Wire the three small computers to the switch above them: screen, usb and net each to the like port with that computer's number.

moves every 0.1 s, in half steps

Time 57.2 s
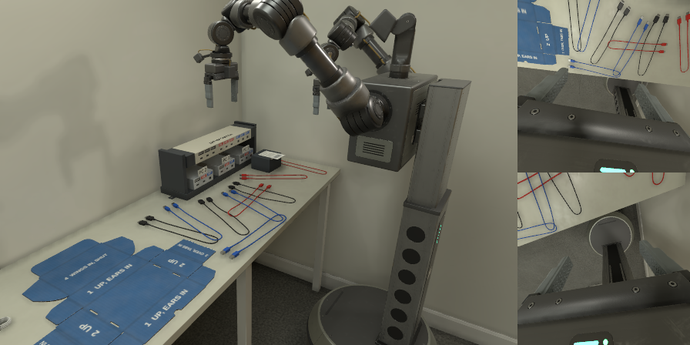C522 R566578596500600500559500581110e596496651 L472561543500600500559500581110e513492495

hold
R500496500 L500496500
R500488500e500488500 L500488500e500488500
R500478500e500476500 L502478499e499476498
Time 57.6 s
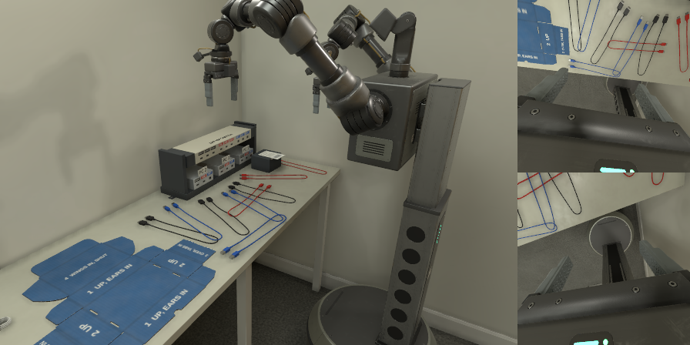C522 R565576596500600500559500581110e596495651 L472559543500600500559500581110e514492496

R500468500e498466501 L502466499e499466498
R502458499e500460500 L502458499e501460502
R502450499e504454499 L501450502e504454505
R501448502e506452500 L501448502e504452505
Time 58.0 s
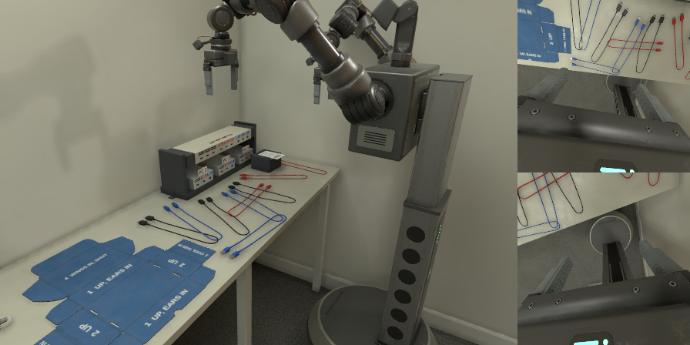C522 R566567596500600500559500581110e596487650 L472549543500600500559500581110e514483496

R501454502e502456499 L500454500e501456502
R500458500e500458500 L500456500e500458500
R500458500e500460500 L500458500e500460500
R500460500e498462501 L500462500e500460500
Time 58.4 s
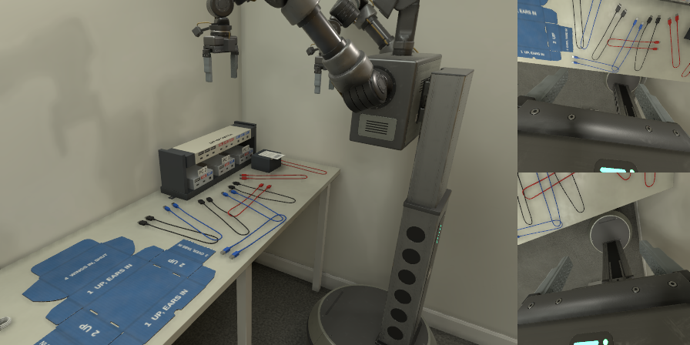C522 R566557596500600500559500581110e597477650 L472540543500600500559500581110e514474496

R502460499e500460500 L500460500e500460500
R502460499e500460500 L500460500e499460498
R500460500e500460500 L502460499e500460500
R500462500e498460501 L502462499e499460498
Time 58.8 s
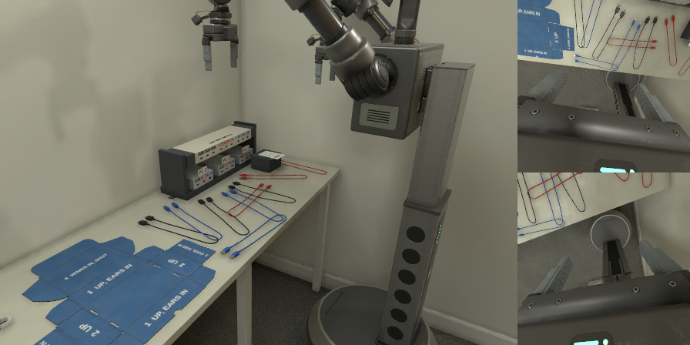C522 R566549596500600500559500581110e597469650 L472531543500600500559500581110e514465496

R500460500e498460501 L500460500e497460499
R500458500e500458500 L500456500e500458500
R500458500e500458500 L500456500e501458502
R502458499e500458500 L501458502e500458500
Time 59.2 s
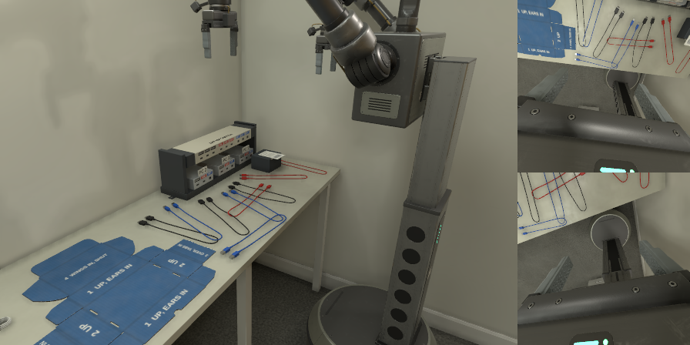C522 R566540596500600500559500581110e597460650 L472522543500600500559500581110e514456496

R503460501e500458500 L501460502e498460501
R500458500e500458500 L500458500e500458500
R500458500e500458500 L500458500e500458500
R500464500e496462501 L500464500e497462497
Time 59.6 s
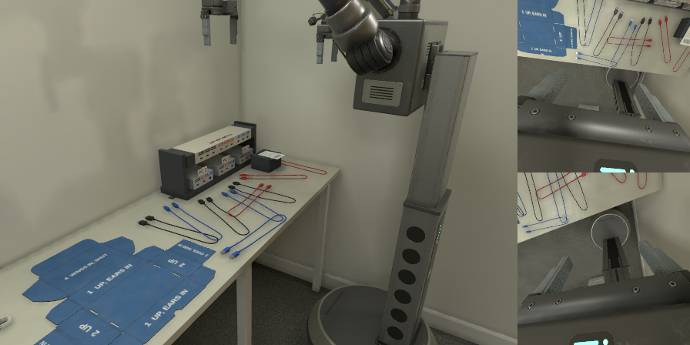C522 R566531596500600500559500581110e597451650 L472513543500600500559500581110e514447496

R500474500e492468502 L500474500e494468494
R500486500e494482502 L500486500e496480495
hold
hold
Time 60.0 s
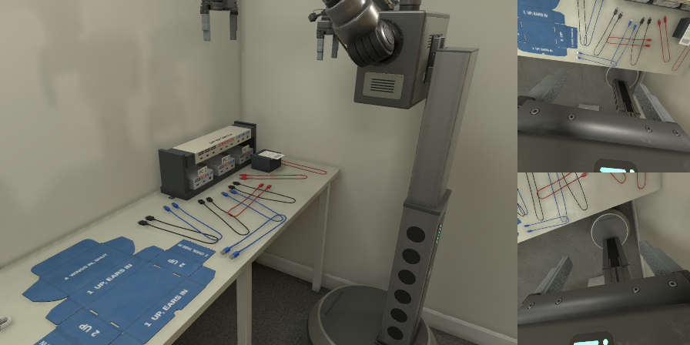C522 R566529596500600500559500581110e595447651 L472511543500600500559500581110e513442495

hold
hold
hold
B500500503
B500500509
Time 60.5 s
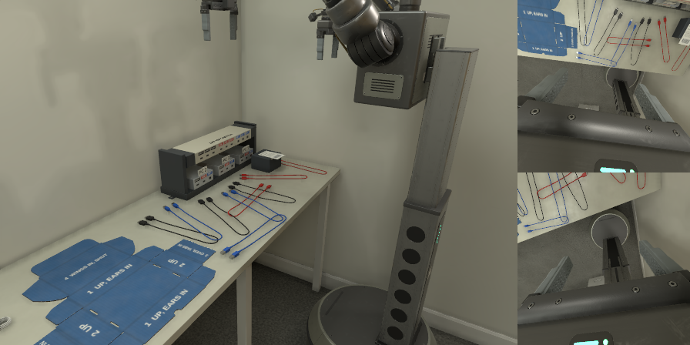C522 R566528596500600500558500581110e595447651 L472511543500600500559500581110e514442495

B500500516
B500500523
L501500496 B500500529
B500500536
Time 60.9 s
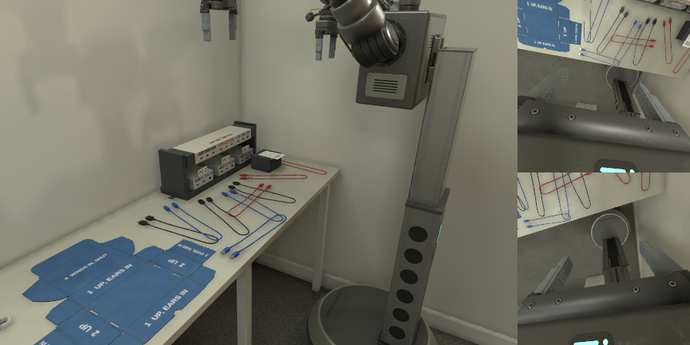C522 R563528592500600500553500585110e589447648 L473511532500600500553500585110e517442488

B500500541
L502498498 B500500547
B500500553
R500500498 B500500558
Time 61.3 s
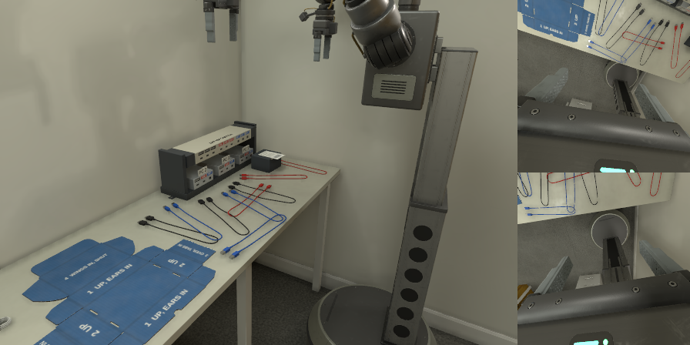C522 R558528582500600500540500591110e575446641 L477511510500600500541500591110e528442472

B500500563
L500500496 B500500567
R502498498 B500500571
B500500574
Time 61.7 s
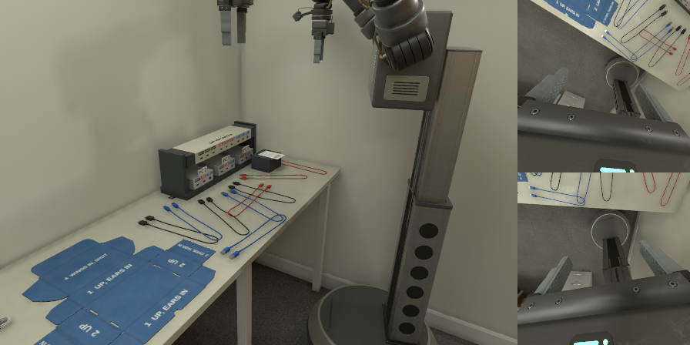C522 R553528566500600500521500598110e558447628 L488511480500600500521500598110e545442453

B500500577
B500500579
B500500582
B500500583
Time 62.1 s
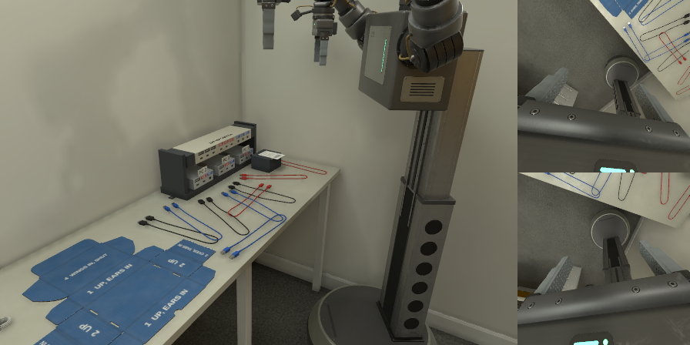C522 R551528547500600500497500600110e542446609 L509511448500600500497500600110e571442435

B500500584
B500500583
L504498502 B500500584
B500500583
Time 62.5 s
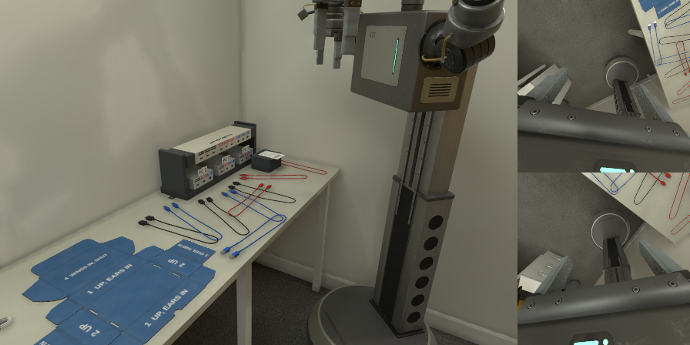C522 R555528527500600500472500596110e530446584 L540511420500600500472500596110e603442424

B500500581
B500500580
B500500577
B500500574
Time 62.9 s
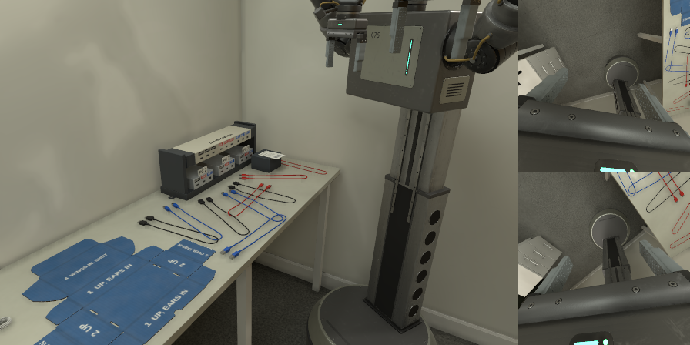C522 R563528509500600500449500586110e525446559 L574511402500600500450500586110e634442421

L499500501 B500500570
B500500566
B500500561
B500500557
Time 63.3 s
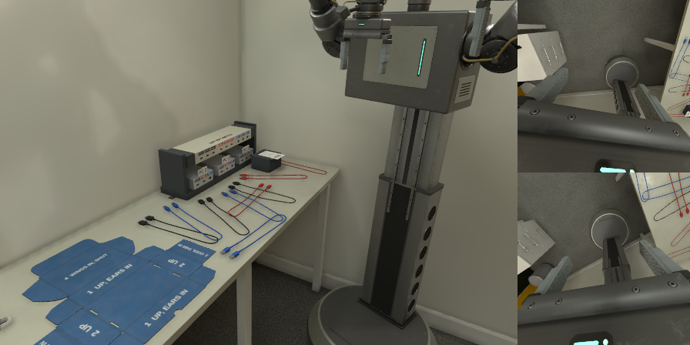C522 R573528496500600500433500574110e525446537 L606511394500600500433500574110e660442425

B500500552
B500500546
R498500501 B500500540
L496498502 B500500534
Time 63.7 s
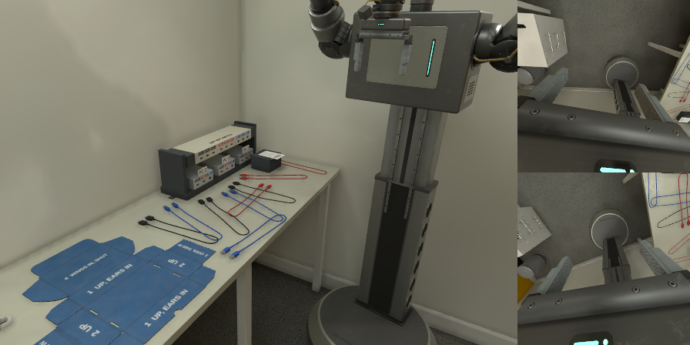C522 R581528489500600500423500564110e528446522 L629511392500600500423500564110e678442430

B500500528
B500500522
B500500515
R499500503 L496500501 B500500508
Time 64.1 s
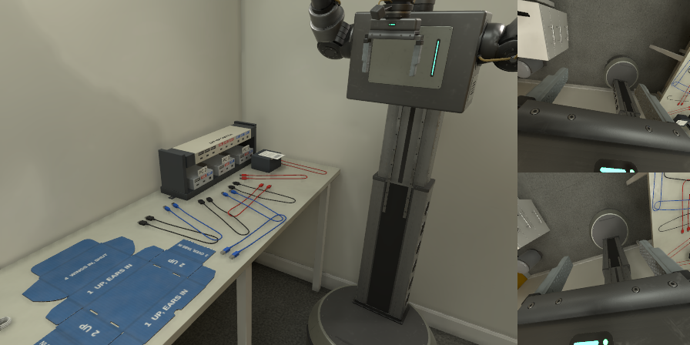C522 R585528485500600500419500558110e530446515 L639511392500600500419500558110e686442434

B502500503
B511500500
R496500499 B523500499
B536500499
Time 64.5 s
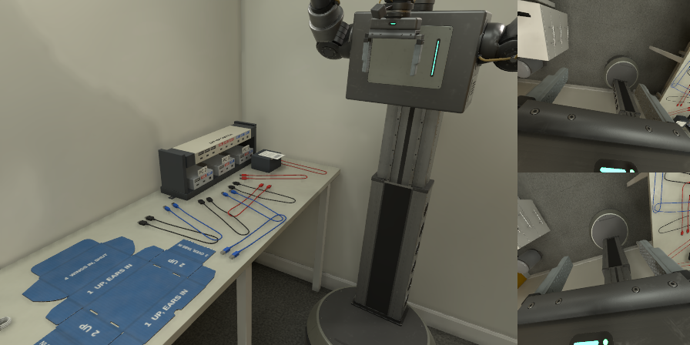C522 R584528483500600500418500558110e528446511 L638510390500600500418500558110e684442430

B546500499
B555500499
B560500500
B562500500
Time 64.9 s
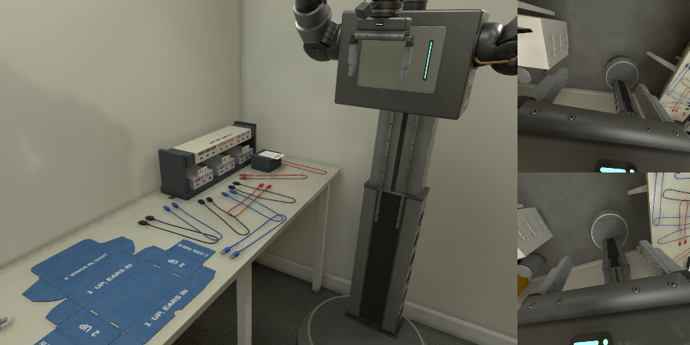C522 R569528463500600500418500558110e514446492 L623511370500600500419500558110e670442412

B560500500
B557500500
B552500500
B542500499
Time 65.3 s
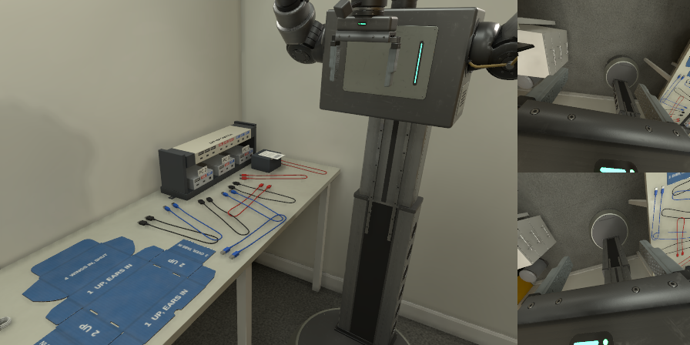C522 R554528442500600500418500558110e500446472 L608511349500600500418500558110e656442391

B532500499
B520500500
B508500500
B500500494
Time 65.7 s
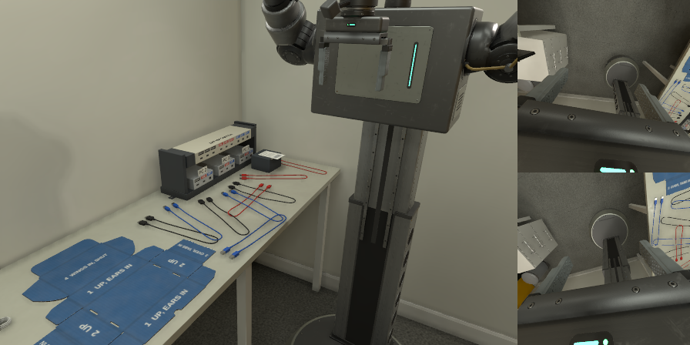C522 R548529433500600501418500558110e494447464 L602512340500600501419500558110e650442383

B499500485
B499500475
B500500465
L487504494 B500500456
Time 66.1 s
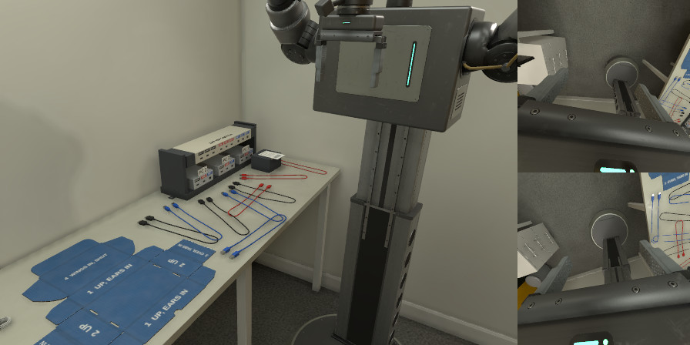C522 R546528439500600500423500563110e492446472 L593511342500600500423500564110e642442380

B501500447
R497500503 B500500441
L501496506 B500500435
B500500430
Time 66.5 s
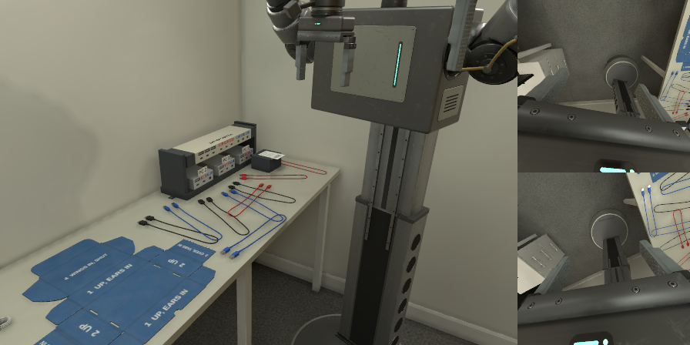C522 R534528448500600500435500576110e488447490 L564511344500600500435500576110e620442373

B500500425
B500500423
R497500500 B500500420
L499500501 B500500420
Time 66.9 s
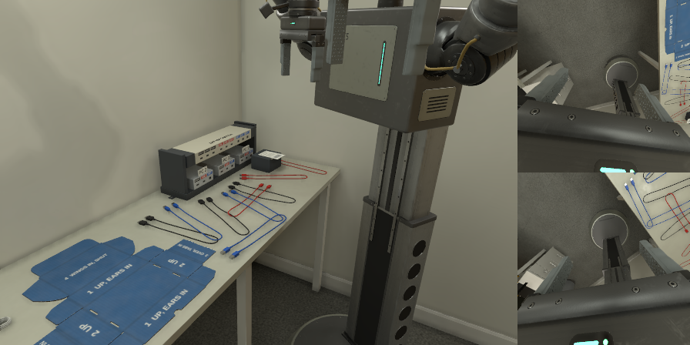C522 R524528463500600500455500589110e489446515 L528511356500600500455500589110e589442371

B500500421
B500500424
B500500427
B500500431
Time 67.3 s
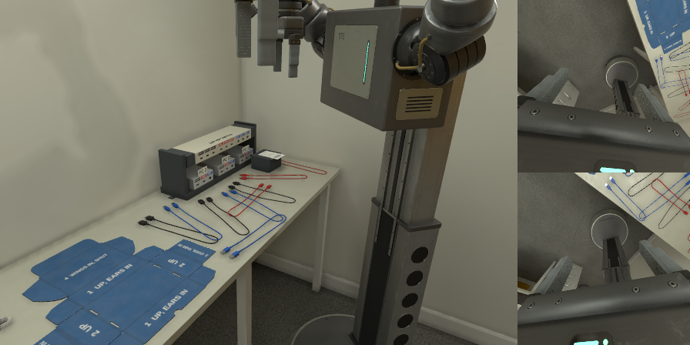C522 R517528481500600500477500597110e495446540 L496511376500600500477500597110e559442376

B500500438
B500500444
R501500498 B500500452
B500500460
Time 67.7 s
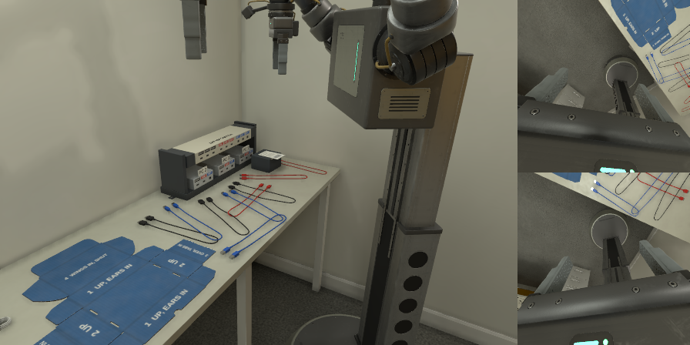C522 R515528495500600500494500600110e504446556 L476511395500600500494500600110e538442384

L503498497 B500500470
B500500479
R501500496 B500500489
L504502495
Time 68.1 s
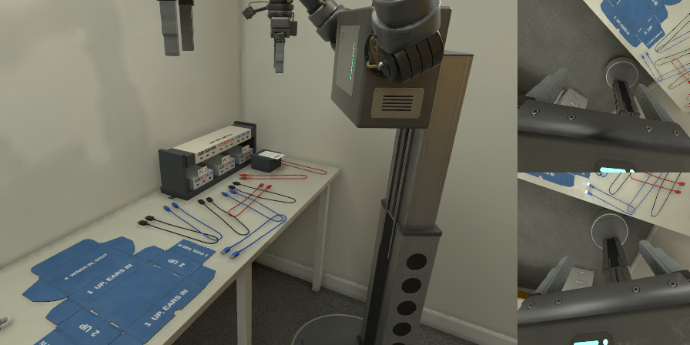C522 R515528500500600500501500600110e508447562 L469511403500600500501500600110e530442388

R501500496
L501500498
hold
hold
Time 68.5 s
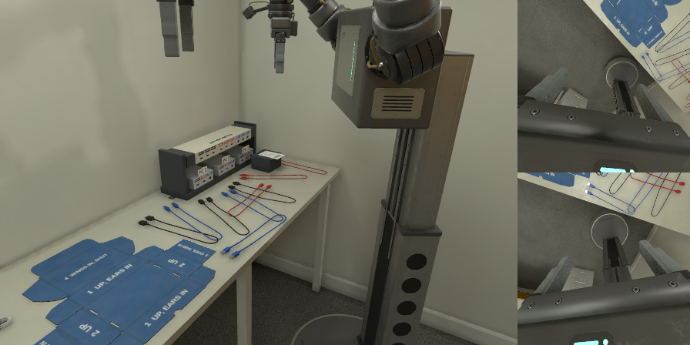C522 R515528499500600500501500600110e508447562 L470511402500600500501500600110e531442388

hold
E492500
E471499
E439499
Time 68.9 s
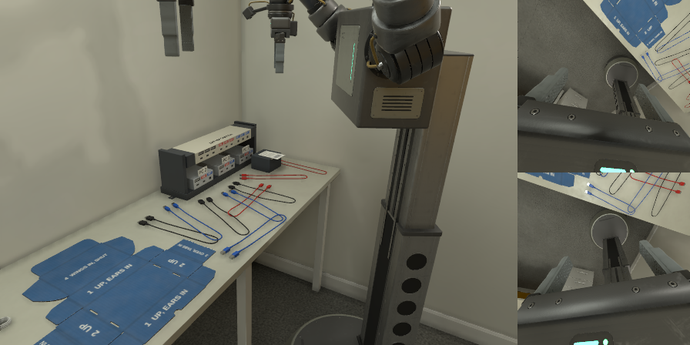C522 R515528500500600500501500600110e508447562 L470511402500600500501500600110e531442388

E405498
E378498
E364498
E363498
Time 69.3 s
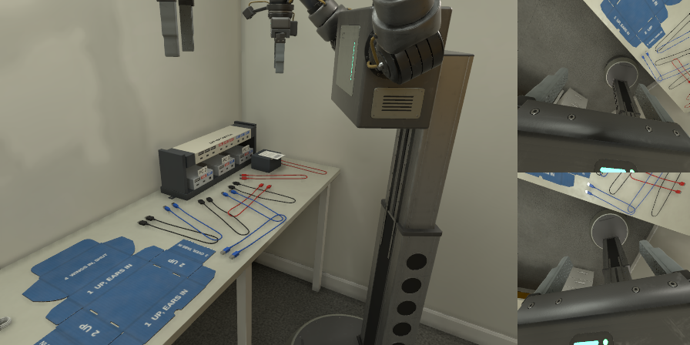C522 R515528500500600500501500600110e508447562 L470511402500600500501500600110e531442388

E376498
E402498
E438498
hold
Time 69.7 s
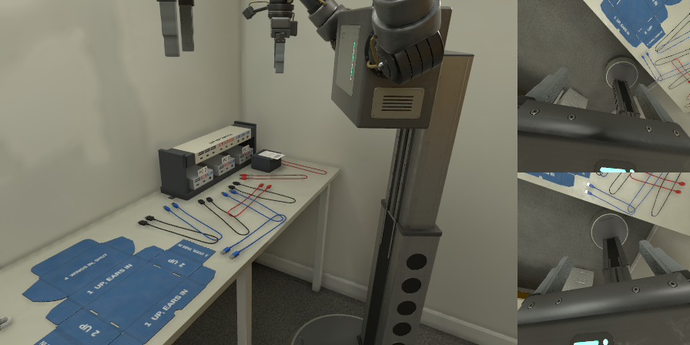C522 R515528500500600500501500600110e508447562 L470511402500600500501500600110e531442388

hold
hold
hold
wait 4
R500502497499500498500
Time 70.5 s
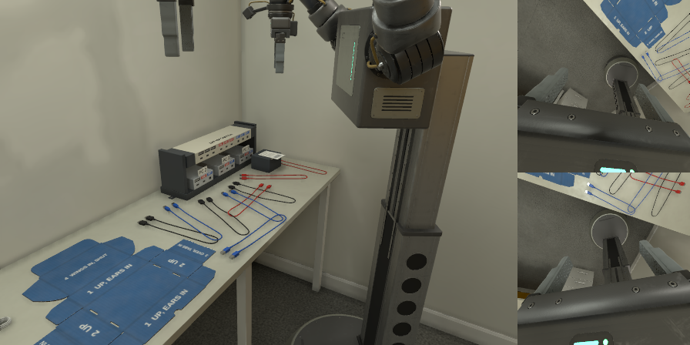C522 R515528500500600500501500600110e508447562 L470511402500600500501500600110e531442388

R499502490496500498500
R501504483494500500500e486516496
R502506477493500498500e481522493
R502508472489500496500e478528495
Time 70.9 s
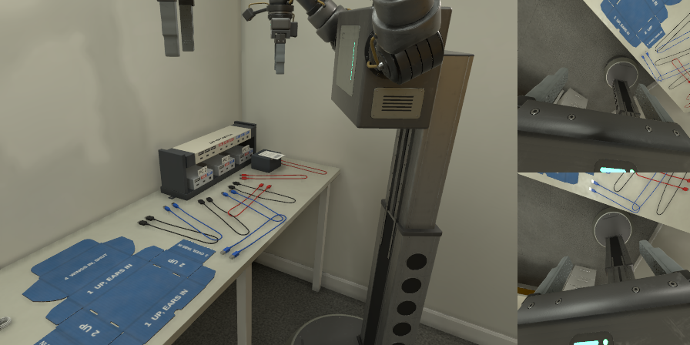C522 R515529496502600496501504600110e505450561 L470511402500600500501500600110e531442388

R500508466488500495500e475532495
R501508462485500495500e471538494
R502508456484502493500e467544492
R504506452481504493500e465552490
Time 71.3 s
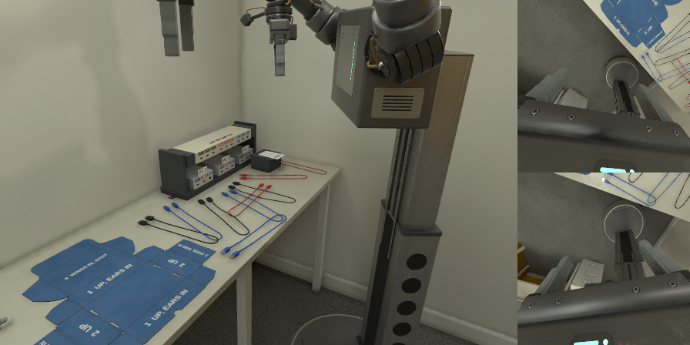C522 R516531488506599486502514599110e499457559 L470511402500600500501500600110e531442388

R503506448479504491500e465560490
R501506443478506490500e464568489
R502504441475508487500e464574489
R500500439473510487500e464580489
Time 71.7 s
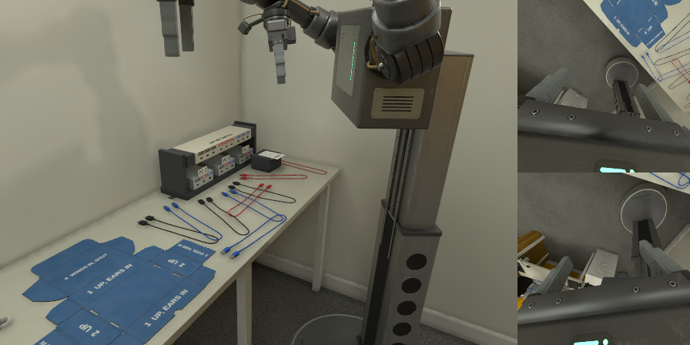C522 R516532476512594469508530595110e492471557 L470511402500600500501500600110e531442388

R496498440473514484500e467586489
R493496440472516482500e471592488
R489496441472518479500e475600487
R485494442470522478500e480610486
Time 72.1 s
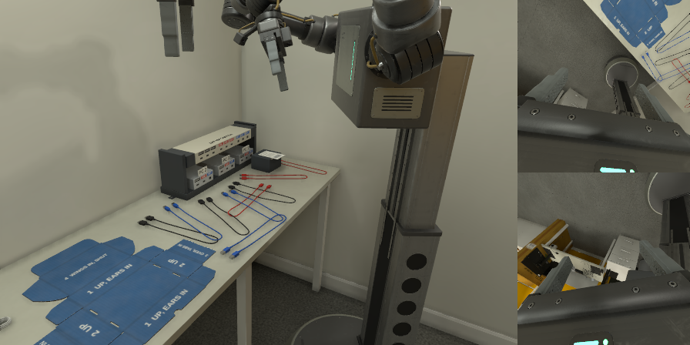C522 R515531463520584449524546586110e485491554 L470511402500600500501500600110e531442388

R480494446472526474500e485614486
R480494452473530465500e492614491
R483490459471538454500e498618501
R488482471471544438500e506626513
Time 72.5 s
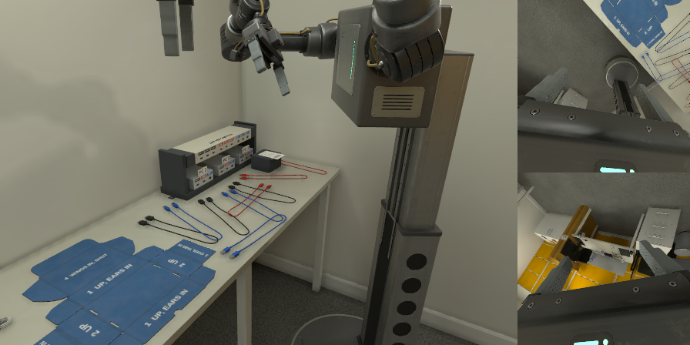C522 R511530452525565429554551566110e484515552 L469511402500600500501500600110e531442387

R491472484472550421500e514628525
R487464498472550408500e525628532
R481462508472548400500e536632535
R470464520471546393500e547634539
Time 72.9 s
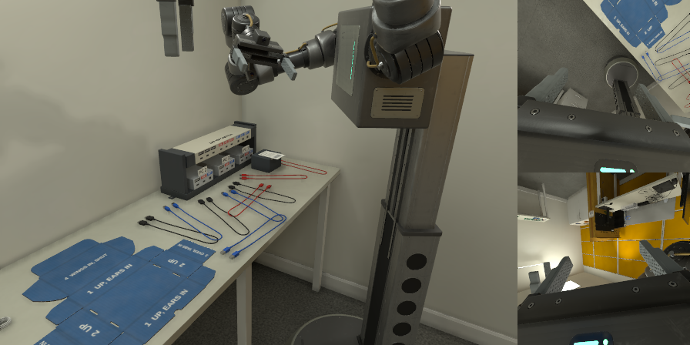C522 R507523451526531409595509531110e488543558 L470511402500600500501500600110e531442387

R459468532470542391500
R448478547470538389500
R441486561469532387500
R438496572466528387500
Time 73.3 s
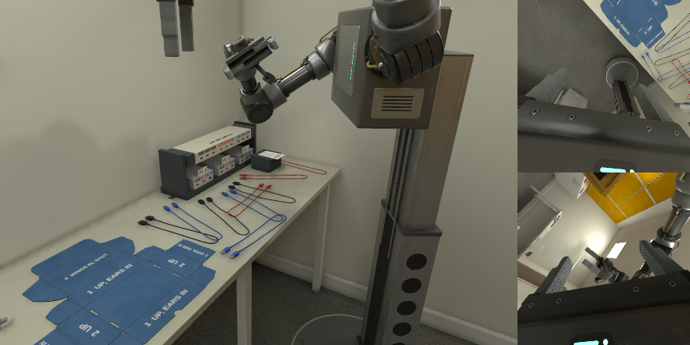C522 R496518460508494401577438510110e502569566 L469511402500600500501500600110e531442388

R434508583463526387500e598602540
R435520593460524389500e606592541
R438532603457522392500e613584537
R445544611453520396500e621576536
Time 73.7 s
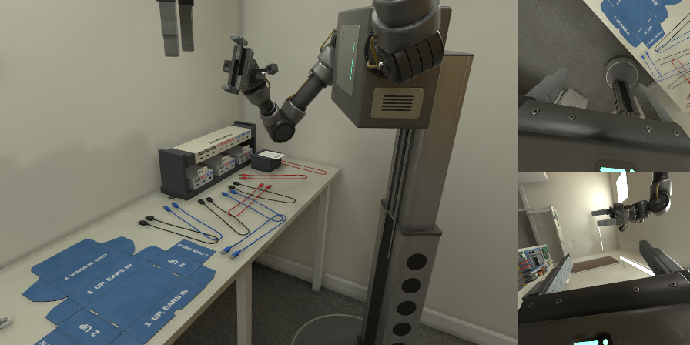C522 R482522480475472407509404526110e525589575 L469511402500600500501500600110e531442387

R453552614449518401500e622564535
R461558618446518407500e624552534
R472564621446518412500
R485566621444518419500
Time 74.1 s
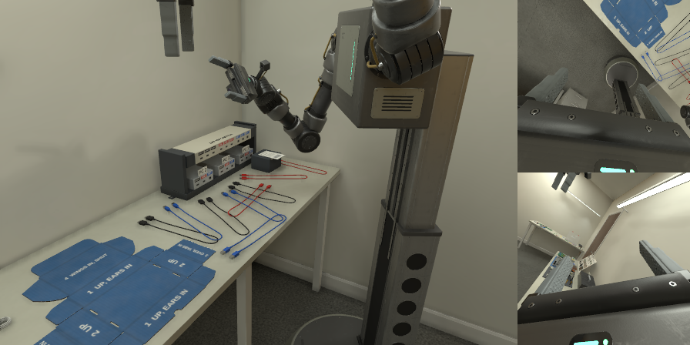C522 R473534506442469425455435561110e550600583 L470511402500600500501500600110e531442388

R494568621442520423500
R502566619443522430500
R508570614447524438500
R512582609453526443500
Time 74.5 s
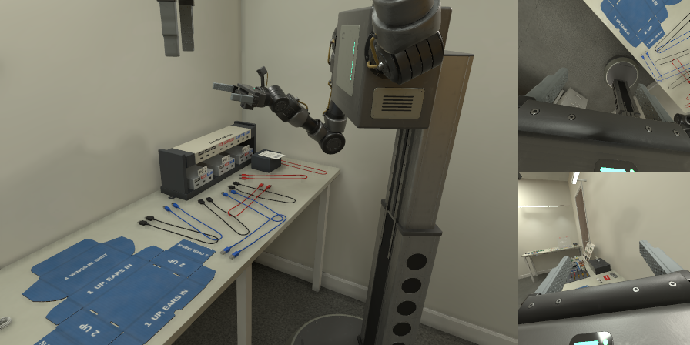C522 R473549532417480447447494585110e576603589 L470511402500600500501500600110e531442388

R512596600464530446500
R515616598476536447500
R523634594491538447500
R536648588506538445500
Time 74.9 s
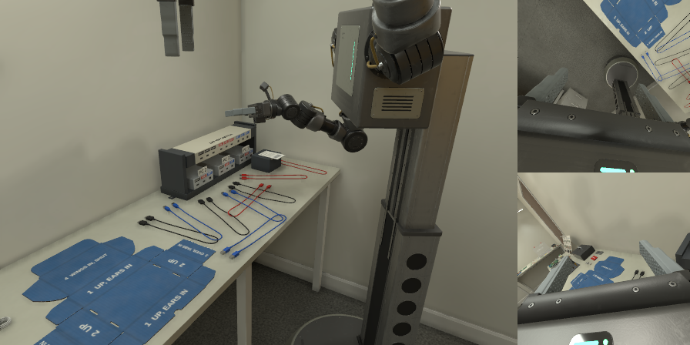C522 R477574553405508471474527593110e598601589 L470511402500600500501500600110e531442388

R549654582516534444500
R560646570521526445500
R564626556522518449500
R566608546521512453500
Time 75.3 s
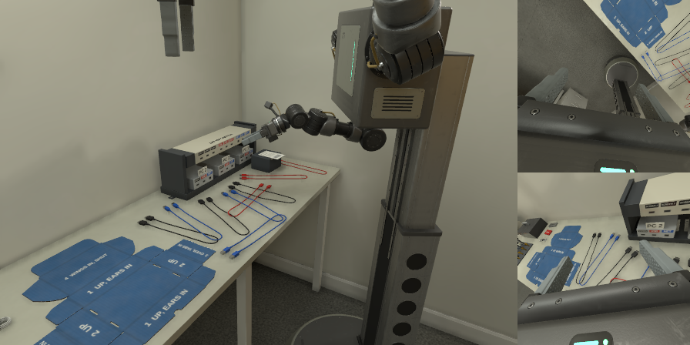C522 R490604569412547494503519598110e612598582 L470511402500600500501500600110e531442388

R564592535519508457500
R563578528516504463500
R557562520514502470500
R549548514510500475500
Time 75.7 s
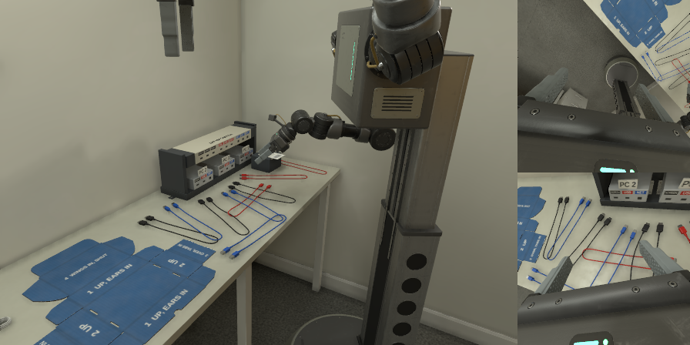C522 R503621575428569504511505599110e619595576 L470511402500600500501500600110e531442388

R539538509506500479500
R528526508505500485500
R516514507503500492500
hold
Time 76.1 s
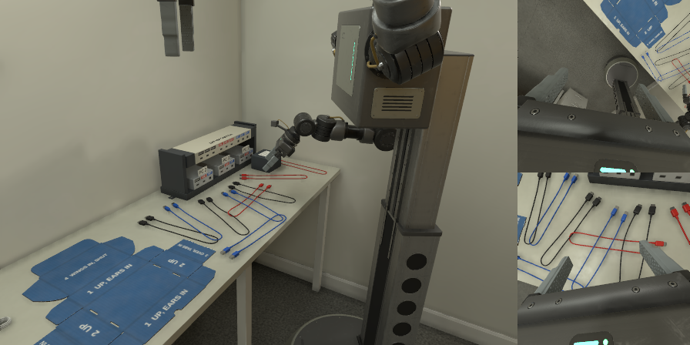C522 R510627577436577507511500599110e622594574 L470511402500600500501500600110e531442388

R500500500
hold
hold
R499502517500502497500
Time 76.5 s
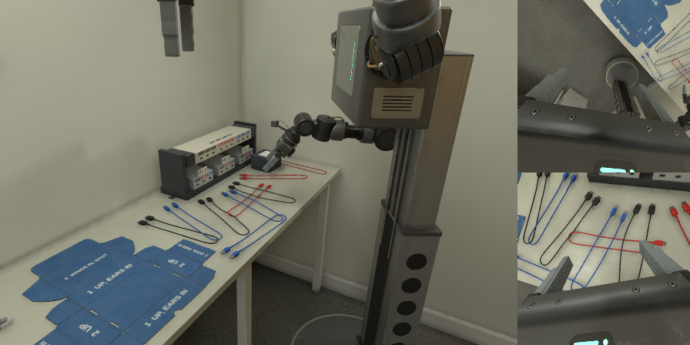C522 R510627577436577507511500599110e622594574 L470511402500600500501500600110e531442388

R497506537499506496496
R494510566499508496500
R493514590498512494494
R492516604499512493500
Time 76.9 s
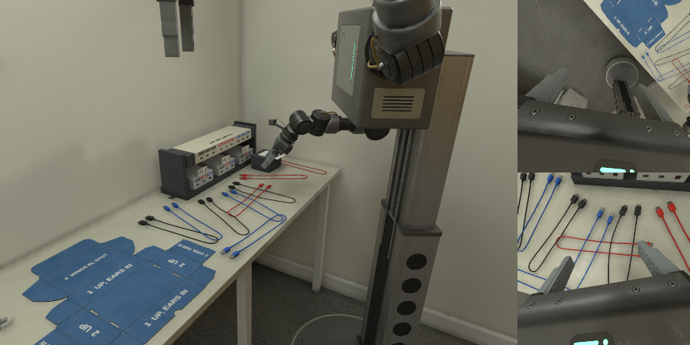C522 R509629590439579511517500599104e617589602 L470511402500600500501500600110e531442388

R491516603498512491500
R492514602498514491500
R492512602498514491495
R492514602498514491500
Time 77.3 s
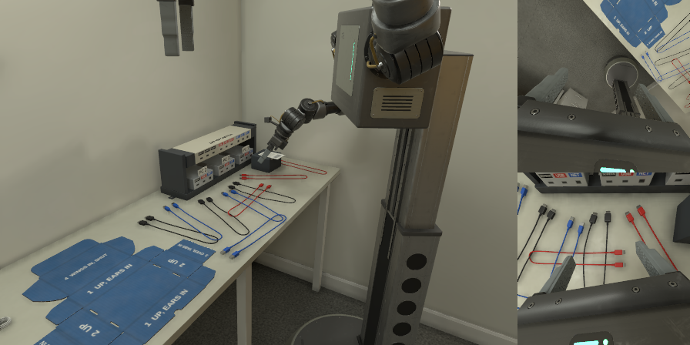C522 R507632612445582515526500597099e607574630 L469511402500600500501500600110e531442388

R492514602496514493497
R494516600496514493500
R492516602499514493500
R492514602499514493500
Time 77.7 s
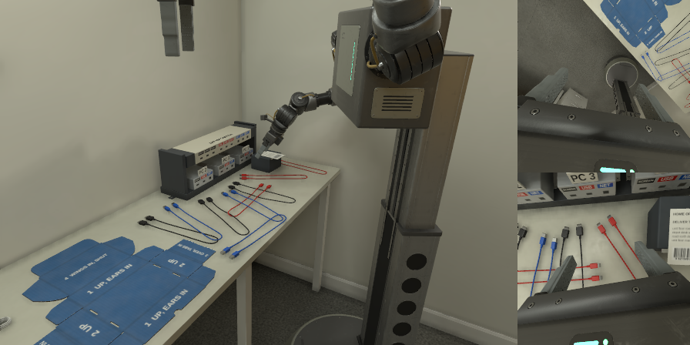C522 R505636634452585519536500593096e601566638 L470511402500600500501500600110e531442388

R491512600496512493495
R491512600496512493500
R492514602498514494500
R492514602498514494500
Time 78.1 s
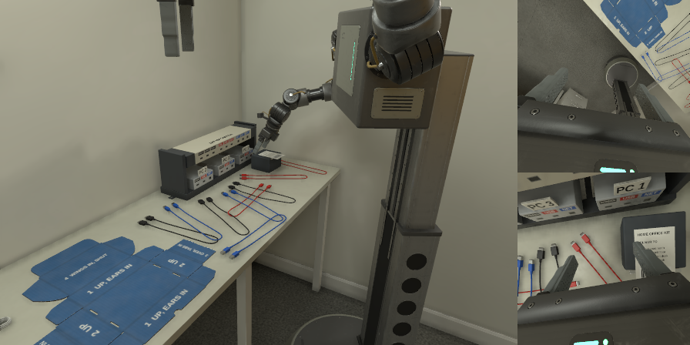C522 R503639656458588521545500589091e594563643 L470511402500600500501500600110e531442388

R492514602496514493495
R492514602496512493500
R493514596498512494500
R494510573499510496500
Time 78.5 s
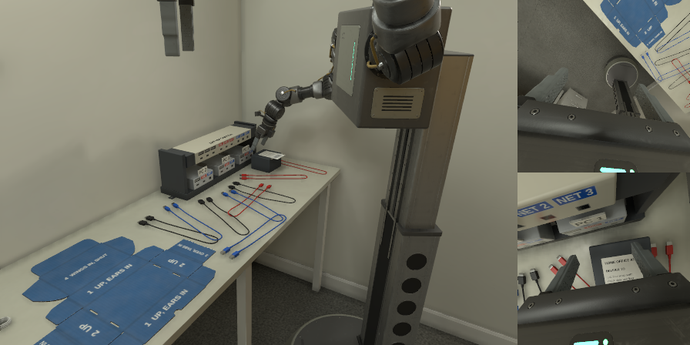C522 R501642678464591522553501585086e584561646 L470511402500600500501500600110e531442388

R496506548499508496500
R500502521
R501498507
hold
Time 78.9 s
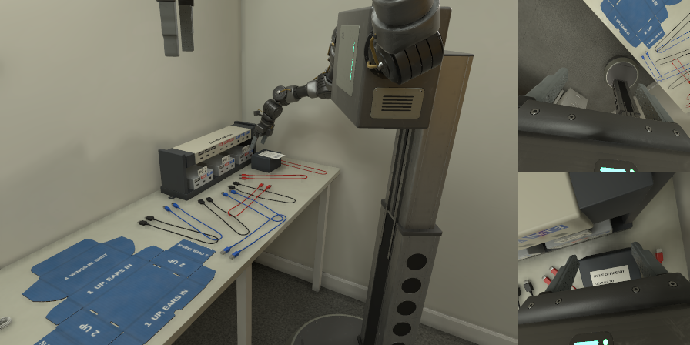C522 R501643684466592522556500583086e579561646 L469511402500600500501500600110e531442388

hold
R496510501
R491520502501500502500
R490530503
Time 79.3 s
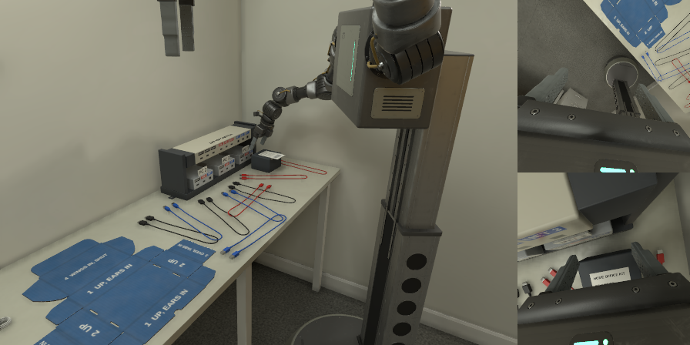C522 R500645685466591523556500583086e578562645 L470511402500600500501500600110e531442388

R490534503501500502500
R490536506503500503500
R490534506
R491530502501498502500
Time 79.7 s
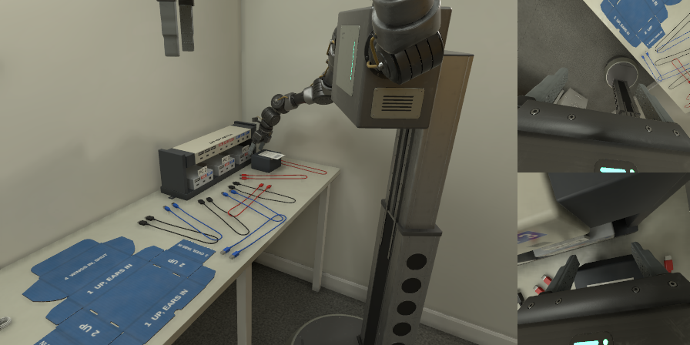C522 R498653686465591524556500583086e574566642 L470511402500600500501500600110e531442388

R493522504501498502500
R496514501
hold
hold
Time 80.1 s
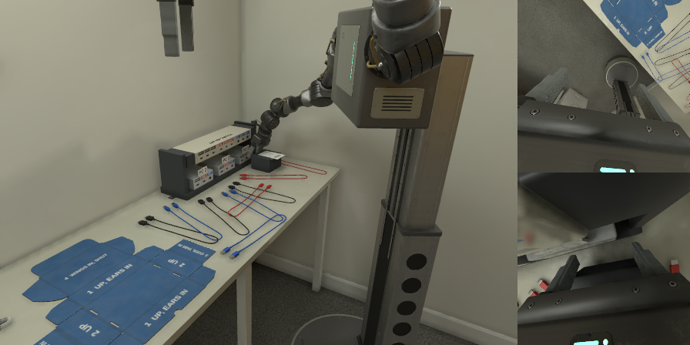C522 R497656686464590524555500584086e571568641 L470511402500600500501500600110e531442388

hold
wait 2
R503500497
R507500496
R510500494
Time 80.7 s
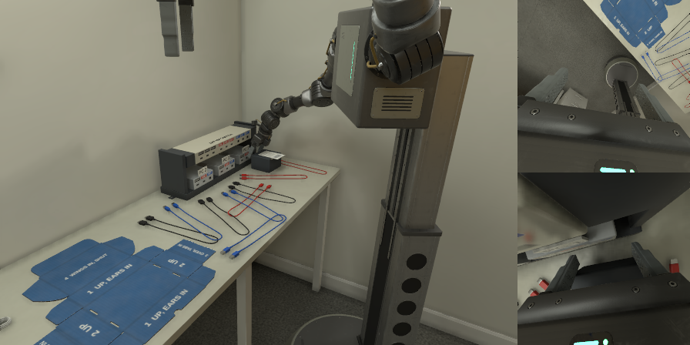C522 R497656686464590524555500584086e572568641 L469511402500600500501500600110e531442388

R513500491500500500500
R516500488
R518502487
R522502486
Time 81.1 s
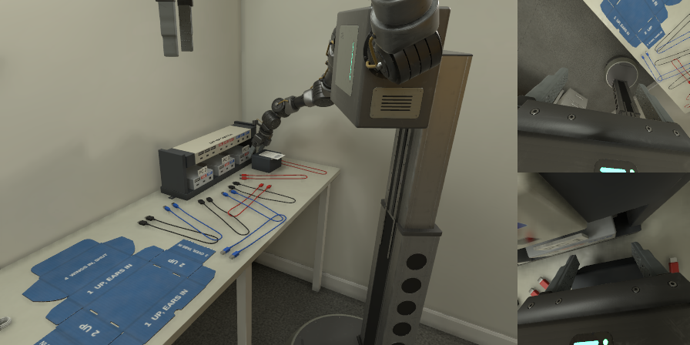C522 R498655685463590525555500583086e575568641 L469511403500600500501500600110e531442388

R525504486
R527506485
R527508485 L503498500
R528510484
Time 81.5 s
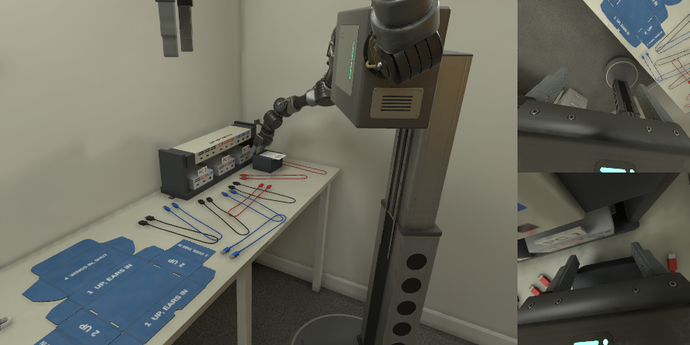C522 R499654684462589525555500583086e578567642 L469511402500600500501500600110e531442388

R502498499500500500500 L504498499
hold
hold
hold
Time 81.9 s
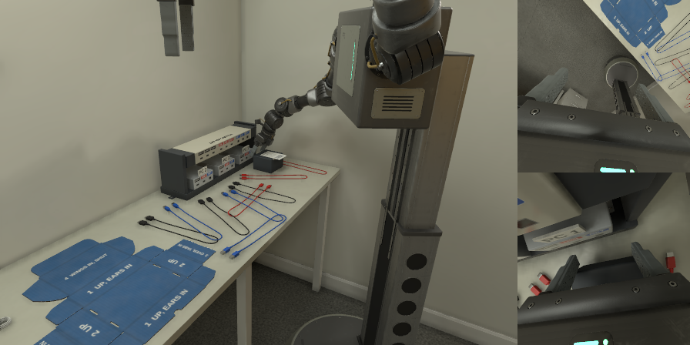C522 R500654685462589525556500583086e578567642 L470511402500600500501500600110e530442388

R497500500 L500500497
hold
R497500500
R497504500496500495500
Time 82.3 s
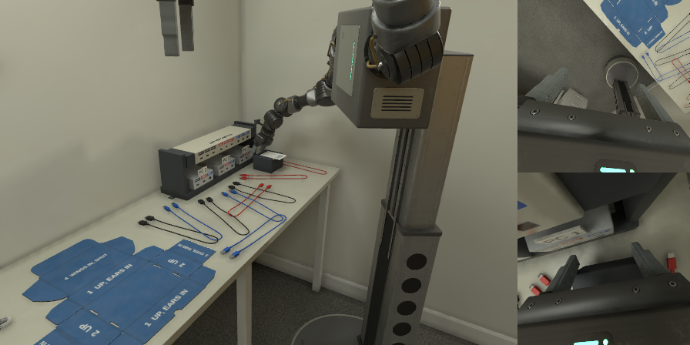C522 R500654685462589525555500583086e578567642 L470511402500600500501500600110e531442388

R497508500494498490500 L501500502
R497510503491498487500
R497512503491500487500
R497508500492500488500
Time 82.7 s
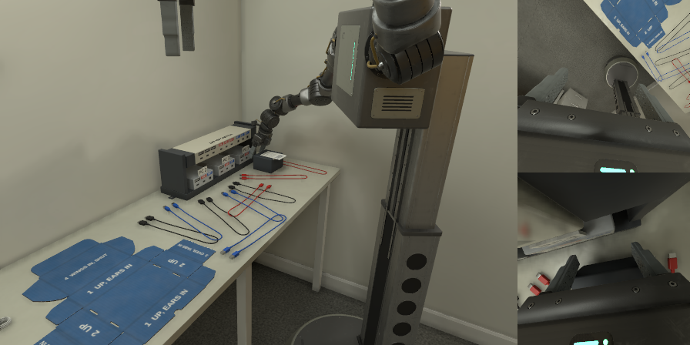C522 R499656685470593519555500584086e569567642 L470511402500600500501500600110e531442387

R505502496 L500500500
R510498494
R513498494
R512498495
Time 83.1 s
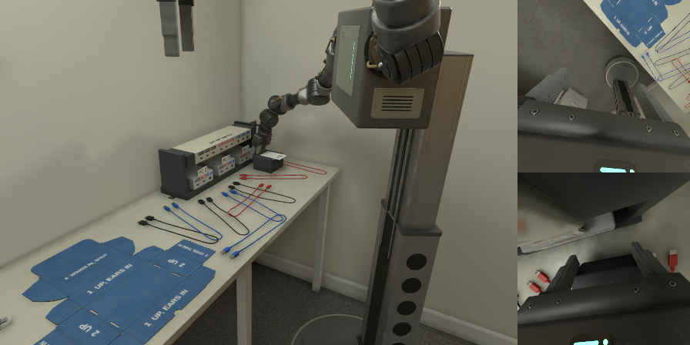C522 R500657684472594518555500584086e568566642 L470511402500600500501500600110e531442388

R512500492 L500500500
R515500490
R518500487
R522500486
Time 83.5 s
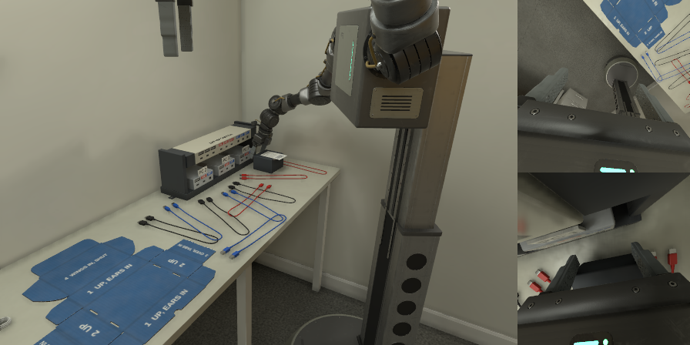C522 R500656684472594518555500584086e570566642 L469511403500600500501500600110e531442388

R522502486
R525504486
R525504486
R527506485
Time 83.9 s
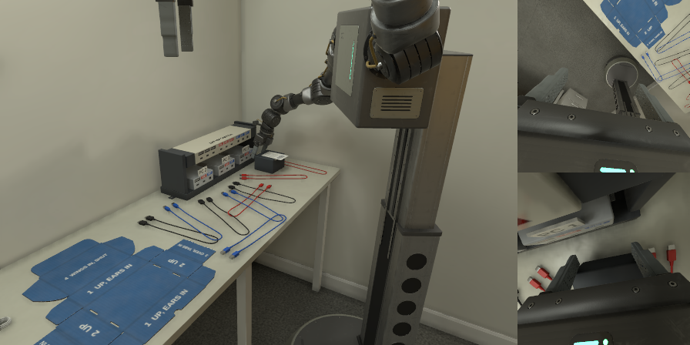C522 R502655683471594519555500584086e573566642 L469511402500600500501500600110e531442388

R525506484
R528506484
R528508484
R527508485
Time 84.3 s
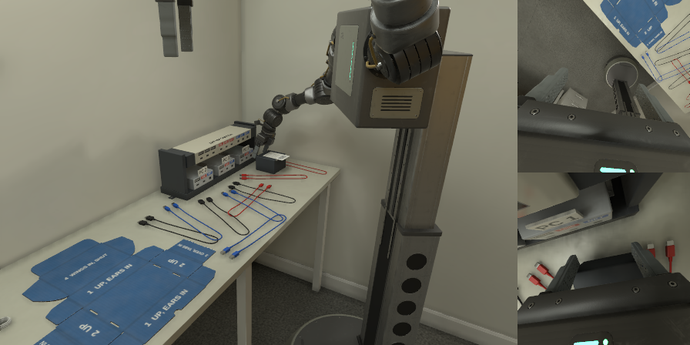C522 R504655681471594519555500584086e577566643 L469511403500600500501500600110e531442388

hold
R521510487
hold
hold
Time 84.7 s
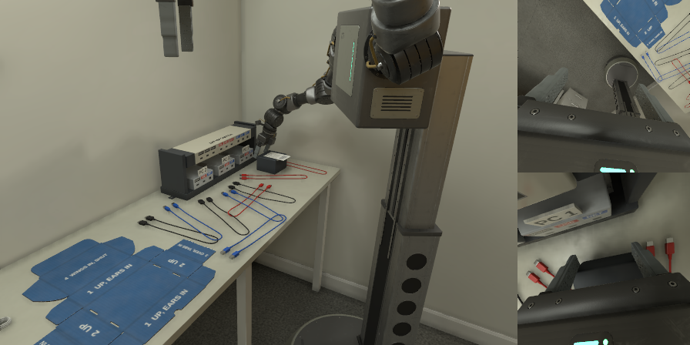C522 R505655681471594519555500584086e577565643 L469511402500600500501500600110e531442388

hold
R522510489
R524510485
R528510484
R530512482
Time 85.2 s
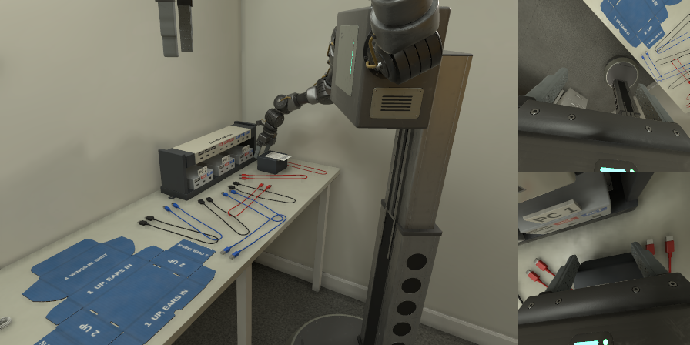C522 R506655680471594519555500584086e579565643 L469511403500600500501500600110e531442388

hold
R521510487
R509504495
R497492505
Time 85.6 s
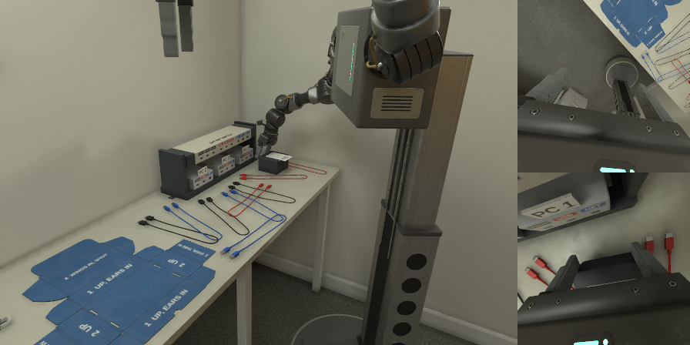C522 R507655679471594518555500584086e580565643 L469511402500600500501500600110e531442388

R495474507501500502500
R497456503505500506474
R502452496508500509500 L502500499
R500452494506500510500 L502500496
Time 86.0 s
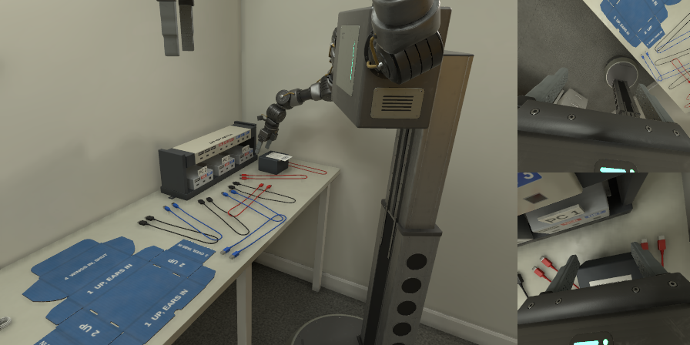C522 R507647680468593521555500583078e584562645 L469511403500600500501500600110e531442388

R499470496
hold
hold
R501502502
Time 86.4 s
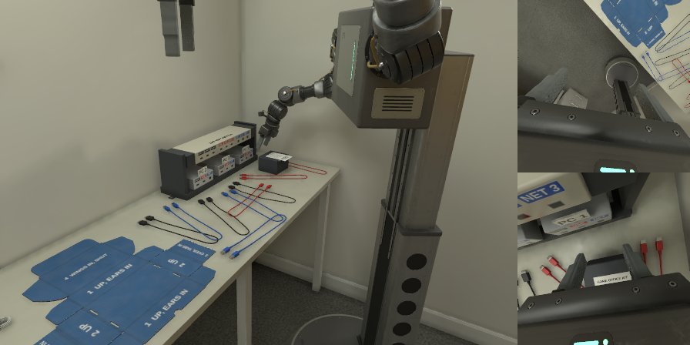C522 R506643679466591522555500584060e587560646 L470511402500600500501500600110e531442387

L500500503
hold
R503498500
hold
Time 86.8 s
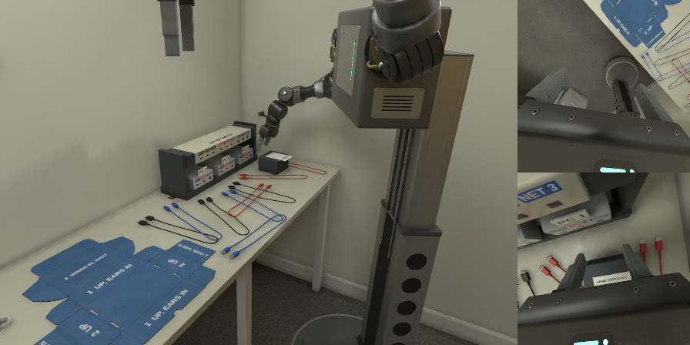C522 R507643680466591522555500584060e587560646 L470511402500600500501500600110e531442388

hold
L498500501
hold
R498502491
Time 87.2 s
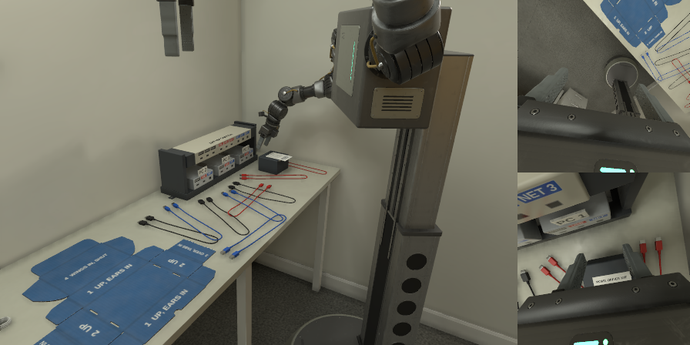C522 R507643680466591522555500584060e587560646 L469511402500600500501500600110e531442388

R493504477501500502500
R482510452501502502494
R472514424501504502500
R466516408501504502490
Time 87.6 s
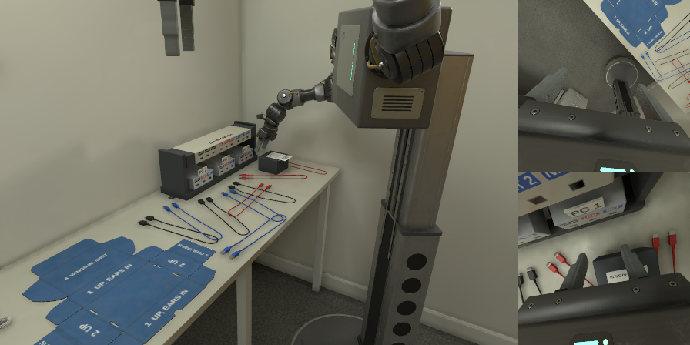C522 R503645670466591523556500583054e587565643 L470511402500600500501500600110e531442388

R464518402501504502500
R464516402501506502496e483542467
R464516402503506503500
R465518404503504503495
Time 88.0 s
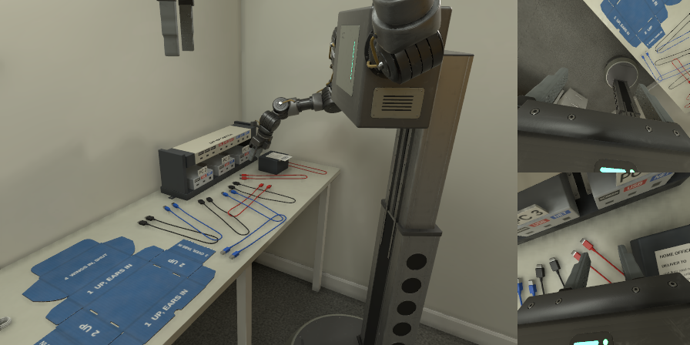C522 R495649649465590526559500580046e584574635 L470511402500600500501500600110e531442388

R465520401500504503500
R463518402500504503496
R463516402501504502500
R463516402501504502496
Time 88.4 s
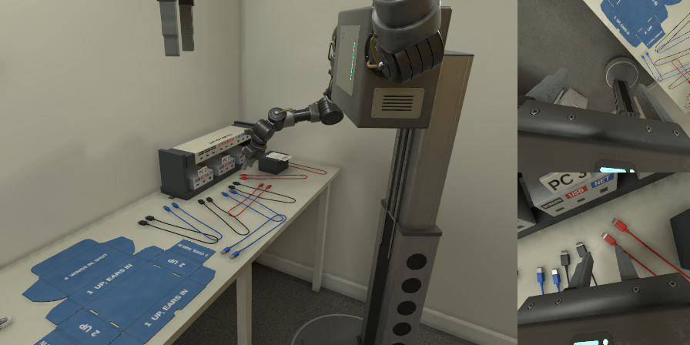C522 R488653628465589528562500578037e578585625 L470511402500600500501500600110e531442388

R465518401501504502500e462530462
R466518405501504502496e457520468
R466518405501506502500e451516471
R471514417501504502500e454512474
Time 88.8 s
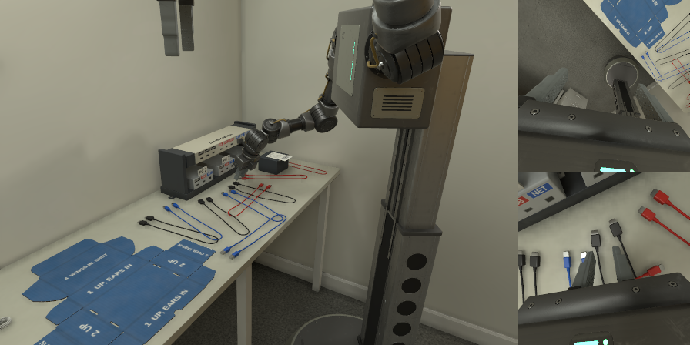C522 R480657607465589530565500576029e569590617 L470511402500600500501500600110e531442388

R476510439501502502500e465508480
R487506466
hold
R502500499498500501497
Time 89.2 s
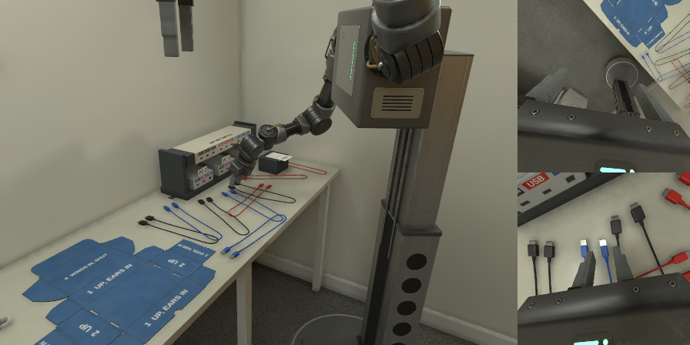C522 R477658598465588531566500575029e563591614 L469511402500600500501500600110e531442388

R501500502498500501497
hold
hold
hold
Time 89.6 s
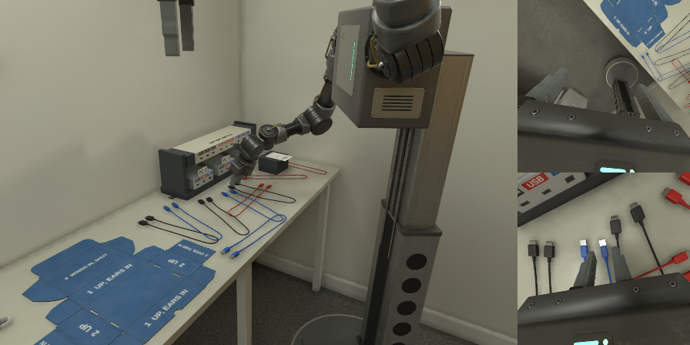C522 R477658598464588531566500575026e564591614 L470511402500600500501500600110e531442388

hold
R496514501
R494530502
R493538504
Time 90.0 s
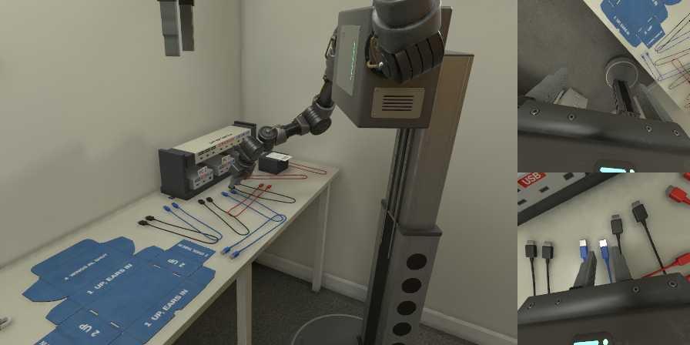C522 R476661598465588531566500575026e562591614 L470511402500600500501500600110e531442388

R493540501
R496532501
R500522500
hold
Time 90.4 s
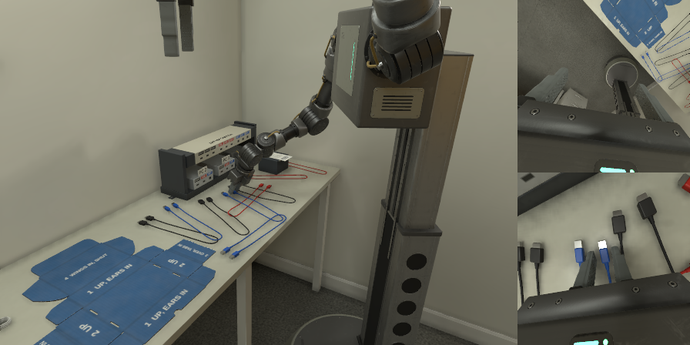C522 R475668599465588531566500575026e560591613 L469511402500600500501500600110e531442388

hold
R500500500
R500500500500500500474
hold
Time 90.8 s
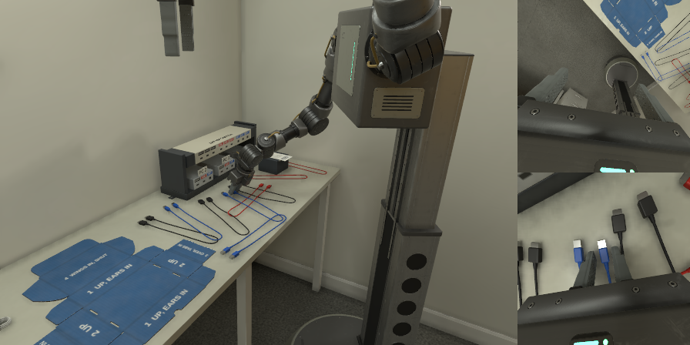C522 R475668599464588531566500575021e560591613 L470511402500600500501500600110e531442388

hold
hold
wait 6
R499500498
hold
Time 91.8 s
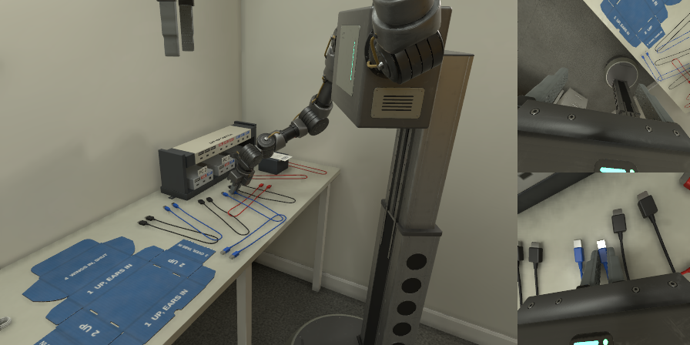C522 R475668598464588531566500575012e560591613 L470511402500600500501500600110e531442388

hold
hold
R502488499
R501472502
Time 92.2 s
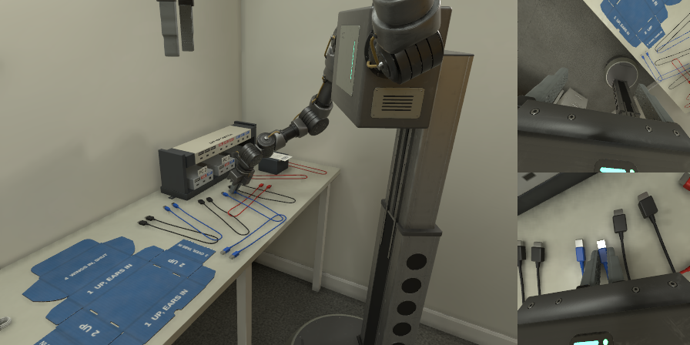C522 R475667598464588530566501575012e560591613 L469511402500600500501500600110e531442388

R502452511500498500500
R505442527500496500500
R513458558502494499500e533488529
R519480589502492499500e534478542
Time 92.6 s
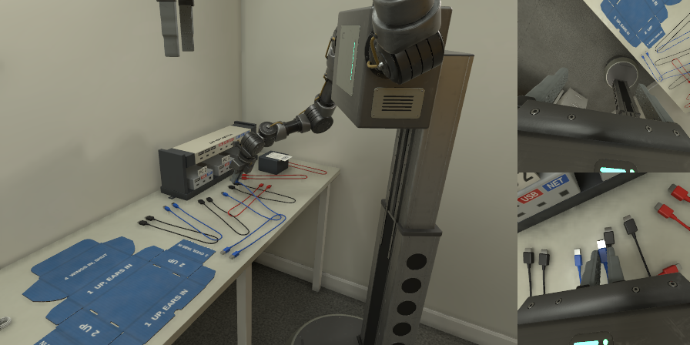C522 R477657607463588530563500578012e565590616 L470511402500600500501500600110e531442388

R522494605500490500500e535470549
R523498607500492500500e532466549
R523498610500492500500e526460552
R522498605500490500500
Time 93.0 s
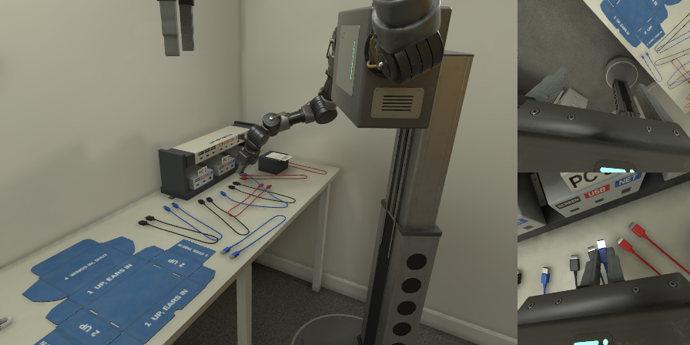C522 R482657630462588527557500582012e572582627 L470511403500600500501500600110e531442388

R522496605500490500500
R522496605500492500500
R522498605500492500500
R522500600500492500500
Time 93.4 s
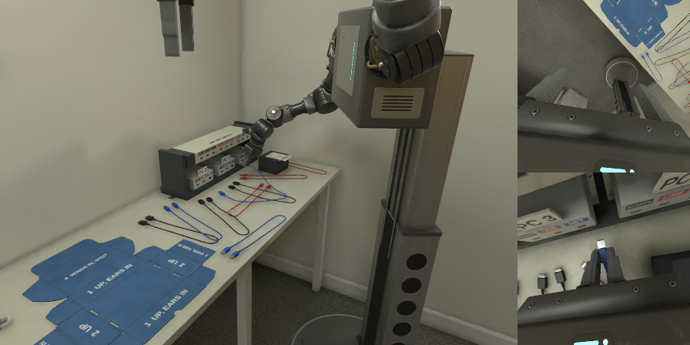C522 R486656653460588524552500586012e575574636 L470511402500600500501500600110e531442388

R523500585 L500500500
R525500569500498500500
R527502559
R528504555
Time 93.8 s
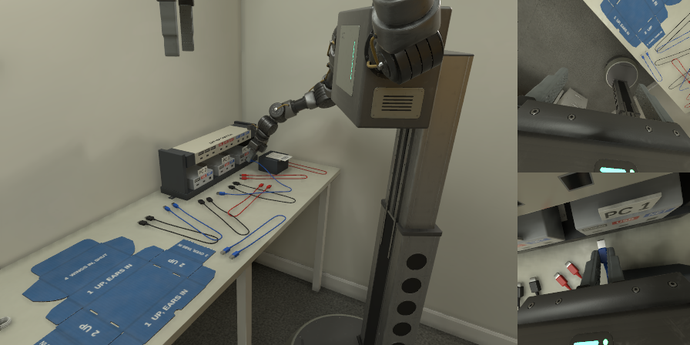C522 R492657668459588523550500586012e576569640 L470511402500600500501500600110e531442388

R528504555
R527504553
R527502556
R527504553
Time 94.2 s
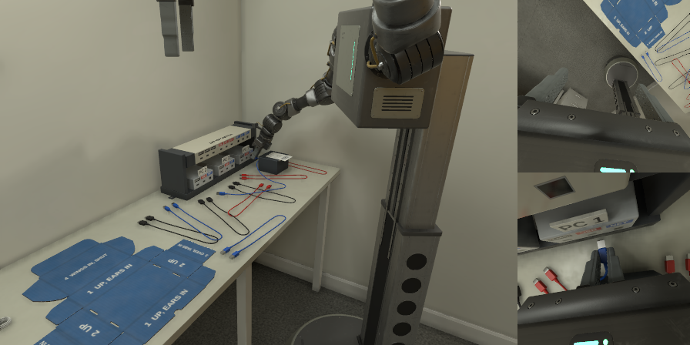C522 R497657679459588523550500586012e577566642 L469511402500600500501500600110e531442388

R521504540
R514502525
R506500513
hold
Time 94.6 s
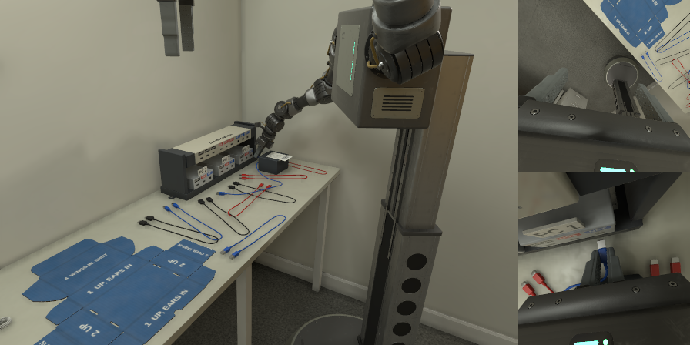C522 R500658684459588524550500586012e577565643 L470511402500600500501500600110e531442388

hold
hold
hold
R494500502
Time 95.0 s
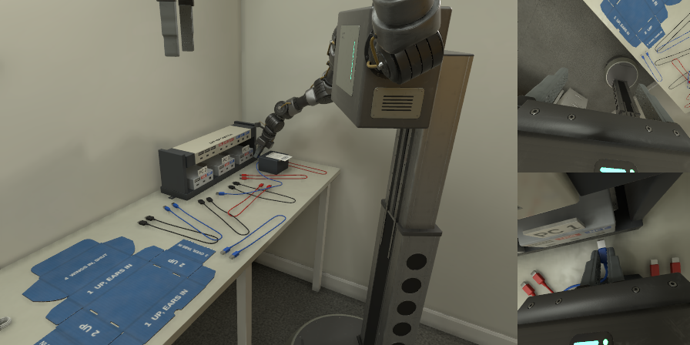C522 R500658684459588524550500586012e576565643 L470511402500600500501500600110e531442388

R488500505501500502500
R484500506 L502500499
R485500507 L500500500
R482498510
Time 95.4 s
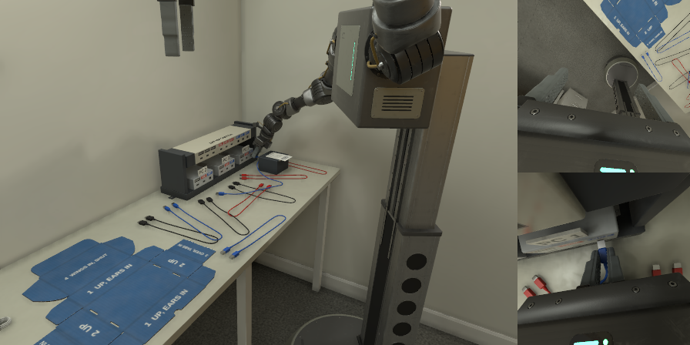C522 R497658685459588524550500587012e573566643 L470511402500600500501500600110e531442388

R475498517 L500500500
R466498522
R458498525
R458498525504502507500 L489502509
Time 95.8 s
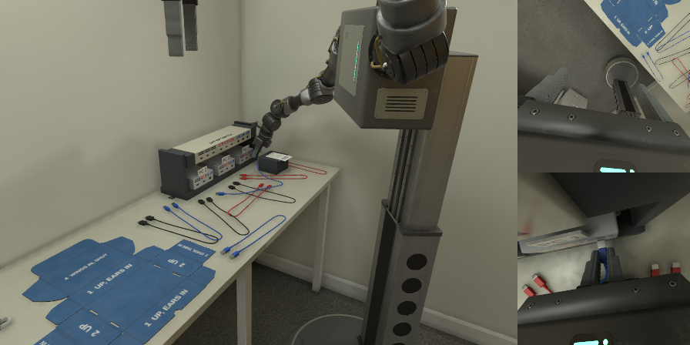C522 R497658685462590522549500587012e568566642 L471511401500600501501499600110e531442388

L488502510
R463500521
R468500517 L488500508
R473500515
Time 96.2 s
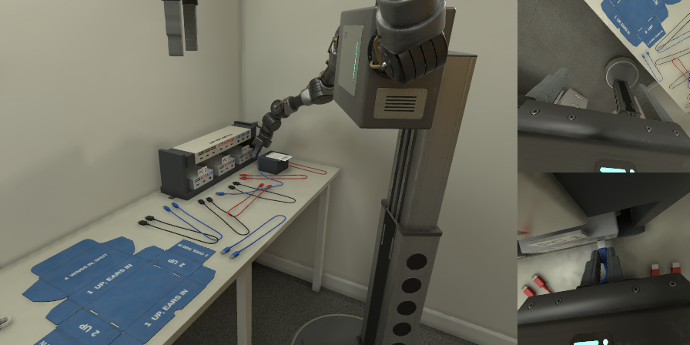C522 R497658685462590522550499587012e569566642 L471511401500600500501500600110e531442387

R478500511 L488502508
R478498511
R478498511 L490502506
hold
R478498511 L492502507
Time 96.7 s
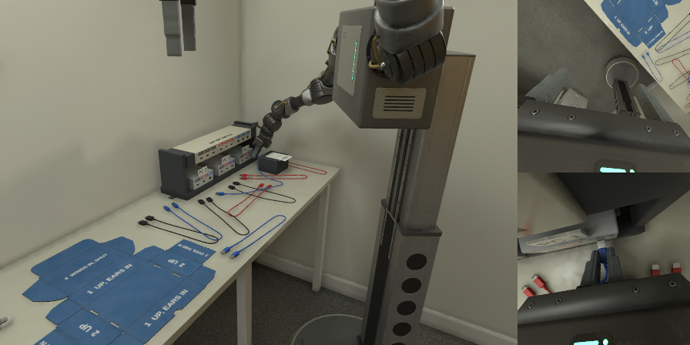C522 R497658685461589523550500587012e571566642 L471511401500600500501500600110e531442387

hold
hold
R482498510 L493500504
R485498507
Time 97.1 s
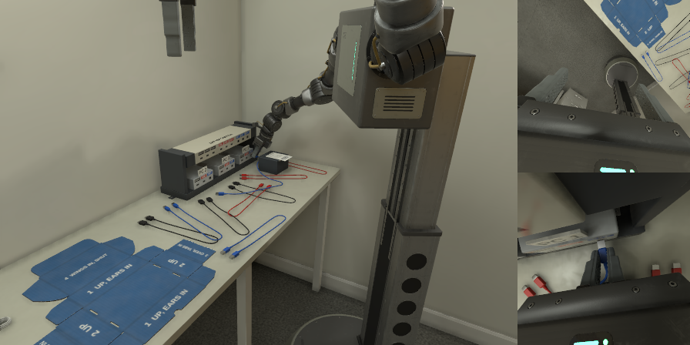C522 R497658685460589523550500587012e571566642 L470511402500600500501500600110e531442388

R491498505
R500498500e512494505
R506498495
R512498492
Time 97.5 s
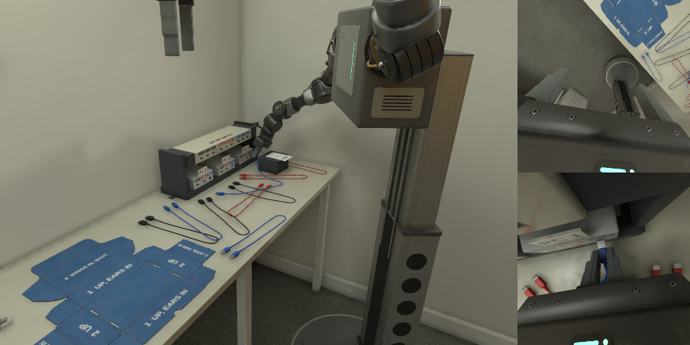C522 R497658685458588524550500587012e574565643 L469511402500600500501500600110e531442388

R515500493
R512498495
hold
R500500500
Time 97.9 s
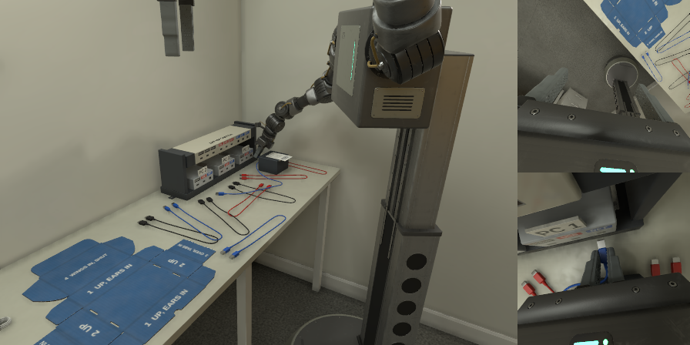C522 R500658684458588524550500587012e577564644 L470511402500600500501500600110e531442388

hold
hold
R495500504
R491500508
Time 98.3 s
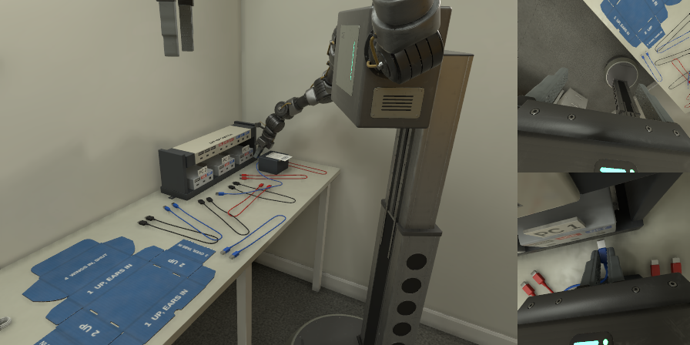C522 R500658684459588524550500587012e576564643 L469511402500600500501500600110e531442388

R488500508
R487502509
R481500511500502500500
R479500513
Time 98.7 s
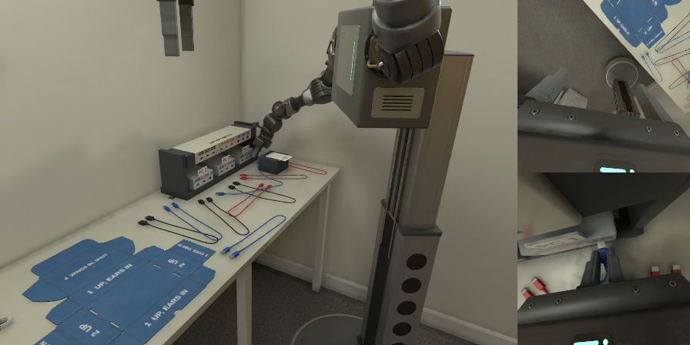C522 R497658687459588524551500586012e572565643 L470511402500600500501500600110e531442388

R476500512500500500500 L502500499
R475500511
R478500511
hold
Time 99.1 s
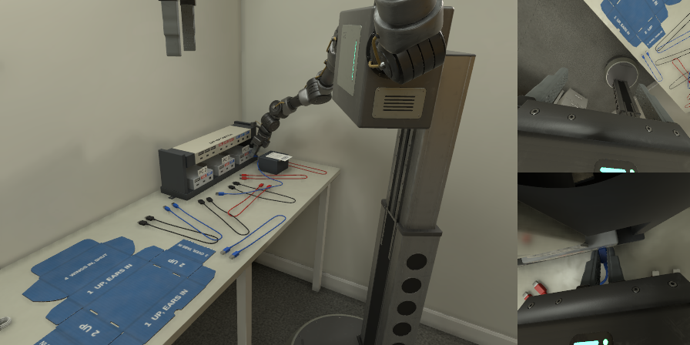C522 R495658688460589524551500586012e567566642 L470511402500600500501500600110e531442387

R487500506
R491500502
R499500498
R502500496
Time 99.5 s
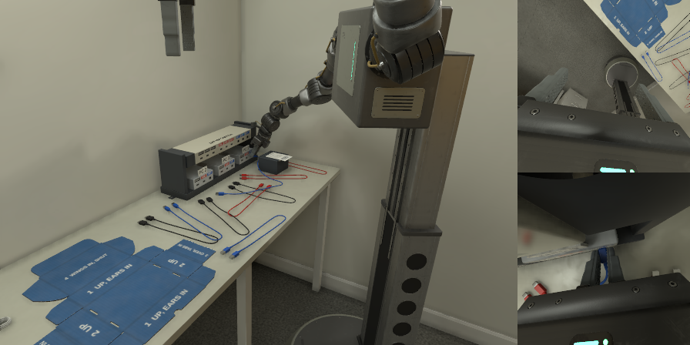C522 R495658688460588524551500586012e569565642 L470511402500600500501500600110e531442387

R503500495
hold
R503500495 L500500500
hold
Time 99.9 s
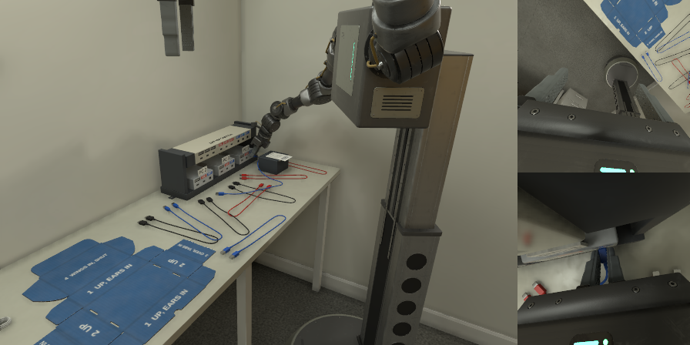C522 R495658688459588525551500586012e570565642 L470511402500600500501500600110e531442387

R503500495500498500511
R502500496
hold
hold
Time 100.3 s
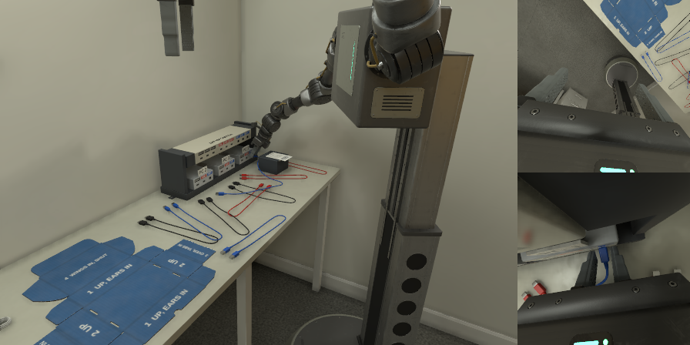C522 R495658687459588524550500586023e570565642 L470511402500600500501500600110e531442388

hold
hold
L500500500
hold
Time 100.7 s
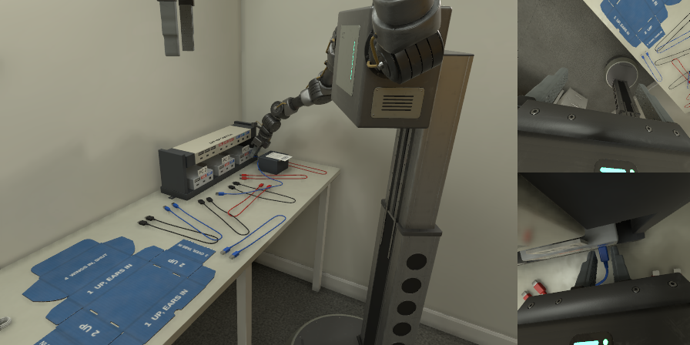C522 R495658687459588524550500586023e571565642 L470511403500600500501500600110e531442388

hold
R506490498
R510476494500502500500
R521458487500510500500
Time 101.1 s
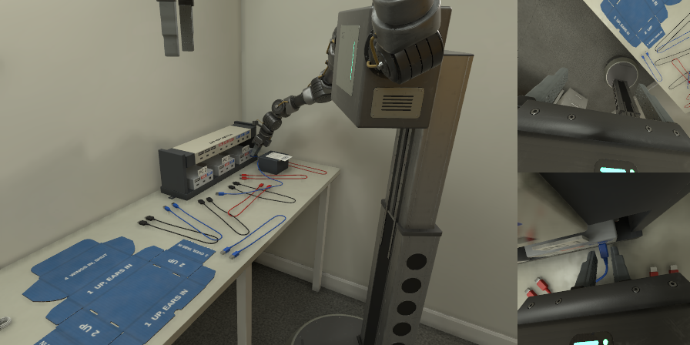C522 R497655686459588525552500586023e573564644 L469511402500600500501500600110e531442388

R530444480500520500500
R531446465500532500500
R526460451500544500500
R518486432498550501500 L500500497
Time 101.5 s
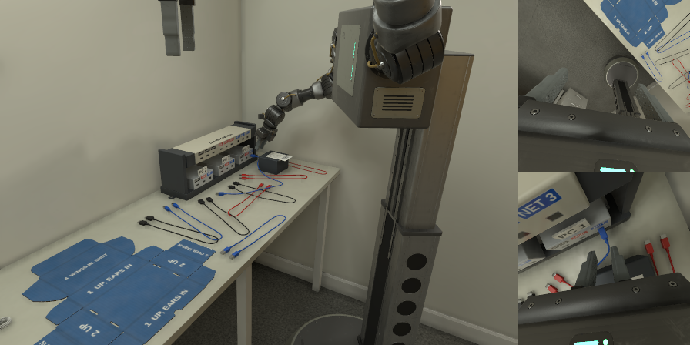C522 R503645678467588535572500569023e585560646 L470511402500600500501500600110e531442388

R508508417500552500503e503552466
R505520411499552498500e487568454 L497502500
R505520411500552500500
R505520411500552500500
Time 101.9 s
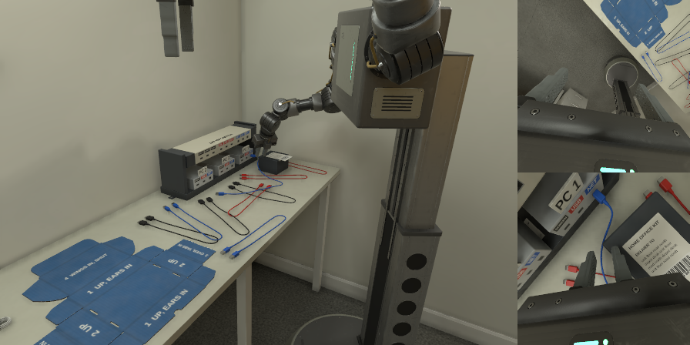C522 R505649659482588544593500537026e584573637 L469511402500600500501500600110e531442388

R504520410500552500500
R506520408500552500500
R505520411500552500500
R504520410499552498500
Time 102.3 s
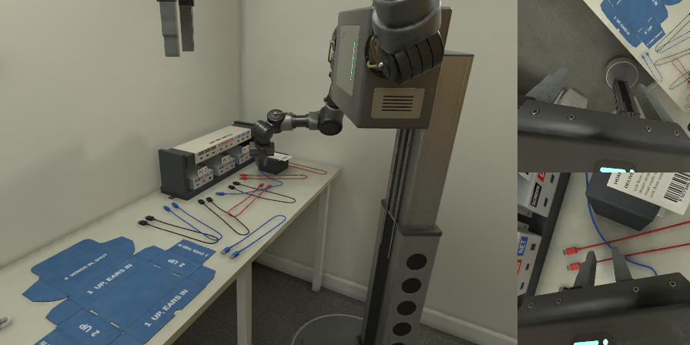C522 R506653639500588547600501498026e578592615 L470511402500600500501500600110e531442388

R504520410500550497503
R504522410502550499500
R508520417500548500500
R506514434500538500500
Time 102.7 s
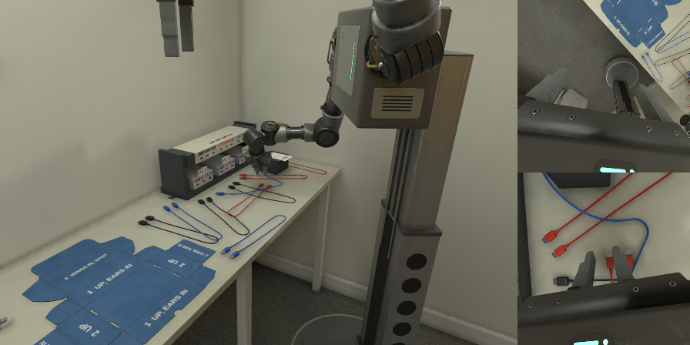C522 R507657621517588543593500463029e572599599 L469511402500600500501500600110e531442388

R505510456500526500500
R500504479
R500502494500504500500
hold
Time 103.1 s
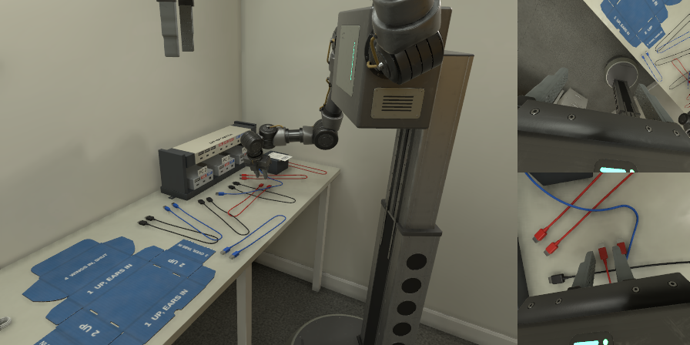C522 R507658617521588542589500455029e570601595 L470511402500600500501500600110e531442388

hold
hold
hold
R498514501500496500500
R497530503
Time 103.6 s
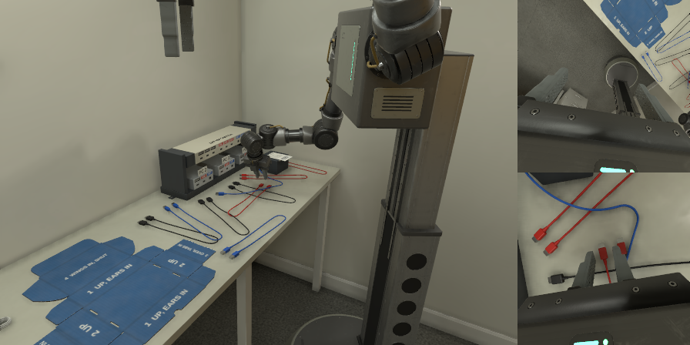C522 R507659617521588542590500456029e570600596 L470511402500600500501500600110e531442388

R494540502500496500500
R494540502500496500500
R497532503
R498520501
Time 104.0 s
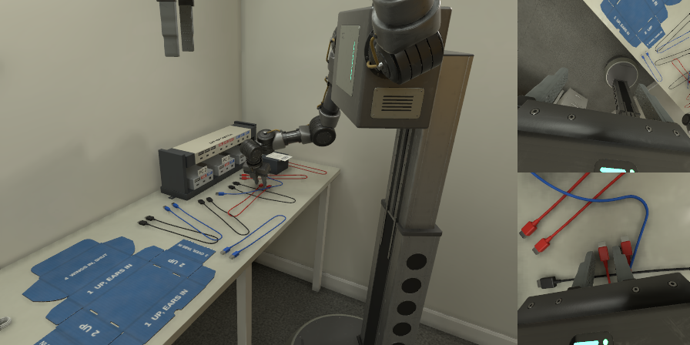C522 R506667617520588543591500458029e567599600 L469511402500600500501500600110e531442388

R502510499
hold
hold
R501500502500500500471
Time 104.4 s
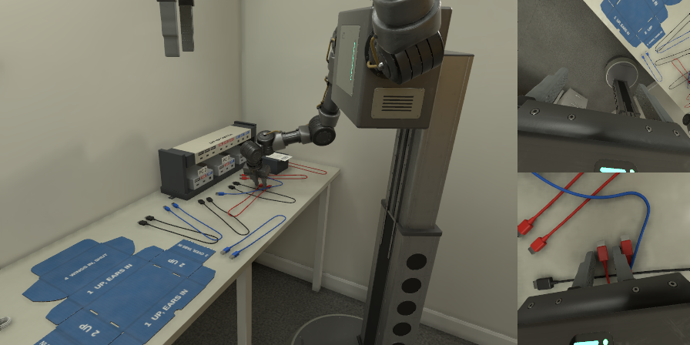C522 R506668617520588543591500458029e567598601 L470511402500600500501500600110e531442388

hold
hold
R500500500
hold
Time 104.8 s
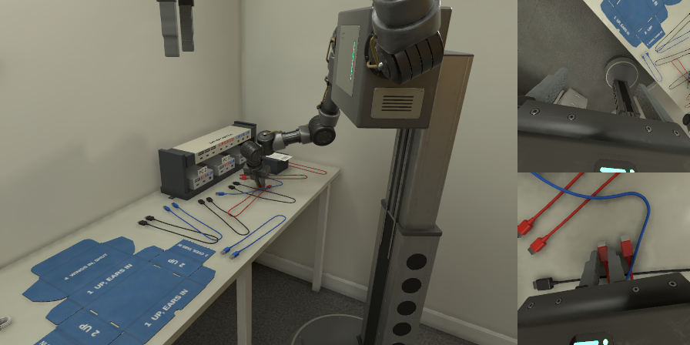C522 R506669617520588543591500458014e567598601 L470511402500600500501500600110e531442388

hold
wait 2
R499488498
R499474498500498500500
R500458500500488500500
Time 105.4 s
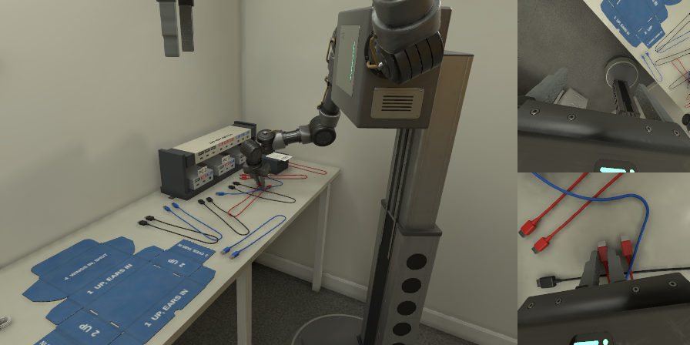C522 R506666617519588543591500459014e568599600 L469511402500600500501500600110e531442388

R500450506500476500500
R492458518500464500500
R486474533500456500500
R480488544500452500500
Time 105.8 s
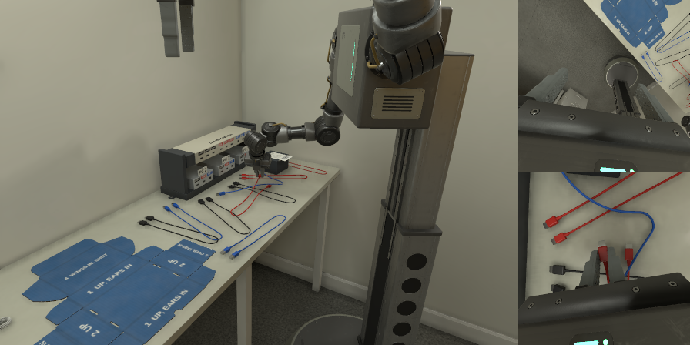C522 R504657621508588546598500483014e573598603 L470511402500600500501500600110e531442388

R476496552500450500500
R473498555500450500500
R473498555499450498500e495444589
R475498553497450500500
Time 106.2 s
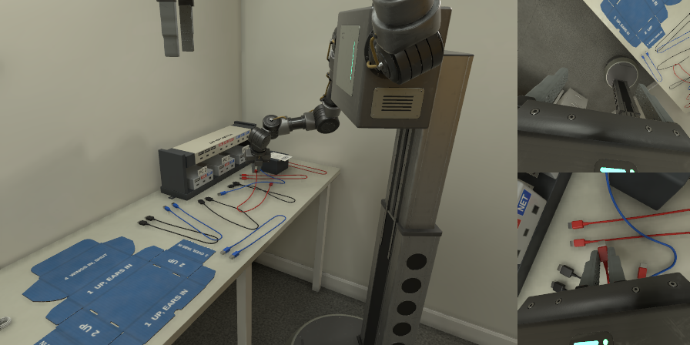C522 R499657632491588547598500520014e573588620 L470511402500600500501500600110e531442388

R476498552497452500500
R477498554500452500500
R476496555500450500500
R475496553498448501500
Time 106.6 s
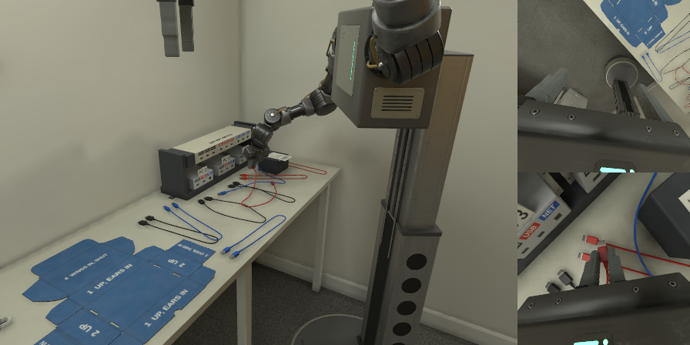C522 R494656644475588540584499554014e572574636 L470511402500600500501500600110e531442388

R475498553498450501500
R475498553498450501500
R477496554500454500500
R489498552500464500500
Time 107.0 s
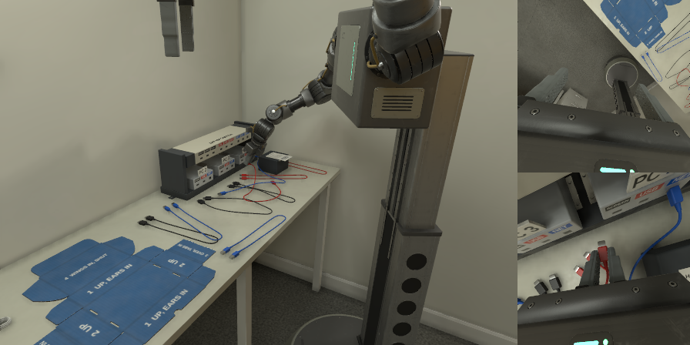C522 R488656655462588528559500580014e571564644 L470511402500600500501500600110e531442388

R502502551500478500500
R515504551500490500500
R523506551e503482510
R526506552
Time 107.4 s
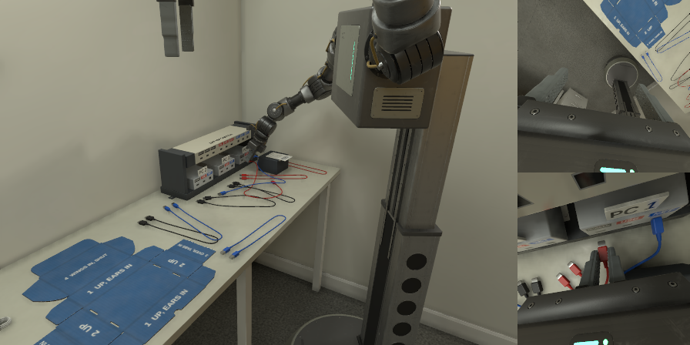C522 R491657666460588524551500586014e571560646 L470511402500600500501500600110e531442388

R522504550
R518504537
R511502525
R506502513
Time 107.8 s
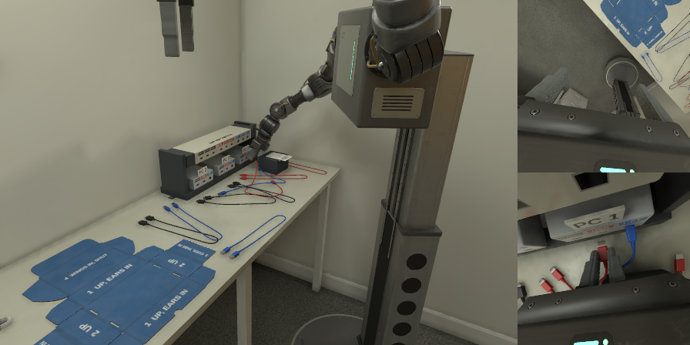C522 R494658675460588524551500586014e572559647 L470511402500600500501500600110e531442387

hold
hold
hold
R494500502501500502500
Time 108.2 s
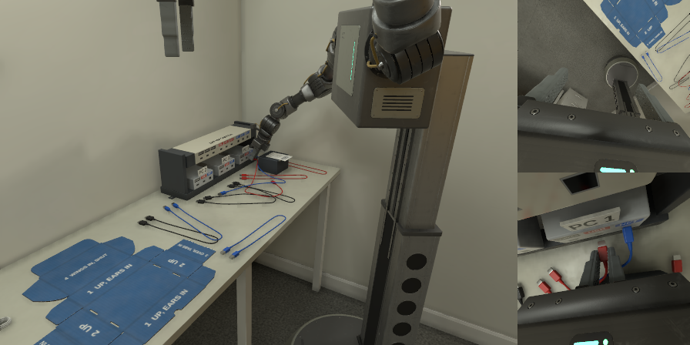C522 R494658675460588524551500586014e572559647 L470511402500600500501500600110e531442387

R488500505501500504500
R487500506
R488500508501500502500
R485500507
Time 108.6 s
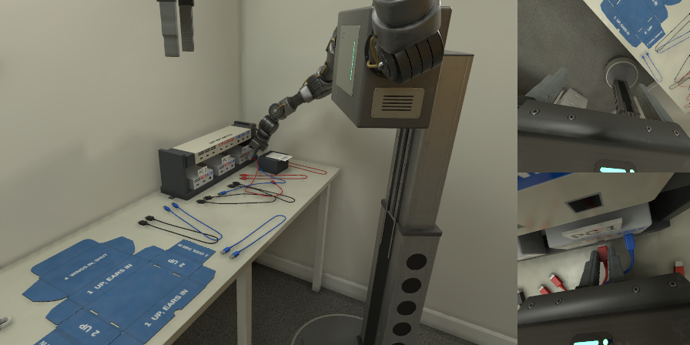C522 R492658677458587525551500586014e570560646 L470511402500600500501500600110e531442387

R481498508
R478500511
R473500515 L498500501
R475500514
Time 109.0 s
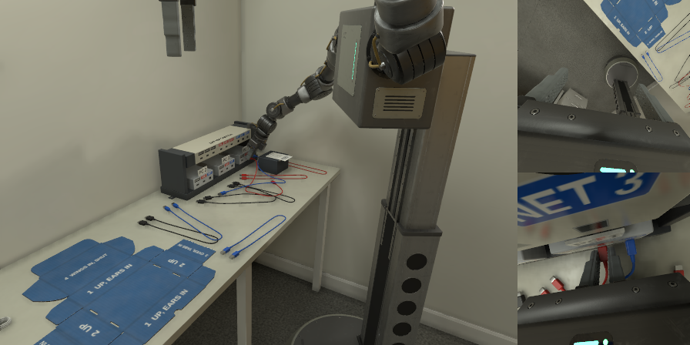C522 R490658678460588524551500586014e567561645 L470511402500600500501500600110e531442388

hold
R487500506
R493500504 L495500504
R497500500
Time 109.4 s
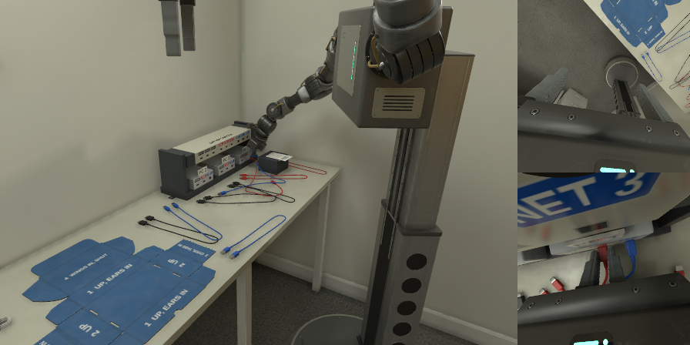C522 R490658678459588525551500586014e568561645 L470511402500600500501500600110e531442387

R502500496
R503500495
R505500496 L497500500
hold
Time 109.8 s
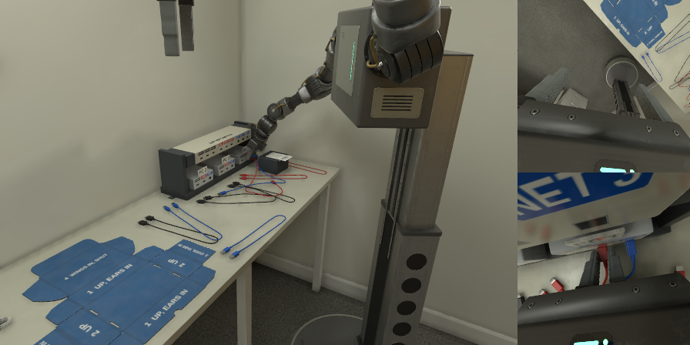C522 R490658678458587525551500586014e569561645 L469511402500600500501500600110e531442387

hold
R502500496499498498511
hold
hold
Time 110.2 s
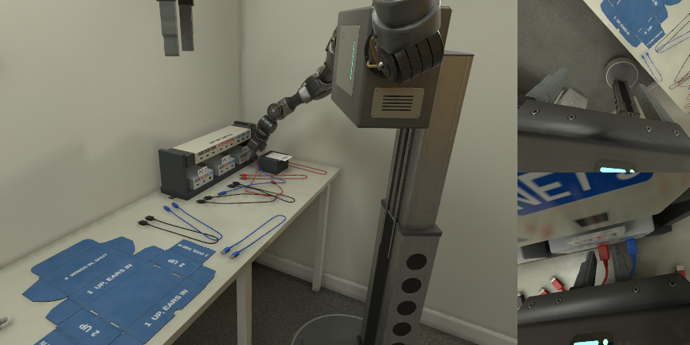C522 R490658677458587525550500586025e569561645 L469511402500600500501500600110e531442388

R500498500
hold
hold
hold
hold
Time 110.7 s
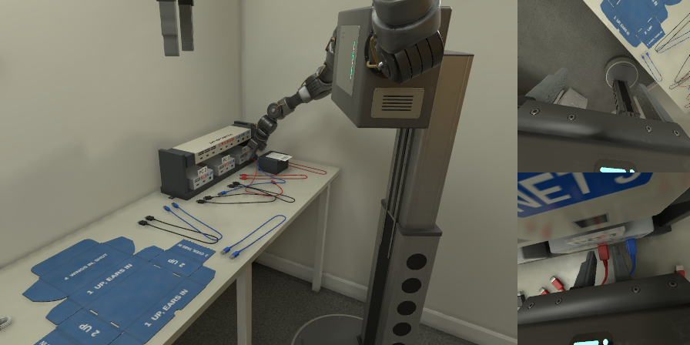C522 R490658677458587525550500586025e569561646 L469511402500600500501500600110e531442388

R506490498
R513476494
R524456488
R530442477
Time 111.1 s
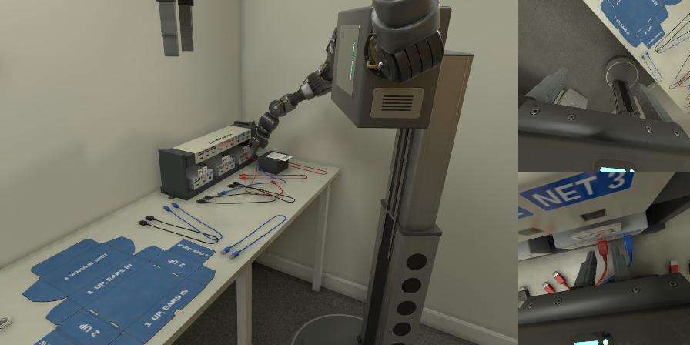C522 R493653676458587525551500586025e573556649 L469511402500600500501500600110e531442388

R523448459500498500500
R508468438500496500503 L503500497
R486496420
R470518407499498498504e486538483
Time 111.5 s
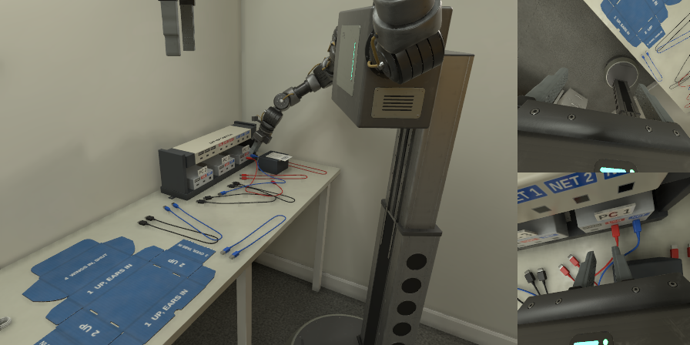C522 R495646664458587524549500587028e577550652 L470511402500600500501500600110e531442387

R462528403
R462528406499498498500 L497500503
R465528404499496498500
R465528404500496500503
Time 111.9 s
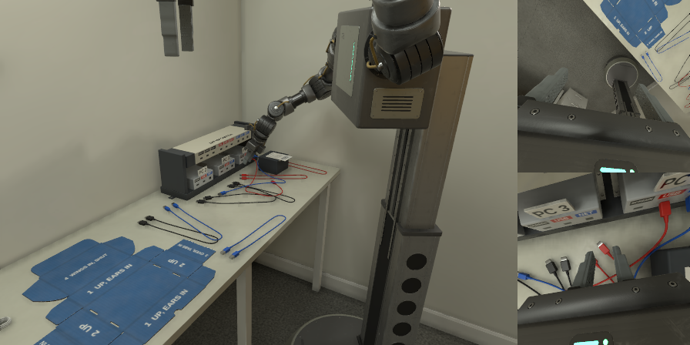C522 R487652643458588523548500588029e572562645 L469511402500600500501500600110e531442388

R465526404500498500500
R466526405499498498500
R472520427
R482514452
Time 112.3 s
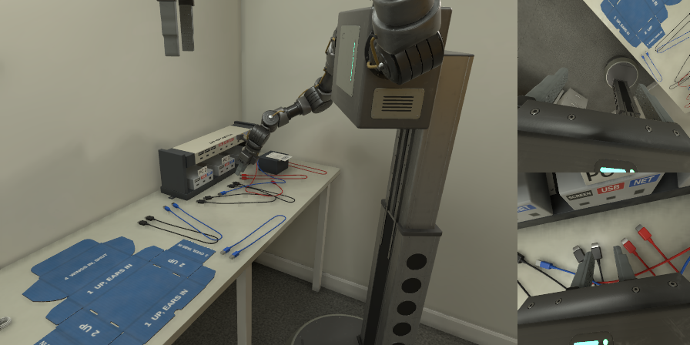C522 R480657624459588522546500589032e566574635 L469511402500600500501500600110e531442388

R492506478
hold
hold
hold
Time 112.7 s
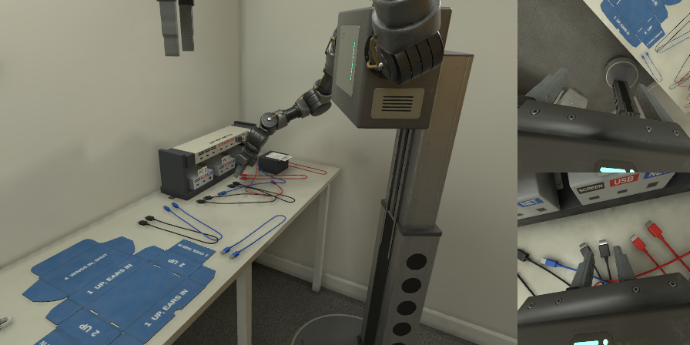C522 R479658622459588522546500589032e565576634 L470511402500600500501500600110e531442388

R497516503500500500497
R494530502e491506492
R494540502
R494538505
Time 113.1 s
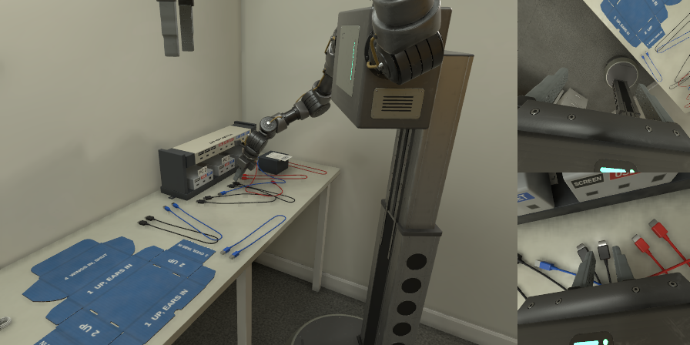C522 R478664622459588522546500589029e564577632 L469511402500600500501500600110e531442388

R498532504
R500522500
R502510499
hold
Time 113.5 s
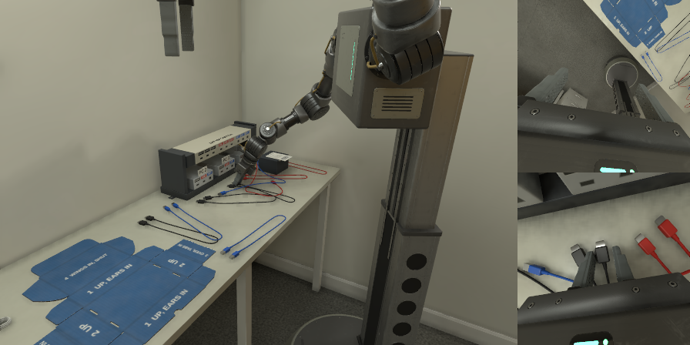C522 R478669622459588522546500589029e563579630 L470511402500600500501500600110e531442388

hold
R500500500500500500471
hold
hold
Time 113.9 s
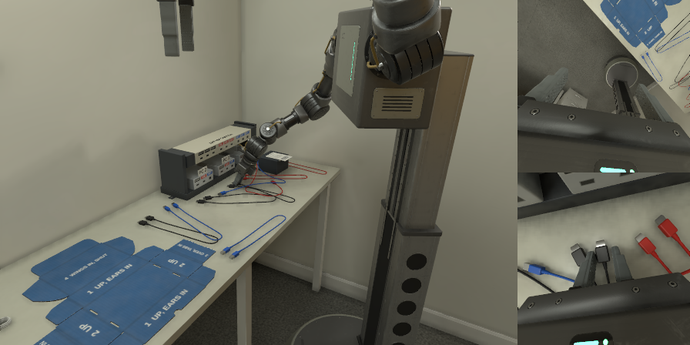C522 R478669622459588522546500589020e563579630 L470511402500600500501500600110e531442388

hold
hold
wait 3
R500488500
R501472502
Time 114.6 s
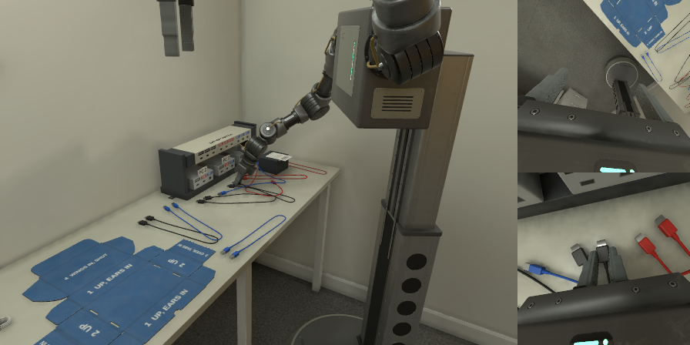C522 R478668622459588522546500589019e563579630 L469511402500600500501500600110e531442388

R506450510
R512436524
R527444550500502500500
R542462577500504500500e533444551
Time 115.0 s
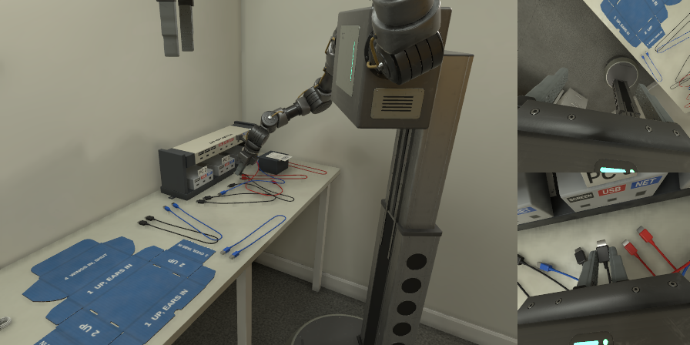C522 R481656628459588522547500588019e567572637 L469511402500600500501500600110e531442388

R550472589500504500500
R551474593500504500500
R551478590
R548484590500502500500 L500500497
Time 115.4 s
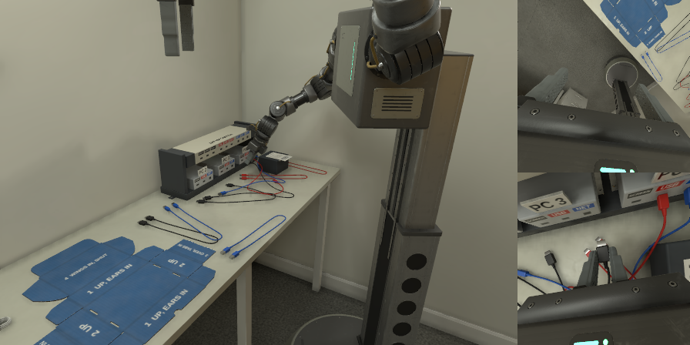C522 R492651647459588523549500587019e575559647 L470511403500600500501500600110e531442388

R534504579500504500500
R515524566 L502500499
R489534549
R471532533 L498500501
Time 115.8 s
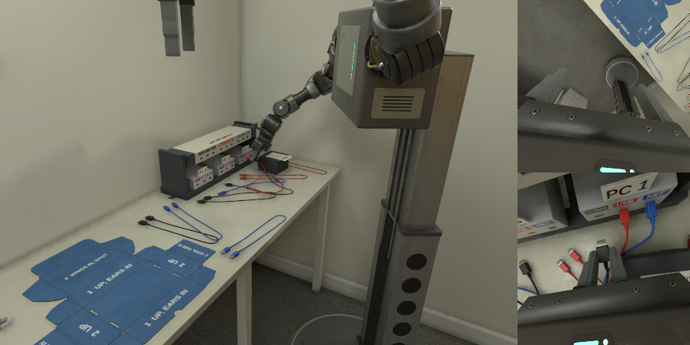C522 R495654662459588524551500586019e576557648 L470511402500600500501500600110e531442388

R469524522
R476514512
R490506503
hold
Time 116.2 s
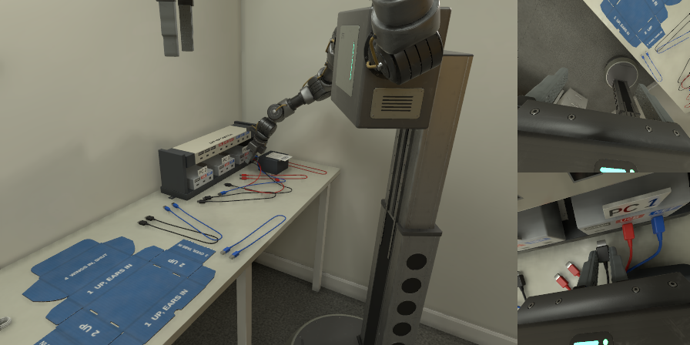C522 R490658665460588524551500586019e571562645 L469511402500600500501500600110e531442388

hold
hold
hold
R491500505
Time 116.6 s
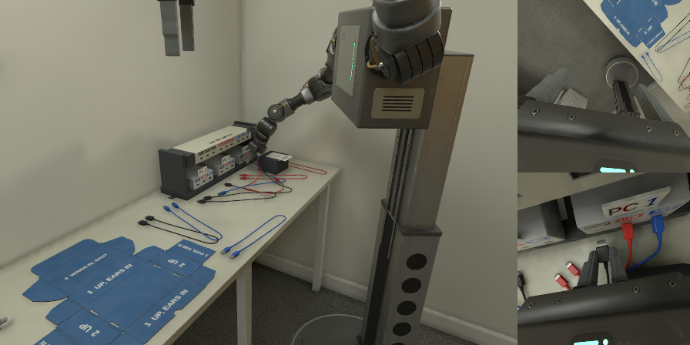C522 R490658665460588524551500586019e571562645 L470511402500600500501500600110e531442388

R487500509
R484500509501500502500
R484500509 L500500500
R484500509
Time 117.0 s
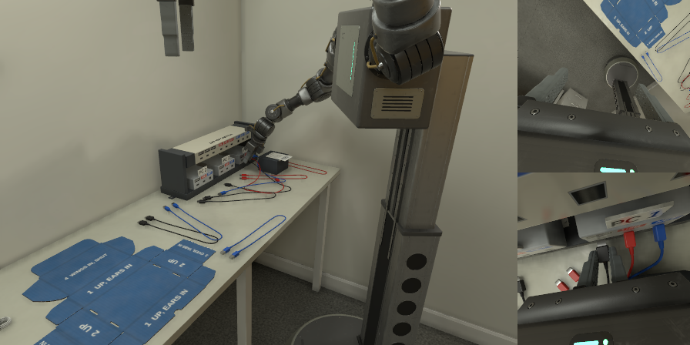C522 R487658667459588524551500586019e569563644 L470511402500600500501500600110e531442388

R481500511
R478500514
R474500512
R474500512 L496502501
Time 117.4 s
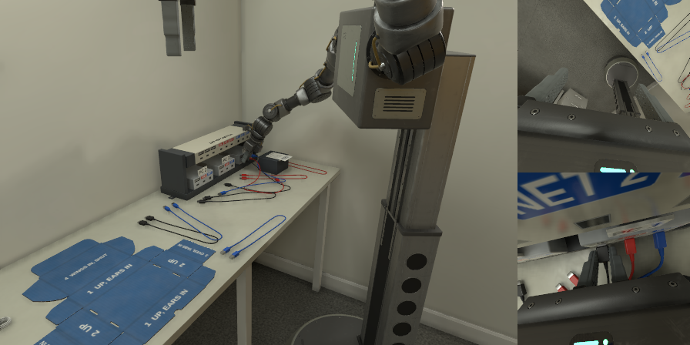C522 R485658668460589524551499586019e565564643 L470511402500600500501500600110e531442388

R479500510
R487500506 L495500504
R491500502
R499500498
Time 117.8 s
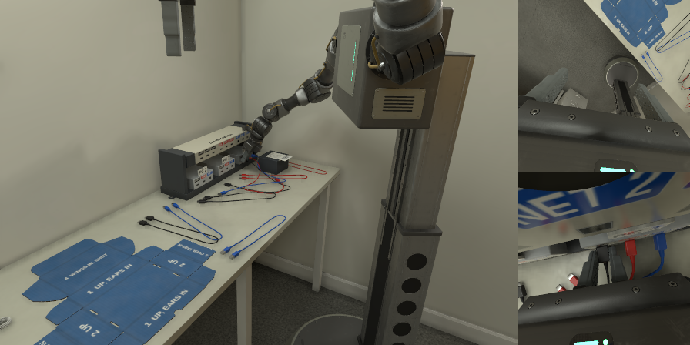C522 R485658668460588524551499586019e566564643 L470511402500600500501500600110e531442388

R502500496
R503500495
R503500495 L499500498
hold
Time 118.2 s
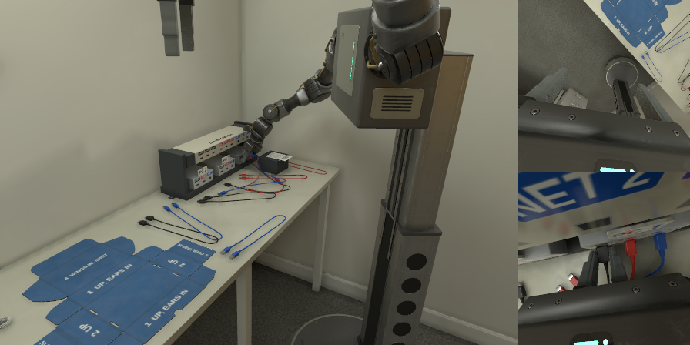C522 R485658668459588525551499586019e567564643 L470511402500600500501500600110e531442388

hold
R502500496497500500510
R500500497
hold
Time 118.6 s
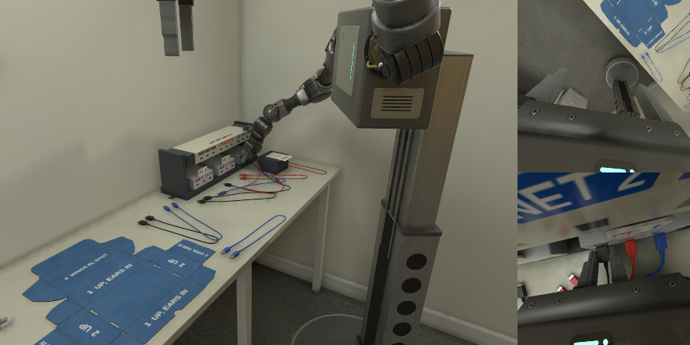C522 R485658668459588524551500586024e567564643 L469511402500600500501500600110e531442388

R502500499500500500500
R500500500
hold
hold
hold
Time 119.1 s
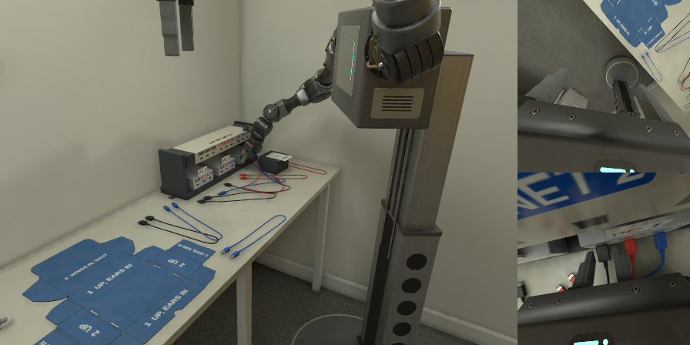C522 R485658668459588524551500586029e567564643 L469511402500600500501500600110e531442388

R505488496
R513476491
R533466483500494500500e533456529
R548462470500484500500
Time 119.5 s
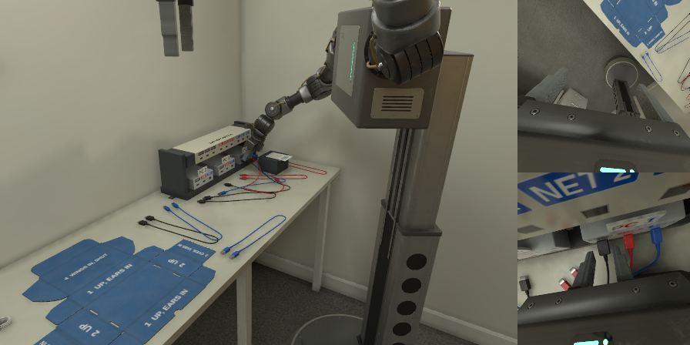C522 R488654666459588524550500587029e571559647 L469511402500600500501500600110e531442388

R545466451500474500500
R529478433500466500500
R495490417499460498500 L502500499
R467500410499460498500 L499502498
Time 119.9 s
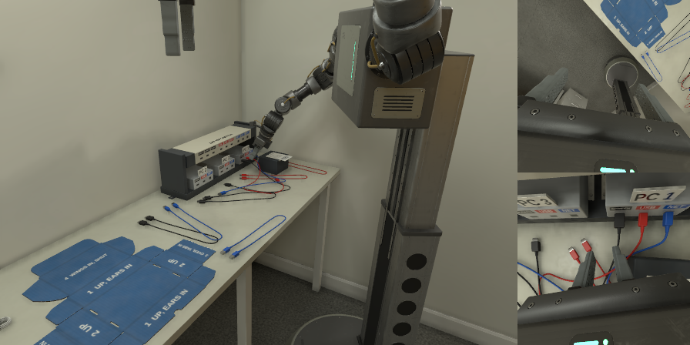C522 R494649653455588513528500596029e577551651 L470511402500600500501500600110e531442388

R455518417500462500500
R463536429500464500500
R477542454499472498500
R489538475500480500500 L501498502
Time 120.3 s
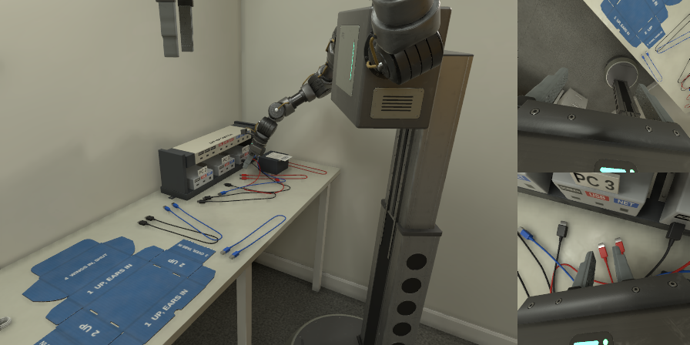C522 R486655638453588501502500600029e571560646 L469511402500600500501500600110e531442388

R497524490500490500500
hold
hold
hold
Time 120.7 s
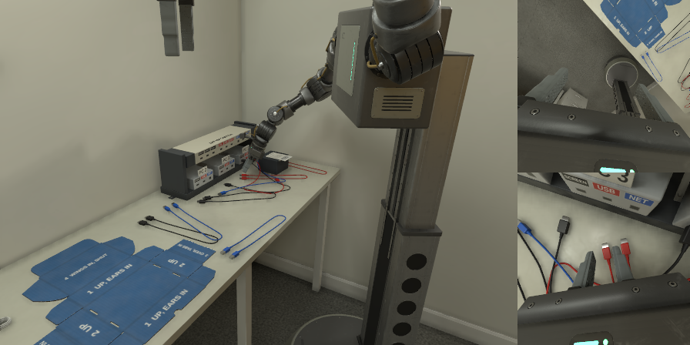C522 R486658637453588499498500600029e570562645 L470511402500600500501500600110e531442388

R500514503500498500500
R500530503
R501540502500498500500
R500540500500498500500
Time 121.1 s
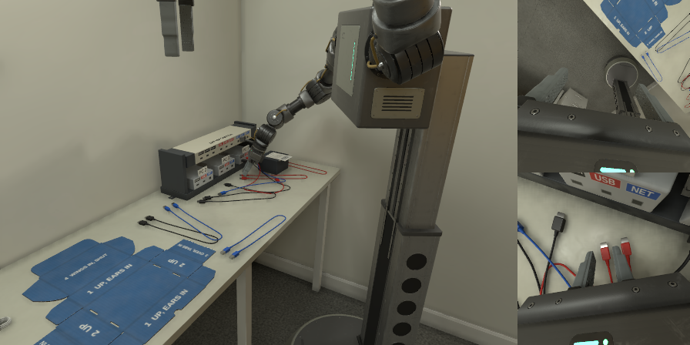C522 R486664637453588498497500600029e569565642 L470511402500600500501500600110e531442388

R498530501
R498520501
R502510499
R502504499
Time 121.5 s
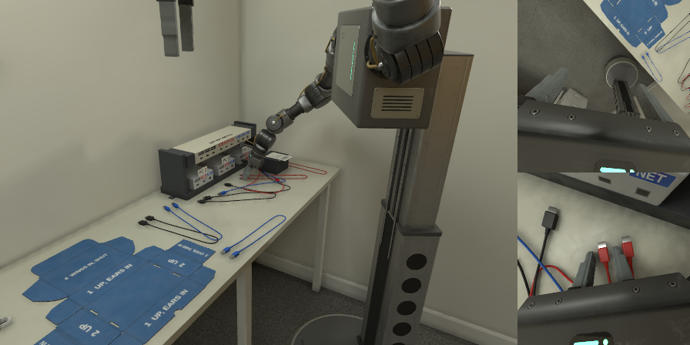C522 R485669637453588498496500600029e568569640 L469511402500600500501500600110e531442388

hold
R501500502500500500471
hold
hold
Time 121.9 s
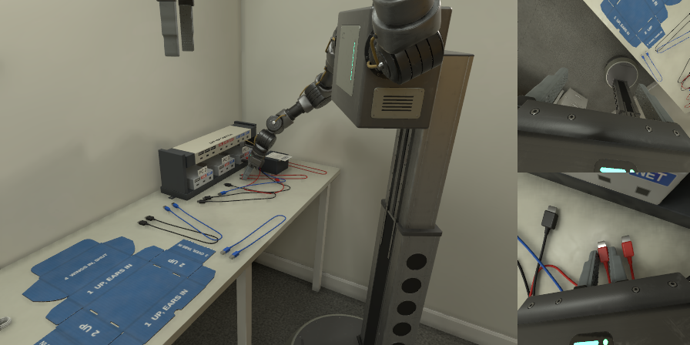C522 R485669637453588498496500600015e568569640 L470511402500600500501500600110e531442388

R500500500
hold
hold
R500488500
R500474500500502500500
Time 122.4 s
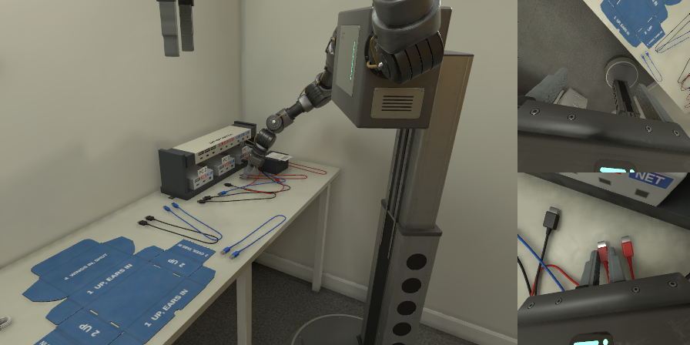C522 R485667637453588498496500600014e568568640 L469511402500600500501500600110e531442388

R500456500500512500500
R499442498500522500500
R499436498500536500500
R498440494500546500500
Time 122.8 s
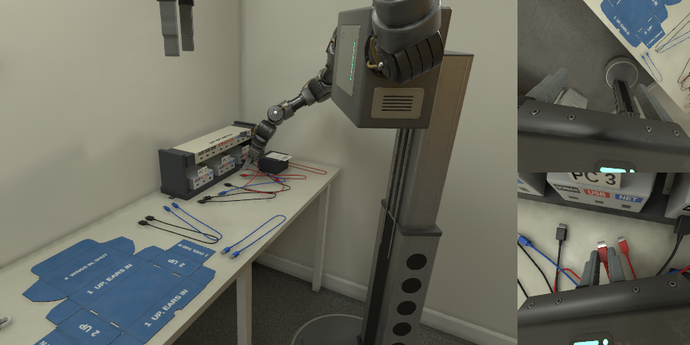C522 R485655637454588508517500599014e572563644 L470511402500600500501500600110e531442388

R490456488500550500500e496502498
R484476482500548500500e483522483
R474502482500540500500e474538470
R465520490500528500500
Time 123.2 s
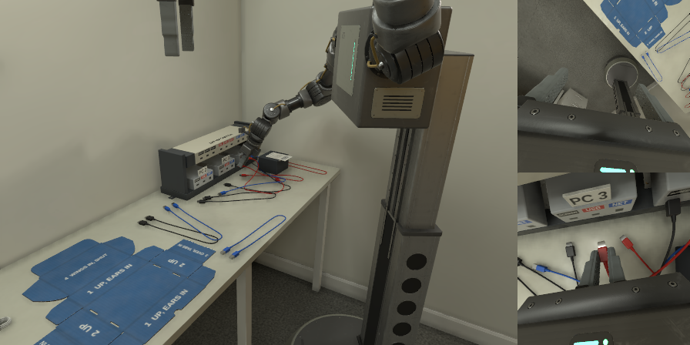C522 R481652634459588522547500588014e569567641 L470511402500600500501500600110e531442388

R461530504500514500500
R461530515
R470522518
R482512513
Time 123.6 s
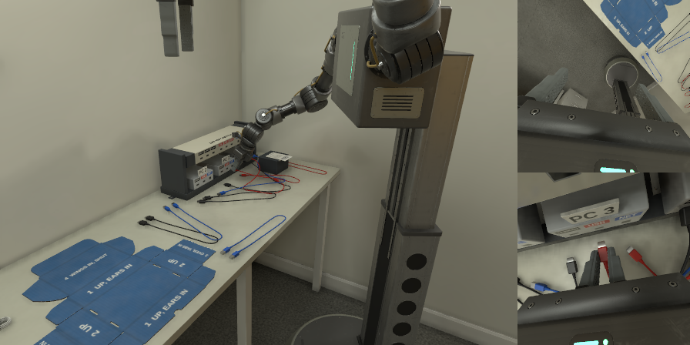C522 R474657636460588523550500586014e562572636 L469511402500600500501500600110e531442388

R491506505
hold
hold
R500498500500502500500
hold
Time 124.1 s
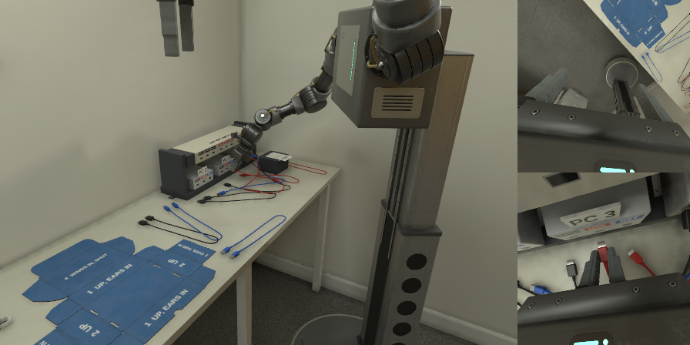C522 R473658637460588524551500586014e561573635 L470511402500600500501500600110e531442388

R500500500500500500500
R498500501
R494500505
R487500509
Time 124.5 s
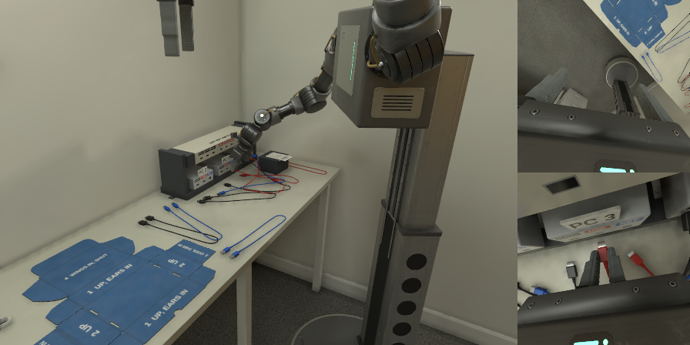C522 R472658637460588524551500586014e560573635 L470511402500600500501500600110e531442388

R484500509
R484500509
R484500509
R481498511
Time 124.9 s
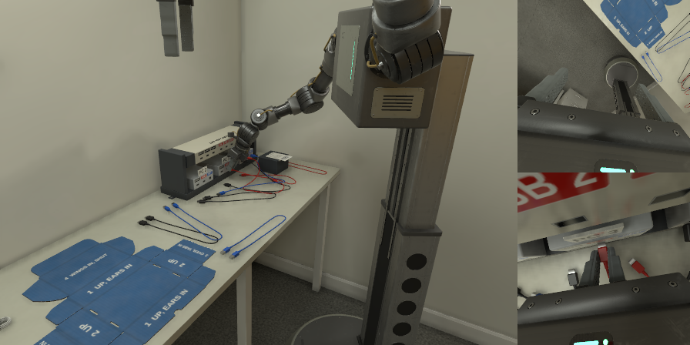C522 R469658639460589524551500586014e557573634 L470511402500600500501500600110e531442388

R479498513
R474500512 L500500500
R474500512
R481500508
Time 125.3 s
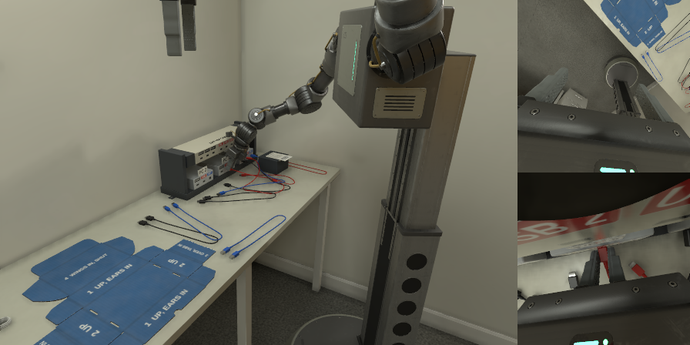C522 R468658640461589523551499586014e554573633 L471511402500600500501500600110e531442388

R487500506
R493500504
R499500498501500504500
R502500496
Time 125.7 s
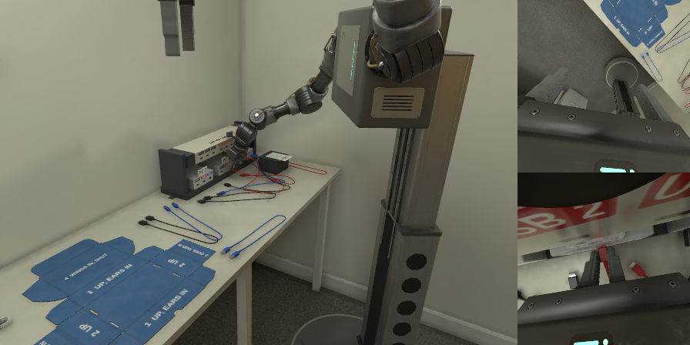C522 R468658640460588524551500586014e556573633 L470511402500600500501500600110e531442387

R503500495
R505498496 L500500500
hold
hold
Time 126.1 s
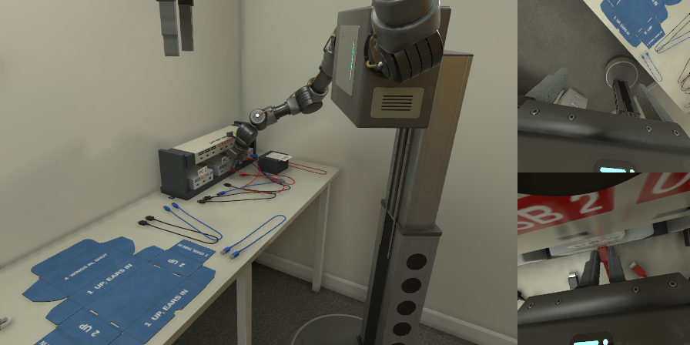C522 R468658640459588524551500586014e556573633 L469511403500600500501500600110e531442388

R502498496500500500511
R500498497
hold
R500500500
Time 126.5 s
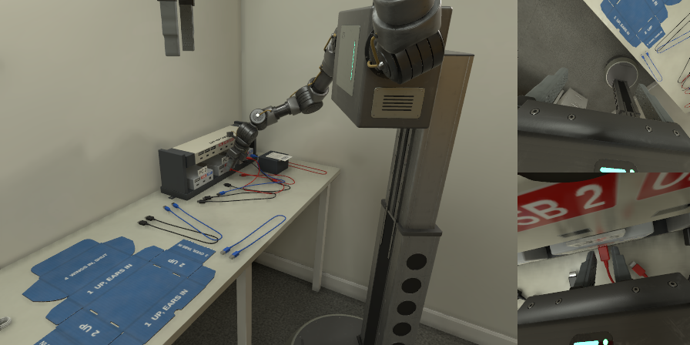C522 R468658640459588524551500586025e556573633 L470511402500600500501500600110e531442388

hold
hold
hold
hold
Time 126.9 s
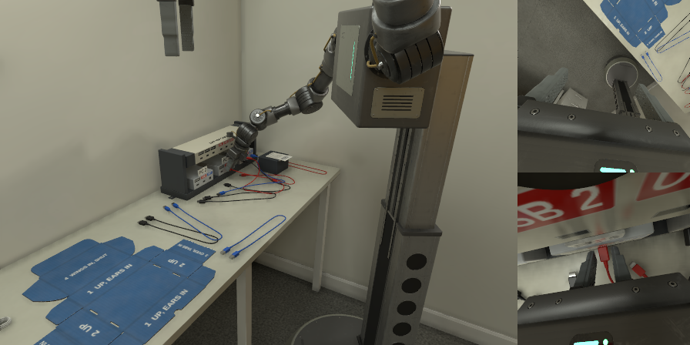C522 R468658640459588524551500586025e557573633 L470511403500600500501500600110e531442388

R507488496
R515476490500498500500
R533466480500492500500
R548462470500482500500
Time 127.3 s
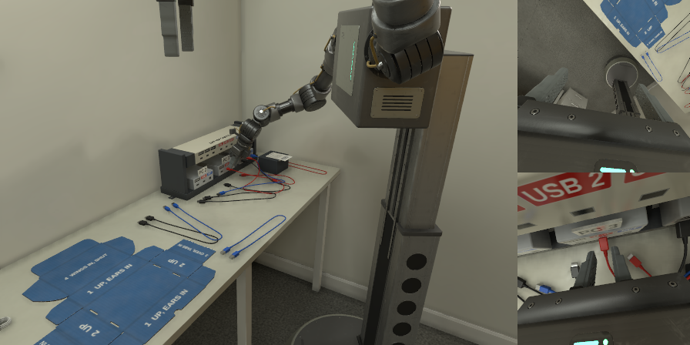C522 R473653637458588523547500588025e561571636 L469511402500600500501500600110e531442388

R542472451500472500500
R521488435500462500503e516482518
R485504418499458498500 L500500497
R453514411499458498503
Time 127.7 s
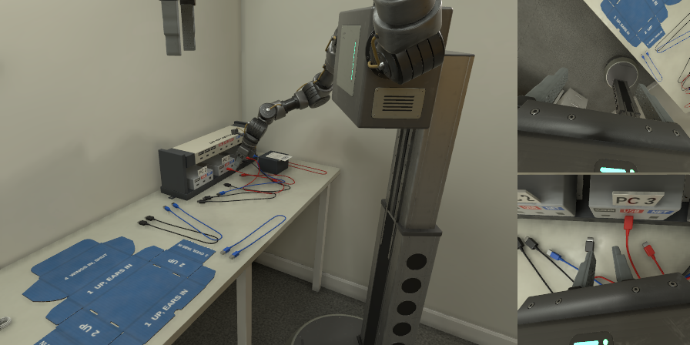C522 R474651622454588510521500598029e564568640 L470511402500600500501500600110e531442388

R439518407500458500500 L496502498
R439518407500456500500 L497502500
R442518410500458500500
R442516410500458500503
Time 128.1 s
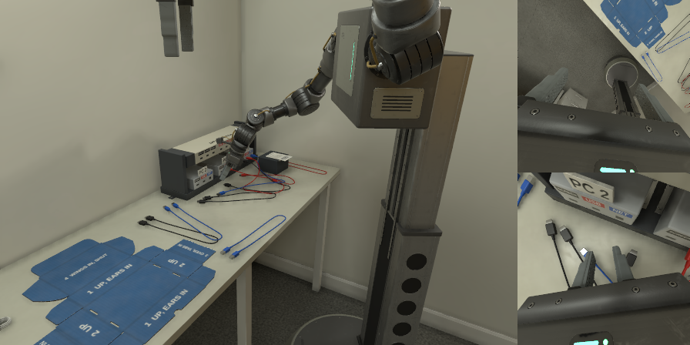C522 R461655602453588496490499599032e552575631 L470511402500600500501500600110e531442388

R442516408499458498500
R444516413499460498500
R455512433500470500500
R471508454500480500500
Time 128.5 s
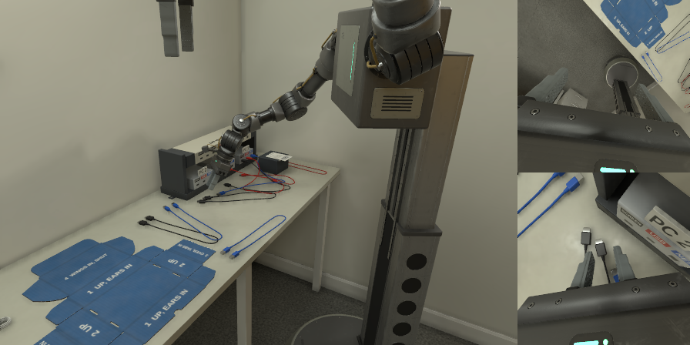C522 R450658586456588484464500593032e538578620 L469511402500600500501500600110e531442388

R486504478500490500500
R496500493
R501498502
hold
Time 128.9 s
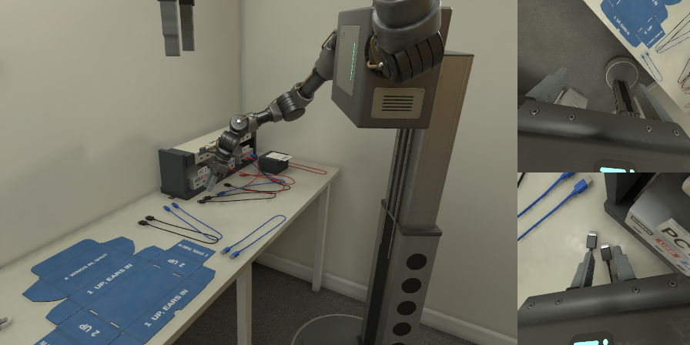C522 R449658584457588482462500592032e536578618 L470511402500600500501500600110e531442388

hold
hold
R500514500
R501530502500498500500
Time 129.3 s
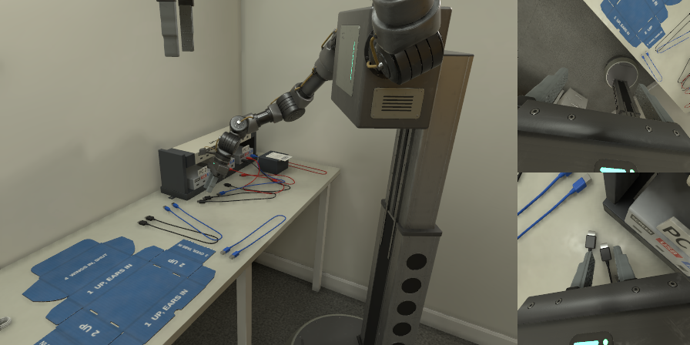C522 R449660584457589482462500592032e536578618 L470511402500600500501500600110e531442388

R501540502
R498540501
R498532501
R500520500
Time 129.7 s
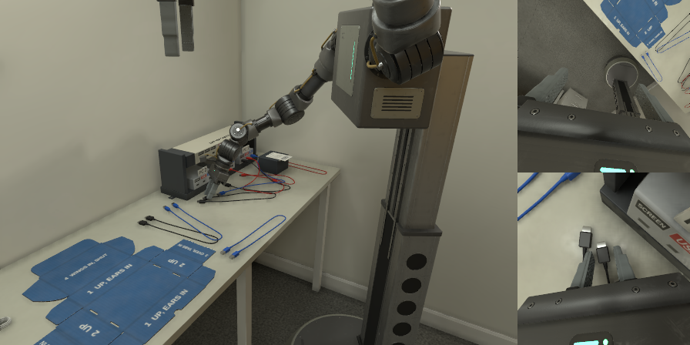C522 R449668584457588482461500592032e534580614 L470511402500600500501500600110e531442388

R500510500 L500500500
hold
R501500502
R501500502500500500468
hold
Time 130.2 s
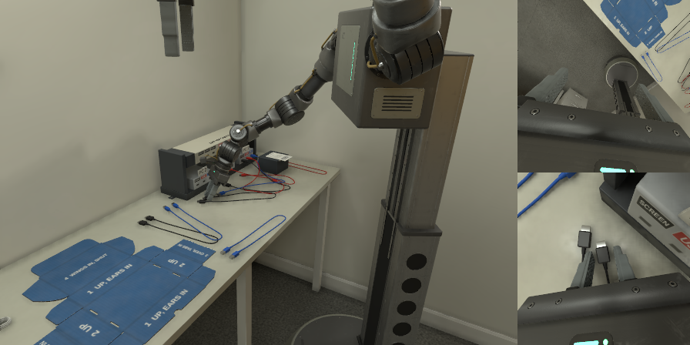C522 R449669584457588482461500592032e534581613 L470511402500600500501500600110e531442388

hold
R500500500
hold
hold
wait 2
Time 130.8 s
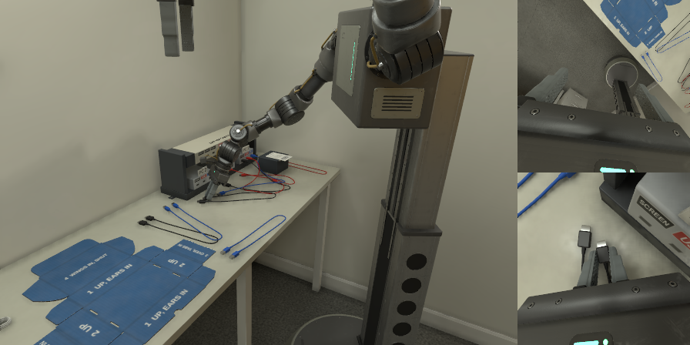C522 R449669584457588482461500592019e534581613 L470511402500600500501500600110e531442388

R500488500
R500472500
R500448500500506500500e508482530
R503428503498512501500
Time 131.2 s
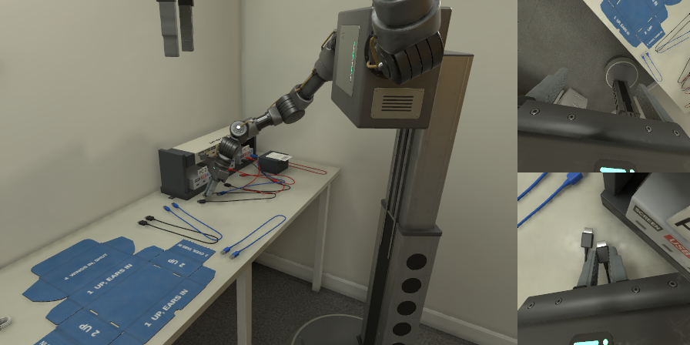C522 R449663584457588483463500593019e535579616 L469511402500600500501500600110e531442388

R513424518500528500500
R527434538500542500500
R544458560500550500500
R556480581500552500500
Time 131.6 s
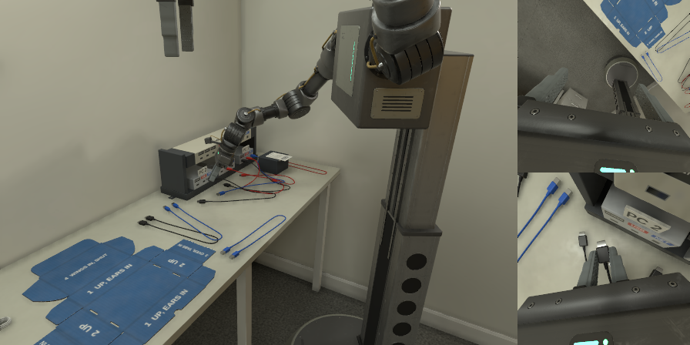C522 R454649592453588495489500599019e543577625 L469511402500600500501500600110e531442388

R563496588500552500500
R563502588500552500500
R563506588500552500500
R560510585500550500500
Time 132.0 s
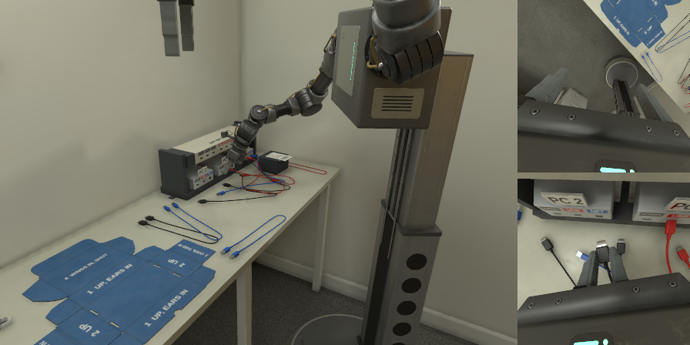C522 R468649611455588513528500596019e557575632 L470511402500600500501500600110e531442388

R543520574500544500500
R521530561502532499500
R492534543502518499500
R469532532
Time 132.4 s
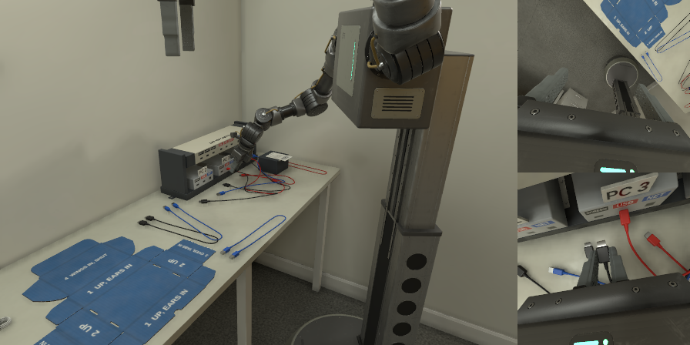C522 R473654625460588523550500586019e561576632 L470511402500600500501500600110e531442388

R467524520e470502489
R478514511
R490506506
hold
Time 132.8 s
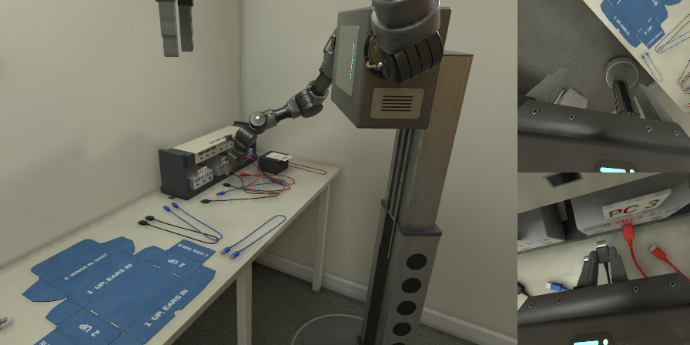C522 R468658628460588524551500586019e556577630 L469511402500600500501500600110e531442388

hold
hold
R493500504501500502500
R485500507
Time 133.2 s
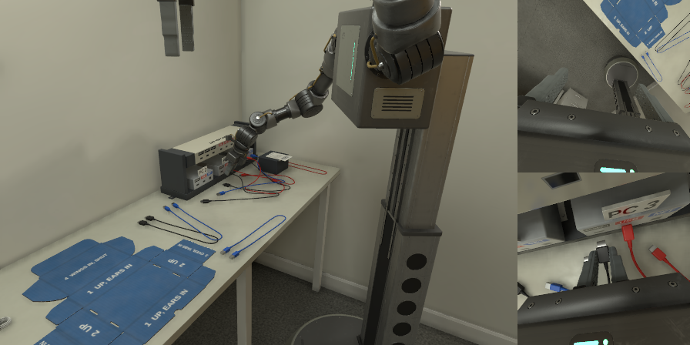C522 R467658628459588524550500586019e556577630 L470511402500600500501500600110e531442388

R484500509
R485500507
R484500509
R482500510
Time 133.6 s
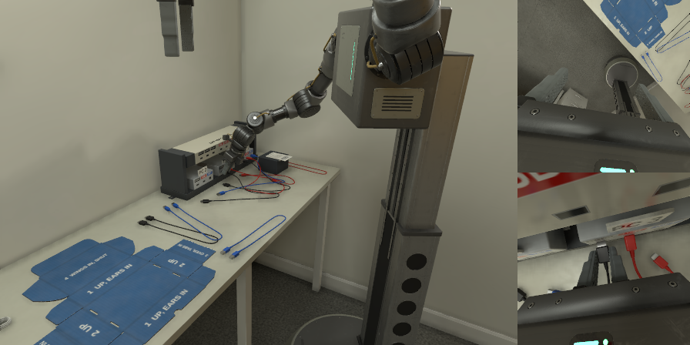C522 R464658630459588524550499586019e553577629 L470511402500600500501500600110e531442388

R476500512
R472500513 L498500501
R474500512
R481500508 L494502502
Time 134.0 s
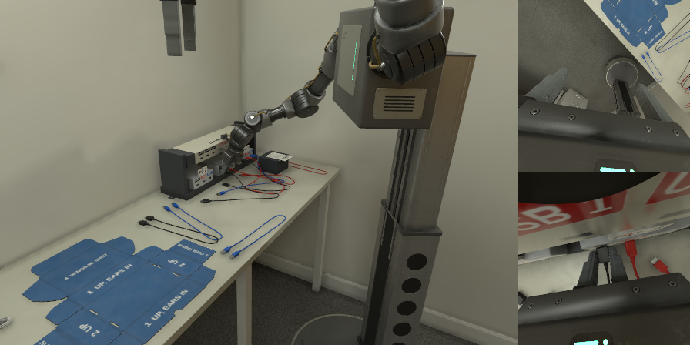C522 R462658631461589524551499586019e550577628 L471511402500600500501500600110e531442388

R487500506
R491500502500500506500
R497500500
R502500496
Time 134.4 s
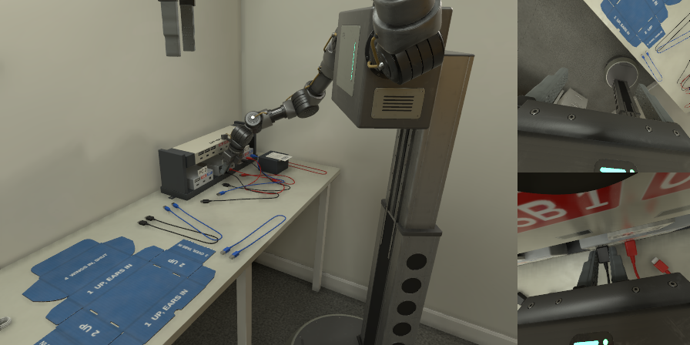C522 R462658631460588524551500586019e552577629 L470511402500600500501500600110e531442388

R502500496
R503500497 L499500498
hold
R502500496 L500500500
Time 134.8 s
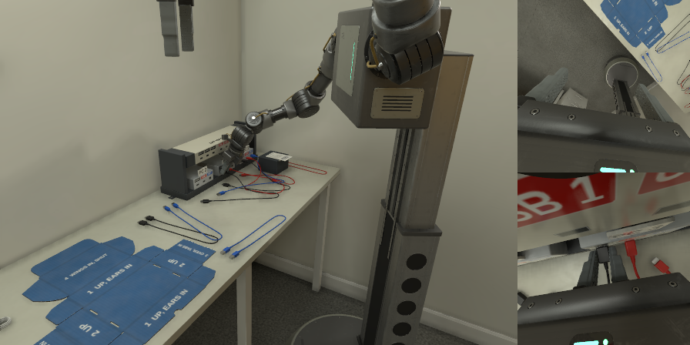C522 R462658631459588524551500586019e552577629 L469511402500600500501500600110e531442388

R502500496500500500510
hold
hold
hold
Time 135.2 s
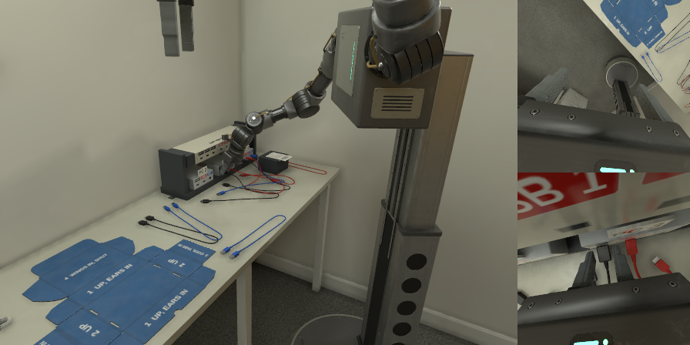C522 R463658630459588524551500586029e553577629 L470511402500600500501500600110e531442388

R500498500
hold
hold
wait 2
R506490498
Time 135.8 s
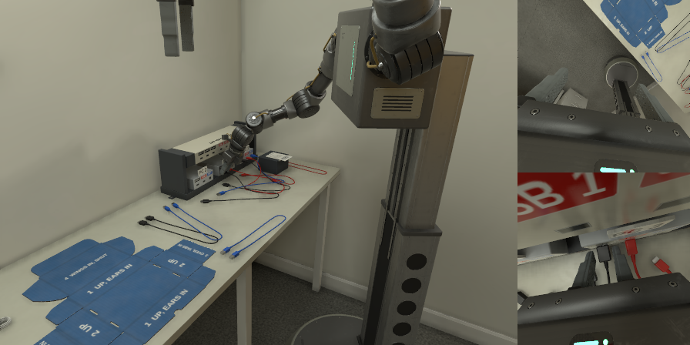C522 R463658630459588524551500586029e553577629 L469511402500600500501500600110e531442388

R513480494500498500500
R528468484500494500500
R543462471500490500500
R553468454500482500500e542480530
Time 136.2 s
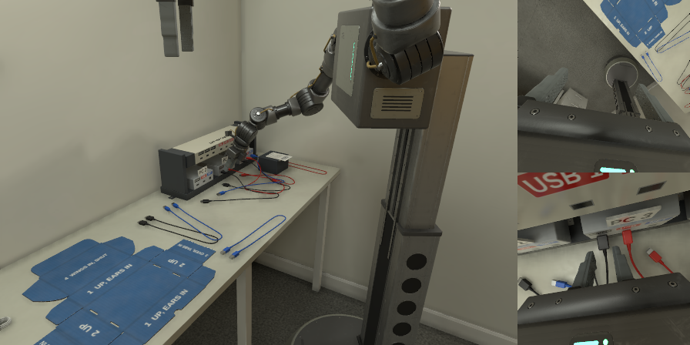C522 R468652627458588523548500588029e558575633 L469511402500600500501500600110e531442388

R552480434499474498500e536482524
R534494413499470498500e520498504
R510504402500468500500e500514487 L500500497
R501510394500468500500
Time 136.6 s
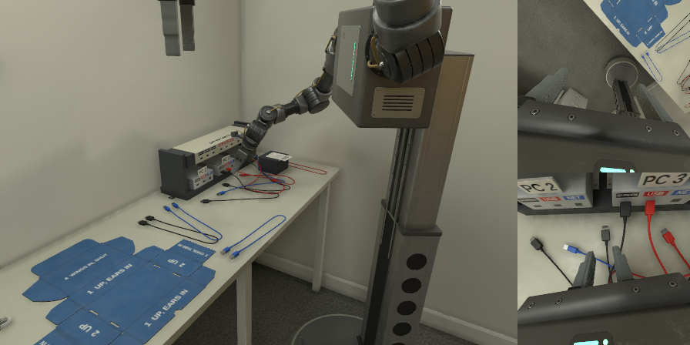C522 R476650610454588513528500596029e563574635 L470511402500600500501500600110e531442388

R500508395500470500500 L497500500
R501506397500470500500 L498500501
R501508397500470500500 L501500502
R501508394499470498500
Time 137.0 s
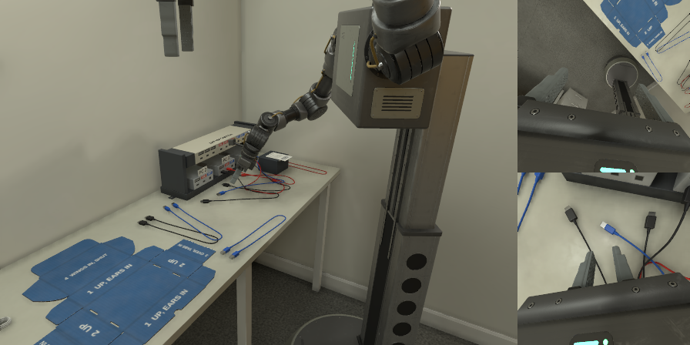C522 R476652587452588503506500600029e560580628 L469511402500600500501500600110e531442388

R500506395499470498500
R501506394500470500500e470522462
R501508397500470500500
R500508395500470500500
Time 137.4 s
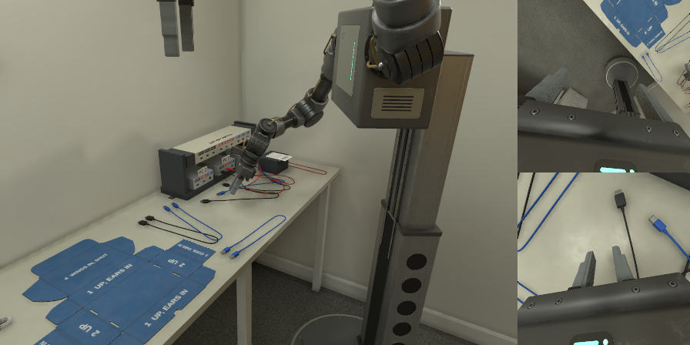C522 R476653564453588492483500599029e554585619 L469511402500600500501500600110e531442388

R501508397500470500500
R502506395500470500500
R501506397499470498500
R501508394499470498500e462514446
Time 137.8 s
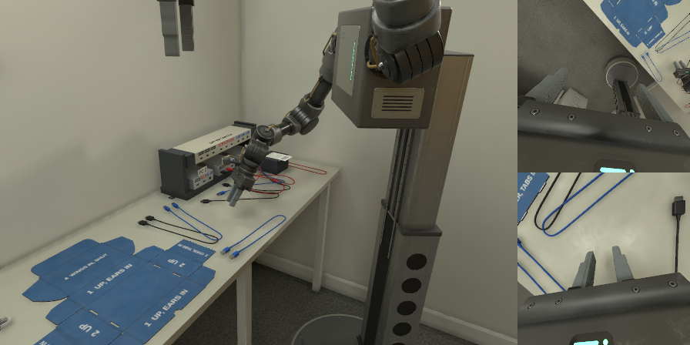C522 R476655542457588482462500592029e547590608 L470511402500600500501500600110e531442388

R501506397500470500500e459510446
R501506397500470500500
R501506397500470500500
R502506395500470500500
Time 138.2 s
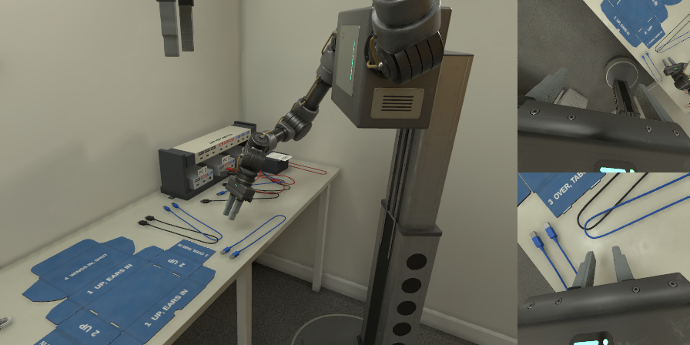C522 R476656519461588473442500582029e539592595 L469511402500600500501500600110e531442388

R502506395499470498500
R501508397499470498500
R501506399500472500500e459492427
R502504422500478500500
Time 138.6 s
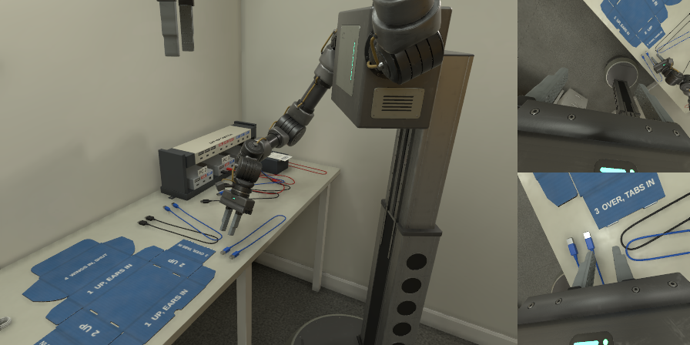C522 R476658497469588465426500567029e531592579 L470511402500600500501500600110e531442388

R501502452500486500500
R502502477500492500500
R502500493
hold
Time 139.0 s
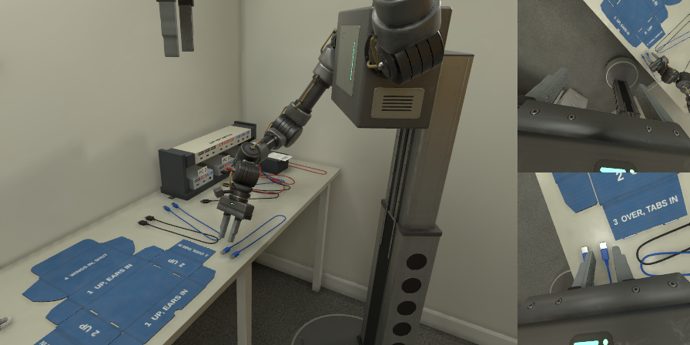C522 R476658490471588463421500561029e528591574 L470511402500600500501500600110e531442388

hold
R498514501
R500530500
R500540500
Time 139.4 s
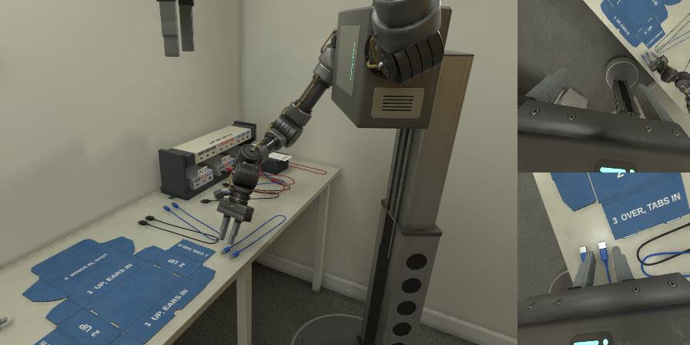C522 R476661490471588463421500561029e528592573 L469511402500600500501500600110e531442388

R500540500
R500532500
R501522502
hold
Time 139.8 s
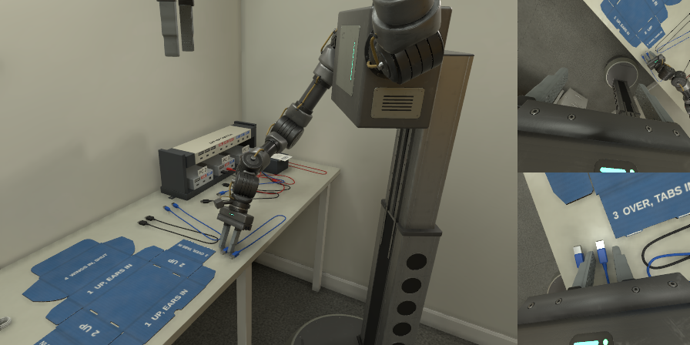C522 R476668490471588463421500561029e529592571 L470511402500600500501500600110e531442388

hold
R500502500
R500502500500500500471
hold
hold
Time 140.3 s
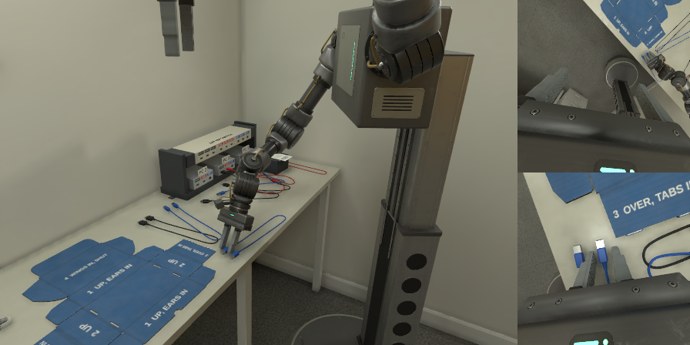C522 R477668490471588463421500561019e529592571 L470511402500600500501500600110e531442388

hold
hold
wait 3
R498502501500502500510
R498502501500502500506
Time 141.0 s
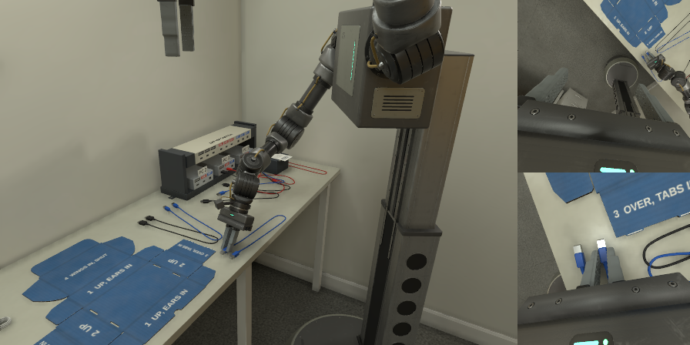C522 R476668490471588463421500562012e529592571 L470511402500600500501500600110e531442388

hold
hold
R500502503
R502502506
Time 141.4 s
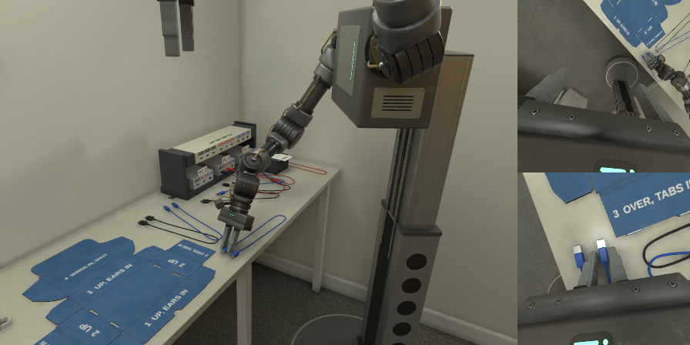C522 R476668490471588463422500562018e529593571 L470511402500600500501500600110e531442388

R504502507
hold
hold
R503502503502500499482
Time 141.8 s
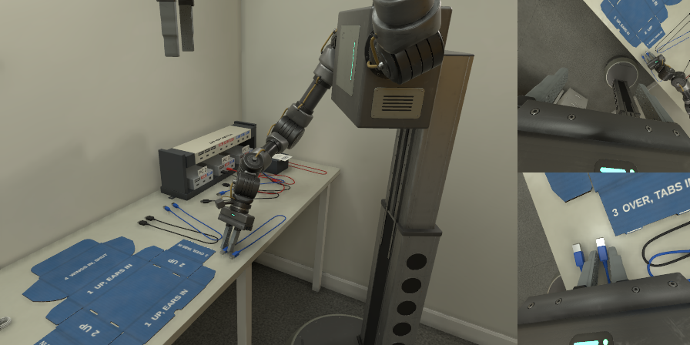C522 R477668491471588463422500562018e530593572 L470511402500600500501500600110e531442388

hold
hold
hold
hold
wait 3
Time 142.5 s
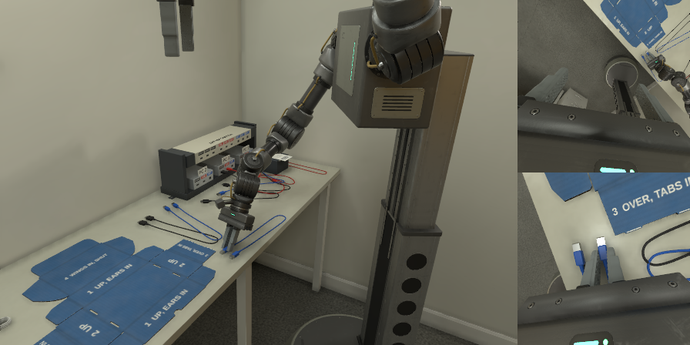C522 R477668491471588463422500562012e530593572 L470511402500600500501500600110e531442388

R500488500
R501474502500500500500
R501452510498506501500
R501442526500514500500
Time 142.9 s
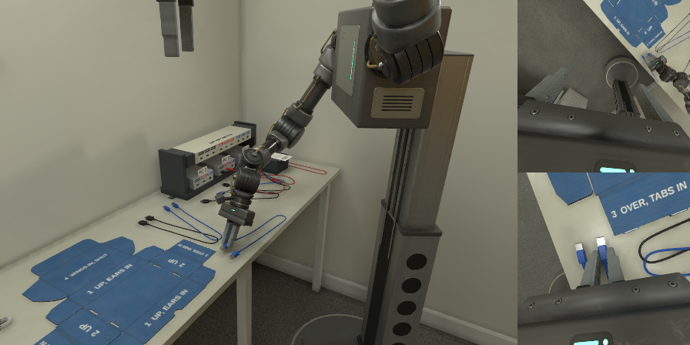C522 R477663492470588464423500563012e530593575 L469511402500600500501500600110e531442388

R503456558500522500500
R507480589500528500500e531504573
R510494607500530500500
R507496610500530500500
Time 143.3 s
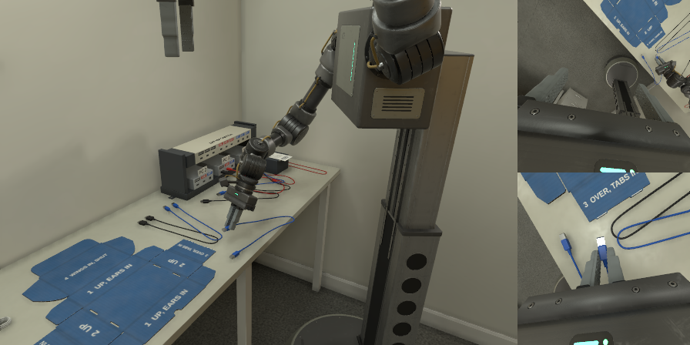C522 R478657509464588470436500577012e536593588 L470511402500600500501500600110e531442388

R507498610500528500500
R507498610500528500500
R509498608500530500500
R507496607500530500500e539482567
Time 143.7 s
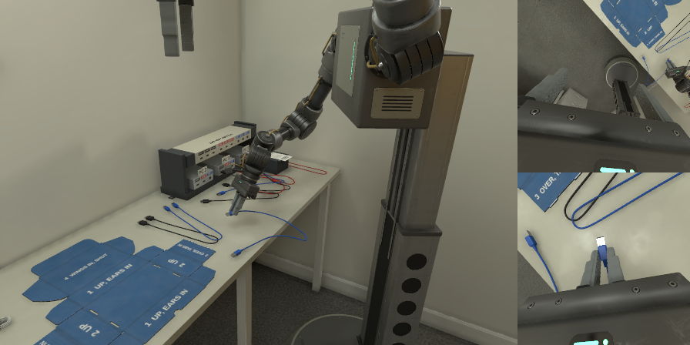C522 R480656532459588478454500589012e547592604 L470511402500600500501500600110e531442388

R507496607500528500500e538478565
R506496608500528500500e538476562
R507498607500528500500e538476557
R509498608501530502500e538472554
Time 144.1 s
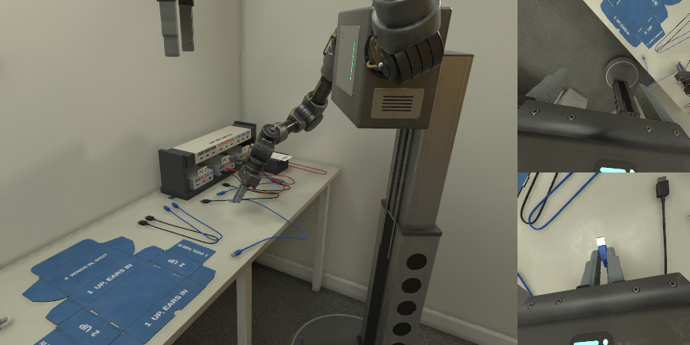C522 R481655555455588487474501596012e555587617 L470511402500600500501500600110e531442388

R509498608501530502500
R507496607500528500500
R509496608500528500500
R507498610502530499500
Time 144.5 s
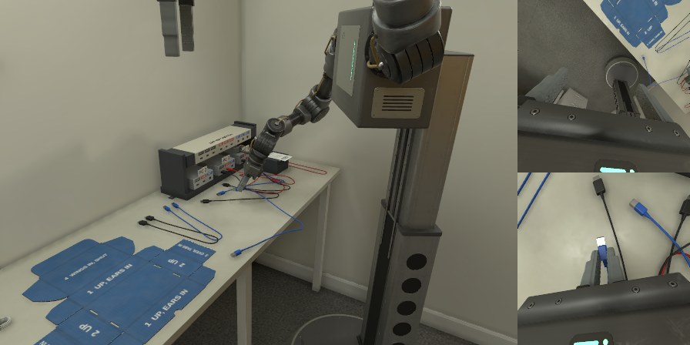C522 R483655579453588497495501600012e563580628 L470511402500600500501500600110e531442388

R507498610502530499500
R509496608500530500500e521464540
R507496607501528502500e518462537
R507496607501528502500e517466533
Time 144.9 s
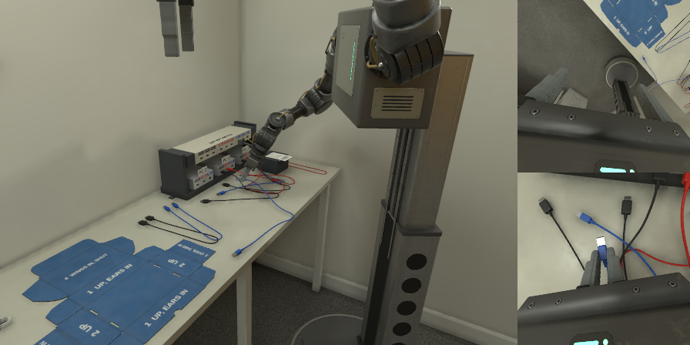C522 R485654602454588508517500598012e568573636 L470511402500600500501500600110e531442388

R509496608500530500500
R509498606500528500500
R507496610502528499500
R506498605502528499500
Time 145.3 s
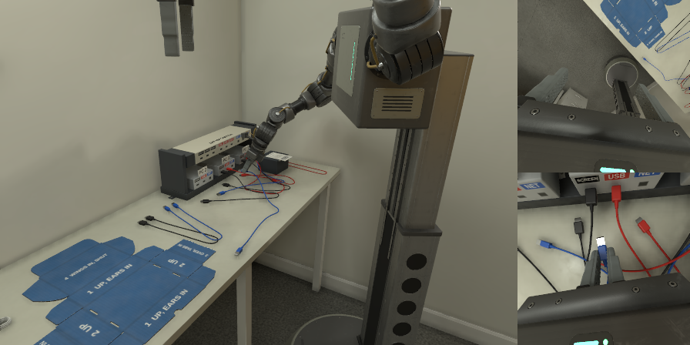C522 R486653626457588518538500593012e571567642 L470511402500600500501500600110e531442388

R499502593500526500500
R490508580500520500500
R476518555500510500500
R463524534
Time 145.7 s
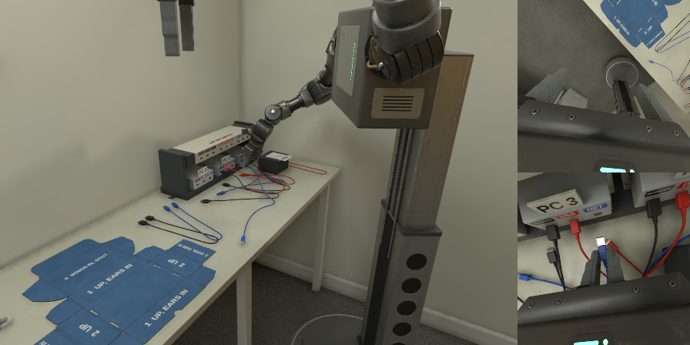C522 R484655643460588523551500586012e569566642 L470511402500600500501500600110e531442388

R466522519
R478514511
R491506505
hold
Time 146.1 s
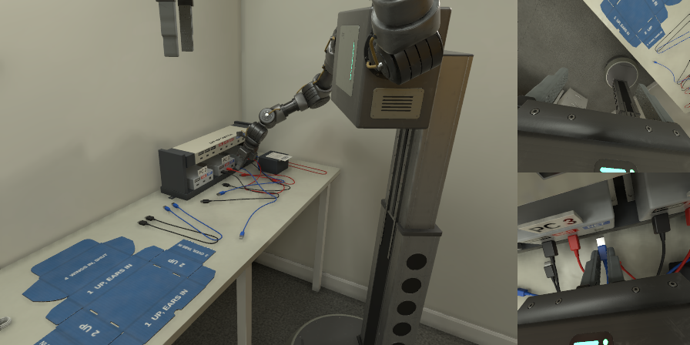C522 R479659646460588524551500586012e565569639 L469511402500600500501500600110e531442388

R500500500
R500500500
R498500501
R492500507503500503500
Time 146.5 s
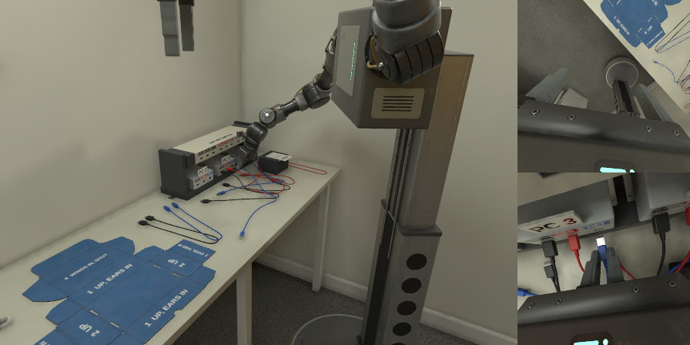C522 R479659646460588524551500586012e565569639 L470511402500600500501500600110e531442388

R485500510505500506500
R485500510
R485498510500500503500
R482498513
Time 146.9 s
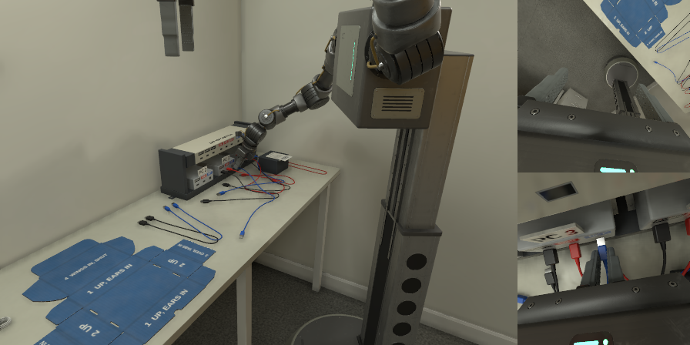C522 R476659648457587525550500586012e564570638 L470511402500600500501500600110e531442388

R473500515
R469500516
R464500520
R464500520 L492502507
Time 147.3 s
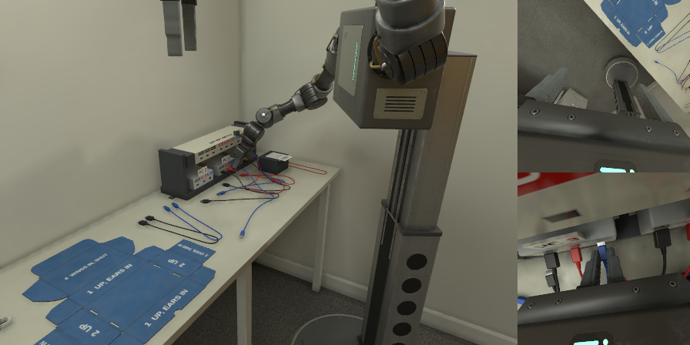C522 R475659649459588524550500587012e560570637 L471511401500600500501500600110e531442388

L490502506
R473502515e494496500
R482502510
R487502506
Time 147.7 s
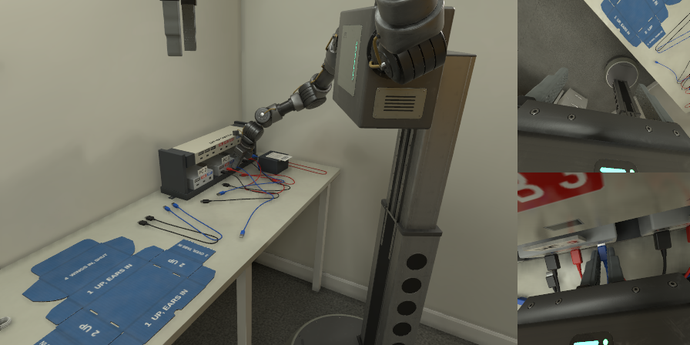C522 R474659649459588524550500587012e560569638 L471511402500600500501500600110e531442387

R490502503
R491502502 L495500504
R493502504 L495500504
hold
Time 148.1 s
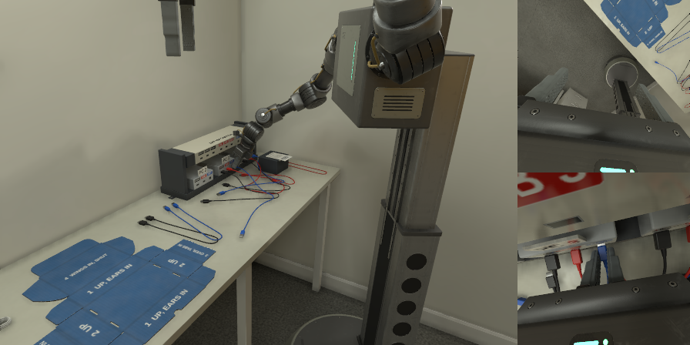C522 R474659649458588524550500587012e560569638 L470511402500600500501500600110e531442388

hold
R484502509502502506500
R476502512504502507500
R469502519505502509500
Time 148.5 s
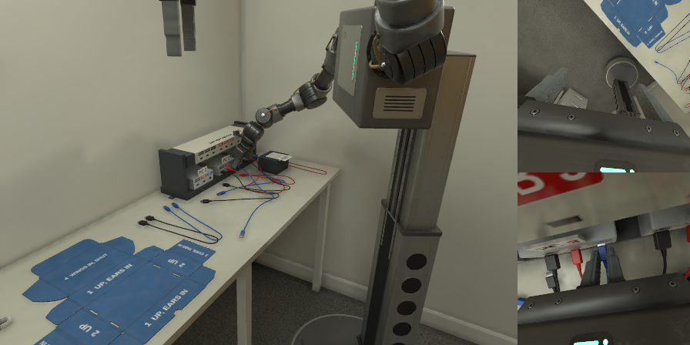C522 R474659649458588525550500587012e560569638 L471511402500600500501500600110e531442388

R461502523
R460502524 L490502506
R461502523
R469502519503502510500
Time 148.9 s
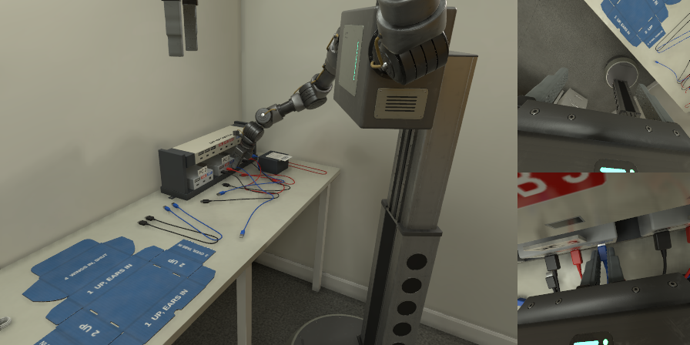C522 R474659649458588525550499587012e559570637 L471511401500600500501500600110e531442388

R476502512
R485502507
R491502502
R493502501
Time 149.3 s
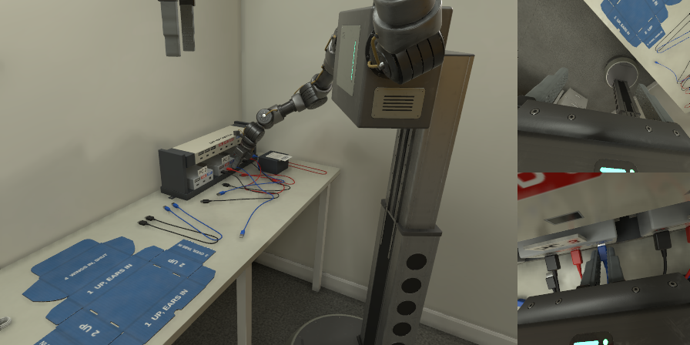C522 R474659649457586526550500586012e561569638 L470511402500600500501500600110e531442387

R494502502 L497500503
hold
hold
R496504501
R497504500
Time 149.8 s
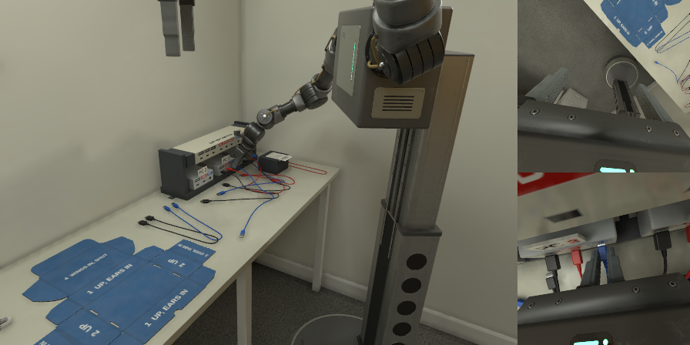C522 R474659649456586526550500586012e562570638 L470511402500600500501500600110e531442388

hold
hold
R502504499
hold
R503504497
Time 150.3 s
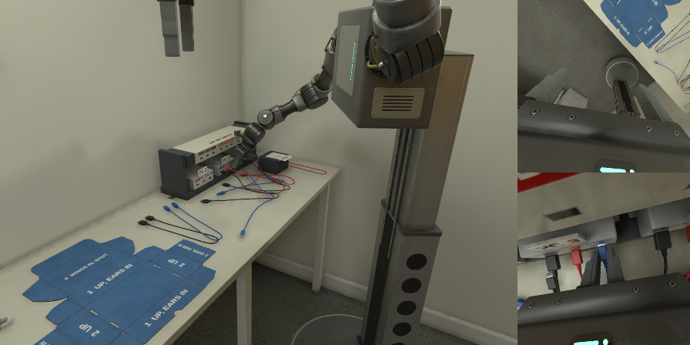C522 R474659649455586526550500586012e562570638 L470511402500600500501500600110e531442388

hold
hold
R500500500500500500500
L500500500
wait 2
R501500502500500500510
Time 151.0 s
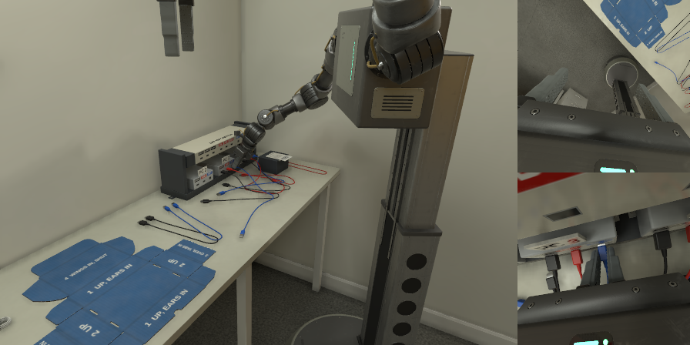C522 R474659649456586526550500586012e562570638 L470511402500600500501500600110e531442388

R501500502500500500509
hold
hold
hold
hold
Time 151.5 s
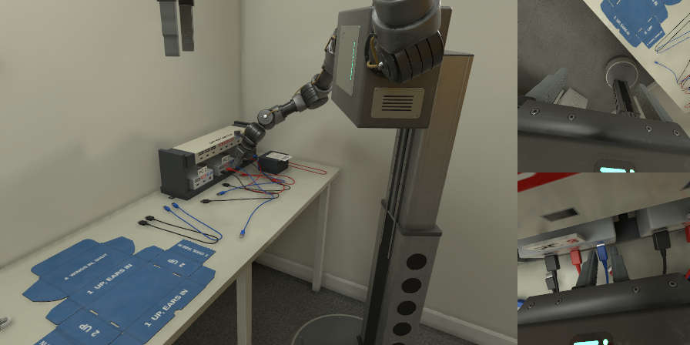C522 R474659649456586526550500586021e563569638 L470511402500600500501500600110e531442388

hold
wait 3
R499500498496500495500
R497502497495500491479
R497500497496500493500
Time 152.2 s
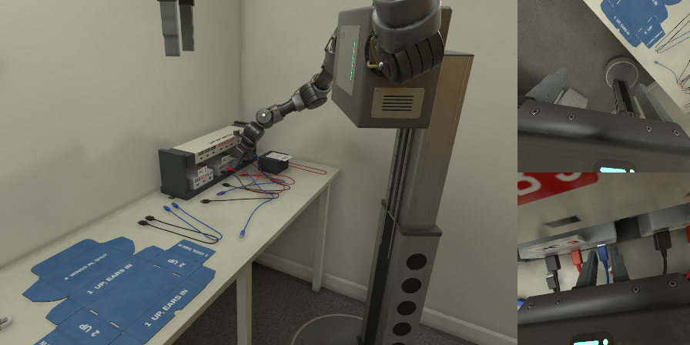C522 R474659649458588524550500586020e561569638 L470511402500600500501500600110e531442388

R499500498
hold
hold
hold
hold
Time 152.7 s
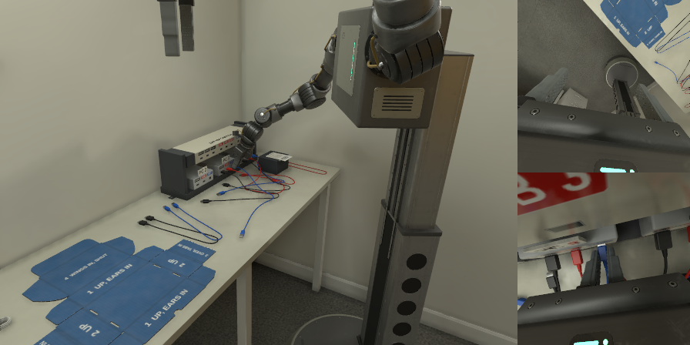C522 R474659649460588524550500586012e560569638 L470511402500600500501500600110e531442388

R491500505499500498500
R482500510497500497500
R475500514497502497500
R467500517497502497500
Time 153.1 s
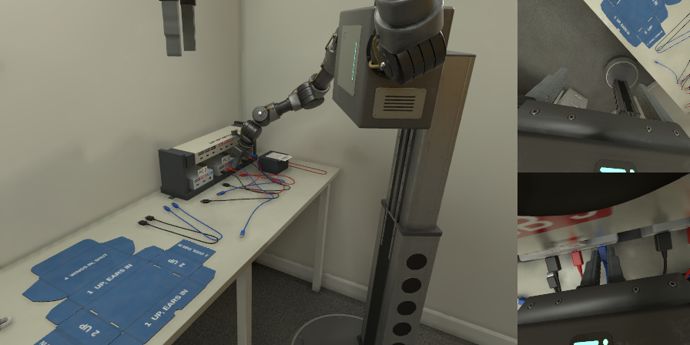C522 R474659649463590522550500586012e557570637 L471511402500600500501500600110e531442388

R470500518
R471500515 L491502505
R478500511
R484500506
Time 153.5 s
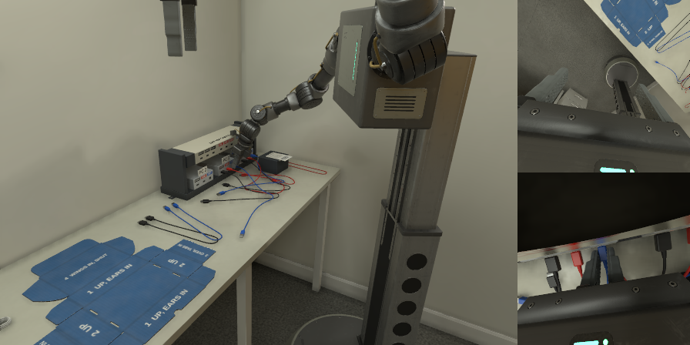C522 R474659649465591521550499586012e556569636 L471511402500600500501500600110e531442387

R493500501
R499500496501500504500
R500500494
R502500496 L497500500
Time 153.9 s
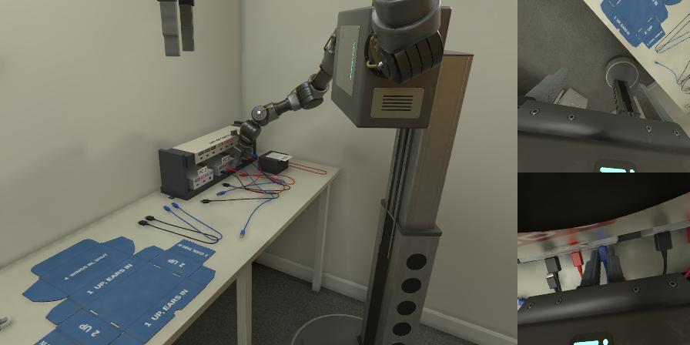C522 R474659649463590522551499586012e558569637 L470511402500600500501500600110e531442387

hold
hold
R499500496498500501511 L502500499
hold
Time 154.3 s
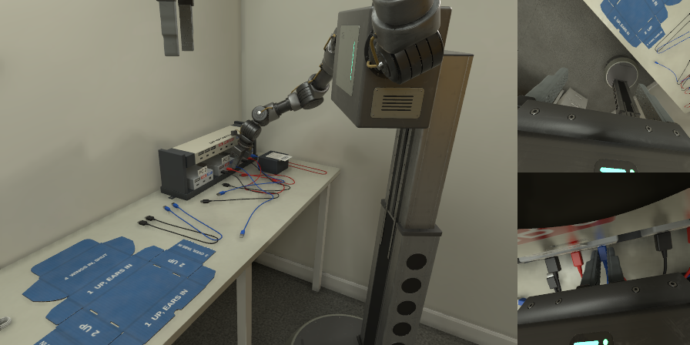C522 R473659649463590522551500586015e558569637 L469511402500600500501500600110e531442388

hold
hold
hold
hold
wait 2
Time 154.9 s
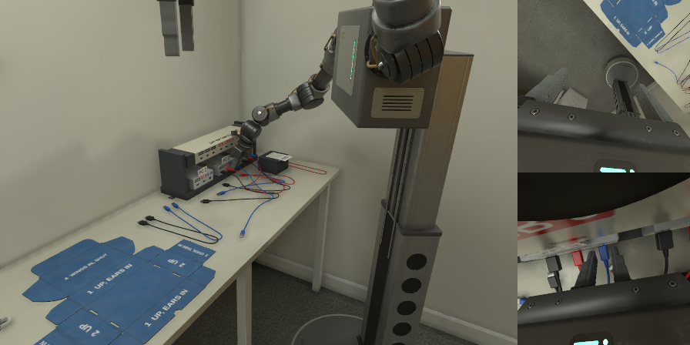C522 R474659649463590522551500586023e558569637 L470511402500600500501500600110e531442388

R503490497
R509480495500498500500
R521470490500492500500
R530464482500486500500
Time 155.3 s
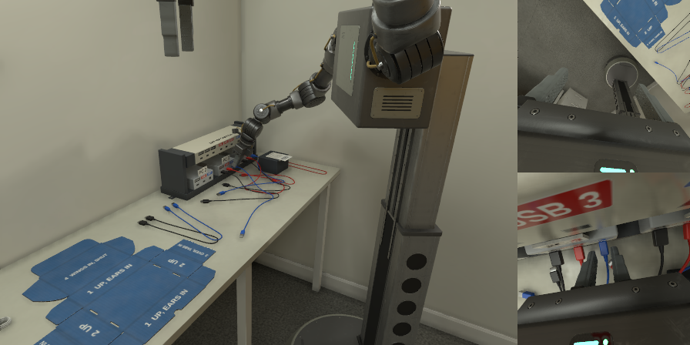C522 R476655648462590521549500587023e561567640 L469511402500600500501500600110e531442388

R541468478501474502500
R547478475501460502503
R538488489500454503500
R524496506500452503505
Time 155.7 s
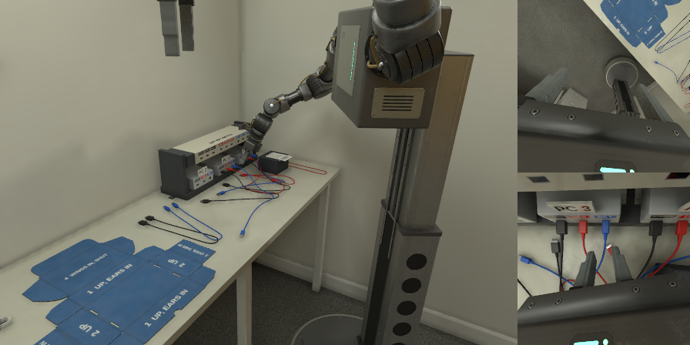C522 R484650644457589511525500597026e570559647 L470511402500600500501500600110e531442388

R519520516500452503500
R521542516500456503500
R520542511500466503500
R514526507500478503500
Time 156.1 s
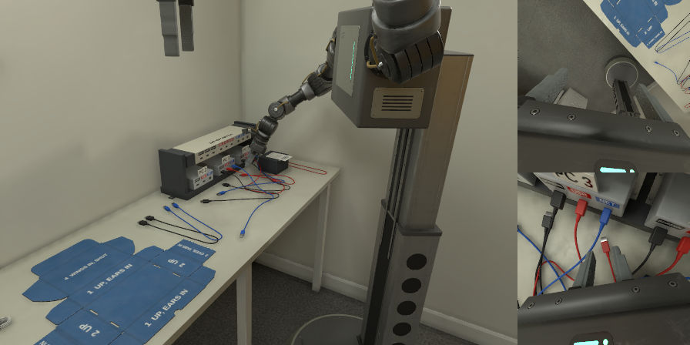C522 R489656647454588497493500600028e571557648 L469511402500600500501500600110e531442388

R508512501
hold
R500500500500500500500
hold
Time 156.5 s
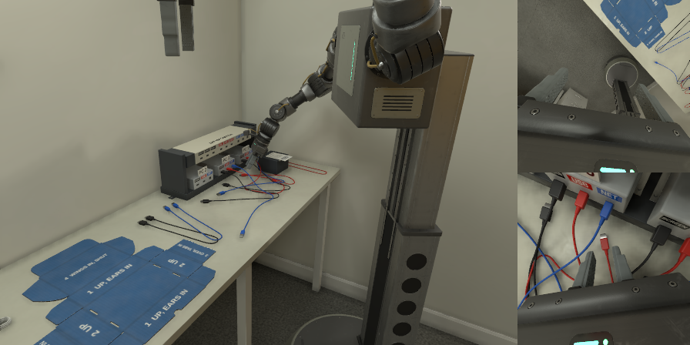C522 R490658647453588495489500599028e572558647 L470511402500600500501500600110e531442388

hold
R497516503503502482500
R495530507504504468500
R495536504502502475500
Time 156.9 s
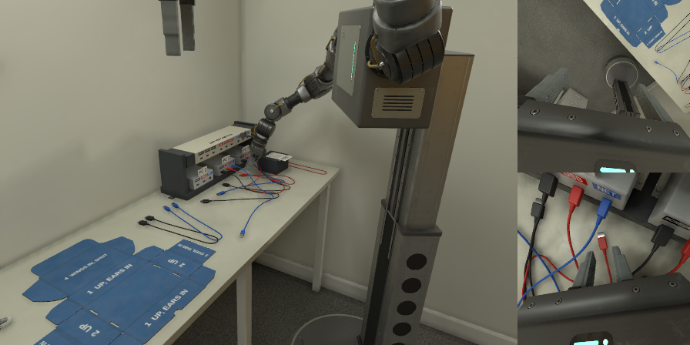C522 R489661648463593497490500600028e565560645 L470511402500600500501500600110e531442388

R496536498
R485522495
R474508494
R478510495
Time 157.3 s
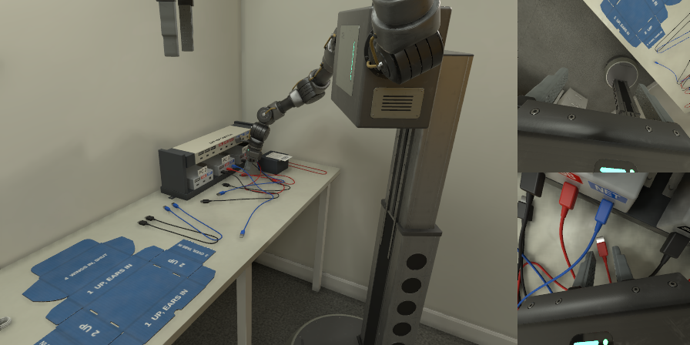C522 R486666647468595496490500600028e558565641 L470511402500600500501500600110e531442388

R489518496500500500472
R496514498
hold
hold
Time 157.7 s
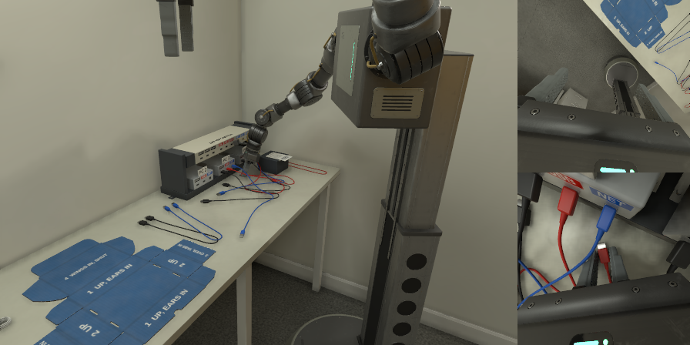C522 R484669647468595496490500600015e556567639 L469511402500600500501500600110e531442388

hold
hold
hold
hold
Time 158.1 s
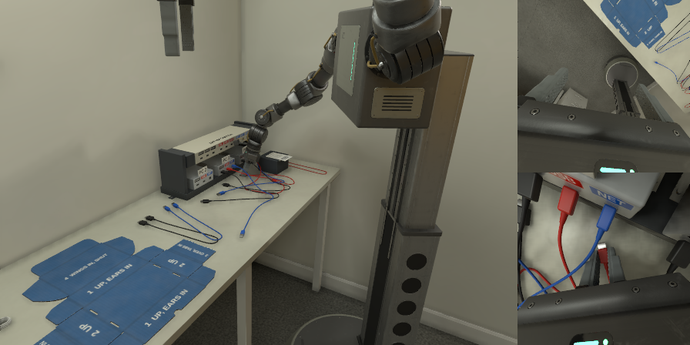C522 R484669647468595496490500600014e556567639 L470511402500600500501500600110e531442388

R508500501
R517496501
R527490503
R532480504500502500500
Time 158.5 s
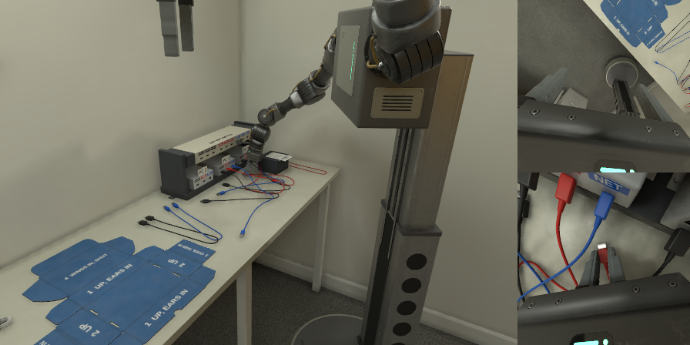C522 R488668647468595497490500600014e559565641 L469511402500600500501500600110e531442388

R523456502500508500500
R511432498500514500500e528450536
R502410490500528500500
R498402483500542500500
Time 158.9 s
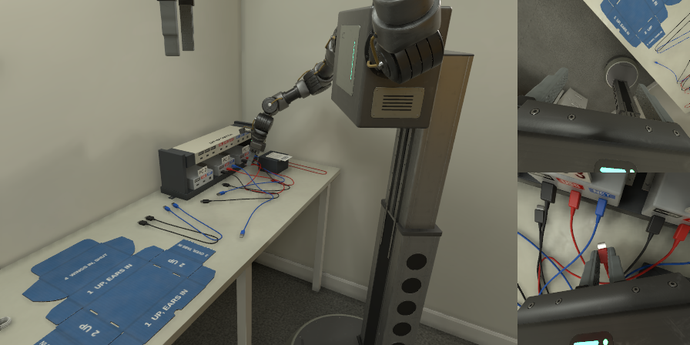C522 R491652646467595502507500600014e566556648 L470511402500600500501500600110e531442388

R496396480500548500500
R497396479500550500500
R496404477500548500500
R492416481499544498500
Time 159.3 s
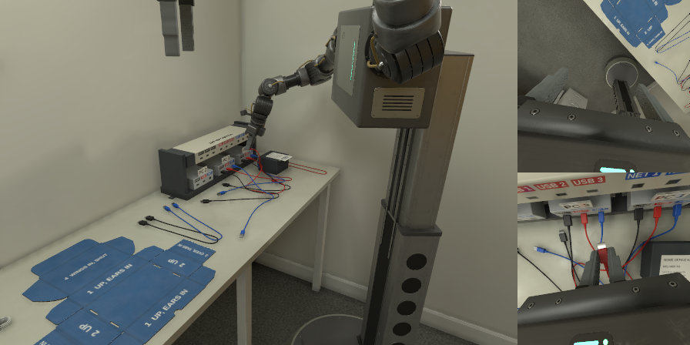C522 R490631641470594514541500591014e567547652 L470511402500600500501500600110e531442388

R476452494499530498500
R464492510499516498500
R456514519
R456520525
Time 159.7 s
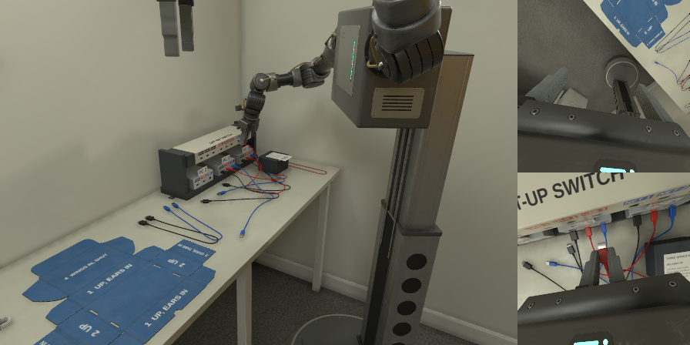C522 R482628643472595516551500586014e560550650 L469511402500600500501500600110e531442388

R464516520
R476510512
R490504506
hold
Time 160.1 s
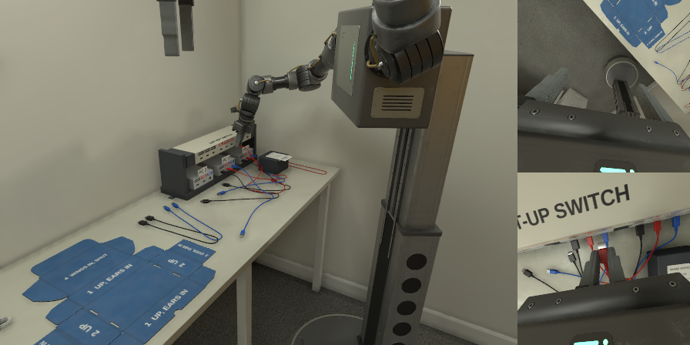C522 R478631646472595516551500586014e556553648 L469511402500600500501500600110e531442388

hold
hold
hold
hold
R493500504499500498500
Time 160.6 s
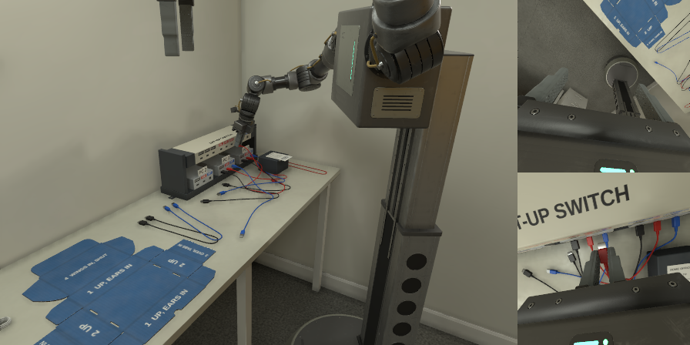C522 R478631646472595516551500586014e556553648 L470511402500600500501500600110e531442388

R485500507499500496500
R484500509498500494500
R484500509
R482500510
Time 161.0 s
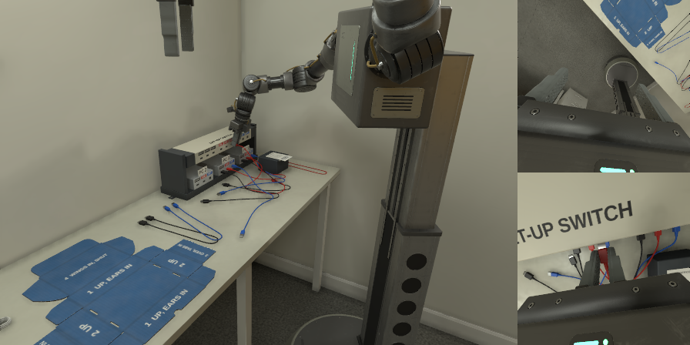C522 R474631648475596515551500586014e552554646 L469511402500600500501500600110e531442388

R481500511
R475500514
R471500515
hold
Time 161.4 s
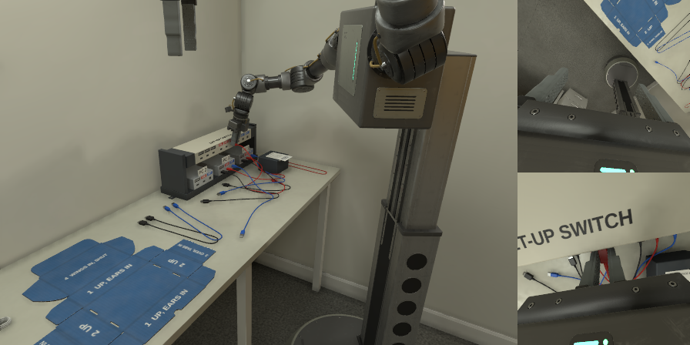C522 R473631649477596514550499586014e548554644 L471511402500600500501500600110e531442388

R475500511 L491502505
R482500507
R490500503
R496500498
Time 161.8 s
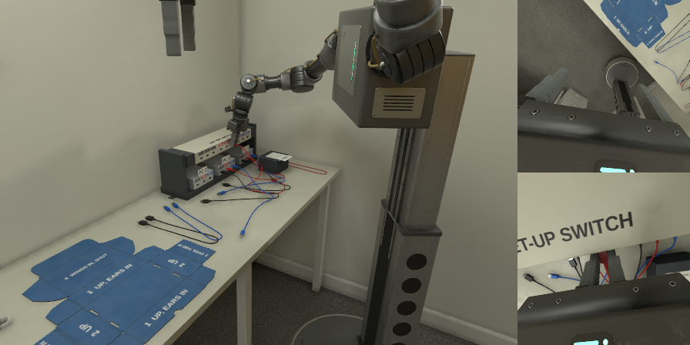C522 R473631649476596515551499586014e549554644 L470511402500600500501500600110e531442388

R499500496
R502500496
hold
hold
hold
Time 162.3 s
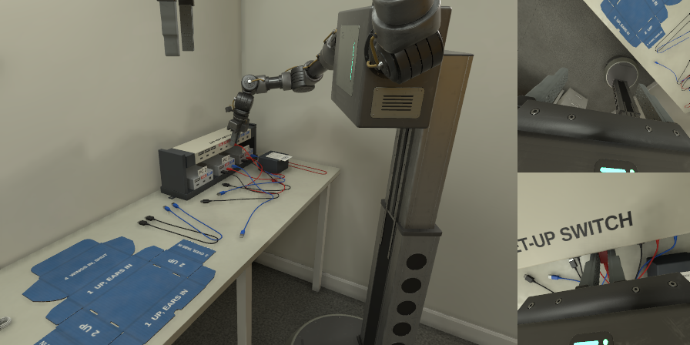C522 R473631649475596515551499586014e550554645 L470511402500600500501500600110e531442387

R499500496498500501511
hold
hold
hold
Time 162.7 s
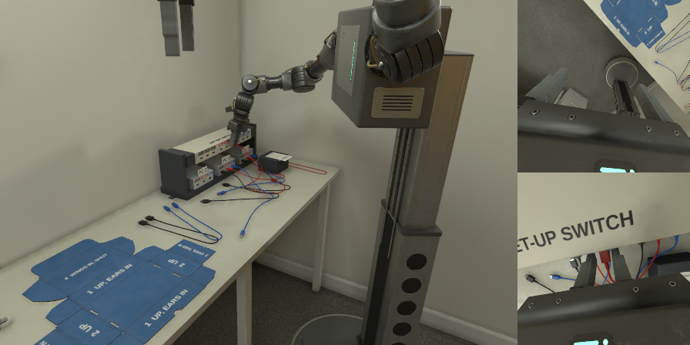C522 R472631649474596515551500586025e550554645 L470511402500600500501500600110e531442388

hold
hold
hold
hold
L500500500
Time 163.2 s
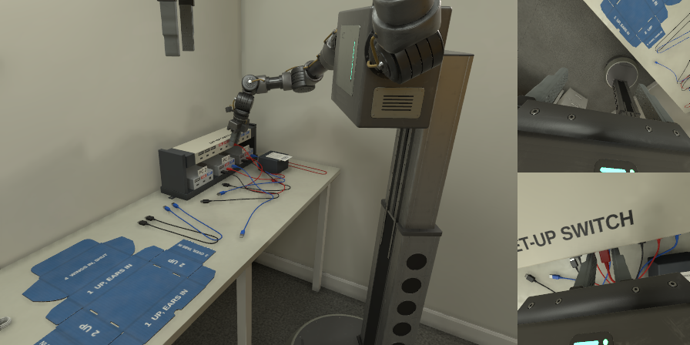C522 R473631649474596515551500586025e550554645 L470511402500600500501500600110e531442388

R500498500
R504490499
R510478494500498500500
R528468484500492500500
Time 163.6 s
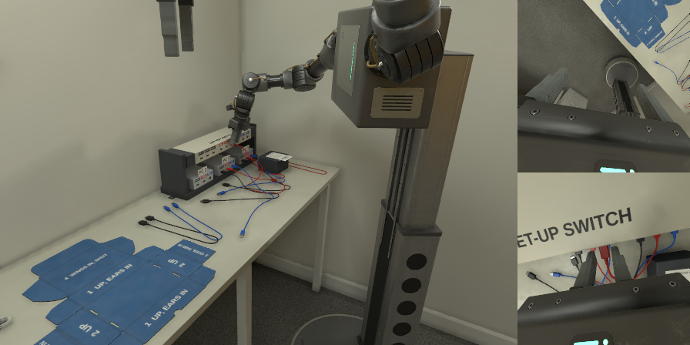C522 R474628648474596514550500587025e551553646 L469511402500600500501500600110e531442388

R545466472499482498500
R557476456499468498500
R557490443500458497500
R524508432500454497500
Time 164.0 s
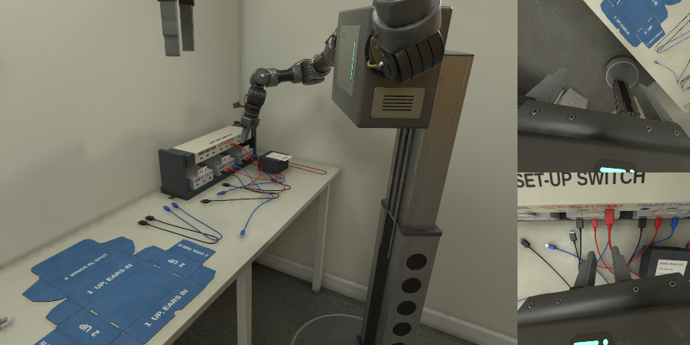C522 R485624638473596508527499596025e560547651 L470511402500600500501500600110e531442388

R483526422499452498500
R460548423499452498500
R456562427499452498500
R459568427499450498500
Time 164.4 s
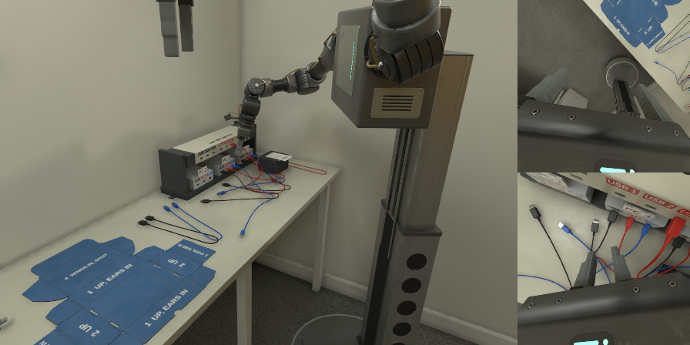C522 R478635622473596497491500600025e554556645 L469511402500600500501500600110e531442388

R462566428500452500500
R462566428500452500500
R460566426502452499500
R459566427502452499500
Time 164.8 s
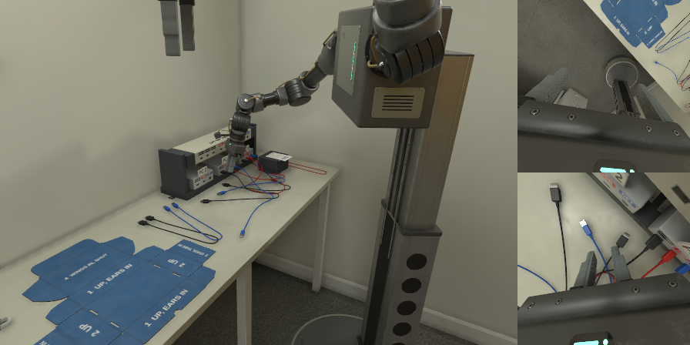C522 R469649606476596488457500590025e544566634 L470511402500600500501500600110e531442388

R460564432502454499500
R470550447500464500500
R481532466500478500500
R493514485501488502500
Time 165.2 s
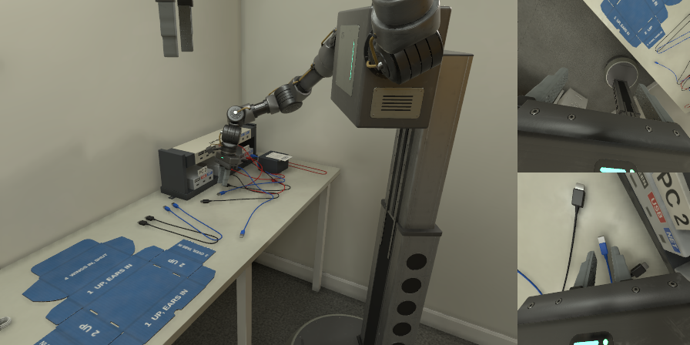C522 R463659596480597483437500578025e534571624 L469511402500600500501500600110e531442388

R499502496501496502500
hold
hold
hold
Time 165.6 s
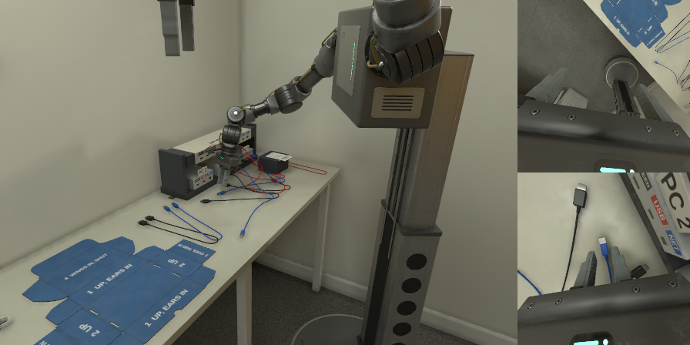C522 R463659596480597484436500577025e533571623 L470511402500600500501500600110e531442388

hold
R500516500
R500530500
R500538500
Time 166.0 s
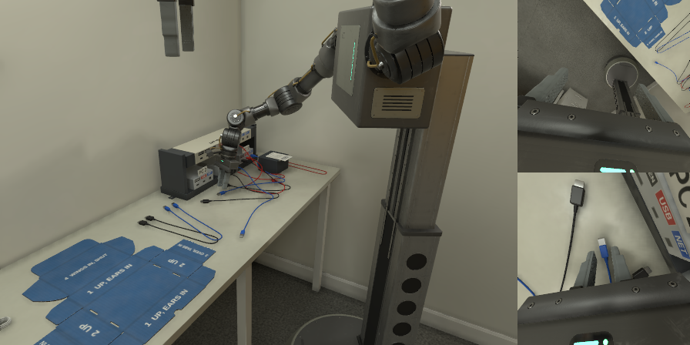C522 R463663596480597484437500577025e533572622 L470511402500600500501500600110e531442388

R500540500
R500532500
R500522500
R500510500
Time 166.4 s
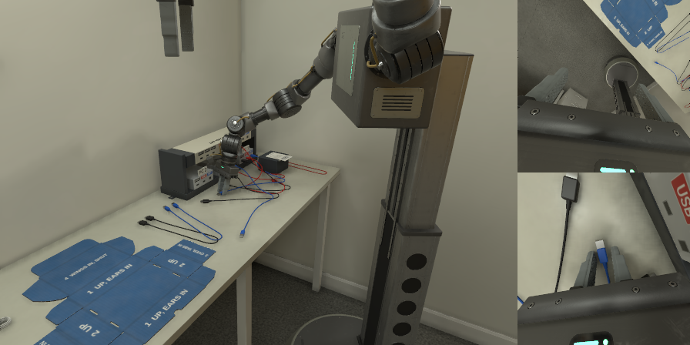C522 R463669596480597484436500577025e532574619 L469511402500600500501500600110e531442388

hold
hold
R500500500500500500475
hold
hold
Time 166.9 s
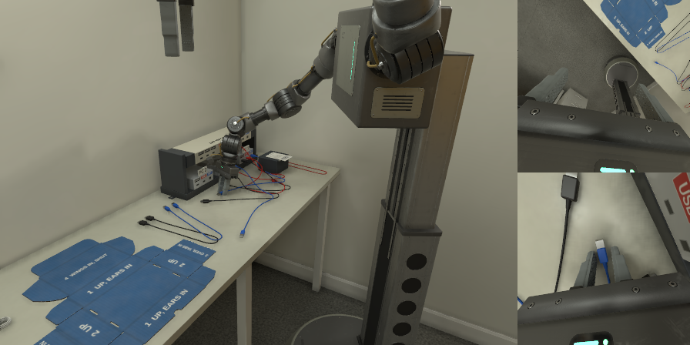C522 R463669596480597484436500577018e532575618 L470511402500600500501500600110e531442388

hold
hold
hold
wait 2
R500486500
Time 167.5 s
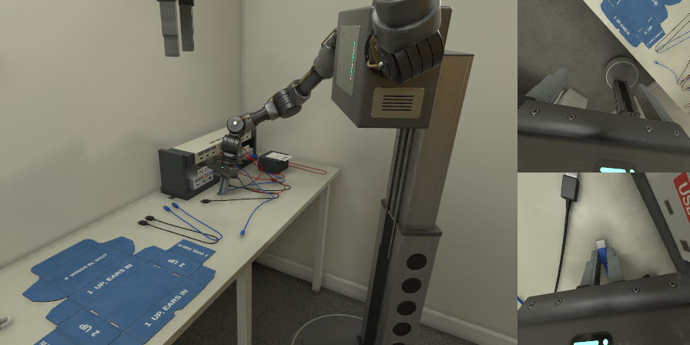C522 R463669596480597484436500577012e532575618 L470511402500600500501500600110e531442388

R501470502500502500500
R510446505500512500500
R523430509500522500500e533478548
R551432520500532500500
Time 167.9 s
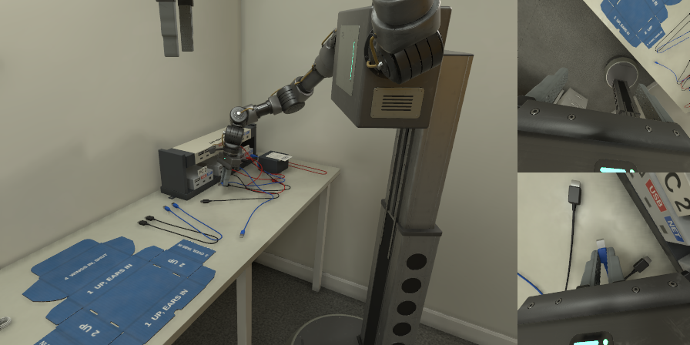C522 R466657598478597487446499584012e536572625 L469511402500600500501500600110e531442388

R579442530499538498500
R592448534499540498500
R594450536500542500500
R594452536500542500500
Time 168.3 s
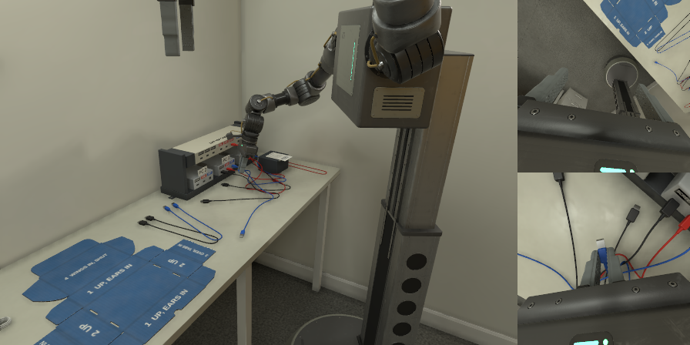C522 R486645605475597494474499596012e553566638 L470511402500600500501500600110e531442388

R592452537499542498500
R579454546499542498500
R559458557500542500500
R530464577500542500500
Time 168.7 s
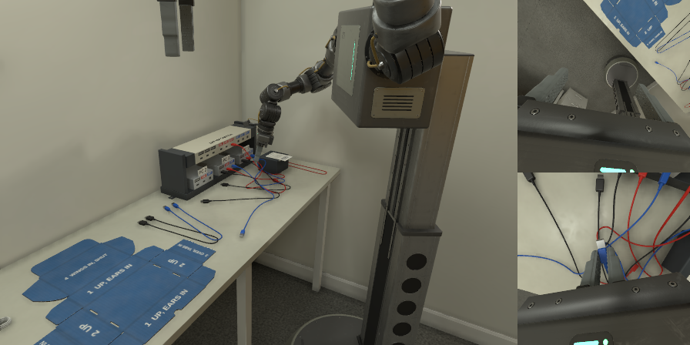C522 R501636616474597501505500600012e567554649 L470511402500600500501500600110e531442388

R507468597500542500500
R492472607499542498500
R489472607500542500500
R488472605500540500500
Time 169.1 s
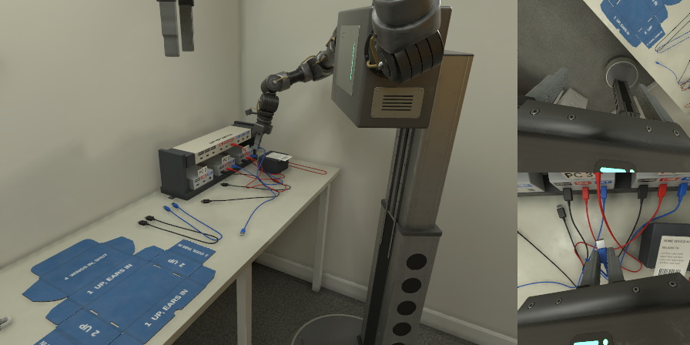C522 R499630638476597509535500594012e570542654 L469511402500600500501500600110e531442388

R487474598500538500500
R476488579502528499500
R466504556502514499500
R456516538
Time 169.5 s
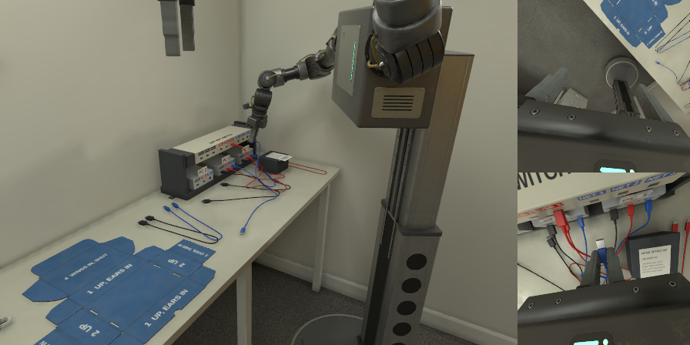C522 R493628654478597513550500586012e567541654 L470511402500600500501500600110e531442388

R454520529
R463518521501500502500
R475510514
R490504506
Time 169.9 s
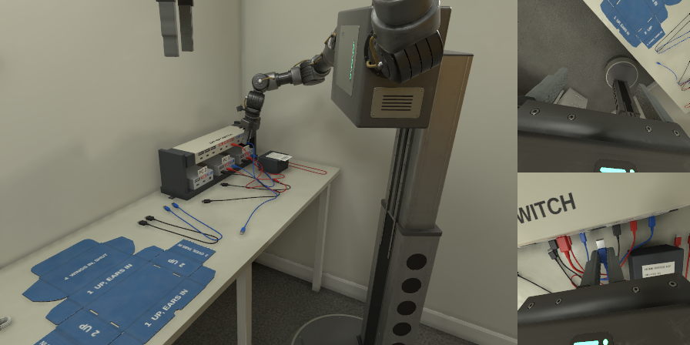C522 R486631658478597513551500586012e561547651 L469511402500600500501500600110e531442388

R498500501
hold
hold
R491500505
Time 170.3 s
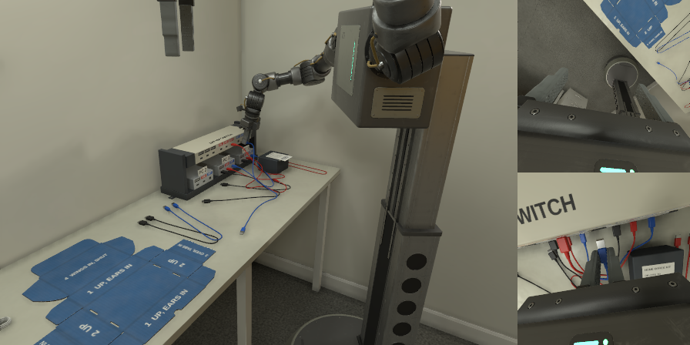C522 R486631658477597513550500586012e561547651 L470511402500600500501500600110e531442388

R484500509
R482502507
R484500509
R482500513
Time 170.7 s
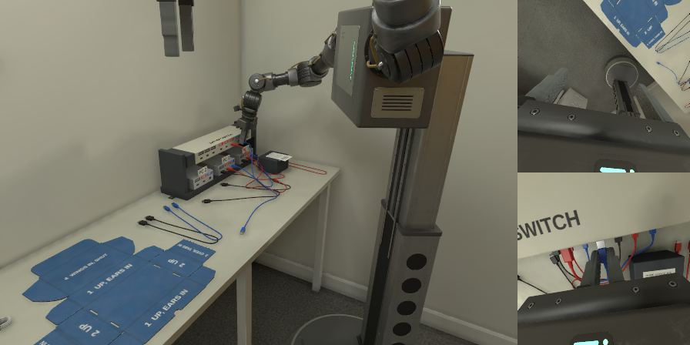C522 R483632660478597513550500587012e558549650 L470511402500600500501500600110e531442388

R478498514
R469498519
R460498524
R457500524
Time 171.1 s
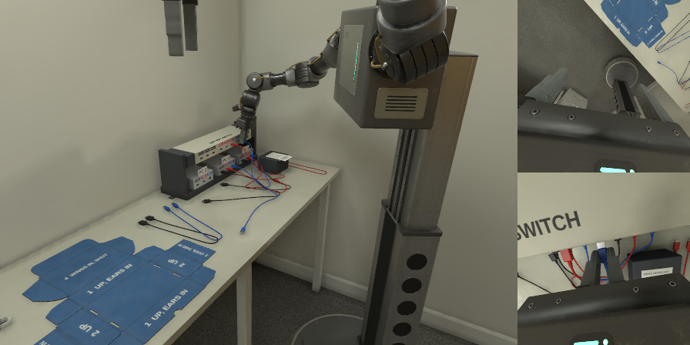C522 R483632660482598511549500587012e553550648 L471511401500600500501500600110e531442388

R459500522 L487502509
R463500521
R469500516 L487502509
R475500514
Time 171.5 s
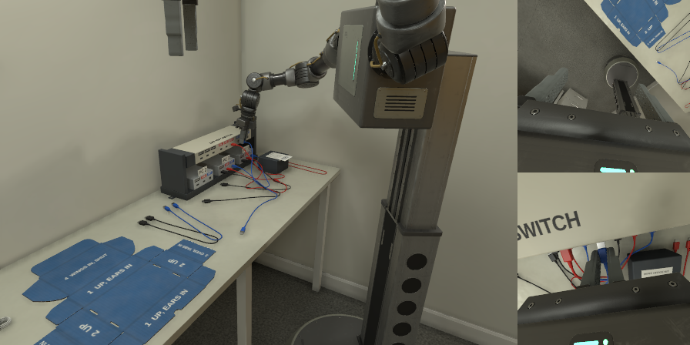C522 R483632660481598512549499587012e553550648 L471511401500600500501500600110e531442387

R478500511
R479500510 L490502506
hold
R479500510 L490502506
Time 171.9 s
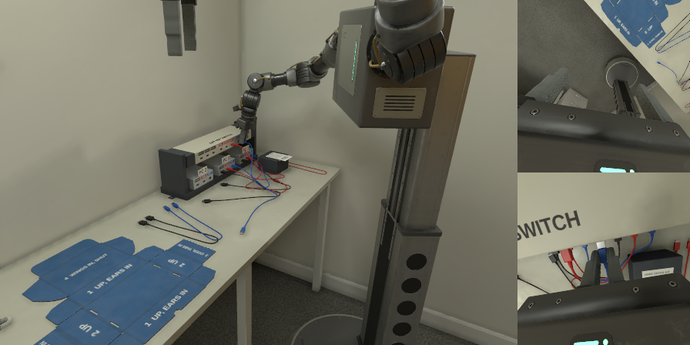C522 R483632660480597512550499587012e555550649 L471511402500600500501500600110e531442387

hold
hold
R481498508
R485498507
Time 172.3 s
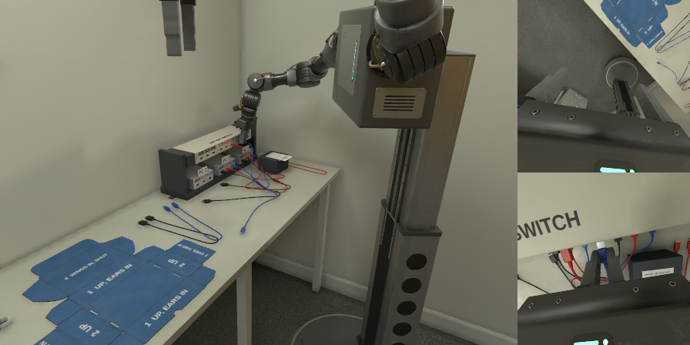C522 R483632660480597512550500587012e555550649 L470511402500600500501500600110e531442388

R493498504502502506500
R499498498
R506498495
R513498491
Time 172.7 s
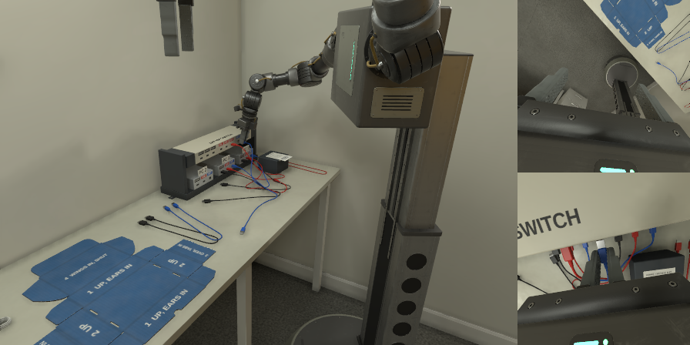C522 R483632659477597513551500586012e558549650 L469511402500600500501500600110e531442388

R513498491
R510500494
hold
hold
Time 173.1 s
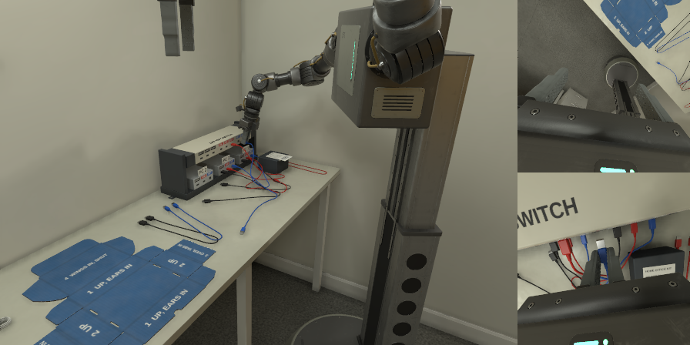C522 R485632658477596513551500586012e560548651 L470511402500600500501500600110e531442388

hold
hold
R494498505
R488498510
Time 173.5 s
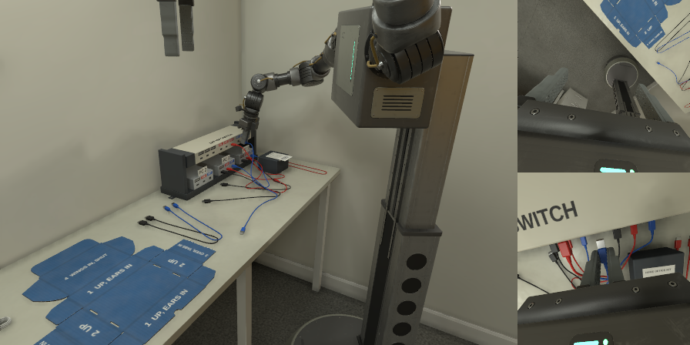C522 R485632659477596513551500586012e560548650 L470511402500600500501500600110e531442388

R491498508
hold
hold
hold
hold
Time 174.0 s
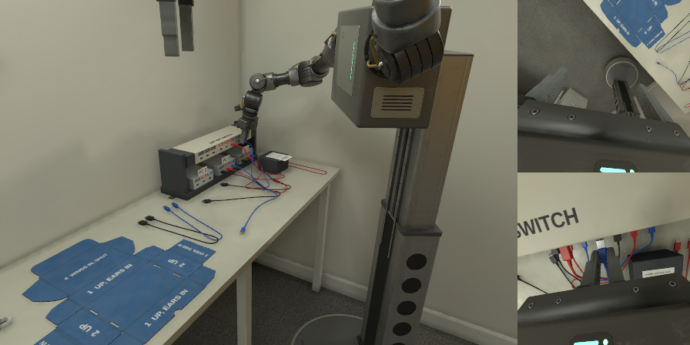C522 R484631660477596513551500586012e559549650 L469511402500600500501500600110e531442388

hold
R493500504
R485500510
R479500513
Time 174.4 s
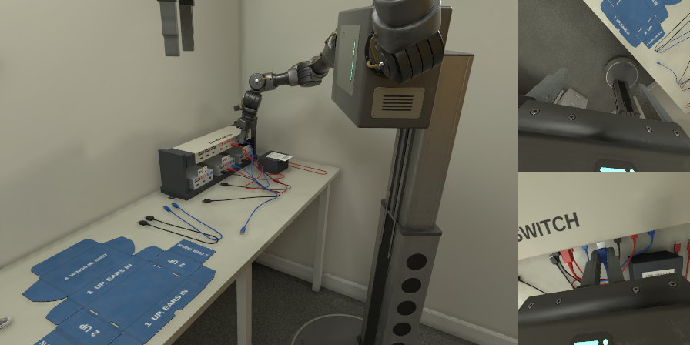C522 R482631661478597513551500586012e557549650 L470511402500600500501500600110e531442388

R478500511
R476500512
R473500515
R472500513
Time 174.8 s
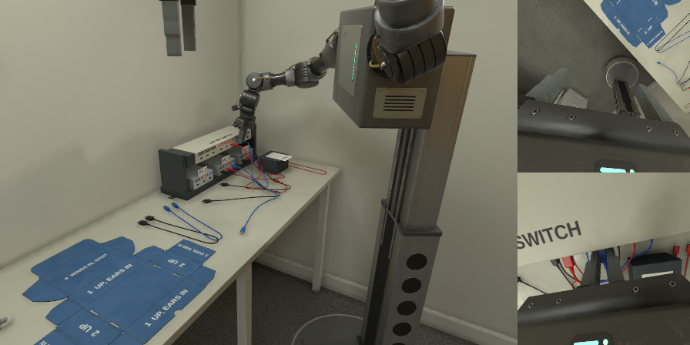C522 R481631662479597512550500586012e553550648 L471511402500600500501500600110e531442388

L493502504
R485500507
R490500503501500504500
R496500501
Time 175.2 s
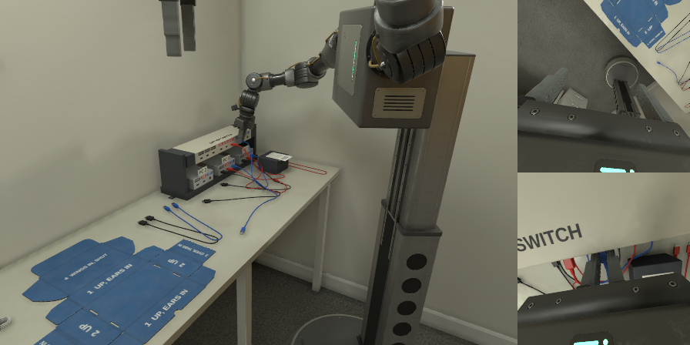C522 R480631662479597513551500586012e554550648 L470511402500600500501500600110e531442387

R500500497
R502500499 L497500503
R500498497
hold
R500498497500500500500
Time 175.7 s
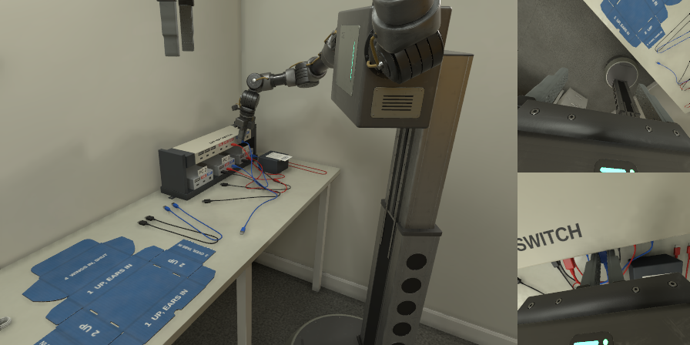C522 R480631662478597513551500586012e555549649 L470511402500600500501500600110e531442388

R500498497500500500511
hold
hold
hold
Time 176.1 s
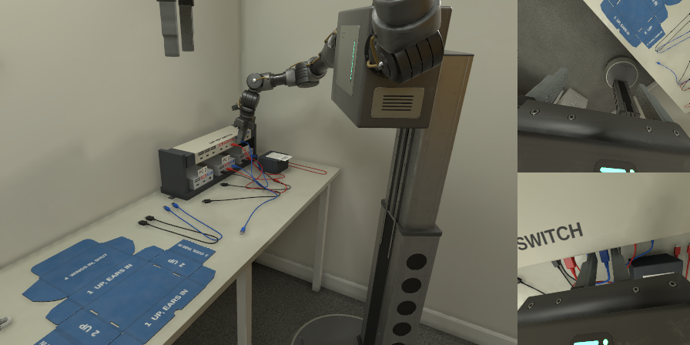C522 R480631661478597513551500586023e555549649 L470511402500600500501500600110e531442388

hold
hold
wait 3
R501500502
hold
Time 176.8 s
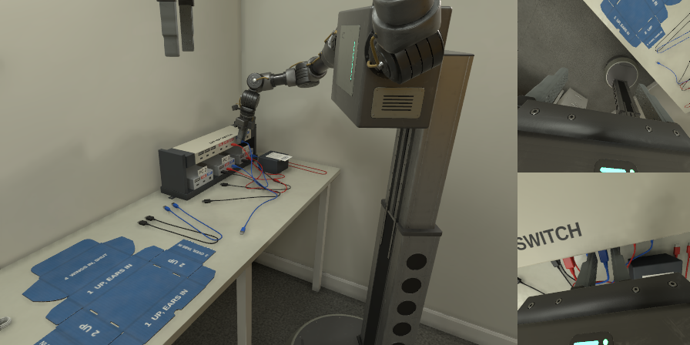C522 R481631662478597513551500586023e555549649 L470511402500600500501500600110e531442388

hold
hold
R503490497
R512478492
R528468484501502502500
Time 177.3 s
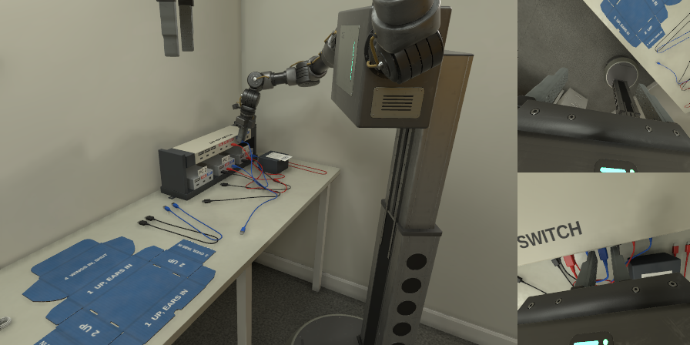C522 R482629661478597513551500586023e557548650 L469511402500600500501500600110e531442388

R547466472503506503500
R568478460504510507500
R582496451505512509500e567440529
R585518443505512509500
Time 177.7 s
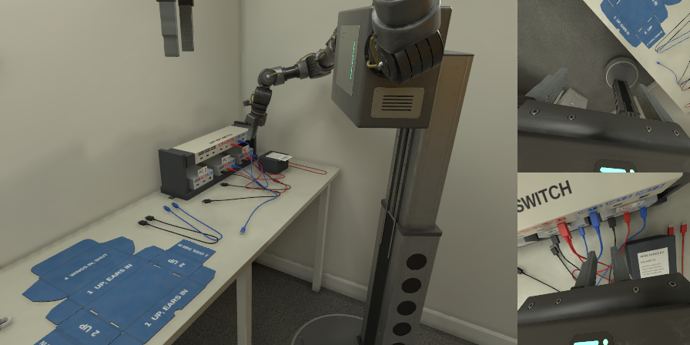C522 R495625654475595518556499583023e569538655 L470511402500600500501500600110e531442388

R583534440504512507503
R578544441504512507500
R574548445505512509505
R562560452507514508500
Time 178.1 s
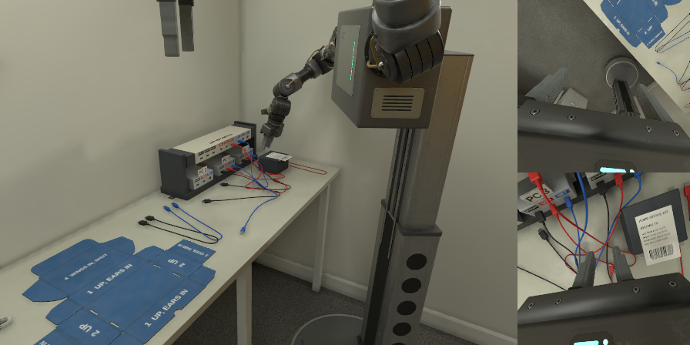C522 R512633641471593524564500577028e577535657 L469511402500600500501500600110e531442388

R551576459507514508500
R535588467507512508500
R523592475507512508500
R516576481507510505500
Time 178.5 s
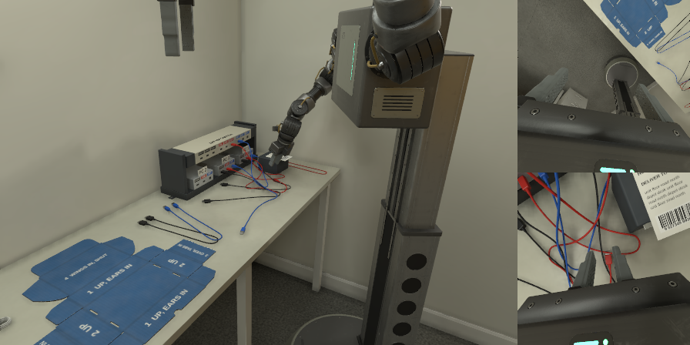C522 R520651633469590531571500570028e586553650 L470511402500600500501500600110e531442388

R509550489505506503500
R502526493
hold
hold
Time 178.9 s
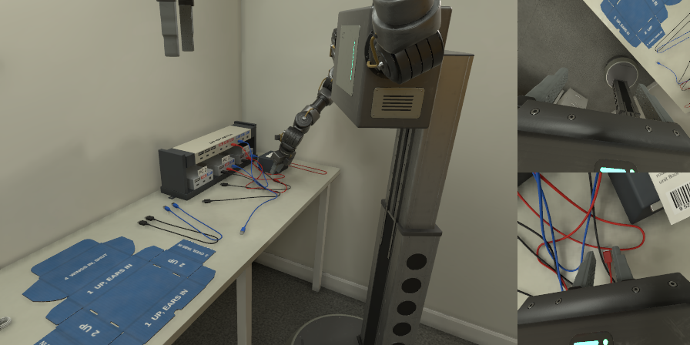C522 R522658632469588535573500568028e588559646 L469511402500600500501500600110e531442388

hold
R508510509
R514522517
R518532518
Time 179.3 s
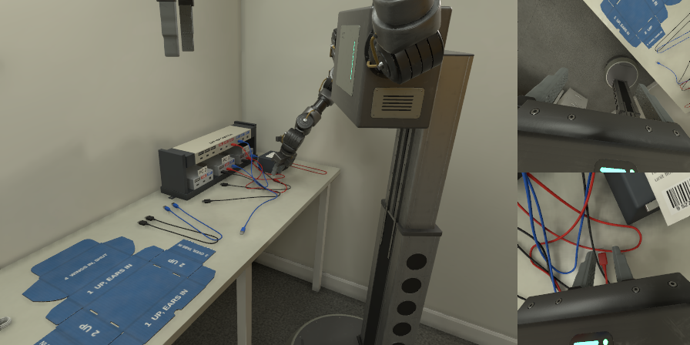C522 R524661634468588534573500568028e589559646 L470511402500600500501500600110e531442388

R516534515e502508496
R511528509
R503520503
R500510500
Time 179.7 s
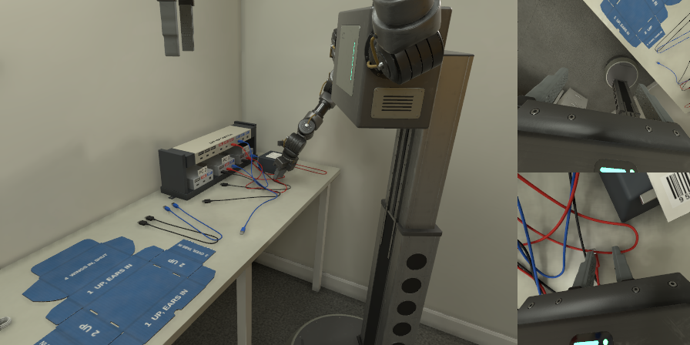C522 R525666636468588534573500568028e589562645 L470511402500600500501500600110e531442388

hold
hold
hold
R508504503
R516504507
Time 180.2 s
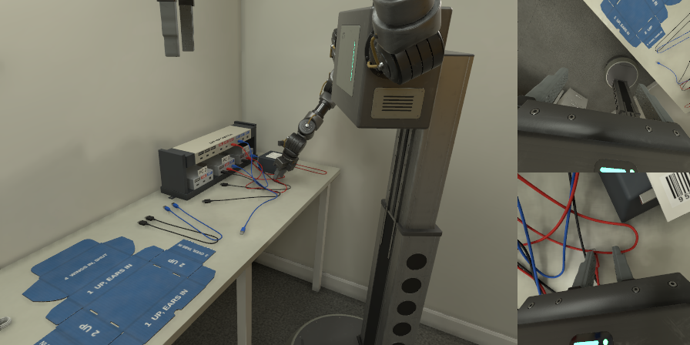C522 R526666636468588534573500568029e589562645 L470511402500600500501500600110e531442388

R525504508
R526502509
R518494506
R507484502
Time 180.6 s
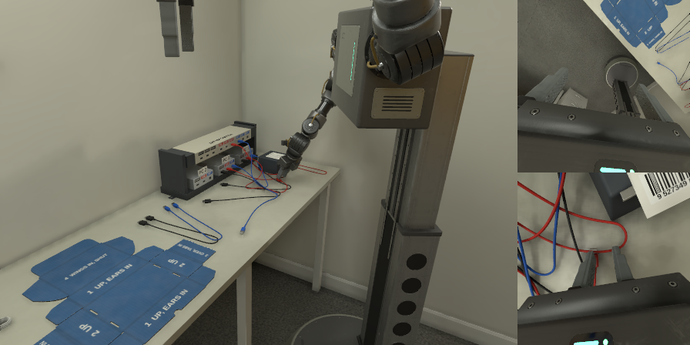C522 R530666637468588534573500568028e591559646 L470511402500600500501500600110e531442388

R499478490
R496480477
R495482470
R495484473
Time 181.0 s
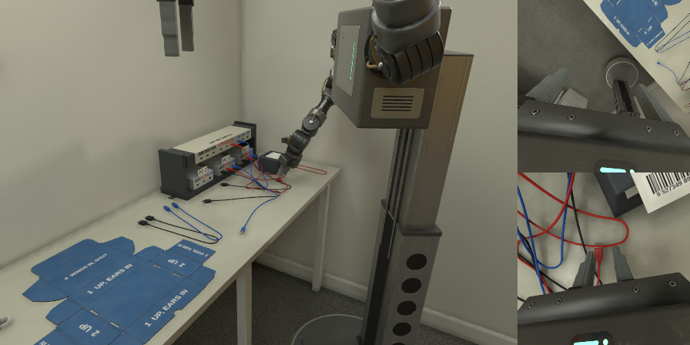C522 R530662633468588534573500568028e591558647 L469511402500600500501500600110e531442388

R497490484
hold
hold
hold
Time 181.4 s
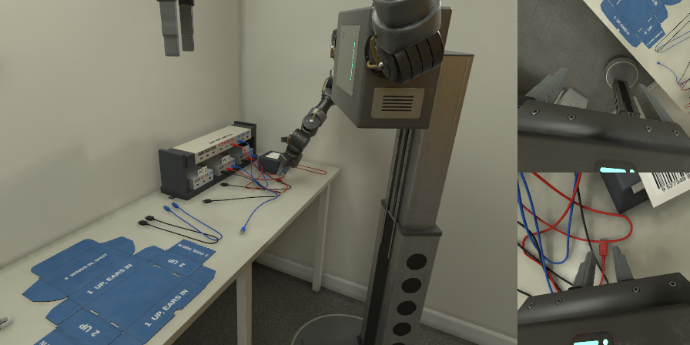C522 R529661631468588534573500568028e591558646 L470511402500600500501500600110e531442388

R498504501500506500500
R497508503500512500496
R494514505500520500500
R494520508500522500500
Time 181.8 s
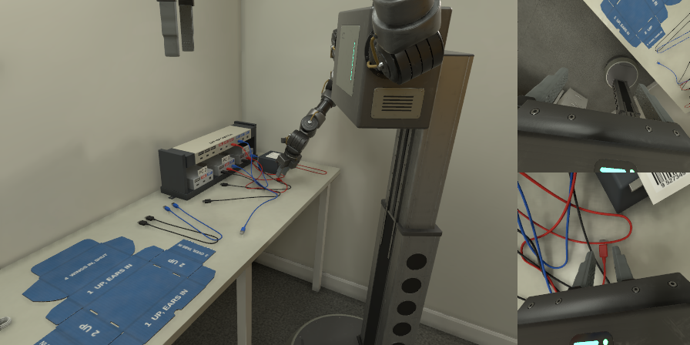C522 R528662632471588537579500562025e591561645 L470511402500600500501500600110e531442388

R495524507500518500500
R497526503500510500500
R498522501
R501516502
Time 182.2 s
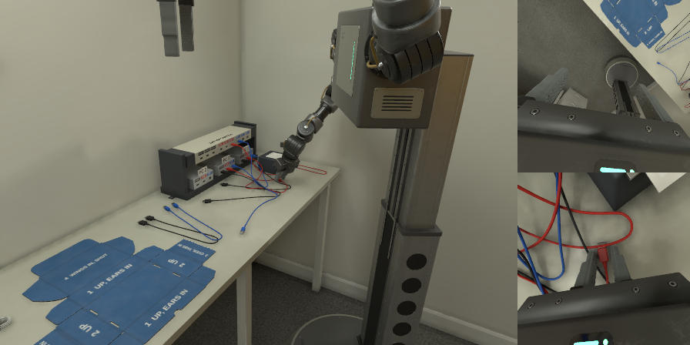C522 R527667633475588539584500555024e591567641 L469511402500600500501500600110e531442388

hold
R502504499
R502506499500500500476
hold
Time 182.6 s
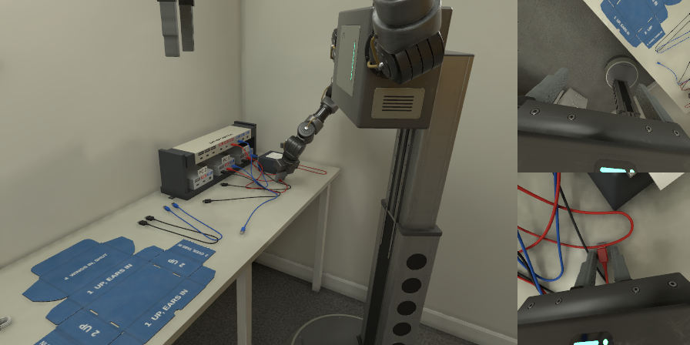C522 R527668633474588540584500554022e591567641 L470511402500600500501500600110e531442388

hold
hold
hold
hold
R509504495
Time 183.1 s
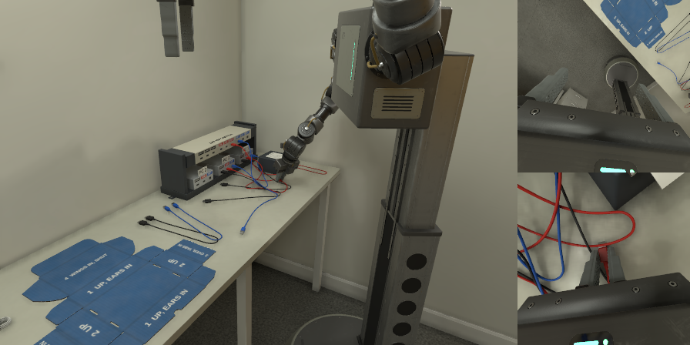C522 R527668633474588540584501554014e591567640 L470511402500600500501500600110e531442388

R512500487e498496501
R517490477
R519476473
R506450482500496500500
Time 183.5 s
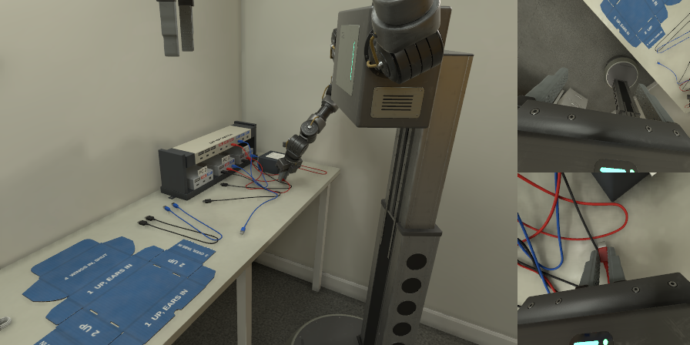C522 R530664629474588539584500555014e592565641 L469511402500600500501500600110e531442388

R489428491500490500500
R457426492500484500500
R428436490500480500500e469488513
R411440489500478500500e457506502
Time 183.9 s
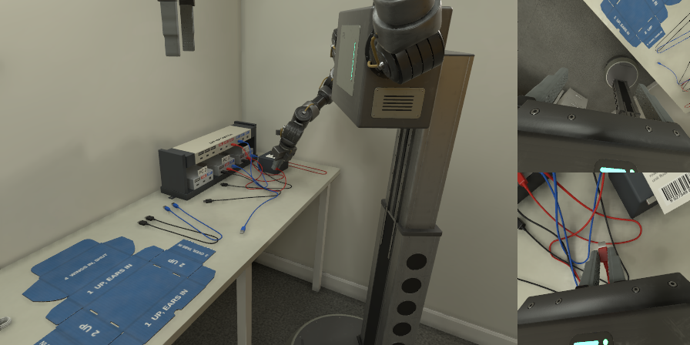C522 R519649627469588536576500565014e589559646 L470511402500600500501500600110e531442388

R409442489499478498500e452518494
R410444487499478498500e443522489
R410444487502478499500
R410444487500478500500
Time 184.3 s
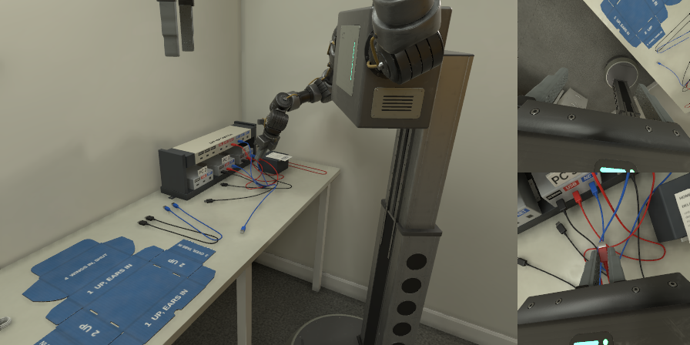C522 R500637624464588530564500576014e577563644 L470511402500600500501500600110e531442388

R409444489500478500500
R409446489499478498500
R413452491500480497500e415484496
R428474502502488499500e436480499
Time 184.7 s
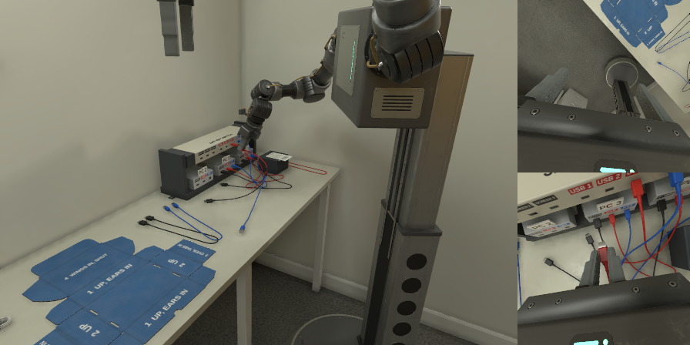C522 R481626622460588525552500585014e560564642 L469511402500600500501500600110e531442388

R439494515500494500500e464494494
R449512523e481508490
R454518526e485508492
R466516521
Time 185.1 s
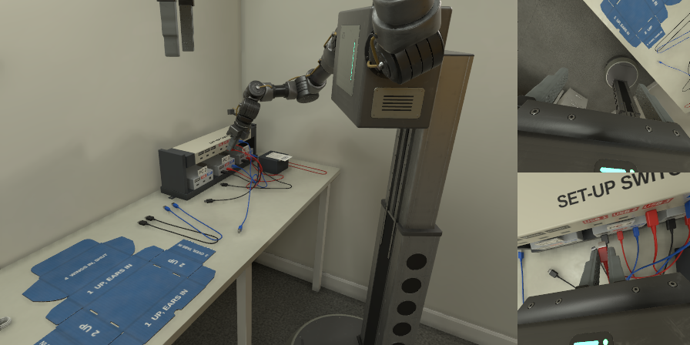C522 R470629627460589523551500586014e554564640 L470511402500600500501500600110e531442388

R476510515501500502500
R488506508
hold
hold
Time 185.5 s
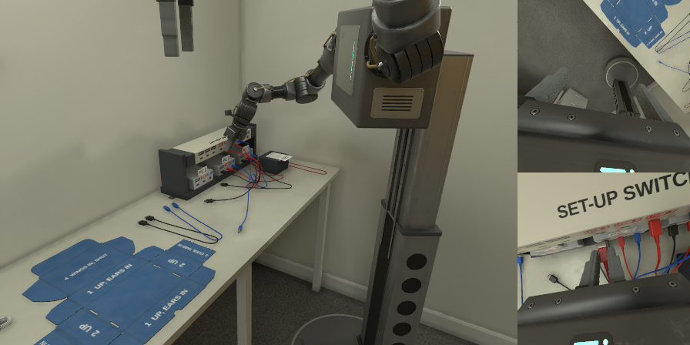C522 R467630628460588524551500586014e553564640 L469511402500600500501500600110e531442388

R502498499
hold
hold
R493500504501500504500
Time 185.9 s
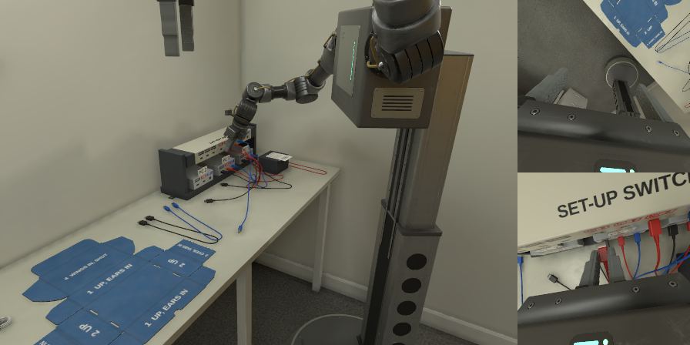C522 R467630628459588524551500586014e553564640 L469511402500600500501500600110e531442388

R487500506505500509500
R485500507
R488500508503500503500
R484500509
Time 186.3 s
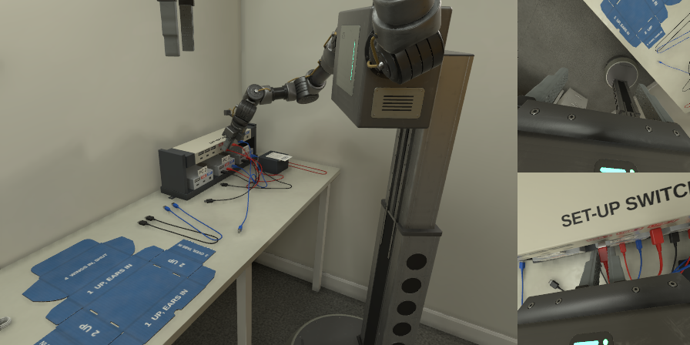C522 R464630630456586526551500586014e553564640 L470511402500600500501500600110e531442388

R481500511
R479500513
R476500515
R478500514
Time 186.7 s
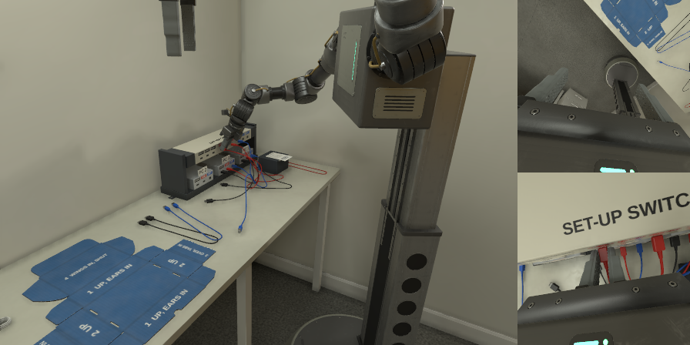C522 R462630631457587526551500586014e551565639 L470511402500600500501500600110e531442388

hold
R488500508
R495500504
R500500500
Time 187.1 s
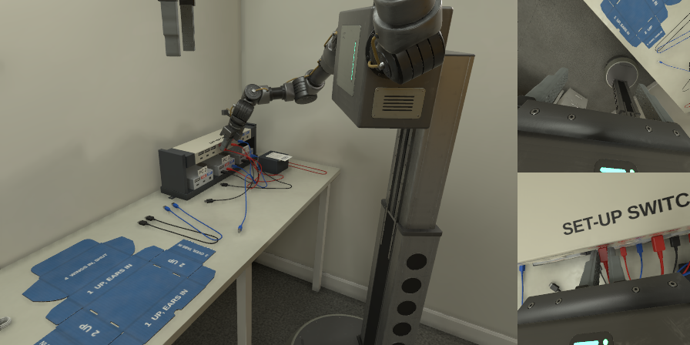C522 R462630631457586526551500586014e551565639 L470511402500600500501500600110e531442388

R506500498
hold
hold
R505498496
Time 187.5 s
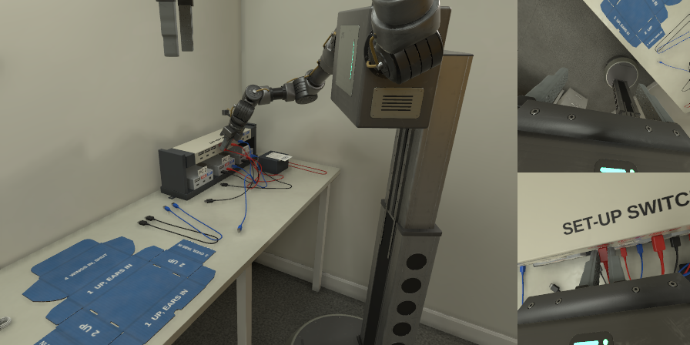C522 R462630631456586526551500586014e552565639 L469511402500600500501500600110e531442388

hold
hold
hold
hold
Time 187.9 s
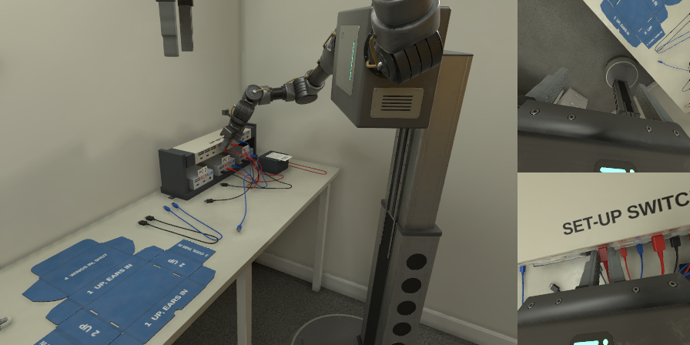C522 R462630631456586526551500586014e552565639 L469511403500600500501500600110e531442388

hold
hold
hold
hold
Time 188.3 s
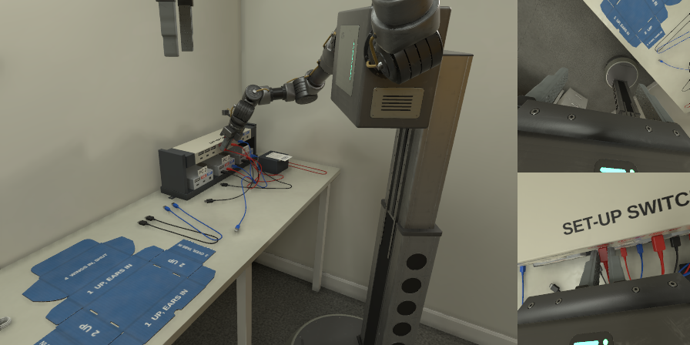C522 R462630631456586526551500586014e552565639 L469511403500600500501500600110e531442388

hold
hold
hold
R503498497499498498511
R502498499
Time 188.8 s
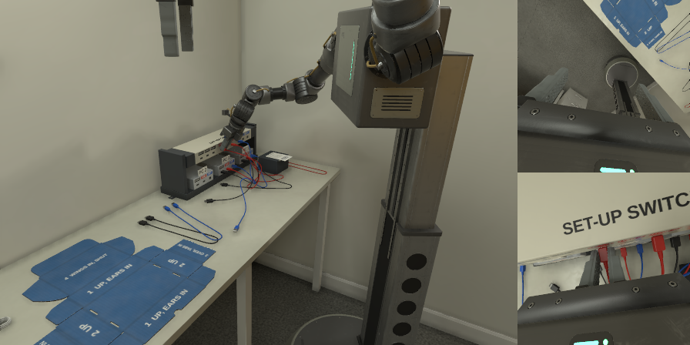C522 R462630631456586526551500586015e552565639 L469511402500600500501500600110e531442388

R500498500500500500500
hold
R500500500
hold
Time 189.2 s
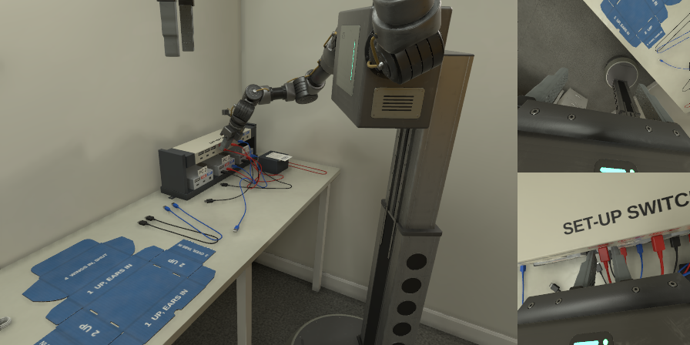C522 R462630631456586526551500586025e552565639 L470511402500600500501500600110e531442388

hold
hold
hold
R506492498
R513482491
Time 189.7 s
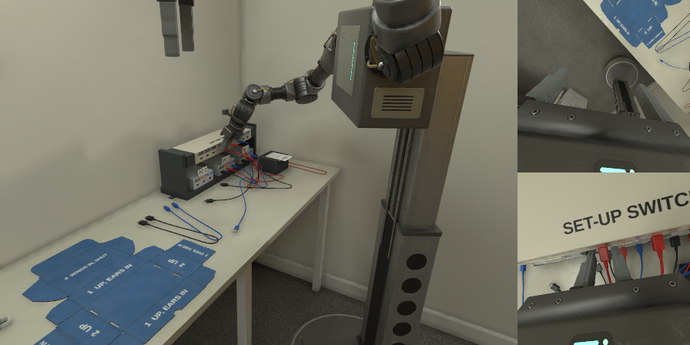C522 R463629631456586526551500586025e553564639 L470511402500600500501500600110e531442388

R530472482500494500500
R546468474499486498500
R564478461499472498500
R571492447499460498500
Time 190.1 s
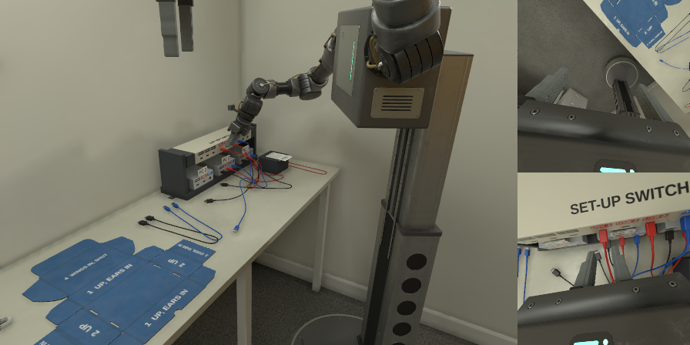C522 R472624625453586521541500591025e559560644 L469511402500600500501500600110e531442388

R552510429500454497500
R528524416500454497500
R513534405499452498500
R505534404499452498500
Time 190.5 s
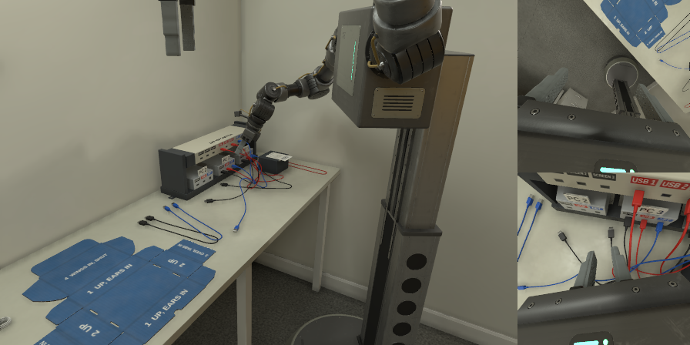C522 R480628608450587504508500600025e565561645 L470511402500600500501500600110e531442388

R503536402499454498500
R503534402500454500500
R506534403500454500500
R505534404500454500500
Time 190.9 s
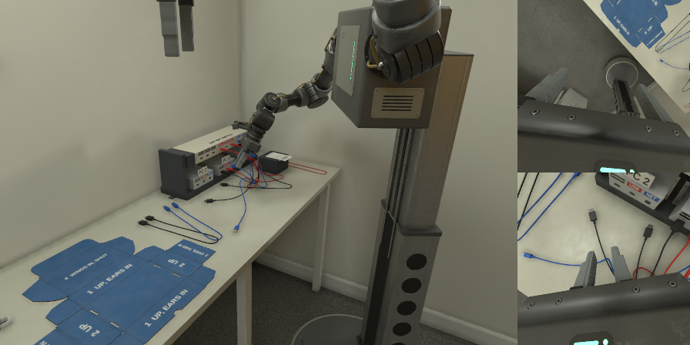C522 R480635587452587487474500596025e562570638 L470511402500600500501500600110e531442388

R503536402499454498500
R503534405500454497500
R503534405502454499500
R504534404502454499500
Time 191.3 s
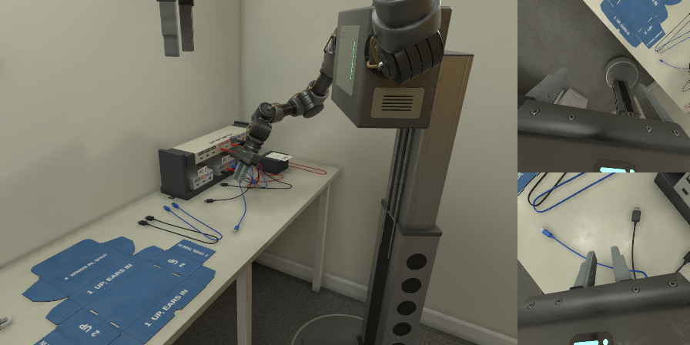C522 R481643566460587472442500582025e556578629 L469511402500600500501500600110e531442388

R506534403502454499500
R506534403499454498500
R505534404499454498500
R505534404502454499500
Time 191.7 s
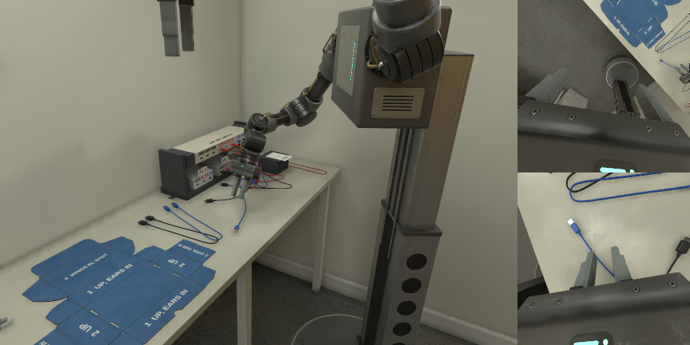C522 R482650545473588461418500557025e546584617 L470511402500600500501500600110e531442388

R505534404502454499500
R504532410502458499500
R503524429500466500500
R502516453500478500500
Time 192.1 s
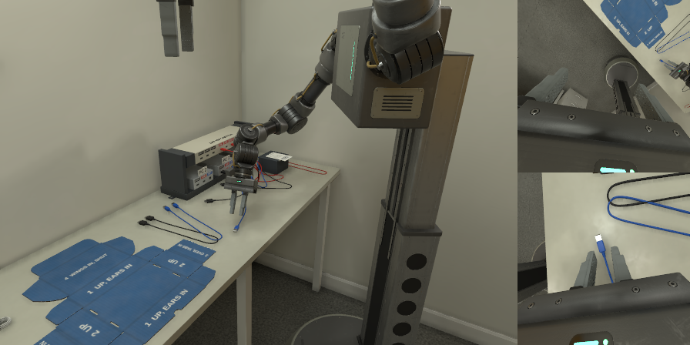C522 R483657527486588455405500530025e535587603 L469511402500600500501500600110e531442388

R503508479500490500500
hold
hold
hold
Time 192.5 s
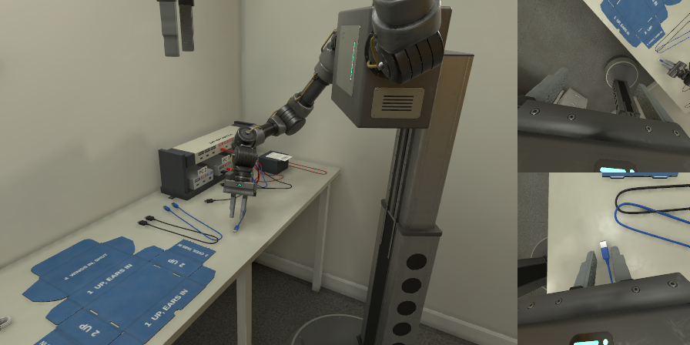C522 R483658524488588455403500525025e534587600 L470511402500600500501500600110e531442388

R499514498500498500500
R497530497
R497540497500498500500
R500540500500498500500
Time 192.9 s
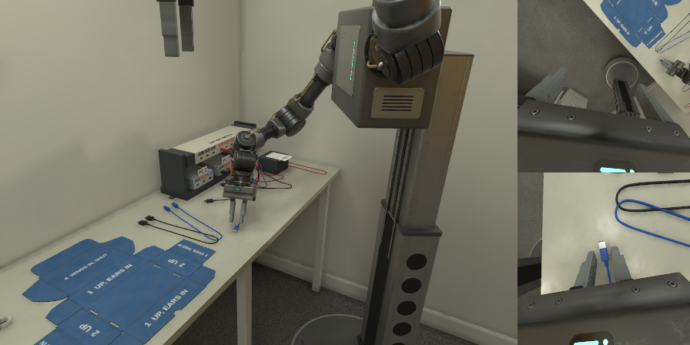C522 R483664523489588454403500524025e534588598 L469511402500600500501500600110e531442388

R500530503
R500522500
hold
hold
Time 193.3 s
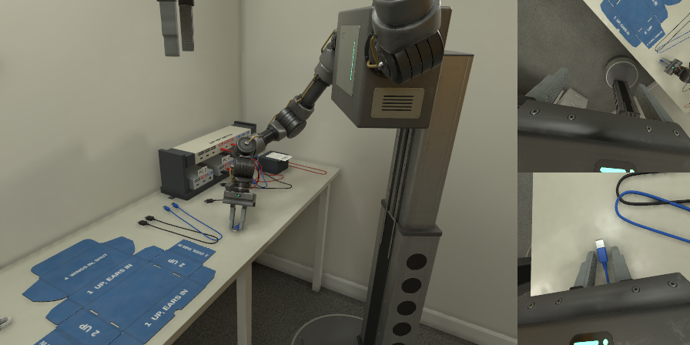C522 R483668524489588454403500524025e534589596 L470511402500600500501500600110e531442388

hold
R500500500500500500475
hold
hold
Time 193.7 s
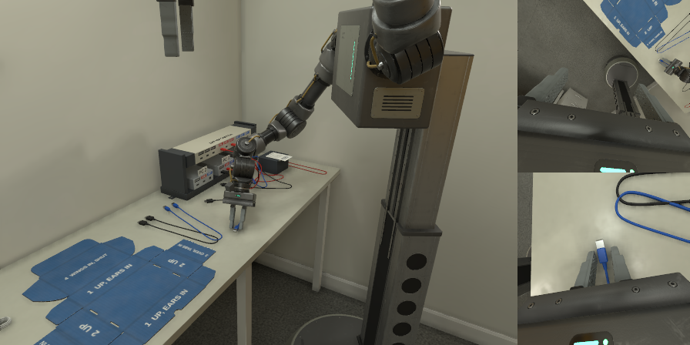C522 R483668524489588454403500524017e534589596 L470511402500600500501500600110e531442388

hold
hold
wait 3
R500500500500500500510
R500500500500500500506
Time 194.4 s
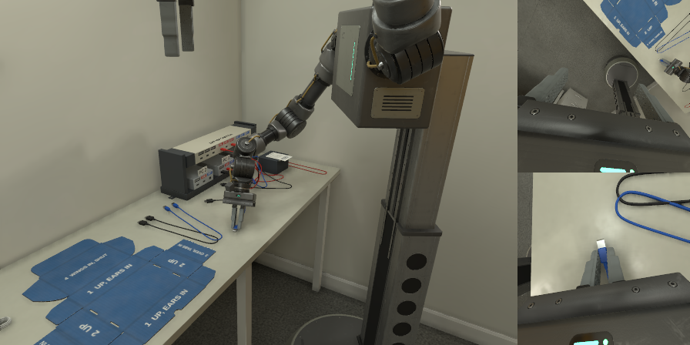C522 R483668524489588454403500524012e534589596 L470511402500600500501500600110e531442388

hold
hold
R500500503
R501500507
R502500509
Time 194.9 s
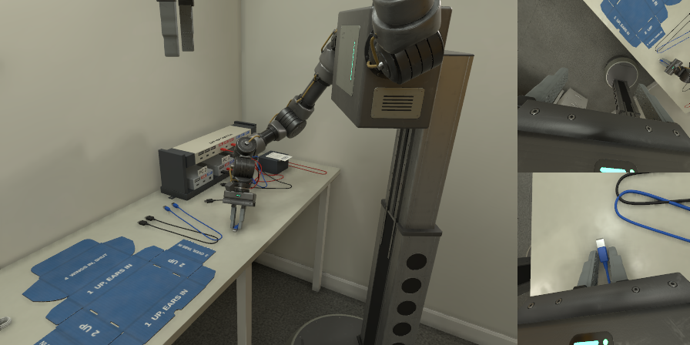C522 R483668524489588454403500524018e534589597 L469511402500600500501500600110e531442388

hold
hold
R500500500500500500482
hold
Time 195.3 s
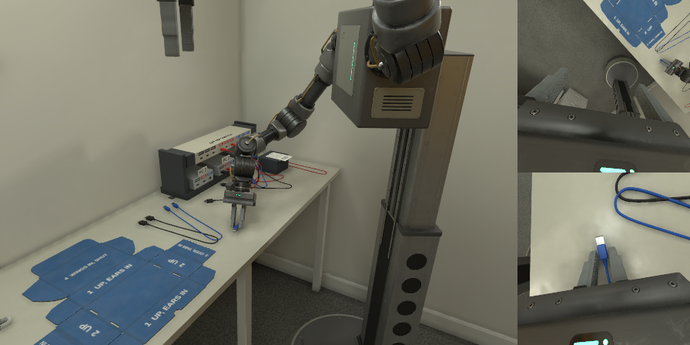C522 R483668525489588454403500524016e534589597 L470511402500600500501500600110e531442388

hold
hold
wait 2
R502488499
R501472502500502500500
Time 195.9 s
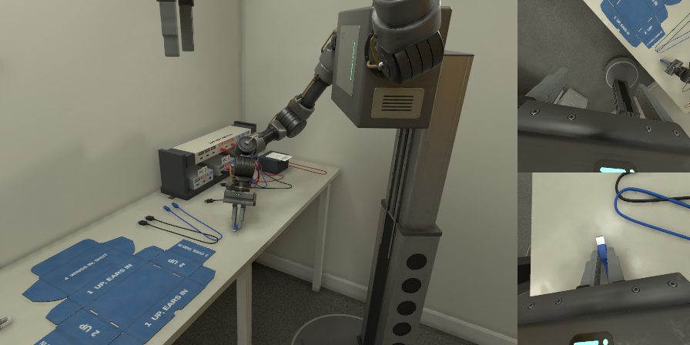C522 R483668525489588454403500524012e534589598 L470511402500600500501500600110e531442388

R501452510500508500500
R504438523500518500500e510486542
R510444552500528500500
R517458581500534500500
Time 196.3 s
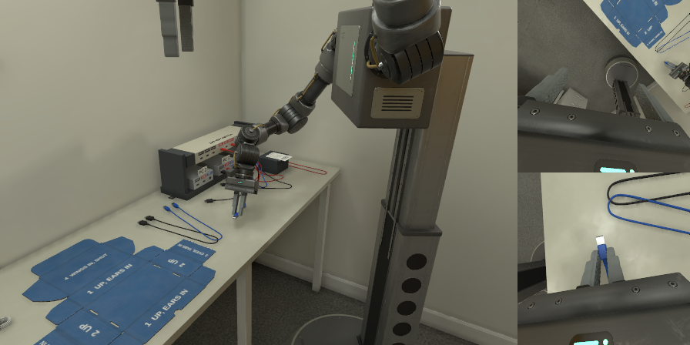C522 R484656530483588457407500536012e538586607 L469511402500600500501500600110e531442388

R520470597500536500500
R519472602500536500500
R519474602500536500500
R518472601500536500500
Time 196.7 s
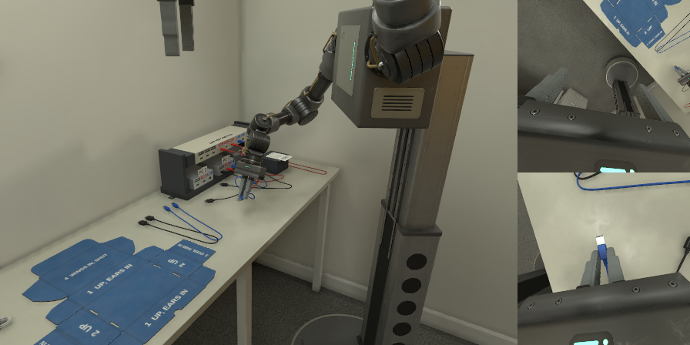C522 R488650552472588462419500559012e551582623 L470511402500600500501500600110e531442388

R519472599500536500500
R519474599500536500500
R521474601500536500500
R519472602500536500500
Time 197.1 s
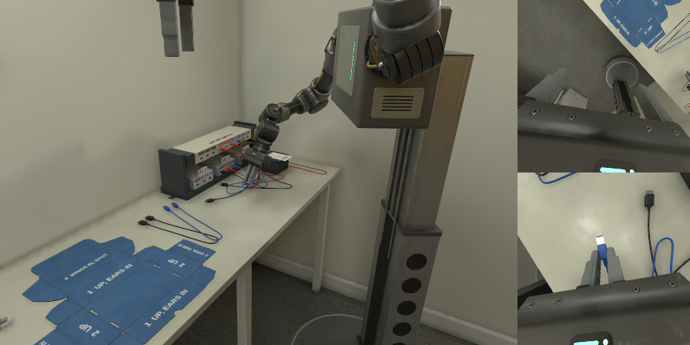C522 R492644573463588471438500579012e563572636 L470511402500600500501500600110e531442388

R519472599500536500500
R518472601500538500500
R518474598500536500500
R518474601500536500500
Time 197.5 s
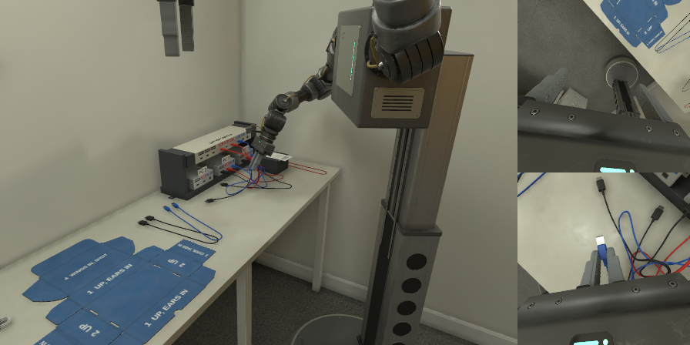C522 R496638595457589482462500593012e573559647 L470511402500600500501500600110e531442388

R518472601501536502500
R519472599501536502500
R519472602500538500500
R519472602500536500500
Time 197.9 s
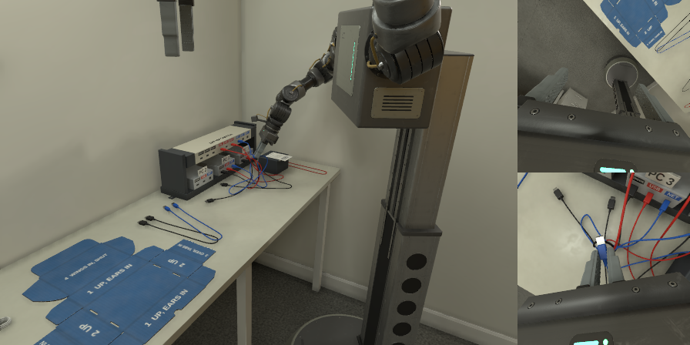C522 R500632617453588495489500599012e578541655 L470511402500600500501500600110e531442388

R518472601500536500500
R518472601500536500500
R518474598500536500500
R519476599502536499500
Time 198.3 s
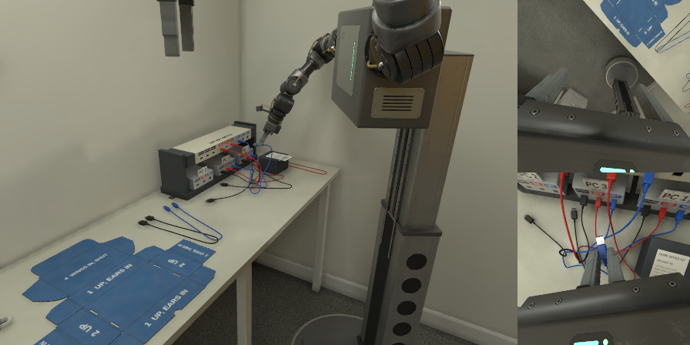C522 R504626638454588507516501599012e575520660 L470511402500600500501500600110e531442388

R519486602503536500500
R519498602501536502500
R518506601500536500500
R511510596500532500500
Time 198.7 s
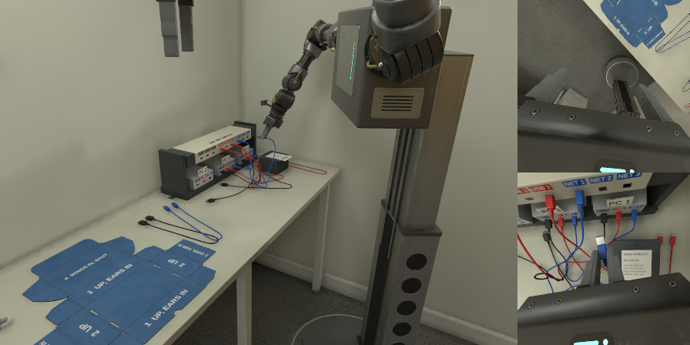C522 R508625660457588519541500591012e570509660 L469511402500600500501500600110e531442388

R493514575502522499500
R474518549502512499500
R461520534
R457520526
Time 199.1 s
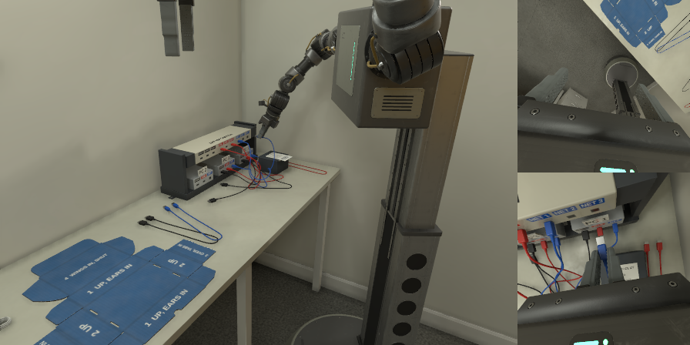C522 R503629673460588524551500586012e575521659 L470511402500600500501500600110e531442388

R466516519
R478510511
R488504505
hold
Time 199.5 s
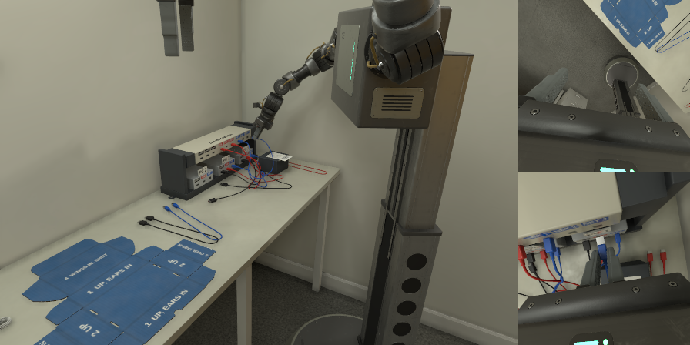C522 R498631676460588524551500586012e577532658 L469511402500600500501500600110e531442388

hold
hold
hold
hold
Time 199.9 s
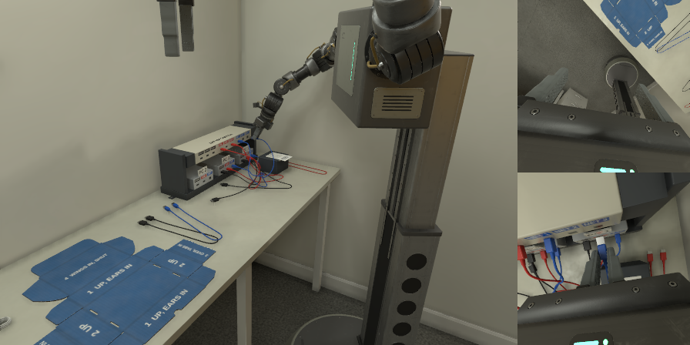C522 R498631676460588524551500586012e576532658 L470511402500600500501500600110e531442388

hold
R494498505499500498500
R488498510497500497500
R484500512
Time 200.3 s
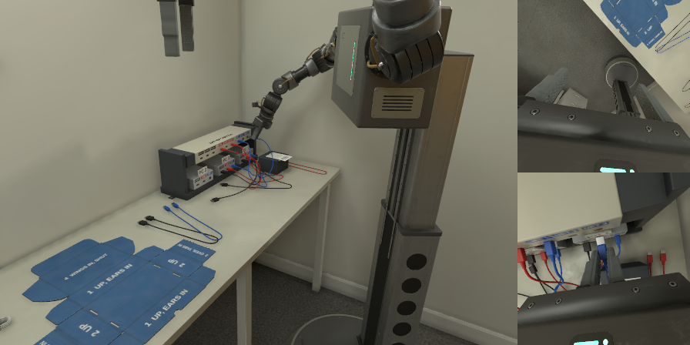C522 R497631677461589523551500586012e576534657 L470511402500600500501500600110e531442388

R484500509
R481500511
R478500514
R475500517
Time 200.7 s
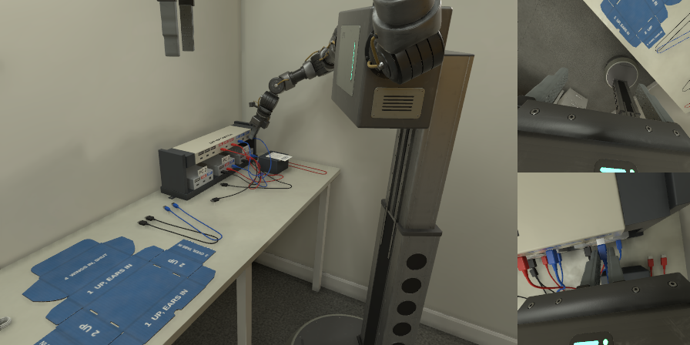C522 R493631679462590522550500586012e574538656 L470511402500600500501500600110e531442388

R473500518
R476500518
R476500515 L494500505
R484500512
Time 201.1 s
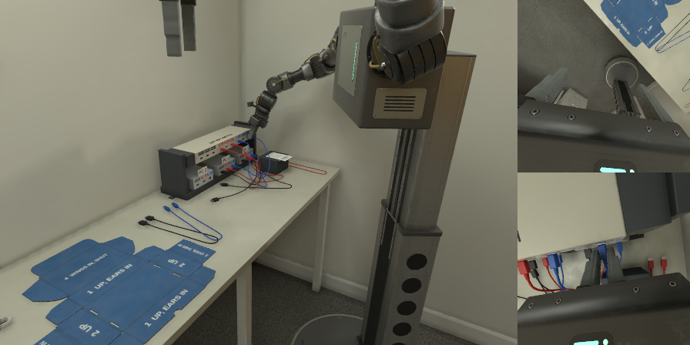C522 R492631679463590522550500586012e572540655 L470511402500600500501500600110e531442388

R493500504
R498500501
R503500497
R504500499 L498502501
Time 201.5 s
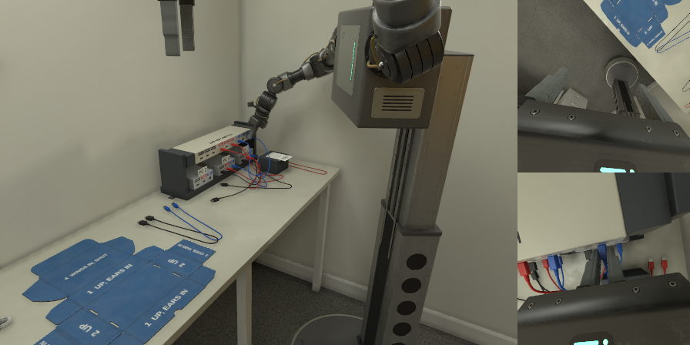C522 R492631679462589523551500586012e573539656 L470511402500600500501500600110e531442388

hold
hold
hold
R502500499500500500511 L500498500
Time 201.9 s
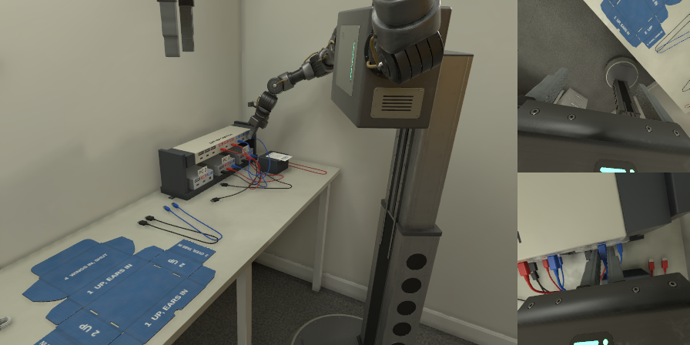C522 R492631679461589523551500586012e573538656 L470511402500600500501500600110e531442387

hold
hold
hold
hold
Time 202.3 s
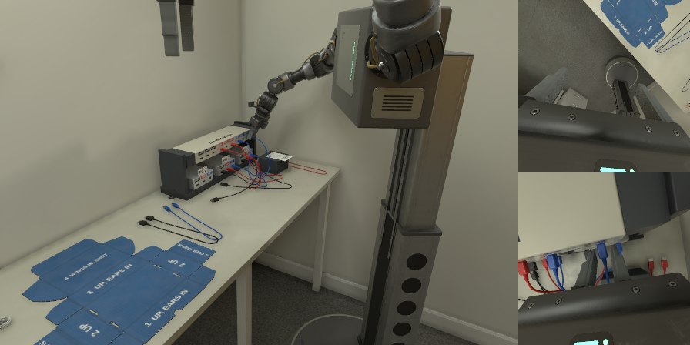C522 R492631679461589523551500586023e574538656 L470511402500600500501500600110e531442388

hold
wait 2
R500498500
Re510522494
Re515542487
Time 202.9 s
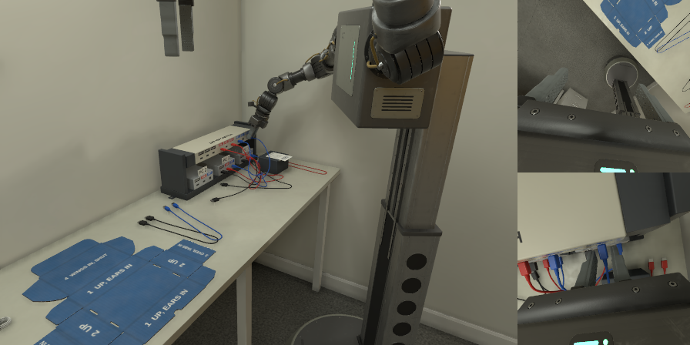C522 R492631679461589523551500586023e574540655 L469511402500600500501500600110e531442388

Re518552482
Re516554479
Re513558475
Re509556474
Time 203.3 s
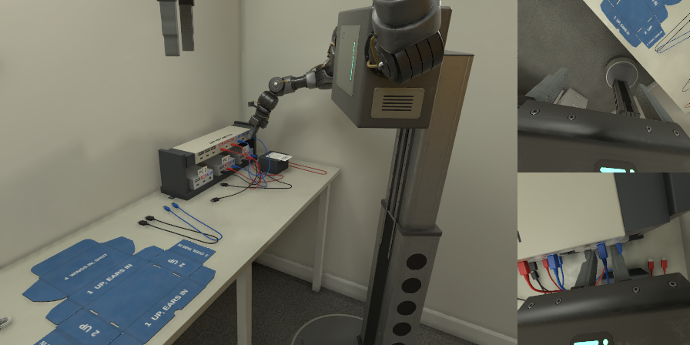C522 R492631679461589523551500586023e578551651 L470511402500600500501500600110e531442388

Re505558469
Re500558466
Re496558464
Re496540474
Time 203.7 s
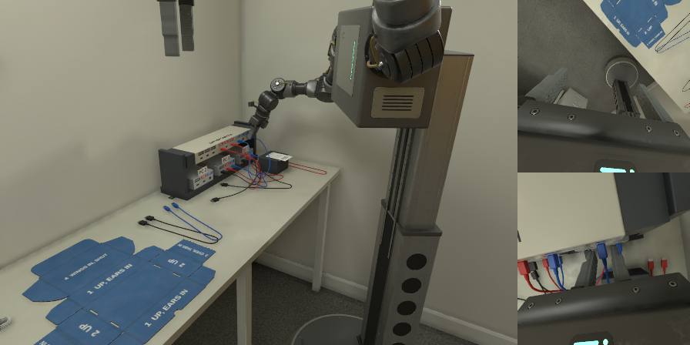C522 R492631679461589523551500586023e578563644 L470511402500600500501500600110e531442388

hold
hold
hold
R504490499
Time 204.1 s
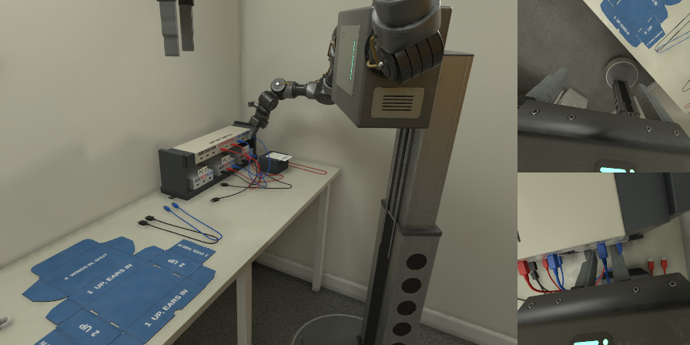C522 R492631679461589523551500586023e578565643 L470511402500600500501500600110e531442388

R512478492
R531470481500508500500
R551470470500518500500
R571480460500532500500
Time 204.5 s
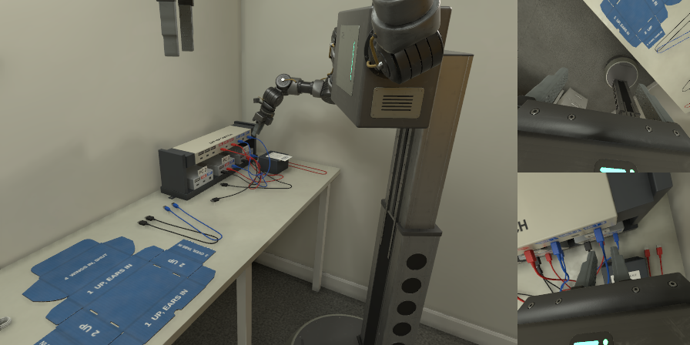C522 R500625675463589527559500581023e585565643 L469511402500600500501500600110e531442388

R587496457500542500500
R596518465500546500500
R595534476500548500500
R599542481500548500500
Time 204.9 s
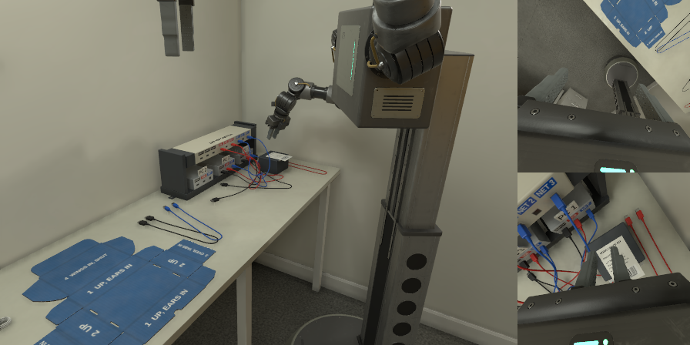C522 R521629668474589538583500556023e599571636 L470511402500600500501500600110e531442388

R601542482500548500500
R599542483500548500500
R598542482500548500500
R598542482502548499500
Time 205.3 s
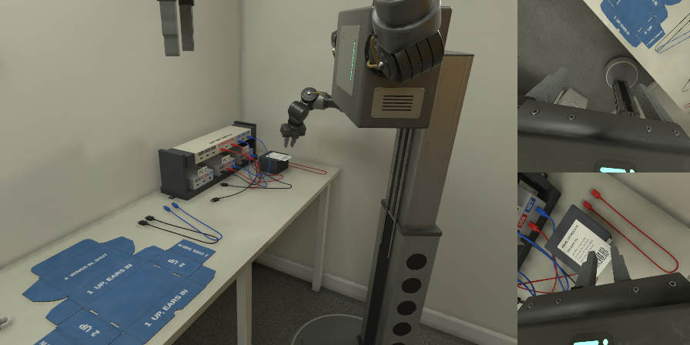C522 R542638664489589544597500524023e612577624 L470511402500600500501500600110e531442388

R597542480502546499500
R599542481502548499500
R598540482501548502497
R598542482501546502500
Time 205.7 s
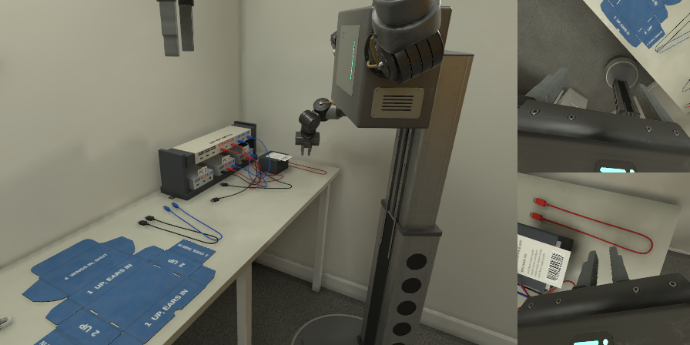C522 R563647660505589546599501488020e623580611 L469511402500600500501500600110e531442388

R598542482502546499500e545492464
R598540482502546499500e538492467
R592538484500544500500e532494467
R573530487500536500500
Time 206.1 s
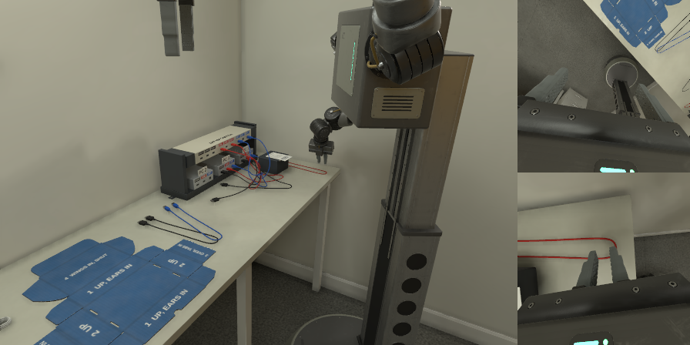C522 R583656657520589542590500456020e632578603 L470511402500600500501500600110e531442388

R548520491500524500500
R523510496
hold
R500500500500500500500
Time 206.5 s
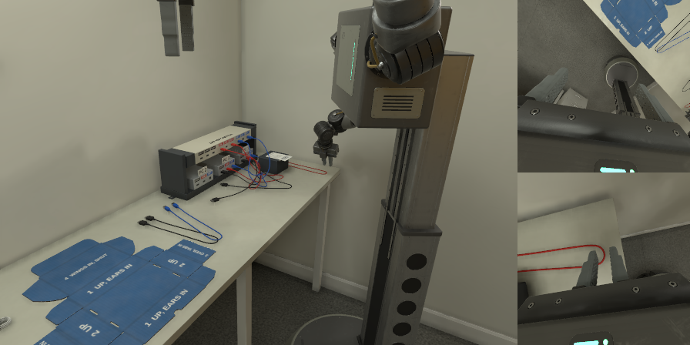C522 R588657656523589540587500450020e634578601 L470511402500600500501500600110e531442388

hold
R497502500500500500497
R498514504500500500497
R499530508
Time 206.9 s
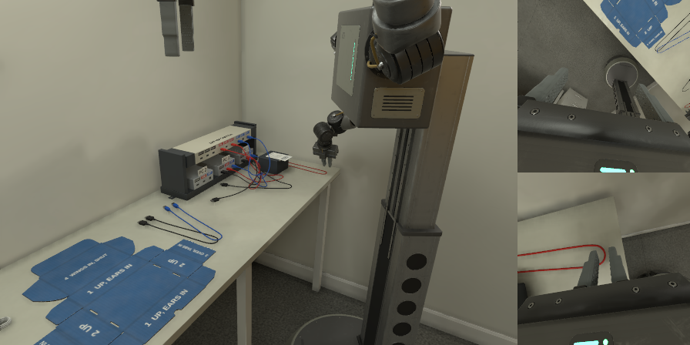C522 R588660656523589540586500449017e634578602 L470511402500600500501500600110e531442388

R499540508
R498542507
R500534503
R500522500e492496518
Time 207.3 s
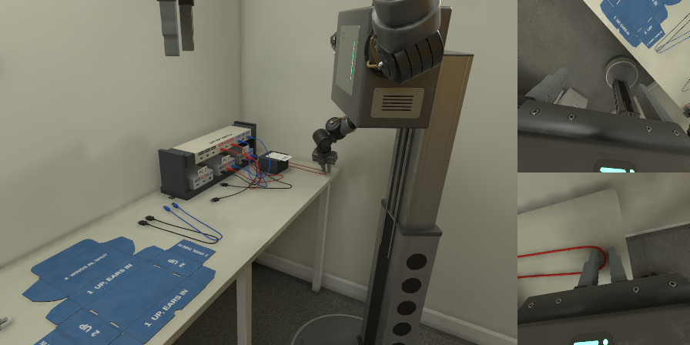C522 R588668658524589540586500449017e632577607 L469511403500600500501500600110e531442388

R500512500
hold
hold
R500500500500500500483
hold
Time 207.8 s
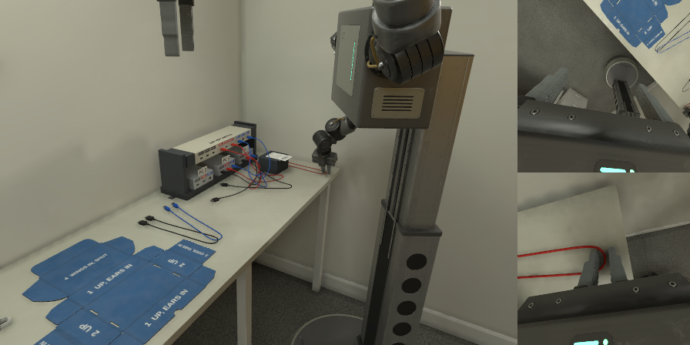C522 R588669658523589540586500450017e631576608 L470511402500600500501500600110e531442388

hold
hold
hold
hold
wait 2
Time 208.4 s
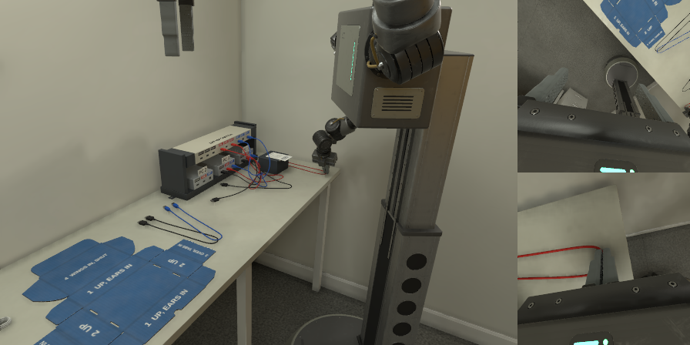C522 R588669658523588540586500450002e631576608 L470511402500600500501500600110e531442388

R509492489
R525484476498500501500
R543474461497500503500
R555464447494500502500
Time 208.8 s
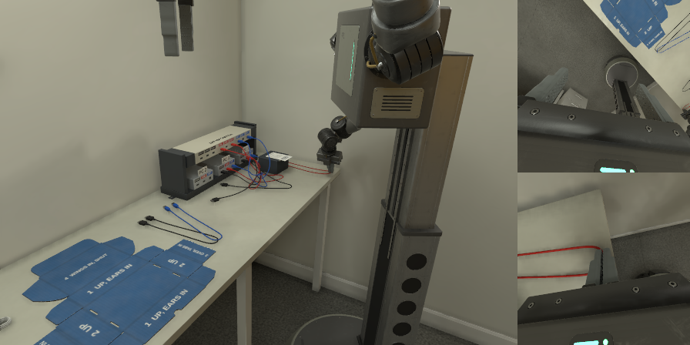C522 R594664652522589539586500450002e637574604 L469511403500600500501500600110e531442388

R560462441494500502500e562464449
R552464437494500502500e557462453
R521476432494500502500e537478457
R489490425494500502500e517500462
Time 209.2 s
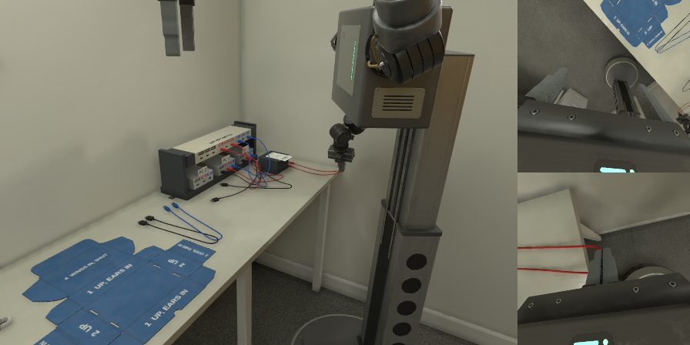C522 R601658637520592535586500450002e648567594 L470511402500600500501500600110e531442388

R468500420494500502500e504512468
R460502416494500502500e498516473
R458502415493500504500e496514483
R458504415494500505500e493506501
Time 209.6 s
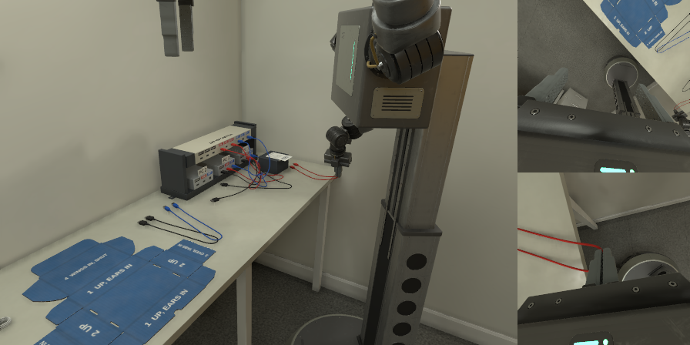C522 R593658619518593531586500450001e648569589 L469511402500600500501500600110e531442388

R457504416495500504500e488502526
R457504416494500502500e478504548
R457504416493500504500e466508561
R457504419493500504500
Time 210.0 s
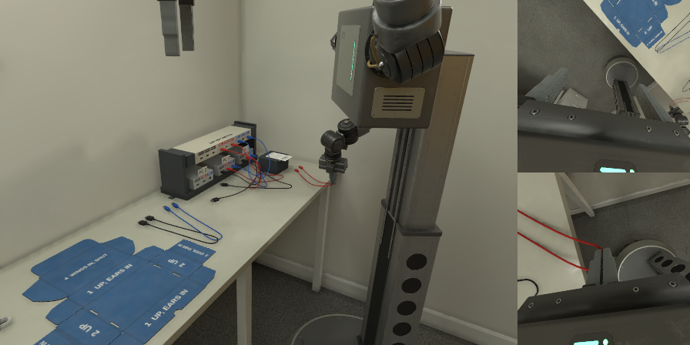C522 R584659601516595527586500450001e644570599 L470511402500600500501500600110e531442388

R455504417493500504500
R454504418
R444508429495500504500
R434516441493500504500
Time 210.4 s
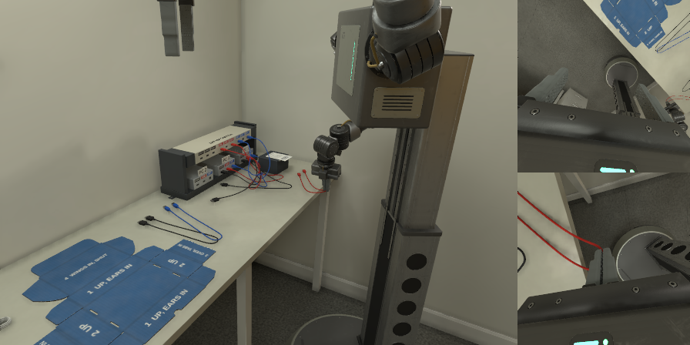C522 R573660586513596524586501450001e631578606 L470511402500600500501500600110e531442388

R426520448493500504500
R420520450493500504500
R420520456493500504500
R420520453493500504500
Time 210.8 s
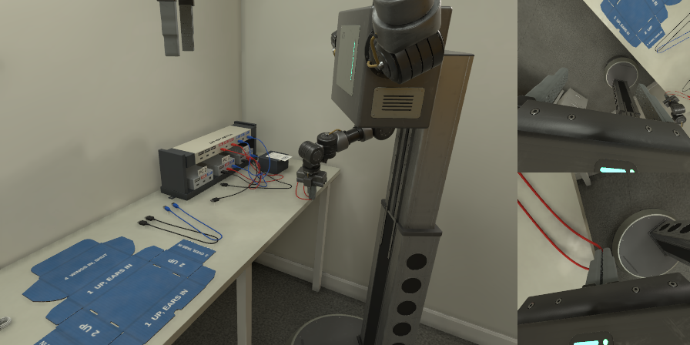C522 R556664575511598518586500449001e621590593 L470511402500600500501500600110e531442388

R418520454495500504500
R424518457495500504500
R440514467
R461510476496500501515
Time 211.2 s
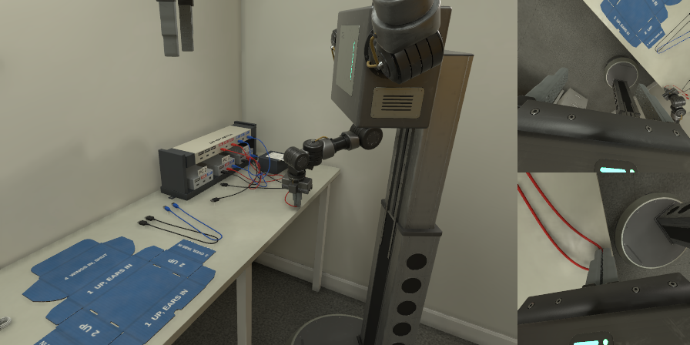C522 R541668567509598516586500449001e608598587 L469511402500600500501500600110e531442388

R480504489
R496502495498500501500
R501500502
hold
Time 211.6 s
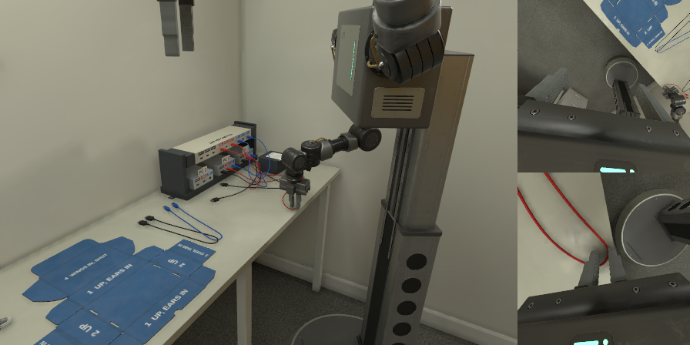C522 R540668566509599515586500450016e606599585 L470511402500600500501500600110e531442388

hold
hold
hold
hold
R500488500
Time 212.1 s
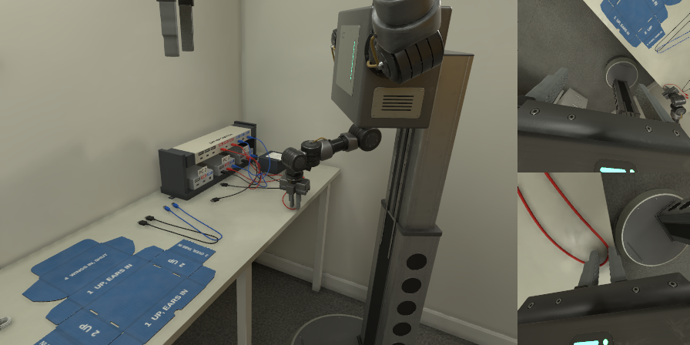C522 R540668566509599515586500449016e606599585 L470511402500600500501500600110e531442388

R501474504
R504462520503498497500
R510460542506494498503e520494496
R516468571509490495500
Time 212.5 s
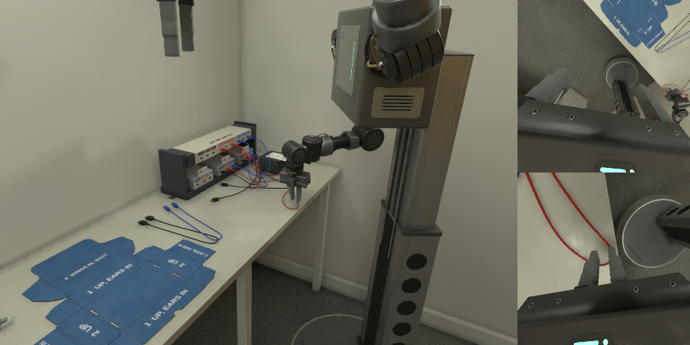C522 R541661571509598517587500451016e609598584 L469511402500600500501500600110e531442388

R521480592510488494505
R522486605513486494500
R523488610513484494500
R523488607513486494500
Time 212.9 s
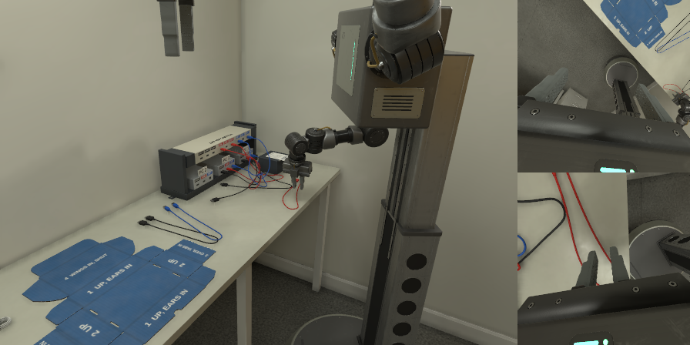C522 R545658592511596526592500461021e615595588 L470511402500600500501500600110e531442388

R523486604515486495505
R522484605516486494500
R523486607515486495500
R523486607515486495500
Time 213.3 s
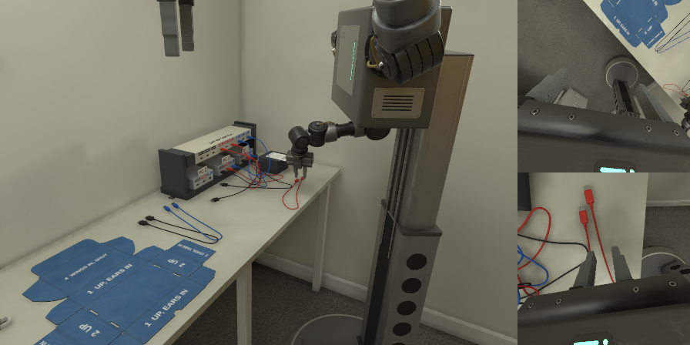C522 R550655615512592537595500470026e620590597 L470511402500600500501500600110e531442388

R522486600513486497503
R517490578511488498500
R512494553507492499500
R504496526504496499500
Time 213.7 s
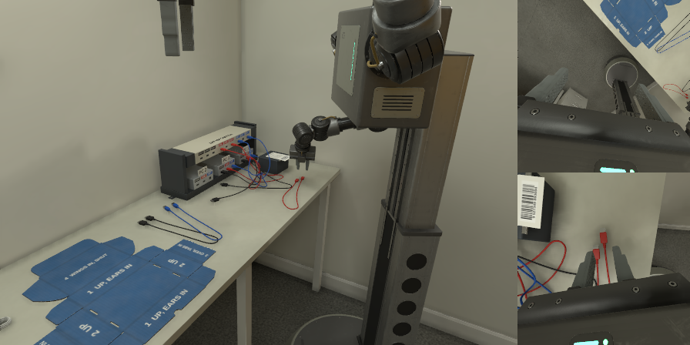C522 R554653632510589545598500479029e623584604 L470511403500600500501500600110e531442388

R501498507
hold
hold
R482522497500512500496
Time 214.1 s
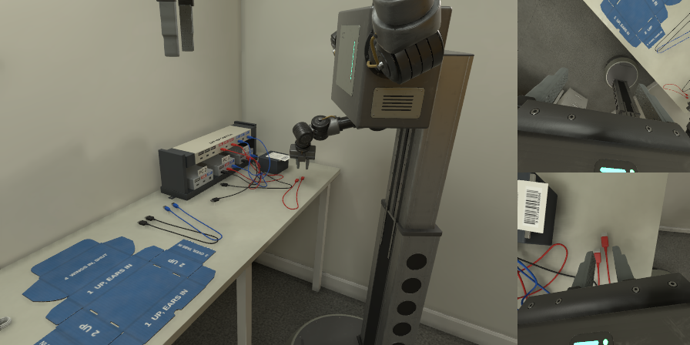C522 R554652633510588546598500479029e623583606 L469511402500600500501500600110e531442388

R466542497500524500495
R465548499500522500500
R475544498500514500500
R489538499500506500500
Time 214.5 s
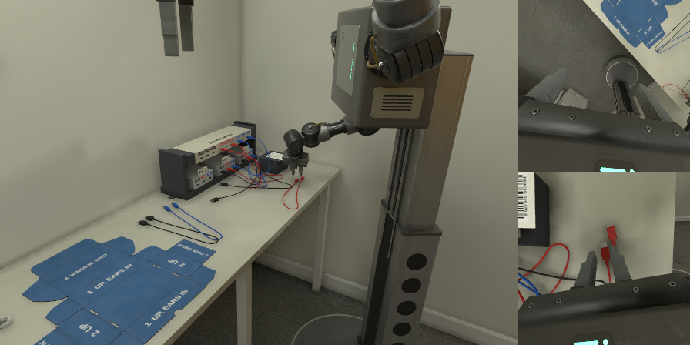C522 R548662632516588544594500466024e612589606 L469511402500600500501500600110e531442388

R499534498
R503528500
R500520500
R500512500
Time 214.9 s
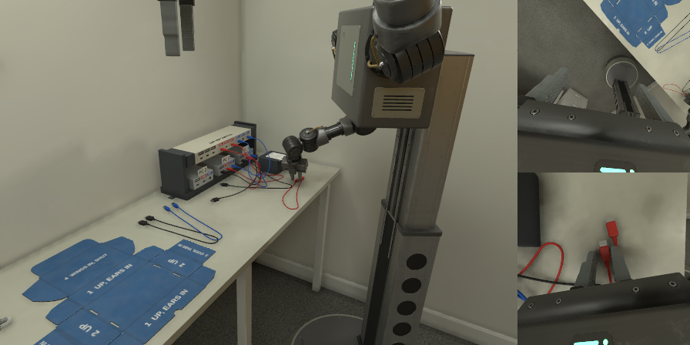C522 R548668632517588544594500465024e610589608 L470511402500600500501500600110e531442388

hold
R500504500498500501476
hold
hold
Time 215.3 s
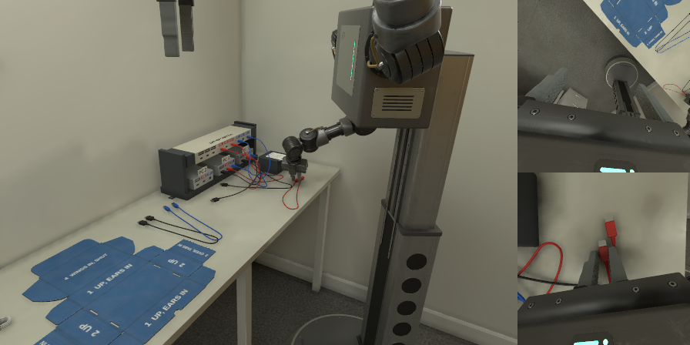C522 R548668632517588544594499465015e610589608 L470511402500600500501500600110e531442388

hold
hold
hold
R497492500 L498500501
R494476500501498502500
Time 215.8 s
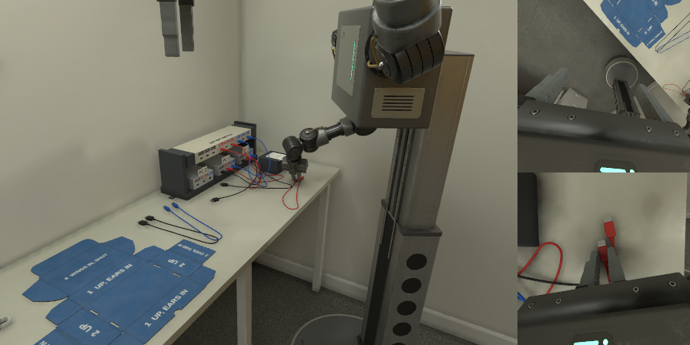C522 R548667632517589543594500465014e610589607 L470511402500600500501500600110e531442388

R492450497500490500500
R481430487500480500500
R457432471500470500500e499502498
R431440459502462499500e473510505
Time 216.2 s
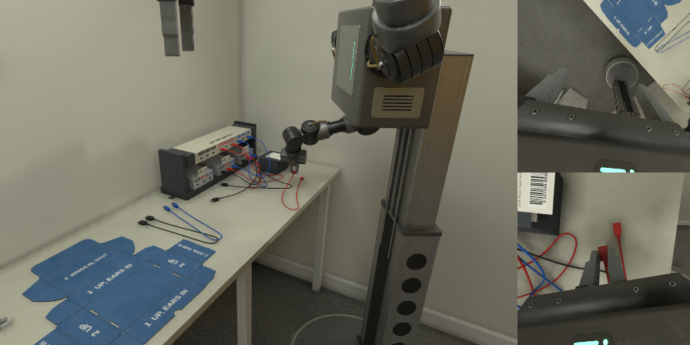C522 R543655629510589545598500478014e612589607 L470511402500600500501500600110e531442388

R417450453502460499500e457516502
R415454449500458500500
R415454449498458501500
R416454448500460500500
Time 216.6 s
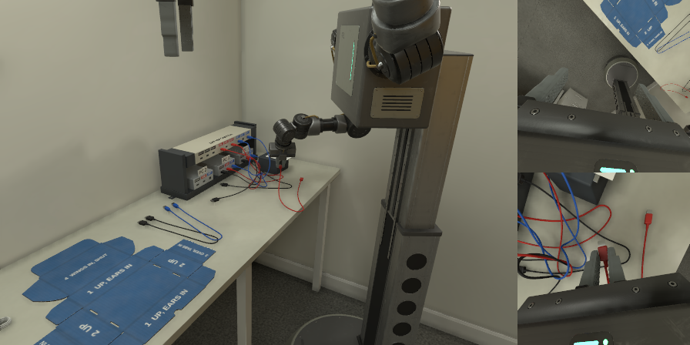C522 R525645619496588547600500509014e603592607 L469511402500600500501500600110e531442388

R416456448500460500500
R413466451500460500500
R410490459500460500500
R403512467500460500500
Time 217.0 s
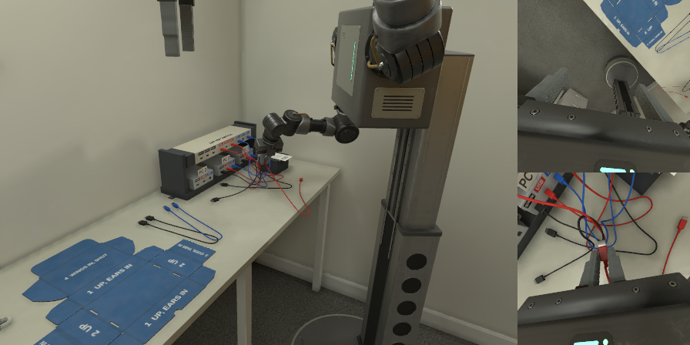C522 R506638608482588544593500538014e589597604 L470511402500600500501500600110e531442388

R400526470497458500500
R400530470497460500500
R400530470498460501500
R400530470498460501500
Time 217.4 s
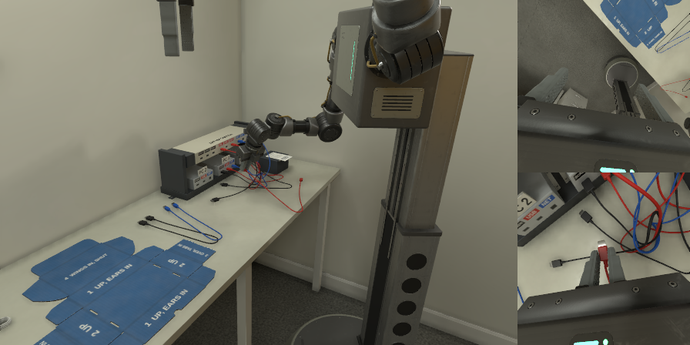C522 R484644602471588537577499563014e572596608 L470511402500600500501500600110e531442388

R399532468498458501500
R401532471498460501500e412472520
R409532480497466500500e418472512
R423530490497474500500
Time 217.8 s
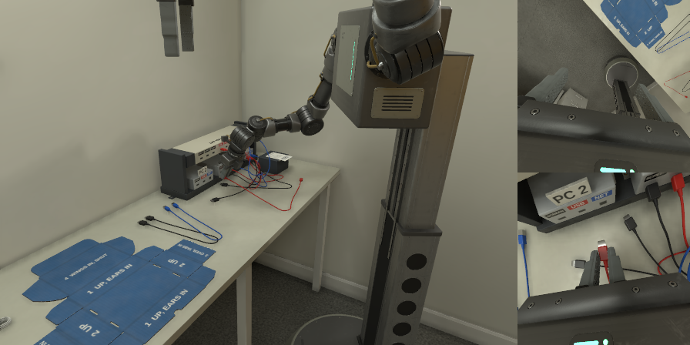C522 R463650596462588527556500583014e553590611 L469511402500600500501500600110e531442388

R437530504498484501500
R452528518
R467524520
R480516514
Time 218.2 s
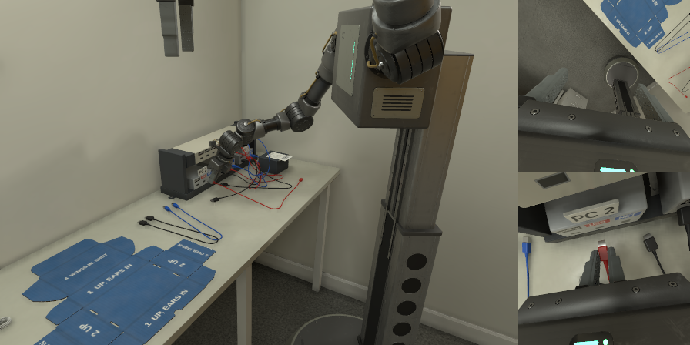C522 R452656598459588523550500587014e543587611 L469511402500600500501500600110e531442388

R491508508
hold
hold
hold
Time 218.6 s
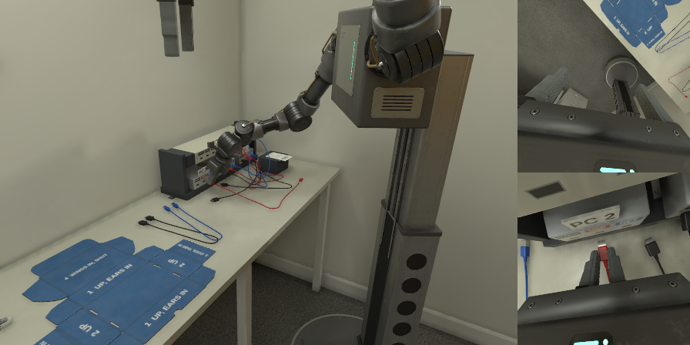C522 R451657599459588523550500586014e542587610 L470511402500600500501500600110e531442388

R493500504
R487500509
R484500509
R485502507
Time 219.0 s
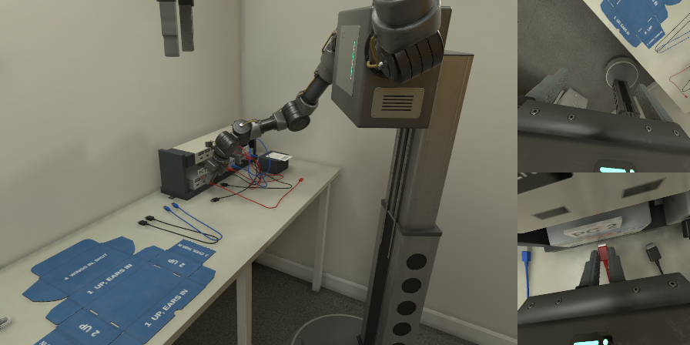C522 R448657601459588523550500586014e540586610 L469511402500600500501500600110e531442388

R484500509501500502500
R484500512
R476500515
R472500516
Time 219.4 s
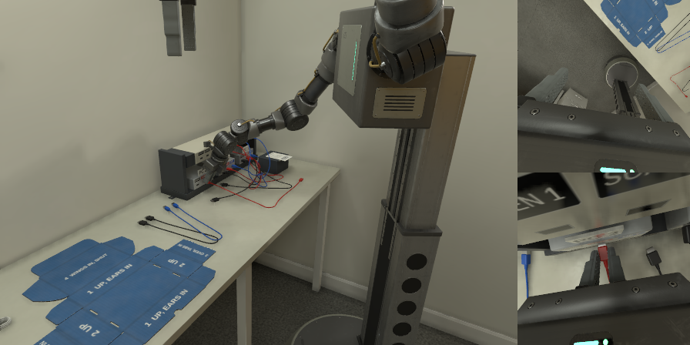C522 R447657602460589523550500587014e538585609 L471511402500600500501500600110e531442388

R472500516
R476500515
R487500509
R493500504
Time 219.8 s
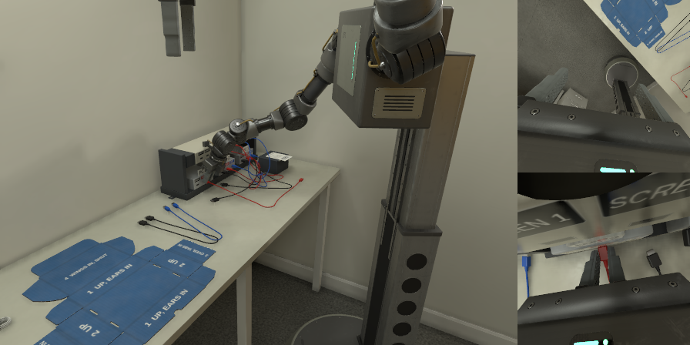C522 R446657602460589524550500586014e537585608 L470511402500600500501500600110e531442388

R498500501
R502500499
R503500497
hold
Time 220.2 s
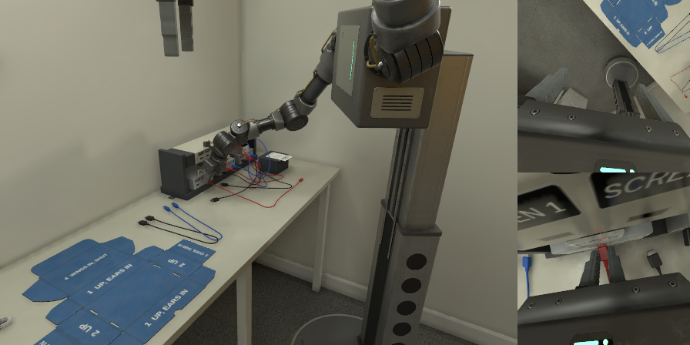C522 R446657602459588524550500586014e539585609 L469511402500600500501500600110e531442388

hold
R502500499499500498511
hold
R500500500500500500500
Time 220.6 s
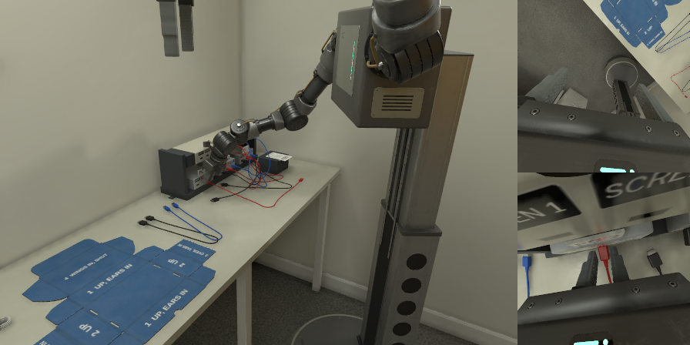C522 R446658602459588524550500586025e538585609 L469511402500600500501500600110e531442388

hold
hold
hold
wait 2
R505490496
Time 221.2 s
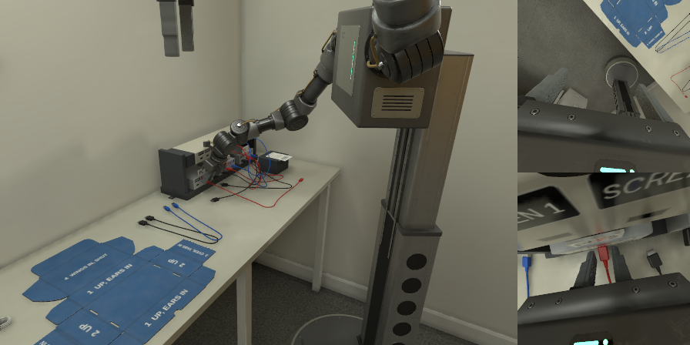C522 R446657602459588524550500586025e538585609 L469511402500600500501500600110e531442388

R513478491
R531468481500506500500
R549460474500514500500e537516503
R571462476500522500500
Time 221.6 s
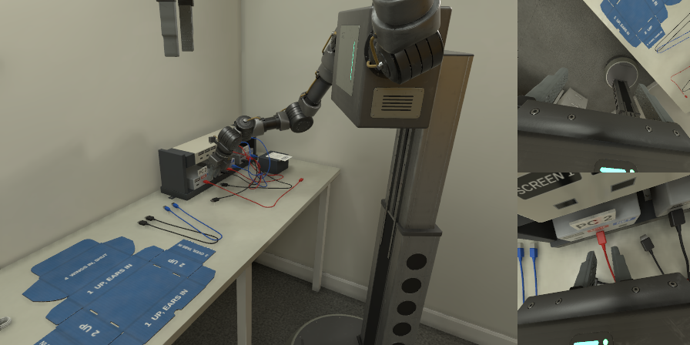C522 R454650598460588527556500583025e544587610 L469511402500600500501500600110e531442388

R583466487500530500500
R592468506500534500500
R596466529502536499500
R595468540502536499500
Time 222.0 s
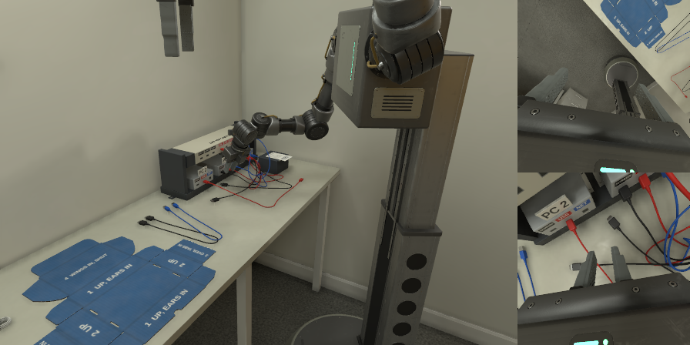C522 R473643601468588535575500567025e560594607 L470511402500600500501500600110e531442388

R593468541500536500500
R595466540500536500500
R595466540500536497500e572518464
R596466541500536497500e569514464
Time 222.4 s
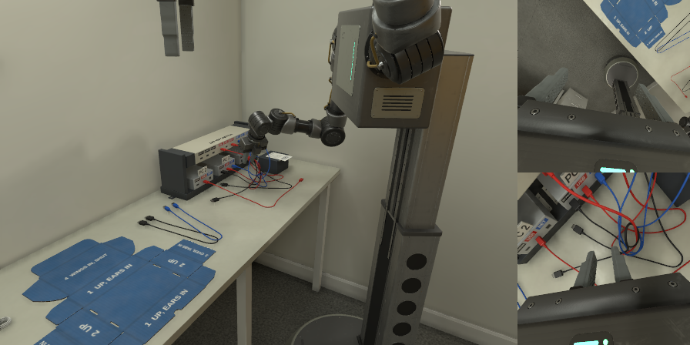C522 R493635609478588541589500546025e577599601 L470511402500600500501500600110e531442388

R596472541502536499503e569508475
R595490540500536500500
R592514540500536500500
R592534540502536499500
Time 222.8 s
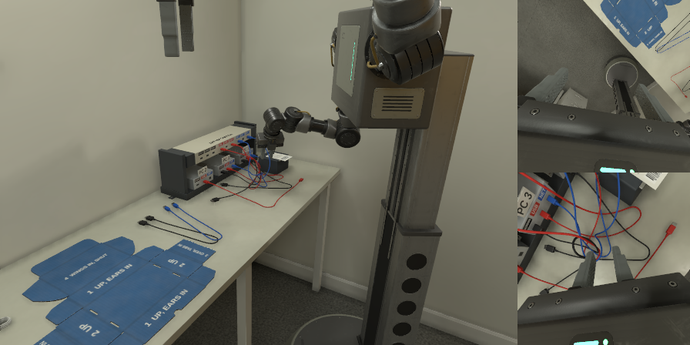C522 R513635618490588546598501521028e592599597 L470511402500600500501500600110e531442388

R588544538502536499500
R588548538500536500500
R587550536500534500500
R588550535500534500500
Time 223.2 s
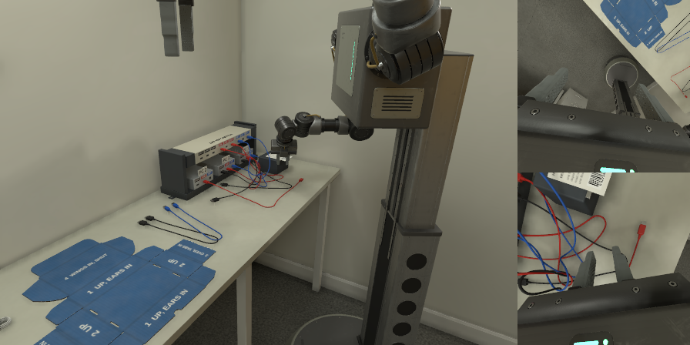C522 R532646626502588547600500495028e606593603 L469511402500600500501500600110e531442388

R588548538500534500500
R588550538500534500500
R582548535500532500500
R565536526500526500500
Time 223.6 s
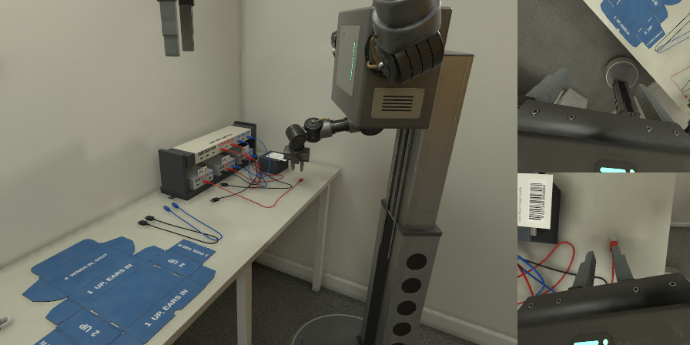C522 R550656634513588545596500471028e616588605 L470511402500600500501500600110e531442388

R544524518500518500500
R522512507
hold
hold
hold
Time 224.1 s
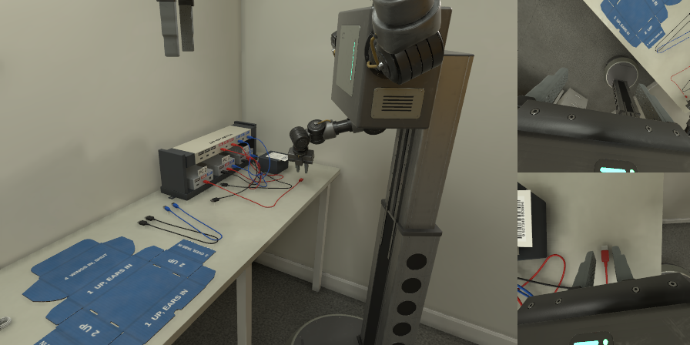C522 R554658635516588544594500466028e619587604 L469511402500600500501500600110e531442388

hold
hold
R497514497500510500500
R495530494500518500500
R495538494500518500500
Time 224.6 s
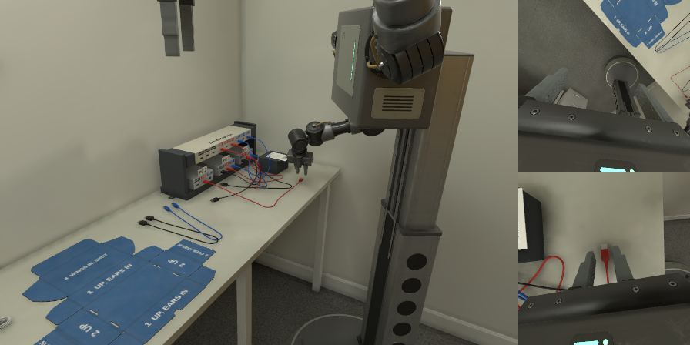C522 R554661634519588543591500460028e617588604 L470511402500600500501500600110e531442388

R496540495500512500500
R497532497500506500500
R499522498
R500510500
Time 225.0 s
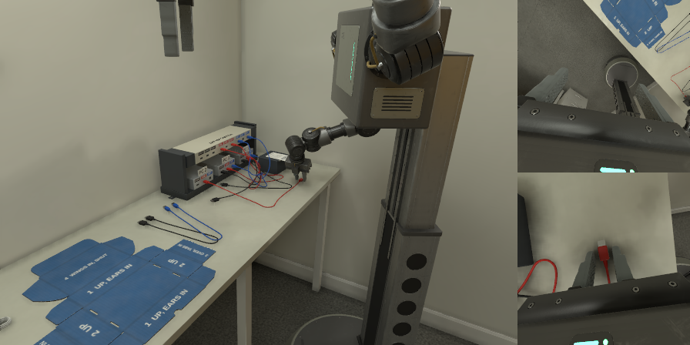C522 R553668634521588542589500454028e613590605 L469511402500600500501500600110e531442388

hold
hold
R500500500500500500472
hold
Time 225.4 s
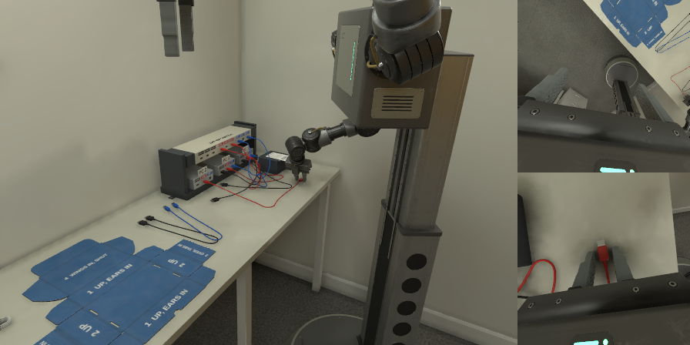C522 R553669634521588542589500454027e613590605 L470511402500600500501500600110e531442388

hold
hold
hold
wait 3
R500486500
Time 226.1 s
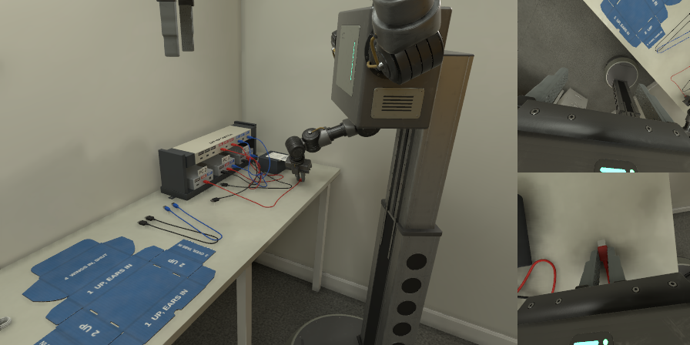C522 R553669634521588542589500454014e613590605 L470511402500600500501500600110e531442388

R497470500500498500500
R494446500500486500500
R486428499500474500500
R465420499500460500500e511500485
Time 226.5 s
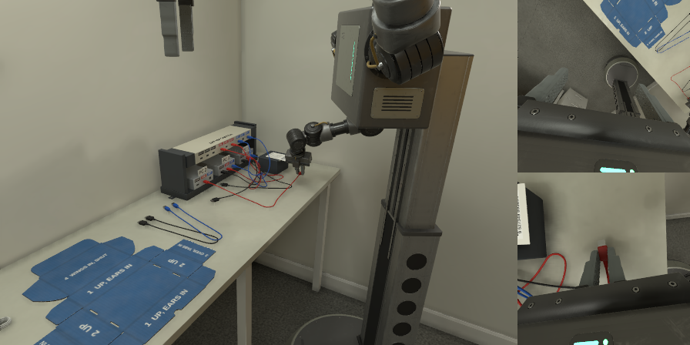C522 R552658634517588544593501463014e617589603 L469511402500600500501500600110e531442388

R441424495500452500500e493510482
R428430496500448497500e480518480
R423436493500448497500e471526472
R419442488500448500500e460532466
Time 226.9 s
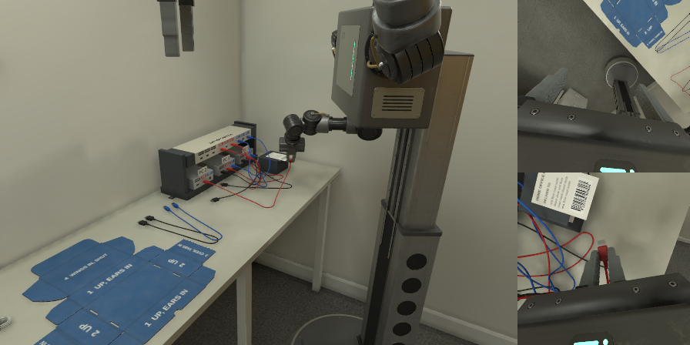C522 R537643633500589547600499500014e613593598 L470511402500600500501500600110e531442388

R415448484501448502500e450536454
R415450484500448500500e436540441
R413450485500448500500e421542426
R412452483500448500500
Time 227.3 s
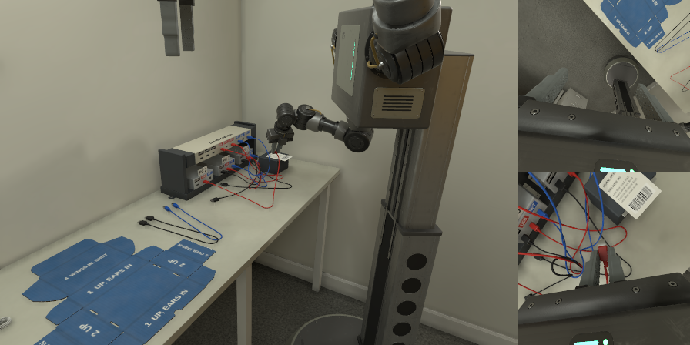C522 R519631629482589543592500538014e599601584 L470511402500600500501500600110e531442388

R412454486502448499500
R408468494500448500500
R406484504500448500500
R403496512501448502500
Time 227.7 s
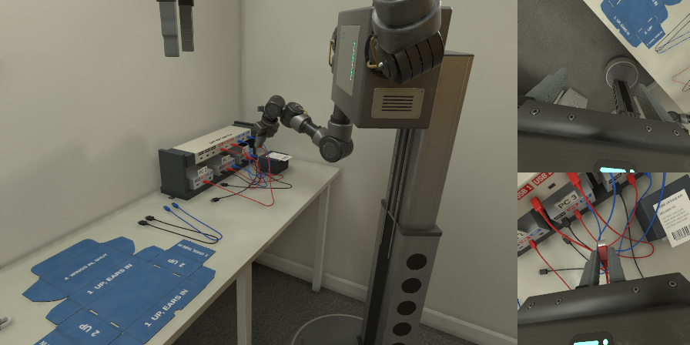C522 R499625628467589532571501570014e572606567 L470511402500600500501500600110e531442388

R407502517503452500500
R420510521502466499500
R436516526502482499500
R449520530
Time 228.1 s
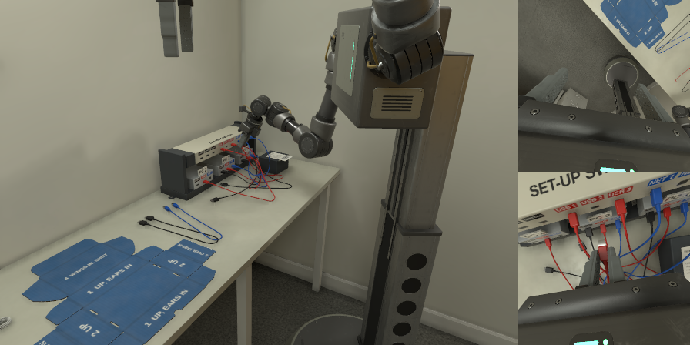C522 R481627632461589524551500586014e556603571 L469511402500600500501500600110e531442388

R454520529
R464516523
R476510512
R488506505
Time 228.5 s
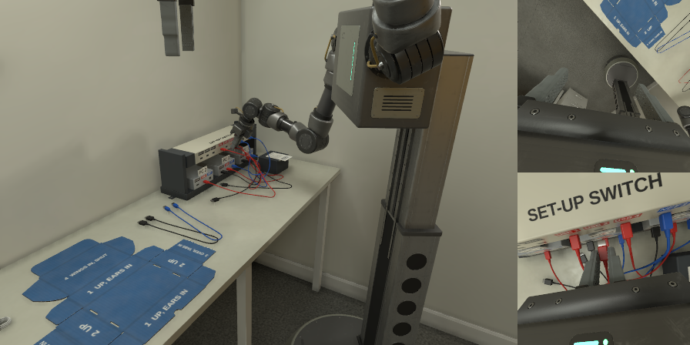C522 R473630637460589524551500586014e555602581 L470511403500600500501500600110e531442388

hold
hold
hold
R494500505500498503500
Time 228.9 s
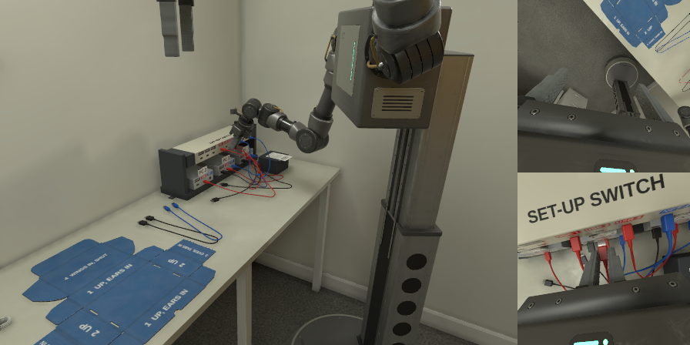C522 R473630637460589524551500586014e555602581 L470511402500600500501500600110e531442388

R487500509
R485500510
R486500512
R485500510
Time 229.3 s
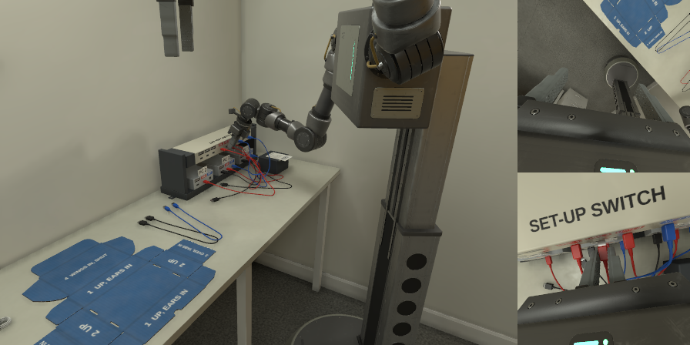C522 R470631639459588523550500587014e553601583 L469511402500600500501500600110e531442388

R482498510
R478500514
R475500517501502502500
R476500515
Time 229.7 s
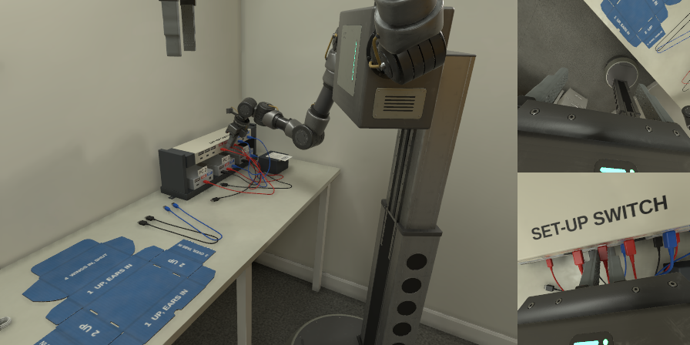C522 R468630640460589523550500586014e550599586 L470511402500600500501500600110e531442388

R482500513
R488500510
R492500507
R498500501
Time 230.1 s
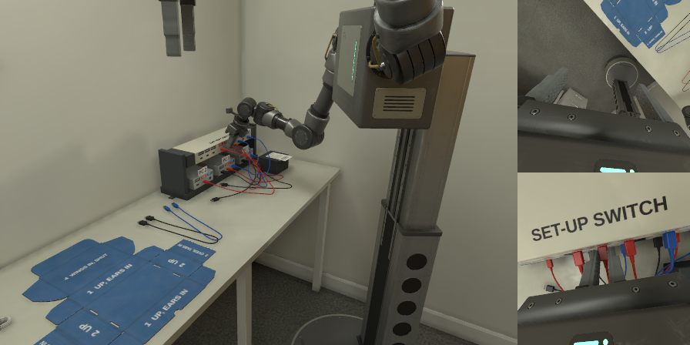C522 R468630640460589523550500586014e551600586 L470511402500600500501500600110e531442388

R503500500
R504500499
hold
hold
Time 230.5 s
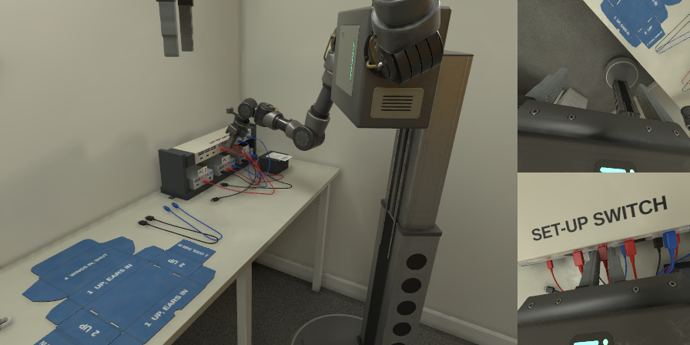C522 R468630640459588524551500586014e552600585 L469511402500600500501500600110e531442388

hold
R502500499500500500511
hold
hold
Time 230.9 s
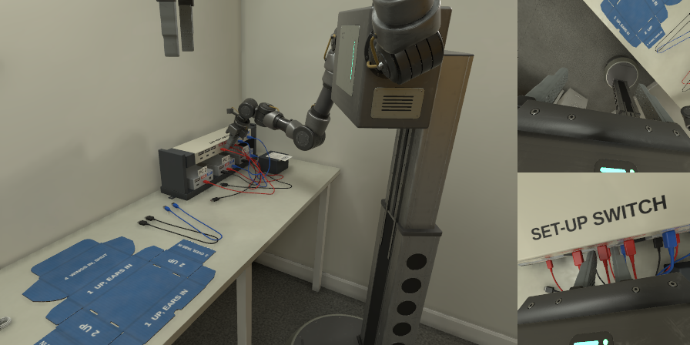C522 R468630640459588524551500586025e552600585 L470511402500600500501500600110e531442388

R500500500
hold
hold
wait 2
R505488496
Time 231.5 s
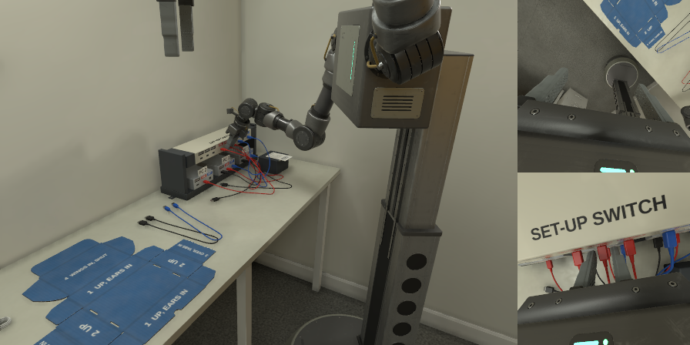C522 R468631640459588524551500586025e552600585 L469511402500600500501500600110e531442388

R513478491
R531470481
R551468470
R560476454
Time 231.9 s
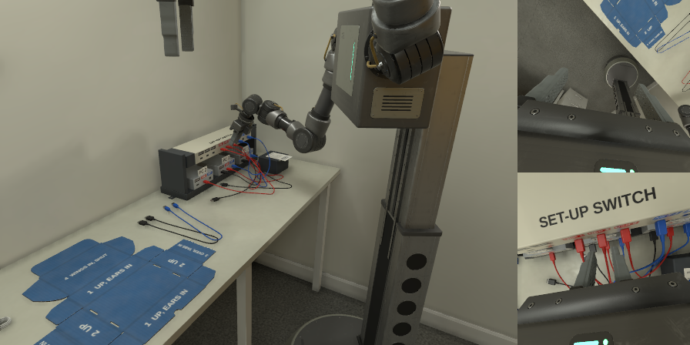C522 R475625636459588524551500586025e552602576 L469511402500600500501500600110e531442388

R556484439
R520484425
R478482413e528506499
R456482409
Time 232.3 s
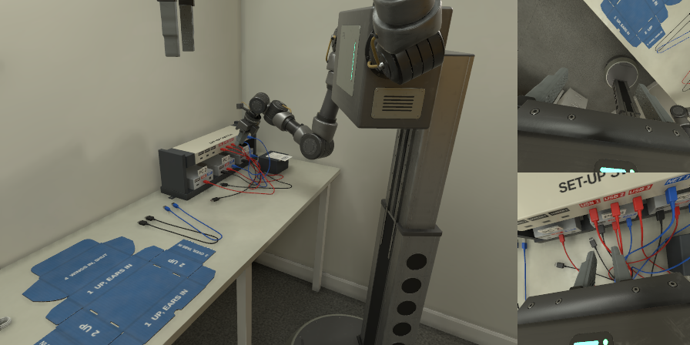C522 R479621621459588524551500586025e558604567 L470511402500600500501500600110e531442388

R449482407
R448482405
R448480402
R449478404
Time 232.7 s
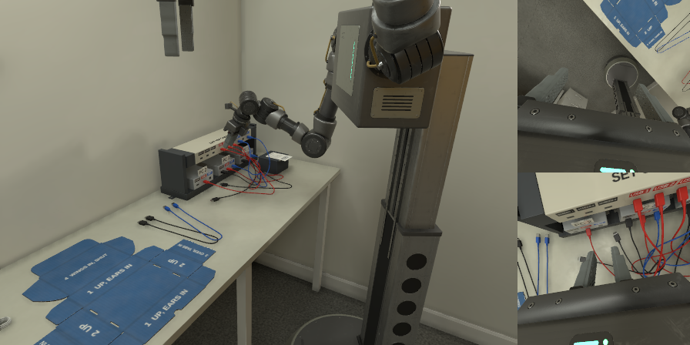C522 R468617601459588524551500586025e557603575 L469511402500600500501500600110e531442388

R449478404
R449480404
R448480405
R448480405
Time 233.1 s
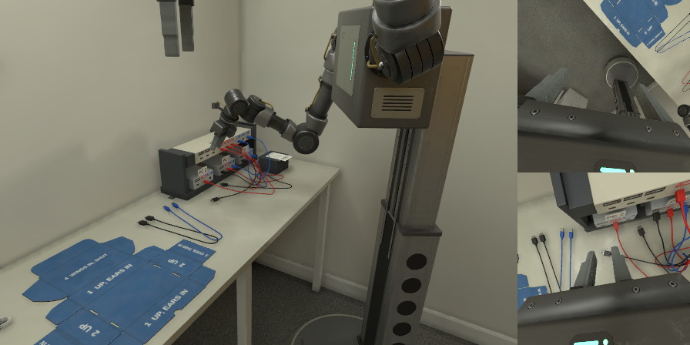C522 R458612580459588524551500586025e546599578 L470511402500600500501500600110e531442388

R453486411500496500500
R471514433500484500500
R492546462499470498503
R509576492497458500500
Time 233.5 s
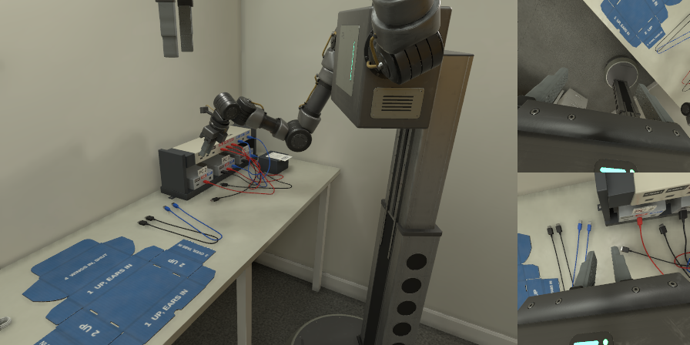C522 R451615566457588520541499591025e540597576 L469511402500600500501500600110e531442388

R518590511497450500500
R520588523500448500500
R515578527500448500500e536510514
R511570528500448500500e517502523
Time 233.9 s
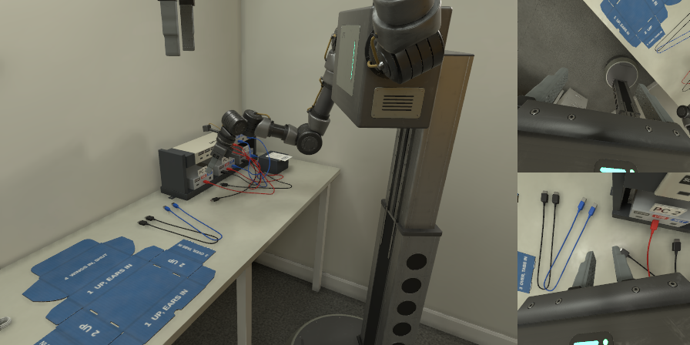C522 R454633570453588503505499600028e551601579 L470511403500600500501500600110e531442388

R509566526499448498503e507496536
R508564528499448498500e499490548
R509564532500448500500
R510564531500448500500
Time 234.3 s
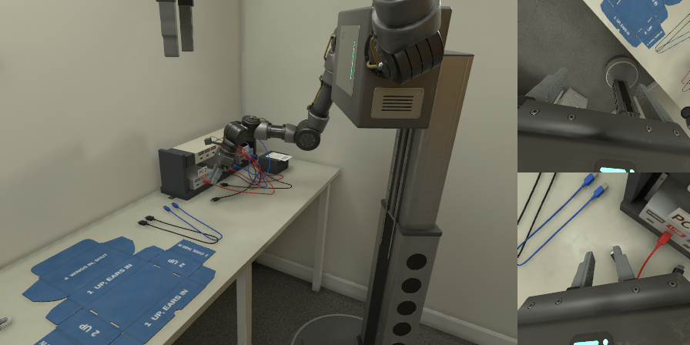C522 R456647575456588484466500594031e551599589 L469511402500600500501500600110e531442388

R509560529499450498500
R507546523499462498500
R505530515500474500503
R502516506
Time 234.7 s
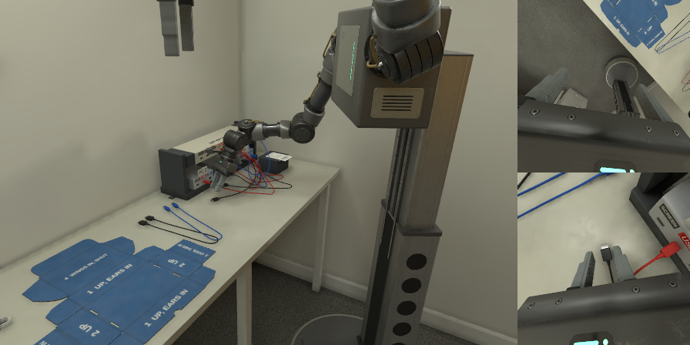C522 R458658580463588472440500580031e547595598 L469511402500600500501500600110e531442388

R501504502500496500500
hold
hold
hold
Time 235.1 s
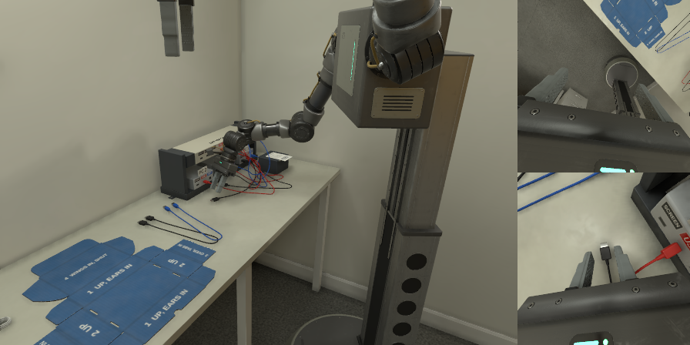C522 R458658581463588471439500579034e546594598 L470511402500600500501500600110e531442388

hold
R499516498
R499530498500498500500
R500538500
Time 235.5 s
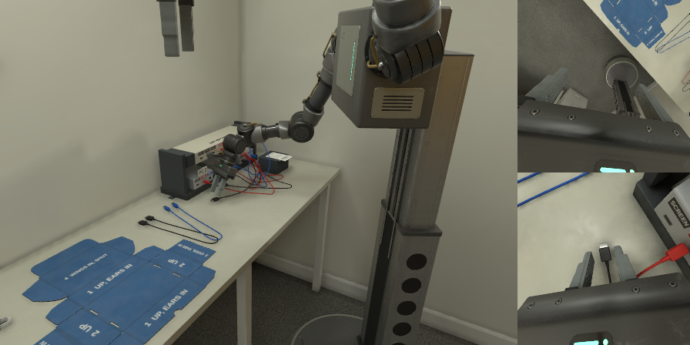C522 R457662580463588471438500579034e546594598 L470511402500600500501500600110e531442388

R498540501
R500532500
R500522500
hold
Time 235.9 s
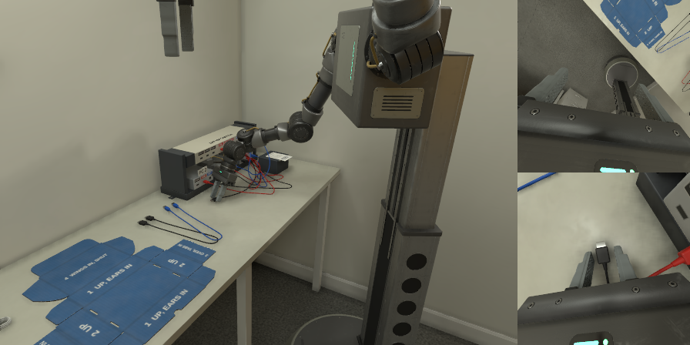C522 R457669581464588471438500579034e545594597 L469511402500600500501500600110e531442388

R500502500
R500502500500500500466
hold
hold
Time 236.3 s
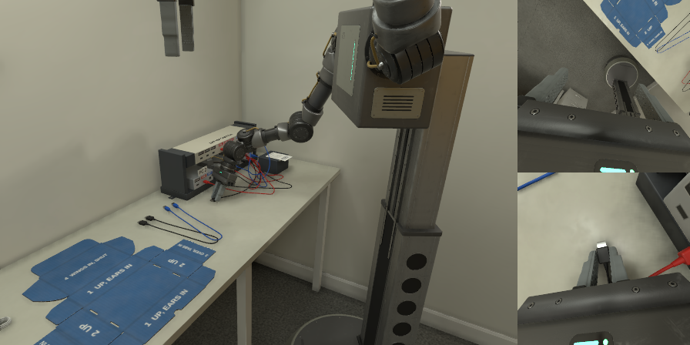C522 R457669581463588471438500579019e545594597 L470511402500600500501500600110e531442388

hold
hold
hold
R507492496500498500500
R516484491
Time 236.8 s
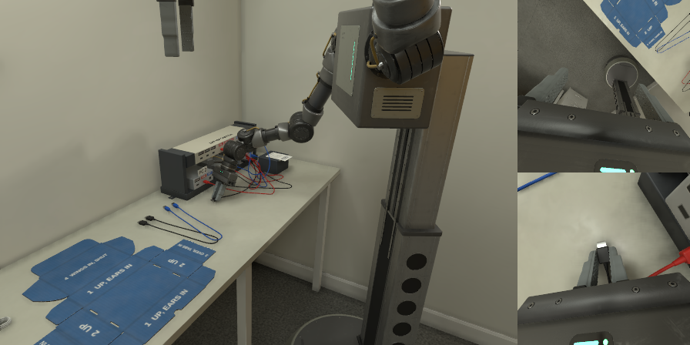C522 R458667580464588471437500578019e545594597 L469511402500600500501500600110e531442388

R531476484500498500500
R547472475
R564480467500496500500
R574492460500494500500
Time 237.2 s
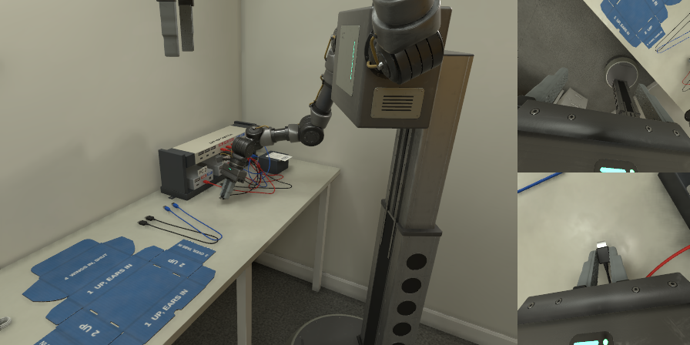C522 R469663574464589470436500577019e556598597 L470511402500600500501500600110e531442388

R573502459e571520481
R568506463500496500500e567516480
R552516471500496500500
R534526481
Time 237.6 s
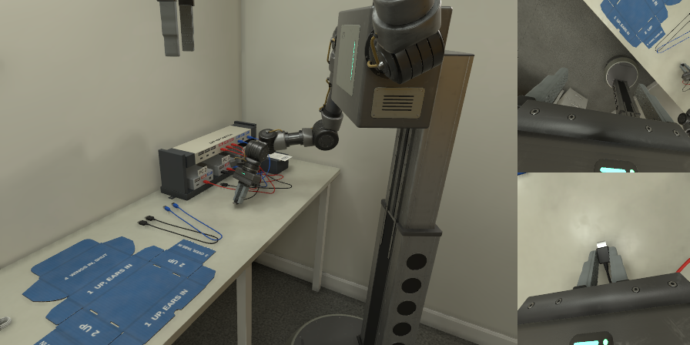C522 R482665567465589470434500575019e569601594 L470511402500600500501500600110e531442388

R518526490
R509518495500498500513
R504508499
R501502502500500500500
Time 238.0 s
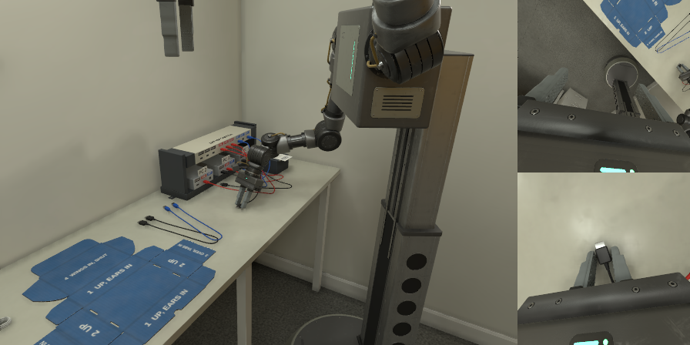C522 R484669566465589469433500574032e572601593 L469511402500600500501500600110e531442388

hold
R500500500
hold
hold
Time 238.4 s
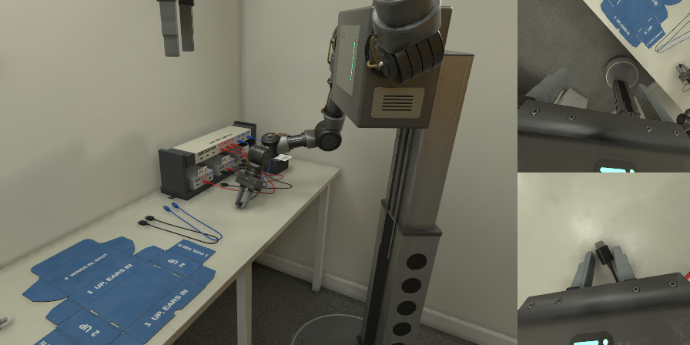C522 R484669566465588469433500575032e572601593 L470511402500600500501500600110e531442388

R500484500
R500464500
R500438500
R500418500
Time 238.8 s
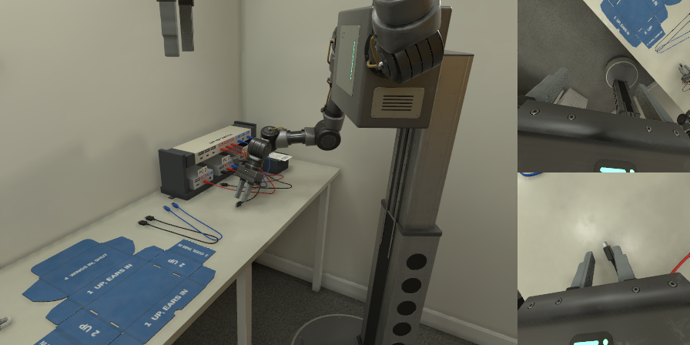C522 R484659566465588469433500575032e572601594 L470511402500600500501500600110e531442388

R498428501e480490525
R500452500e480488535
R500478500e488490526
hold
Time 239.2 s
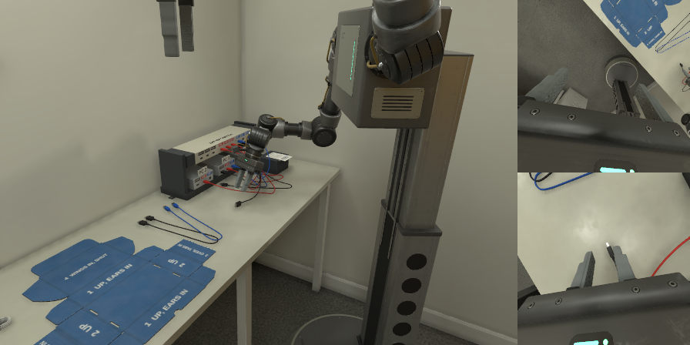C522 R484650566465589469434500575032e568599599 L469511402500600500501500600110e531442388

hold
R502500499
hold
hold
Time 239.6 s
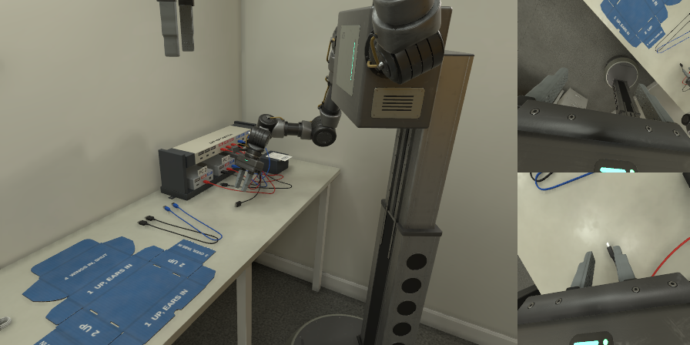C522 R484650566465588469433500575032e568599600 L470511402500600500501500600110e531442388

B500500503
B500500513
B500500528
R500498497 L502500496 B500500542
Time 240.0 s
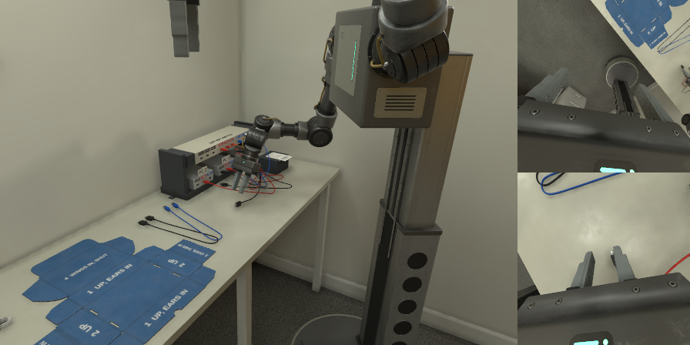C522 R480650560467588467429500571032e564599598 L475511396500600500496500600110e535442385

L504500492 B500500553
R499498496 B500500562
L503500498 B500500569
R499500498 L503500501 B500500573
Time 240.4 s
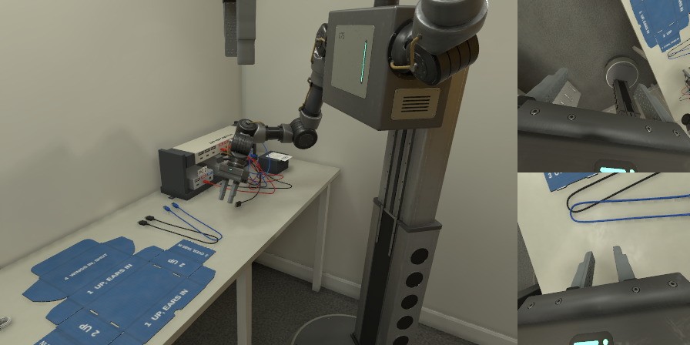C522 R471650537474588461417500556032e547599591 L498511374500600500476500597110e557442376

B500500573
B500500572
B500500566
R503500501 B500500558
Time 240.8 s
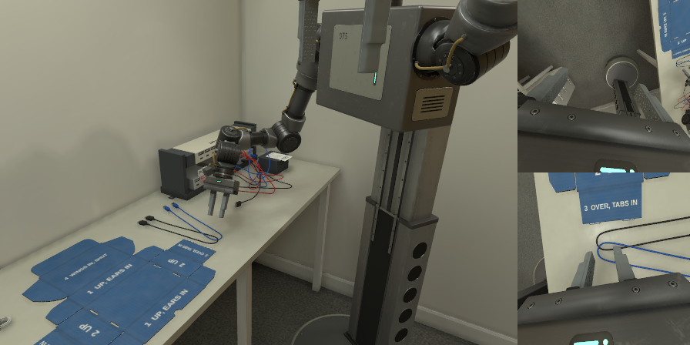C522 R466650510483589457407500537032e528599579 L527511357500600500457500590110e585442371

B500500548
B500500537
R499500504 L496498503 B500500523
hold
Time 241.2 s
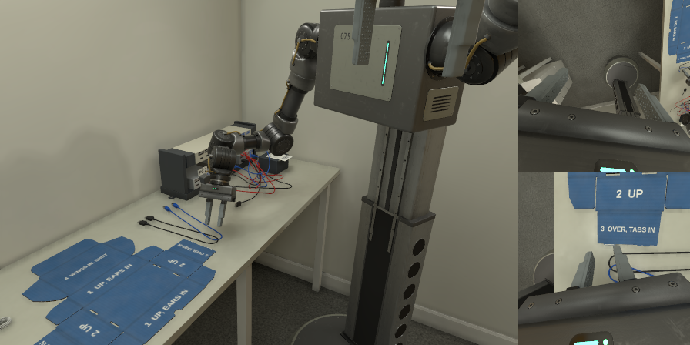C522 R466650497487589455404500528032e519599571 L541511351500600500448500585110e600442371

R499500504 L494500503
R498500502
hold
hold
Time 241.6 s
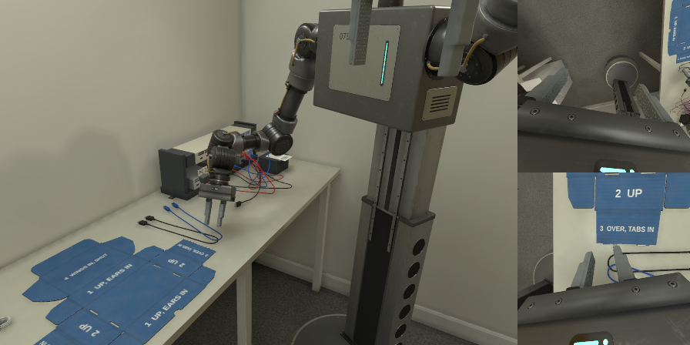C522 R466650498487588455404500528032e519599571 L540511351500600500448500585110e600442371

hold
R493500509500508500500e498496516
R485502522500520500500e501492530
R474504540500534500500e517494532
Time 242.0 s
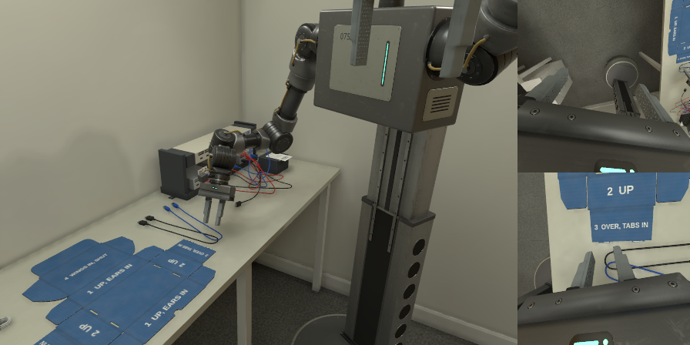C522 R463650501482589457407500537032e519598574 L540511351500600500448500585110e600442371

R465506552500544500500
R462508556500550500500
R462508556500552500500
R462506558500552502500
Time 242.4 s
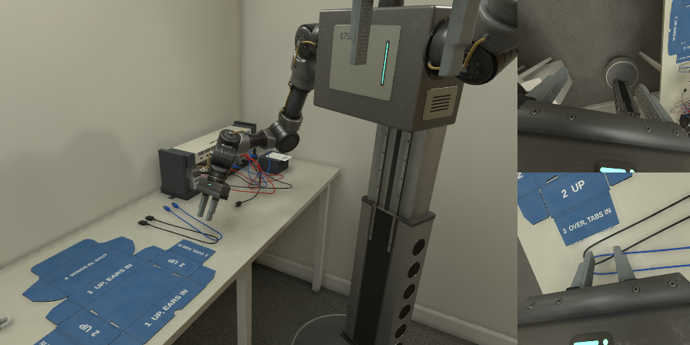C522 R455652513469589466427500569032e526598578 L540511351500600500448500585110e600442371

R460506559500552502500
R460506559500552500500
R460506557500550500497
R460508559500552502500
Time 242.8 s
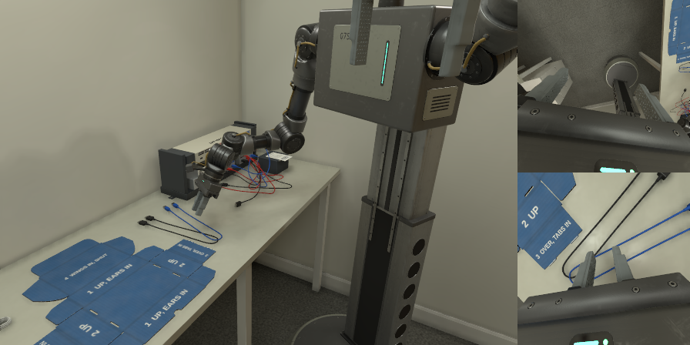C522 R447653526458589480458500591029e531599578 L540511351500600500448500585110e600442371

R462508558500552502500
R462506556500552502500
R460504557500552502500
R458506557502552500500
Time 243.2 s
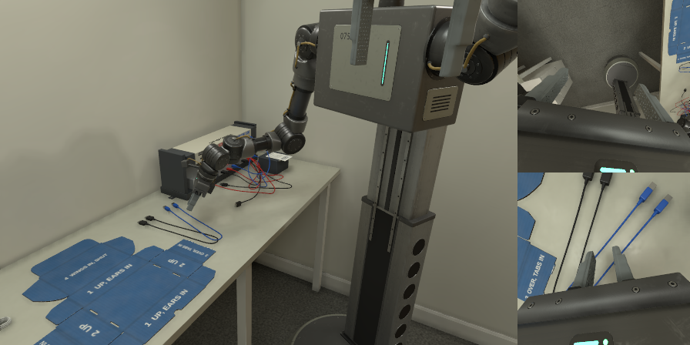C522 R438655538453588498496500600029e532599577 L540511351500600500448500585110e600442371

R460506557502550500500
R460506559500550500500
R458506559500552502500
R460506559500552502500
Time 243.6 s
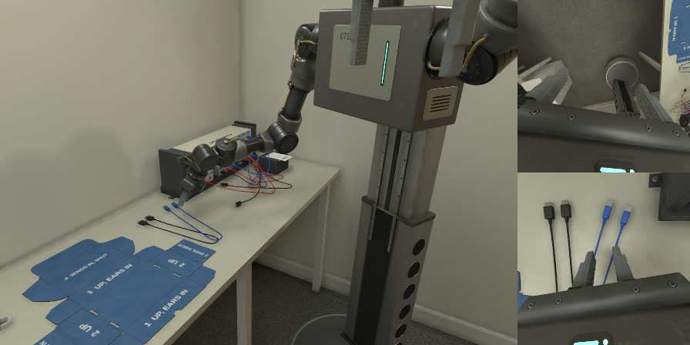C522 R430656551456588515533500594029e525599576 L540511351500600500448500585110e600442371

R460506557502552500500
R460506557502552500500
R462506554500550500500
R472504543500538500500
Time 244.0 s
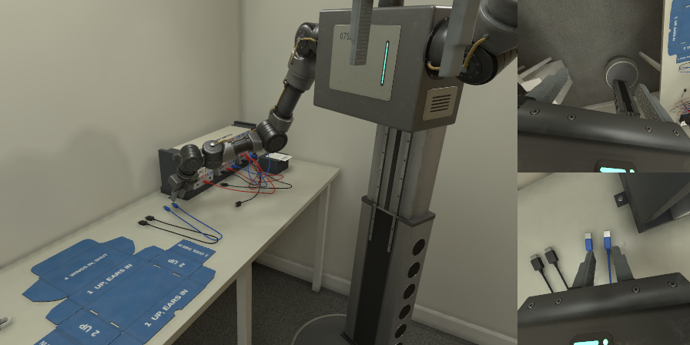C522 R421658563465589530565500576029e514597572 L540511351500600500448500585110e600442371

R480502529500524500500
R490500514500512502500
hold
hold
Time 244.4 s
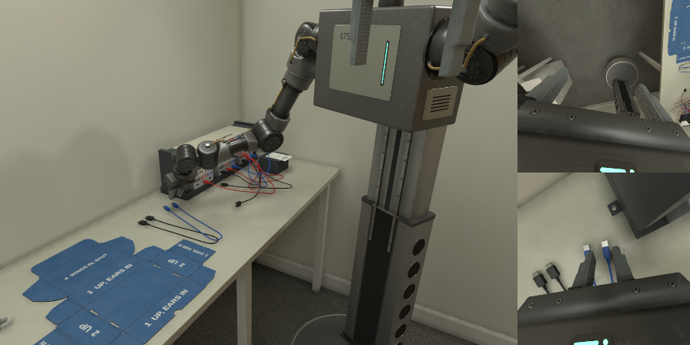C522 R420658565467588533571501570029e510595571 L540511351500600500448500585110e600442371

hold
R500516502500502500500
R500532502
R502540502500504498500
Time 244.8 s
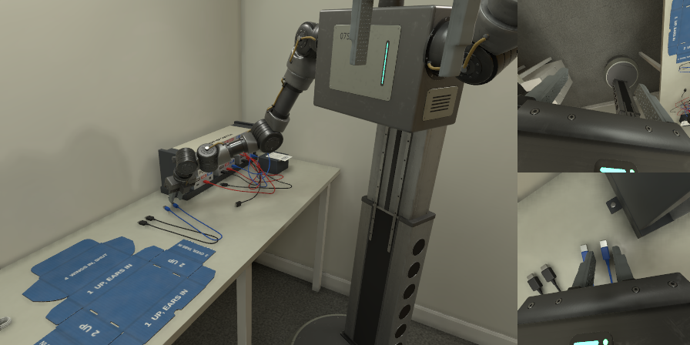C522 R420662566467588534572500569029e510596570 L540511351500600500448500585110e600442371

R502538502
R502532500
R500522500
R500510500
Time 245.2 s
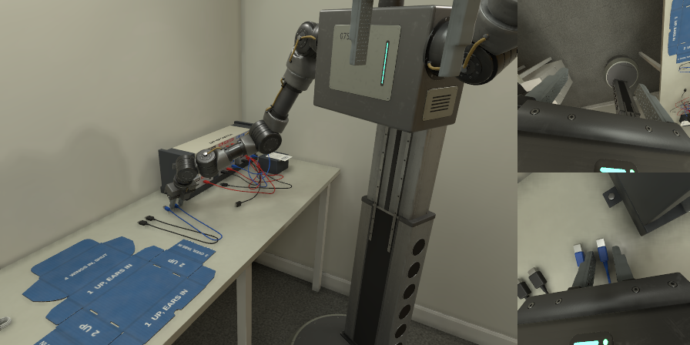C522 R420669566468589534573500568029e508596567 L540511351500600500448500585110e600442371

hold
R502500500500500500471
hold
R500500500
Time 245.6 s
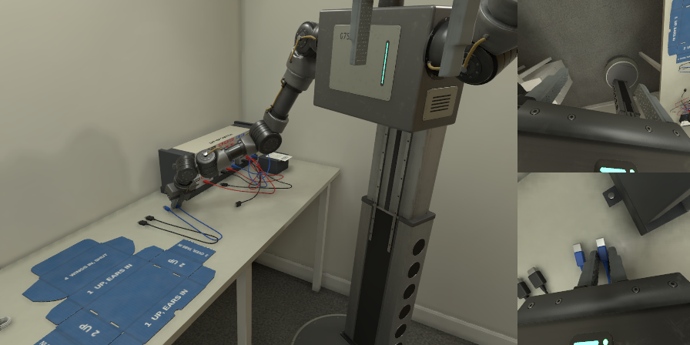C522 R419668566468588534573500568014e508596567 L540511351500600500448500585110e600442371

hold
hold
hold
hold
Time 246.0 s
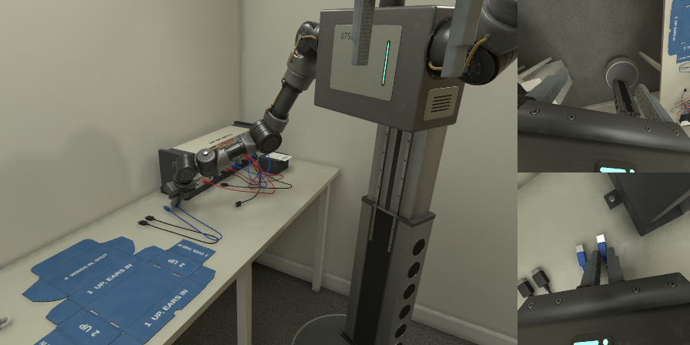C522 R420667566467588534573500568012e508595567 L540511351500600500448500585110e600442371

hold
hold
hold
hold
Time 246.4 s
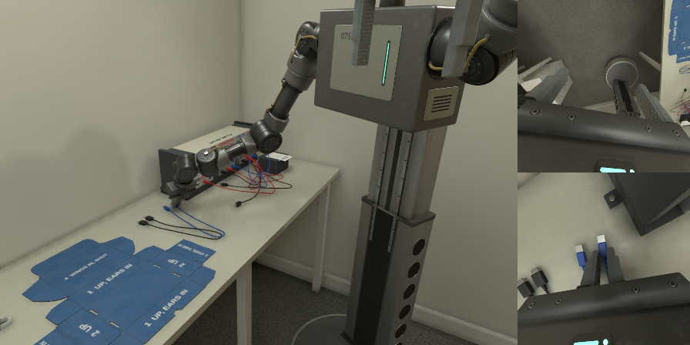C522 R420667566467588534573501568012e508596567 L541511351500600500448500585110e600442371

hold
R502502500
R502488502
R505460505500498500500
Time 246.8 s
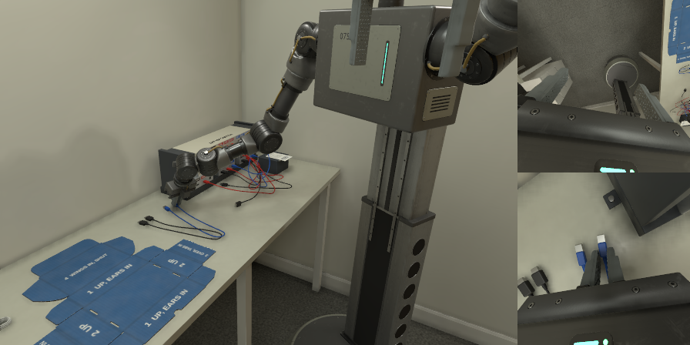C522 R420665566468588534573500569012e509596568 L540511351500600500448500585110e600442371

R512440510500494500500
R539450528500490500500e548504551
R560468549500488500500e574506558
R574482561500488500500e593508551
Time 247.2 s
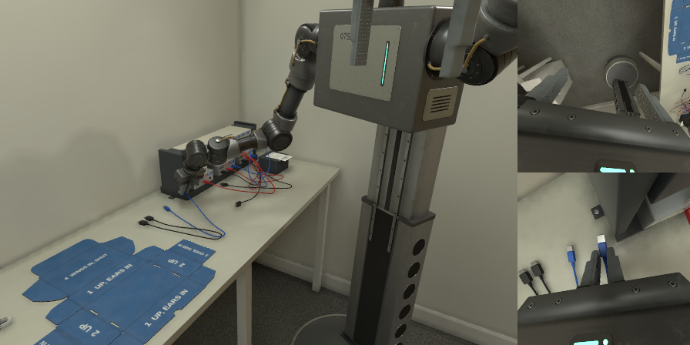C522 R429656573465588531567500574012e519597578 L540511351500600500448500585110e600442371

R576488563500488500500e597508536
R581492567502488500500
R581490567502490500500
R567492553500492500500
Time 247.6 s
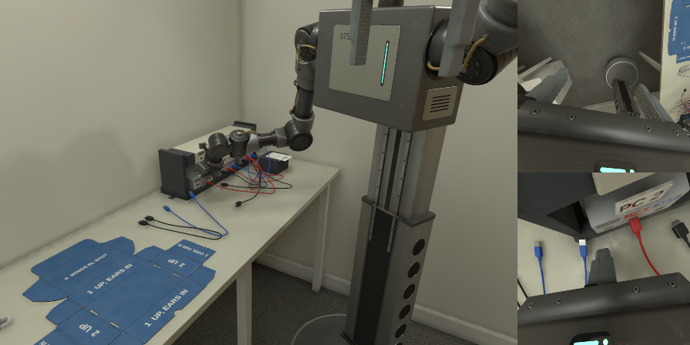C522 R446654587462588528560500580000e541598583 L540511351500600500448500585110e600442371

R533496527500496500500
hold
hold
hold
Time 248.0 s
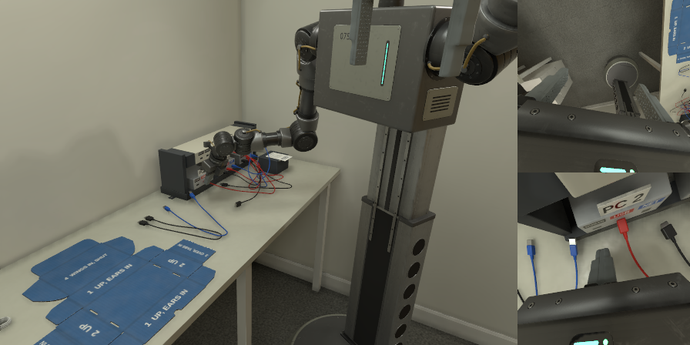C522 R448653588462588528559500580000e546599583 L540511351500600500448500585110e600442371

hold
hold
R497498496503502504500
R492500489505506505510
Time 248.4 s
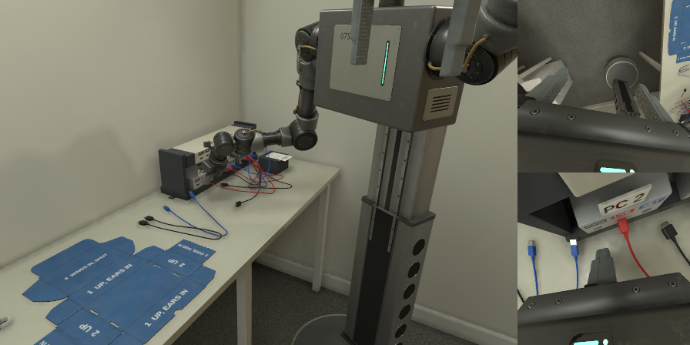C522 R448653588461587529560500580000e545598584 L540511351500600500448500585110e600442371

R485502482507510509509
R480504477510512513514
R482506474512514514500
R482504474515514516511
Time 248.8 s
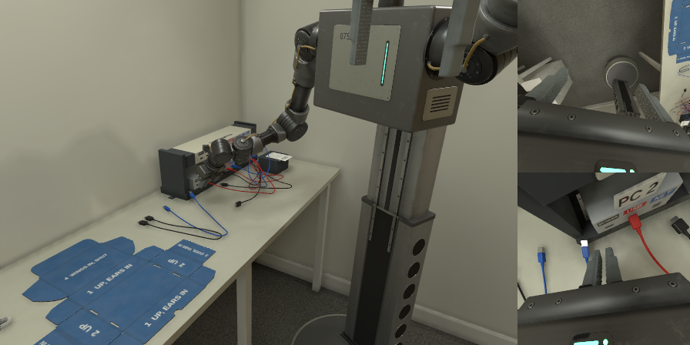C522 R444654583457581540568500574015e535592595 L540511351500600500448500585110e600442371

R482504474514514514500
R482504474514514514506
R482504472514514514500
R482504476514514512500
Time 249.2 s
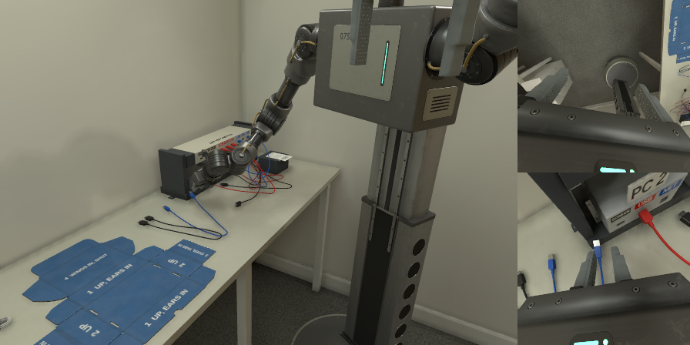C522 R439655578453571553575500566025e515586595 L540511351500600500448500585110e600442371

R487504482511510508500
R492500487509506507500
hold
R499500496500502500503
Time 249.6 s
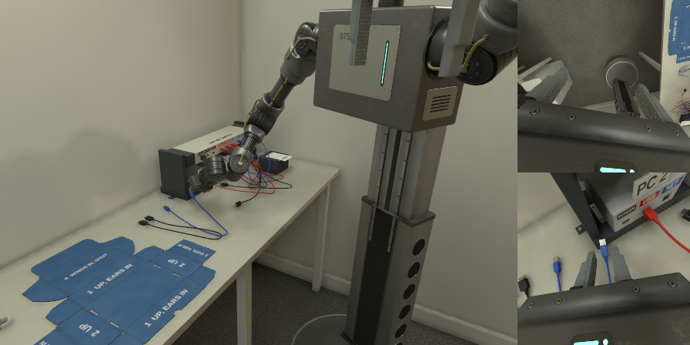C522 R438655576453566559578500563025e506585590 L540511351500600500448500585110e600442371

hold
hold
hold
hold
R497512505500498498500
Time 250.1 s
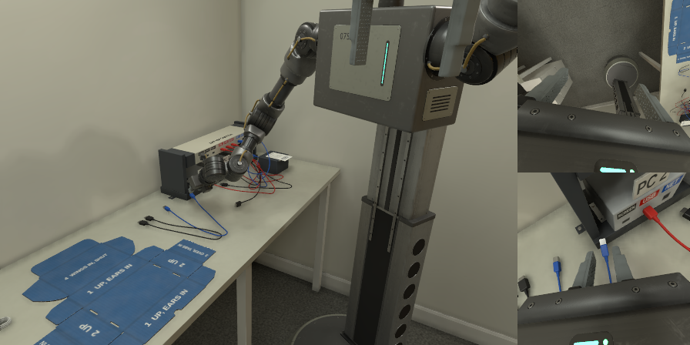C522 R438655575453566559578500562028e506585589 L540511351500600500448500585110e600442371

R493524509498496498500
R492530511498496498500
R490532512498496498500
R491528509
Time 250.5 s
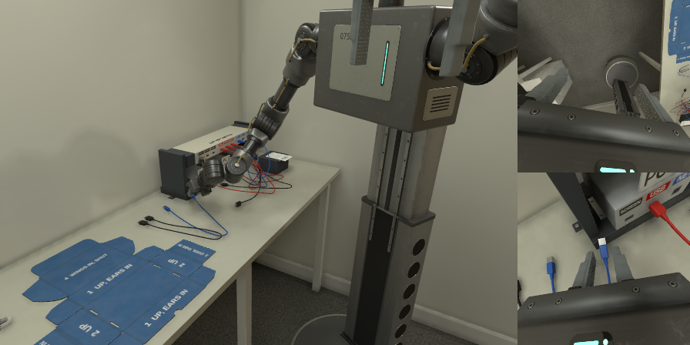C522 R436661578453568557576500564028e512590587 L540511351500600500448500585110e600442371

R493520509
hold
hold
hold
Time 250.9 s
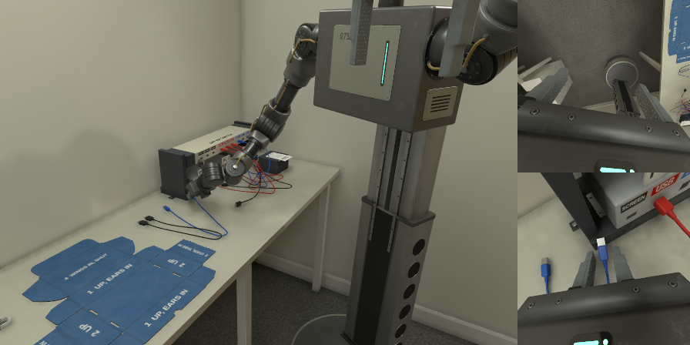C522 R435664579452568556576500565028e513591586 L540511351500600500448500585110e600442371

R500500500500500500472
hold
hold
hold
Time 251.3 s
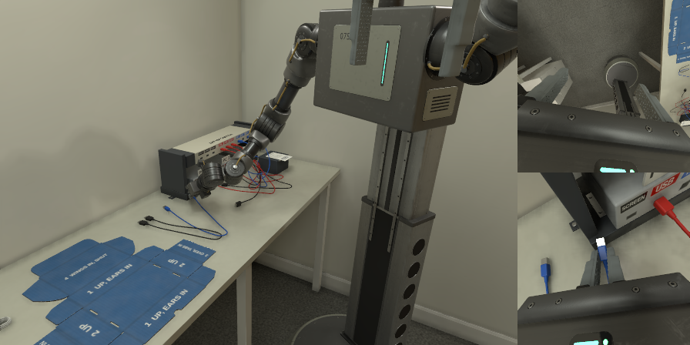C522 R435664579453568556576500565012e513591586 L540511351500600500448500585110e600442371

hold
hold
R506496497496500499500
R511490492493500495500
R518484487491500491500
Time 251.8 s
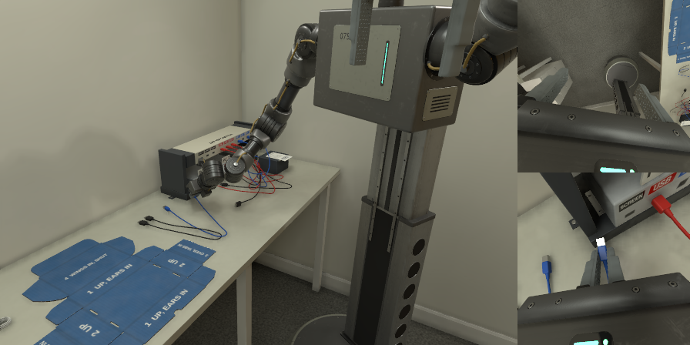C522 R436662578454571554576500565012e514591587 L540511351500600500448500585110e600442371

R526478486486500488500
R534476499486496488500
R539476516488492490500
R541476528491490491500
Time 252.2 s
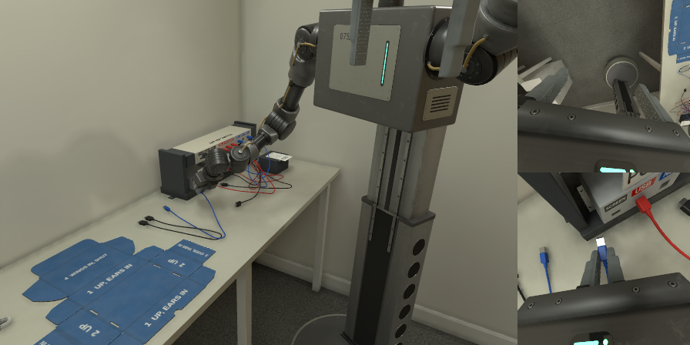C522 R444657578459579545574500568012e524590593 L540511351500600500448500585110e600442371

R542476536493488493500
R541480540493486493500
R539484543493486493500
R536490547495484493500
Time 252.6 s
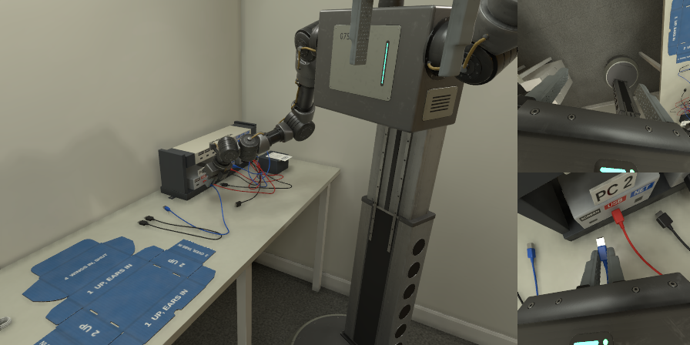C522 R452653587459584536566500575012e543592596 L540511351500600500448500585110e600442371

R532496552495482493500e580516469
R531502556495482493500
R531502556495482495500
R526506553495484495500
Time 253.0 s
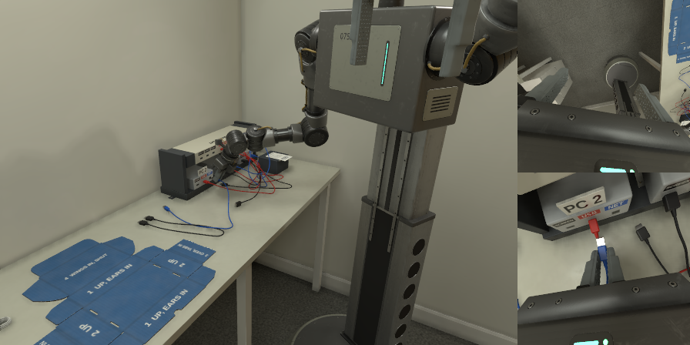C522 R459653598459587527555500583012e557595588 L540511351500600500448500585110e600442371

R520510550497486494500
R502518540497492494500
R487522532
R483520523
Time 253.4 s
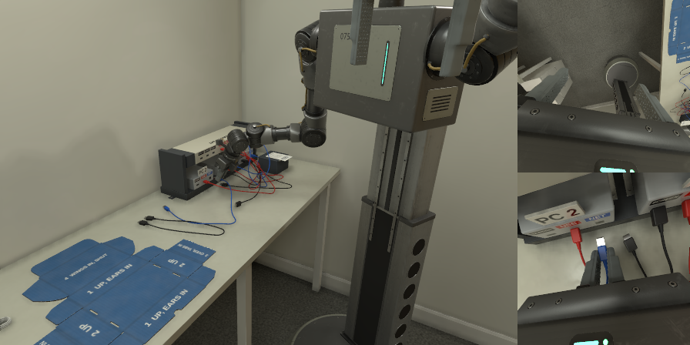C522 R459657607460589524551500586012e556596588 L540511351500600500448500585110e600442371

R488514514
R495506507
hold
hold
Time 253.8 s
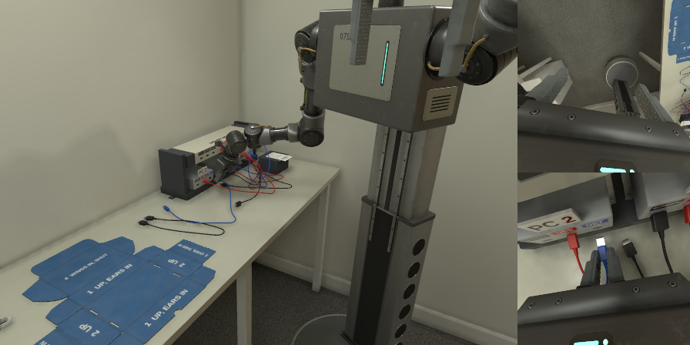C522 R458659608460588524551500586012e554595589 L540511351500600500448500585110e600442371

hold
R490500503500498500500
R483500509
R481500511
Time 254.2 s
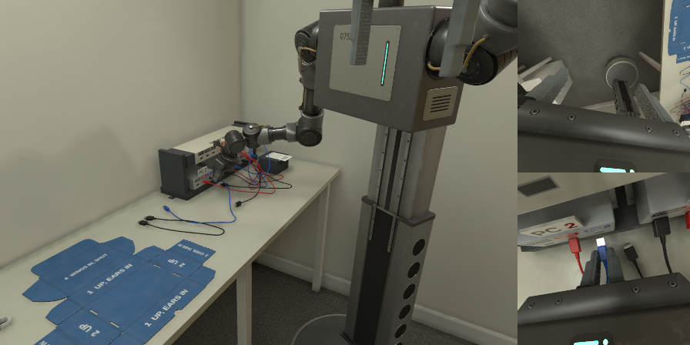C522 R456659609460589523550500586012e553595589 L540511351500600500448500585110e600442371

R483500511
R481500511
R478500514
R474500514500500502500
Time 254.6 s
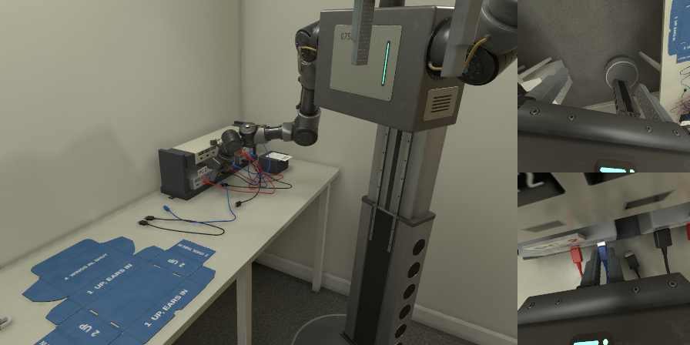C522 R452659611460589523550500586012e548595590 L541511351500600500448500585110e600442371

R472500514
R474500514
R479500511
R485500508
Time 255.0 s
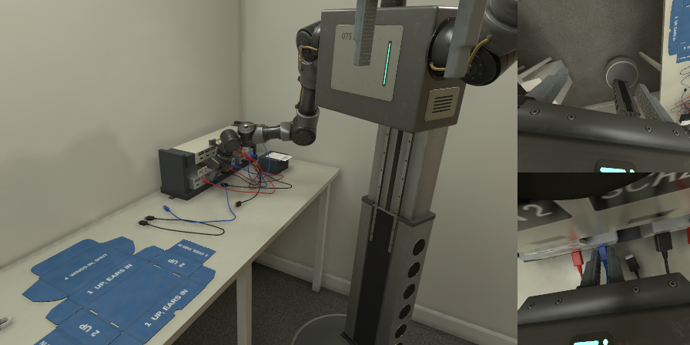C522 R452659612461589523550500586012e546595590 L541511351500600500448500585110e600442371

R491500505
R496500503
R502500498
hold
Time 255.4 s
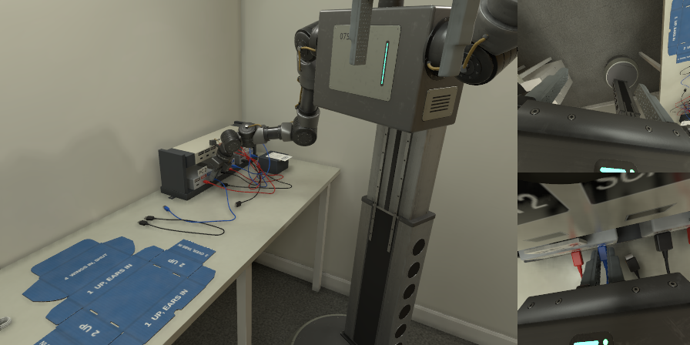C522 R452659612459588524551500586012e548595590 L540511351500600500448500585110e600442371

hold
hold
R502500498500500500511
hold
hold
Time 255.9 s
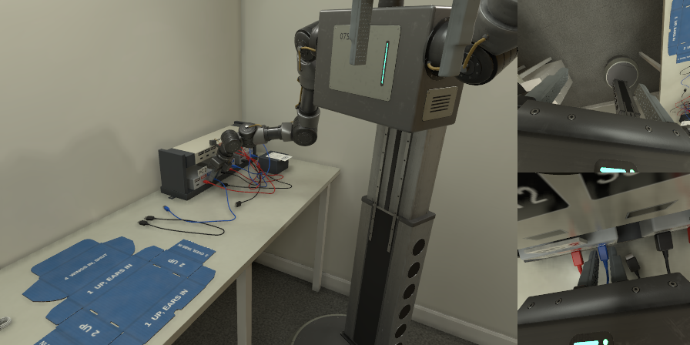C522 R452659611459588524550500586023e548595590 L540511351500600500448500585110e600442371

hold
hold
hold
R504490497
R511478494
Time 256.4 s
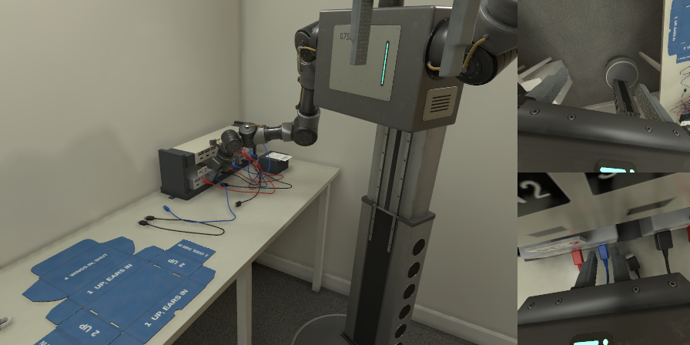C522 R452658611459588524550500586023e549595590 L540511351500600500448500585110e600442371

R530466483500498500500
R544462471500496500500
R542468455500492500500e542502485
R522482444500488500500
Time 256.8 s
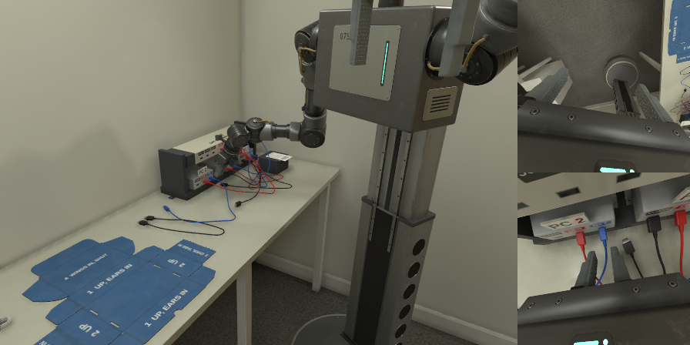C522 R459651605458588522548500588023e557596587 L540511351500600500448500585110e600442371

R482498434500486500500
R442508428500488500503
R422512425500488498500
R422512425500488498504
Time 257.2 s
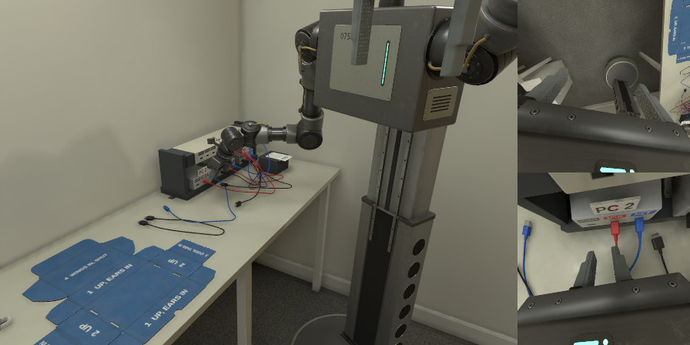C522 R451651590457588519539500592026e550598585 L540511351500600500448500585110e600442371

R423510423500486500500
R428508424500486500500
R428508424500488500500
R424508425500488500503
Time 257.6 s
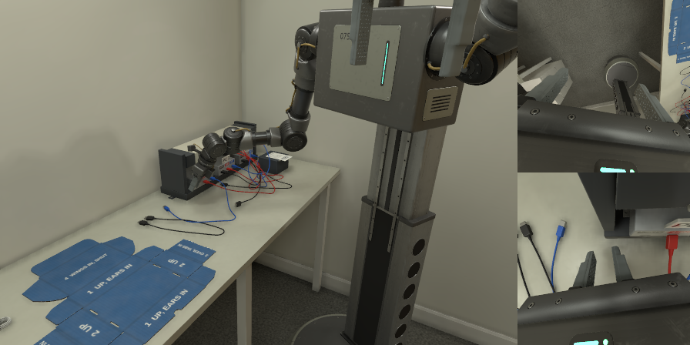C522 R434654574456588515530500595027e533598581 L540511351500600500448500585110e600442371

R424510425498486500500
R424510425498486500500
R426510424500488500500
R426508426500488502500
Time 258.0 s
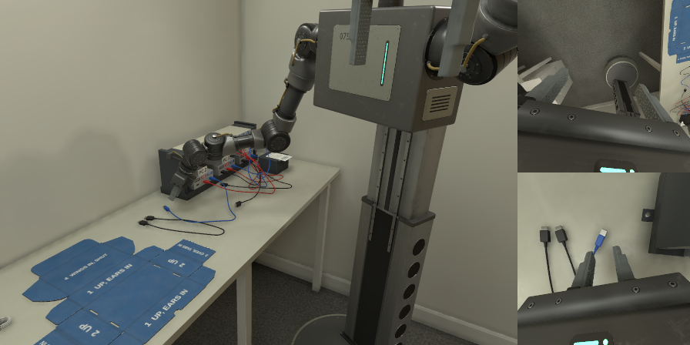C522 R418656558455589510521500598030e516597574 L540511351500600500448500585110e600442371

R426508424500486502500e419478458
R430508428500488500503e422476455
R445506446498490500500e439480461
R464504463498494500500
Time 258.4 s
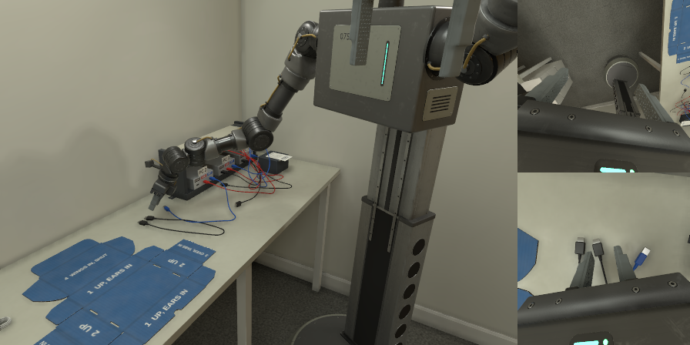C522 R403658543453588506513500599033e500592565 L540511351500600500448500585110e600442371

R485500482
R497498494500498500500
hold
hold
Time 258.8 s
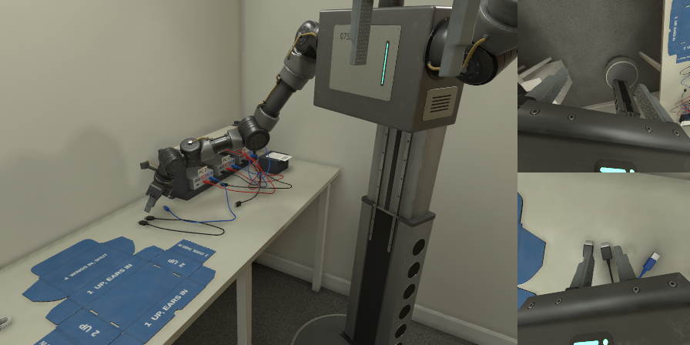C522 R401658541453588505511500599033e498591563 L540511351500600500448500585110e600442371

hold
hold
R500516500
R500532502
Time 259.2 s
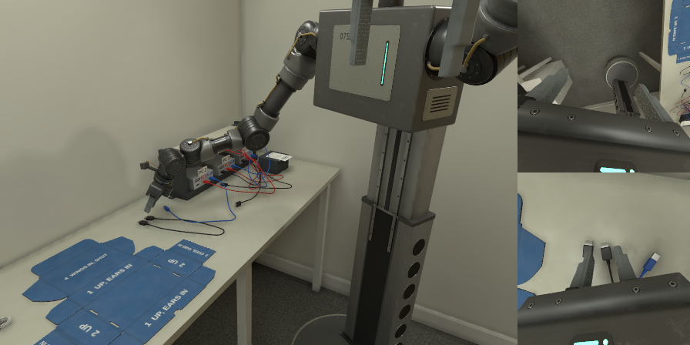C522 R401659541453588505511500599033e497591562 L540511351500600500448500585110e600442371

R500540502
R498538502500498500500
R500532500
R500522500
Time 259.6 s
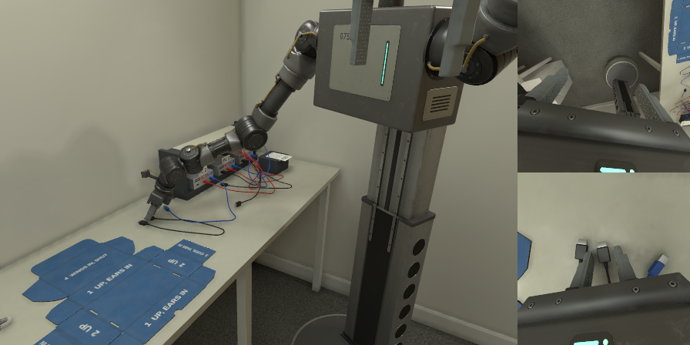C522 R401667541454588505510500599033e495590560 L540511351500600500448500585110e600442371

hold
hold
R502502500500500500467
hold
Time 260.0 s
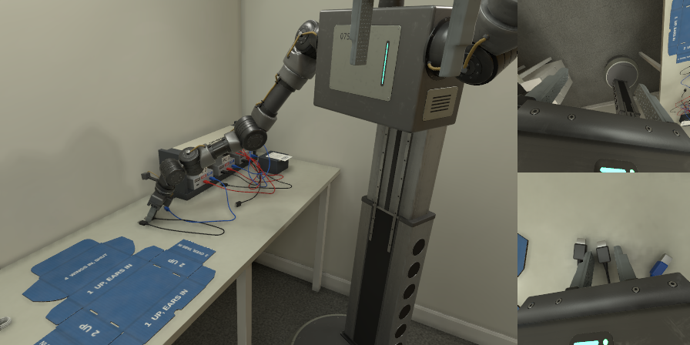C522 R401669541453588505510500599033e495590559 L540511351500600500448500585110e600442371

hold
hold
hold
hold
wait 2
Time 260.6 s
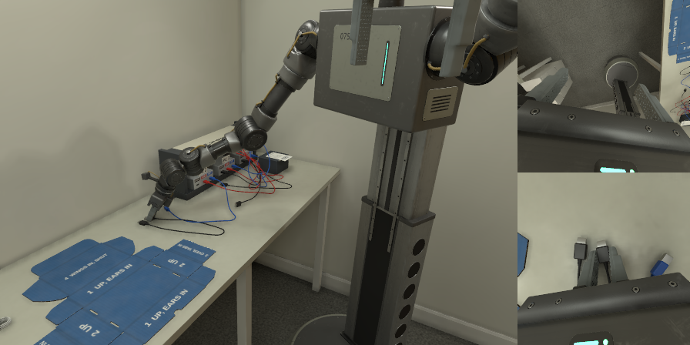C522 R401669541453588505510500600019e495590559 L540511351500600500448500585110e600442371

R500488502
R500472502500502500500
R507450507500506500500
R521440517500510500500
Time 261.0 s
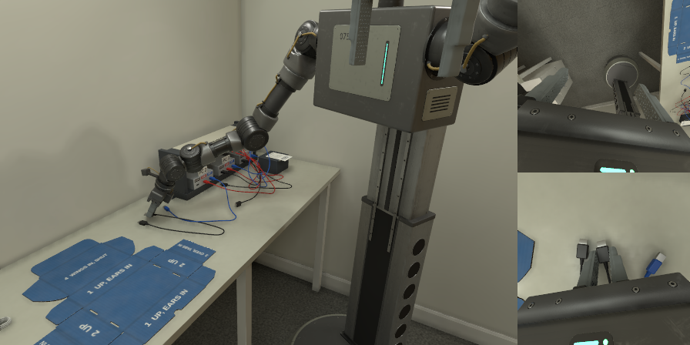C522 R402663542454588506512500599019e497591562 L540511351500600500448500585110e600442371

R546452537500514500500
R570474558500516500500
R583488568500518500500
R586492570500518500500
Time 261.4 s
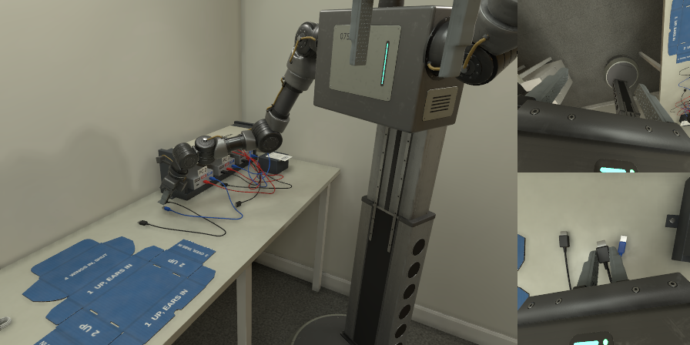C522 R415656552455588511523500597019e512596571 L540511351500600500448500585110e600442371

R586494570500518500500
R586494572500520500500e586506546
R586492572500520500500
R586492570500518500500
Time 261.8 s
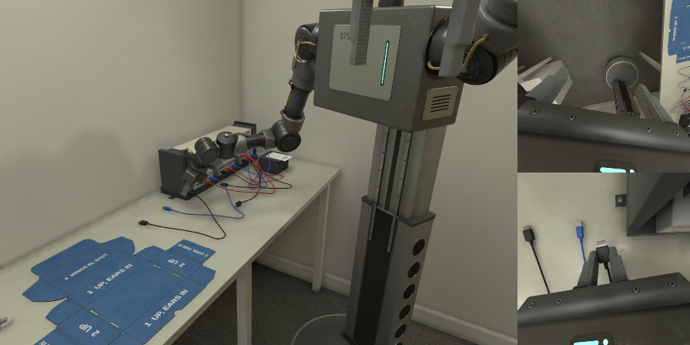C522 R433654568456588517536500593019e531598580 L540511351500600500448500585110e600442371

R585494568500518500500
R581494568502518500500
R564498563502516500500
R541506556500512500500
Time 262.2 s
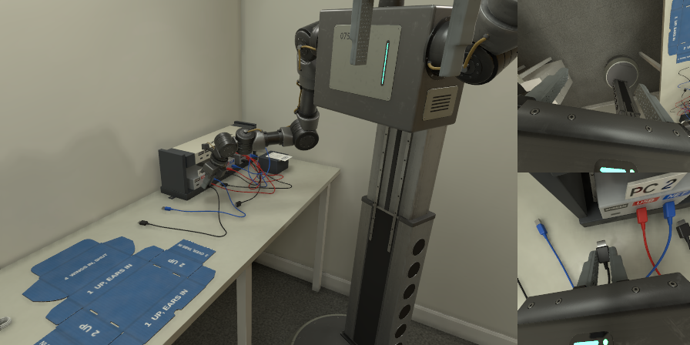C522 R450653582459588522548500588019e548598585 L540511351500600500448500585110e600442371

R502518542500508500500
R472526531
R467522521
R476514514
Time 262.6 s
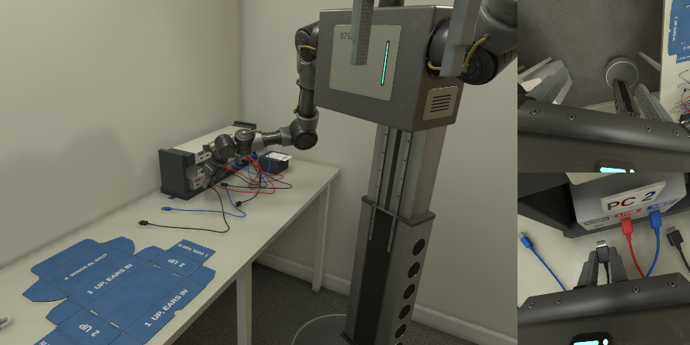C522 R447657589460588524551500586019e545597585 L540511351500600500448500585110e600442371

R489506506
hold
hold
hold
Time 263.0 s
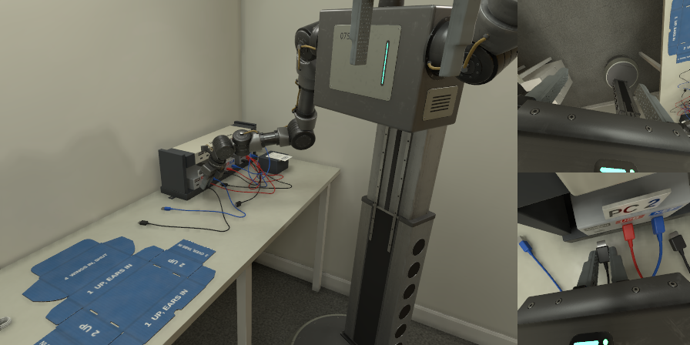C522 R446658590459588524551500586019e544597585 L540511351500600500448500585110e600442371

R493502505
R487502510
R485500510
R485500510500500502500e485496510
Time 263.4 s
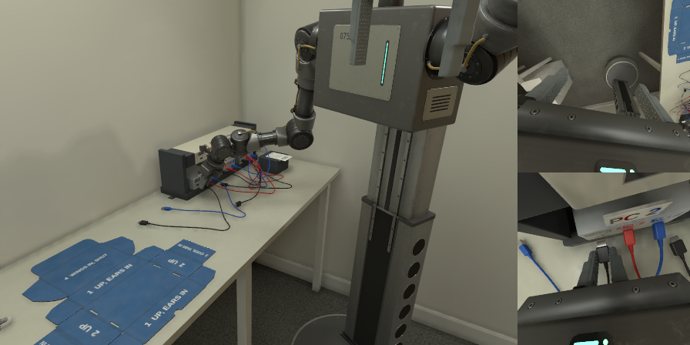C522 R443658591459588524551500586019e542597585 L540511351500600500448500585110e600442371

R483500511
R481500511
R478500514
R472500516
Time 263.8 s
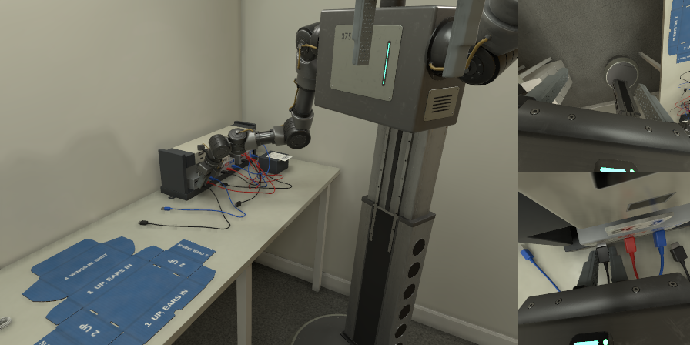C522 R441658593460588523550500586019e539597586 L541511351500600500448500585110e600442371

R474502514
hold
R487502508
R493502505
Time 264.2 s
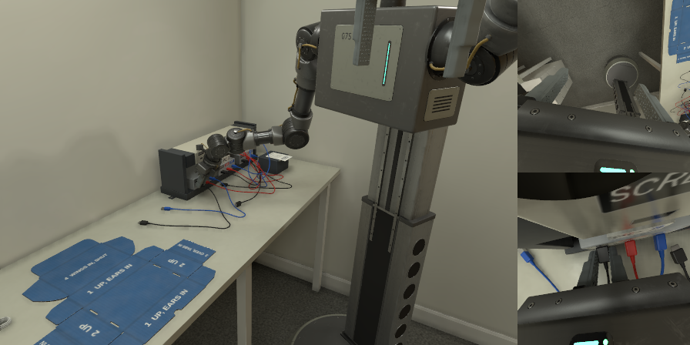C522 R440658593460589523551500586019e538597585 L541511351500600500448500585110e600442371

R498502500
R504502497
hold
hold
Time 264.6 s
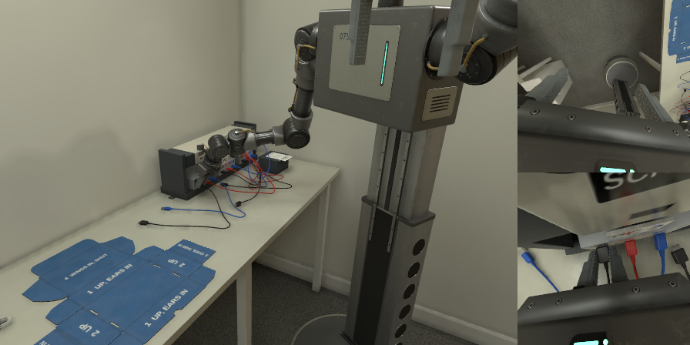C522 R440658593458588524551501586019e539597586 L540511351500600500448500585110e600442371

hold
R504500497500498498510
hold
R502500498
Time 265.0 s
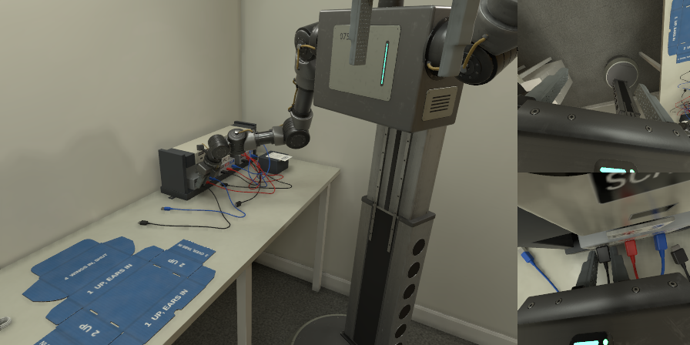C522 R441658593459588524551500586028e539597586 L540511351500600500448500585110e600442371

hold
R500500500
hold
hold
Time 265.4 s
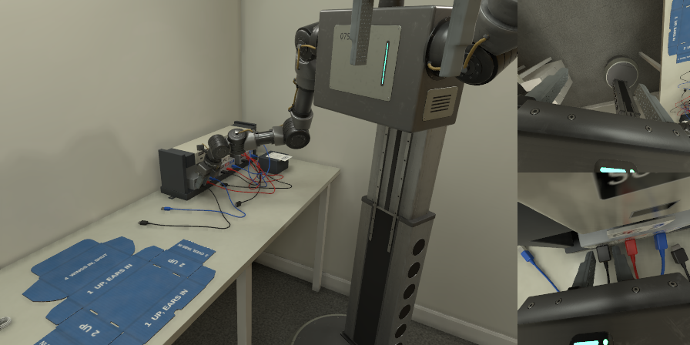C522 R441658593459588524550500586029e539597586 L540511351500600500448500585110e600442371

hold
R506490497
R513480494
R528468484502498502500
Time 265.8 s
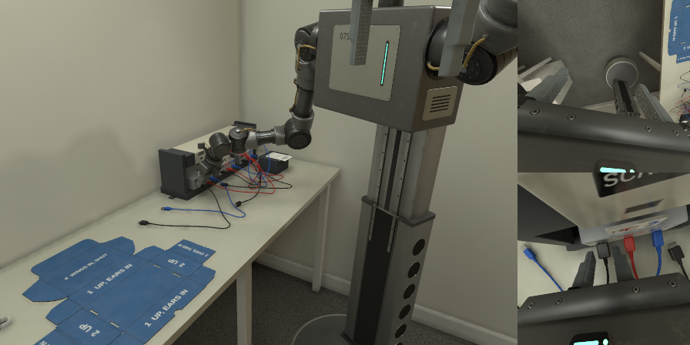C522 R443656592459588524550500586029e541597586 L540511351500600500448500585110e600442371

R545462477503494504500
R560470483503490506500
R567482500503488508503
R562498535503486508500
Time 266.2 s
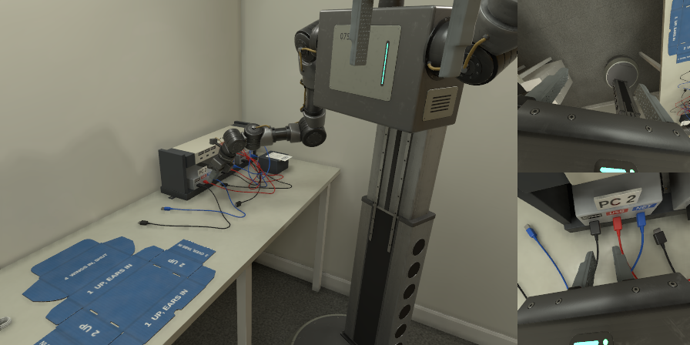C522 R455650590453585523544500590030e555595589 L540511351500600500448500585110e600442371

R549508571503484510504e566464547
R544514588503484510500
R538516589503486510500
R524522579503488506500
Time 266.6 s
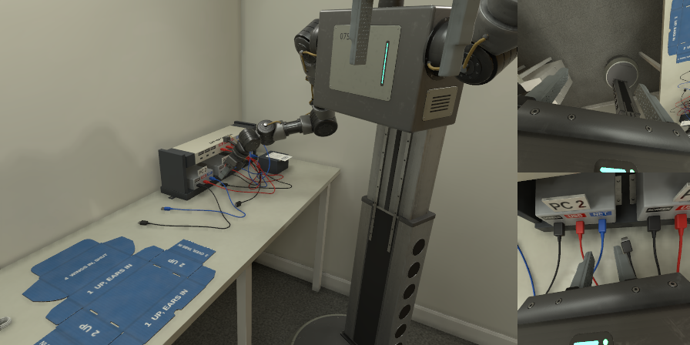C522 R464653609445581519533500594033e567588598 L540511351500600500448500585110e600442371

R510528567503488504500
R501524546500492502500
R498516529500496500500
R498510512
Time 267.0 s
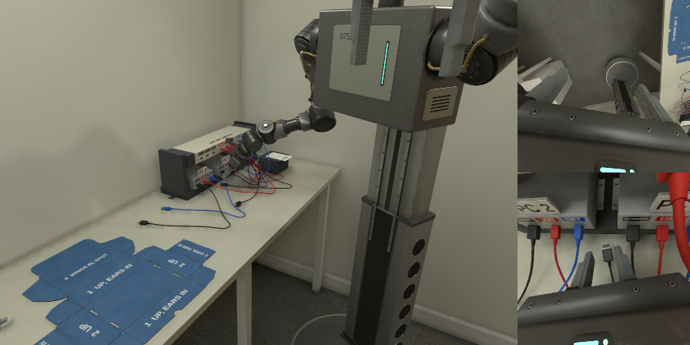C522 R464658617443581517528500596033e567584603 L540511351500600500448500585110e600442371

hold
R500500500
hold
hold
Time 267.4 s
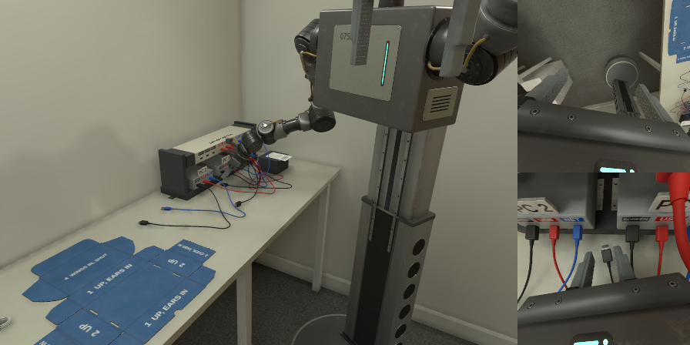C522 R464658617444581517528500596033e566585603 L540511351500600500448500585110e600442371

R498516502500498500500
R498530502
R498538502
R500540502
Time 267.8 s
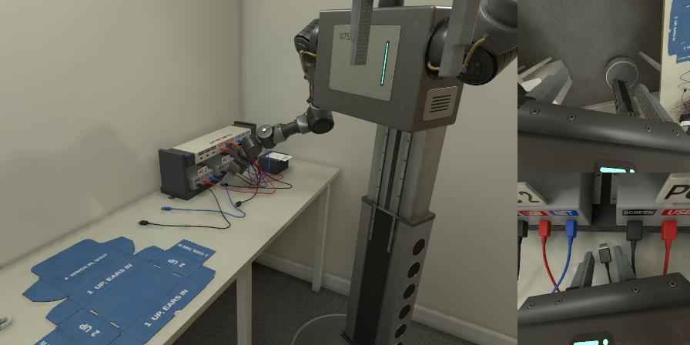C522 R464664618443581516528500596033e564586601 L540511351500600500448500585110e600442371

R500532500
R500522500
R500510500
hold
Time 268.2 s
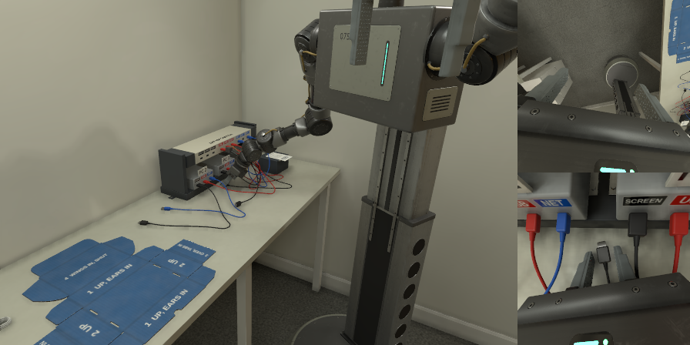C522 R464668618443581516528500596033e563588600 L540511351500600500448500585110e600442371

R500500500500500500467
hold
hold
hold
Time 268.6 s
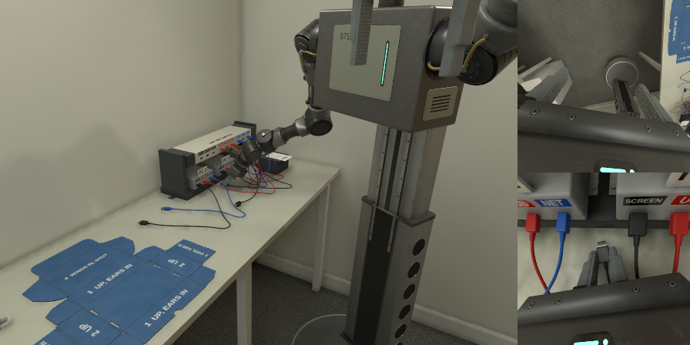C522 R464668618443581516528500596019e563588600 L540511351500600500448500585110e600442371

hold
hold
R500488500
R500474500
R502448500500502500500
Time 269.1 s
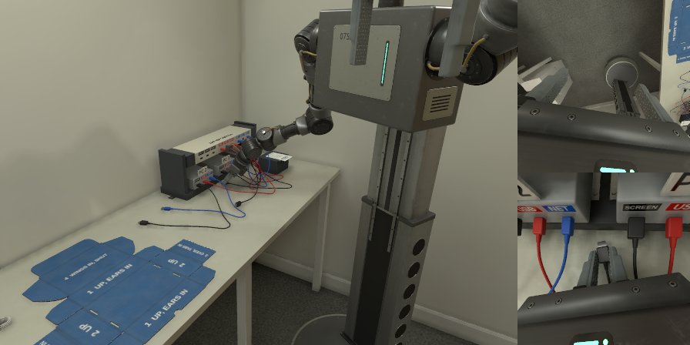C522 R464664618443581516528500596019e564587601 L540511351500600500448500585110e600442371

R502422498500506500500
R503408491500508500500
R504400487500510500500
R506398485500512500500
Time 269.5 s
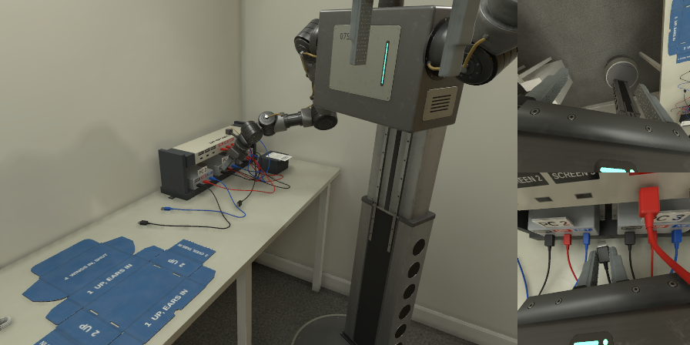C522 R465644616445581520534500594019e569583604 L540511351500600500448500585110e600442371

R504398483500514500500e500476528
R503404479500512500500
R501414469502512500500
R495444444502514500500
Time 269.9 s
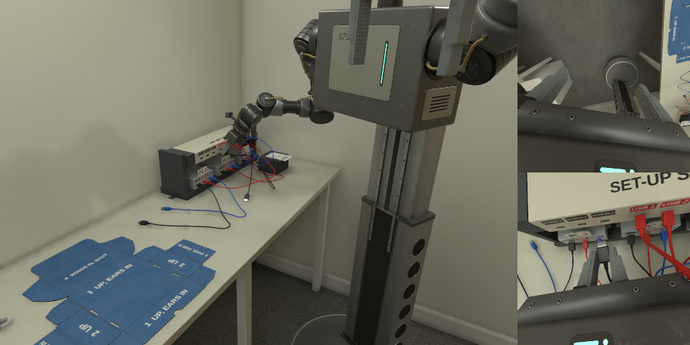C522 R465626611446581524542502591019e567578610 L540511352500600500448500585110e600442371

R492472418504514497500
R485492405504514497500
R481502416504512497500
R474508449506510499500e444524476
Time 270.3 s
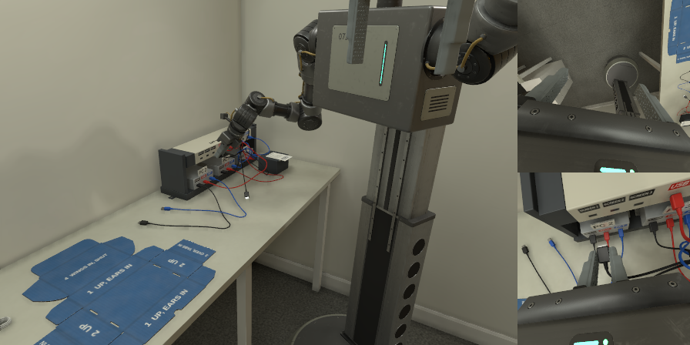C522 R460625594448581526549503587019e555584606 L539510352500600500448500586110e600442371

R470516488e462496506
R461522512e473474533
R457522525e471468537
R463520526e478476526
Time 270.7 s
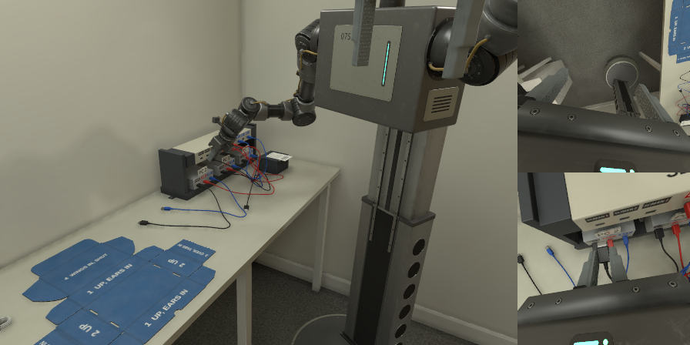C522 R452629596449581530551500586019e547581610 L540511351500600500448500585110e600442371

R474512518500500500500e484486515
hold
R500498498
hold
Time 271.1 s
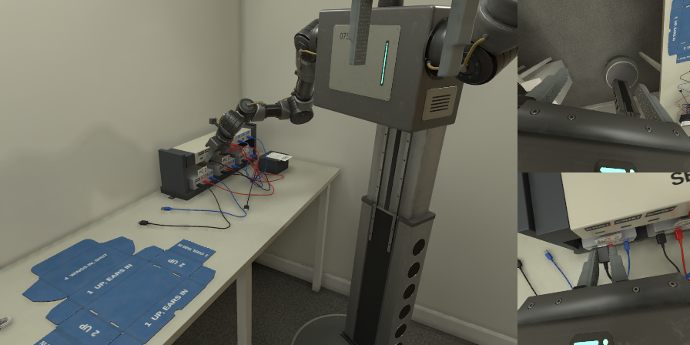C522 R450630597449581530551500586019e545579612 L540511351500600500448500585110e600442371

hold
hold
R491502507
R485500510500500502500
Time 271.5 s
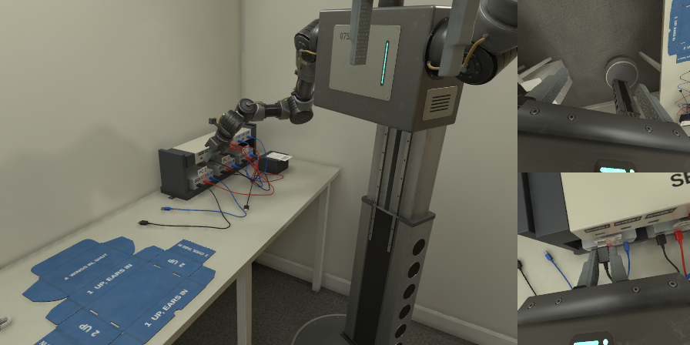C522 R449630598449581530551500586019e544579612 L540511351500600500448500585110e600442371

R485500510
R487500508
R485498508
R481498511
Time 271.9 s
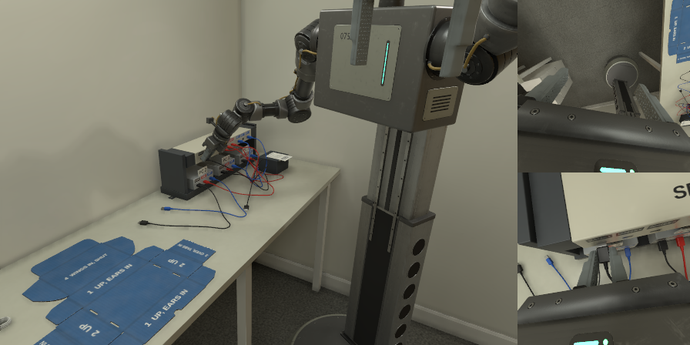C522 R446630600449581530551500586019e542578613 L540511351500600500448500585110e600442371

R478500514
R474500516
R474500516
R481500511
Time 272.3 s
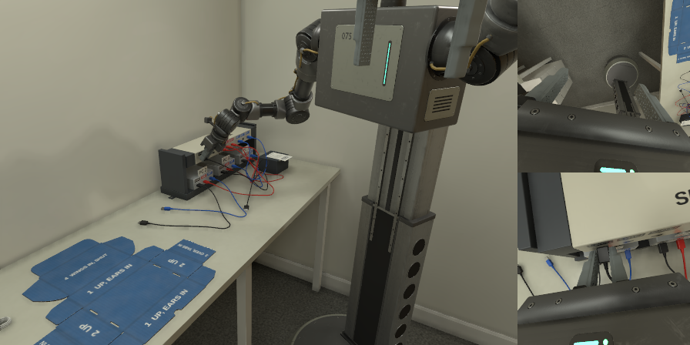C522 R445630601450581529551500586019e540579612 L541511350500600500448500585110e600442371

R487500508
R493500505
R498500502
R504500499
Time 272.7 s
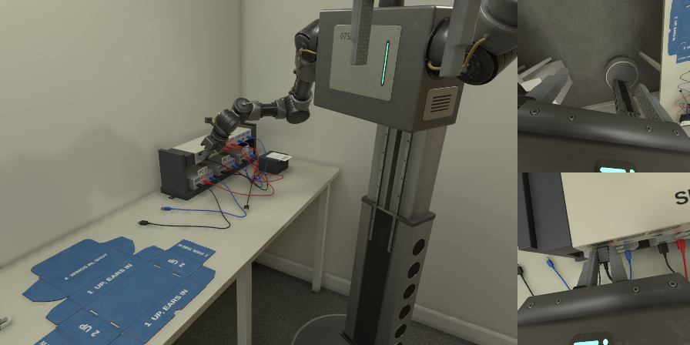C522 R445630601449581530551500586019e541579612 L540511351500600500448500585110e600442371

R506500497
hold
hold
R502500498500500498510
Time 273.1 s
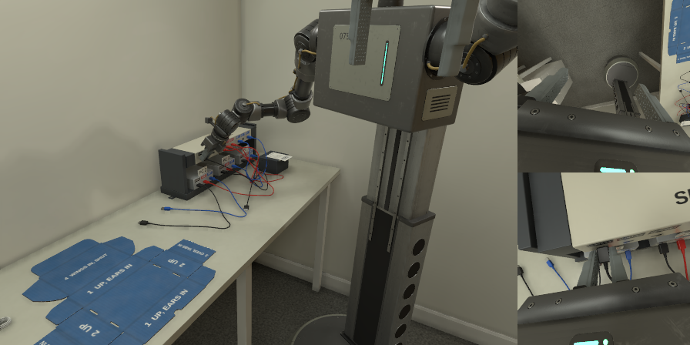C522 R445630601448580530551500586019e541578613 L540511351500600500448500585110e600442371

R502500500
R502500500500500500500
R500500500
hold
hold
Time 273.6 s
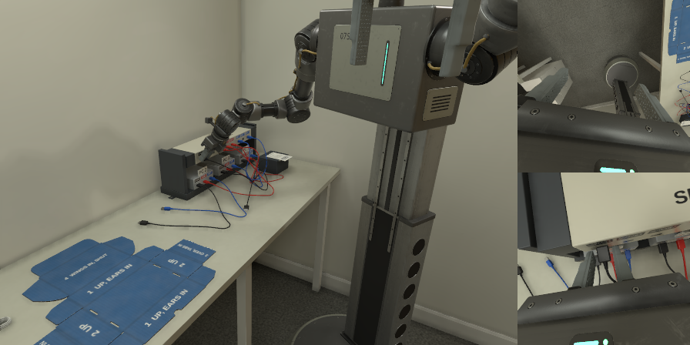C522 R445631601449580530551500586029e541578613 L540511351500600500448500585110e600442371

hold
hold
R507490495
R517480489500498500500e507508493
R532472483500490500500
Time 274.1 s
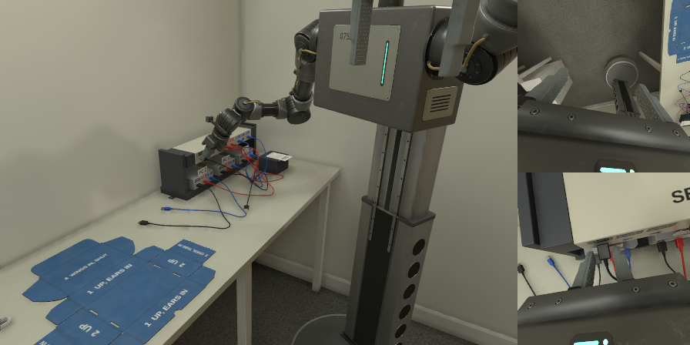C522 R446629599449580530550500586029e542579612 L540511351500600500448500585110e600442371

R545472475500480498500
R558480467499466496500
R565492462499454496500
R569502459499450496500
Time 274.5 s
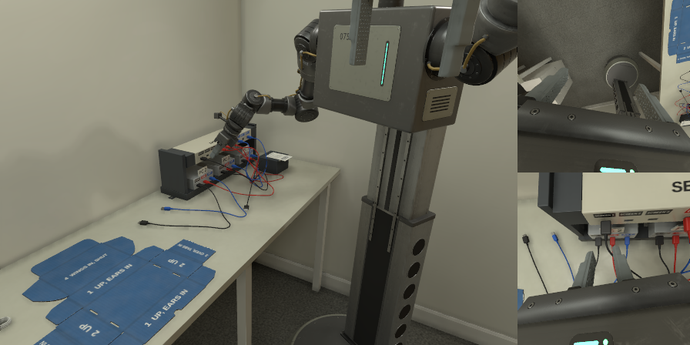C522 R458624593445581517529500596029e553577615 L540511351500600500448500585110e600442371

R566510457497448496500
R562516456499448496500
R562520454499448496500
R562520454499448496500
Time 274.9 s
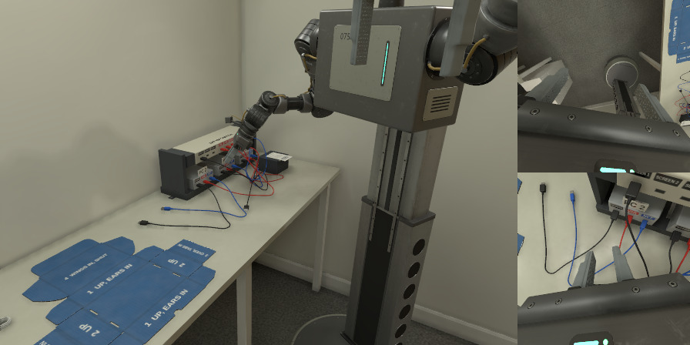C522 R472627583445583495490500600029e568572615 L540511351500600500448500585110e600442371

R562520454499448496503
R562522454501448496500
R564522456501448496500
R564522456501448496500
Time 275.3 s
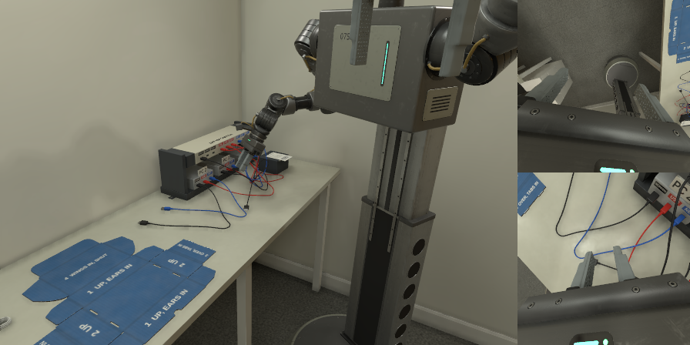C522 R485632573453585475453500588032e575568616 L540511351500600500448500585110e600442371

R560522456501448496500
R549530460503448495500
R534538469503448495500
R507552481502448498500e444516507
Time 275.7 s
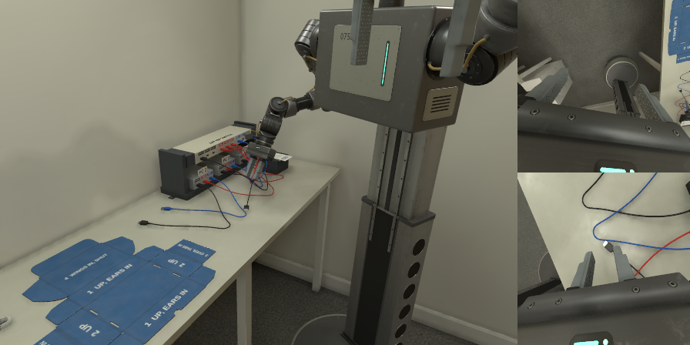C522 R496638565468587462423500564032e573567618 L540511351500600500448500585110e600442371

R487568492502446498500
R473576498504448497500
R472572500506450497500
R478554501504460497500
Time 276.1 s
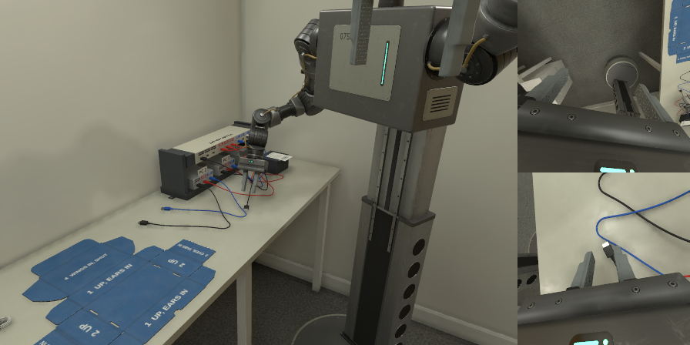C522 R492653564485588454405500530032e555572619 L540511351500600500448500585110e600442371

R486536502502474500500
R496518501502488500500
hold
hold
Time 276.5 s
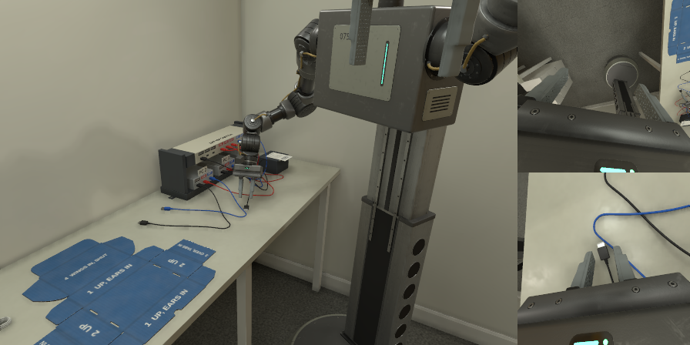C522 R490658564492588454402500518032e548573618 L540511351500600500448500585110e600442371

R500500500500500500500
hold
R500502502500498500496
R503512508500486500500
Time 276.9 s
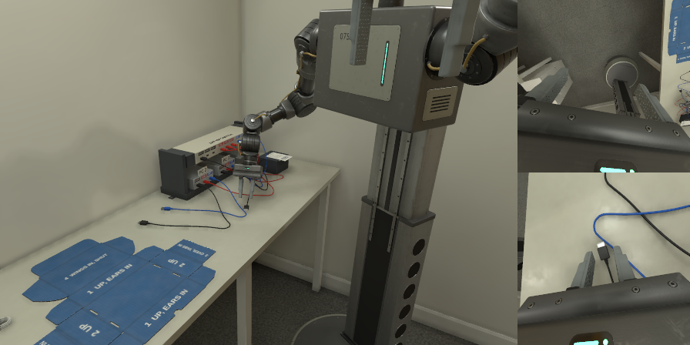C522 R490658564492588454402500517032e547573618 L540511351500600500448500585110e600442371

R504524516500474500500
R502530512500480500500
R501532506
R500532502
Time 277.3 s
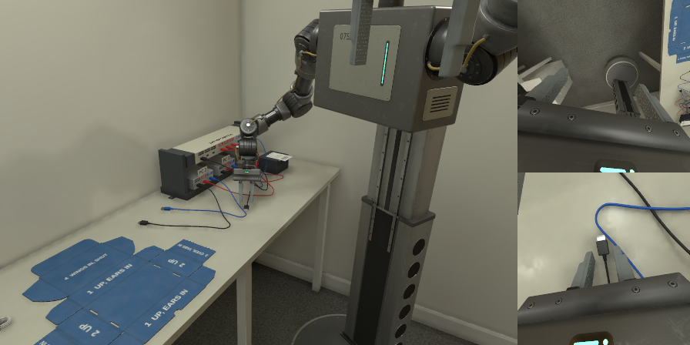C522 R491664566498588453400500505028e542574617 L540511351500600500448500585110e600442371

R500528498
R500518490
R499506482
R498500486
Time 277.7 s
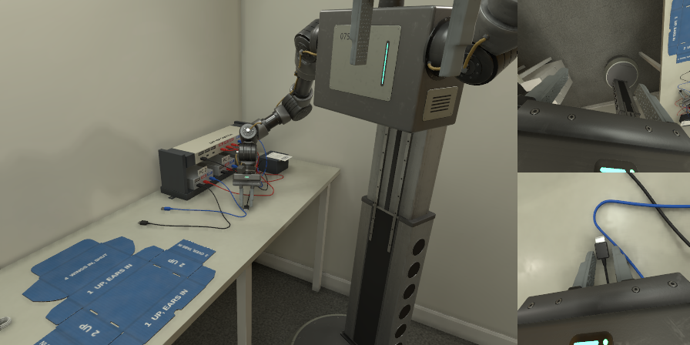C522 R490668564498588453400500505028e542576615 L540511351500600500448500585110e600442371

R499500494
hold
R502502500500500500472
hold
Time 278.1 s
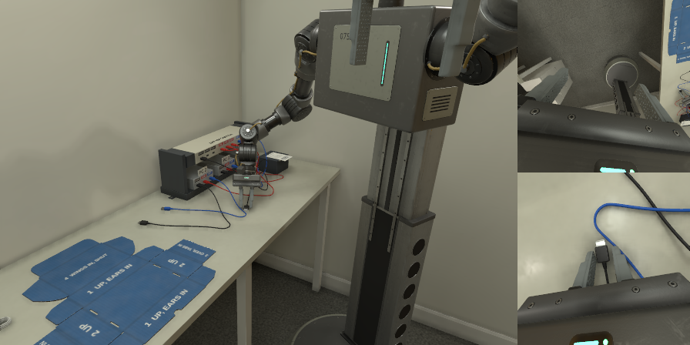C522 R490669563498588453400500505022e542577615 L540511351500600500448500585110e600442371

R500500500
hold
hold
hold
R500488500
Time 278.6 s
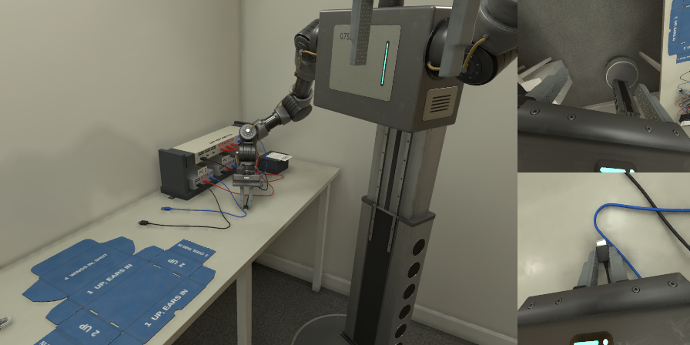C522 R490668563498588453400500505019e542577615 L540511351500600500448500585110e600442371

R500474500500502500500
R500456500500512500500
R498446502500526500500
R496448513500538500500e558488509
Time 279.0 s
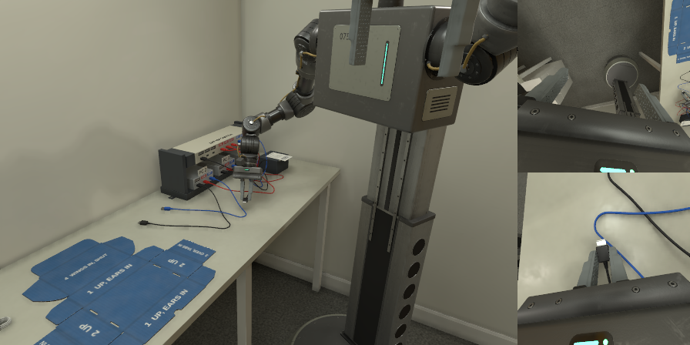C522 R490659564492589454402500518019e546573618 L540511351500600500448500585110e600442371

R492454526500548500500
R489460534498552500500
R484462539498552502500
R482464541500552502500
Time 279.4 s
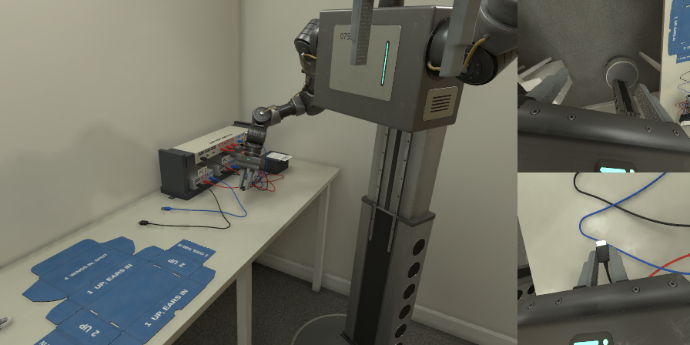C522 R487650572475588460415500553019e559571618 L540511351500600500448500585110e600442371

R482466541500552500500
R484466541500550500500
R484464539500550500500
R484464539500550500500
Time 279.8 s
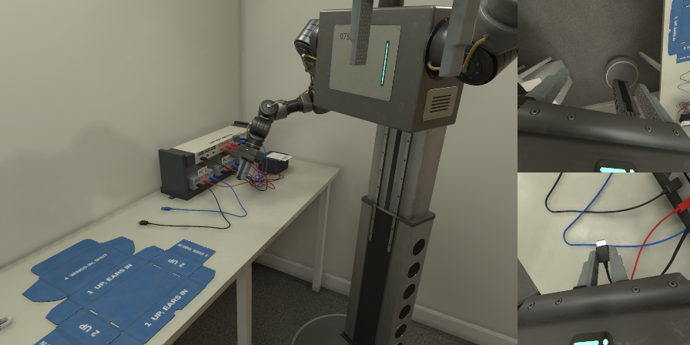C522 R484642580462588472441500581019e568570618 L540511351500600500448500585110e600442371

R482464541500552500500
R484464541502552500500
R484464541502552500500
R484464541500550500500
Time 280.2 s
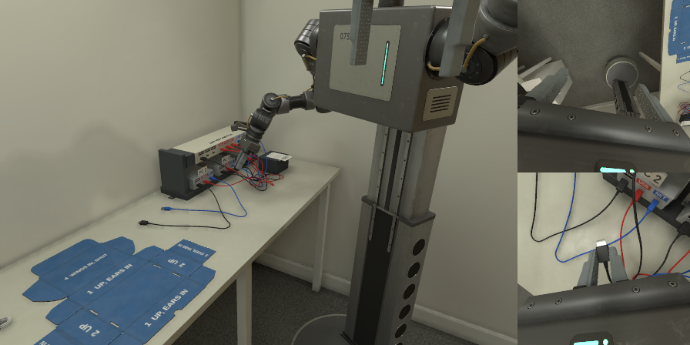C522 R480635589455588489476500597019e571569617 L540511351500600500448500585110e600442371

R482464541500552500500
R482464541500552500500
R482464541500550500500
R482468541500552500500
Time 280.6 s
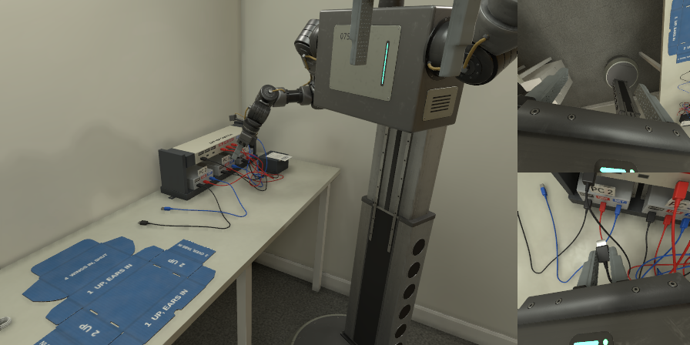C522 R476627598454588506514500599019e567566621 L540511351500600500448500585110e600442371

R482474543500552500500
R479488546500550500500
R477504546500546500500
R470514541500532500500
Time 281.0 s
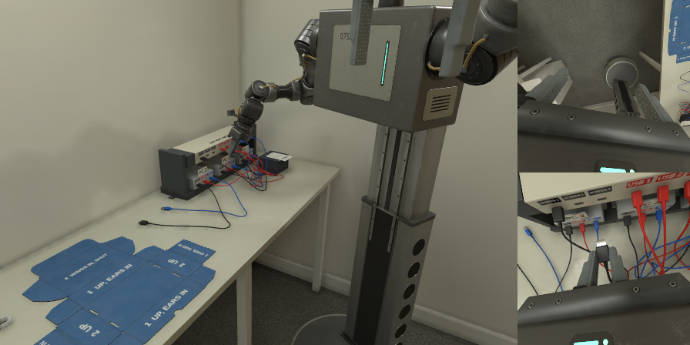C522 R472625608458588522547500588019e556562625 L540511351500600500448500585110e600442371

R463520534500516500500
R456522529
R456520527
R465514522
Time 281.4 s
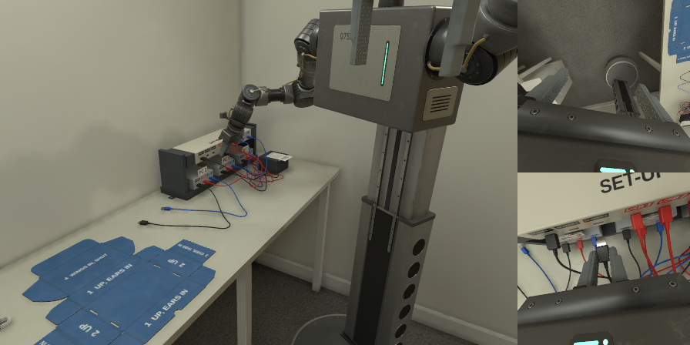C522 R463630614460588523551500586019e549565624 L540511351500600500448500585110e600442371

R478510514
hold
R498500500
hold
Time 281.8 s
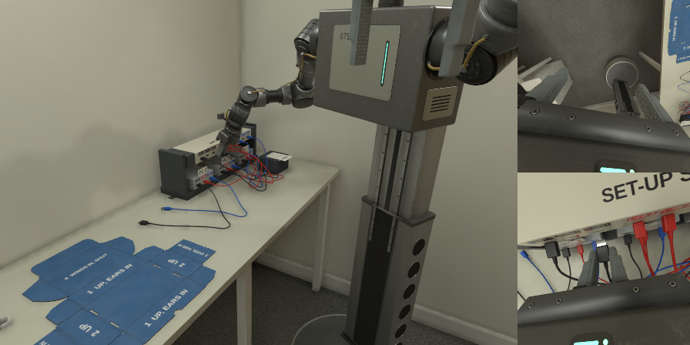C522 R461631615459588523550500586019e548566624 L540511351500600500448500585110e600442371

hold
R492500503497500494500
R485502508494500489500
R483500511495500491500
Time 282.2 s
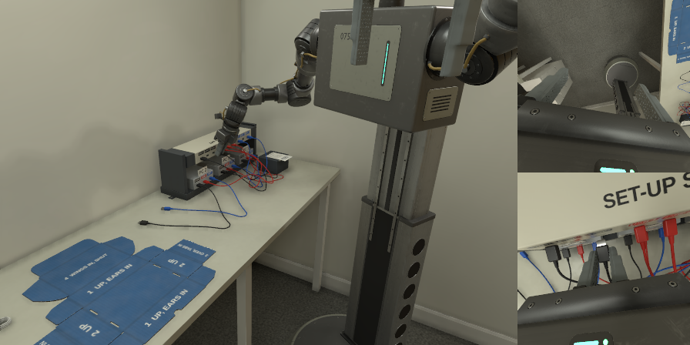C522 R459631616463591521550500586019e543564625 L540511351500600500448500585110e600442371

R485500510
R485498510500500498500
R483500511
R478500514
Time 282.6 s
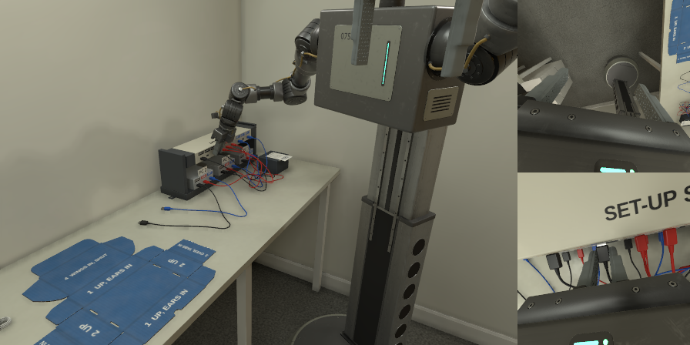C522 R456631618465592520550500587019e539563625 L541511351500600500448500585110e600442371

R474500514
R477500512
hold
R485500508
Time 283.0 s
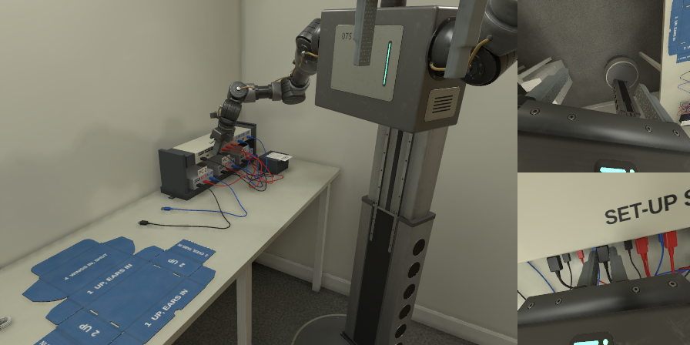C522 R456631619466592520550500586019e537563626 L541511350500600500448500585110e600442371

R491500505
R496500501
R502500498
R504500497
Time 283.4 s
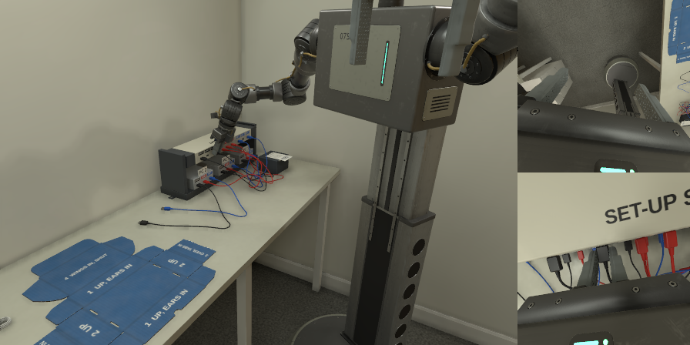C522 R456631619465591521551500586019e539563625 L540511351500600500448500585110e600442371

hold
hold
R502500498500500500510
hold
R500500498
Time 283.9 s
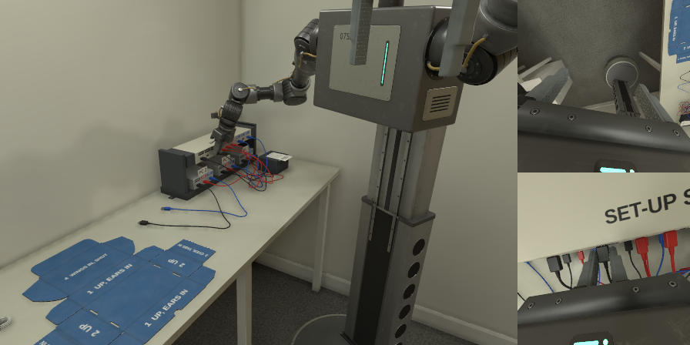C522 R456631619464591521551500586020e539563625 L540511351500600500448500585110e600442371

hold
hold
hold
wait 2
R506490497
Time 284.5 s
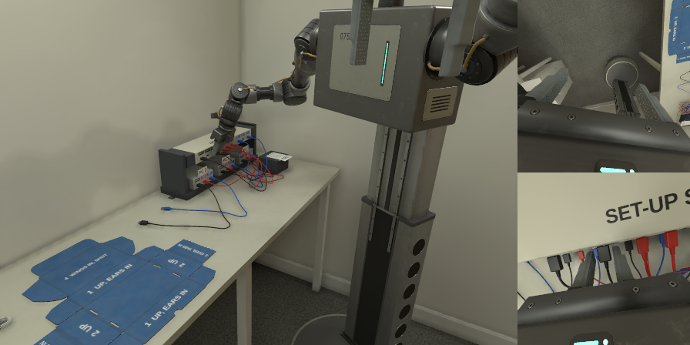C522 R456631618465591521551500586029e539563625 L540511351500600500448500585110e600442371

R513480494
R528468484
R544466473e516462524
R562478456500498500500e524460525
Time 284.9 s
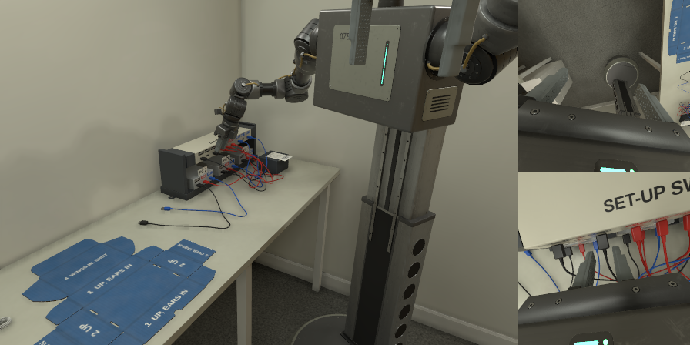C522 R461625615464591521551500586029e542559628 L540511351500600500448500585110e600442371

R568492441500492500500e526462522
R545508422500482502500e517490505
R517520410501472504500
R501526399501464504500
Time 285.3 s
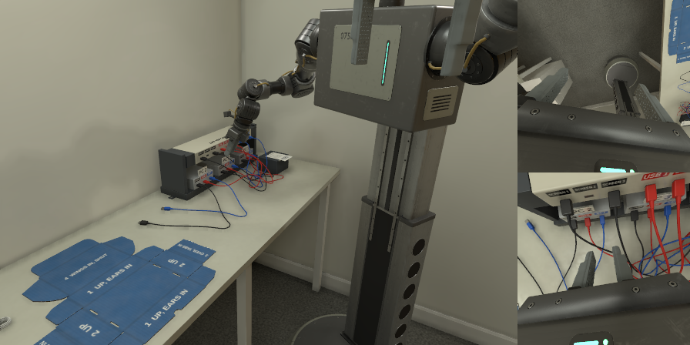C522 R471626599461590517540500592029e546557629 L540511351500600500448500585110e600442371

R493526400503464504500
R472524411501470504500
R449524421500476502500
R431524432500482502500
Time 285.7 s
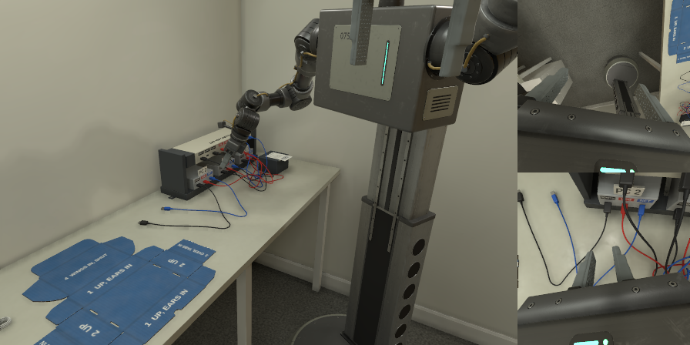C522 R466632580455589509518500598029e540569621 L540511351500600500448500585110e600442371

R418524440498486502500
R413532449498490502500
R413540461500494500500
R415546471500496500500
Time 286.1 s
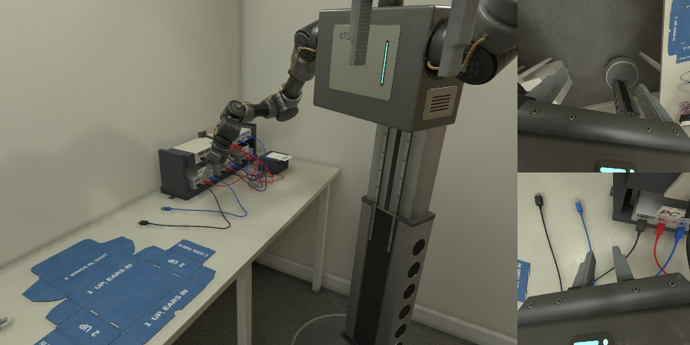C522 R447639569454589505510499599029e526577611 L540511351500600500448500585110e600442371

R413548475
R413550477498498502500
R412550477498496502500
R410552477
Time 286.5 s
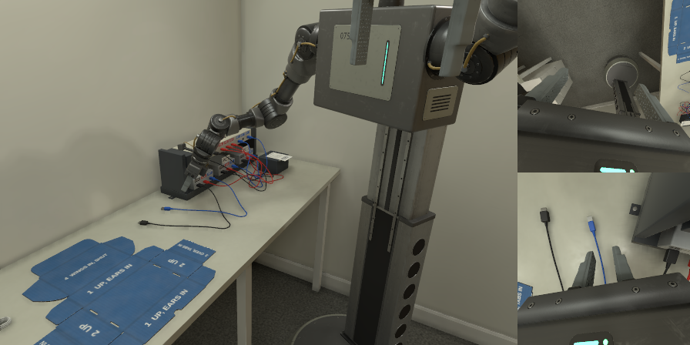C522 R428649563454588504508500600029e514582601 L540511351500600500448500585110e600442371

R416548479500498500500
R435538484500498500500
R458524490
R481512495
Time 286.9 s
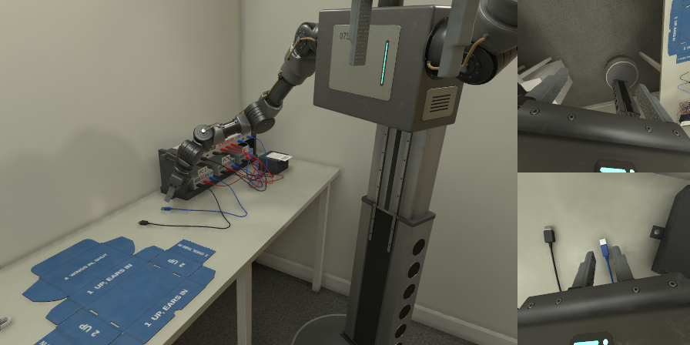C522 R414658559454589503506500600029e503583590 L540511351500600500448500585110e600442371

hold
hold
hold
hold
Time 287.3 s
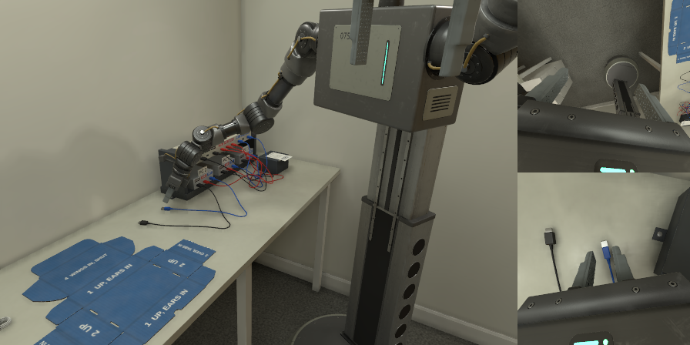C522 R413658559453588503506500600029e502583589 L540511351500600500448500585110e600442371

hold
R500514502500498500500
R501530504500496500500
R500540502
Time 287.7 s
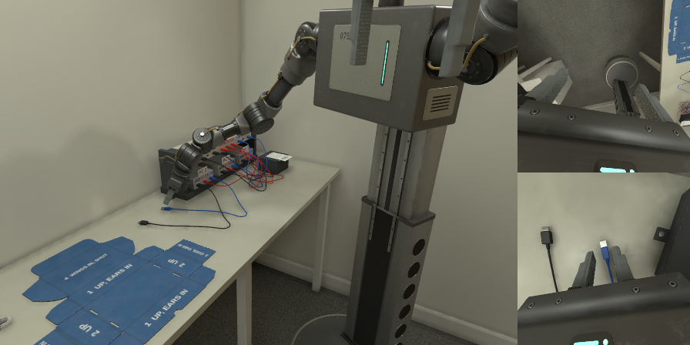C522 R413661559454589502505500600029e502584589 L540511351500600500448500585110e600442371

R498538502500498500500
R498532500
R500522500
hold
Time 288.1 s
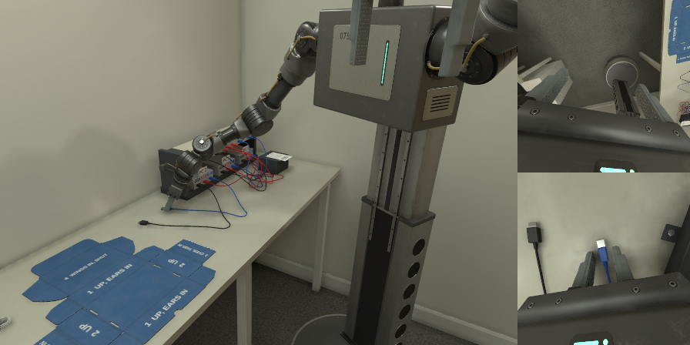C522 R413668560454589502504500600029e501585585 L540511351500600500448500585110e600442371

R502502500
R500500500
R500500500500500500471
hold
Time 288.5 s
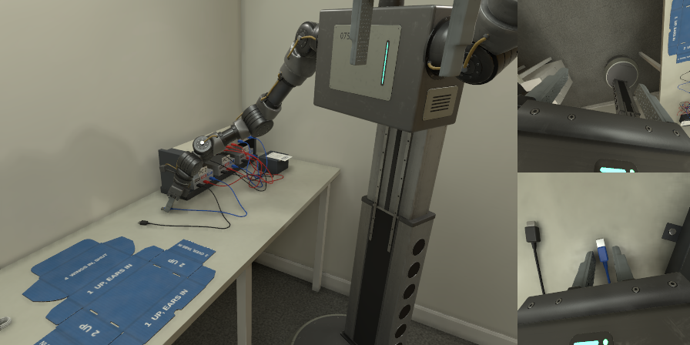C522 R413669560453588502504500600029e501585585 L540511351500600500448500585110e600442371

hold
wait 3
R500500500
hold
hold
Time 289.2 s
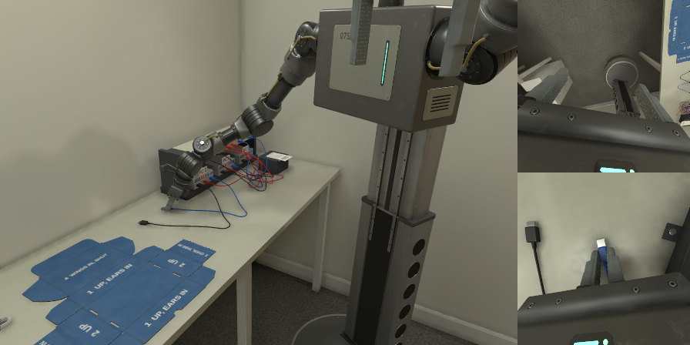C522 R413669560453588502504500600012e501585585 L540511351500600500448500585110e600442371

R504488497
R510474497
R528456498500498498500e518490540
R548444497499496496500
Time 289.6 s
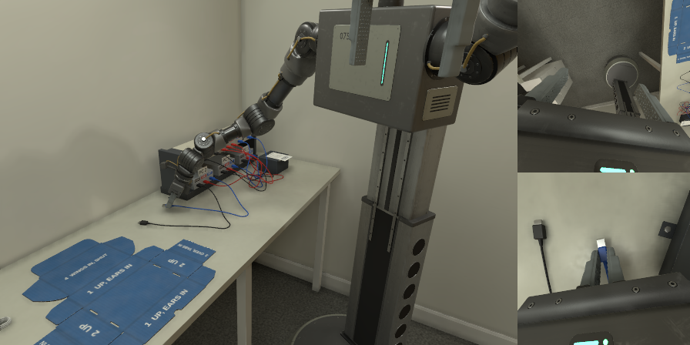C522 R415663559454589502503500600012e503584589 L540511351500600500448500585110e600442371

R568438498499494494500
R583438497499494492500
R587438501501494494500
R584438509501496494500
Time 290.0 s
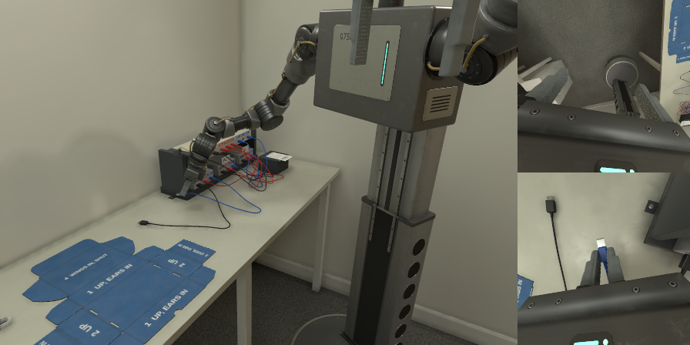C522 R432650559457590500499500600012e513582600 L540511351500600500448500585110e600442371

R577438527500500498500
R567438544501504504500e548466561
R565436555501506506500
R566434559499506508500
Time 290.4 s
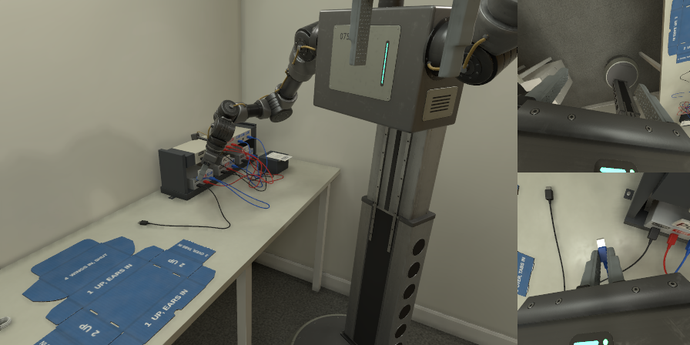C522 R447636567456590501501500600012e523576612 L540511351500600500448500585110e600442371

R564434559499506508500
R565434557501506508500
R563434557501506508500
R561438557501508508500
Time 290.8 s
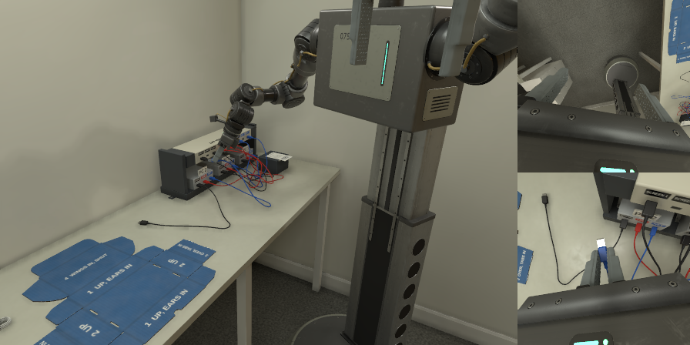C522 R461622579450587502505500600012e538564625 L540511351500600500448500585110e600442371

R560454564501514508500
R555472570502518510500
R554486575502522512500
R552496577502526512500
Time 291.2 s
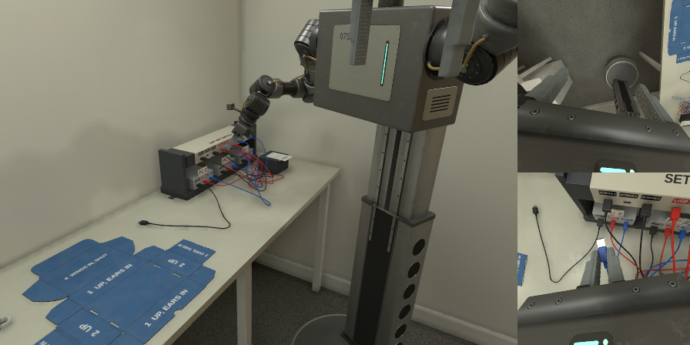C522 R473615593445583509517500599012e562561625 L540511351500600500448500585110e600442371

R550500577504526512500
R550502577504526512500
R550502577503526510500
R548500578505528509500
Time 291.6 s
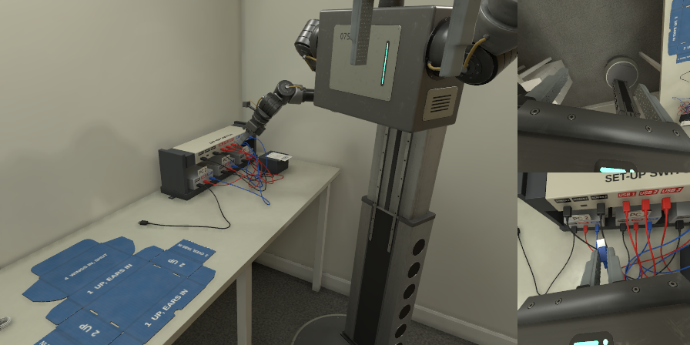C522 R484615610442578522535500594012e587567611 L540511351500600500448500585110e600442371

R548500576505526509500
R548502578505526509500
R546506578505522507500
R540510579503516504500e526502470
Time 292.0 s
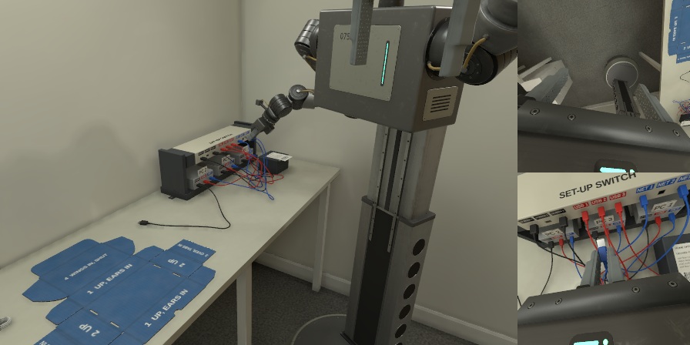C522 R494616626442574535552500586012e599570598 L540511351500600500448500585110e600442371

R531516582500508498500e506498497
R523522583495500495500e489494520
R519526584495496491500e476496528
R521526584494496489500e470496531
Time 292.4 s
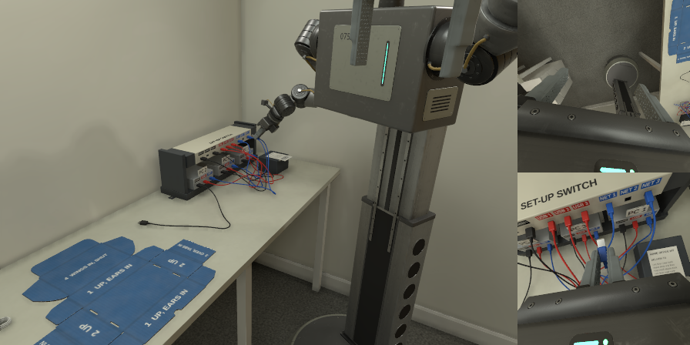C522 R500620644445576534553500585012e598569600 L540511351500600500448500585110e600442371

R519524582495496491500e470488539
R512524577493496491500
R493522560494498489500
R472522543494498487500
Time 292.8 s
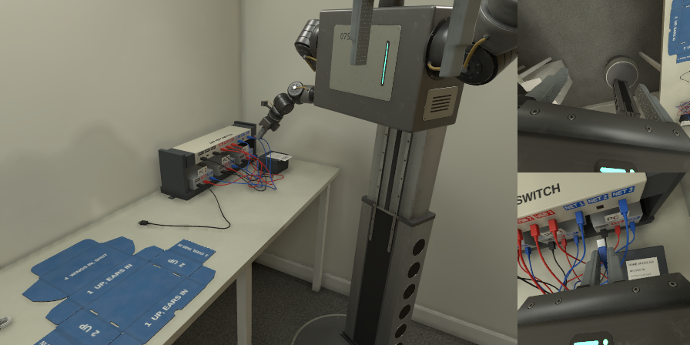C522 R502625660450582529551500586012e590566610 L540511351500600500448500585110e600442371

R458524533492500485500
R458522527492500485500
R467516519494500489500
R477510512497500492500
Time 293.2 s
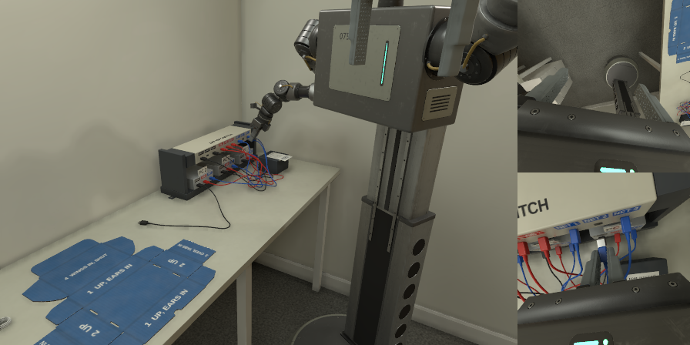C522 R493630666458588524550500586012e576563620 L540511351500600500448500585110e600442371

R489504506
hold
hold
hold
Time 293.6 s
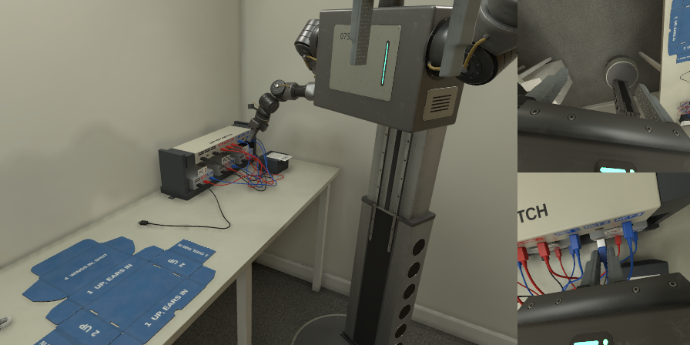C522 R492631667459588524551500586012e574563621 L540511351500600500448500585110e600442371

R493500505
R487500510
R483500511
R485500510
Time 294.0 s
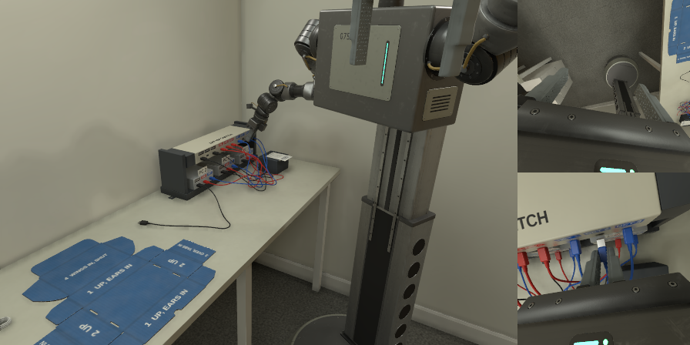C522 R490631669459588524551500586012e571562622 L540511351500600500448500585110e600442371

R481500511
R478500514
R476500514
R474500514
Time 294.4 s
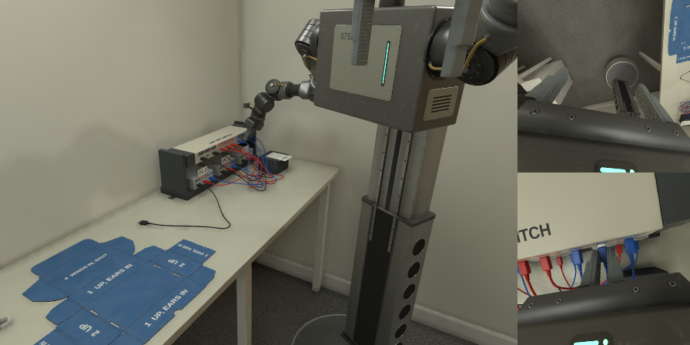C522 R487631671460589523550500586012e567562624 L540511351500600500448500585110e600442371

R476500514
R483500511503500504500
R489500508
R495500505
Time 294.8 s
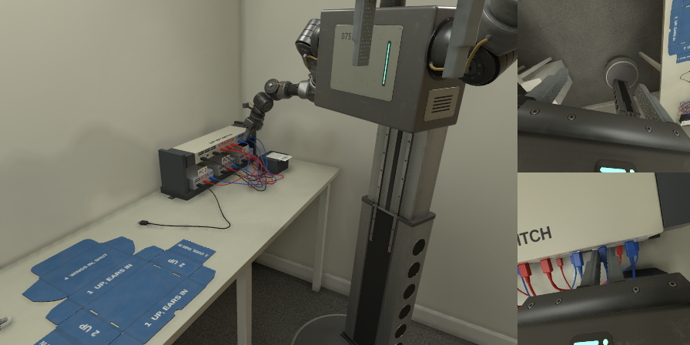C522 R486631671460589523550500586012e566561624 L540511351500600500448500586110e600442371

R500500500
R504500497
hold
hold
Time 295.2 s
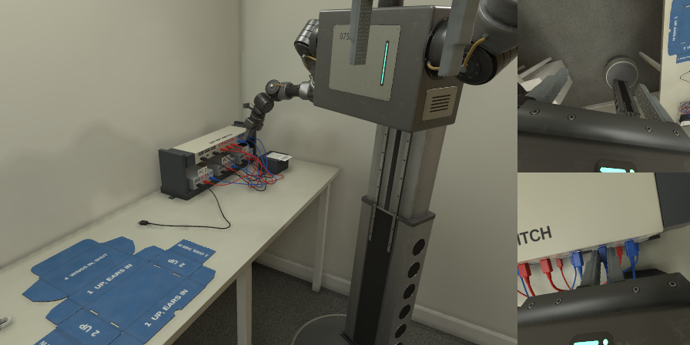C522 R486631671459588524551500586012e568562623 L540511351500600500448500585110e600442371

R503500495500500500511
hold
R502498498
hold
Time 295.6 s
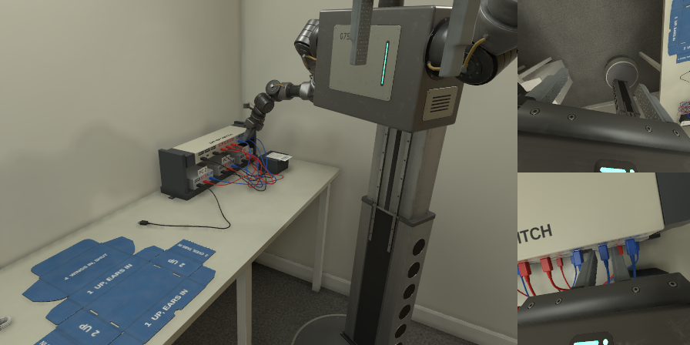C522 R486631671459588525551500586023e568562623 L540511351500600500448500585110e600442371

hold
hold
hold
R506490497503500506500
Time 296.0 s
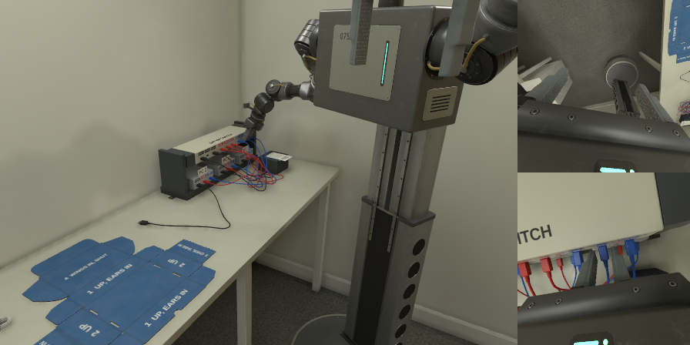C522 R486631671459588524551500586023e568562623 L540511351500600500448500585110e600442371

R513480492506500511500
R532472483509498517500
R548468470511498521500
R560474456511496519500
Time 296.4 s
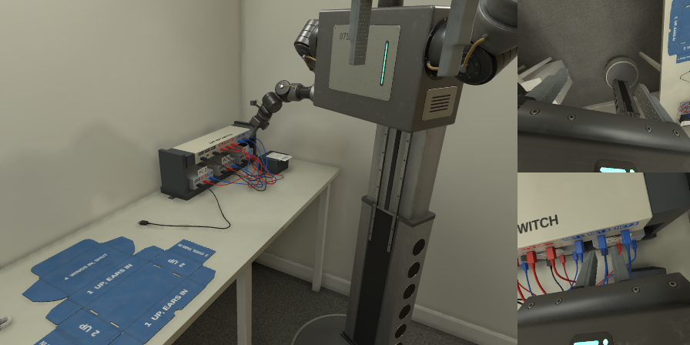C522 R492626667450581529550500587023e582565616 L540511351500600500448500585110e600442371

R558484443508494515500
R523492428505494509500
R481496416503494506504
R454496410500492502500
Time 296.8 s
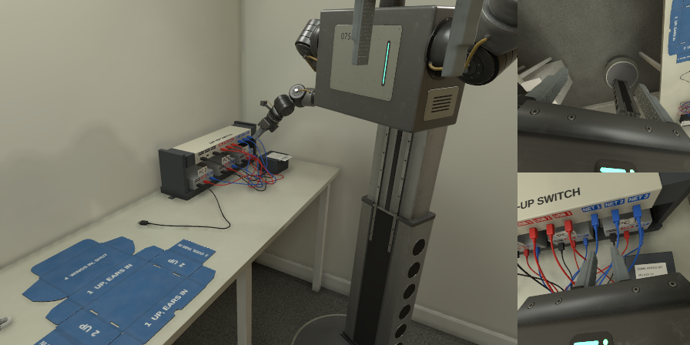C522 R498623652442576531546499589024e594569604 L541511351500600500448500585110e600442371

R449496407500492502504
R449494407500494502500e482536474
R451494404500494502500e476538475
R453494404500492500500e473534480
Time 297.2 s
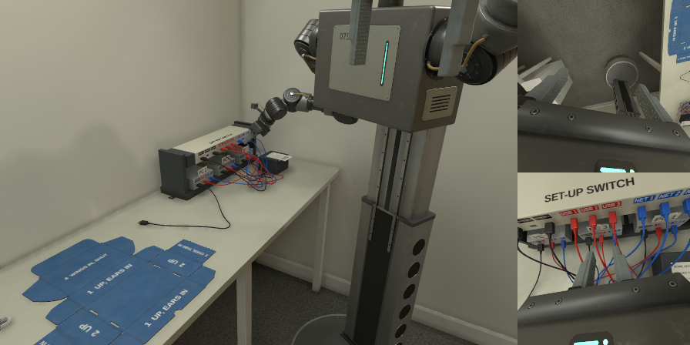C522 R487622632440575528542500591028e591576598 L540511351500600500448500585110e600442371

R451494404500492500504
R450494409500492502500
R450496409500492502500
R448500409500494502500
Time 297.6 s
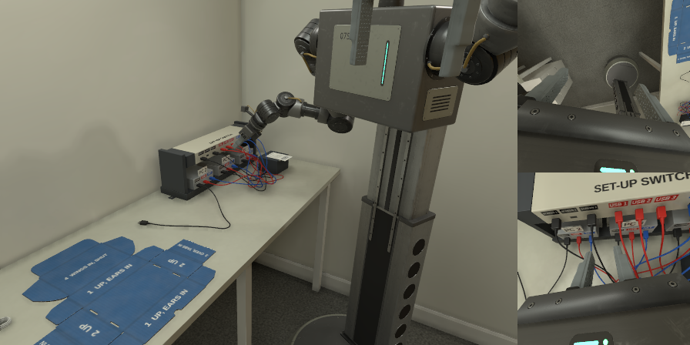C522 R476621612438574525537499593032e583584593 L540511351500600500448500585110e600442371

R446504411500494500500
R442514412498494500500
R439522416500494502500
R439526418500494502500
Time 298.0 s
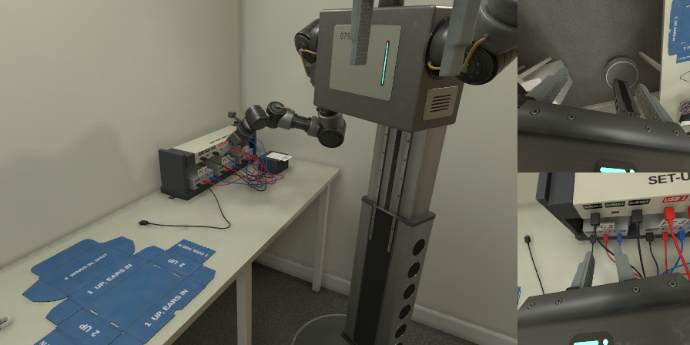C522 R464623593436574522533500594032e572596579 L540511351500600500448500585110e600442371

R437526419500492502500
R437526421500494502500
R437526419500494502500
R439526420500494502500
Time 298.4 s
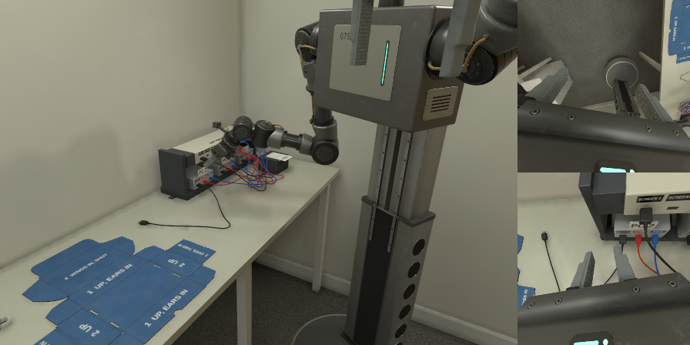C522 R450629575435573519528501596032e562604557 L540511351500600500448500585110e600442371

R440526422502494502500
R438528425502496500500
R434530427500496500500
R429536434500496502500
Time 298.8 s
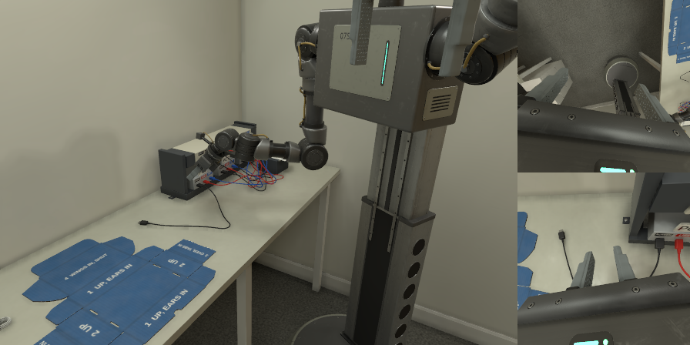C522 R436635559434573516524500597032e549606550 L540511351500600500448500585110e600442371

R424542441500496502500
R423544447500496500500
R423546449500496500500
R421546449500496500500
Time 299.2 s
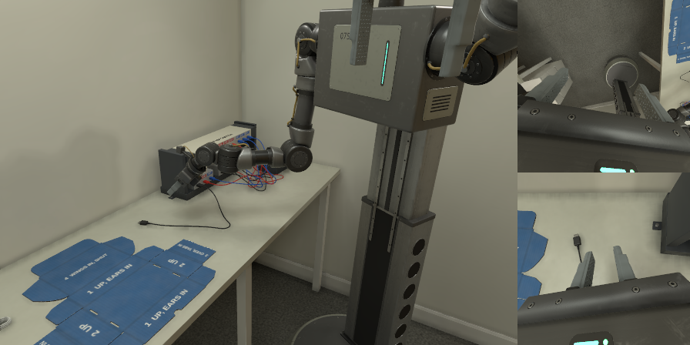C522 R420645546433573515521500598032e533605543 L540511351500600500448500585110e600442371

R423546449500496502500
R423546447498496502500
R425544449498496500500
R441534460
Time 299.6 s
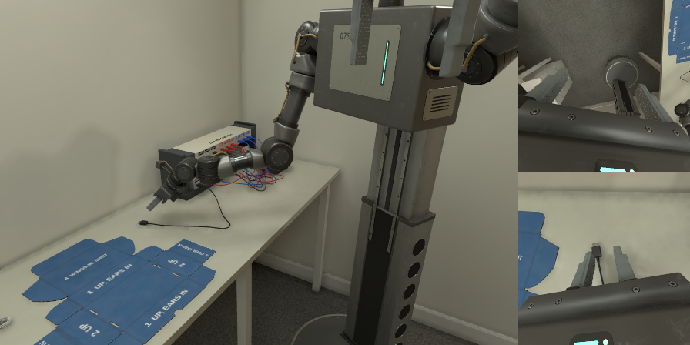C522 R403655535432572513518500598032e515600536 L540511351500600500448500585110e600442371

R464522475500498500500
R484510490
R496502499
hold
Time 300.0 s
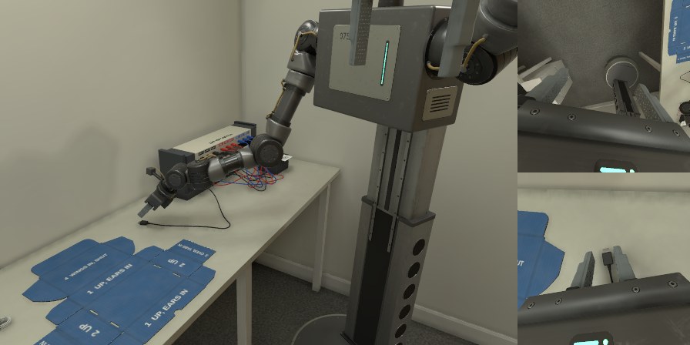C522 R398658532432572513518499598032e509597534 L540511351500600500448500585110e600442371

hold
R500516500500498500500
R498532502500496500500
R499540504
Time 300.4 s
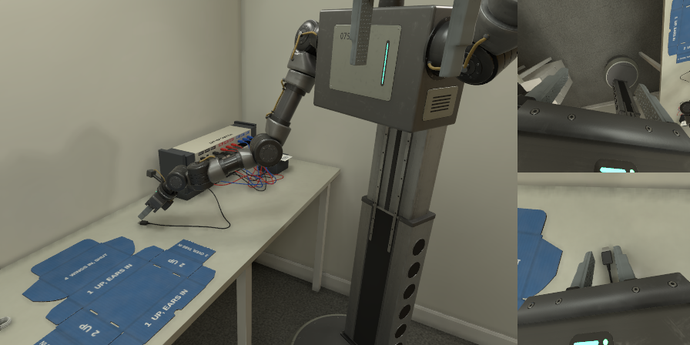C522 R398661532431572512516499599032e508597534 L540511351500600500448500585110e600442371

R501538504498498500500
R500532502
R500522500
hold
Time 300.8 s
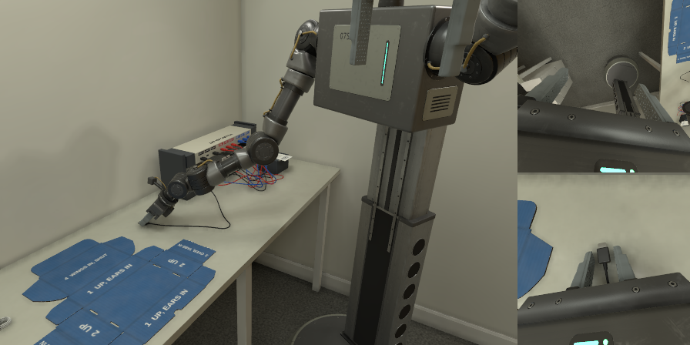C522 R397668533431572511515500599032e505596535 L540511351500600500448500585110e600442371

R502502500
R502500500500500500468
R500500500
hold
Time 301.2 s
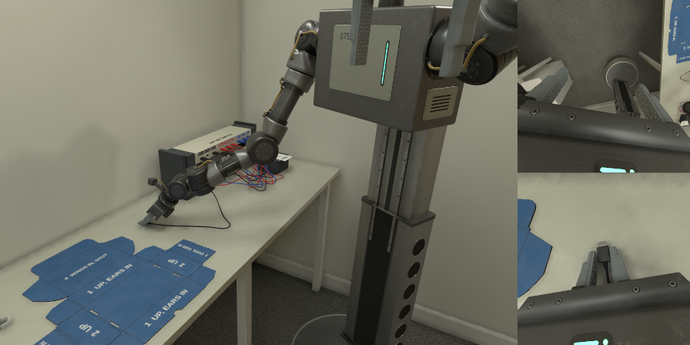C522 R398668533431572511515500599020e505596535 L540511351500600500448500585110e600442371

hold
hold
hold
R500488500
R500474502
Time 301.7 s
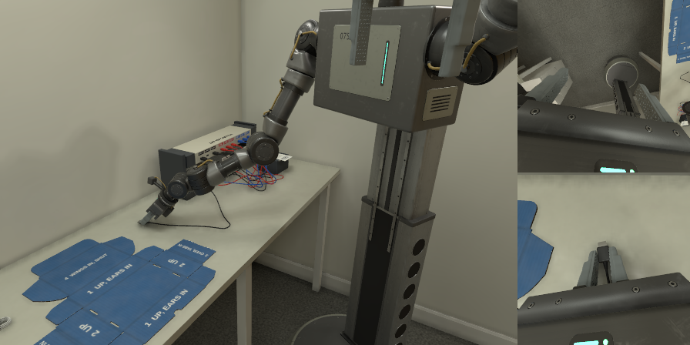C522 R398666533431572511515500599019e505596535 L540511351500600500448500585110e600442371

R507450505500502500500
R518432511500506500500
R541436528502508500500
R564448545502510500500
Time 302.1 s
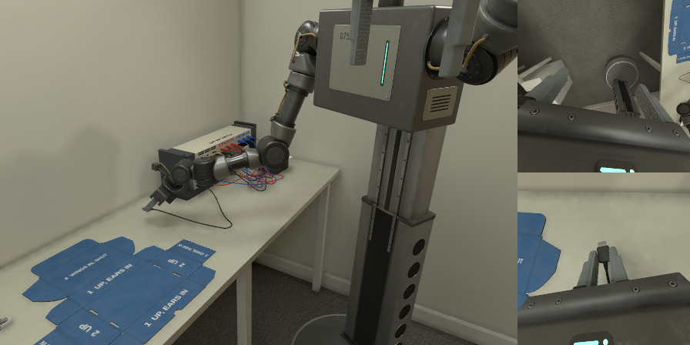C522 R404654537432572514519500598019e514600536 L540511351500600500448500585110e600442371

R577456555500510500500
R580458559500512500500
R580460559500512500500
R580458559500512500500
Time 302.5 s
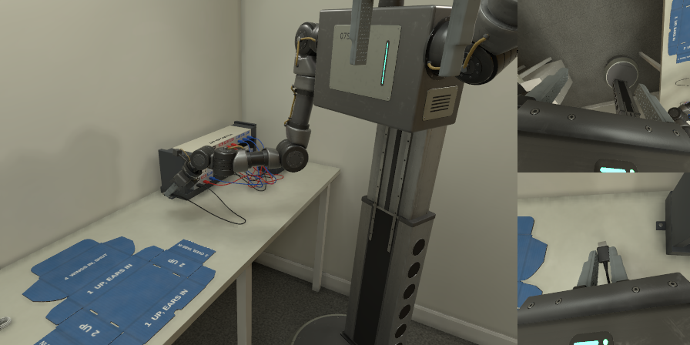C522 R421644549433572518527500596019e531604542 L540511351500600500448500585110e600442371

R580460559502510500500
R580460559502510500500
R578460561500512500500
R574460563500512500500
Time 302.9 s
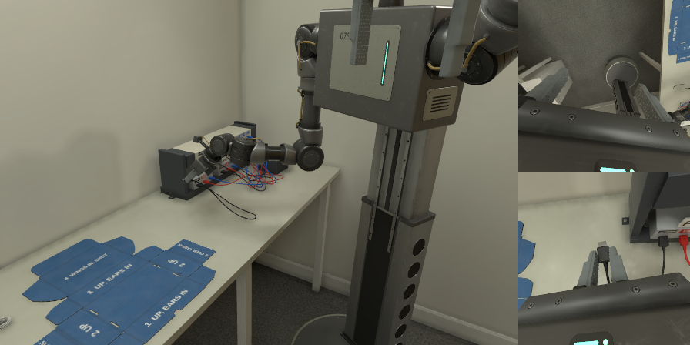C522 R437635561435572524534501594019e546606548 L540511351500600500448500585110e600442371

R571462570500512500500
R568464575502512500500
R566464575502512500500
R564466575500510500500
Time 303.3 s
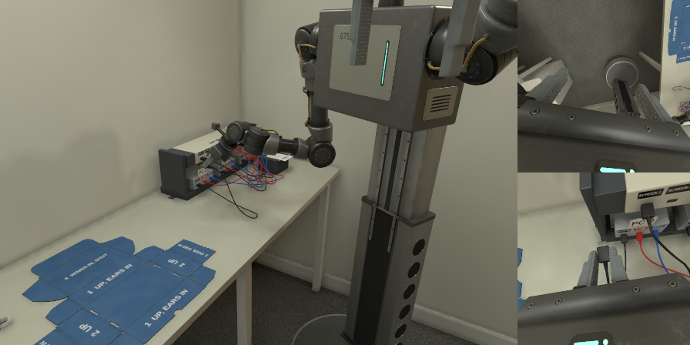C522 R452627576437572529542500591019e557605555 L540511351500600500448500585110e600442371

R563472579500510500500
R559480582500510500500
R553492585500510500500
R540506579500510500500e555456597
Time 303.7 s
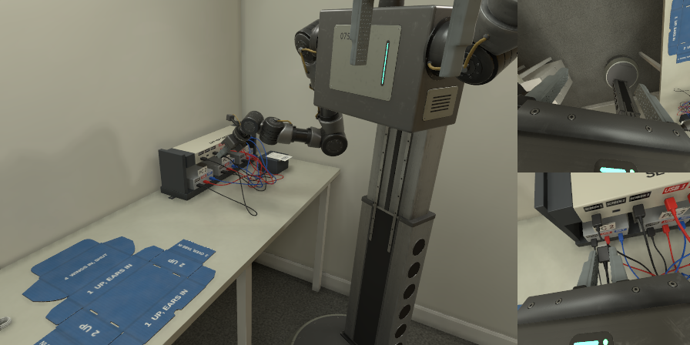C522 R464624594440572534549500587019e572599571 L540511351500600500448500585110e600442371

R510514563e520468576
R478520544e485488549
R460522532e464500530
R455520525e458504519
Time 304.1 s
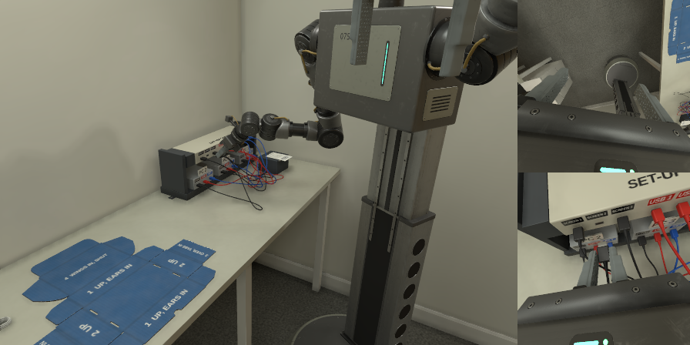C522 R460628604440572535550500586019e571595583 L540511351500600500448500585110e600442371

R464514518e465504511
R478510514
R491504507
hold
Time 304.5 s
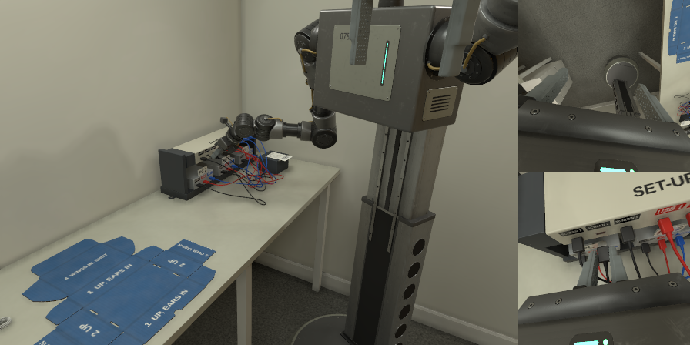C522 R455630606440572535550500586019e566595584 L540511351500600500448500585110e600442371

hold
hold
R492500503
R487502508500502502500
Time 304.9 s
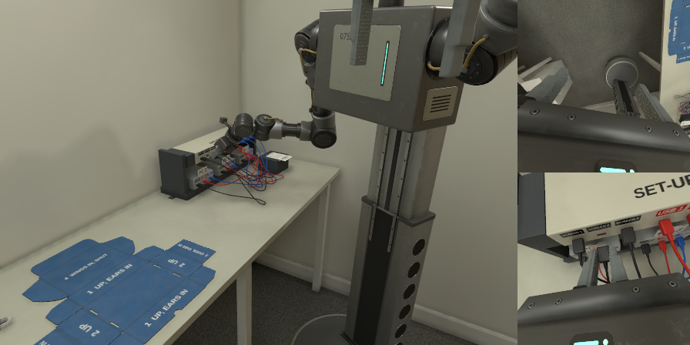C522 R454630607440572535550500586019e565596584 L540511351500600500448500585110e600442371

R485502510
R485502510
R483500511
R481498511
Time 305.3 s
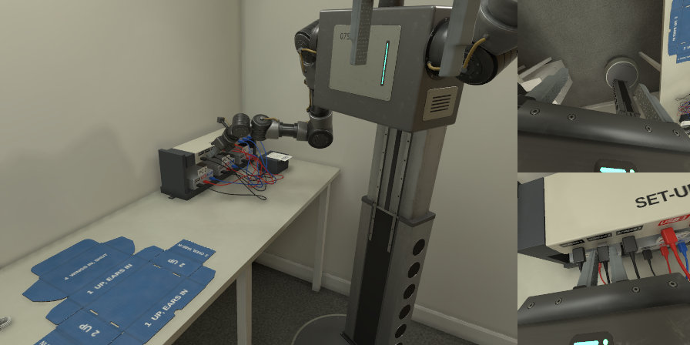C522 R451630609440571536551500586019e562596585 L540511351500600500448500585110e600442371

R477500512
R476500514
R479502511
hold
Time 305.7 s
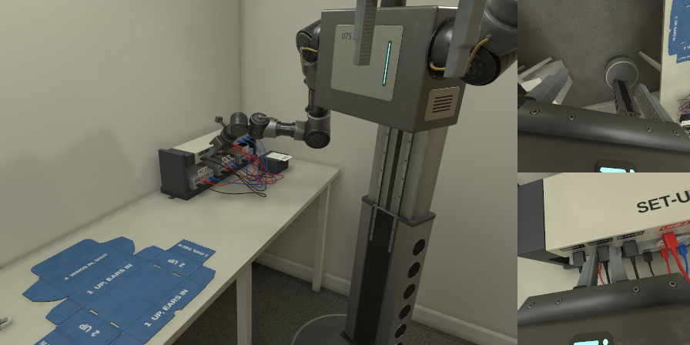C522 R450630610441572535551500586019e559596586 L541511351500600500448500585110e600442371

R487502508
R492502503
R498502500
R504502497
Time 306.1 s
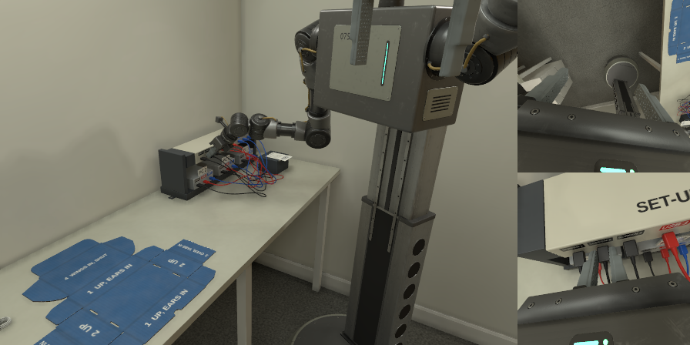C522 R450630610440572535551500586019e560596585 L540511351500600500448500585110e600442371

hold
hold
R503500495
hold
R503500495500498498510
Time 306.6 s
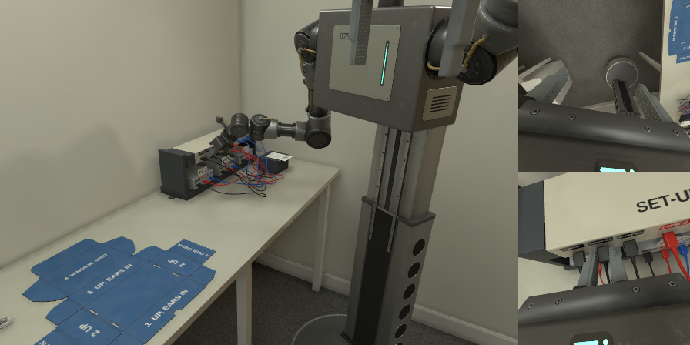C522 R450630610440571536551500586019e561596585 L540511351500600500448500585110e600442371

R502500498
hold
R500500500
hold
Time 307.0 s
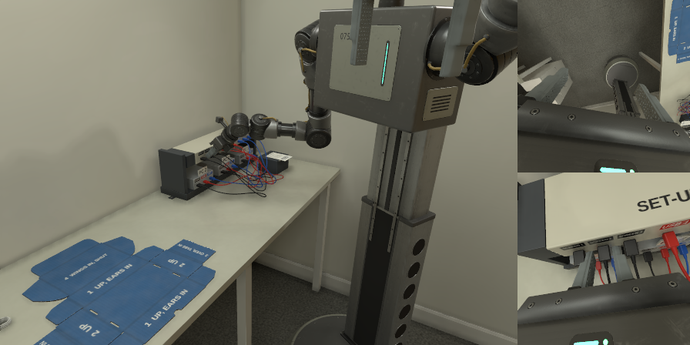C522 R450630609440572535550500586029e561596585 L540511351500600500448500585110e600442371

hold
hold
hold
hold
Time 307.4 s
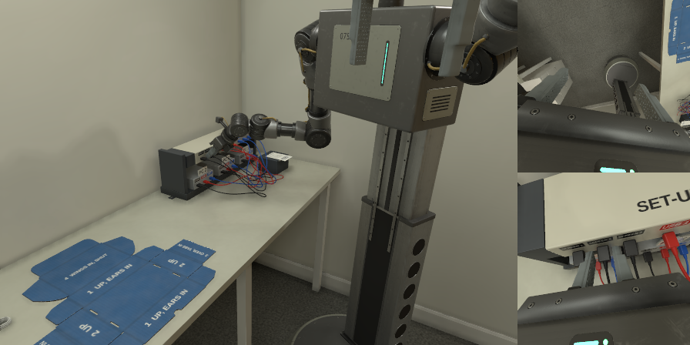C522 R450630609440572535550500586029e561596585 L540511351500600500448500585110e600442371

R507492495
R519482489
R539476478
R560472467500500500508
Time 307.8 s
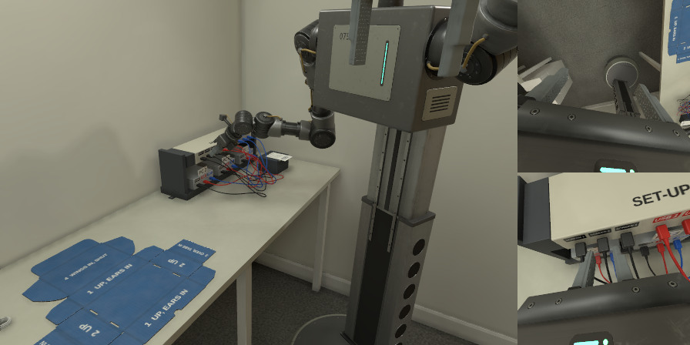C522 R456626606440572535550500586029e565596584 L540511351500600500448500585110e600442371

R580478466e578484484
R589484476500500500538e589474488
R587484511e588448533
R580480544500500500529e581420577
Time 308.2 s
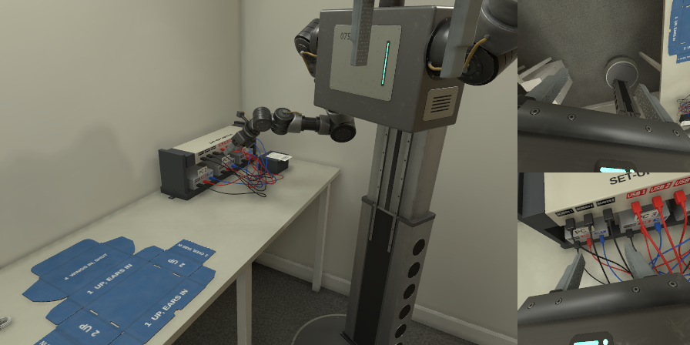C522 R475622604440571536550499586072e583589585 L540511351500600500448500585110e600442371

R560484551e559422578
R543490540e538442553
R521494519e518470526
Re503488510
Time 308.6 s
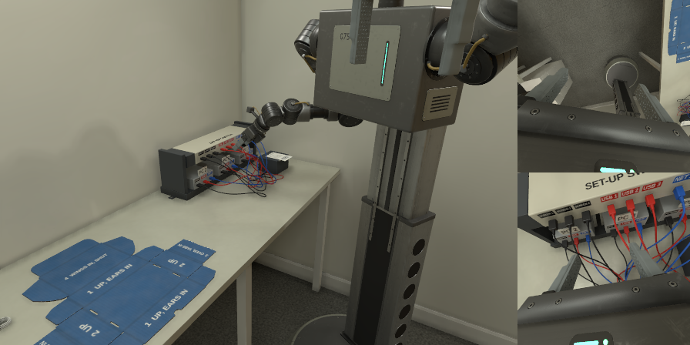C522 R482620612440572535550500586080e592577596 L540511352500600500448500585110e600442371

hold
hold
R498502488500492500500
R493502471500484500500
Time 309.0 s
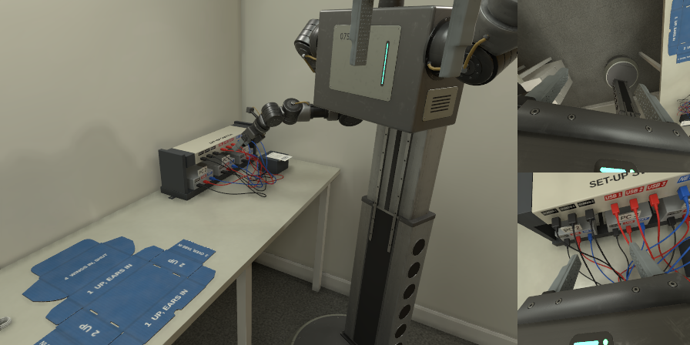C522 R482620609439572533547500588080e592576597 L540511351500600500448500585110e600442371

R490500445500470500500
R484498424500458500500
R485500415500452500500
R483500414498450500500
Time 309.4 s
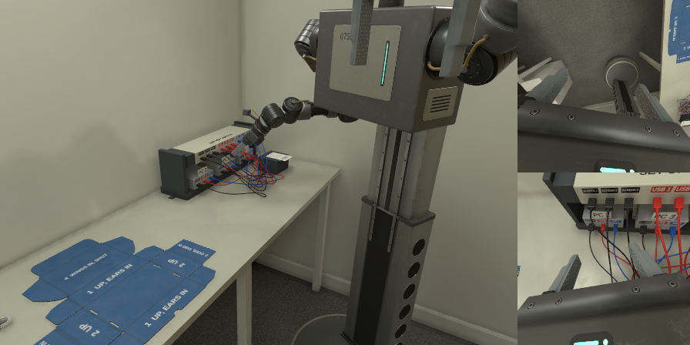C522 R479620593431572513518499598080e592574601 L540511351500600500448500585110e600442371

R483502414498450498500
R483502414500450498500
R483500414500450500500
R483500418500452500500
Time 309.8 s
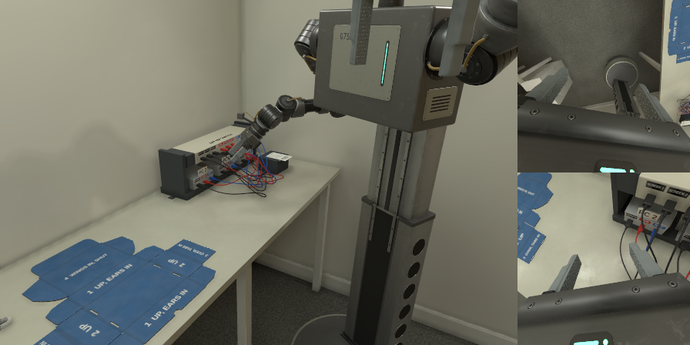C522 R475620575432572487481500598080e584571610 L540511351500600500448500585110e600442371

R488500437500462500500
R494500458498476500500
R497500480498488500500
hold
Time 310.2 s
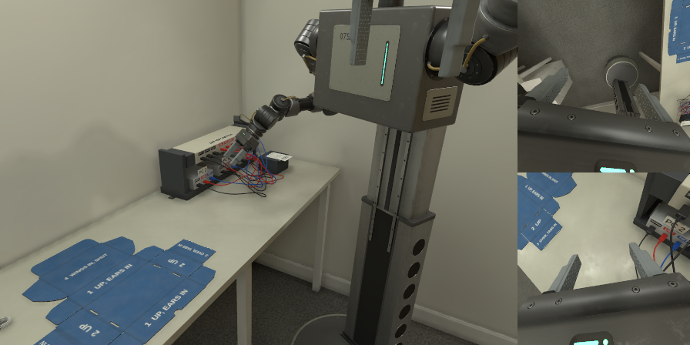C522 R474620567434572476466500594080e576570614 L540511351500600500448500585110e600442371

hold
hold
hold
hold
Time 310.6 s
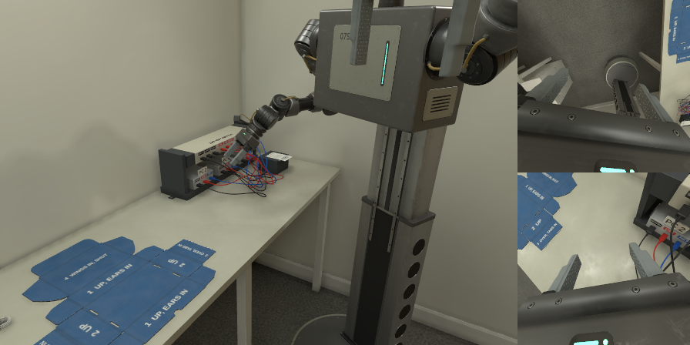C522 R474620567434572476466500594080e576570614 L540511351500600500448500585110e600442371

hold
hold
hold
hold
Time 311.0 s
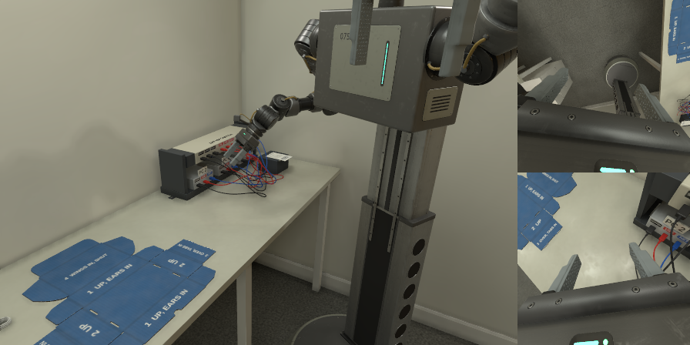C522 R474620567434572476466500594080e576570614 L540511351500600500448500585110e600442371

done
